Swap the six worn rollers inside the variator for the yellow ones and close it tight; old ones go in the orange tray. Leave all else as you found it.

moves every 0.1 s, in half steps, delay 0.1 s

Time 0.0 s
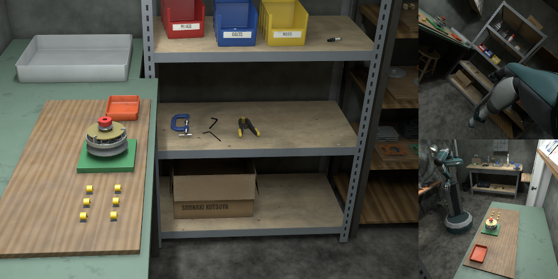C530 R630675449482588544476453585096t515488623i521606624m504606625e630579462

hold
B502500497
B507500491
B514500481
B521499471
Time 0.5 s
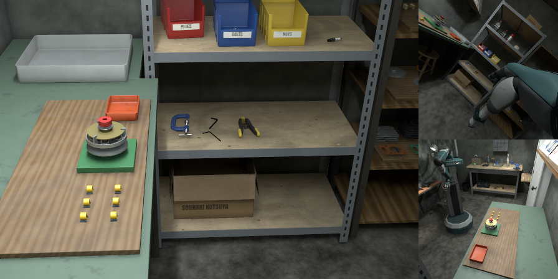C530 R630675450482588544477453585096t515488623i521606624m504606625e630579463

B528499462
B534499455
B540498447
R501500503 B545497439
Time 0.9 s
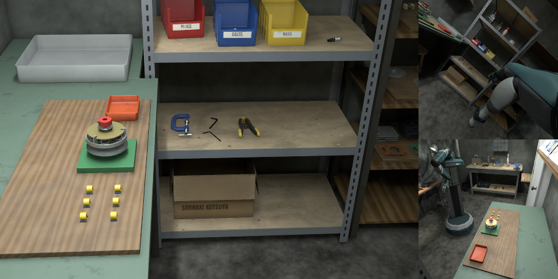C530 R630675463488588546487453587096t515488623i521606624m504606625e631579474

B549497433
B553497429
B556496425
B559496421
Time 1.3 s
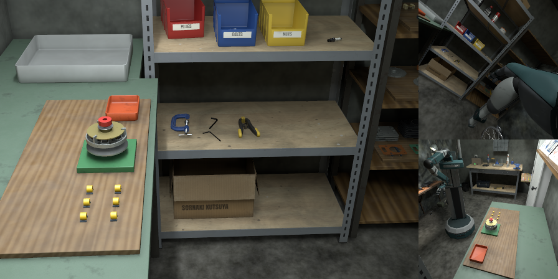C530 R634675484498588547506453588096t515488623i521606624m504606625e637579494

B560495419
B561495418
B561495419
B560495421
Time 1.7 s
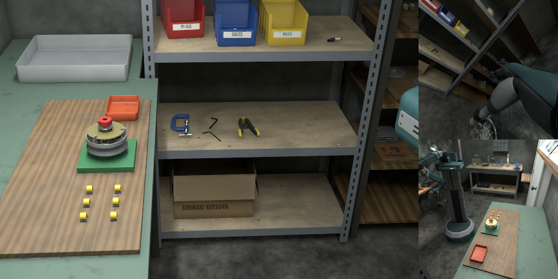C530 R644675508509588546527453584096t515488623i521606624m504606625e649579516

B557496424
B555496427
B551496431
B547496437
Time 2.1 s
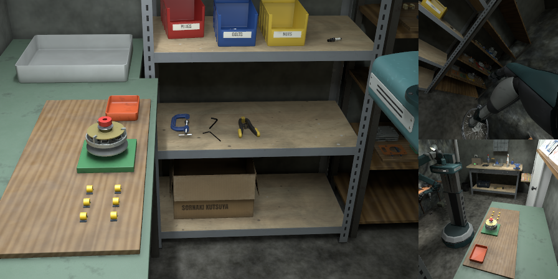C530 R658675528520588543546453576096t515488623i521606624m504606625e665579535

R501500498 B543497445
B537498452
B531498460
B525498467
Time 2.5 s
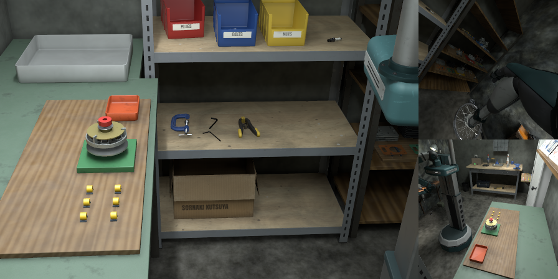C530 R671675540526588539557453567096t515488623i521606624m504606625e680579546

B518499477
B510499487
R498498499 B504499495
B503499502
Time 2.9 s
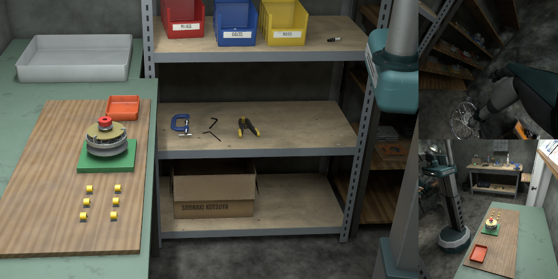C530 R676675544529588538561453564096t515488623i521606624m504606625e687579550

B507499509
B512499519
B517499530
B522500540
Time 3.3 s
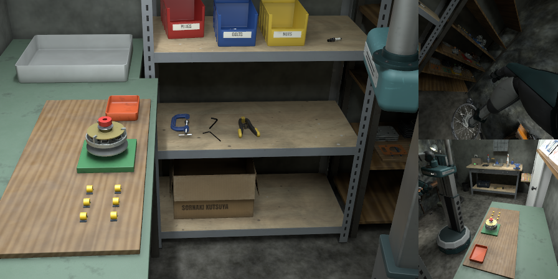C530 R674675549527588539559453566096t515488623i521606624m504606625e686579554

R498500499 B526500549
B530501557
B534502565
B539502572
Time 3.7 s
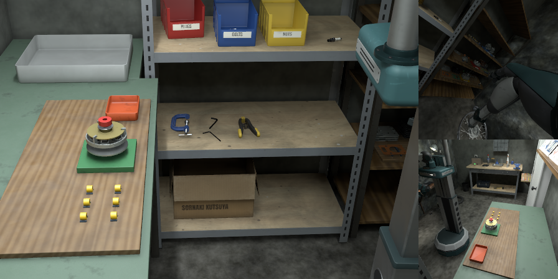C530 R665675565522588542550453573096t515488623i521606624m504606625e677579571

B541503576
B544504582
R497500501 B547504585
B549505584
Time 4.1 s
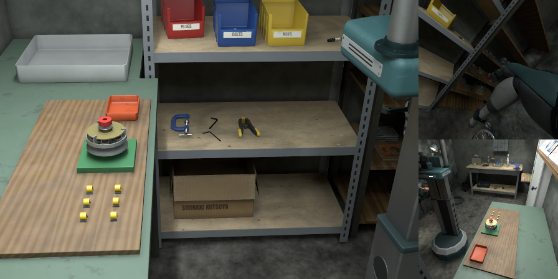C530 R646675588512588546533453582096t515488623i521606624m504606625e657579595

B550505588
B550505587
R499500497500500500500 B551505586
B551506586
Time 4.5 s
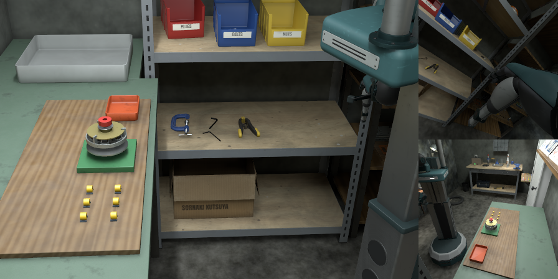C530 R617675610500588547512453587096t515488623i521606624m504606625e626579619

B551505584
B550505580
B548505577
B545505575
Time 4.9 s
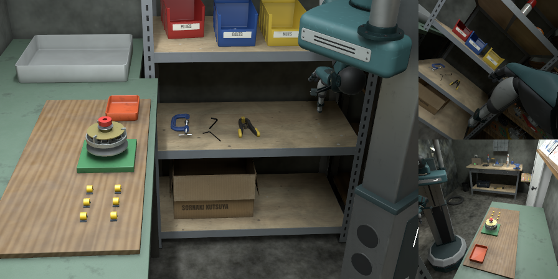C530 R583675624488588546489453588096t515488623i521606624m504606625e590579635

B543504568
B540504562
R502500501 B537504558
B533503553
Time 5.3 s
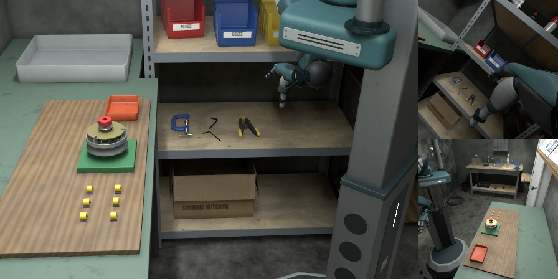C530 R554675629479588542471453583096t515488623i521606624m504606625e557579641

B529503545
B525502538
B521502530
B516502523
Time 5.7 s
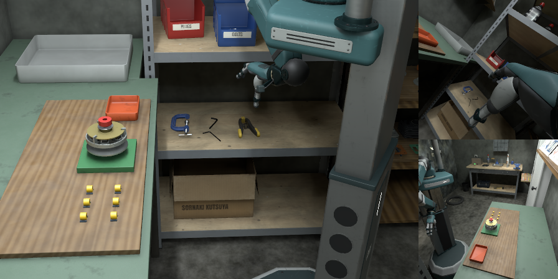C530 R534675628474588539460453579096t515488623i521606624m504606625e533579641

B511502516
B505502508
hold
hold
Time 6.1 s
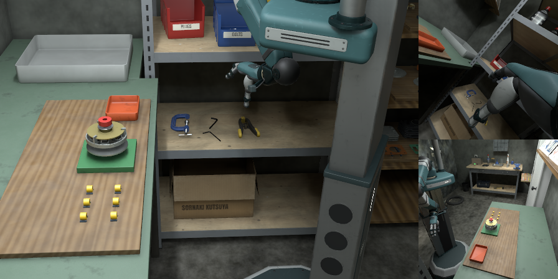C530 R528675628472588538457453577096t515488623i521606624m504606625e525579641

R502500501500500500500
hold
hold
hold
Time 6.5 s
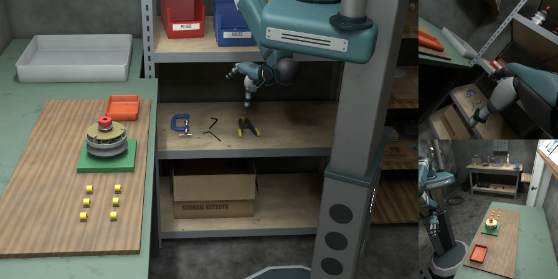C530 R528675628472588538457453577096t515488623i521606624m504606625e525579641

hold
hold
B500500500
Ri499500500m500495500
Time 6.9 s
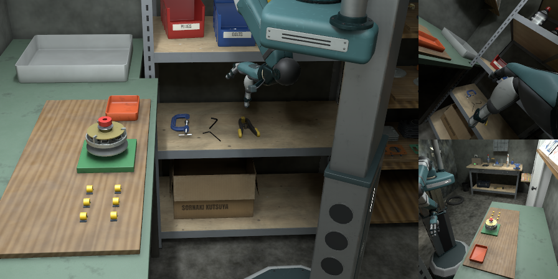C530 R528675628472588538457453577096t515488623i521606624m504606625e525579641

Ri497500500m500471496
Ri495500500m501446477
Ri495500500m502447460
Rm502467455
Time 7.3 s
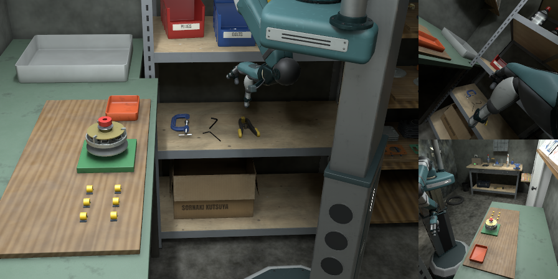C530 R528675628472588538457453577082t515488623i517605624m505564613e525579641

Rm501488470
hold
hold
hold
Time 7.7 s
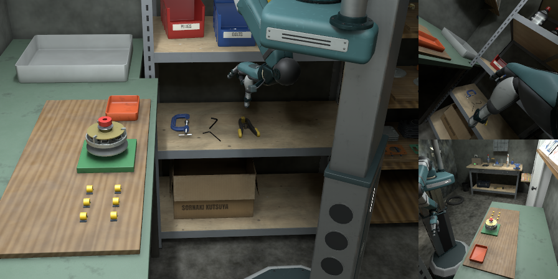C530 R528675628472588538457453577072t515488623i515605624m506543575e525579641

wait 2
R483494494498492499500t500506502i500488502
R462488489497484497500t500511502i500483502
R438482483495476496500t500511501i500484501
R419476476494470494500t500511500i500489500
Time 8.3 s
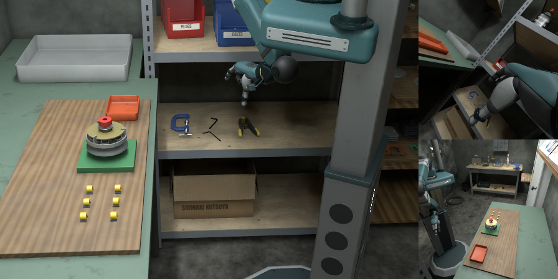C530 R524674627471589536452454575062t515493624i515595626m506543575e521576639

R407472470493466491500t500509500i500490500
R402470466493464491500t500510500i500496500
R400470459493466491500t500511500i500496500
R399472455493466491500t500510500i500490499m500500498
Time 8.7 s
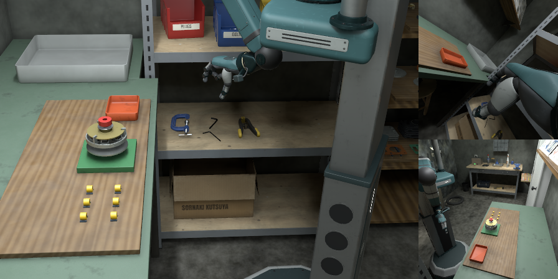C530 R505669621469592524433461563042t515505625i515582626m506543575e505559627

R401474451493468489500t500501500i500498500m500500499
R404474448493470489500t500503500i500496500
R405476444494470487500t500500499i500504500
R407478438496470488500
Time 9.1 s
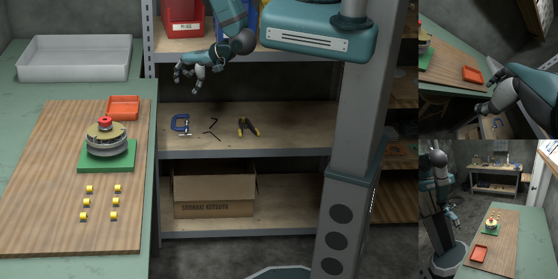C530 R485664610472595512417470547033t515512625i515578625m506543574e496540609

R409480433496472488500
R412482429496474488500
R414484426496474486500
R417486421496474486500
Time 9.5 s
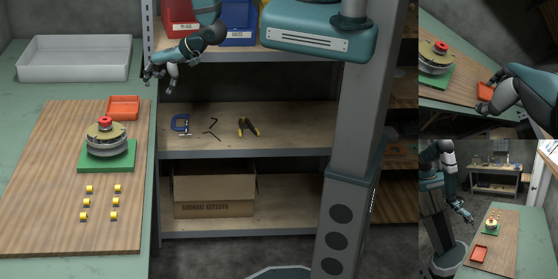C530 R466660596480598505407479529033t515513624i515580625m506543574e494527592

R421488418496476486500
R426490415498476487500
R432492415498478487500
R438492417500480487500
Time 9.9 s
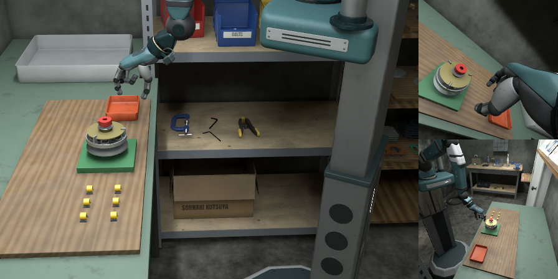C530 R449657579490599501401490511033t515513624i515580625m506543574e494520579

R449496427499482489500
R460498439501486492500
R473498457500490494500
R484498471
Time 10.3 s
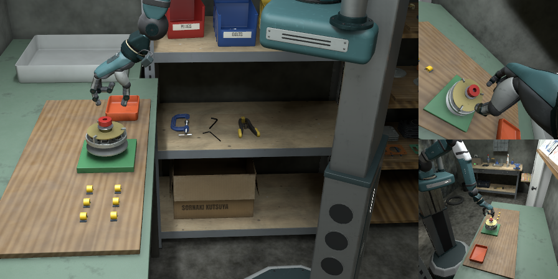C530 R438657564498600500400498498033t515513624i515580625m506543574e494520569

R493498485498498499500
hold
R500500500500500500500
hold
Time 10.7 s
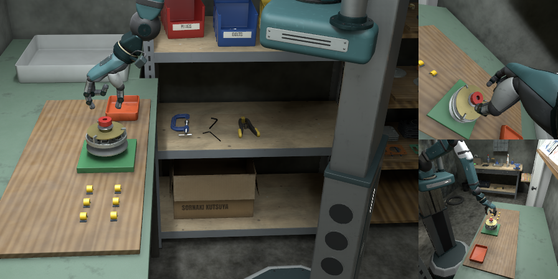C530 R436656561500600500400500496033t515513624i515580625m506543574e494520567

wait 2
R500502500496506499500
R499506502490514499500
R498510506485522499500
R497512508479530499500
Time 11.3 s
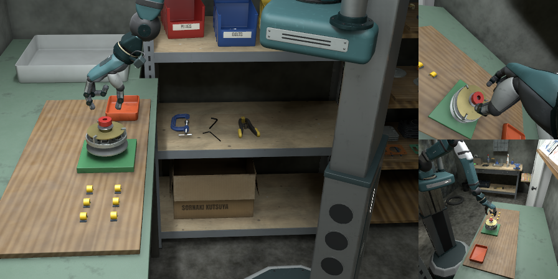C530 R436657561501600497400501501033t515513624i515580625m506543574e493521567

R499516508473540499500
R499520508469546498500
R499520508469546498500
R499520508471542498500
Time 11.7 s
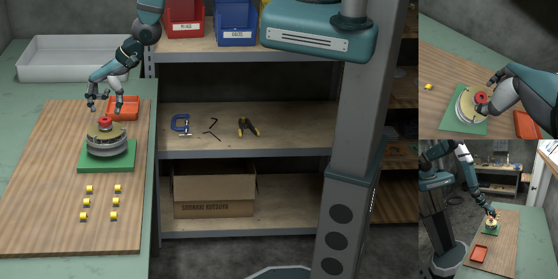C530 R436660561498597478404505528033t515513624i515580625m506543574e492524569

R499518508477536500500
R502520507480530502500
R502522505484524503500
R502522505488516504500
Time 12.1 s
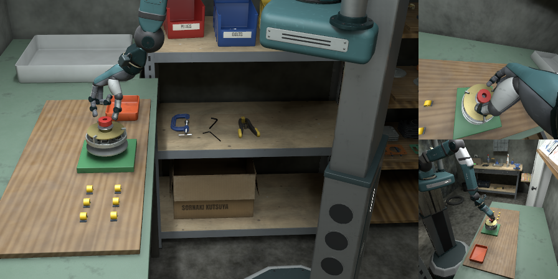C530 R435664562490592461415513551033t515513624i515580625m506543574e490529570

R501518503492510504500
R501512503497506503500t500506500i500494500
Rt500512500i500488500
Rt500512500i500488500
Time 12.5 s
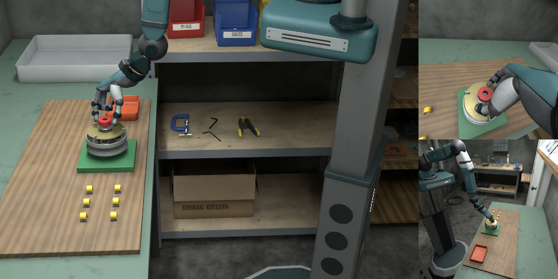C530 R435668562484589457420514558032t515514624i515579625m506543574e488533571

R500500500500500500500t500510500i500488500
Ri500501500
Rt501510498i502487497m500500499
Rt502524492i504473490m500500497
Rt504535486i506463483
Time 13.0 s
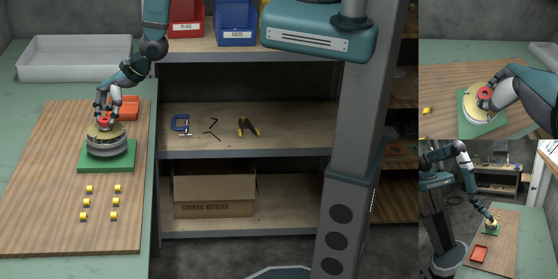C530 R436668562484589457420514558018t515524624i515571626m506543574e488533571

R500500500501498498500m500500497
R499498497509486493500t503536485i506463484m500500497
R498498495519472488500m500500497
R496496494528458486500t503536485m500500497
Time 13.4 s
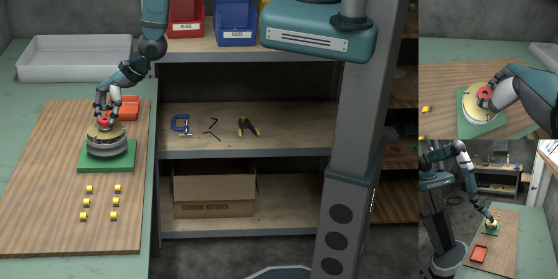C530 R435668562488590459418514555016t516525624i515568625m506543570e488533571

R494498492532448486500
R494498492532444486500m500500497
R496498492531446490500
R499500491529446495500m500500497
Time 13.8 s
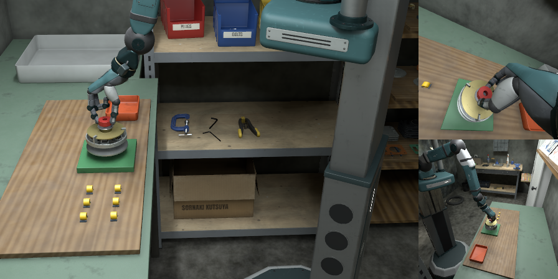C530 R435668562508598480404513526016t515525624i516569625m506543567e489531569

R499500491528446497500
R501500492528446499500
R503500492528446503500t505536485m500501499
R505500493530444506500
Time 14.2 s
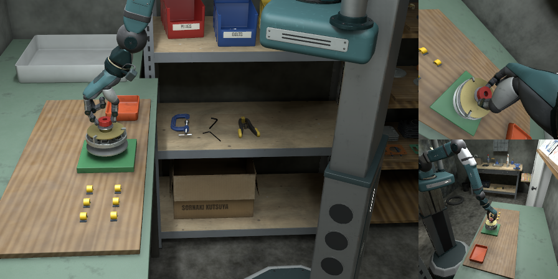C530 R435668562513599505401514489016t514525624i516568625m506543564e489530567

R505500493531444509500
R506502494531444513500
R506502494531446515500
R508502496528454516500
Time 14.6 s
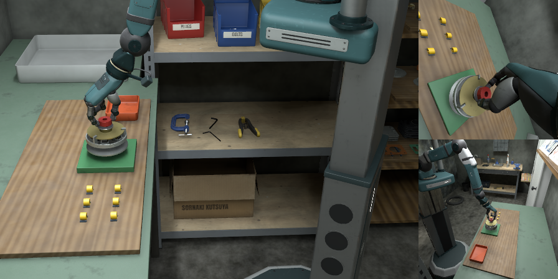C530 R435668561498595530413513453016t515525624i516568625m506544563e489530564

R507502498524464517500
R504502499514480509500
hold
hold
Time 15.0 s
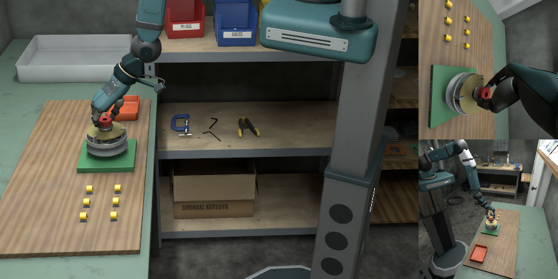C530 R435668561478588542426513434017t515524624i516568625m506544563e489531563

R502500501500500500500
Rt504529490i504472490m500501500
Rt501510498i501490498m500501500
Rt500499500i500501500m500499500
Rt500497500i500503500m500499500
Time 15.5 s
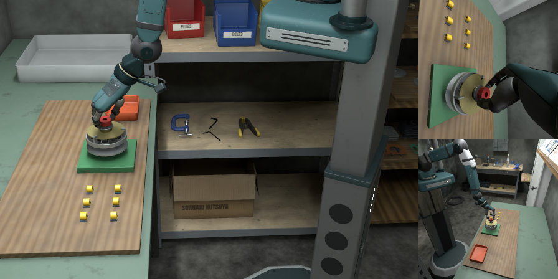C530 R435668561478588542427513433018t515524624i516568625m506545563e489531562

Rt500496500i500505500
Rt500494500i500508500m500500505
Rt500496500m500499507
Rt500498500i499502500m500500508
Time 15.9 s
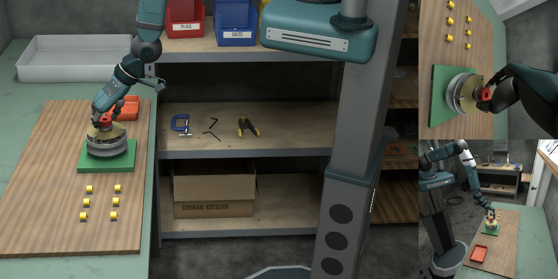C530 R436668561478588542427514433025t515519624i516573625m506544564e489531562

R499500502498502499500t500501500m500500506
R497500503489516494500m500500504
R497498503478532490500i500499500
R494498504467548491500
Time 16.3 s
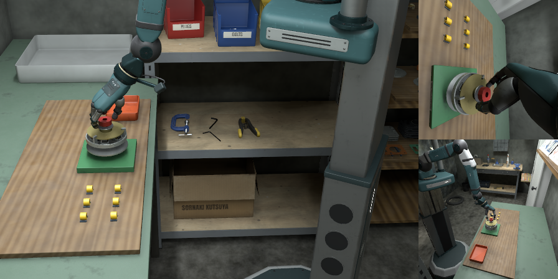C530 R436668561482589541424513437027t515518624i515576625m506543573e489531563

R494498506462556493500m500501501
R495498507461560497500
R499498508462558500500
R500498506466550501500
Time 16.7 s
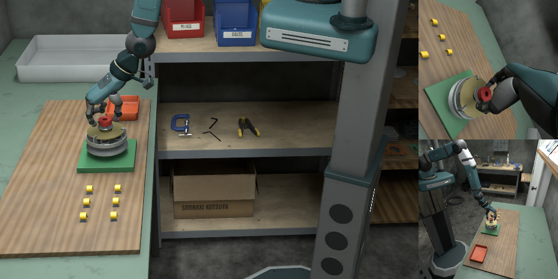C530 R435668561499598519405505468027t515518624i515576626m506544574e489531566

R504500508473538504500t500501500i500499500
R517500519486524504500t500505499i500494499m500500499
R529500525495512502500t500501500i500499500m500500501
R521500505500502500500t501506499i501493499m500500499
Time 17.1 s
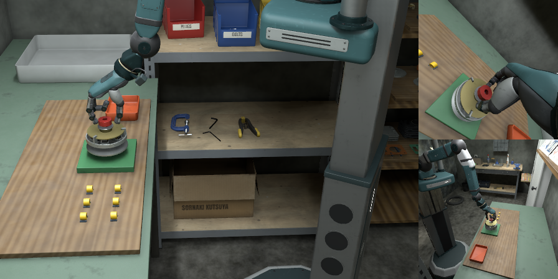C530 R437668563500600500400500497026t515519624i515575625m506544574e489531568

R510502478501494498500t501510499i502484498m500500497
R511502462501490498500t501514497i503478496
R515502457501490498500m500500497
R483500475m500500497
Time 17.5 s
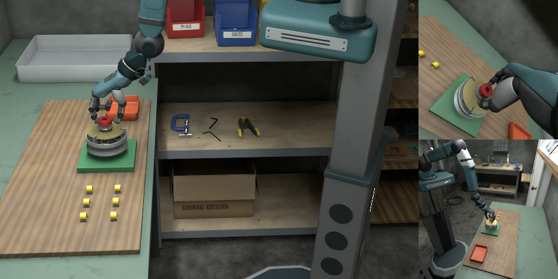C530 R438668561499600500400499496018t516529623i514580626m506544571e489530567

R449500501500500500500t499488502i500498500m500500504
R454498522500504500500m500499504
R480500533500506500500t497489502
R488504540502506501500m500500501
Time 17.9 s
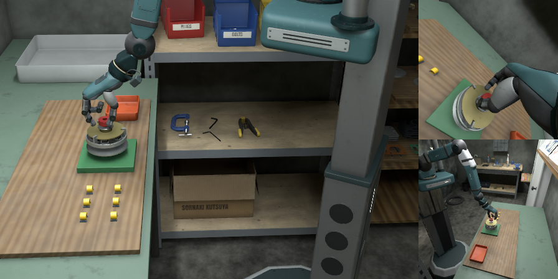C530 R432668559500600500400500495020t522522624i516569625m506543573e489532566

R491502544502506501500
R522502527t492508500
R555500500t493511499
R546500476499494502500t498506499
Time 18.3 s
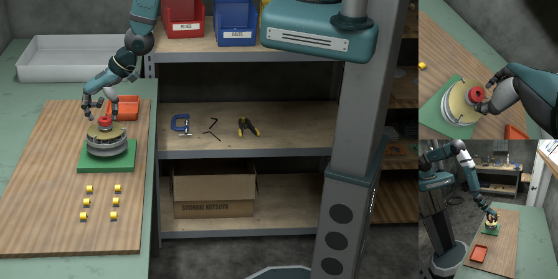C530 R433668566501600500400501500028t516516625i516573625m506543574e489531570

R519498464500492500500t500502500
R510502459501490498500t502500500i501494500
R511500457501490498500t502499500i502489499
R479500474i502486499
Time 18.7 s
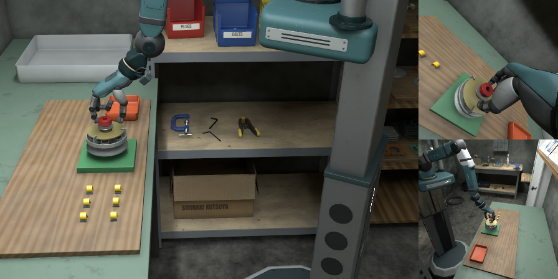C530 R439668561500600500400500496027t514521624i514583626m506543574e489530567

R444500498500500500500t501500500i502486499
R452500522500504500500i500495500
R482500534500508500500i499502500
R489498538499508502500t496505500
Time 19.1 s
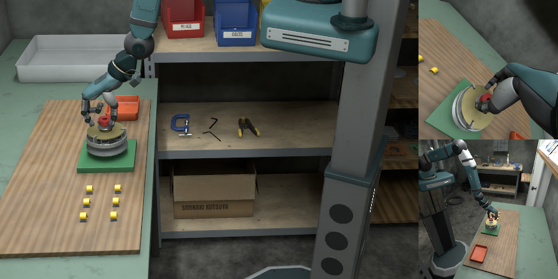C530 R432668559501600500400501495025t519516625i516569625m506543574e489532566

R491500539499508502500t494509499i500504500
R521502524t493513499
R555502500502498501500t495514499
R548498478502494501500t498506499
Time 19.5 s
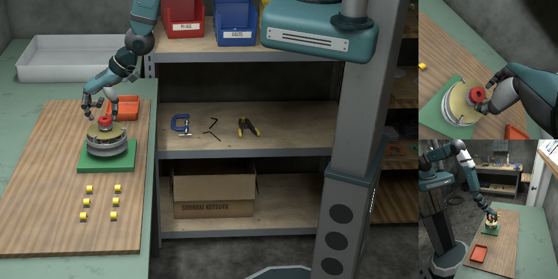C530 R433668566500600499400500500025t515518624i515573625m506543574e489531570

R518498466500492500500t501499500
R510500459500492500500t502497500i501493500
R511500457501490498500t502497501i502488500
R479500474501494498500i502486499
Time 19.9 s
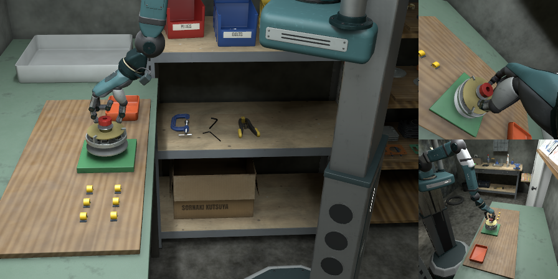C530 R439668561499600500400499496026t514523624i514583626m506543574e489530567

R444500498500500500500i502486499
R452500522498506499500i500495500
R483500532498508499500i500502501
R491498539499508502500i499504500
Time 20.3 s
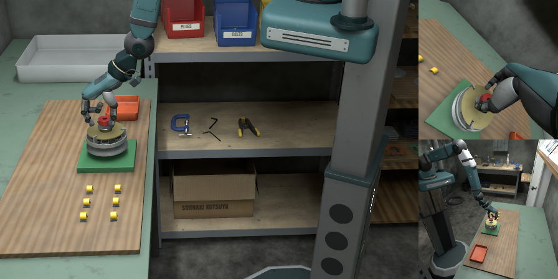C530 R432668559501600500400501495025t519516625i516568625m506543574e489532566

R490500541501506503500t493508499
R521500524t493512498i500502500
R555500500t495514498
R548500478500496500500t498506499i500501500
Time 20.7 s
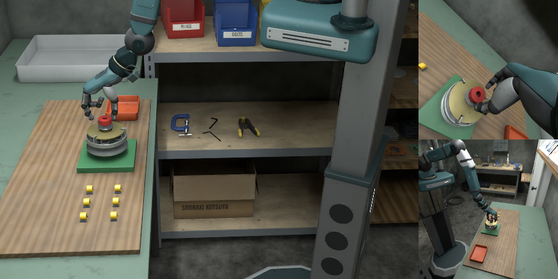C530 R433668566500600500400500499025t515518625i515572625m506543574e489531570

R518500466500492500500t501500500
R512502460501490498500t502497501i501493500
R511500457501490498500i502489500
R479500474i502486499
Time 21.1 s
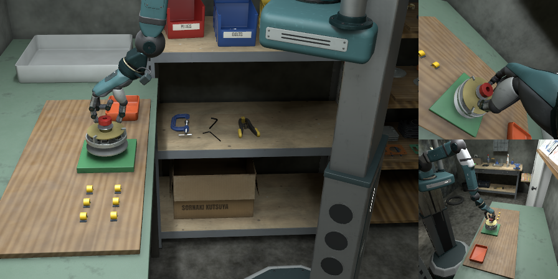C530 R439668561499600500400499495025t514523624i513583626m506543574e490530567

R446500498500502500500i502487498
R452500522498506499500i501495499
R481500531500508500500i500502500
R489500538500508500500i499504501
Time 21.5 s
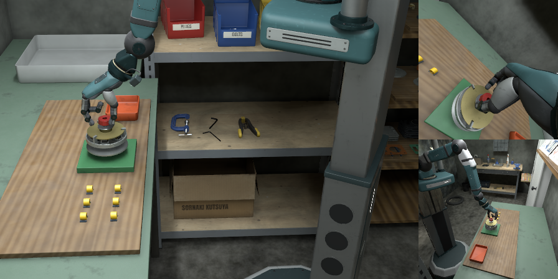C530 R432668559500600500400500495025t519516625i516569625m506543574e489531566

R490500541500506500500t493509499
R521500526t493513498
R555500500t495514498
R550500477499496502500t498507499
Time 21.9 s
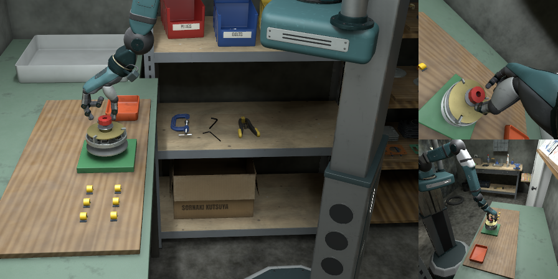C530 R433667566501600500400501500025t515518625i515573626m506543574e489531570

R520498467501492503500t501499501
R510502459501490498500t502497501
R511502457501490498500t502496501i503489499
R479500474t501498500i503487499
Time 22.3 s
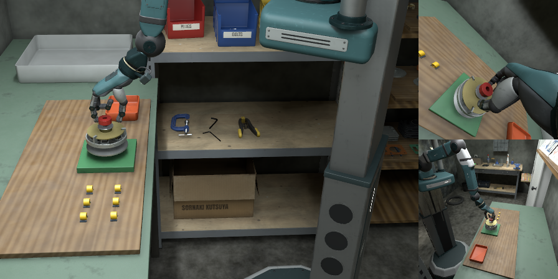C530 R439667561500600500400500495025t514523624i513582626m506543574e490529567

R444500498500500500500i502487499
R453500520498506499500i500495500
R483500532498508499500i499501500
R489498538500508500500t496506499i499504500
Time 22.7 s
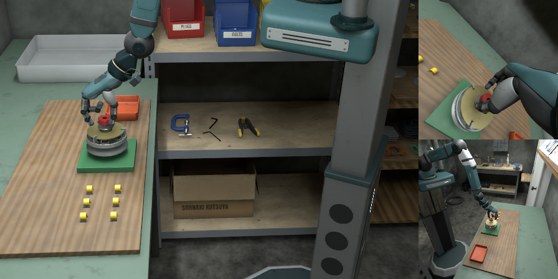C530 R432667559500600500400500495026t519516625i516569625m506543574e489531566

R490500541502506501500t494509499
R521500524t493513499
R555500500t496514499
R548500478499496502500t498506499
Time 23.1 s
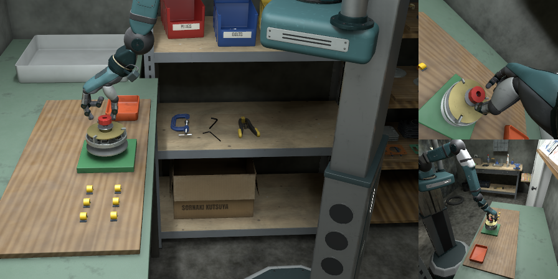C530 R433667566501600500400501499025t515518624i515573625m506543574e489531570

R518498466500492500500t501499500
R512502460501490498500i502494500
R514502458500490500500t502499501i503497500
R499500472t501505499i502492499m500500499
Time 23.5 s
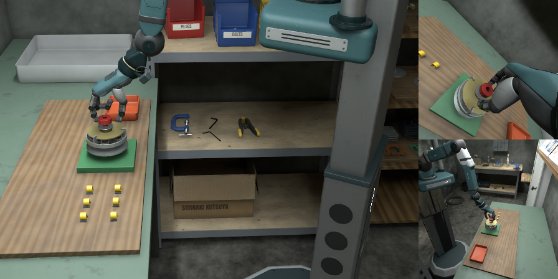C530 R439667561500600500400500495025t514523624i513582625m506543574e490529567

R477500494500500500500t501510499i501489499m500500497
R473500518499504497500t500495500i500496500m500500501
R484500528499506497500m500500501
R495500520500504500500
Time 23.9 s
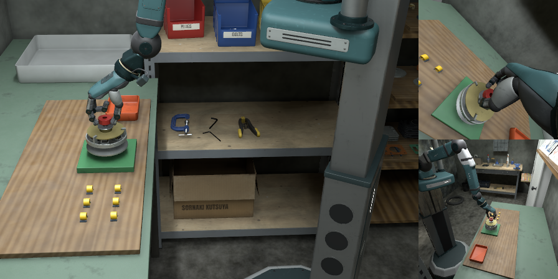C530 R436667559500600500400500494015t515528624i515573625m506543572e489530566

R499498508t500495500i500501500
Rt500499500
R499500502
hold
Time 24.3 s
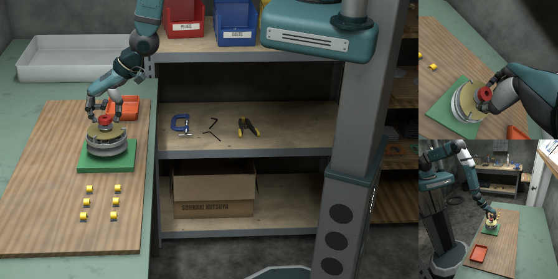C530 R435667562500600500400500496026t515518624i515575625m506543574e489530567

hold
R516498514500504500500t500503500i500498500
R530498523500506500500t500508499i500493499m500500498
R521498505500502500500t500503500i500497500m500501500
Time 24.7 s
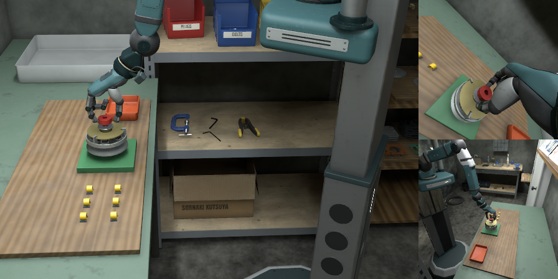C530 R436667563500600500400500497025t515519624i515575625m506543574e489530568

R510502478500494500500t501507499i501489499m500500499
R511502462500490500500t501510498i503482497m500500497
R513500456500490500500t501512497i503479496
R483502475501496498500m500500497
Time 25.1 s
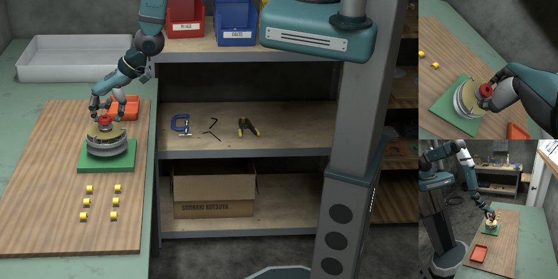C530 R438667561499600500400499495020t516527623i514580626m506544572e490529567

R449500501t500505499i501481497m500500497
R454498522500504500500t499487503i499508502m500499503
R476498534499508502500t496487502i498514503m500500505
R484502541500508500500t492490501i499512502
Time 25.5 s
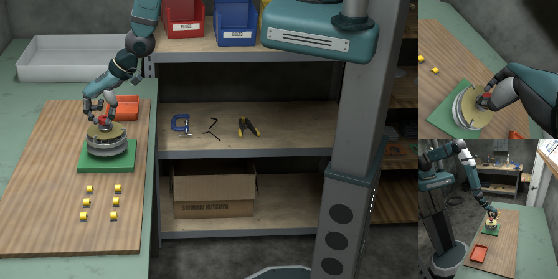C530 R433667559500600500400500494011t524527623i516562623m506543569e489531566

R489502545500508500500t491497500
R522502527t491505500
R558502499t490509500
R547498474502494501500t496507500i500499500
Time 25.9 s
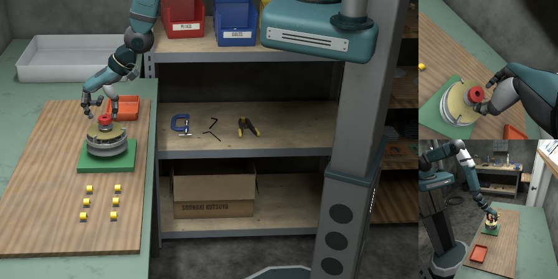C530 R433667567501600500400501500030t517514625i515574625m506543574e489530570

R516498465502492501500t500505500
R510502459500490500500
R511502457500490500500i502490500
R480500472t501500500i502487499
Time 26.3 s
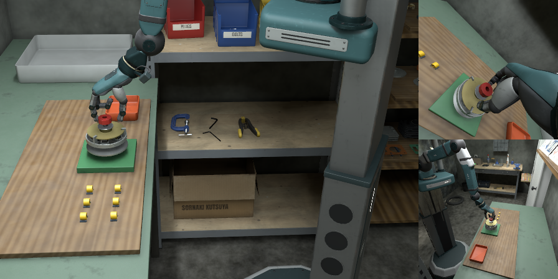C530 R439667561499600500400499495028t514520625i513582626m506544574e490529567

R444500498501500498500t501500500i502487499
R450500521498506499500i501495499
R480500533498508499500i500501500
R489498538499508502500t496506499i499504500
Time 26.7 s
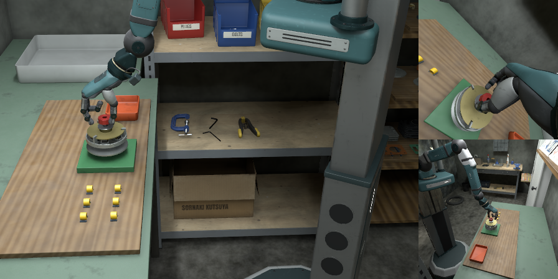C530 R432667559501600500400501495026t518515625i516569625m506544574e489531566

R486500540501508503500i499504501
R502500526t493512498
R522500503500500500500t497507499i500499500
R525500481500496500500t500504500i500501500
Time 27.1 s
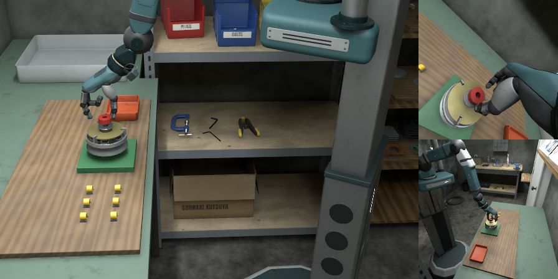C530 R431667566500600500400500500028t514516625i515574626m506544574e489531570

R517500470500494500500
R507500479500494500500t501499500i500502500
Rt501499500
hold
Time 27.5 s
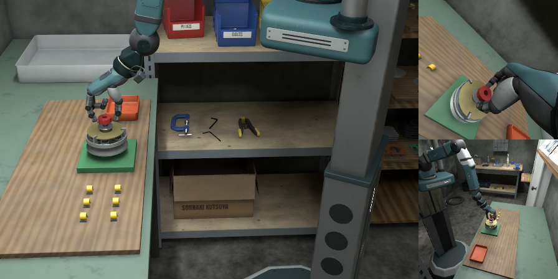C530 R435667562500600500400500497025t514519624i515574626m506544574e489530568

hold
R517498512500502500500t500501500i500499500
R530498523500504500500t500505499i500494499m500500499
R521500505500502500500t500501500i500499500m500500501
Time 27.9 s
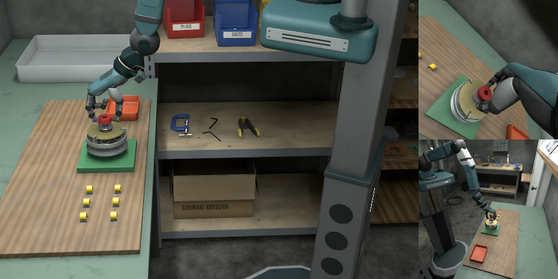C530 R436667563500600500400500497026t515519624i515575626m506544574e490529568

R510502478500496500500t501505500i501490499m500500499
R511502462501492498500t501510499i502483498m500500497
R515502457501490498500t501510498
R500502475t501510498i503479497m500500497
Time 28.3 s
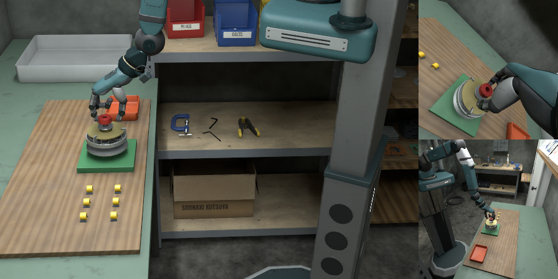C530 R438666561499600500400499495023t515524624i514581626m506544573e490528567

R480502497500500500500i502481496m500500498
R476500519498504499500t499500500i501493498m500500499
R485500531500506500500t499491502i499505501m500500502
R495498528500506500500t497486502i498511502m500499503
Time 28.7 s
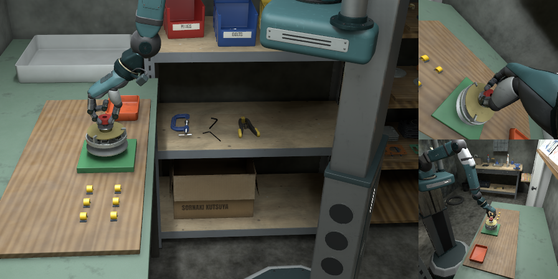C530 R436667558500600500400500494006t518533622i517563623m506544570e490530565

Rt495488501i498511501m500500504
R501500511t495491501i499508501
Rt498497500i499503500
R499500497498502499500t500498500i500502500
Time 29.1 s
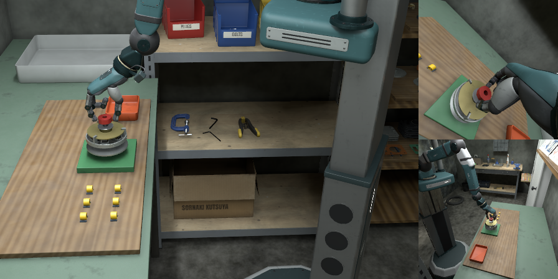C530 R435666562500600500400500497026t515518624i515576625m506543574e490530568

R500500500491514497500
R500498506479530493500
R499500508469546491500
R498500506465556492500
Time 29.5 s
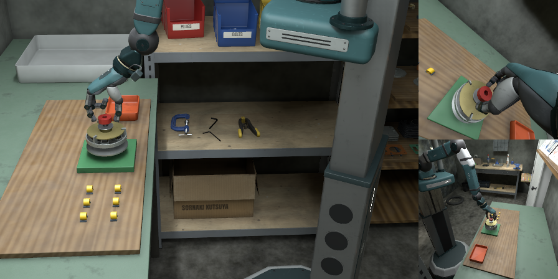C530 R435666562502600492400503508029t515517624i515577625m506544574e490529568

R500502506466552495500
R502500507473542497500t500506500i500494500
R502500505485524499500t500512500i500488500
Rt500512500i500488500
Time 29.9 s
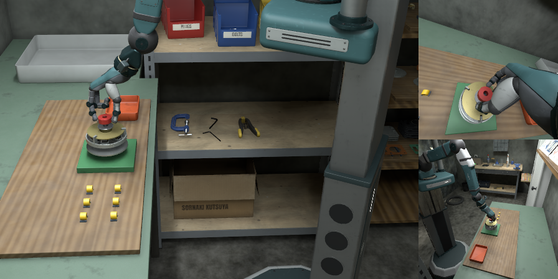C530 R435667562499595469410513541028t515518624i515577625m506544574e489530570

Rt500505500i500494500
R500500500500500500500t501504499i501495499m500500499
Rt501510497i502490497m500500497
R500502500503498499500t501515496i502486496
R499500497510482495500m500500497
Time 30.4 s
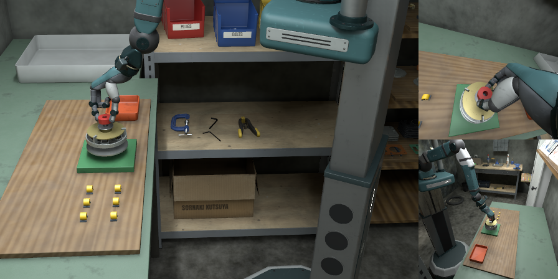C530 R435666562498594466411514544018t515523625i515570626m506544573e489530570

R498498495520466492500t501517496i502484496m500500497
R496498494529448491500m500500497
R496498492534436493500m500500497
R499498491537432496500m500500497
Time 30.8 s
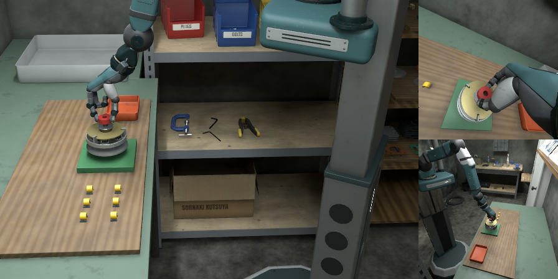C530 R435666562509598480404514525018t516524624i516569625m507544569e490529569

R499500489536432500500
R501500490535432504500m500500497
R505500491536434506500
R505502493531442509500
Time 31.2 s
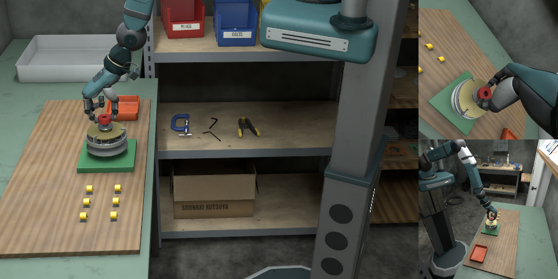C530 R435666562511599513403513479017t516524624i516569625m507544566e490529566

R503502497524458510500m500501498
R503498499511482506500
R499494502496504499500
R497490503489520496500
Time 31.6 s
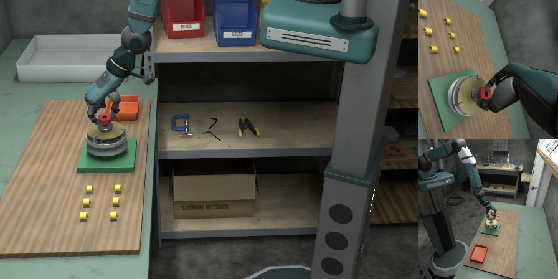C530 R435666561498595531413514452018t516524624i516569625m507545563e490528564

R496486505485528495500
R499488504486526493500
R499490504489520494500
R499492502492514497500
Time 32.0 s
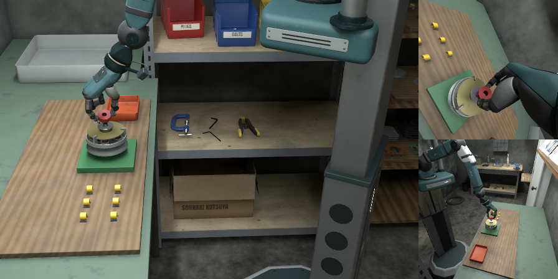C530 R435664561506597521407514466018t515524624i516569625m507545563e491527565

R499494502496510499500
R502498501498504499500
R500500500
R500500500
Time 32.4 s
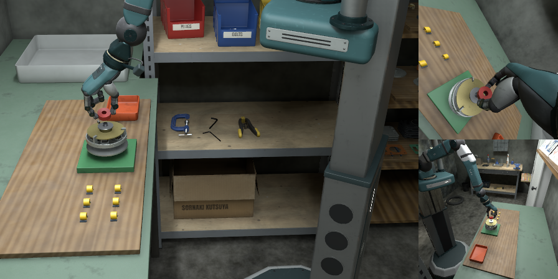C530 R435663561509598517405514473018t515524624i516569625m507545563e491526566

hold
R501500503
R503500516498506499500
R508502532496514499500
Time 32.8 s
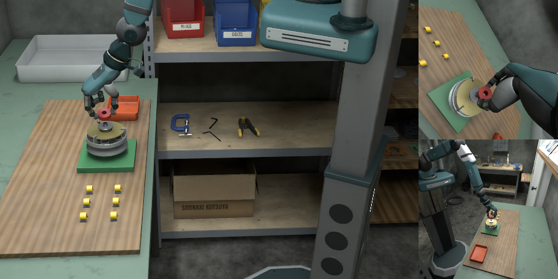C530 R435663562509598517405514473018t515524624i516569625m507545563e491526566

R511506553494522500500
R516512569492530499500
R520522583490536499500
R522534590490538499500
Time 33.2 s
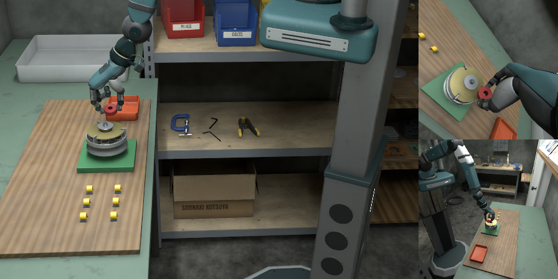C530 R438665573513599510401514490018t515524624i516569625m507545563e491526572

R519552585491536501500
R517566574493530502500
R513572560494524500500
R510570546496518501500
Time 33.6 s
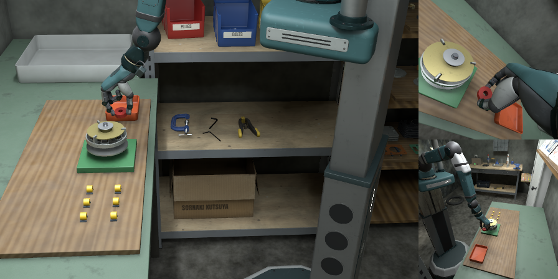C530 R442677589514599500402514514018t515524624i516569625m507545563e489535584

R509560530497512501500
R505550516499506502500
R502538507
R501530503
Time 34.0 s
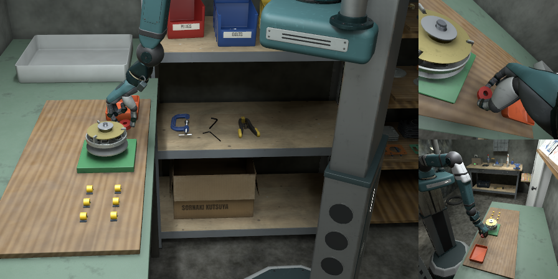C530 R443689594514599497403514522018t515524624i516569625m507545563e487547589

R502522501500500500500
R502516501t502512497i501488497
Rt500504499i500496499
R500502500t500499500i500501500
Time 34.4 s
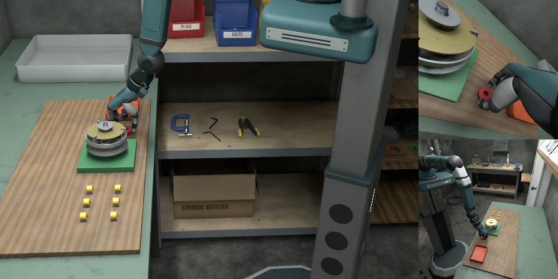C530 R443694595514599497403514522018t515524624i515569625m507545563e486552589

Rt500497500i500503500
Rt500495500i500505500
Rt500493500i500507500m500499505
Ri500505500m500498507
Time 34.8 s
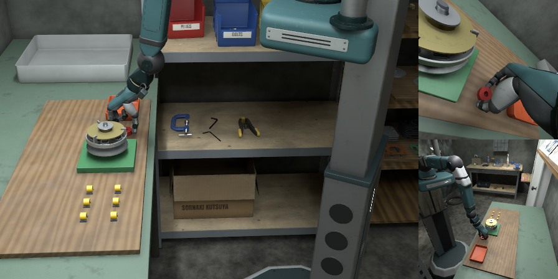C530 R443694595514599497403514522024t515520624i515574625m507545563e486552589

Rt500497500m500498508
Rm500500506
Rm500501504
Rm500501503
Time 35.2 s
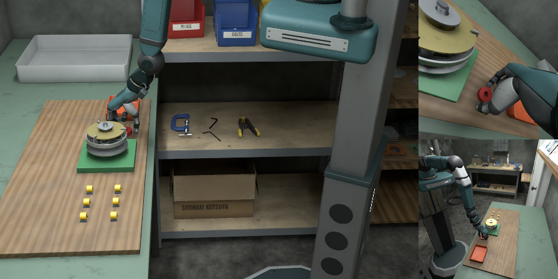C530 R443694595514599497403514522029t515516624i515577625m507543572e486552589

hold
hold
hold
R500482500
R500462500t501498500i500503500
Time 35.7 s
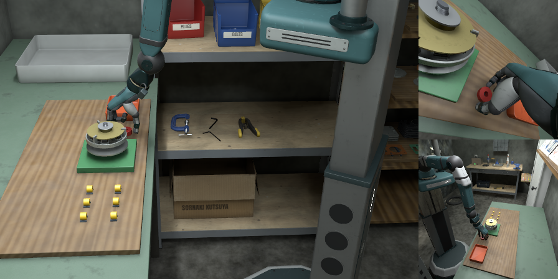C530 R443694595514599497403514522030t515516624i515577625m507544574e486552589

R499440491499498502500
R495426477501496503500t500498500i500502500
R490420456501490504500
R485426438502486507500
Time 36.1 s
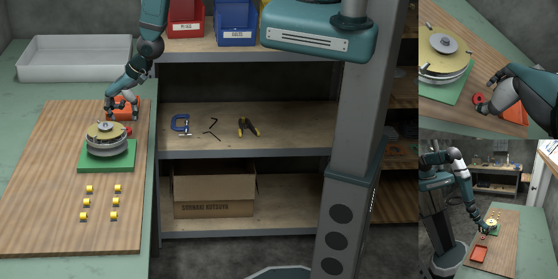C530 R442680591512599498403512519032t515514624i515580625m507544574e488541587

R484438425501482509500
R481450415501482511500
R481462413500482513500
R483476420501482511500
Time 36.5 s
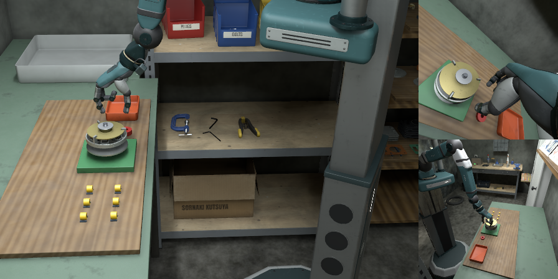C530 R438667575504600500400504507033t515514624i515580625m507544574e490530577

R485492433499486508500
R488506449500490506500
R494520468499494504500
R497528484499498502500
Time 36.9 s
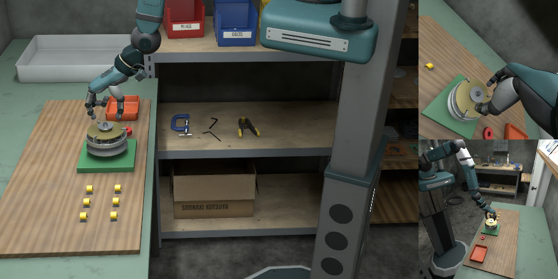C530 R435666563499600500400499497033t515514624i515580625m507544574e490529569

R500526494
R501522498
R500516500
R502514501
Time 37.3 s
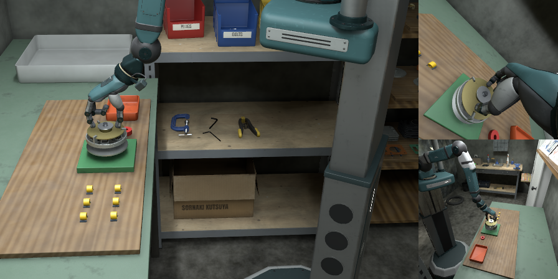C530 R435672562498600500400498497033t515514624i515580625m507544574e488534568

hold
hold
R500504500
hold
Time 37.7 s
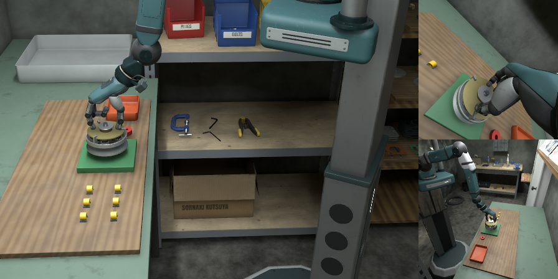C530 R435672562498600500400498497033t515514624i515580625m507544574e488535567

hold
R499498502
R497494501t501506500i500494500
R497494501t500512500i500488500
Rt500512500i500488500
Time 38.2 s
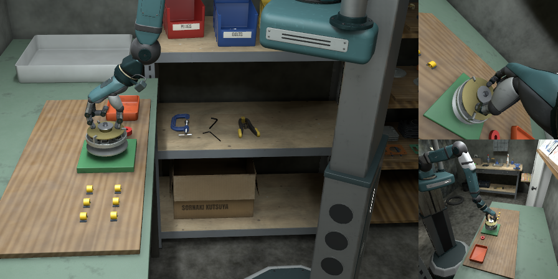C530 R435672562498600500400498497029t515516624i515577625m507544574e488535568

Rt500501500i500495500
Rt501502499i501498499m500500498
Rm500500497
R500498500t500507499i500495499m500500497
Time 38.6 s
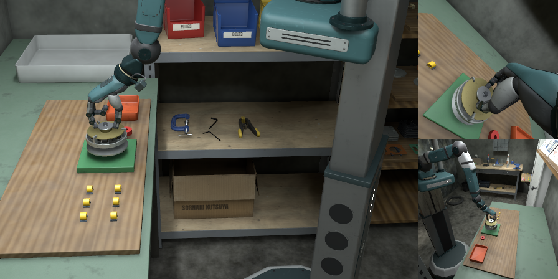C530 R435672562498600500400498497024t515519624i515572625m507544573e488534568

R500492500m500500497
R500484500
R500480500
R501478503t501505500m500500498
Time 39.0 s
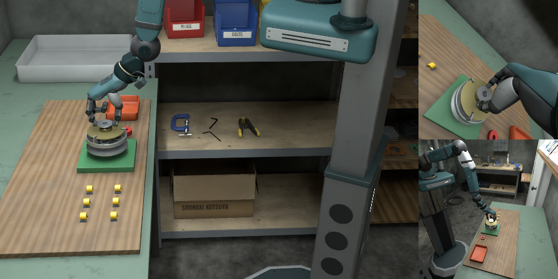C530 R435669562498600500400498497023t515520624i515572625m507544570e488533568

R504474512500502500500
R507472528500506500500
R512488551500510500500
R519512574500516500500
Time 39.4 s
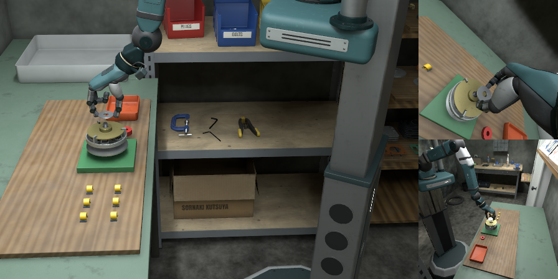C530 R436664566498600500400498500023t515520625i515572625m507544568e490528569

R522532590500520500500
R524544597500520500500
R522558588500520500500
R520570577500516500500
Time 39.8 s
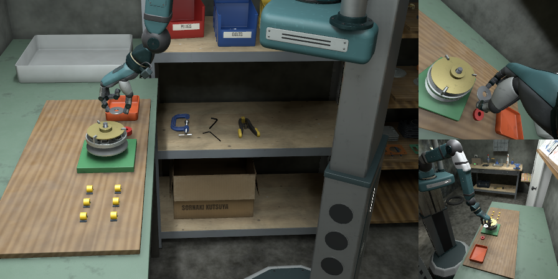C530 R440672584498600500401498514023t515520625i515572625m507544568e489532580

R515572556502512501500
R508566537502508501500
R504552518
R504538508
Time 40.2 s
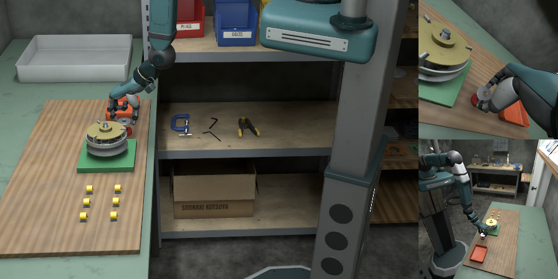C530 R443686594498600500402498522023t515520625i515572625m507544568e487546588

R503526503
R501518503t500504499i501496499
R500510500t500501500i500499500
R500504500t500499500i500501500
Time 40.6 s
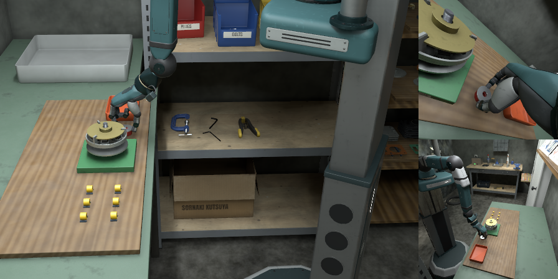C530 R443692595498600501402498522023t515520625i515572625m507544568e486552589

Rt500497500i500503500
Rt500495500i500505500
Rt500493500i500507500m500500503
Rt500496500i500505500m500500504
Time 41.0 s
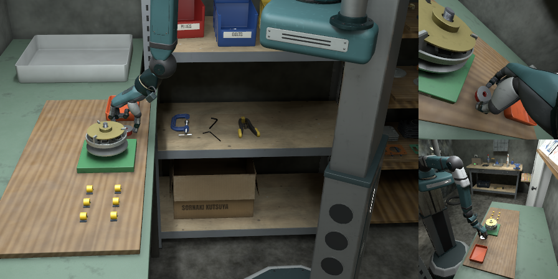C530 R443692595498600501402498522029t515516625i515576625m507544568e486553589

Rm500500505
hold
hold
hold
R500478500t500501500m500500501
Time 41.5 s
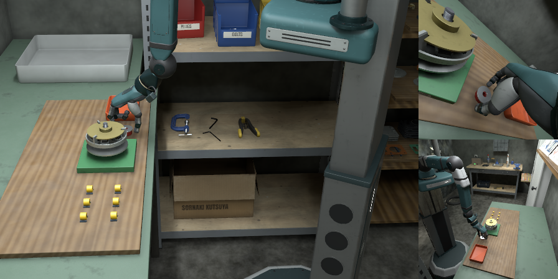C530 R443692595498600501402498522034t515513625i515580625m507544573e486553589

R499456496500500500500t500502500i500499500
R496434480500496500500t501507499i501494499m499500500
R492420461500492500500t500501500i500499500
R485420440501486498500
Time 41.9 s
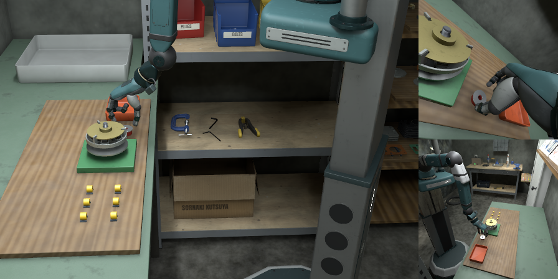C530 R442684593497600501402497521031t515515625i515578625m506543574e487545588

R481430421501482498500t500498500i500502500
R479444408500480500500m500500501
R478458404498480499500
R479474414498482499500
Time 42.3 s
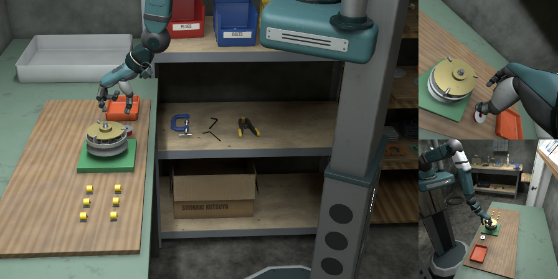C530 R439668578497600501400497508030t515516624i515578625m506544574e489531577

R482490428500484500500
R489512452500490500500
R495528473
R498530489500498500500
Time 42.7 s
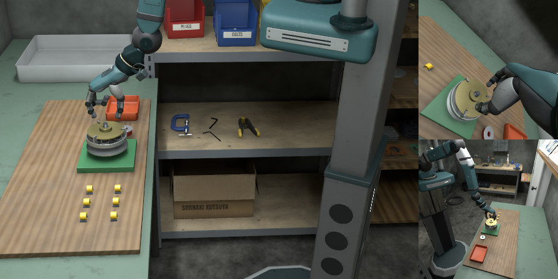C530 R435666564498600500400498497031t515515624i515578625m506543575e490529569

R499522496
R501518498
R500514500
R500510500
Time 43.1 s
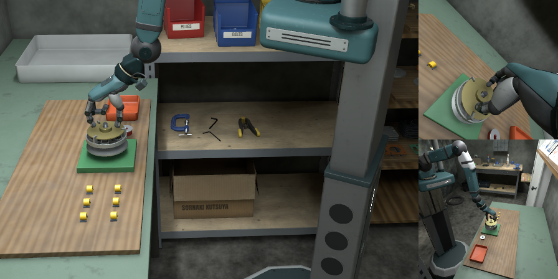C530 R435671562498600500400498496031t515515624i515578625m506543575e488534568

hold
hold
Rt500512500i500489500
hold
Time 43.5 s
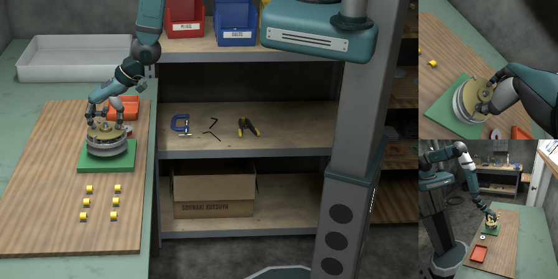C530 R435672562498600500400498496031t515515624i515578625m506543575e488535567

Rt500512500i500489500
Rt500511500i500489500
Rt500503499i500497499m500500499
Rt501511497i501490497m500500497
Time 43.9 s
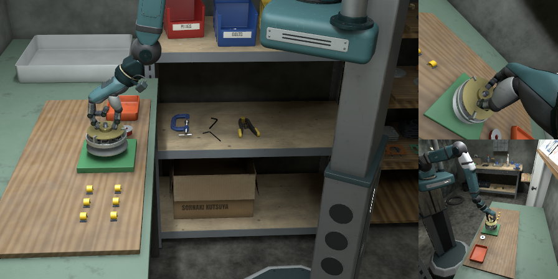C530 R435672562498600500400498496017t515524625i515569626m506543575e488535567

Rt502519494i503482494
Rt502522493i503480494m500500497
Rt502523493i503479493m500500497
Rm500500497
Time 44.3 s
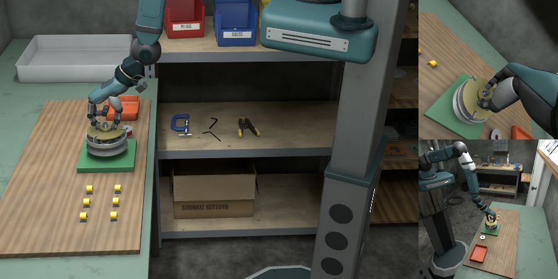C530 R435672562498600500400498496016t515525624i515568625m506544571e488535567

Rm500500497
Rm500500497
hold
R500494500m500500497
R500480500
R500468500m501500497
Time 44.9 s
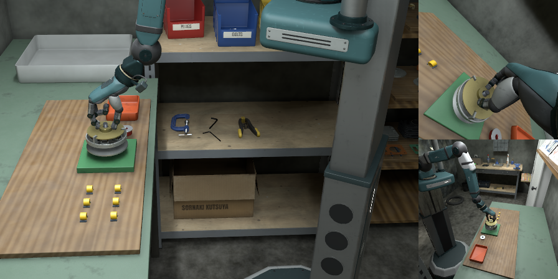C530 R435672562498600500400498496015t515525624i515568625m506544566e488535568

R500462500
R496462505500502500500
R494462513500504500500t502521494m500501499
R486474527500506500500
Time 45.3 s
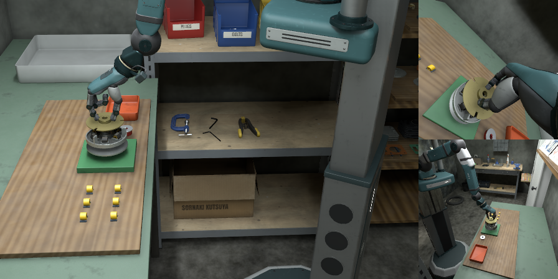C530 R435665562498600500400498497014t515526624i515567625m507544564e490529568

R479490542500508500500
R472506558500512500500
R467516571500514500500
R463520576500514500500
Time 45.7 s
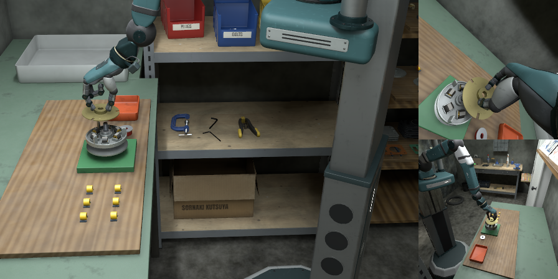C530 R431663570498600500400498503015t515526624i515567624m507545563e490528573

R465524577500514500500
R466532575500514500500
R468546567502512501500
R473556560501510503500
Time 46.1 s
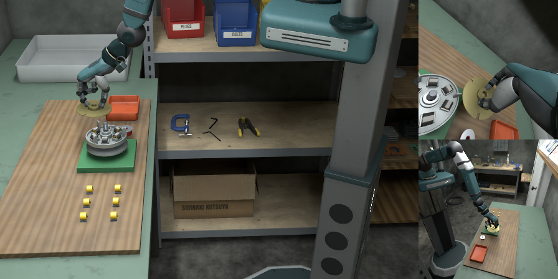C530 R423668586499600500401499514015t515526624i515567624m507545563e488536581

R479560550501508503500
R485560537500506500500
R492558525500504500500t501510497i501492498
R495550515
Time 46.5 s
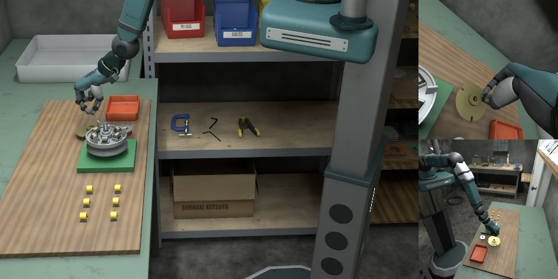C530 R418681596499600500402499520000t516541620i517552620m507545563e486550587

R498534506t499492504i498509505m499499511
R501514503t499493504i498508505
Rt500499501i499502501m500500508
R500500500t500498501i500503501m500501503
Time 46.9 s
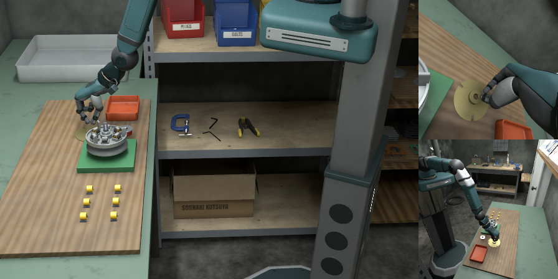C530 R417688598498600500402498520000t515537623i516558625m506543571e486558588

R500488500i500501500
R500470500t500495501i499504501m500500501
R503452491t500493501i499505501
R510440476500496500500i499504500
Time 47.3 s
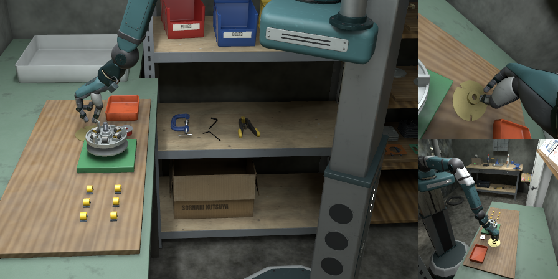C530 R417686598498600500402498520002t515535624i516560625m506544574e486555588

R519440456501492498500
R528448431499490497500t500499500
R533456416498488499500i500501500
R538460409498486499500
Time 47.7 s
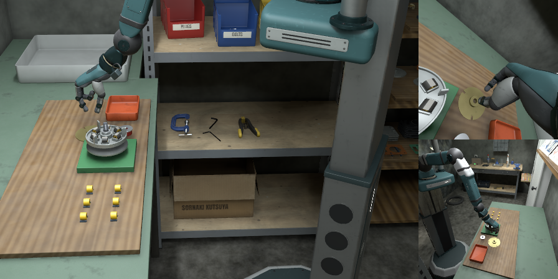C530 R421674589498600500401498516009t515530625i515563625m506544574e487541583

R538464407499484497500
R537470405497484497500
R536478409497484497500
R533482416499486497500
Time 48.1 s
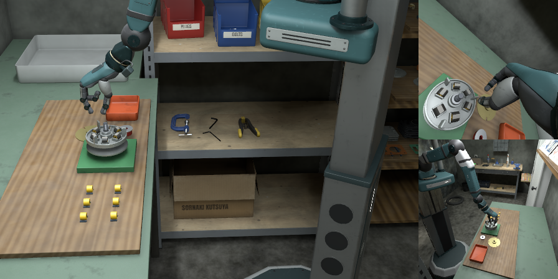C530 R429666570499600499400499504009t515530624i515564625m506544574e489531573

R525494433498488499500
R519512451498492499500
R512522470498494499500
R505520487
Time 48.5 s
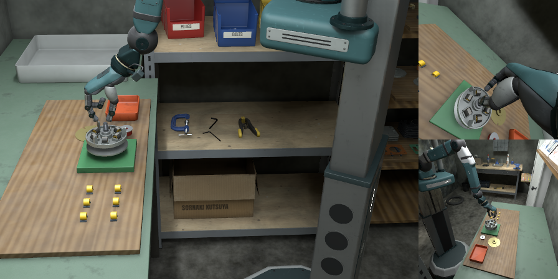C530 R435665556500600498400500496009t515530624i515564625m506544574e490528565

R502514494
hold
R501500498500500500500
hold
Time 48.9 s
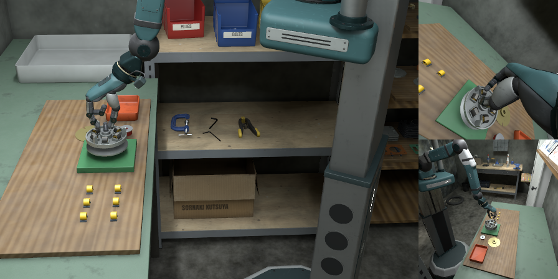C530 R436668554500600498400500494009t515530624i515564625m506544574e489531563

R500500500
R500508500
R500518500502498501500
R500524500
R500524500
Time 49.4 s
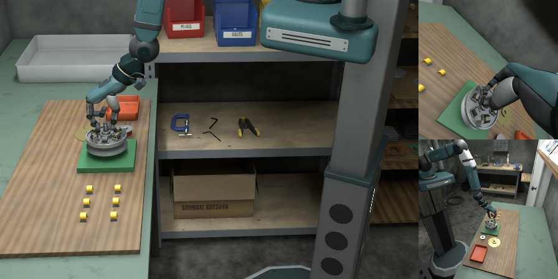C530 R436669554500600498400500494009t515530624i515564625m506544574e489532563

R500520500
R500518500
R500516500
R502514501
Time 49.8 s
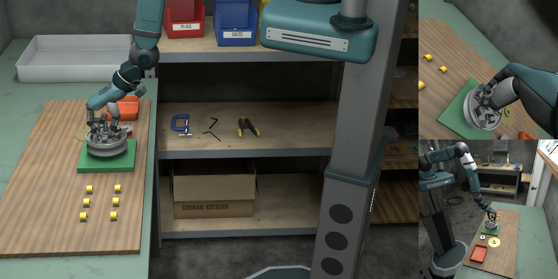C530 R435674554500600498400500493009t515530624i515564625m506544574e487537563

R500510500
hold
hold
Rt500505500i500496501
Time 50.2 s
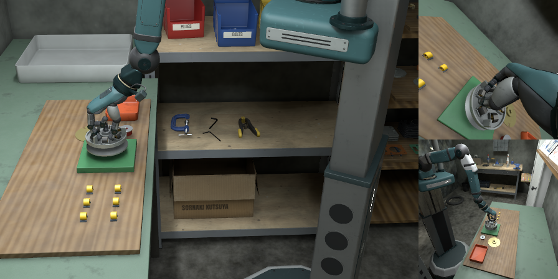C530 R436676554500600498400500493009t515530624i515564625m506544574e487539563

Ri500496500
Rt500505500i501495500
Rt500500499i501493500
Ri501494500
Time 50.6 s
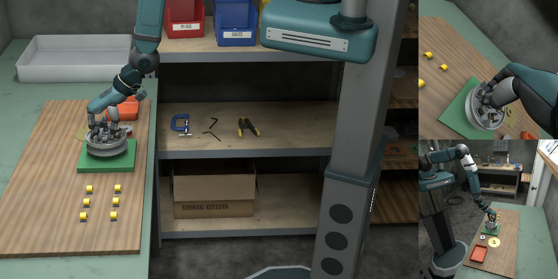C530 R436676554500600498400500493004t515533625i515561626m506544574e487539563

Rt500504499i500497499
Rt501509498i501495497m500500498
Rt501508499i501498498m500500497
Rt501506499m500500497
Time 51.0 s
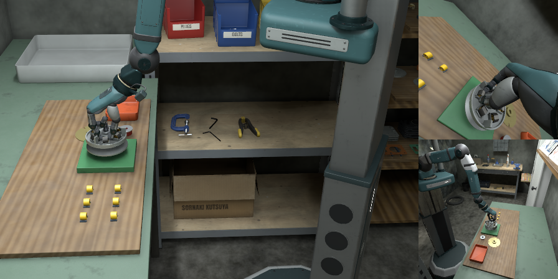C530 R436676554500600498400500493003t515533624i516558626m506544574e487539563

Ri500497499m500500497
Rm500500497
hold
hold
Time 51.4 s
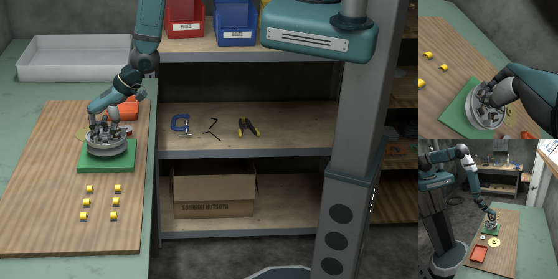C530 R436676554500600498400500493003t515534624i516559625m506544570e487539563

R500480500
R499460502
R501446509502500501500
R503444522504500499500
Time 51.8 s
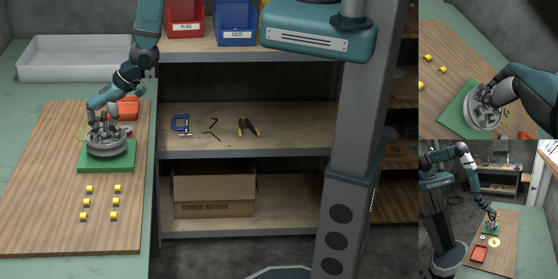C530 R435672554500600498400499493003t515534624i516559625m506544569e488535563

R505458546506500500500
R506480570509500503500
R503498588513502505500
R505510601514502503500
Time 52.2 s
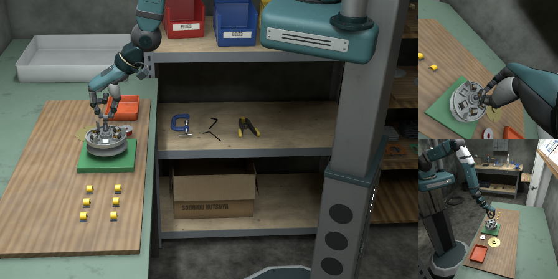C530 R436663564498600503400498493003t515534624i516559625m506544569e491527568

R506518606516502503500
R508520606516502503500
R508522606516502501500t500505499i501495499m500500499
R507522608517502500500i501494498
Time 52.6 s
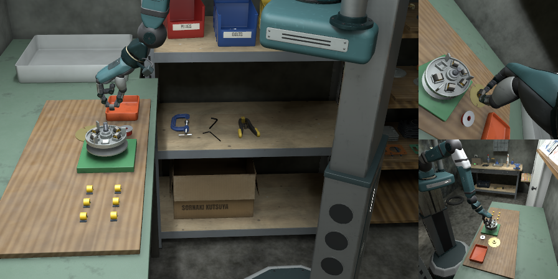C530 R437666585496599514400496495003t515534624i516559625m506544569e490530580

R507522608516502501500t500506498i501493498m500500498
R508522606516502501500t500507498i501492498m500500498
R508522606517502500500t501508498i501493498m500500497
R508522606517502500500
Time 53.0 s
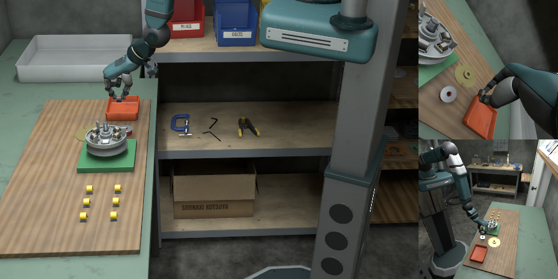C530 R438671608496596526400497496002t515534624i516559625m507544567e491535593

R508522606518500498500
R507520602518500498500
R507518591515500499500
R505520578513500498500
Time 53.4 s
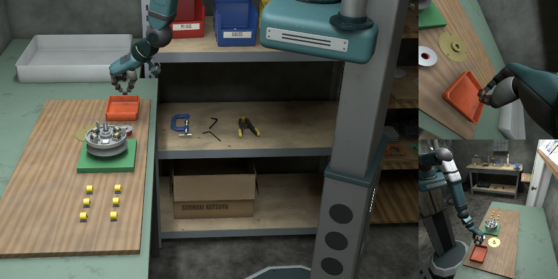C530 R439676630497593538400499496002t515534625i516559626m507544565e493542604

R504526556509500499500
R505532535507500498500
R502528518t501506498i501494498
R501520509t500504499i500496499m500500501
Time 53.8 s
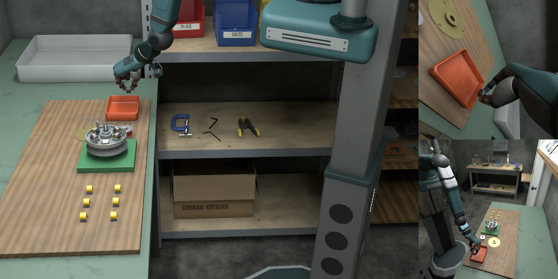C530 R440681643498590544400500496002t515534625i516559626m507544565e495549610

R501510503m500500502
Ri501496499
Rm500500502
hold
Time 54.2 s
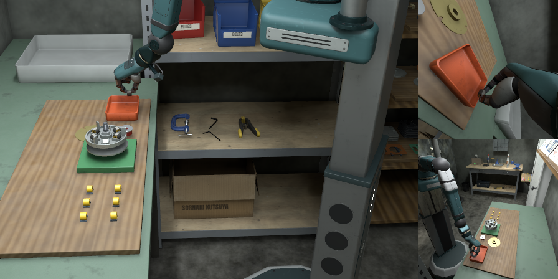C530 R440684644498589545400500496003t515534625i516559626m507544567e495552611

R500502500
R498514499
R498528499
R498530499
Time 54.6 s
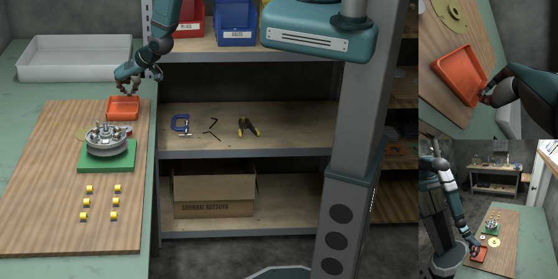C530 R440685644498589545400500496003t515534625i516559626m507544568e494553611

R498524499
R498518499
R501516498t501504499i500496499
Rt500501500i500499500
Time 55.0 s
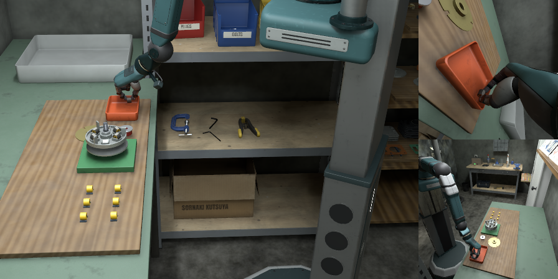C530 R439691644498589545400500496003t515534625i516559626m507544568e494559611

R500502500t500499500i500501500
Rt500497500i500503500
Rt500495500i500505500
hold
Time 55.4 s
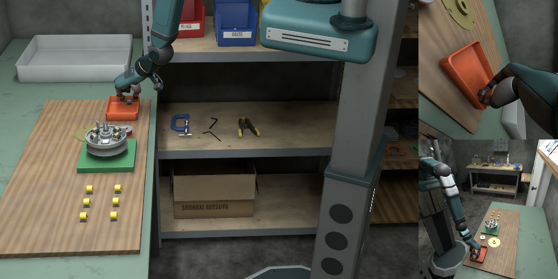C530 R439692644498589545400500496005t515532625i516561626m507544568e494560611

Rt500498500m500500502
hold
Rm500500502
Rm500500502
hold
Rm500500502
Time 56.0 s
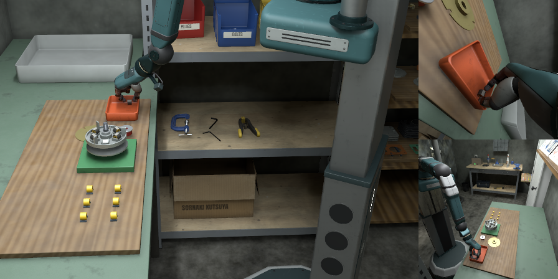C530 R439692644498589545400500496010t515529625i516565626m507544571e494560611

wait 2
R500480500t500499499
R501460498t500496499i499503499
R499446491497500501500t500496500m500500501
R498444480t500498500m499500502
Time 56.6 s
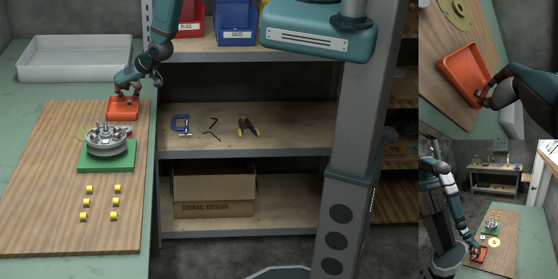C530 R439688644498589545400500496011t515529624i516565626m507544572e494556611

R496456456493500502500i500501500
R494472432489500502500
R491478415486500504500
R492478402484498503500
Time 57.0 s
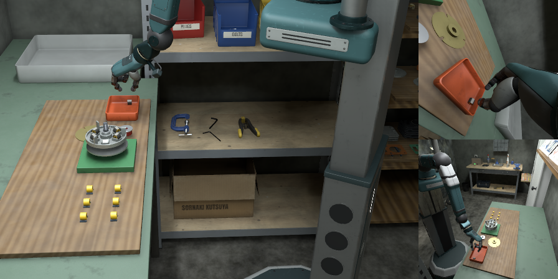C530 R439679634497592540400498496015t515526624i515568625m506544574e493545606

R491478397484498503500
R489478397484498503500
R490478395482498502500
R492480396483498500500
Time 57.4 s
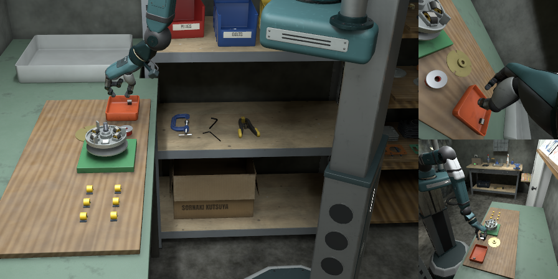C530 R437674613494595530400495495015t515526624i515568625m506544574e490539596

R490478395483498500500
R490478395483498500500
R490478393483498500500
R490480393484496499500
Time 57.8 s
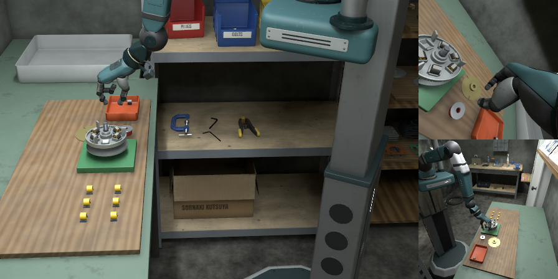C530 R435669591493598517400494495015t515526624i515568625m506544574e489533583

R490482393484496499500
R490486393484498499500
R488494392484498497500
R488502392484498497500
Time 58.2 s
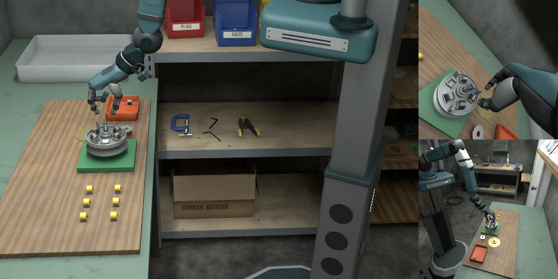C530 R434666568494600506400494493015t515526624i515568625m506544574e489530571

R490514393484498497500
R490524395484498497500
R492542402487498495500
R491552408487500495500
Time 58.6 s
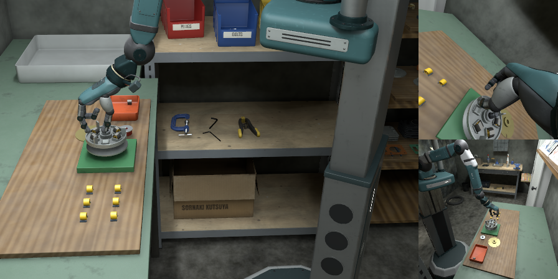C530 R431668546497600494400497492015t515526624i515568625m506544574e489533559

R493560417489500496500
R493560428491500497500
R497560446492500497500
R499556466
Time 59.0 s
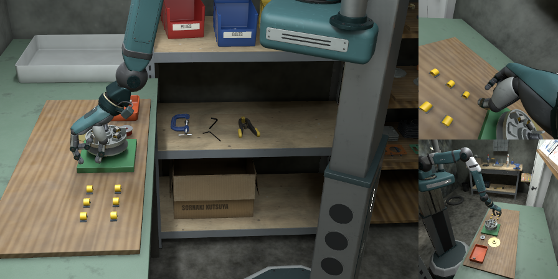C530 R430681528501599486400500492015t515526624i515568625m506544574e488546549

R500548483497500501500
R500538494
R500526500
R500518500
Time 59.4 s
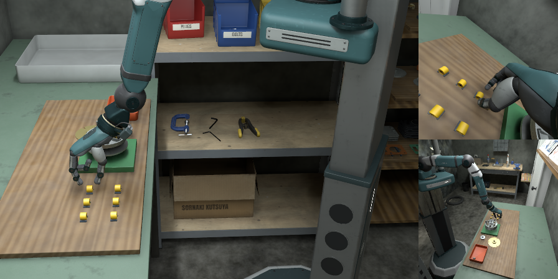C530 R430691523502599484400500492015t515526624i515568625m506544574e487557546

hold
R500502500
R499500502
hold
hold
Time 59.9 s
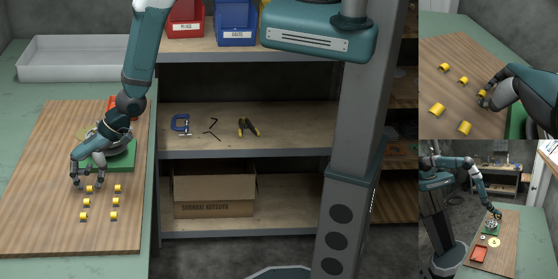C530 R430694523501599484400500492015t515526624i515568625m506544574e487560546

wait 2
R502500501t500504500i499496500
hold
Ri500495500
Rt500503500i501495500
Rt500503500i501495500
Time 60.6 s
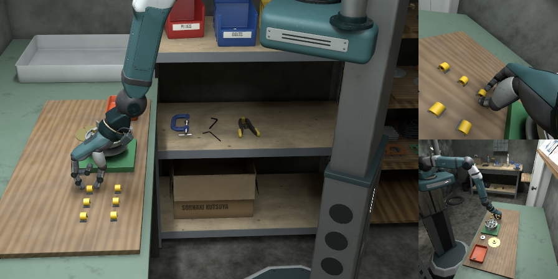C530 R430694523501599484400500492009t515530624i515564625m506544574e487560546

Ri500495500
Rt500503500i500495500
Rt500503500i500495500
Rt500502500i500497499
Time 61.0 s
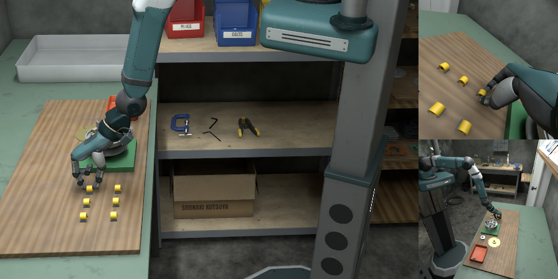C530 R430694523501599484400500492005t515532624i516559626m506544574e487560546

Rt501506498i501494497m500500497
R502496501
R502480501t501508498i501493498
R501460503m500500497
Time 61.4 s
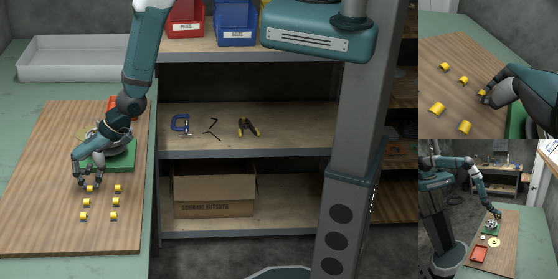C530 R430693523501599484400500492003t515533624i516558625m506544572e487559546

R503442516503500499500
R507432534504500499500m500500497
R511428555508500501500
R514428568510500501500m500500497
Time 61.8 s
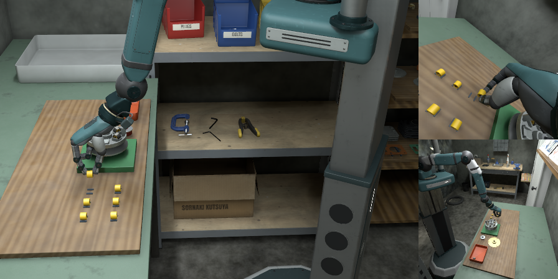C530 R431682527501599486400500492003t515533624i516558626m506544569e488548548

R514434577511500499500
R515444579511500499500m500500497
R514462575511502499500
R513482568509502499500
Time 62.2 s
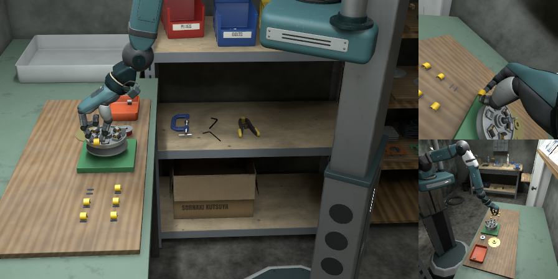C530 R434668542500600493400499492003t515533624i516558626m506545566e490533557

R510508552507500498500
R505524535504500499500
R502528518
R500526506
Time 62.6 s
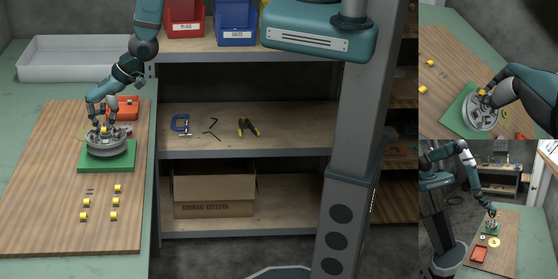C530 R436668553500600498400500493003t515533624i516558626m506545565e489531563

R501520503500500500500
R501516503
R499508502
hold
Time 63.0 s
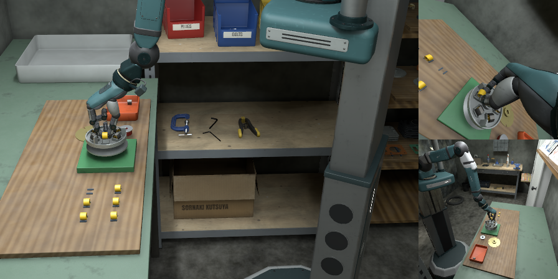C530 R436673554500600499400500493003t515533624i516558626m506545565e488536563

hold
hold
R500502500502498501500
R498506499504496499500
R500508500503496499500
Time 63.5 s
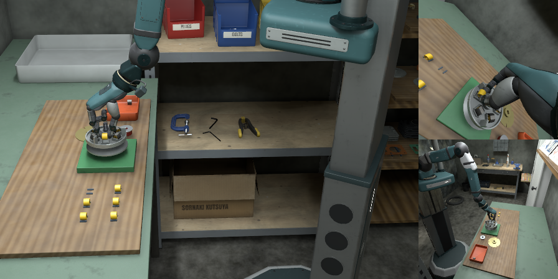C530 R436674554500600499400500492003t515533624i516558626m506545565e488536563

R500508500
R500508500
R500508500t500505499i501495499
Rt500502500i500498500
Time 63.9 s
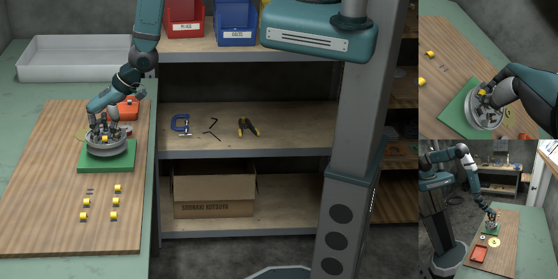C530 R436676554501600500400501491003t515533624i516558626m506545565e487538563

Rt500499500i500501500
Rt500497500i499503500
Rt500496499i499505499
hold
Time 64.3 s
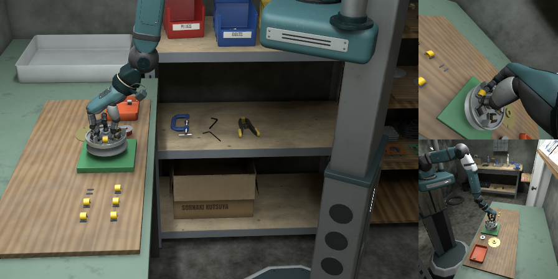C530 R436676554501600500400501491006t515531625i516559626m506544565e487538563

Rt500498500
Rt501500500i499504500
Ri500503501
R500494500t500501500
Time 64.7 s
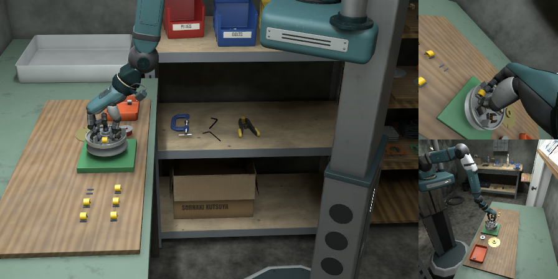C530 R435676554501600500400501491010t515528624i515563625m506544565e487538563

R499486502
R499478502
R502478501i500499500
R502486501i500500499m500500502
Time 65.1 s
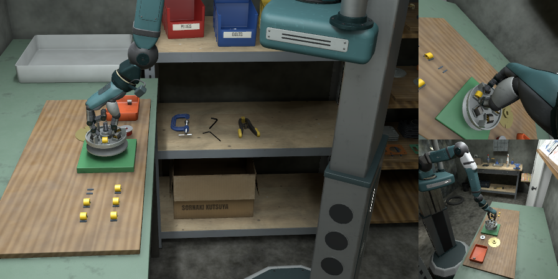C530 R435673555500600500400501491011t515529624i515565626m506544565e488536563

R500494500m500501504
Rm500500505
Rm500500504
R500498500
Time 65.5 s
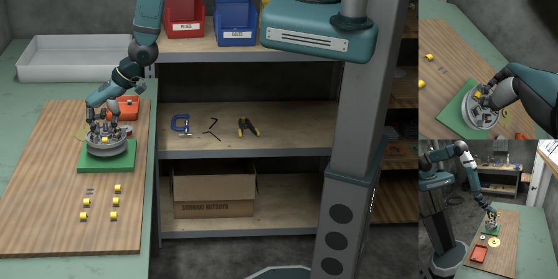C530 R435671555501600500400501491011t515529624i516565625m506544569e488534563

R501482504m500500502
R500468513502500501500i500499500m500500502
R497468533506498502500m500500502
R498480550508498501500m500500502
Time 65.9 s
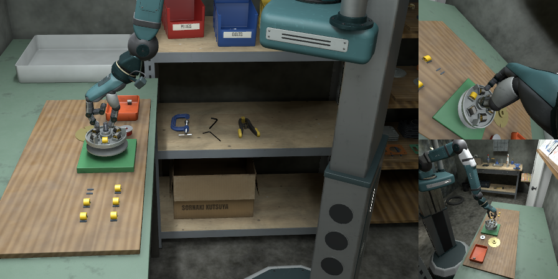C530 R435667556500600501400500491010t515529624i516565625m506544571e489531564

R495500558508498501500m500500502
R496518554508498501500
R498530537506500500500
R498534518m500500501
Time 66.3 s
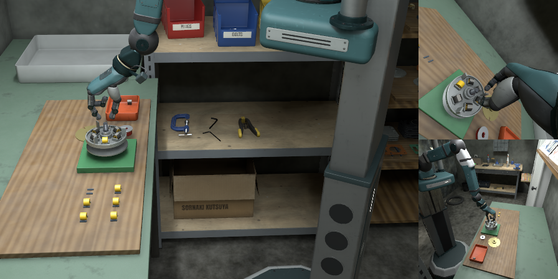C530 R434668568499600508401500490010t515529624i516564625m506544573e489530570

R500534506
R501526503
R501520503
R500516500
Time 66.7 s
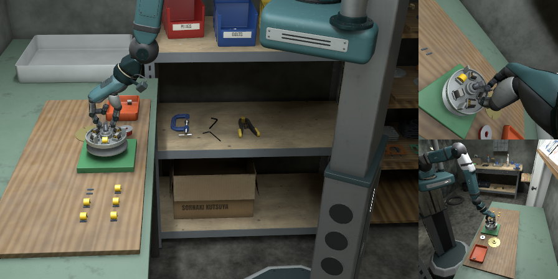C530 R434675569499600508401500490010t515529624i516564625m506544574e487536571

R500510500
hold
hold
Rt500504500i500497500
hold
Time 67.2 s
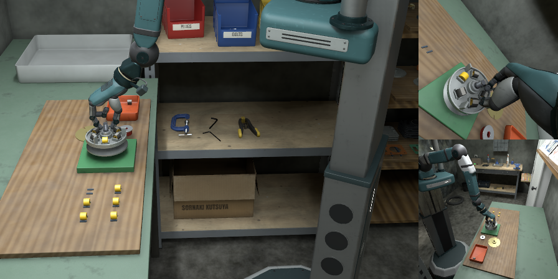C530 R434676569499600508401500490010t515529624i516564625m506544574e487539571

Rt500504500i500497500
Rt500504500i500496500
Rt500504500
Rt500499500i499500500
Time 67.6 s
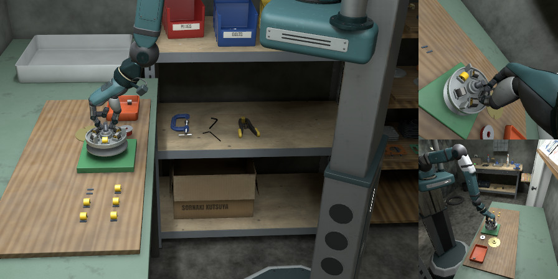C530 R434676569499600508401500490004t515533624i516561625m506544574e487539571

Rt500503499i500497499m500500499
R500500500t501505498i501495498m500500497
hold
Rt501506498i501494498m500500497
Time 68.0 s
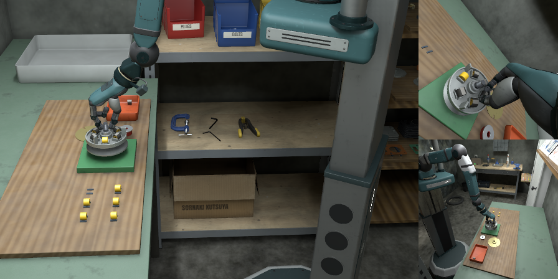C530 R434676569499600508401500490003t515534624i516560625m506544573e487539571

Rt500506499m500500497
Rm500500497
Rm500500497
R500496500
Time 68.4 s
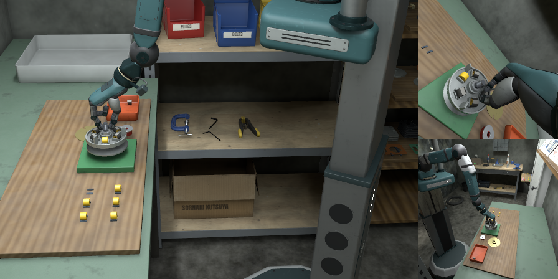C530 R434676569499600508401500490002t515535624i516560625m506544569e487539571

R500480500m500500497
R499462502
R500454513502500501500
R502458526504500501500
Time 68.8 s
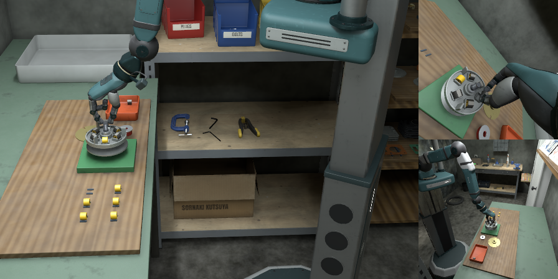C530 R434671569499600508401500490002t515535624i516560625m506544566e488535571

R499476551506502502500
R500496574510502501500
R498510592512504502500
R498516603514504503500
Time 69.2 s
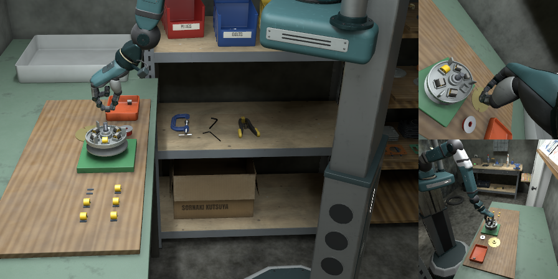C530 R434667581498599514400499491002t515535624i516560625m506544566e489530577

R501520608514504503500
R501522608515504501500
R501522608515504501500
R501522608516502501500
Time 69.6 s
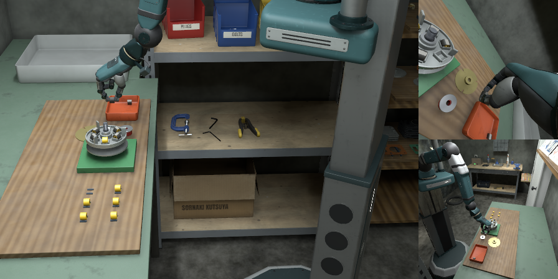C530 R433672604497597524400499494002t515535624i516560625m506544566e490535589

R501522608516502501500
R499520608515502499500
R500520597513502498500
R500520585513502500500
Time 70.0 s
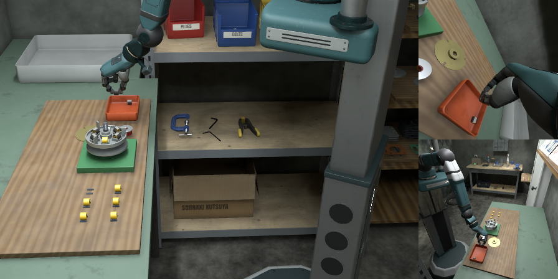C530 R433676627498594535400500496002t515535624i516560625m506544566e491542601

R500526561511500499500
R501532539
R502530520
R501520509502500501500
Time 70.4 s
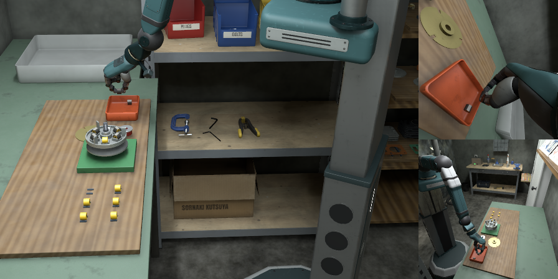C530 R433682638499592540400500496002t515535624i516560625m506544566e493550607

R501510503
hold
R500500500
hold
R500502500
R500514500
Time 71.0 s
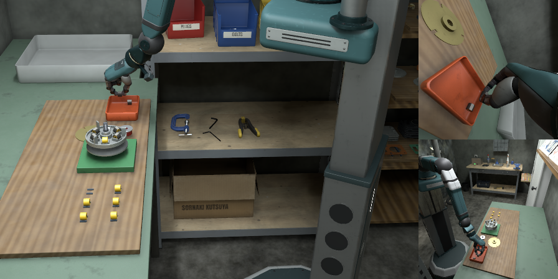C530 R433684639499591541400500496002t515535624i516560625m506544566e493553608

R501528498
R500532500
R501530498
R500522500
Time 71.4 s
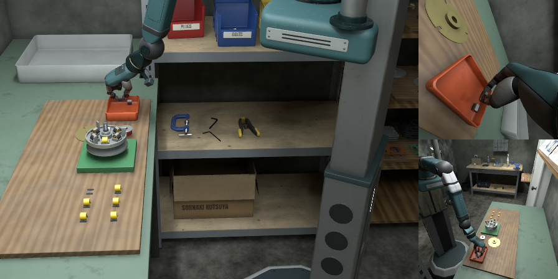C530 R433689639499591540400500496002t515535624i516560625m506544566e492558608

R500516500t501505498i501496499m500500499
R500508500t500502500i500499500
Rt500499500i500501500m500500501
Rt500496500i500503500m500500501
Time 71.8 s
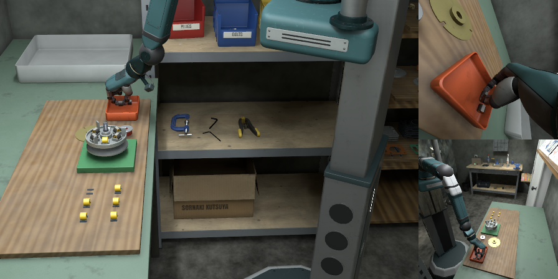C530 R433693639499591541400500496003t515535624i516560625m507544565e492561608

hold
hold
Rt500498500m500500502
Ri499501500m500499505
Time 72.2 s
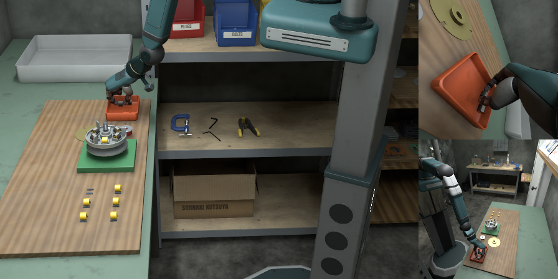C530 R433693639498591541400500496008t515531624i516563625m507544566e492561608

hold
Rt500499500m500500505
Rm500499503
R500498500m500500502
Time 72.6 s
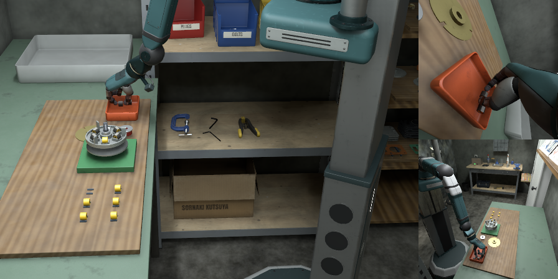C530 R433693639498591541400500496009t515530624i515564625m507543571e492561608

R500480500m500500502
R501460498t500497500i500503500
R502446488497500501500
R504444476
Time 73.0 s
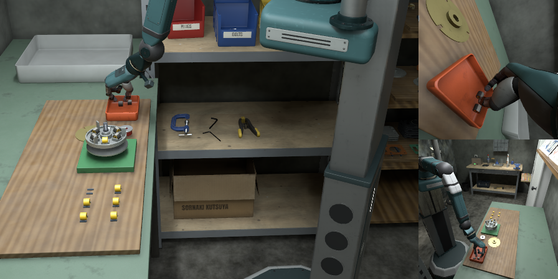C530 R433688639498591541400500496010t515529624i515564625m507543574e492557608

R506456451493502502500
R508470427489502502500
R510476408484502503500
R512478398484502503500
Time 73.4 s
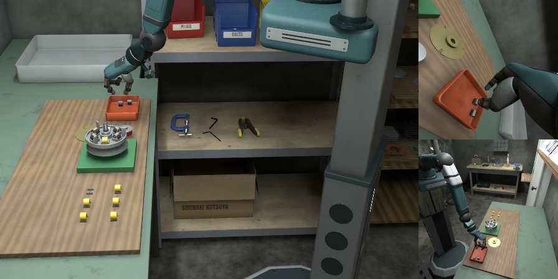C530 R434679629497593536400498497013t515527624i515567625m507543574e492546603

R513476395482502504500
R514476393482500502500
R512476392482500502500
R510478391482500502500
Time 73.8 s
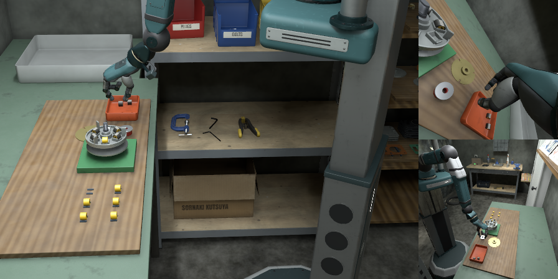C530 R437674606495597524400495498013t515527624i515567625m507543574e490538592

R512478392483498500500
R513476390483498500500
R513476390481498500500
R511478389482498498500
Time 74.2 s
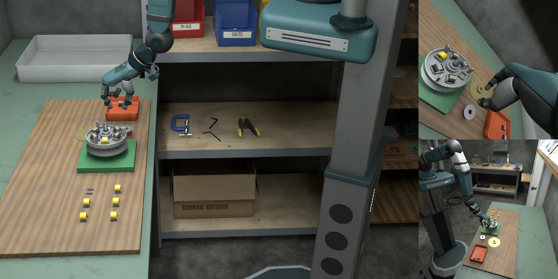C530 R440669583493599511400493498013t515527624i515567625m507543574e489531580

R511486389482496498500
R511498389482496498500
R513512390482496496500
R512526392482496496500
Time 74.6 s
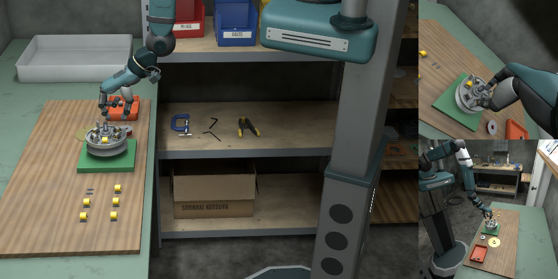C530 R443666560494600498400494497013t515527624i515567625m507543574e490528566

R511538394484496497500
R509548400485498495500
R510554408487498495500
R510558417489498496500
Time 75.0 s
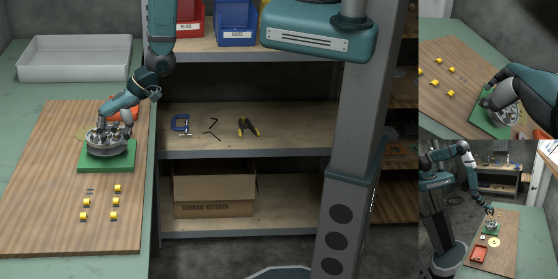C530 R445673538498599487400498495013t515527624i515567625m507543574e489536553

R508558435491498497500
R507556456492500497500
R504548476
R503540492
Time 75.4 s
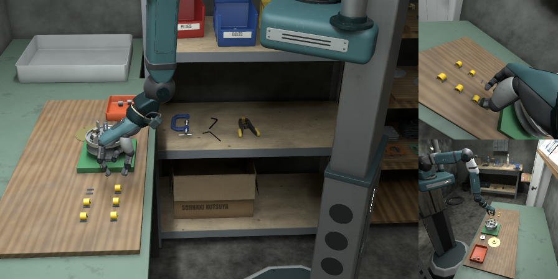C530 R447686524501598480400500494013t515527624i515567625m507543574e489548544

R501530498
R500520500
R500510500
hold
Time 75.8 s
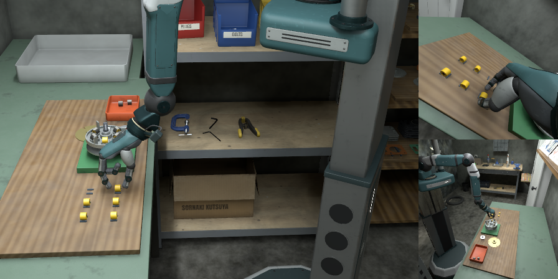C530 R447693522502598480400500494013t515527624i515567625m507543574e488555543

hold
hold
R502498501502496501500
R502498501504494501500t500505500i500496500
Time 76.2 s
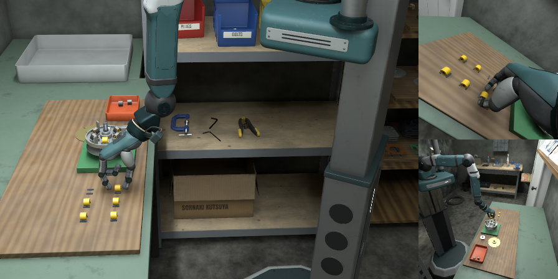C530 R447693522501598480400500494013t515527624i515567625m507543574e488555543

hold
Rt500505500i500496500
Rt500504500i500496500
Rt500504500i500496500
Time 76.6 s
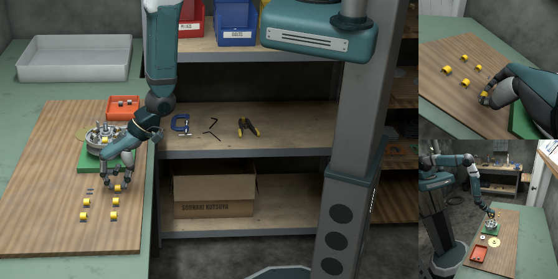C530 R447693522501598481400500492007t515532624i515563625m507543574e488555543

Rt500504500i500496500
Rt500504500i500495500
Rt500502499i500497499
Rt501505498i501494498m500500497
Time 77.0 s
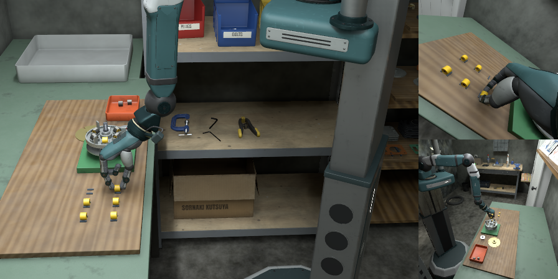C530 R447693522501598481400500492003t515534625i515560626m507543574e488555543

Rt501506498
R500498500t501508498i501493498m500500497
R500480500m500500497
R501458504m500500497
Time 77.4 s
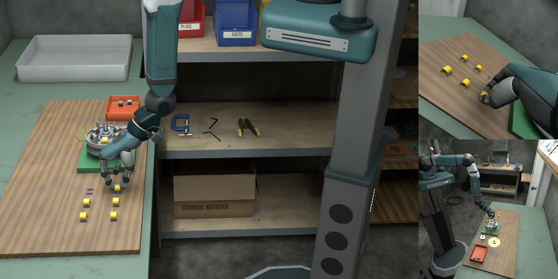C530 R447693522501598481400500492002t515534624i516559625m507544571e488555543

R495442520504500501500m500500497
R491434539506500500500
R484430558510500501500m500500497
R479430573512500502500
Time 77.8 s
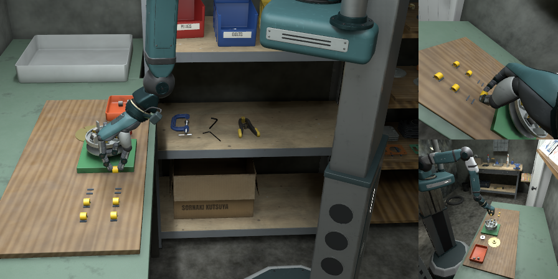C530 R446680528501599484400499492002t515535624i516559625m507544568e489544546

R478434583515500501500
R476440587516498501500m500501498
R475456591516498501500
R474470595517500500500
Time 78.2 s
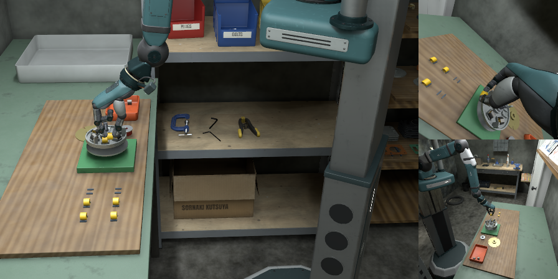C530 R441666546499600495400498491002t515535624i516559625m507544565e490530557

R476482589515500499500
R477490579513500500500
R484500564511498499500
R487506549509498499500
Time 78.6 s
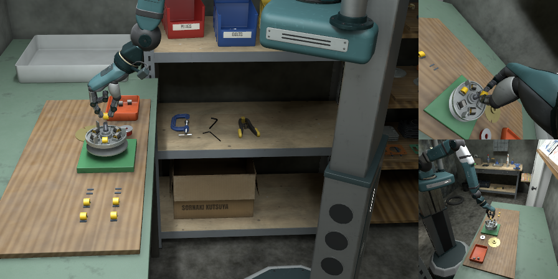C530 R436663563499600505400499490002t515535624i516559625m507545565e491526567

R493524532
R496538518502500501500
R500538506
R499528502
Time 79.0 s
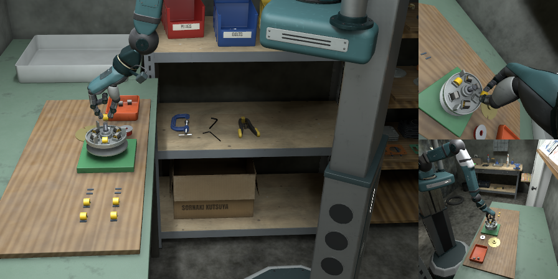C530 R434669569499600508401500490002t515535624i516559625m507545565e489531571

R500522500
R500516500
R500508500
R500502500
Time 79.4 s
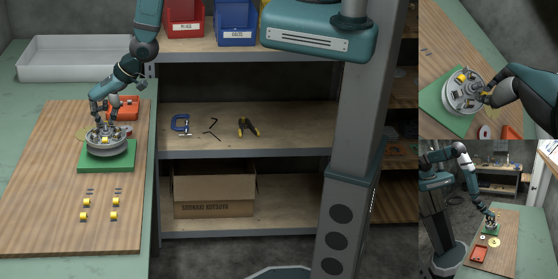C530 R434673569499600508401500490002t515535624i516559625m507545565e487536571

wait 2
R501502503
R501504503
R499508502
R500508500500500500500
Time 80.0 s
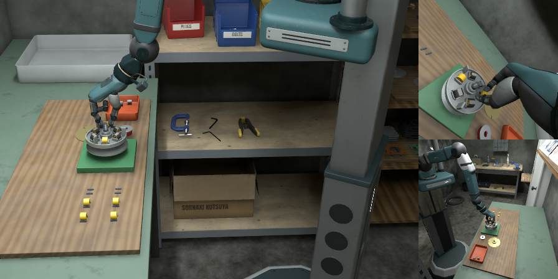C530 R434674569499600509401500490002t515535624i516559625m507545565e487536571

R500508500
R500508500t500505499i501495499
Rt500502500i500498500
Rt500499500i500501500
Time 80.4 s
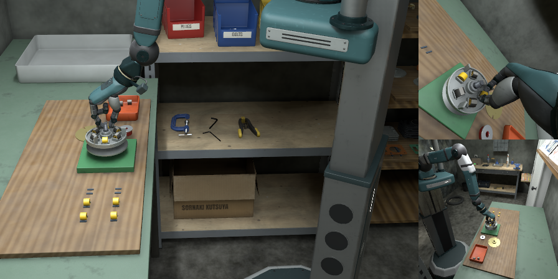C530 R434676569499600509401500490003t515535624i516559626m507545565e487538571

Rt500497500i499503500
Rt500496499i499504499
Rt500497500
Ri500503500
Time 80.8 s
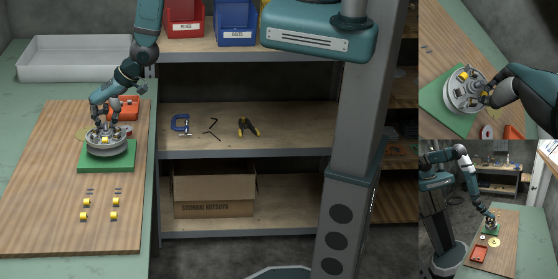C530 R434676569499600509401500490006t515532624i515561625m507545565e487538571

Ri500503500
hold
R500494500
R501486498i499502501
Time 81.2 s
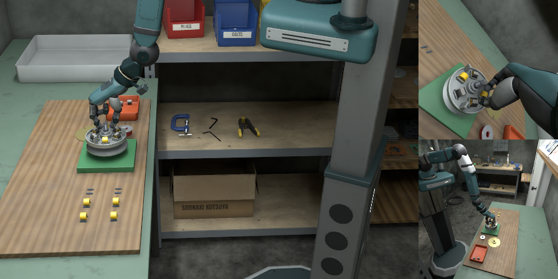C530 R434676569499600509401500490009t515530625i516564625m507545565e487538571

R501480498
R500478500i500500501m500500502
R502486501i500499500m500499503
Rm500499505
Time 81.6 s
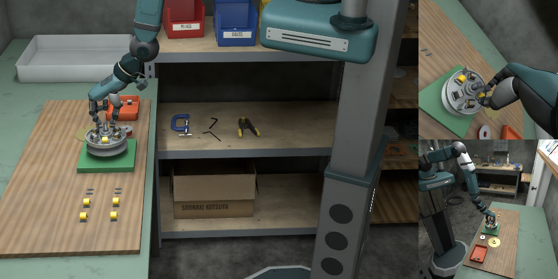C530 R434672569499600508401500490011t515530625i515566626m507545565e488535571

R500500500m499501504
Rm499501504
R500496500m499501503
R503484499m500500502
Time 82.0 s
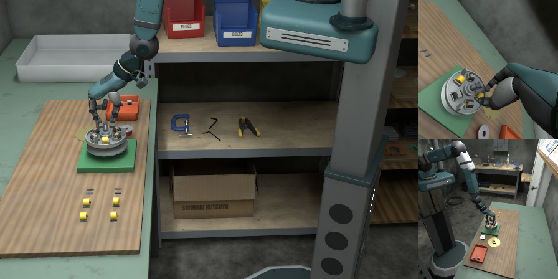C530 R434671569499600508401500490010t515530625i515565626m506545570e488534571

R508470496499502497500m500500502
R523468489496502494500
R536476481495504490500
R549488475494504487500m500499501
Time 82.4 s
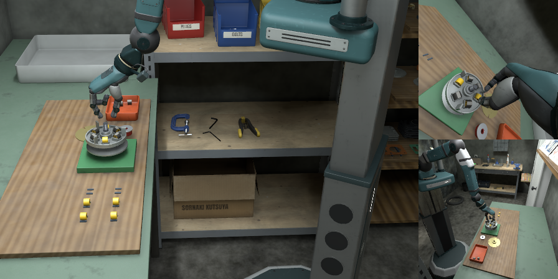C530 R437666568501600507400502491010t515530625i515565626m506545572e490529571

R554496472493506485500
R549508475494506485500m500499501
R537518479495504490500m500500501
R522528486498502493500
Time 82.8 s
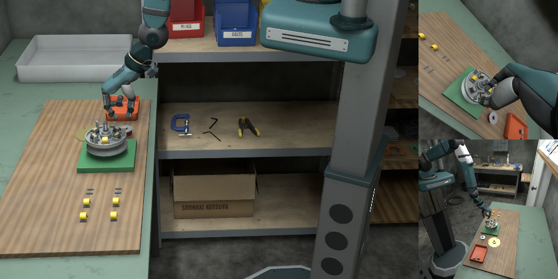C530 R448665562511599502401511494009t515530625i515565626m506544573e492524568

R509532493
R503530499
R500522500500502500500
R501512509
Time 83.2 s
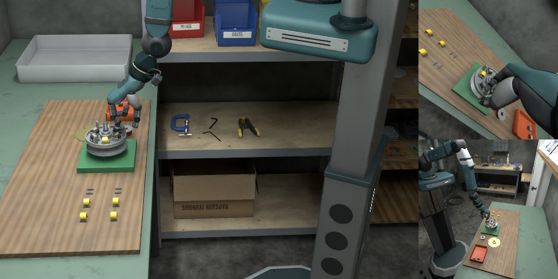C530 R451672561514599501401514495010t515530625i515565626m506544574e490529566

R500502517500504500500
R498500525500506500500
R497500528500506500500i500499500
R493500527500506500500
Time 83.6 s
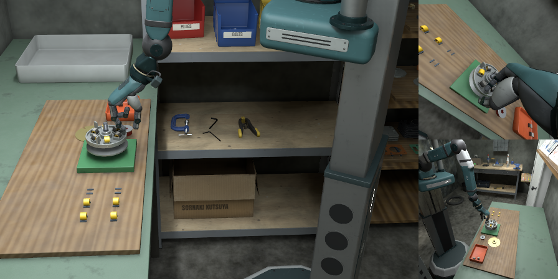C530 R450673564514599500401514498009t515530625i515565626m506544574e489531568

R489500526500506500500
R487500525500506500500
R486500523500506500500
R486500516
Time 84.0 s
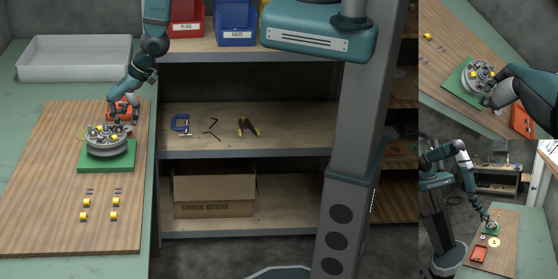C530 R448673569514599500401514502009t515530625i515563626m506544574e489531572

R490498511i499501499
R496488505
R500476500
R503470499
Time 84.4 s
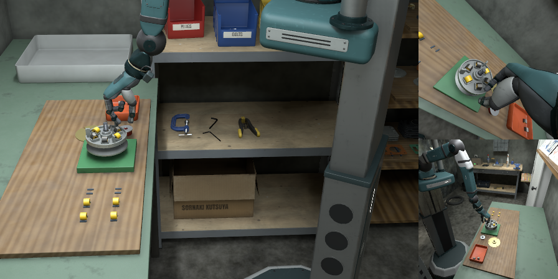C530 R446672571514599500401514504009t515530625i515563625m506544574e489531573

R502470501i500501501
R502478501
R500486500
hold
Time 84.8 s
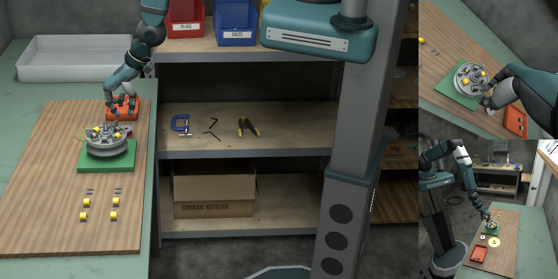C530 R447667571514599500401514504010t515530625i515565625m506544574e491525573

hold
hold
R490498486501498504500
R479496469499494508500
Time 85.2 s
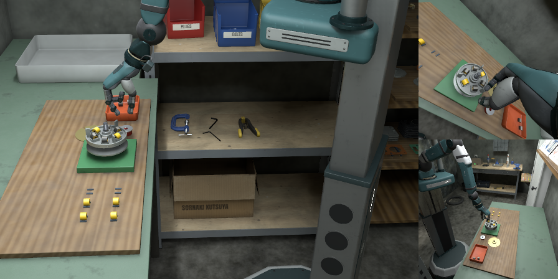C530 R446666571514599499401514504010t515530625i515565626m506544574e492525573

R468496451500490513500
R462500438499490515500
R465510441497490514500
R470522452498492512500
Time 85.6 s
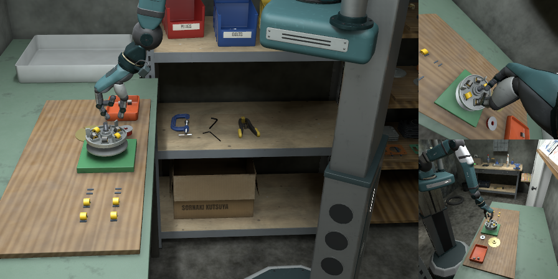C530 R440665562506600499400506497010t515530625i515565626m506544574e491527567

R483530471497496508500
R494534487499498504500
R498532495
R499524497
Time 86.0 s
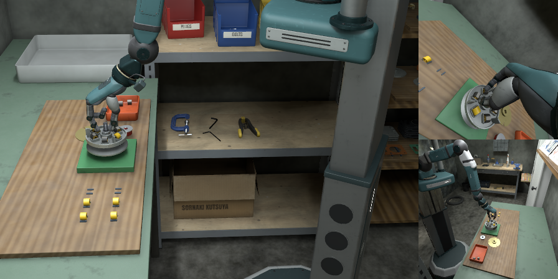C530 R436671555501600499400501493010t515530625i515565626m506544574e488534563

R500518500
R502516501
R502510501
Rt501499500
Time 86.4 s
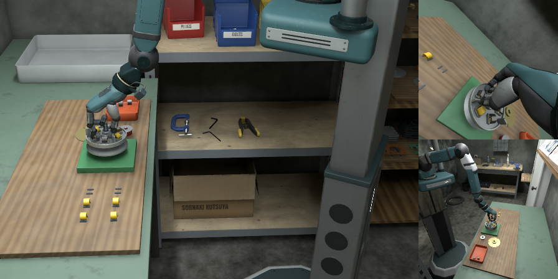C530 R435676555500600499400500493009t514530624i515565626m506544574e487538563

hold
Rt501505500i501494500
hold
Ri501494500
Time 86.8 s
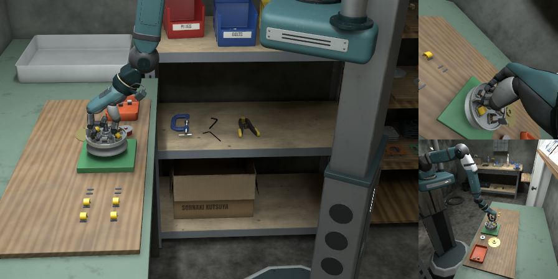C530 R435676555500600499400500493008t514531624i515564626m506544574e487538563

Rt501500500i500494500
Rt500503499i500495499
Rt501507498i501493497m500500497
hold
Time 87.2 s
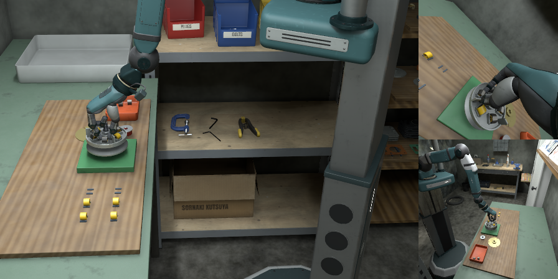C530 R435676555500600499400500493004t515533625i516559626m506544574e487538563

Rt501510498i501493498m500500497
R500500500m500500497
Ri501492498m500500497
hold
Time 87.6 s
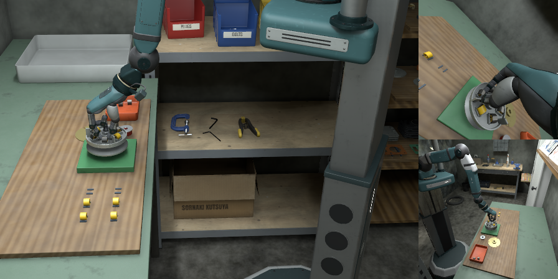C530 R435676555500600499400500493002t515535625i516559626m506544571e487538563

R500490500m500500497
R500470500
R500452506
R502442518502500501500m500500497
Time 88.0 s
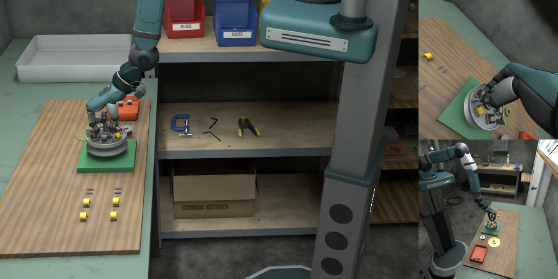C530 R435673555500600498400500493002t515534625i516559626m506544567e488536563

R503450539506500502500
R506472563509500503500
R507494585512502502500
R506508599514502503500
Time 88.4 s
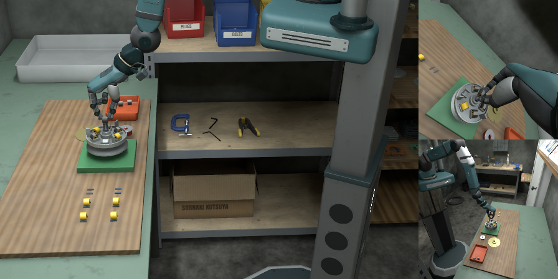C530 R436664562498600503400498493002t515534625i516559626m506544565e491527568

R508518606516502503500
R507522608516502503500
R507524608516502501500
R508526611517502500500
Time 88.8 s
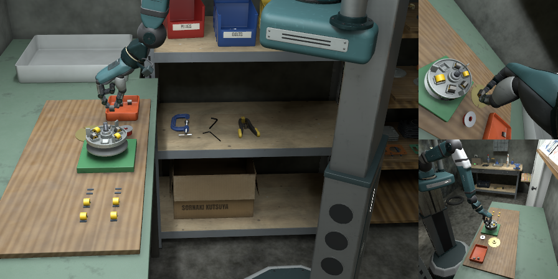C530 R437667584496599513400497495002t515535625i516559626m506544565e490530580

R508524611519502500500
R509524609519502500500
R507524608517502500500
R508524606517502500500
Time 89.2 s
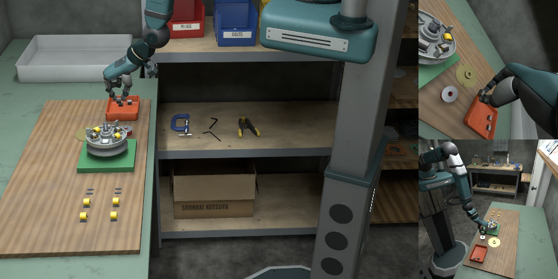C530 R438672607496597526400497496002t515535625i516559626m506544565e490536593

R508524600517500500500
R509522592516500497500
R507524572511500498500
R504532550509500499500
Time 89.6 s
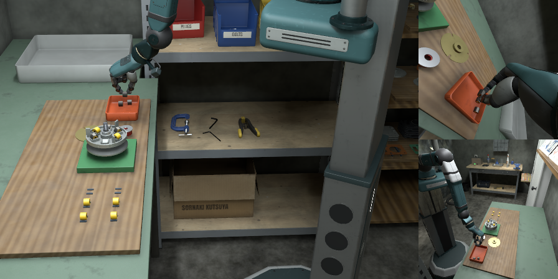C530 R439677629498593537400499496002t515535625i516559626m506544565e493543604

R503532528
R502524513
R501514504
hold
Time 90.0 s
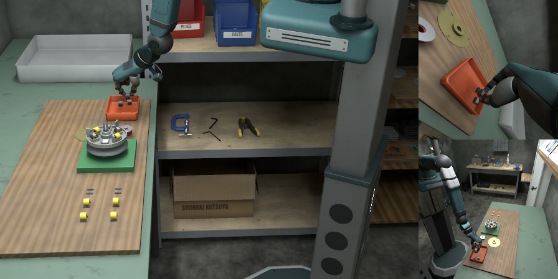C530 R440683636498591541400500496002t515535625i516559626m506544565e493549608

hold
R500500500
hold
R500508500
R500522500
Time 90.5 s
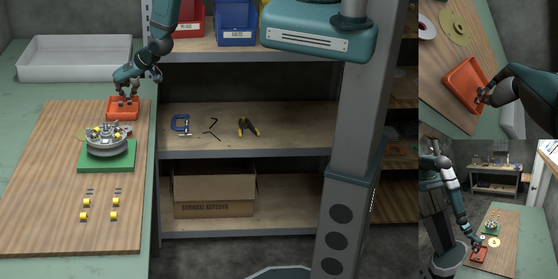C530 R440684636498591541400500496002t515535625i516559626m506544565e493550608

R499528502
R500528500
R500522500
R501518498
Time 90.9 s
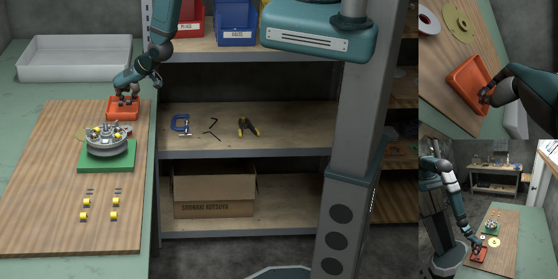C530 R440689636498591541400500496002t515535625i516559626m506544565e493555608

R500510500t500504499i500496499
R500506500t500501500i500499500
Rt500498500i500502500
Rt500496500i500504500
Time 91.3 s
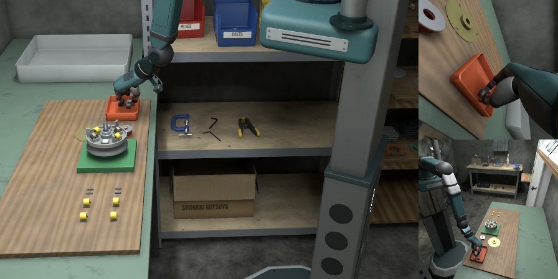C530 R440692636498591541400500496003t515534625i516559626m506544565e493558608

Rt501494499i500506499m500500502
Ri499505499
Rt500498500i499502500m500499507
hold
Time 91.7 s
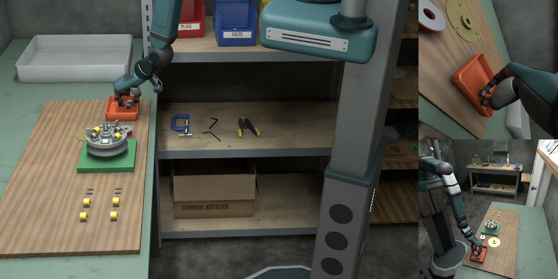C530 R440692636498591541400500496011t515529624i516564625m506544566e493558608

Rt500501500i500499500m500500505
Rm500500502
Rm500500502
Rm500500502
hold
R500488500
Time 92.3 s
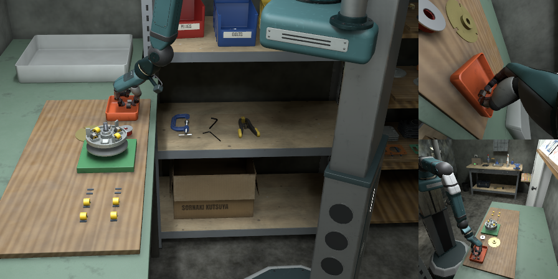C530 R440692636498591541400500496009t515530624i515564625m507543573e493558608

R500470500
R499452496t500496500i500503500
R499442485
R497448465495500502500t500497500
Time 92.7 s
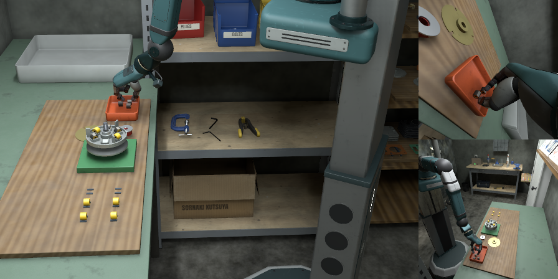C530 R440686636498591541400500496010t515529624i515565625m507543574e493552608

R496464439490500503500
R494474420487500502500
R493476404484498503500
R491476397484498503500
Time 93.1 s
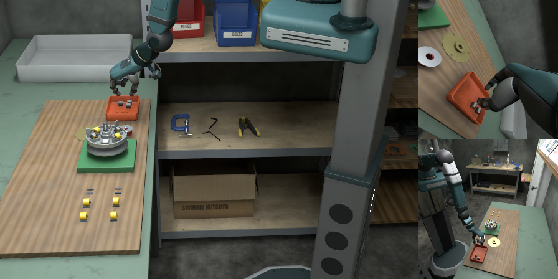C530 R439678624496594535400498496014t515526624i515567625m507543574e492543601

R492476394484498503500
R490474393484498503500
R490476393482498502500
R492476394483498500500
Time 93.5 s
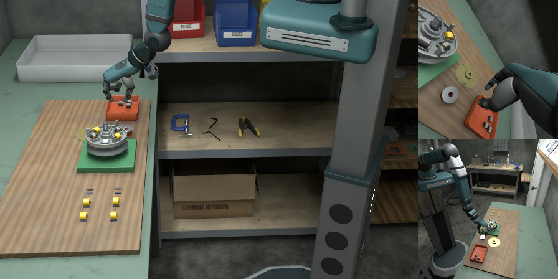C530 R437672602493597524400495495014t515526624i515567625m507543574e490536590

R490476393483496500500
R491478391483496500500
R489480390483498500500
R491486391484498499500
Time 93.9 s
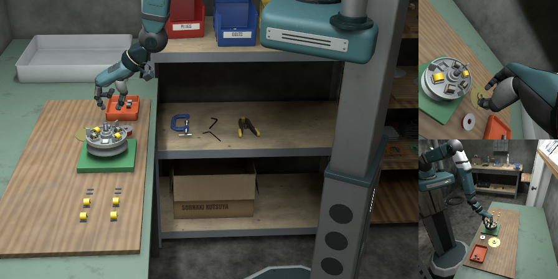C530 R436667579493599512400493493014t515526624i515567625m507543574e489531577

R492494389484496499500
R492504389484498499500
R491514391484498497500
R490524393484498497500
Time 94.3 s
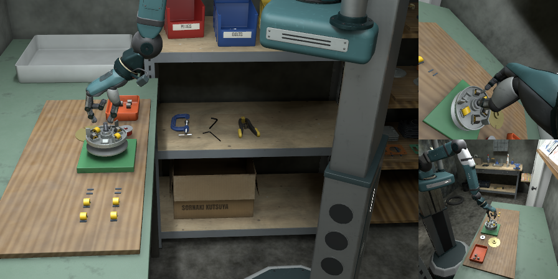C530 R434666556494600499401494492014t515526624i515567625m507543574e489530564

R492536394484498497500
R491542397485500495500
R492544400485500495500
R493544404487500495500
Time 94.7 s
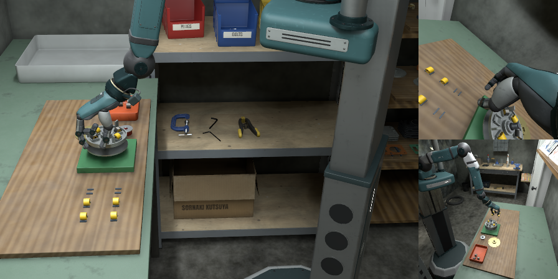C530 R432673533497599488400496492014t515526624i515567625m507543574e489538552

R493544409487500495500
R494544424489500496500
R496548444492500497500
R497546465
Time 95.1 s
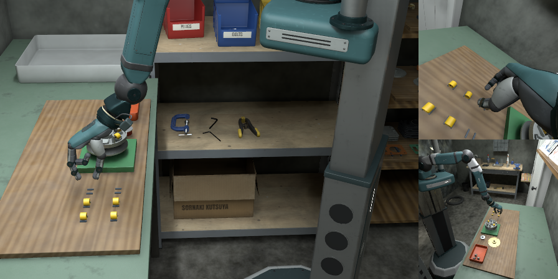C530 R431683514501598480400500492014t515526624i515567625m507543574e489550542

R499542485497500501500
R501534496
R502524501
R500514500
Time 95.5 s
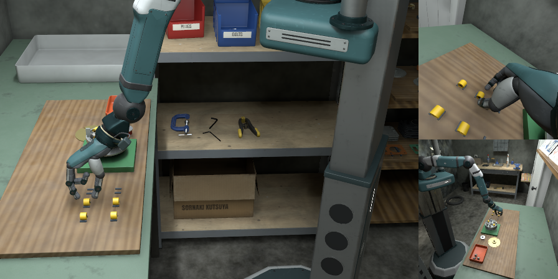C530 R431692509502597478400500492014t515526624i515567625m507543574e490560539

hold
hold
hold
hold
hold
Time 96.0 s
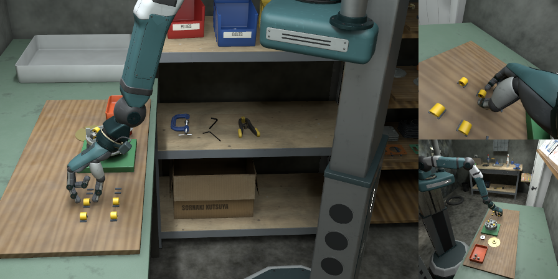C530 R431694509502597477400500492014t515526624i515567625m507543574e490562539

R501500503t500505500i500495500
hold
Rt500505500i500495500
Rt500504500i500494500
Rt500503500i500494500
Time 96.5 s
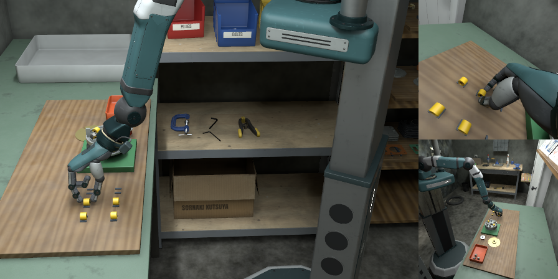C530 R431694510501597477400500492007t515531624i515562626m507543574e489562539

Rt500504500i501494500
Rt500500499i500498499
Rt500504499i501495498m500500499
R500496500t501506498i501493497m500500497
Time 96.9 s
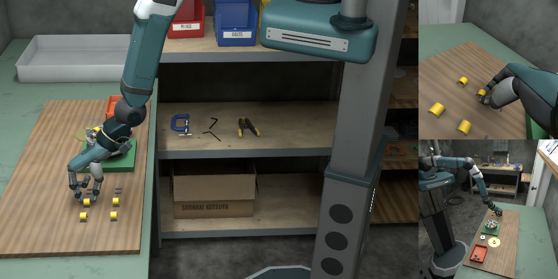C530 R431694510501597477400500492004t515532624i516559626m507543574e489562539

R500480500i501494498
R501460504t501507498m500500497
R504448520503500499500m500500497
R505444540506500500500m500500497
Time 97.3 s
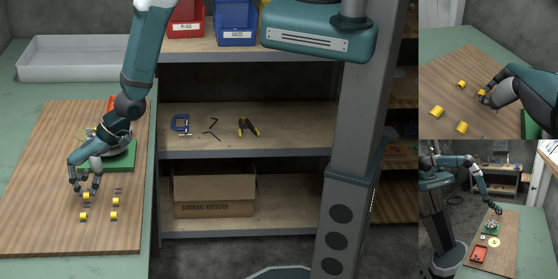C530 R431688510501597478400499492003t515533624i516558625m507544571e489558540

R508446562508500501500
R511448580512500502500m500500497
R512448589513500500500
R511448591513500500500
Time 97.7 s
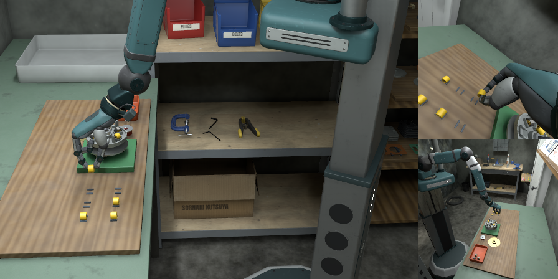C530 R432676525500599484400499492003t515533624i516558625m507544567e489544546

R510452592513500500500m500501498
R510460592513502500500
R509472585511502498500
R506486574511500498500
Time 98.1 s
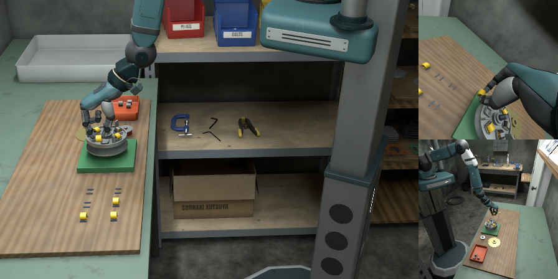C530 R435667544499600493400499493003t515533624i516558625m507545565e490532556

R504508554509500499500
R504524537
R502528520
R499524508
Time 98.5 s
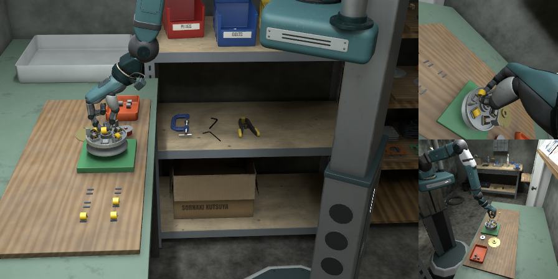C530 R436669554500600498400500493003t515533624i516558625m507545565e489531563

R499520502500500500500
R502516501
R500508500
hold
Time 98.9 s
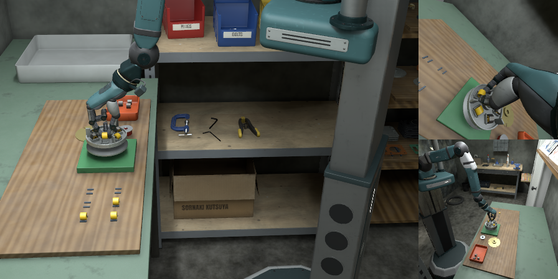C530 R436673555500600498400500493003t515533624i516558625m507545565e488536563

hold
R502500501
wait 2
R499502502497506503500
R501502504492510504500
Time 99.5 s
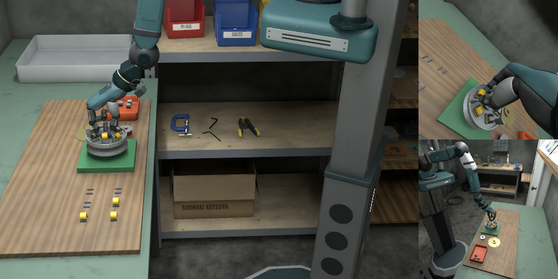C530 R435673555500600498400500494003t515533624i516558625m507545565e488536563

R501504503
R500504500
R500506500
R500506500
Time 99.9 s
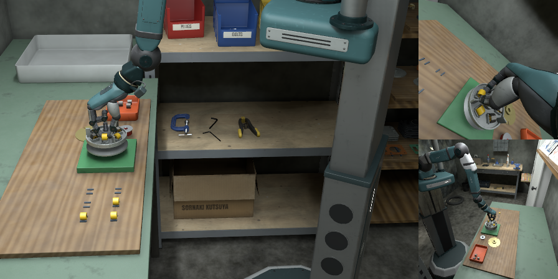C530 R435674555498600495400498498003t515533624i516558625m507545565e487537564

R500508500
R500508500t501504499i501496499
Rt500502500i500499500
Rt500499500i500501500
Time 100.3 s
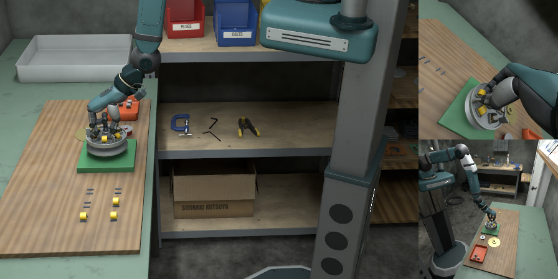C530 R435676555498600495400498498004t515533624i516558625m507545565e487538564

Rt500497500i499503500
Rt500497500
hold
Rt500498500
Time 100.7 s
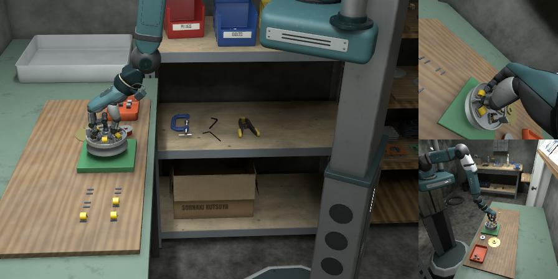C530 R435676555498600495400498498007t515531624i515561625m507545565e487539564

Rt501498500
Rt501497500
R501494503
R501486503
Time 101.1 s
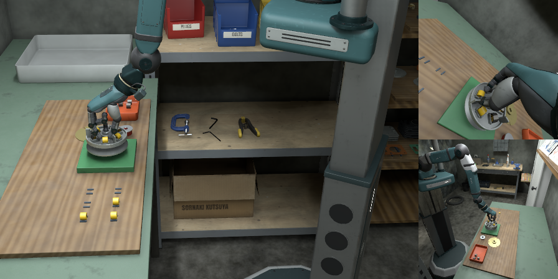C530 R435676555498600495400498498008t515530624i515561626m507545565e487539564

R501480503
R499478502t500501500i500502500m500500501
R499486502m500498504
R500494500i500502500m500499503
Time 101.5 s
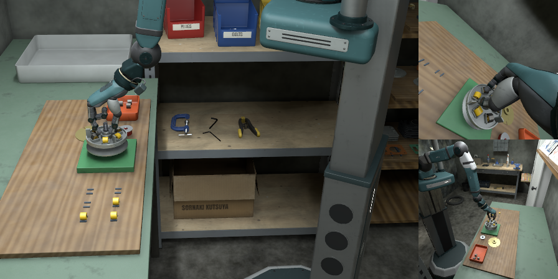C530 R435672555498600495400498498010t516529624i515562625m507545565e488535564

hold
R500500500500500500500i500501500m500499504
R500498500
R501484504
R499470508502500501500m499500502
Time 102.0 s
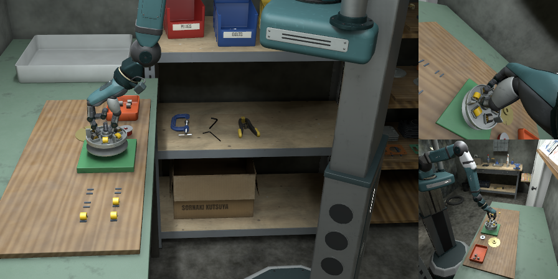C530 R435671555498600495400498498009t516529624i515564626m507543571e488534564

R500470519504496499500m499500502
R499476534509494499500m500501502
R497488546511494498500
R498500550513492498500m500501501
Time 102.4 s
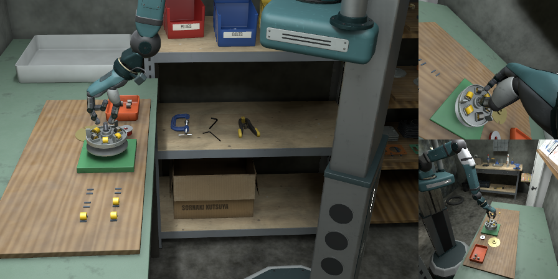C530 R435666559498600499400498496009t516529624i516564626m506542573e490529566

R498516544511494499500
R498530531509496499500
R499534516
R499530508
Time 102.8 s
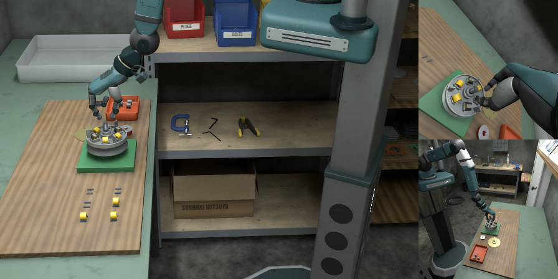C530 R435669568499600507400500491009t516529624i516564626m506543574e489531571

R501524503
R502522501
R500518500t499500501
R500514500
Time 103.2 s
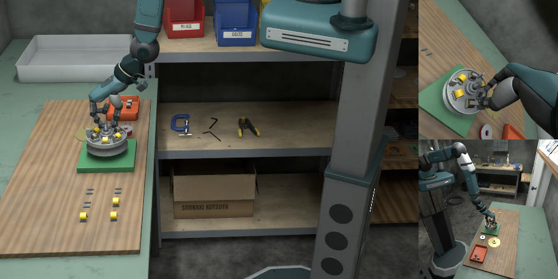C530 R435674569499600507400500491009t516530624i516564626m506543574e487537571

R500508500
hold
hold
Rt499506500i500495500
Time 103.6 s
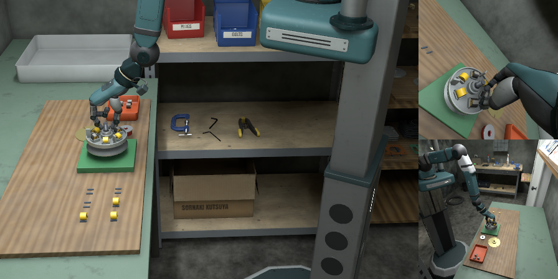C530 R435676569500600507400500491009t516530625i516564626m506543574e487538571

hold
Rt499506500i500494500
Rt500502500i500497500
Rt501505498i501495498m500500499
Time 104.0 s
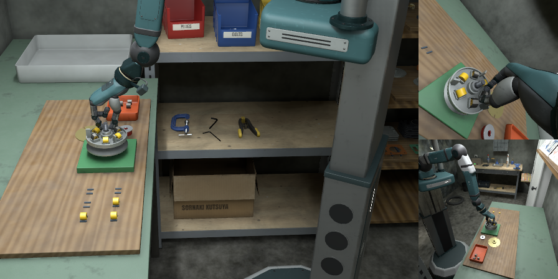C530 R435676569499600507400500491004t515534625i515561626m506543574e487538571

Rt501508497i501493497m500500497
hold
Rt500509498i501492498m500500497
Rm500500497
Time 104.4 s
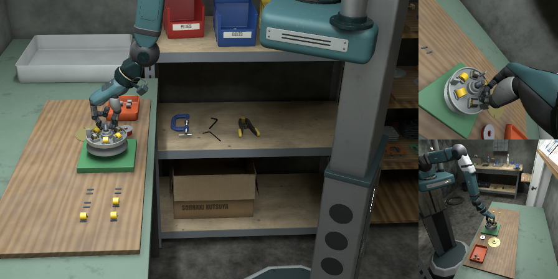C530 R435676569500600507400500491002t515535624i516559625m506544572e487538571

Rm500500497
Rt501508498m500500497
R500496500
R500482500m500500497
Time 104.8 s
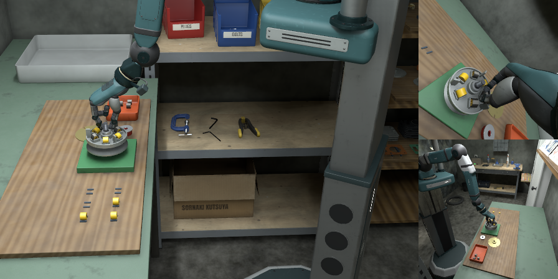C530 R435676569499600507400500491002t515535625i516559626m506544568e487538571

R501466503
R501456509502500501500
R501456522504500501500m500501498
R500474542506502502500
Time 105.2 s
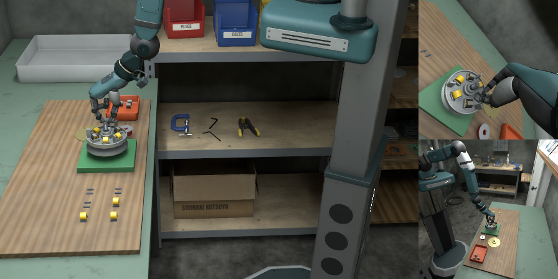C530 R435670570499600508400500491002t515535625i516559626m506544566e488533572

R498494561508502501500
R498508580510502501500
R500514593512504502500
R500520599514504503500
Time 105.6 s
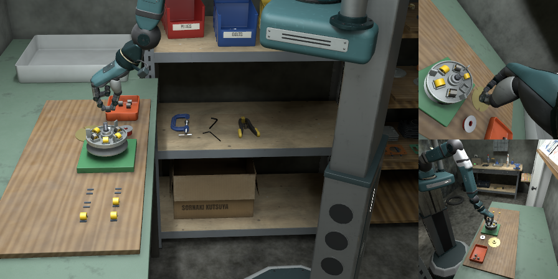C530 R434667582498599513400499492002t515535625i516559626m507545564e489531578

R501522602515502501500
R498522603515502501500
R499524601515502501500
R500524599515502501500
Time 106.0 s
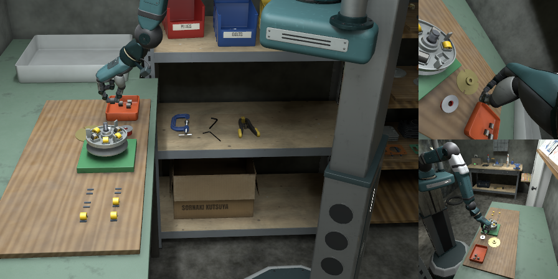C530 R434672603497597523400499494002t515535625i516559626m507545564e490536590

R501522596513502500500
R502522587513502500500
R500522574511500499500
R499526551509500499500
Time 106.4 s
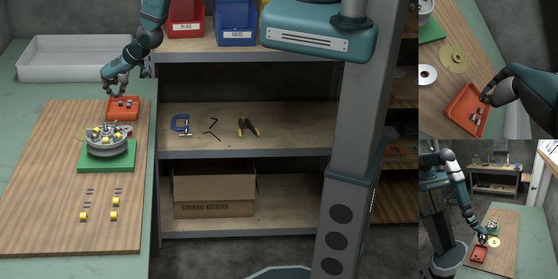C530 R433677623498594533400499496002t515535625i516559626m507545564e491543600

R502532532
R500526517
R500518506
R502510501
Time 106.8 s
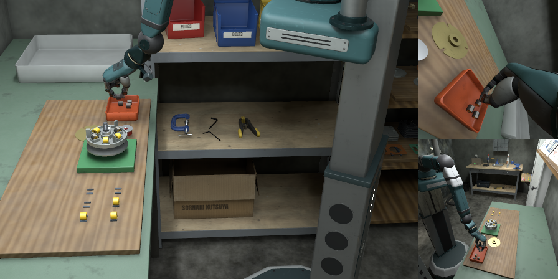C530 R433683631499593536400500496002t515535625i516559626m507545564e491550604

hold
hold
R502516501
R501530503
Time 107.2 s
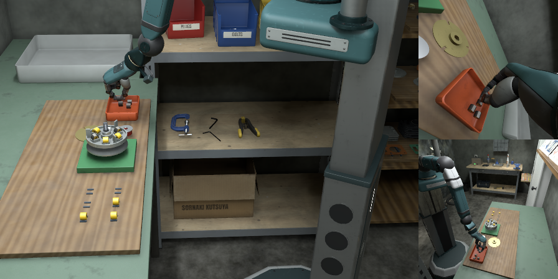C530 R433684631499593537400500496002t515535625i516559626m507545564e491551604

R501534503500500500500
R500526500
R503522499
R500516500t501506498i501494498
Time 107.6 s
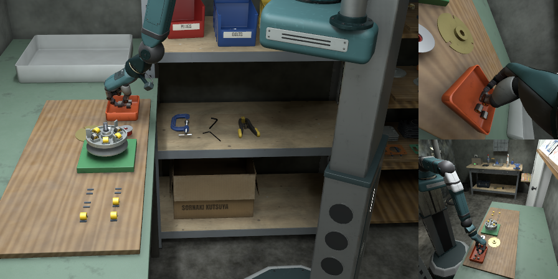C530 R433690632499593537400500496002t515535625i516559626m507545564e491557605

R500510500t500502499i500498499
R500502500t500499500i500501500
Rt500497500i500503500
Rt500495500i499505500
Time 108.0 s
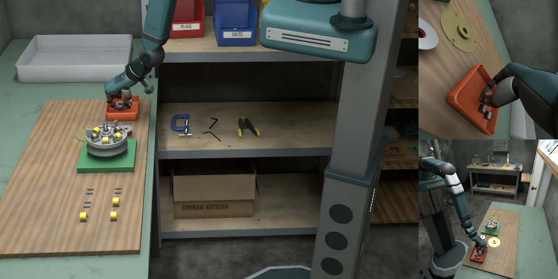C530 R433693632499593537400500496004t515534625i516560626m507545564e491560605

Rt500494500i499505500m500500502
Rt500497500i499503500m500497505
Rm500499504
Ri500499500
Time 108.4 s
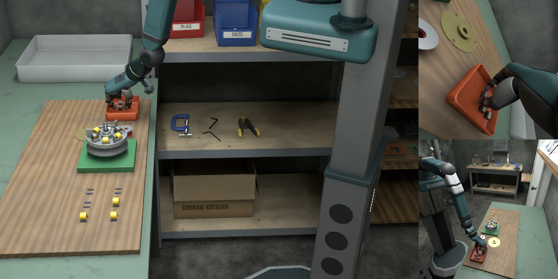C530 R433693632499593537400500496011t515528625i515565626m507544566e491560605

Rm500500502
Rm500500502
Rm500500502
Rm500500502
R500496500m500500502
R500480500m500500502
R501462498t500498500i500503500m500500502
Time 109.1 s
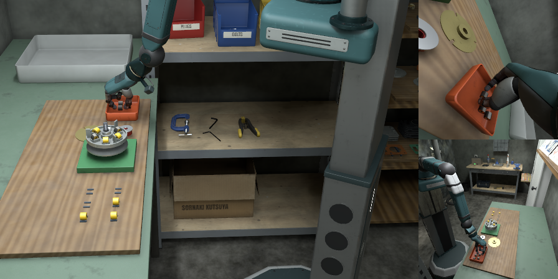C530 R433692632499593537400500496010t515529625i515565626m507543571e491559605

R501448490m499500502
R503444480497500501500
R506454458493502502500m500501501
R508468433489502502500
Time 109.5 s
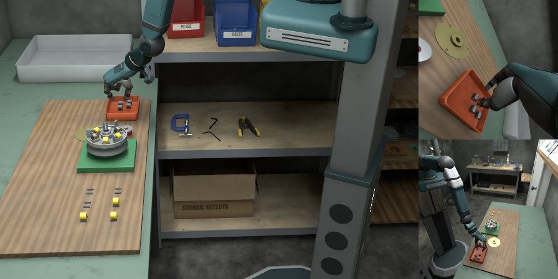C530 R434682629498593536400499496013t514527625i515567626m506543573e491549603

R511474413486502504500
R511474402486500504500
R511474400484500503500
R512476398484500503500
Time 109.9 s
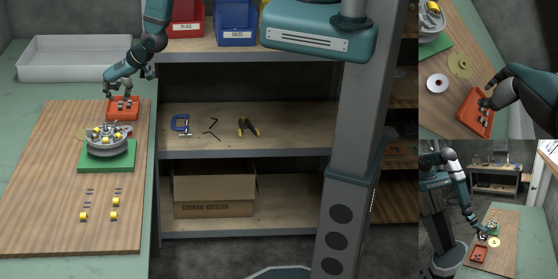C530 R436676612496596527400496497014t514527625i515568626m507544574e490540595

R512476396482500502500
R511474396482500502500
R511474396483498500500
R511476396483498500500
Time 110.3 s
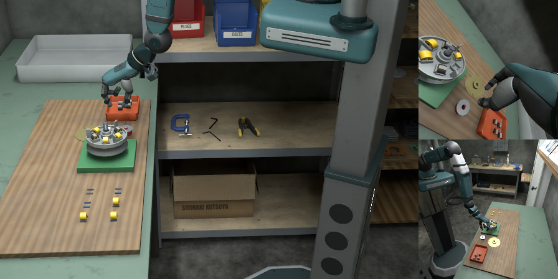C530 R439670590494599515400494498014t515527625i515568626m507544574e489534583

R509478395483498500500
R511480394483496500500
R511492394484496499500
R512506392484496499500
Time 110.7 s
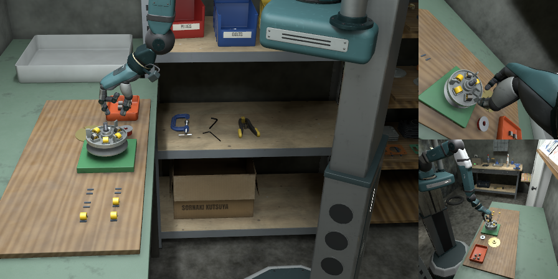C530 R441666568493600503400493497014t515527625i515568626m507544574e490528571

R511518394484496499500
R511526396484498497500
R510532398484498497500
R512536398484498497500
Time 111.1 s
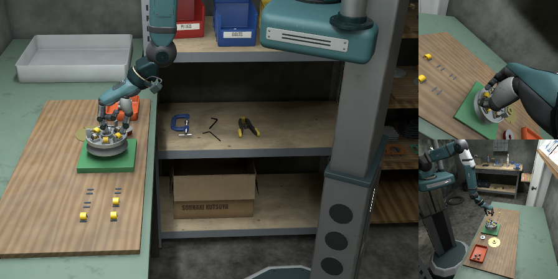C530 R444669545495599491400495495014t515527625i515568626m507544574e490531558

R512540398484498497500
R511542400485498495500
R511540407487498495500
R510538417489498496500
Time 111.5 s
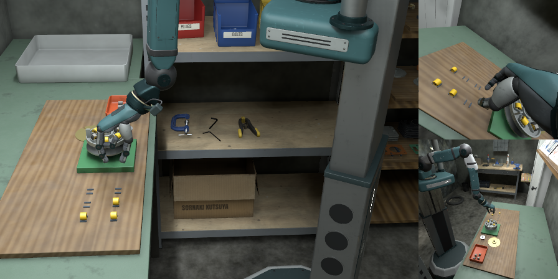C530 R446677524499598480400497494014t515527625i515568626m507544574e490540545

R507542437491498497500
R506546458494500498500
R503544478496500499500
R501536492
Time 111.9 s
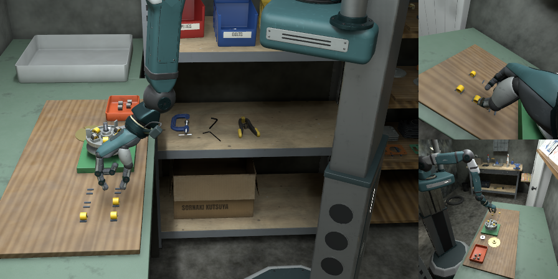C530 R448686510502596474400500493014t515527625i515568626m507544574e491550537

R501526498
R502518501
R501510503
hold
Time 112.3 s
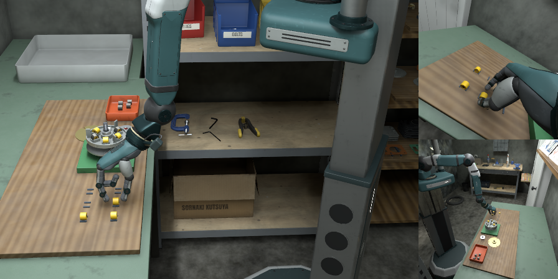C530 R448693509502596473400500493014t515527625i515568626m507544574e491556536

R500500500
R500500500
Rt500506500i500494500
hold
Rt501506500i501493500
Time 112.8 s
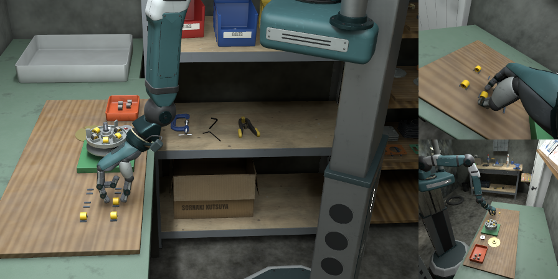C530 R448693509502596473400500493010t515529625i515565626m507544574e491557536

Rt501506500i501493500
Rt501505500i501494500
Rt500501499i500497499
Rt500505498i501494498m500500499
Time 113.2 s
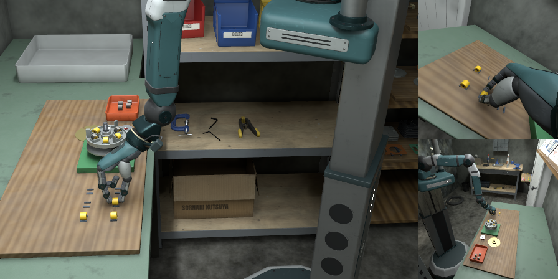C530 R448693509502596473400500493003t515534625i516560627m507544574e491557536

Rt500508497i501493497m500500497
R500498500
R500482500t501508498i501493498m500500497
R501466503502498501500m500500497
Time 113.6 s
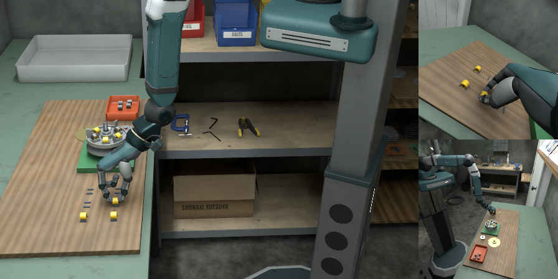C530 R448693509502596473400500493002t515534624i516559625m507544571e491557536

R499452516504498501500m500500497
R493446532506498500500
R487446557510500501500m500500497
R484450577514500503500
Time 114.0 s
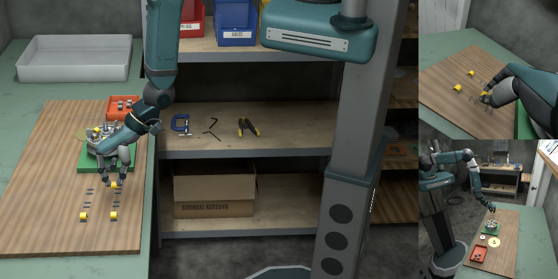C530 R447682514501597477400499491002t515534624i516559626m507544568e491547538

R481450591516500503500
R480450595516500501500m500500498
R479452597516500501500
R478454600516500501500
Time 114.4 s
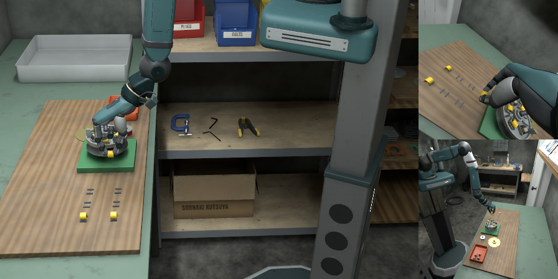C530 R443672533499599487400498491002t515534624i516559626m507544566e490536549

R477460602516500501500
R477468602517500500500
R477480596515500499500
R481490586513500498500
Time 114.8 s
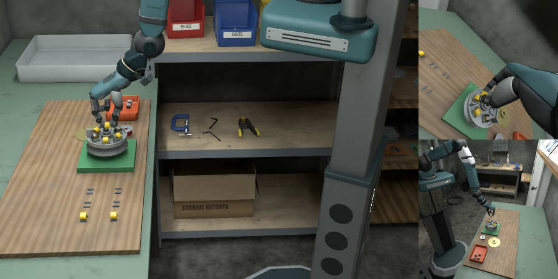C530 R438664554498600499400498491002t515534624i516559626m507544565e491527562

R484498571511500499500
R490504554509500499500
R495522534
R496538518503500499500
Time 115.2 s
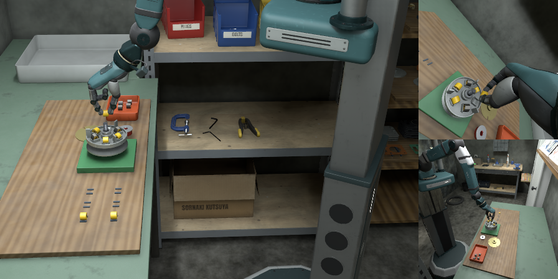C530 R435664568499600507400500491002t515534624i516559626m507544565e491527570

R497538508502500501500
R499530504
R501522503
R502516501
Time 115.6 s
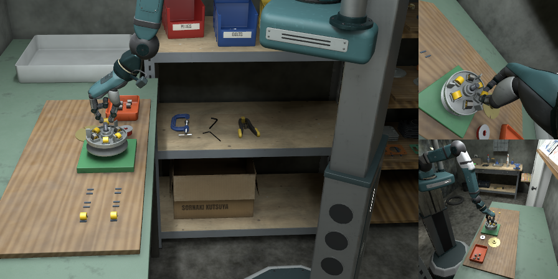C530 R434672569499600508400500491002t515534624i516559626m507544565e488534571

R500510500
hold
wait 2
R502500501
hold
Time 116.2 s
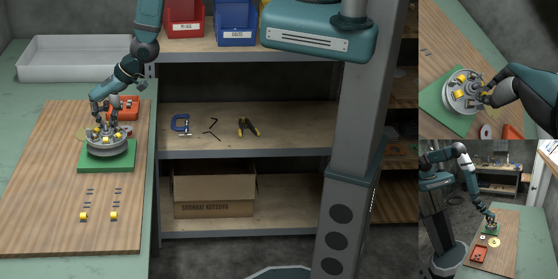C530 R435673569499600508400500491002t515534624i516559626m507544565e487536571

R502502501
R502504501
R500506500
R500508500
R500508500
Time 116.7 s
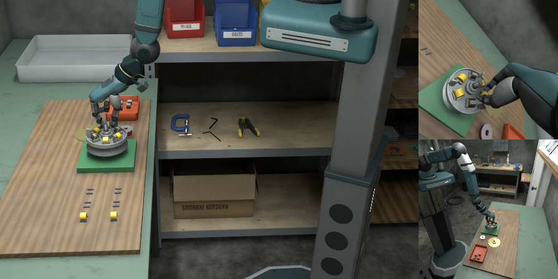C530 R435674569499600508400500491002t515534624i516559626m507544565e487537571

R500508500t501505499i501494498
Rt500502500i500498500
Rt500499500i500501500
Rt500497500i500503500
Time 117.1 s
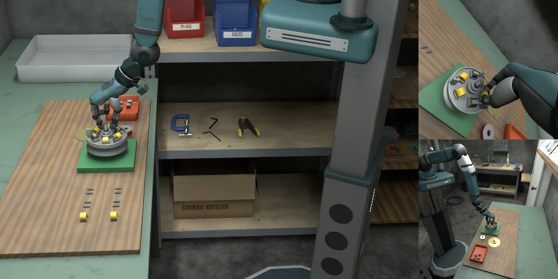C530 R435676569499600508400500491003t515534625i516559626m507544565e487538571

Rt500495499i500505499
hold
Rt499496500
Rt499496500
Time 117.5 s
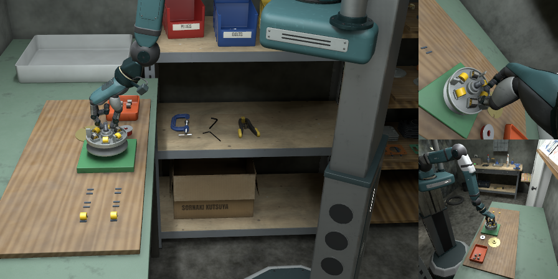C530 R435676569499600508400500491008t516531624i516564625m507544565e487538571

Rt499496501
R502494501t498496501
R503486499t498496501
R501478498
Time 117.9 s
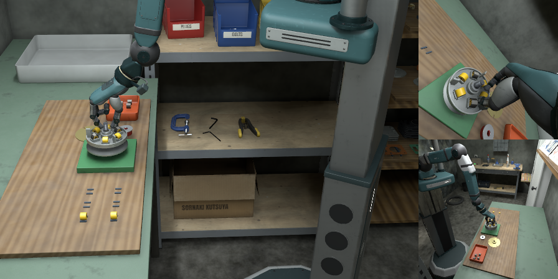C530 R435675569499600508400500491011t516529624i516565625m507544565e487538571

R501478498t498498500
R500486500t498499500
Rt500502500m500500502
Rm500501503
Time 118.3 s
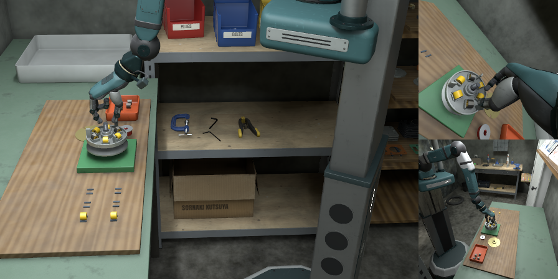C530 R435671569499600508400500491013t514526625i516565625m507544565e488534571

Rt501503500m500500504
Rm499501504
Ri499499500m499500502
R502498501m500500502
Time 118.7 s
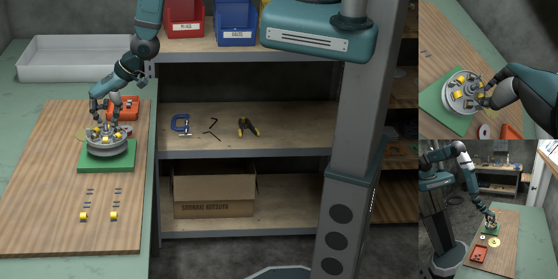C530 R435671569499600508400500491011t515529625i516565625m507544569e488534571

R503490503499502497500m500500502
R506482506498504495500m500500502
R515484512495510490500m500500502
R522490516492516487500m500500502
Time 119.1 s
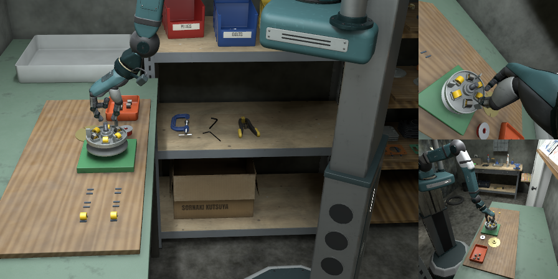C530 R435670570501600507400501493010t515529625i515565625m506544571e489532572

R523496519493516485500
R519500517492514487500m500500502
R513510511495510490500
R506520506498506495500m500499501
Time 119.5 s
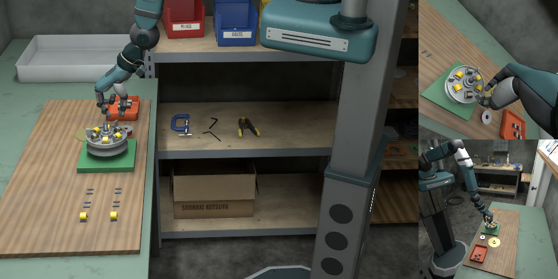C530 R440668573511599501401511503010t515529625i515564625m506544573e490529574

R503524503
R501520503
R511512499
R519504494500498500500
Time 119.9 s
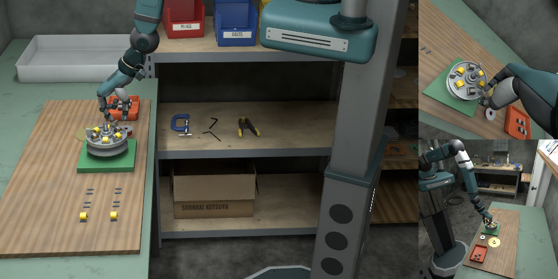C530 R441673573514599499401514506009t515529625i515564625m506543574e489532575

R525500490
R525498488500496500500
R525500483i500499500
R520500479500496500500
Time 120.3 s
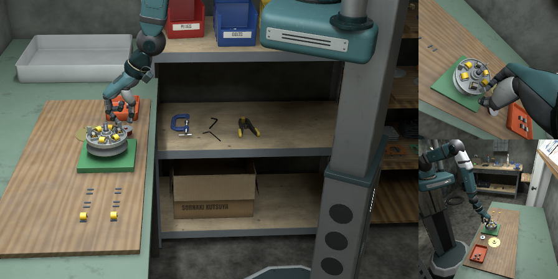C530 R446673572514599499401514504010t515529625i515565625m506543574e489532574

R519500475500494500500
R515500474500494500500
R512500472500494500500
R508500471500492500500
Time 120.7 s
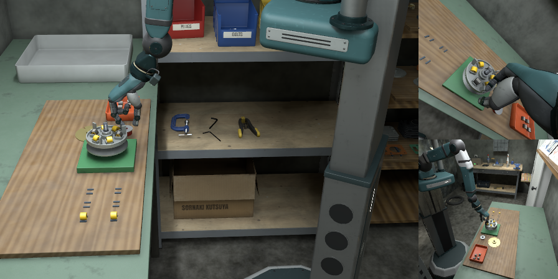C530 R450673567513599500401513500010t515529625i515565626m506543574e489531571

R504500470500492500500
R500500468500494500500
R496500469500494500500
R491500470500494500500
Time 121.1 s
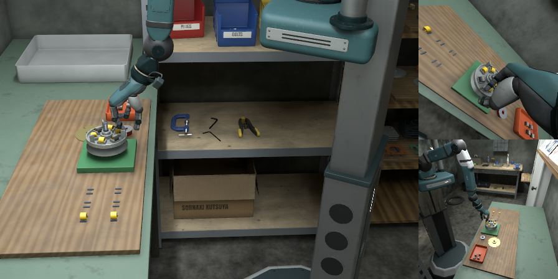C530 R451673561513599501401513495009t515529625i515564626m506543574e489531567

R486500472500494500500
R483500475500494500500
R486500480
R490498486500498500500
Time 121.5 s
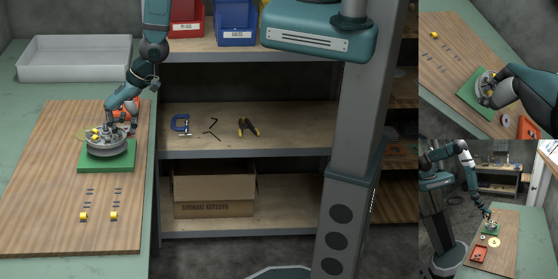C530 R449673555513599501401513491009t515529625i515563625m506543574e489531563

R496488494
R501476498
R502470501
R502470501
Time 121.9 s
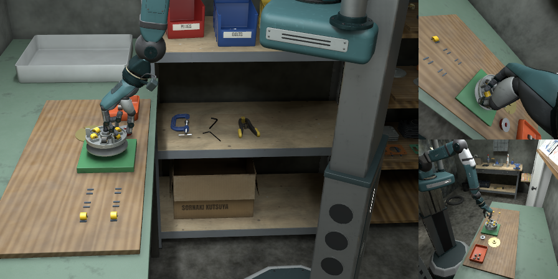C530 R447671554514599501401514490009t515529625i515564625m506543574e490529562

R502478501
R500486500
hold
hold
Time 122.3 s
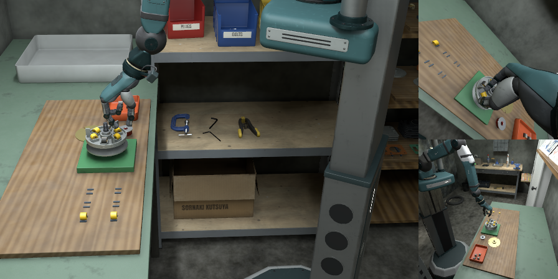C530 R448666554513599501401513490009t515529625i515564625m506543574e492525562

hold
R489502501499502504500
R476504502497506508500
R465506505496508511500
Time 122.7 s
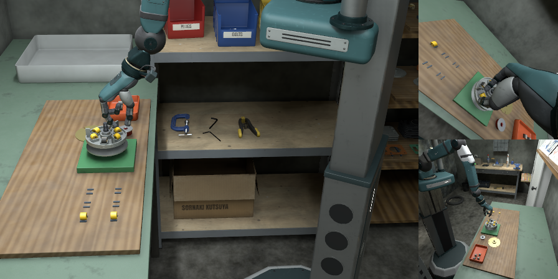C530 R446666554512599501401512491009t515529625i515564625m506543574e492525562

R458508505495508515500
R461514503495508515500
R467520503494508511500
R480524502
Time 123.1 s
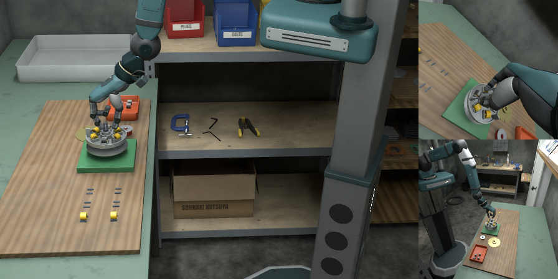C530 R437669554502600496400502496009t515529625i515564625m506543574e490530563

R491526501499502504500
R498524499
R500520500
R502516501
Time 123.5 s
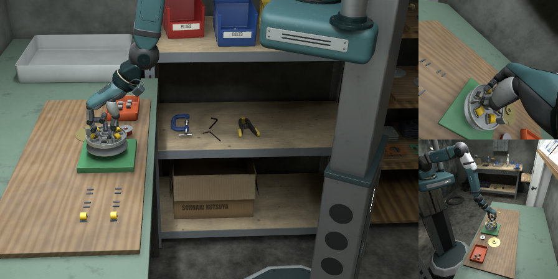C530 R435674554500600495400500498009t515530625i515564625m506543574e488536563

R502514501
R500508500t501499500
hold
hold
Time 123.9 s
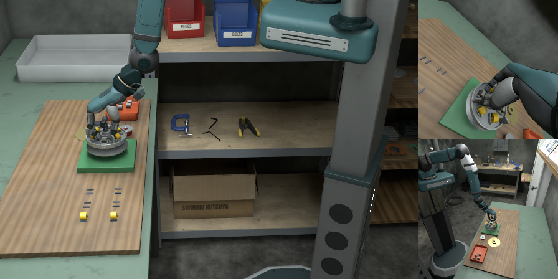C530 R435676554500600495400500498009t514530624i515564625m506543574e487539563

Rt501505500i501495500
hold
Rt501505500i501495500
Rt500505500i500494500
Rt500503499i500496499
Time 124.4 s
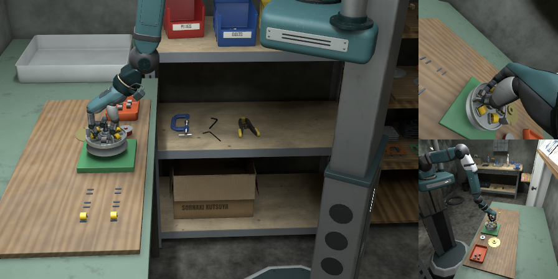C530 R435676554500600495400500498003t515533625i516560626m506543574e487539563

Rt501505498i501494498m500500497
Rt501504498i501496498
Rm500500497
Ri500497499m500500497
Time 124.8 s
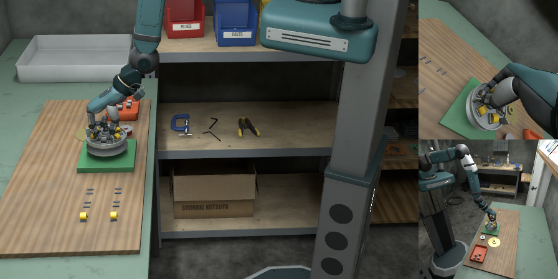C530 R435676554500600495400500498003t515534624i516559626m506543572e487539563

hold
hold
R500482500
R501462503
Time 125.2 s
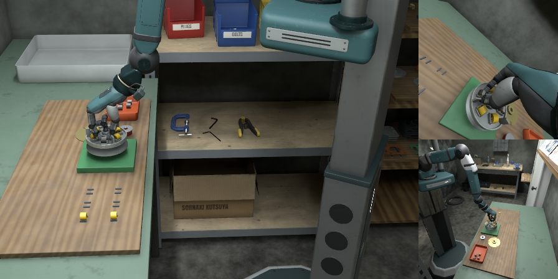C530 R435676554500600495400500498003t515534624i516559626m507544569e487539563

R501446509502500501500
R504442520504500501500
R505458542506500500500
R505480565510500501500
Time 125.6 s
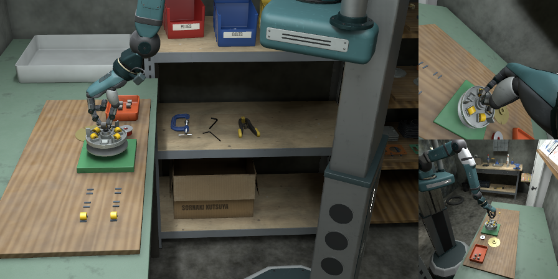C530 R436665557499600497400499498003t515534624i516559626m507544569e490529565

R507498585514500503500
R508510598516500503500
R509518603516500501500
R509524603516500501500
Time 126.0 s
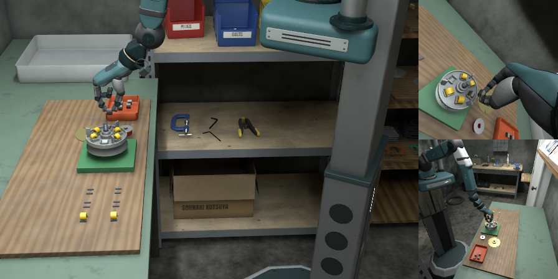C530 R437665576497600507400497498003t515534624i516559626m507544569e490528574

R509526603518500502500i501496498m500500499
R509526603519500500500t500505499i501494498m500500498
R509526603517500500500t500506499
R509526603517500500500i501494498m500500497
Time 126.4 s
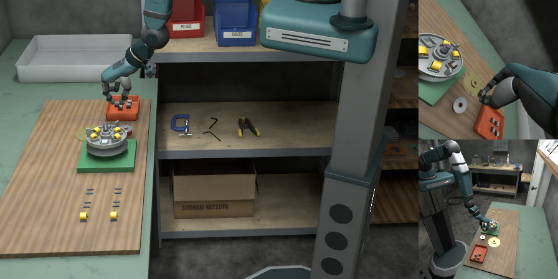C530 R438671597497598519400497497003t515534624i516559625m507544568e490533586

R509526603518500498500
R508524598518498498500m500501498
R508524587515498499500t501507498
R507522572513500498500
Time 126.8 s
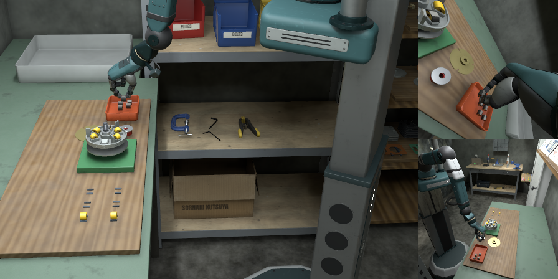C530 R440676618498595531400499496003t514534624i516558625m507544565e491539598

R505528553509500499500
R503534533506500500500t501505499i500495499
R502528518
R502518507t501503499i500496499m500500501
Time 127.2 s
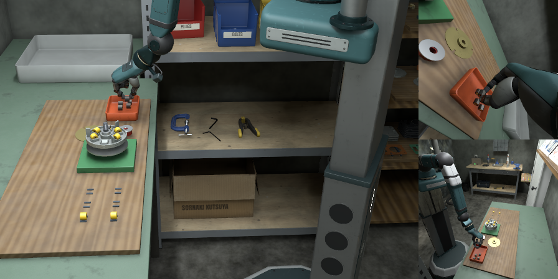C530 R440682628498593537400500496003t515534624i516559625m507545565e492546604

R502510501m500499502
Rt501504499
R500500500
hold
R500502500
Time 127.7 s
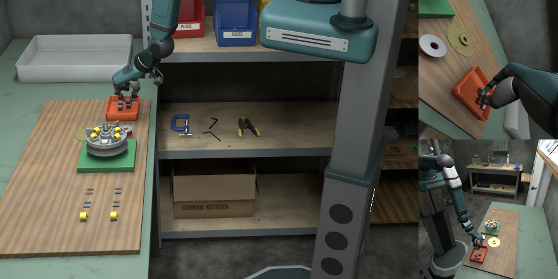C530 R440684629498593537400500496003t515533624i516559625m507544567e492549605

R500514500
R498526499
R498530499
R498524499
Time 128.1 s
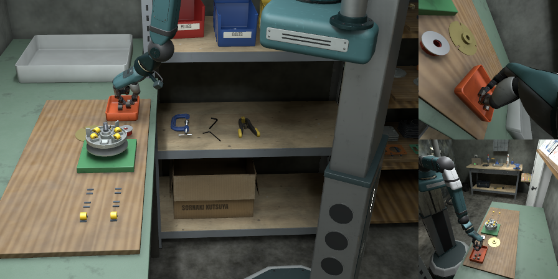C530 R440688629498593537400500496003t515533624i516559625m507544567e491552605

R501520498
R500514500t500503499i500497499m500500501
R502508501t500501500i500499500
R500502500t500499500i500501500m500500499
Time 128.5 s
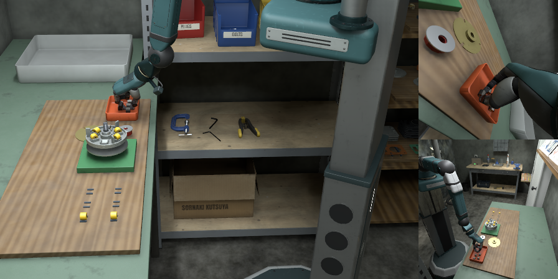C530 R440692629498593537400500496003t515533624i516559625m507544567e491556605

Rt500497500i500503500m500500499
Rt500496500i500504500
hold
Rm500500502
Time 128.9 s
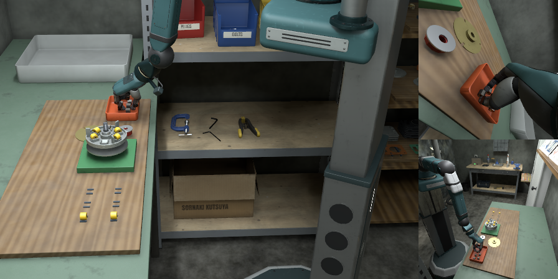C530 R440692629498593537400500496008t515530625i516562625m507544567e491557605

Rm500501504
hold
Rm499501504
hold
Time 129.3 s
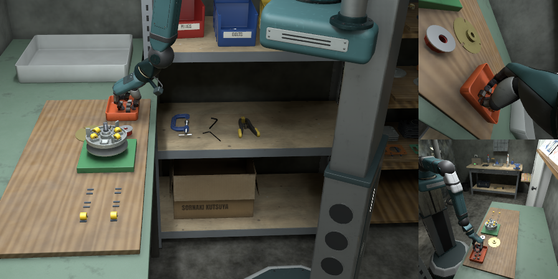C530 R440692629498593537400500496010t515529625i516564626m507544570e491557605

hold
R500480500m500500502
R501458498t500497500i499503500
R499444489498500499500
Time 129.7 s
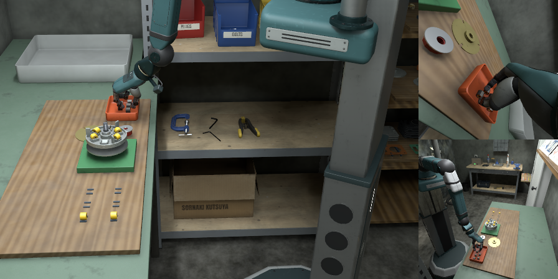C530 R440689629498593537400499496010t515529625i516564626m506544573e491555605

R498442474496500501500m500499501
R497452448493500502500
R495466422489498502500t501500500i500501500
R493474404486498504500
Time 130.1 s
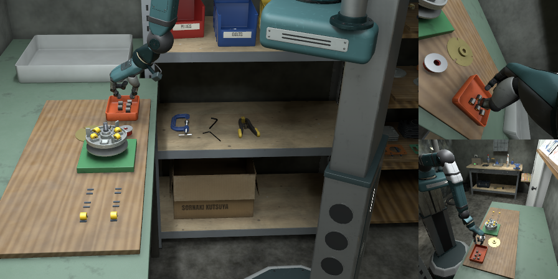C530 R440678620497594533400498496014t514526625i515566626m506544574e491543601

R494472396484498505500
R492472394484498503500
R493472392482498502500
R492472389482498502500
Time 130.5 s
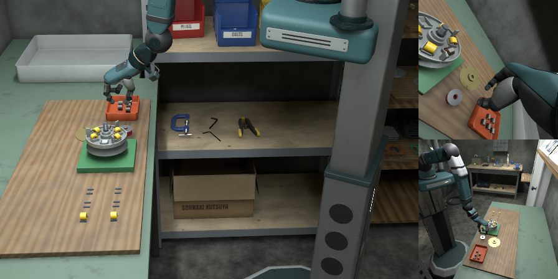C530 R438672598494597522400495494014t515526625i515567626m506544574e489536590

R492472389482496502500
R492474389483496500500
R490478389483496500500
R490486387483496500500
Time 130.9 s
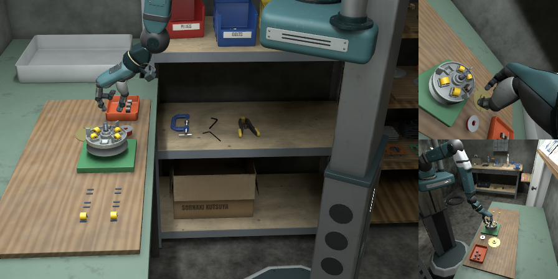C530 R437667575492599510400493493014t515526625i515567626m506544574e489531576

R490494387484496499500
R492506387484496499500
R492518389482498498500
R492526389482498496500
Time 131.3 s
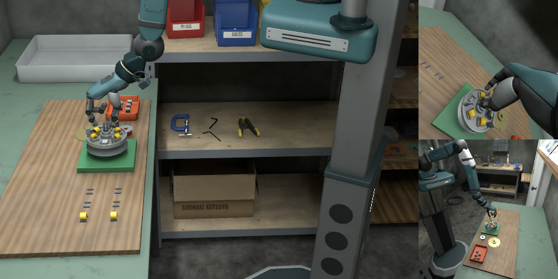C530 R435667551493600498401493491014t515526625i515567626m506544574e490530563

R492532389484498497500
R493534392484498497500
R492536394484500497500
R492536394484500497500
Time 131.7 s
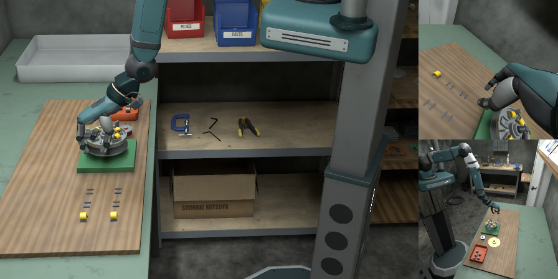C530 R434673528497599486401495491014t515526625i515567626m506544574e489538550

R492536394485500495500
R494534396485500495500
R493532404487502495500
R496536427489502496500
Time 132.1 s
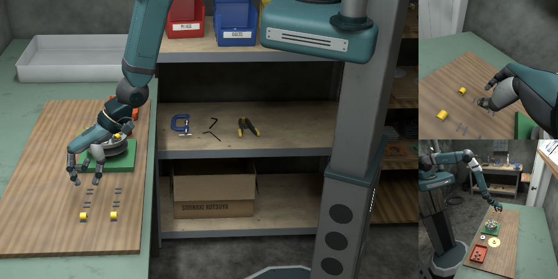C530 R432681505501597475400498491014t515526625i515567626m506544574e491549539

R497542448492500497500
R499542472
R499538491
R500530500
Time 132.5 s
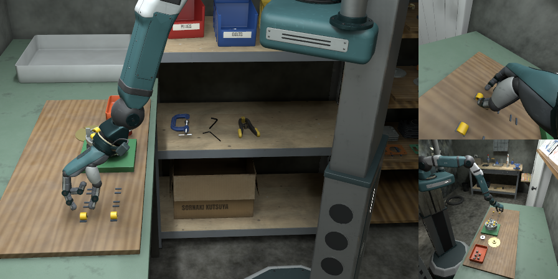C530 R431690496503596471400500492014t515526625i515567626m506544574e492559533

R502522501
hold
R500502500
hold
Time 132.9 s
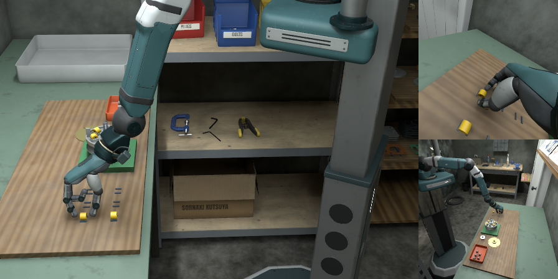C530 R431694496502596471400500492014t515526625i515567626m506544574e492565533

R499500502
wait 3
Rt500506500i500494500
hold
Rt500506500i501494500
Rt500505500i501493500
Rt500505500i501494500
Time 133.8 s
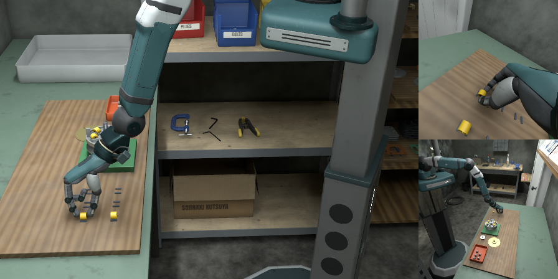C530 R431694496502596471400500492006t515532625i515562626m506543574e492565533

Rt500503500i500497500
R502500501t500504498i500495498m500500499
Rt500507497i501493497m500500497
R500496500
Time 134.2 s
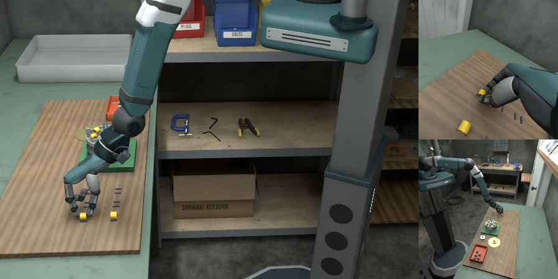C530 R432694496502596471400500492003t515533625i516559626m506543574e492565533

R499480502t500509498i501492498m500500497
R500462506t501509498m500500497
R503452522502500501500t501508498m500500497
R503450539506500500500
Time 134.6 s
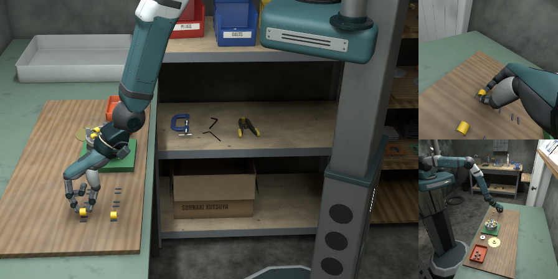C530 R432690496502596471400500492002t515534624i516558626m506544570e492560533

R505454565508500501500m500500497
R507458585510502501500
R507460596512502502500
R508460598513502500500m500500497
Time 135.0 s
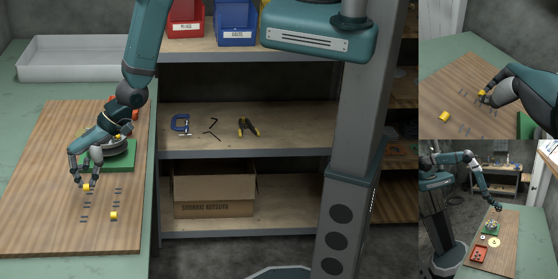C530 R432680509501597476400499493002t515534624i516558626m506544567e490548539

R508462598513502500500
R506462599513504500500
R506464599513504498500
R507466597513504498500
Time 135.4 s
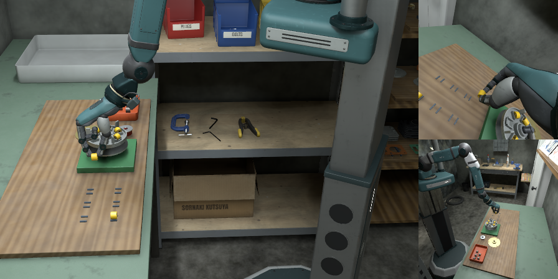C530 R434671530499599485400498494002t515534624i516558626m506544565e490537550

R505476589511504499500
R505486578509504499500
R503506558507502498500
R501522539504502499500
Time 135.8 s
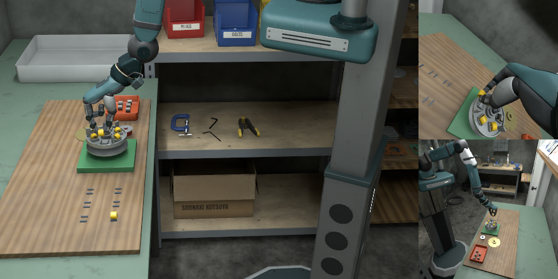C530 R435666549499600493400499497002t515534624i516558626m506544564e490530561

R502528520503500499500
R499526508
R499520504
R501516503
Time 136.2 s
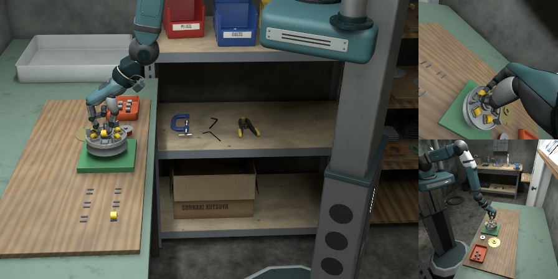C530 R435671554500600495400500498002t515534624i516558626m506544564e488534563

R500508500
R500504500
hold
hold
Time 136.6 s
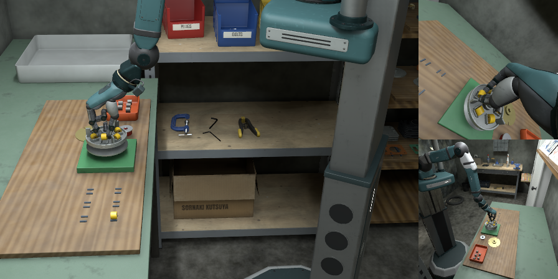C530 R435673554500600495400500498002t515534624i516558626m506544564e488536563

R500498500497506503500
R500498500492510506500
R500500500
R500504500
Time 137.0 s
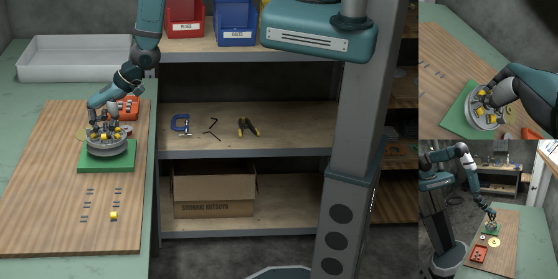C530 R435673554498600492400498501002t515534624i516558626m506544564e487536563

R500506500
R500508500
R500510500
R500510500t501506499i501493498
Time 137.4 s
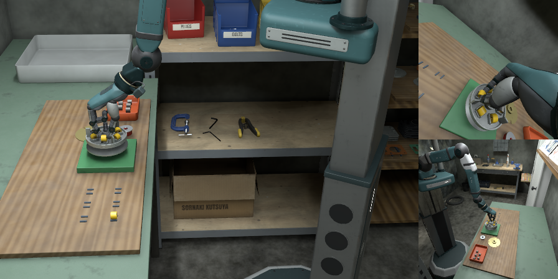C530 R435675554498600492400498502002t515534624i516558626m506544564e487538563

Rt500502500i500498500
Rt500499500i500501500
Rt500497500i499503500
Rt500495499i499505499
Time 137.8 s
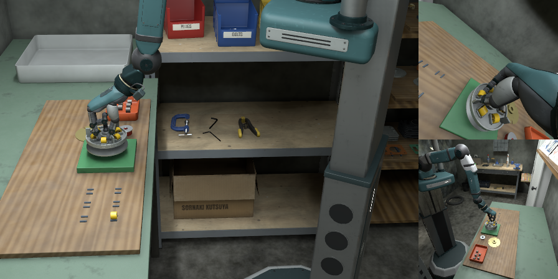C530 R435676554497600492400498502003t515533625i515559627m506544564e487539563

Rt501494500i500507499m500499504
Rt501493500i500504499m500500504
Rm500500504
Rt502494500i500499500m500500502
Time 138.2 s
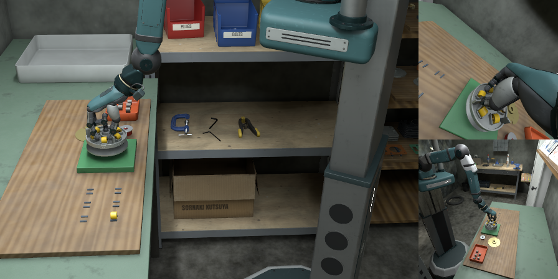C530 R435676554497600492400498502009t514531624i515565625m506543567e487539563

R502494501t503494501m500500502
R503486503t503494501m500500502
R503478503m500500502
R502476501t504495501m500500502
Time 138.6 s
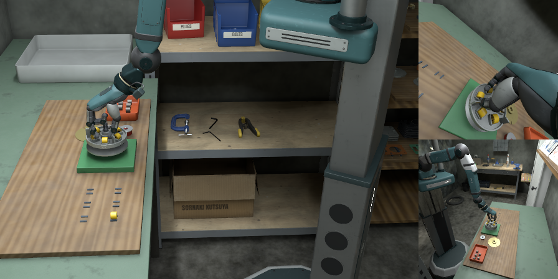C530 R435675554497600492400498502011t514528624i515565625m507543570e487538564

R500484500m500500502
Rt502498501m500500502
Rt499504500m500500502
Rt498506500m500500502
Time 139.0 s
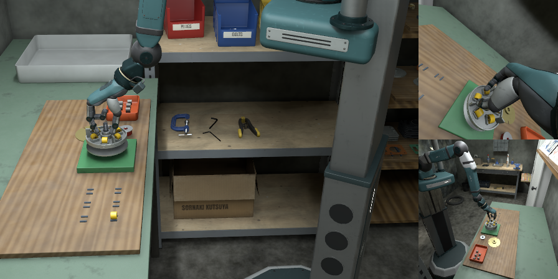C530 R435671554497600492400498502016t517523625i515565625m507543572e488535564

hold
Rt499505499
hold
R501490503t500501500
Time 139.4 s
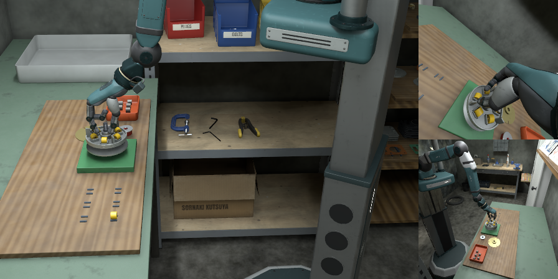C530 R435671554497600492400498502010t515529625i515564625m507543574e488535564

R501472509
R501466522504498499500
R500474542510496497500
R500492555511496498500
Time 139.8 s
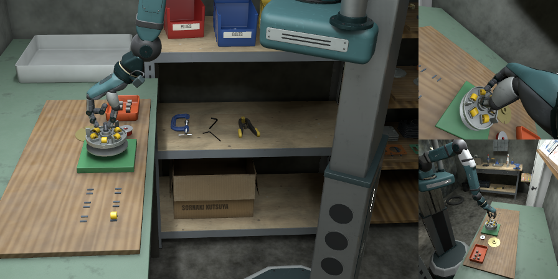C530 R435667556497600493400497502009t515530625i515564625m507543574e489530565

R498506556511496498500
R499522546510496497500
R501534528
R502536513503500499500
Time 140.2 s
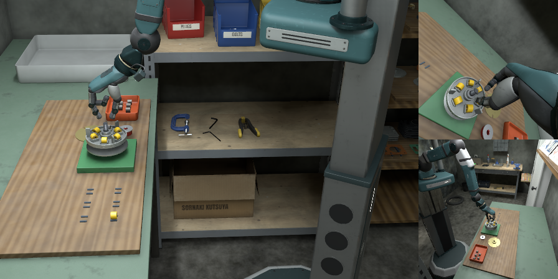C530 R435668567500600501400500499009t515530625i515564625m507543574e489531571

R500530506
R499524502
R500518500
R502514501t499499500
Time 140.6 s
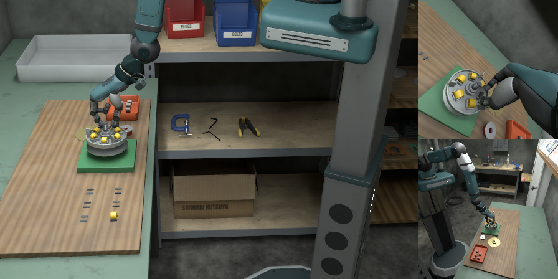C530 R435674569500600502400500499009t516530625i515564625m507543574e487537572

hold
hold
Rt499505500i500495500
hold
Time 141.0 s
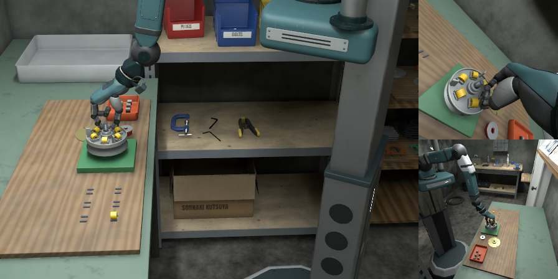C530 R435676569500600502400500499009t516530625i515564625m507543574e487538572

Rt499505500i500495500
Rt500505500i501495500
Rt500503499i500497499
Rt501507498i501493498m500500498
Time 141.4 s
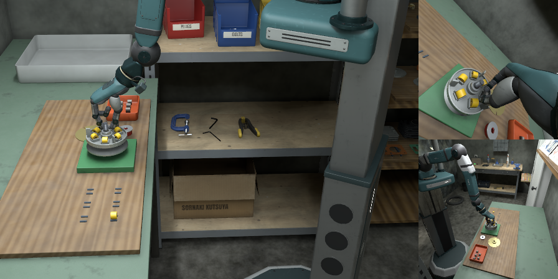C530 R435676569500600502400500499003t515534625i515560626m507543574e487538572

Rm500500497
Rt500508498i501492498
Rm500500497
Rm500500497
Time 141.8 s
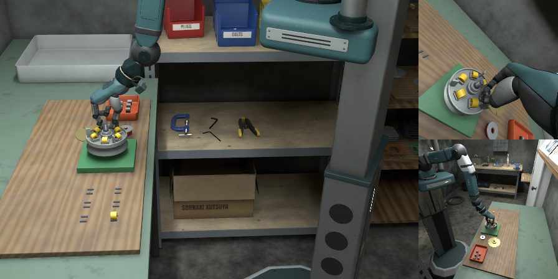C530 R435676569500600502400500499002t515535625i516559626m507543571e487538572

Rt501508498m500500497
R500498500
R500482500m500500497
R499462502
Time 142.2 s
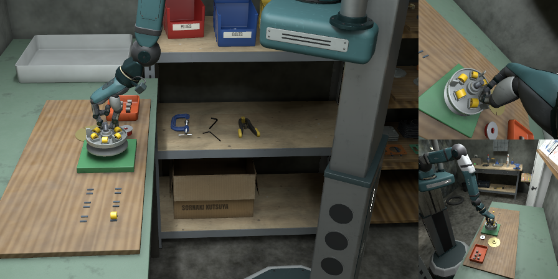C530 R435676569500600502400500499002t515535625i516559626m507543568e487538572

R501454511502500501500
R500456523504500501500m500501498
R501476545508500501500
R499496565510500501500
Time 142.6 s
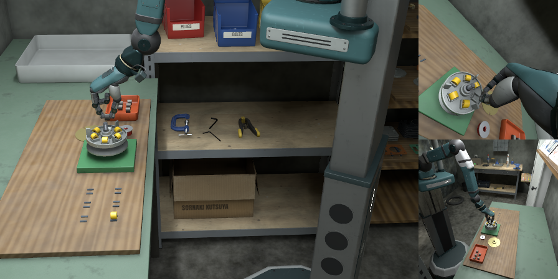C530 R435667571499600504400499499002t515535625i516559626m507544566e489530573

R498512584515500501500
R500520599516500501500
R500526604516500501500
R500528604517498500500
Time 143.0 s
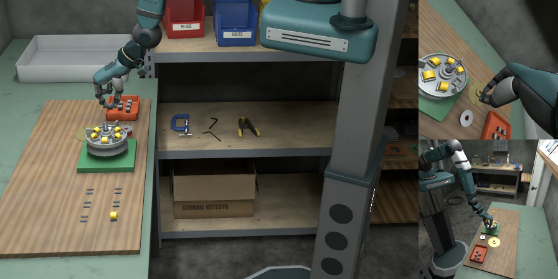C530 R434669589498599513400499498002t515535625i516559626m507545565e489532582

R498528603519498500500
R499528601517498500500
R500526591515500499500
R501524577513498500500
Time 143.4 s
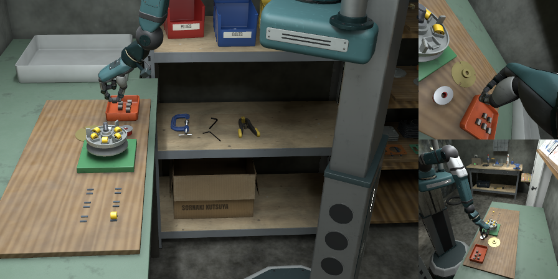C530 R434675610498597525400499497002t515535625i516559626m507545565e490539594

R500530555511498499500
R501534534
R502530518
R502520507502500501500
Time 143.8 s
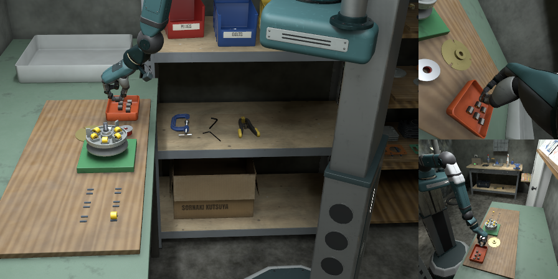C530 R434681623499595532400500496002t515535625i516559626m507545565e490547600

hold
hold
R500500500
hold
R500504500
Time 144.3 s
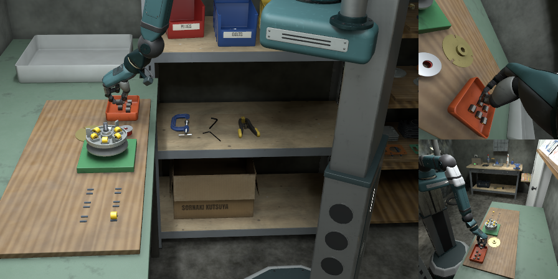C530 R434684624499594533400500496002t515535625i516559626m507545565e490550601

R502516501
R502530501
R500532500
R500528500
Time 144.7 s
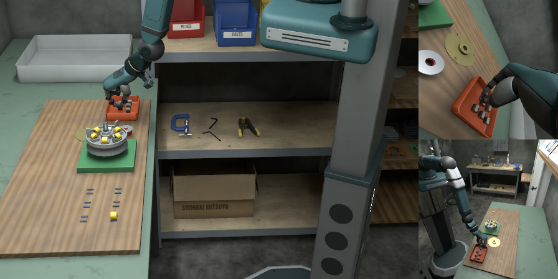C530 R434687624499594533400500496002t515535625i516559626m507545565e490553601

R500520500
R500516500t501506498i501494498
Rt500502499i500498499
R500504500t500499500i500501500
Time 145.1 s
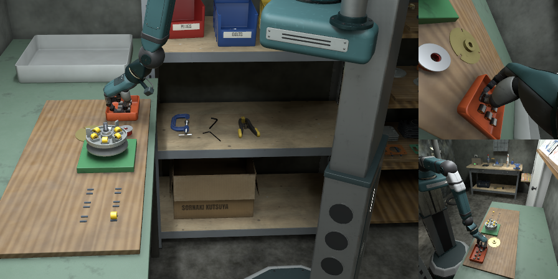C530 R434692624499594533400500496002t515535625i516559626m507545565e490558601

Rt500497500i500503500
Rt500495500i499505500
Rt500495500i499505500m500499503
Rt500497500i500503500m500498504
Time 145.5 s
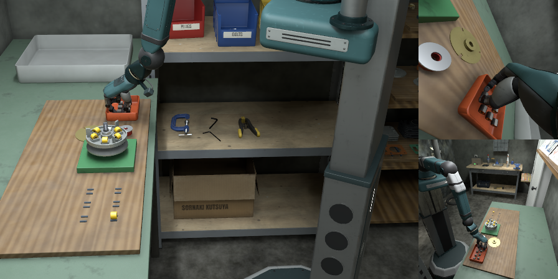C530 R434693624499594533400500496007t515532625i515562626m507545565e489558601

Rm500498505
Ri500499500m500498504
Rm500500502
Rm499500502
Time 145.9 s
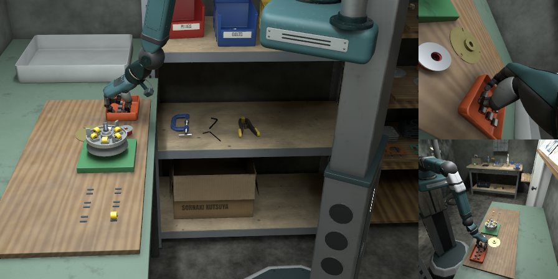C530 R434693624499594533400500496010t515529625i515565626m507542570e489558601

Rm499500502
Rm500500502
R500496500m500501502
R500478500
R501460498t500497500i500503500
R501446490497500501500m500501501
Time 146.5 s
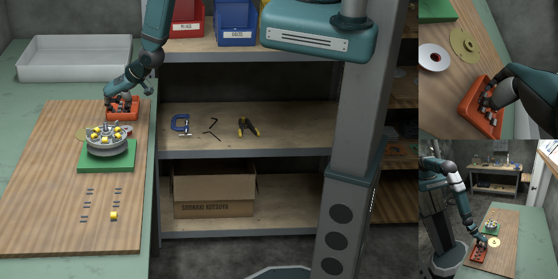C530 R434691624499594533400500496010t515529625i515564626m506542573e490556601

R504442476496500501500
R506452451493500502500
R508464427489502502500
R510470408486502504500
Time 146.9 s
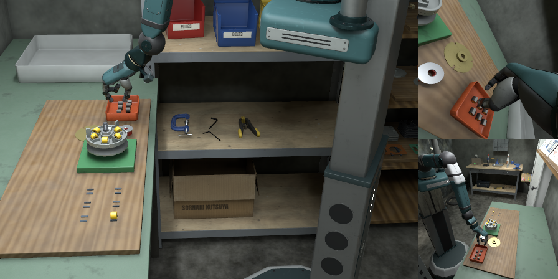C530 R435680618497595530400499496014t515526625i515567626m506543574e490545598

R511470400484500505500
R512470396484500505500
R511468394484500503500
R511470394482498502500
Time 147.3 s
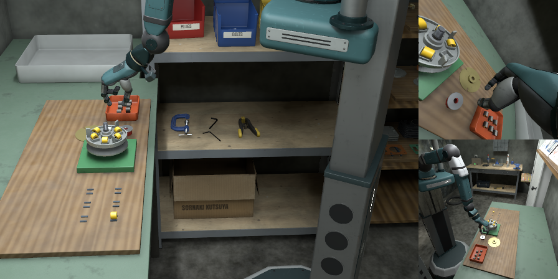C530 R437673597494598519400495497014t515526625i515567626m506543574e489537587

R511472394482498502500
R512474392483498500500
R512478392483498500500
R511490389483496500500
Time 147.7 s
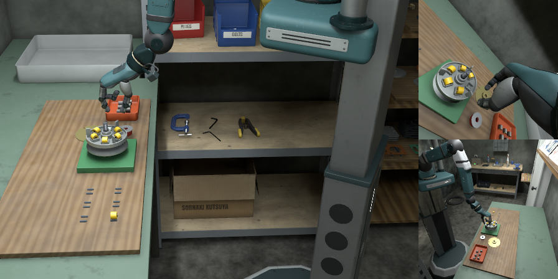C530 R440667575493599507400493497015t515526625i515567626m506543574e490530575

R511502389483496500500
R513514390482496498500
R512524392482498498500
R511528394482498498500
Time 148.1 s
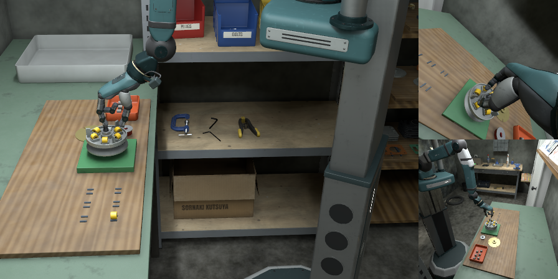C530 R443667552493600495400493495015t515526625i515567626m506543574e490530561

R512530392484496499500
R512532392484496497500
R511534394483498494500
R511532394483498494500
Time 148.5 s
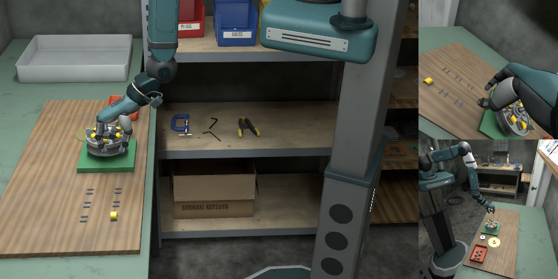C530 R445673529496598482400494494015t515526625i515567626m506543574e490537548

R511532396484498497500
R511530402485498495500
R512530411487500495500
R509534431489500496500
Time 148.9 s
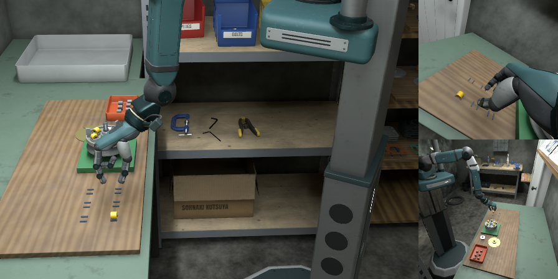C530 R447680507500596471400498493015t515526625i515567626m506543574e493545535

R506542451492500497500
R503542473
R501536490
R501526498
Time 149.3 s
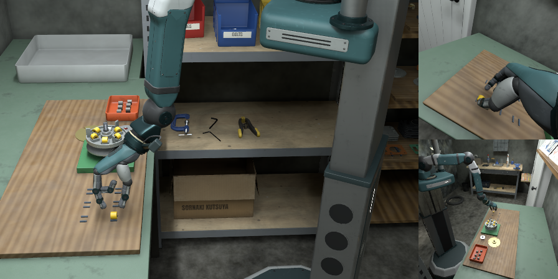C530 R449689496503594466400500493015t515526625i515567626m506543574e494555529

R500520500
R501512503
hold
R500498500500500500500
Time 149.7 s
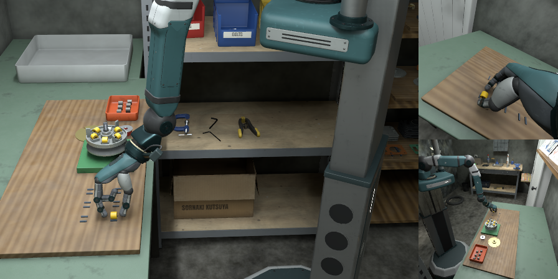C530 R449693495503594466400500492015t515526625i515567626m506543574e494559529

hold
Rt500507500i500493500
hold
Ri500493500
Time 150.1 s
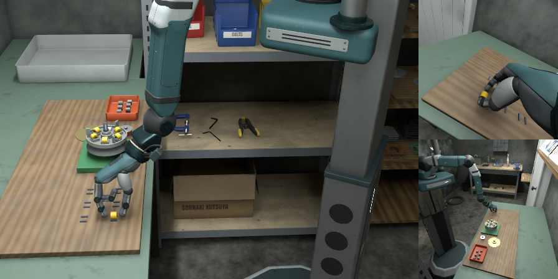C530 R449693495503594466400500492010t515529625i515565626m506543574e494559529

Rt500506500i501492500
Rt500505500i501493500
Rt500501499i501496499
Rt500505498i501493497m500500499
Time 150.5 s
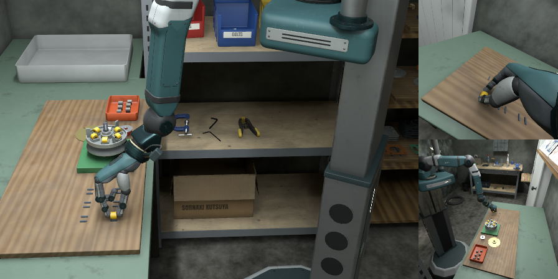C530 R449693495503594466400500492003t515533625i516559627m506543574e494559529

Rt501508497i501492496m500500497
R500498500i501493497
R502484501502498501500t501509498i501493498m500500497
R501468503t501508498m500500497
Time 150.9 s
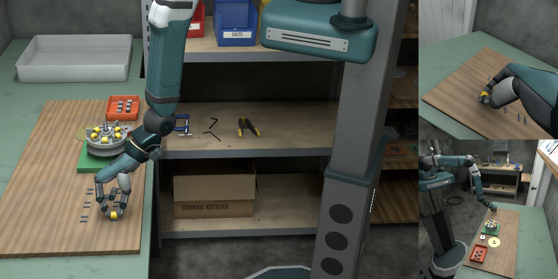C530 R449693495503594466400500492003t515533624i516558625m506544571e494559529

R497456514504498501500i501492498m500500497
R494450530506500502500
R491454556508502501500m500500497
R488460578512502502500
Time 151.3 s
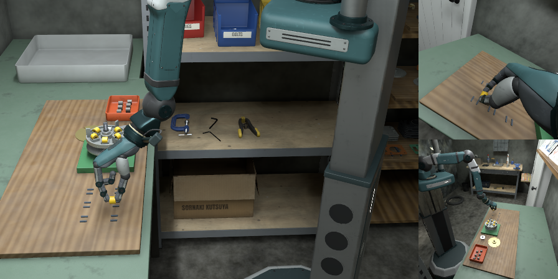C530 R448683500502595469400499491002t515534624i516558626m507544568e494550531

R484462594514502503500
R482462602516502503500m500501498
R481462604516504501500
R481460604515504501500
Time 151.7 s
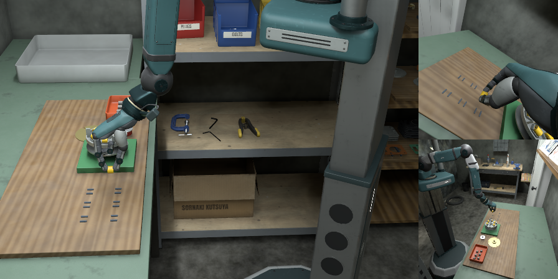C530 R445675520499598479400497493003t515534624i516558626m507544566e491540542

R481460605515504499500
R480462607515504499500
R480466607515504499500
R481470605515502499500
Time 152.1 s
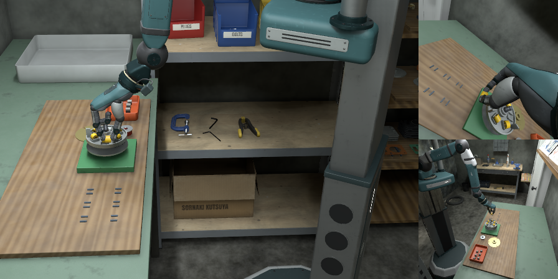C530 R440667542498599489400498496003t515534624i516558626m507545565e490531555

R481478599515502499500
R483488592513502498500
R487498576511502498500
R491506558507502498500
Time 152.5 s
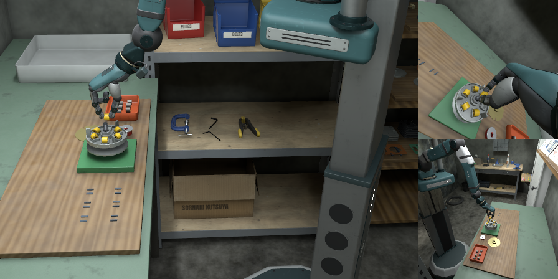C530 R436663562499600499400499498003t515534624i516558626m507545565e491526567

R494522536504502499500
R497536520
R499538510502500501500
R501530504
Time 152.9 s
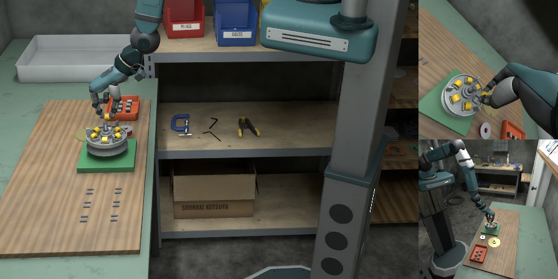C530 R435669569500600502400500499003t515534624i516558626m507545565e489530572

R500522500
R500516500
R500510500
hold
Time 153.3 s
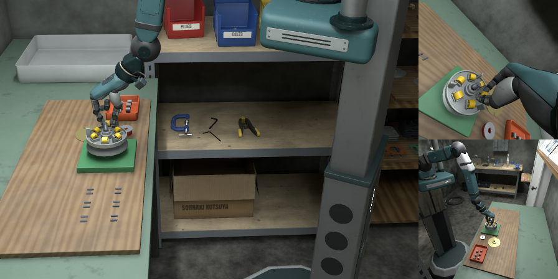C530 R435673569500600503400500498003t515534624i516558626m507545565e488535572

hold
hold
R499502502499502502500
R499502504497504503500
R499502502497504501500
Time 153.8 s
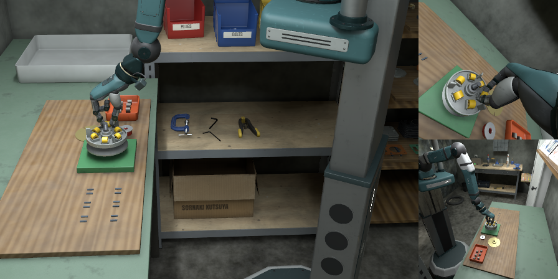C530 R435674569499600502400499499003t515534624i516558626m507545565e487536572

R499504502
R500506500
R500508500
R500508500
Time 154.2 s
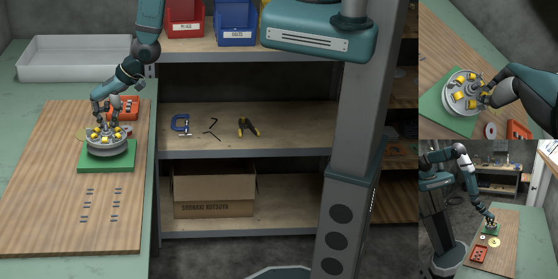C530 R435675570499600501400499501003t515534624i516558626m507545565e487537572

R500508500t501506498i501494498
Rt500502500i500498500
Rt500499500i500501500
Rt500497500i500503500
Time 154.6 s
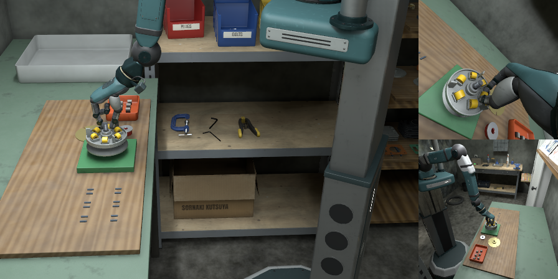C530 R435676569499600501400499501004t515533625i516559626m507545565e487538572

Rt500495500i499505500
Rt500495500i499507499m500499503
Rt500495499i500504499m500499504
Rm500500503
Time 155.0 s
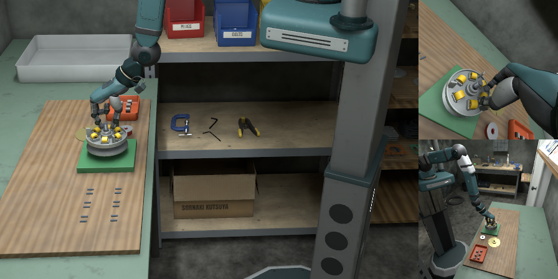C530 R434676569499600501400499501010t516529625i515564626m507544567e487538572

Rt499496500m500500502
R502494501m500500502
R501486498
R501478498t498499500m500500502
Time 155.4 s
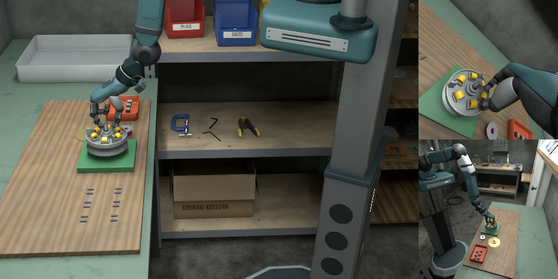C530 R435675569499600501400499501014t516526624i516565625m507544570e487538572

R500476500t498500500m500500502
R500486500t499502500
Rt500504500m499500502
Rt501504500m499500502
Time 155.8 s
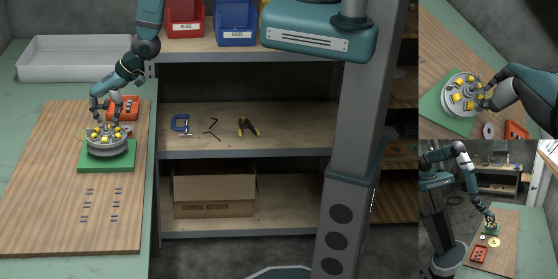C530 R435671569499600501400499501013t514526624i516565625m507544572e488534572

hold
R502496501m500500502
R503482497
R503470491501498498500
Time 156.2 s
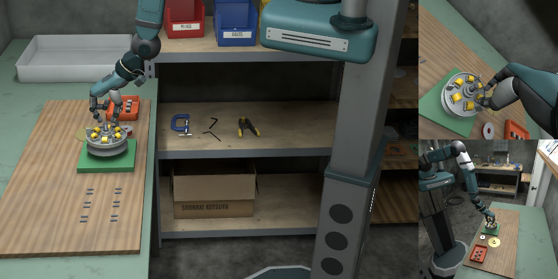C530 R435671569499600501400499501010t515529624i516565625m506544574e488534572

R508470475500496494500
R517478457499492489500
R524486443498488487500
R527496435499488485500
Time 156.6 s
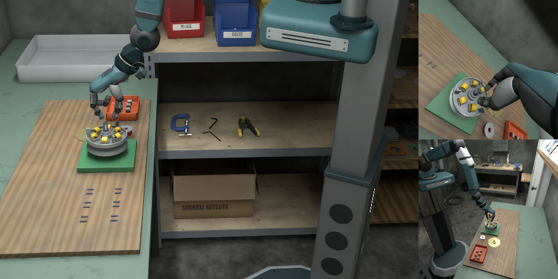C530 R438665563504600501400504496010t515529624i516565625m506544575e490528569

R522508442501488485500
R518520455499490489500
R510528472500496494500
R505530487499498497500
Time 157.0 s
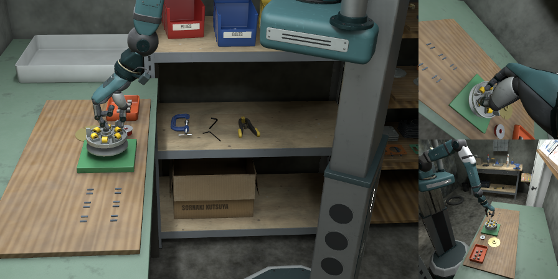C530 R443668552513599502402513488010t515529624i516565625m506544575e491527562

R502528494
R501522498500500500500
R508512503
R516504508
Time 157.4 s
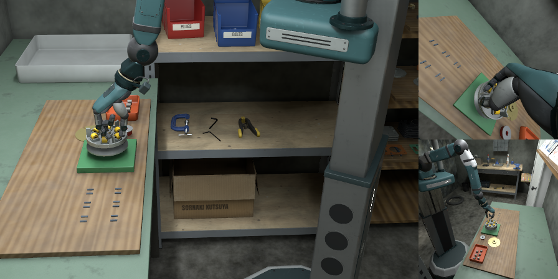C530 R443673551514599502402514488010t515529624i516565625m506544575e489532561

R521498512500502500500
R523498514500504500500i499499500
R522500516500504500500
R519500519500504500500i499498500
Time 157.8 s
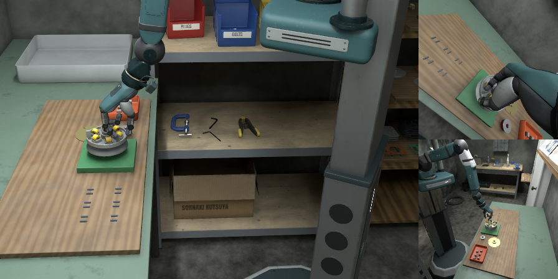C530 R447673554514599501401514490010t515529624i515565625m506544575e489532562

R516500522500504500500i500498500
R513500524500506500500i500498500
R512500525500506500500i500498500
R507500528500506500500
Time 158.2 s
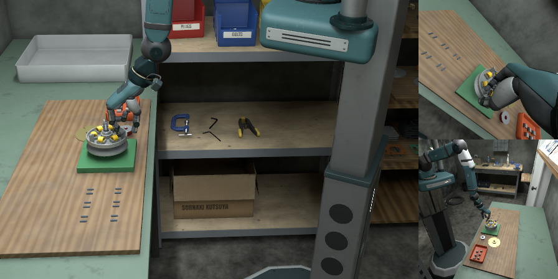C530 R451673558514599501401514493010t515529624i515564626m506544575e489531564

R503500528500506500500
R501500528500506500500
R500500523
R499498515500504500500
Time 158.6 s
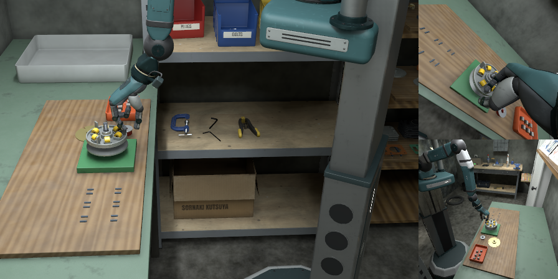C530 R451673564513599500401513498009t515529624i515563626m506544575e489531568

R500488506i500501499
R499476502500500500500
R500470500i500501500
R501472498
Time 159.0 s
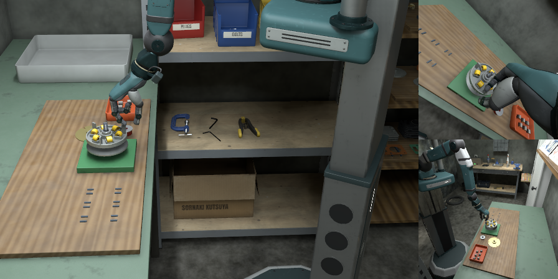C530 R451670565513599500401513499009t515529624i515563625m506544575e490528569

R500478500
R500486500
hold
R500498500
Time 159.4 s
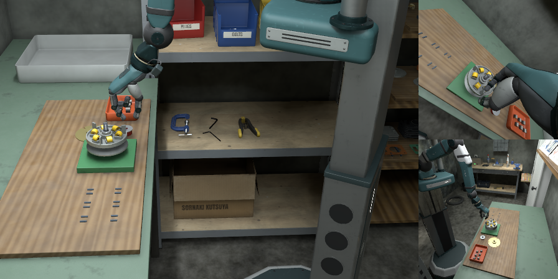C530 R451666565513599500401513499009t515529624i515564625m506544575e492524569

hold
hold
R487502513500502500500t500494500i500507500
R474504527501506503500t500486500i500514500
R457508544500510506500
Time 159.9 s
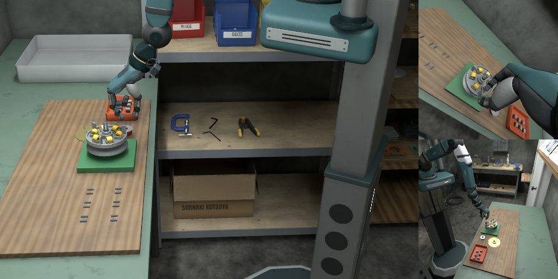C530 R449666566513599500401513500013t515527624i515567625m506544575e492524570

R442510558501512509500
R433516566501514511500t500497500
R430522569501514511500
R432534569501512511500
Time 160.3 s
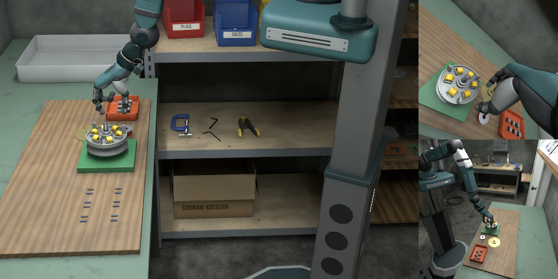C530 R436669578507600499401507509030t515516624i515578625m506544575e490530576

R434546568502510511500
R442556563503510510500
R449560554501508509500
R464560538502506507500
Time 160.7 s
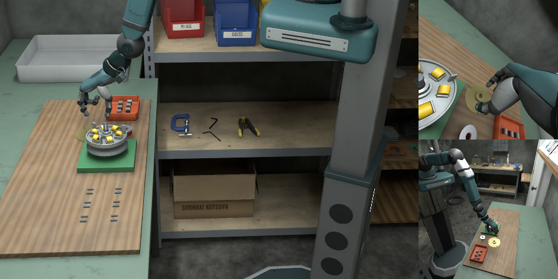C530 R422679591501600500401501517030t515516624i515578625m506544575e486544584

R477556524
R489548513501502503500
R498538506
R501526503
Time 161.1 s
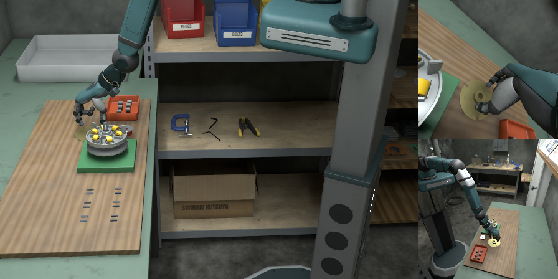C530 R418690596499600500402499519030t515516624i515578625m506544575e485558586

R500518500
hold
hold
R500500500
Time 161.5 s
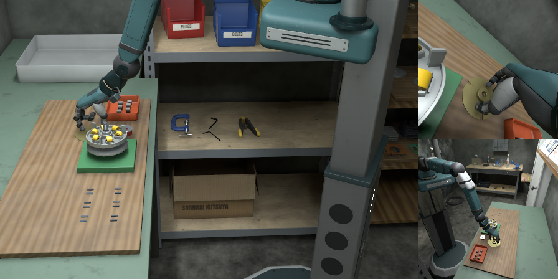C530 R418694596498600500402498519030t515516624i515578625m506544575e485562586

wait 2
R500502500
R500506500t500507500i500494500
Rt500513500i500488500
Ri500488500
Rt500512500i500488500
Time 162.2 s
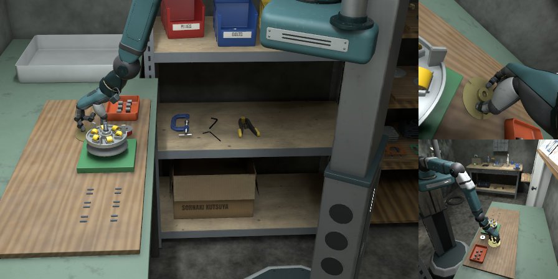C530 R418694596498600500402498519023t515520625i515573625m506544575e485563586

Rt500503500i500499500
Rt501508498i501492498m500500498
Rt502516495i503484494m500500497
Rt502521493i503478492
R502502501m500500497
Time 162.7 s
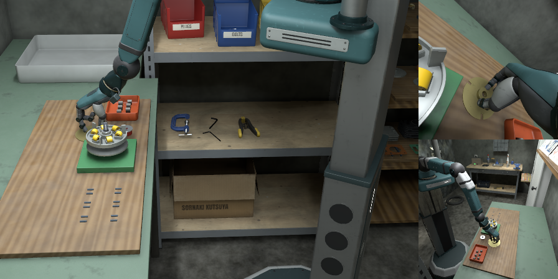C530 R418694596498600500402498519015t515525625i516567626m506544573e485563586

R502494501t502523493i503478493m500500497
R500484500m500500497
R500472500m500500497
R501464498
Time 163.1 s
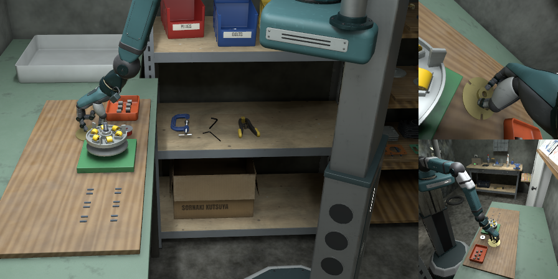C530 R418693596498600500402498519014t515526624i516566625m506544569e485561586

R504452495m500500497
R506438487500498500500
R513428475m500500497
R519426464497496501500
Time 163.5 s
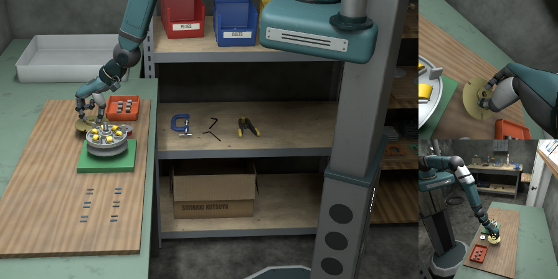C530 R418683594498600500402498518014t515526624i516566625m506544566e486551586

R523430453498494499500t503523493m500501497
R528438444498492499500
R533450435498492499500
R535460430496492499500
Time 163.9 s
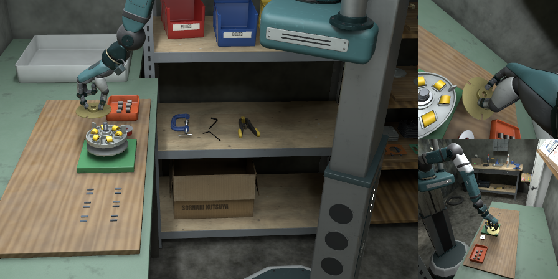C530 R423668585497600499401497514015t515526624i516566625m506545563e488535581

R536468428496492499500
R535476430496490501500
R530484438498490499500
R524492449498492499500
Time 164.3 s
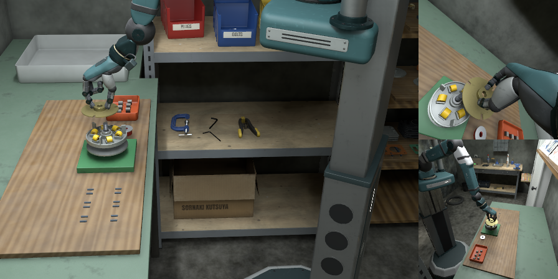C530 R431661571497600497400497508015t515526624i516566625m506545563e491526573

R517508463498496499500
R510522478498498499500
R504524489
R502518494
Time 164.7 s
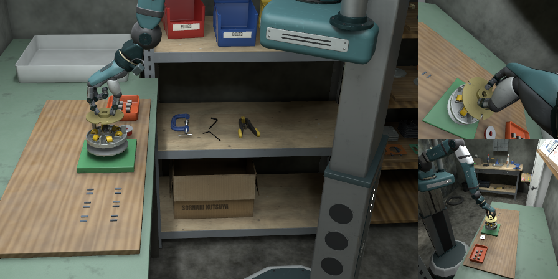C530 R435663563498600495400498504015t515526624i516566625m506545563e491527569

R501508498
hold
hold
R502500501499502502500
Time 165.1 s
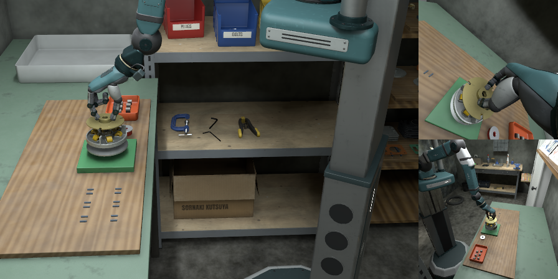C530 R435665562498600495400498504015t515526624i516566625m506545563e490529568

R501502503497504501500
R501506503497504501500
R499510502497504501500
R500514500
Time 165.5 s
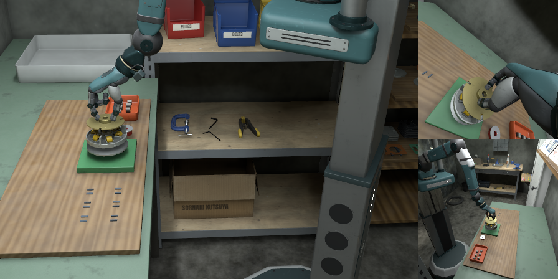C530 R435666562497600494400497506015t515526624i516566625m506545563e489530568

R500516500
R500514500
R500510500
R500510500504496501500
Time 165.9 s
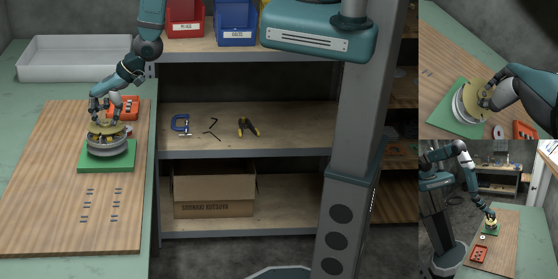C530 R435670562497600493400497507015t515526624i516566625m506545563e488533568

R501510498506492500500
R501508498506492500500
R500506500504494499500t502517496i501483495
R500500500t500506499i500494499
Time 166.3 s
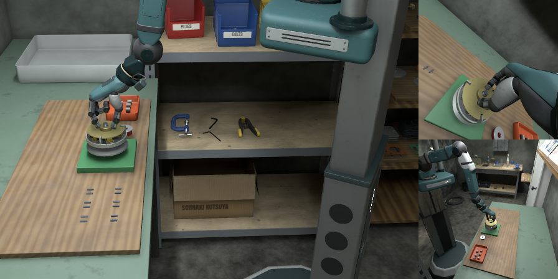C530 R435672562497600496400497502015t515526624i516566625m506545563e488535568

Rt499499500i500501500
Rt499497500i501503500
Rt499495500i501505500
Rt500490500i501510500m500499505
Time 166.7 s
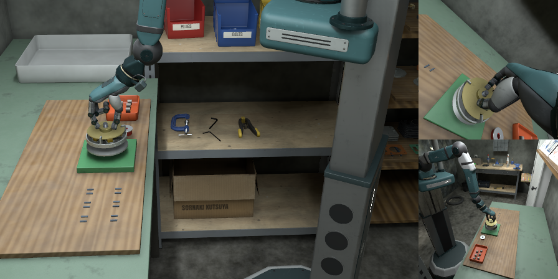C530 R435672562497600497400497501018t516524625i515568626m506545563e488535568

Rt500493500i500508500m500499506
Rt500496500m500500507
Ri499501500m500500506
R502496501m500500505
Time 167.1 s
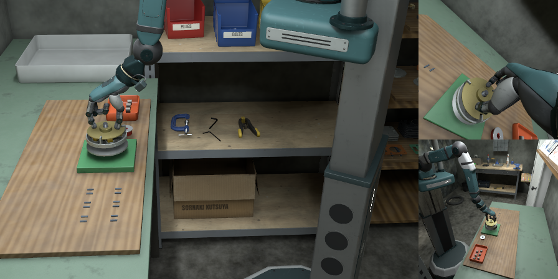C530 R435672562497600497400497501030t515516625i516577626m506544568e488535568

R502480501m500499504
R501464503t500496500i500505500
R504460514500502500500m500500501
R507470530500504500500
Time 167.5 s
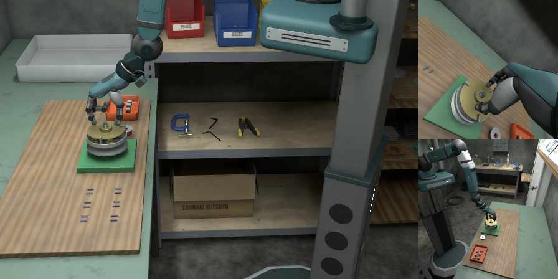C530 R435668562497600497400497501030t515515625i515578626m506543574e489531568

R513492553503510499500
R519516574503514499500
R521534588503516499500
R521546592503518499500
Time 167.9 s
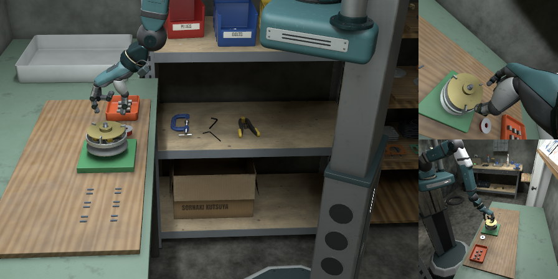C530 R438666573497600498400497508036t515512625i515582626m506544574e490529574

R521558586503516499500
R519568574503514499500
R515568556503510499500
R508562537502506501500
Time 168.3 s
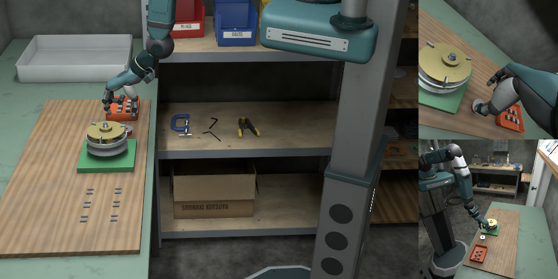C530 R442678590498600500402498519036t515512625i515582626m506544574e488539585

R504552518
R504540508
R501528503
R499518502
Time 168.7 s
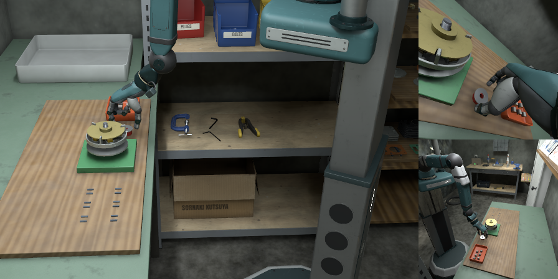C530 R443689595498600501402498522036t515512625i515582626m506544574e486550589

R499510502
hold
hold
hold
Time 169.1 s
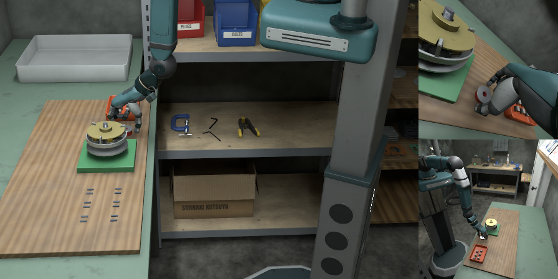C530 R443692595498600501402498522036t515512625i515582626m506544574e486553589

Rt500513500i500489500
hold
Rt500512500i500488500
Rt500501499i500497499
Rt500500499i500497499m500500498
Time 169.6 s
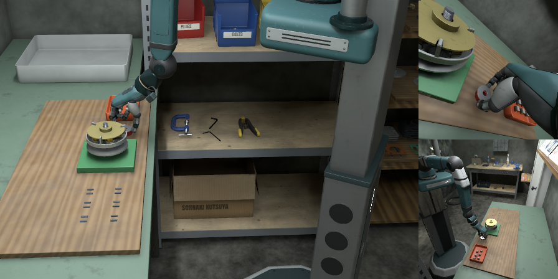C530 R443692595498600501402498522022t515522625i515573626m506544574e486553589

hold
R501488498t501503500i500497500m500500497
R501468498
R498444487500498500500
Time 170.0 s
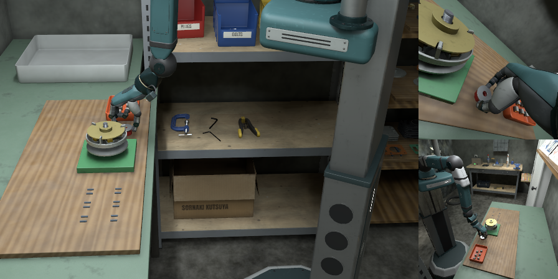C530 R443690595498600501402497522023t515520624i515573626m506544572e486552589

R492426468500494500500
R487418447500488500500
R484420429501484498500
R482432418501482498500
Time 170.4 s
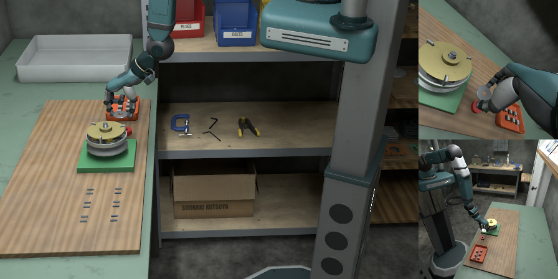C530 R441675587497600501401497516023t515521625i515573626m506544571e488538584

R478444410500480500500
R478458412500482500500
R481470421498484499500
R487490440500488500500
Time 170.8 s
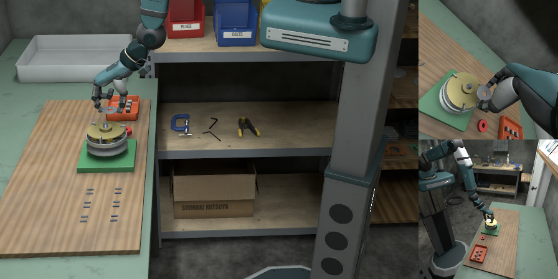C530 R437664569497600500400497502023t515521625i515573626m506544571e490527573

R492516461500492500500
R495528479
R497526490
R501516496500500500500
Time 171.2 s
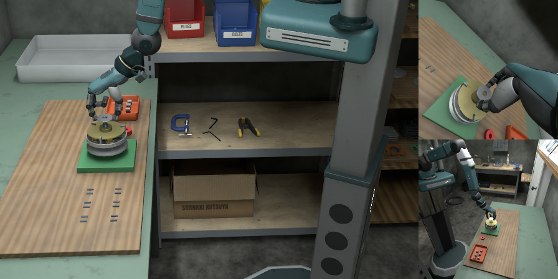C530 R435667562498600500400498497023t515521625i515573626m506544571e490529568

hold
hold
R500500500t499503499m500500499
hold
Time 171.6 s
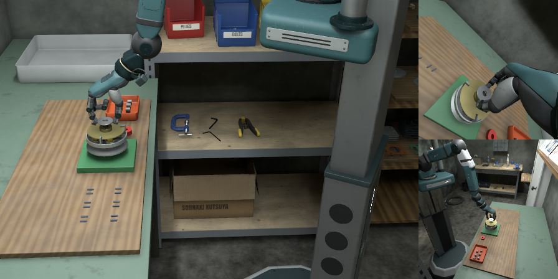C530 R435668562498600500400498496023t515521625i515573626m506544571e489531568

hold
R501502503
R501504503
R500506500
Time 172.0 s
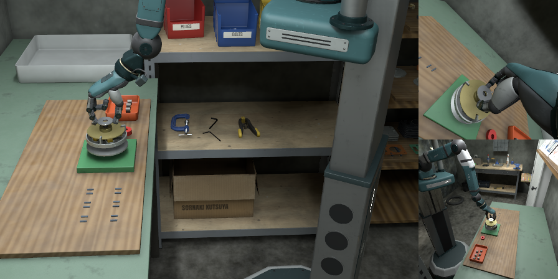C530 R435668562498600500400498497023t514521624i515573626m506544570e489531568

R500508500
R500510500
R500510500
R500510500
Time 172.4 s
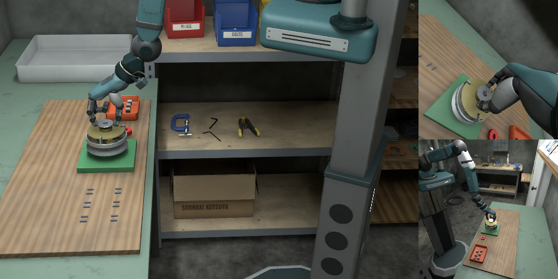C530 R435670562498600500400498497023t514521624i515573626m506544570e488533568

R500508500t500501500i500499500
Rt500499500i500499500
Rt500498500i500502500
Rt500496500i500504500
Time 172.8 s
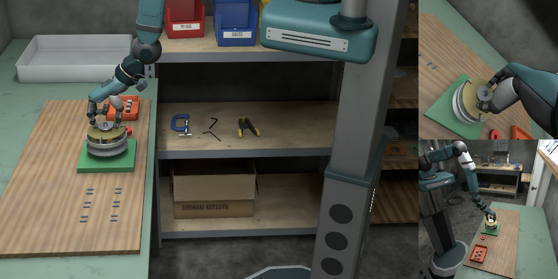C530 R435672562498600500400498497024t514520624i515573626m506544570e488534568

Rt500492500i500509500m500500501
Rt501495500i500507499m500500503
Ri500504499
Rm500500503
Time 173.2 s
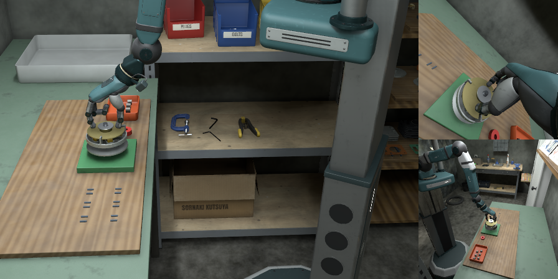C530 R435672562498600500400498497033t514514624i515581625m506543572e488534568

Ri500499500
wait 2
R500482500
R501462503t500501500i500499500
R503458510503498499500t500503500i500497500m500500499
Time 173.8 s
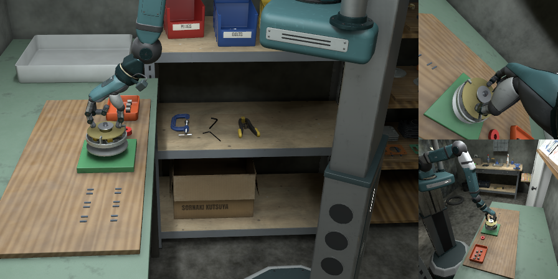C530 R435670562498600500400498497033t515514624i515580625m506544574e488533568

R506466519507494498500t500501500i500500501m500500501
R508486532511492498500t500503500i500498500m500500499
R512508546516488497500t500499500i500501500m500500501
R515522562521484495500i500500499
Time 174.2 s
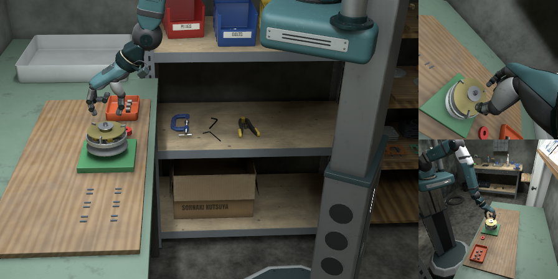C530 R436664566498600505400499493031t515515624i515579626m506543574e491527570

R516530575523480493500t500499500i500501500
R518544578524480491500
R519556574522482491500
R516562565519484494500
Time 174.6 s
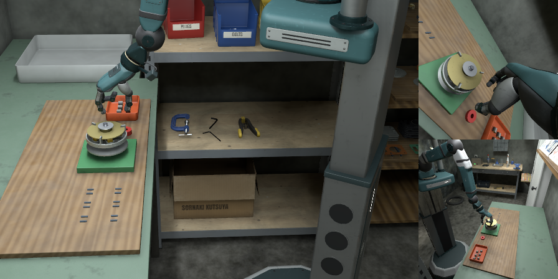C530 R440670581502598521402506480032t515515624i515579625m506543574e489531577

R513564553516486495500
R510562539512490496500
R506558525
R504548512503498499500
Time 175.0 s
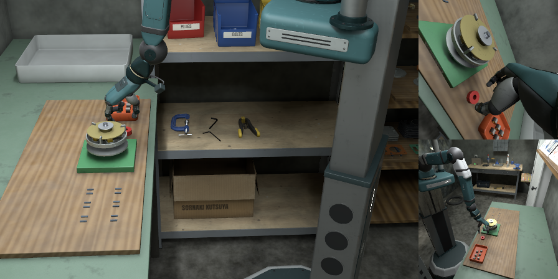C530 R442684593503594533405513471032t515515624i515579625m506544574e487543584

R502538505
R500528500
R500520500
R500510500
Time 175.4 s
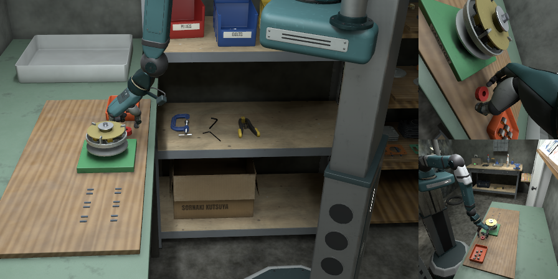C530 R443693594503594534405514471032t515515624i515579625m506544574e485552585

hold
hold
Rt500506500i500494500
Rt500512500i500488500
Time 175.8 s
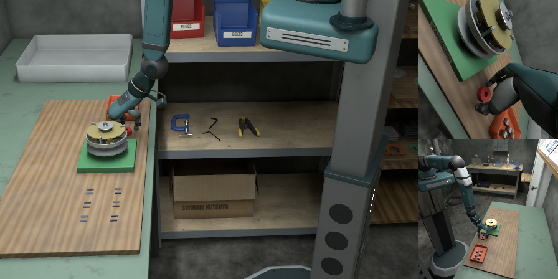C530 R443694594503594534405514471032t515515624i515579625m506544574e485553585

Ri500488500
Rt500511500i500488500
Rt500500499i500497500
Rt501506499i502492498m500500498
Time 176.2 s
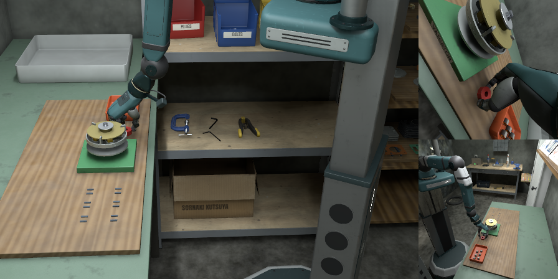C530 R443694594503594534405514471018t515524625i514570626m506543574e485553585

Rt501512497i502486496m500500497
Rt501516496i502485495m500500497
R500496500t502518496i502484496m500500497
R500480500m500500497
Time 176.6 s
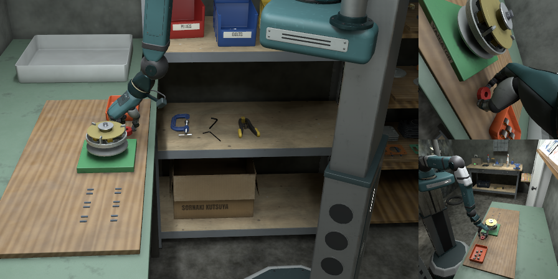C530 R443694594503594534405514471018t515523624i515568625m507544572e485553585

R499462497m500500497
R496442486500496500500t501516496m500500497
R495426471500492500500
R490418454500490500500m500500497
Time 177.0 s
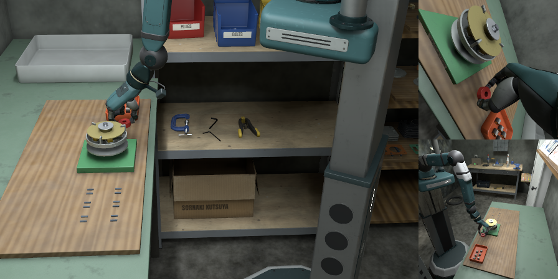C530 R442684592502594534406514469017t515524624i515569626m507544568e486546584

R487420445500488500500
R485428433500484500500i502483495m500500497
R483436426501484498500
R482448422501484498500
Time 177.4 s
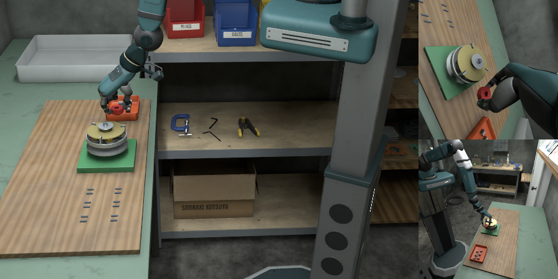C530 R440668580498594535410513459017t515524624i515569626m507544565e489530576

R482458424500484500500t502516496m500501498
R485474433500486500500
R487488445500488500500
R491508465
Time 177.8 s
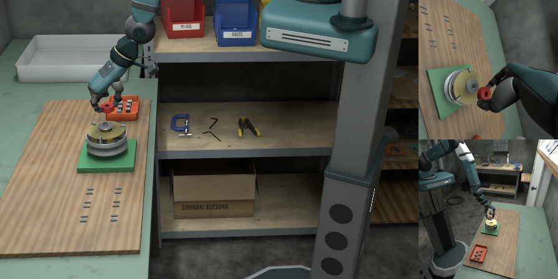C530 R436660565495594534415514450018t515524624i515568625m507545563e492523567

R496524482
R499528491500498500500
R499520496
hold
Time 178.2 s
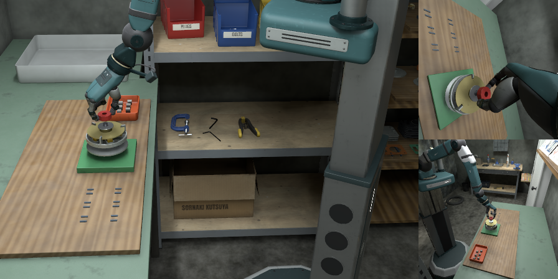C530 R435665562494594534416514447018t515524624i515568625m507545563e491527564

hold
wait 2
R500502500
R503504499
R503504499
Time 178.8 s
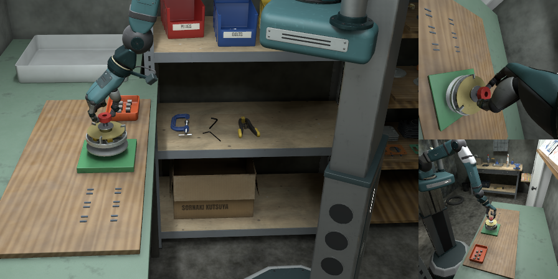C530 R435665561494594534416514447018t515524624i515568625m507545563e490528564

R500504500
R500504500
R502504501496506499500
R499500504484526492500
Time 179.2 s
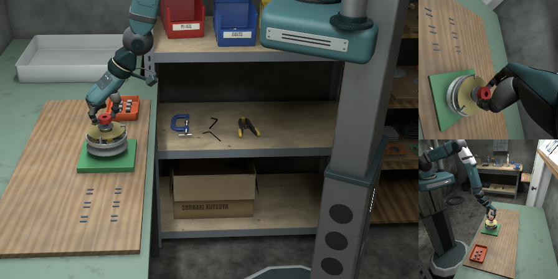C530 R435666561494594534416514447018t516524624i514568625m507545563e490529564

R497500508473550486500
R497500509467560486500
R499500510467562491500
R501500509468562495500
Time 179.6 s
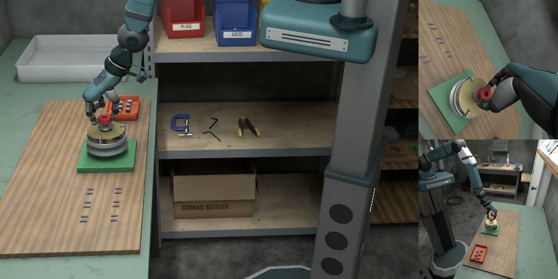C530 R435667561509598517405513472018t515524624i515569625m507545563e490529566

R501500509466562499500
R503502510466564501500
R505502510465564505500
R507502509464562511500
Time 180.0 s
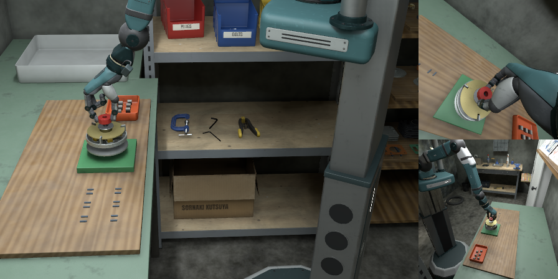C530 R435667562511599487402513515018t514524624i515569625m507545563e490529569

R510504508463562517500
R512506508456564523500
R514506507454562529500
R511500504469538521500
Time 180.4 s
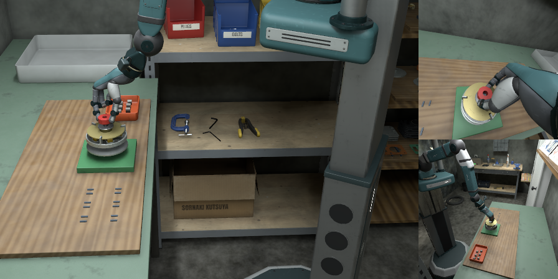C530 R435667562487590459417513554018t514524624i515569625m507545563e489531571

R506494502489514509500
hold
hold
R503494499
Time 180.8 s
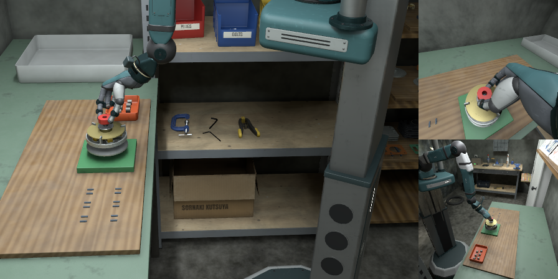C530 R436666563471582451426514566018t514524624i515569625m507545563e488534571

hold
Rt502512497i502487497
Rt501504499i501496499
Rt500499500i500501500
Rt500497500i500503500
Rt500495500i500504500
Rt501494500i500505500m500499505
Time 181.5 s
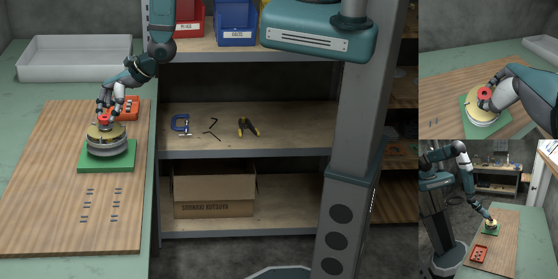C530 R436666563471582451426514566021t514523624i515572626m507545563e488533571

Rt501497500i500503500m500499506
Rm500501507
R500500500503498499500m500500506
R496500499515482493500m500500505
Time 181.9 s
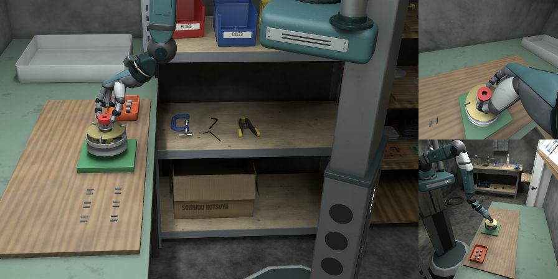C530 R436666563471582451426514566027t515518624i515576626m507544568e488533571

R492500497529464484500m500499504
R491498495539448484500
R494498494547438487500
R494498492547434493500
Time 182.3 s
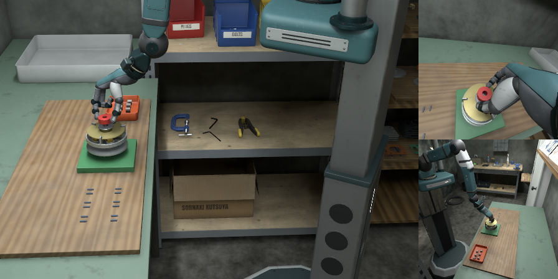C530 R435666562489592463413509549026t515518624i515576626m507543574e489531570

R496500492545436499500
R498500493537444502500
R500500494528458503500
R501500496516476503500
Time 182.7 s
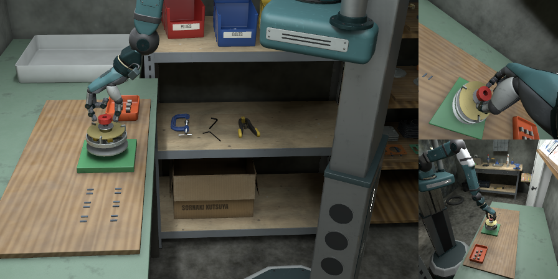C530 R435667562501600493400502507026t515518624i515576626m507543574e489530568

hold
hold
hold
R518500485500498500500t500502500i500496499
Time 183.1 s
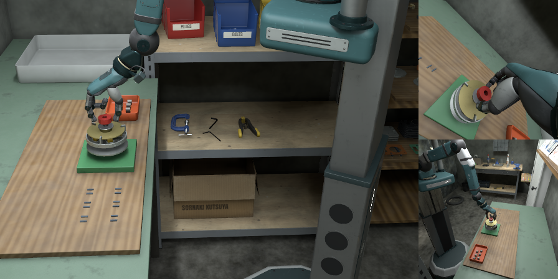C530 R435667562500600500400500496026t515518624i515576626m507543574e489530568

R531500477500496500500t501508499i501491498m500500498
R520500496t500503500i500496500m499500500
R509500522500504500500t501507499i502487498m500500498
R512500540500510500500t501510498i502481497m500500497
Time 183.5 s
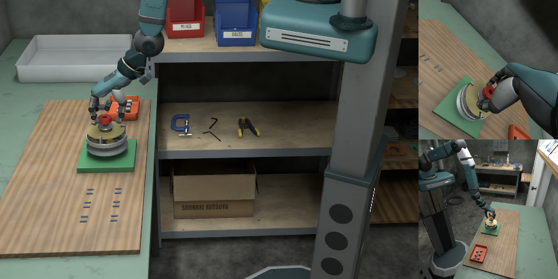C530 R438667560500600500400500495023t515523624i515578626m506543573e490529566

R512502544498510499500t501512497i502478496
R481502525t500508498i501478496m500500497
R448500497501498498500t500505499i502480496m500500497
R456500474501494498500t499487503i499506501m500500502
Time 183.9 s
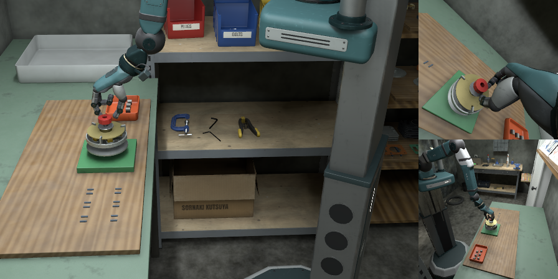C530 R437667567500600500400500500007t516533621i516567624m506544570e490529570

R479498463500494500500t502488503i498514503m500501504
R487500457499492502500t507493502i498513503
R489502458499492502500t511501501m500500502
R522502478t513508501m500500502
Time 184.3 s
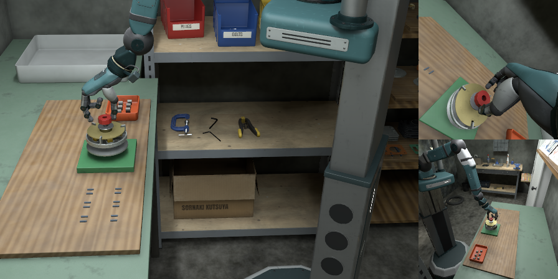C530 R432666560501600500400501495033t507511624i515573626m507544572e489531567

R556502504499502502500t510511500
R547500525499506502500t502506499i500499499m500500501
R515500535500508500500t497503499
R507502541501508498500
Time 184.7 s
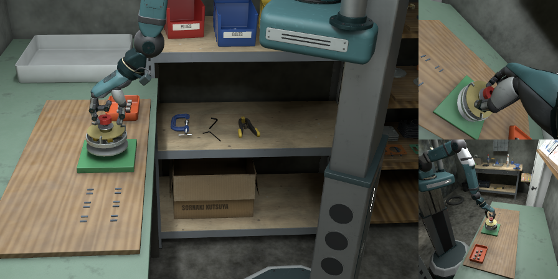C530 R439666559499600500400499494026t519520625i515579626m507544574e490529566

R508502543501510498500i499490499
R478500526500506500500i500487499
R443500499500500500500i501488499
R453500477500496500500i501495500
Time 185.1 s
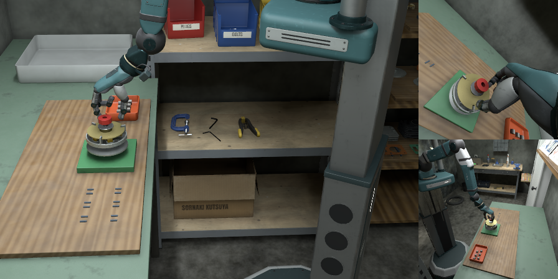C530 R437667566500600500400500500023t516521624i515574625m507544574e490529570

R484500467500492500500i500502500
R490500461500492500500t504506500
R490500461499492502500t508509500
R520500477499496502500t508513500
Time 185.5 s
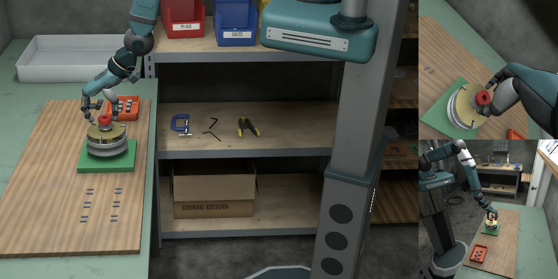C530 R432667561501600500400501495032t509511624i515571625m507544574e489531567

R556502502t506515499
R547500525500504500500t502507499
R517498536500508500500t499499500
R509502541498510499500i499494500
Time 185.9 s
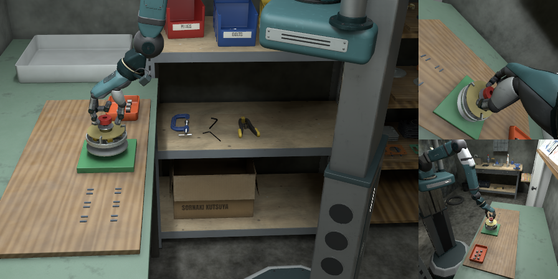C530 R438667559499600500400499494022t518524624i516578626m507544574e490529566

R508502543500510500500t497496501i499490500
R479500524i500488499
R446500498501500498500t499499500i501489499
R453500477501496498500i501496500
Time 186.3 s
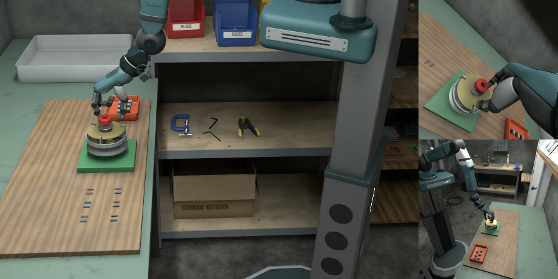C530 R437667566499600500400499500023t515521625i515574626m507544574e489530570

R481500468500492500500i500501500
R490500461499492502500i500503500
R493500459499492502500t508510500
R522500478t509514499i500502500
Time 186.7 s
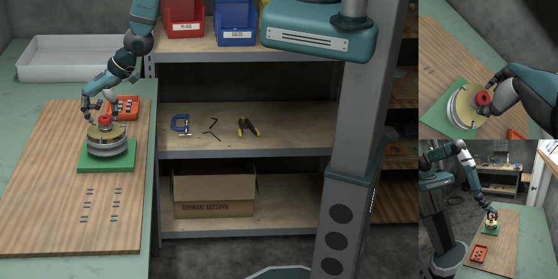C530 R432667560500600500400500495032t509510624i515571625m507544574e489531567

R554502502500500500500t507515499
R547500525500506500500t502507499
R517498536499508502500t499499500
R509502541500508500500t497496501
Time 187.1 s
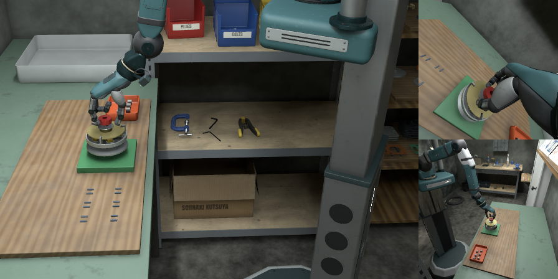C530 R438667559500600500400500495021t518525624i516578626m507544574e490529566

R508502543501508498500i499490499
R479500524i499488499
R445500500500500500500i500488499
R453500477500496500500i500495500
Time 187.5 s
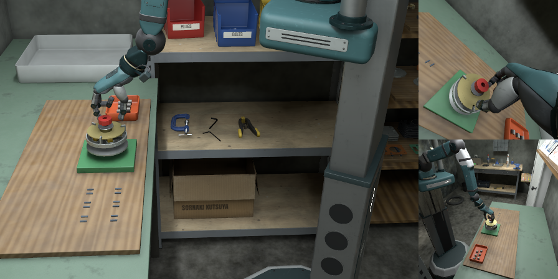C530 R437667566500600500400500499023t515521625i515574625m507544574e489530570

R482500466500494500500i500501500
R490498461499492502500t504506499i500503500
R493500459499492502500t508510499i500503500
R522500478t509514499
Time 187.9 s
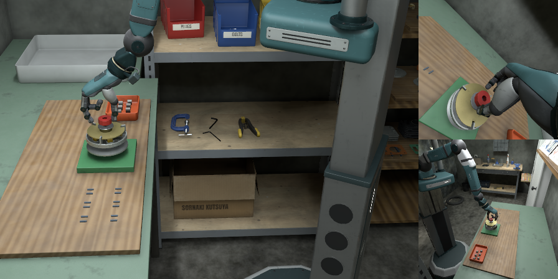C530 R432667561500600500400500495032t509510625i515571625m507544574e489531567

R556500502500500500500t506516499
R547500525500504500500t502507499
R517500536500508500500t499499500
R509502541499510497500t498496501
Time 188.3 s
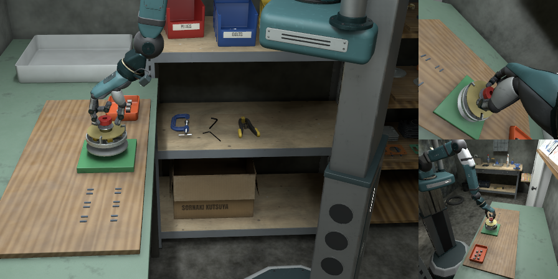C530 R438667559499600500400499494021t518525624i516578626m507544574e490529566

R508502543501510498500t498496501i499490499
R479502524500504500500i500488499
R445500500500500500500i500489499
R453500477500496500500i500496500
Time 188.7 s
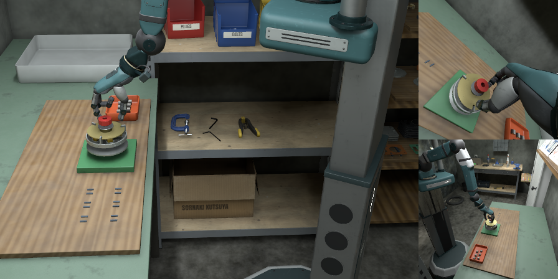C530 R437667566500600500400500500023t516521624i515574625m507544574e489530570

R484500467500492500500i500501501
R492500461500492500500t504506500i500503501
R493500459499492502500t508510500
R520500477499496502500t508514500
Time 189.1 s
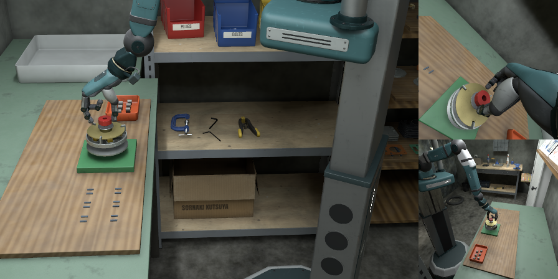C530 R432667561501600500400501495032t509511624i515572626m507544574e489532567

R554502502500500500500t506515499
R548502525500504500500t502507499
R517498536500508500500t499499500
R509502541500510500500t498496500
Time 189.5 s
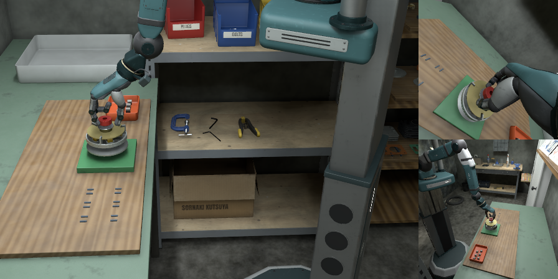C530 R438667559499600500400499494022t517525624i516578626m507544574e490530566

R508502543500510500500i500490498
R479500524i500488498
R444500498501500498500i500489498
R453500477501494498500i500496499
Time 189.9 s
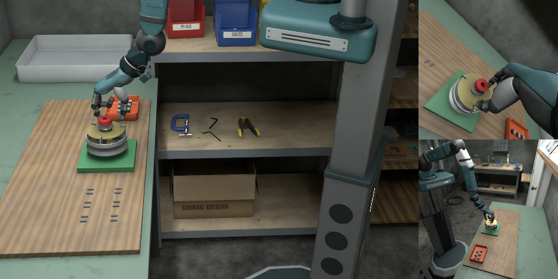C530 R437668566499600500400499500023t516521624i515574625m507544574e489530570

R484500467500492500500i500501501
R492500461499492502500t504507500i500503501
R488500460499492502500t506506500i500502501
R502500475t506512499i501495499m500500499
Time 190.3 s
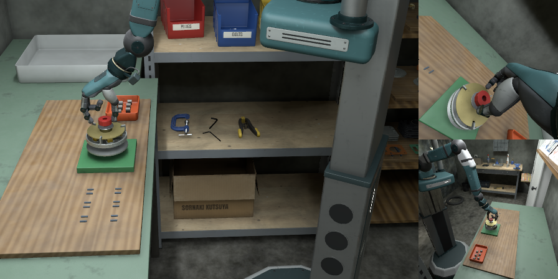C530 R432668561500600500400500495032t510510624i515572625m507544574e489532567

R524500498499500502500t503516498i501491498m500500497
R526500522500504500500t501505500i500504500m500500501
R515500531500506500500
R504500520t499496501m500500502
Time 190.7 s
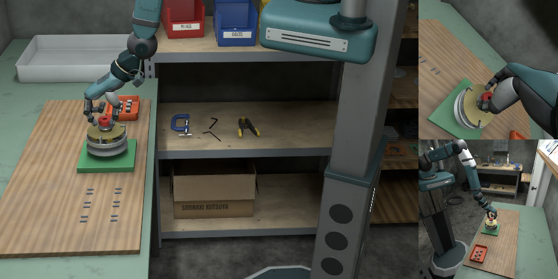C530 R435668559500600500400500494018t516523623i516567624m507544572e489531566

R500500506500502500500
R499500502
hold
hold
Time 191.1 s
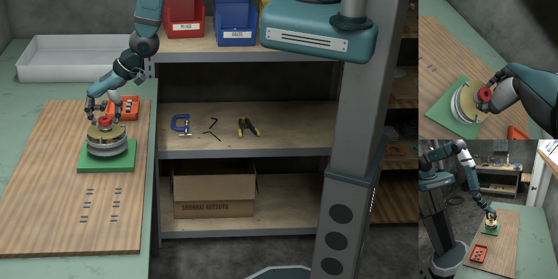C530 R435668562500600500400500496026t515519624i515575625m507544574e489531567

hold
R517500487500498500500t500503500i500498500
R532502479500496500500t501508499i501493499m500500498
R522502497500500500500t500504500i500498500m499500500
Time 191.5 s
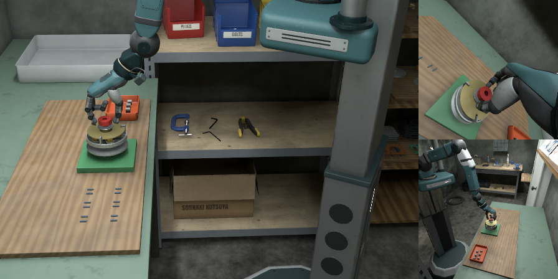C530 R436668561500600500400500496025t515519624i515575625m507544574e489530567

R507502522501504498500t500507499i501489499m500500498
R510502539501508498500t501511497i501482497m500500497
R513502543501510498500t501512497i501480497
R481502523m500500497
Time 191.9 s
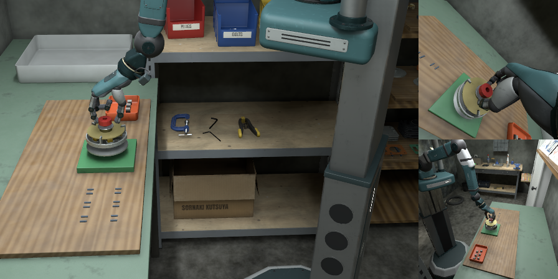C530 R438668563499600500400499497019t516528623i516580626m506544572e489530568

R446500496500500500500t499488502i500497500m500500503
R455500476500494500500m500499503
R480500466500492500500t502490502i499509502
R489504458500492500500t507499501m500500502
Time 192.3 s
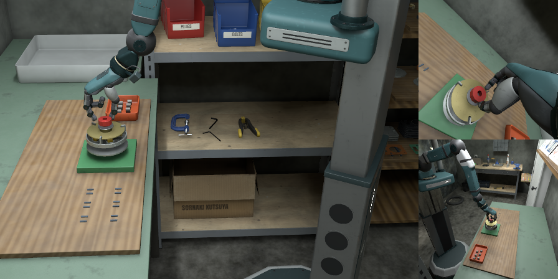C530 R432668564500600500400500498023t509519624i516570625m506543573e489532569

R491502459499492502500t510505501i500501500
R522502478t510510501
R556502502499500502500t507512500
R547502525500506500500t501506500
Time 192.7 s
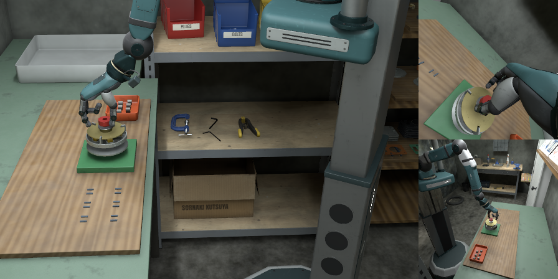C530 R433668557500600500400500493028t516516625i515573625m506543574e489531565

R517500536500508500500t498502499
R509502541501510498500t497500499i499494499
R508502543501510498500i499490499
R478500526t498499500i499487499
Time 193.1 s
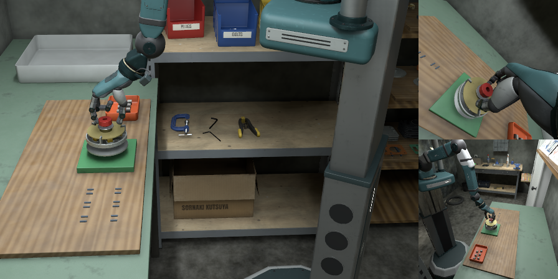C530 R438668563499600500400499498026t517521624i515582626m506543574e489530568

R444500498500498500500i500488499
R451500477500494500500i500496499
R484502467500494500500i500501500
R490500461499492502500t504506500i500504501
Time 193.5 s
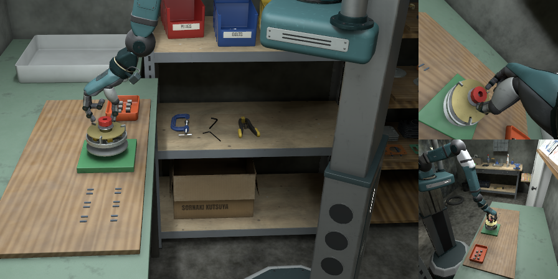C530 R432668564500600500400500498026t511515624i515569625m506543574e489532569

R493500459500492500500t508510500
R522500478t510514500
R554502502499500502500t507515499
R547500525499506502500t503507499
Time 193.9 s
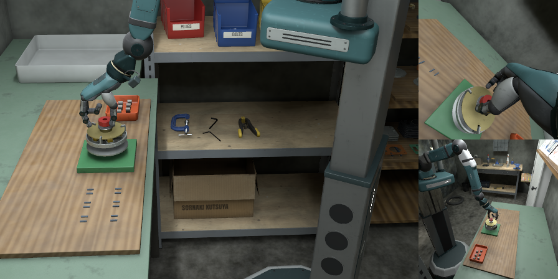C530 R433668557500600500400501493025t515518625i515573626m506543575e489532565

R517498536500508500500t499499500
R509502541501508498500t497496500
R513502543501510498500t498498500i500499499
R497500528t499504500i500494499m500500498
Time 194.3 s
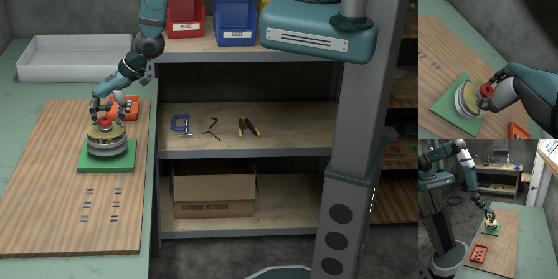C530 R438668563499600500400499497025t517523624i516582626m506543575e489530568

R475498506500500500500t500509499i501490499m500500497
R472500482500496500500t500511498i501486498m500500497
R485502469500494500500t499493500i499499500m500500501
R496500480t500489501
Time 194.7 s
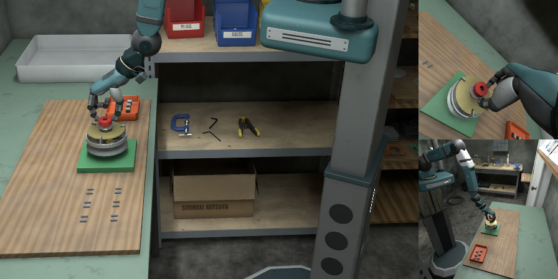C530 R436668565500600500400500499015t515528623i516572625m506544572e489531569

Rt504490501
R499500497i500502500
Rt500499500
R500500500503496499500t500499500i500502500
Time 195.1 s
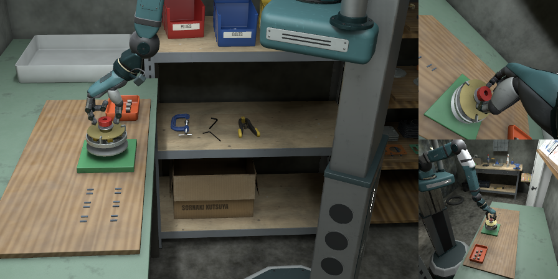C530 R435668562500600500400500497027t515517624i515575625m506543574e489531568

R499498497513482494500i500502500
R498498495523466489500
R498498493526458486500
R500500494524460487500t500506500i500494500
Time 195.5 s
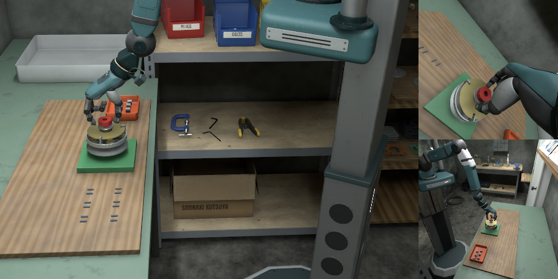C530 R435668562503600509401505484029t515517624i515577625m506544574e489531567

R499500496515474493500t500512500i500488500
Rt500512500i500488500
R500498500t500508500
Rt500506498i501494498m500500499
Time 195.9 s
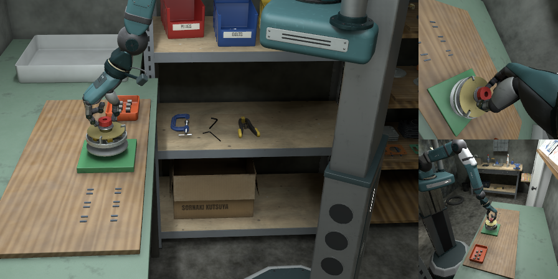C530 R435668561506597522407514466019t515522625i515570626m506544574e489530565

Rt501514496i502487496m500500497
R499500502498502499500t502520494i503481494
R499498502492512497500t502513497i502488497m500500497
R499498504487526495500t501507498i501494498m500500497
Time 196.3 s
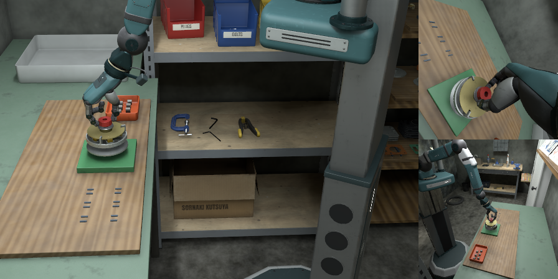C530 R435668561507598521406514467018t515523624i515569625m507544571e489530565

R498498506480538495500t502510498i501491498m500500497
R498498506476546496500t503512497i501489497m500500497
R499498508475550498500t504515497i501487497m500500497
R501500511475550500500t505517496i501485496m500500497
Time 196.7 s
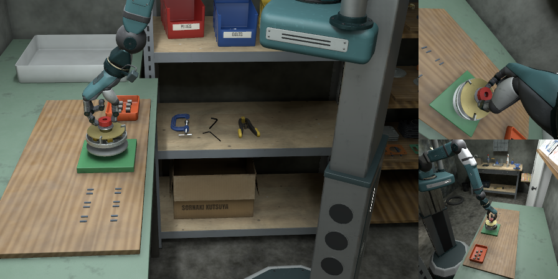C530 R435668561514599502401514494019t513523624i516569625m507544568e489530567

R503500510473552504500t506519495i502484495m500500497
R503500510473552505500t506520495i502483495m500500497
R505500510472552507500t507519495m500501498
R505500510471552511500t508519495
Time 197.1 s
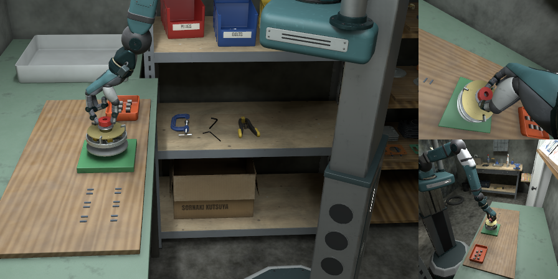C530 R435668562507597478405513528017t511524624i516568625m507544564e489531569

R507502509467552516500
R509502510466552520500t510518495m500501499
R509504510468544521500t511518496
R507504509472536520500
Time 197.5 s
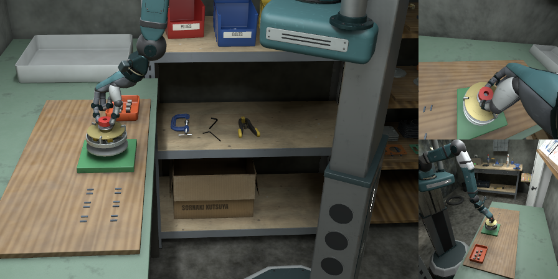C530 R435668562483589457419513558017t510525623i517569625m507545563e488533570

R506502506483520511500t513517496
R502502505494508504500
hold
hold
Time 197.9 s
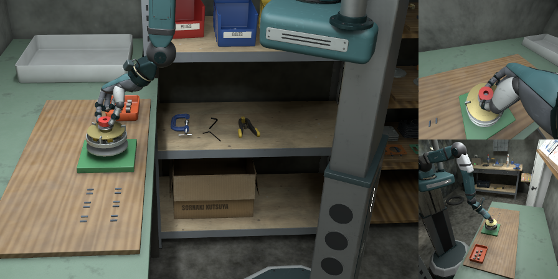C530 R435668562471582451426513566017t510526623i517569625m507545562e487536571

Rt510513497i500486496
Rt504504499i500495499
Rt500499500i500501500
Rt500497500i500503500
hold
R501500504
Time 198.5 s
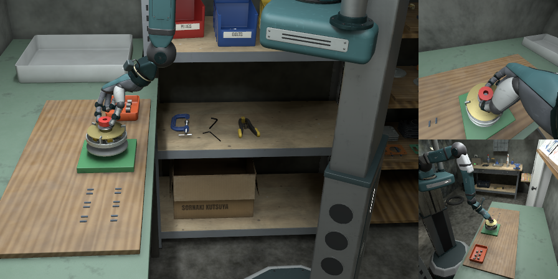C530 R435668562471582451426514566021t510523623i517572625m507545562e487536571

R501496503t501493500i500506500m500499502
R502480501503498499500t502489501i499510500m500498506
R504466501504496499500t504493501i499506500m500498507
R508464501511488499500t503486501i499513500m500499507
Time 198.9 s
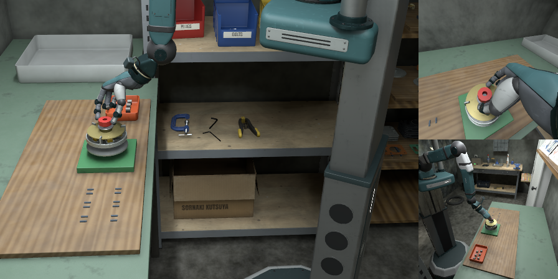C530 R436666562472583451426513566031t511516624i516579625m507544566e488534571

R513470498518480498500t502489500m500500506
R520470496525470496500t501490500
R527468495532462494500t501496500m500500503
R530466493534458495500
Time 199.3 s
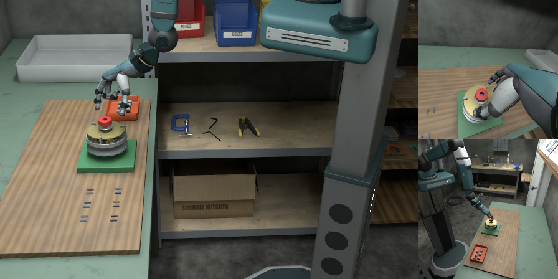C530 R440659563481590460415506553048t514504624i515590625m507543573e491526571

R530466493534456493500
R529468495534456495500
R529470495532458494500
R527472495527462495500
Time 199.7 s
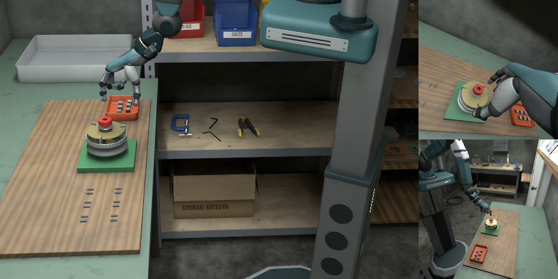C530 R447653563494598481403499524049t515503624i515590625m507543574e496517570

R523476495523468495500
R516482495518474498500
R514488496513480498500
R510492497509486499500
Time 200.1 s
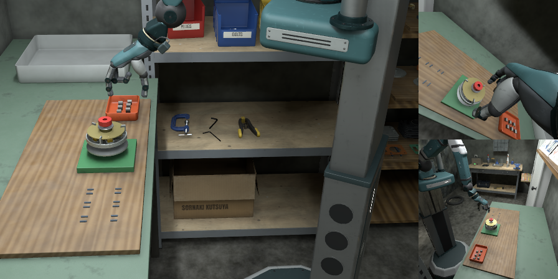C530 R451648563499600496400499502049t515503624i515590625m507543574e500510568

R505494498505492498500
hold
hold
hold
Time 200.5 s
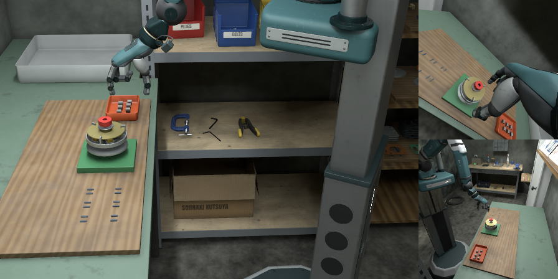C530 R452647562500600500400500497049t515503624i515590625m507543574e501509568

hold
hold
hold
hold
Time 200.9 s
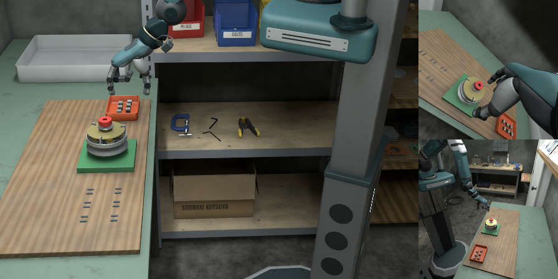C530 R452647562500600500400500497049t515503624i515590625m507543574e501509568

hold
hold
hold
hold
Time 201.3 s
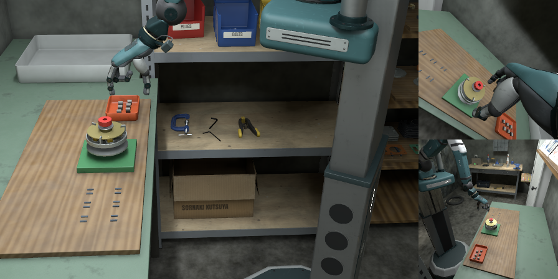C530 R452647562500600500400500497049t515503624i515590625m507543574e501509568

done
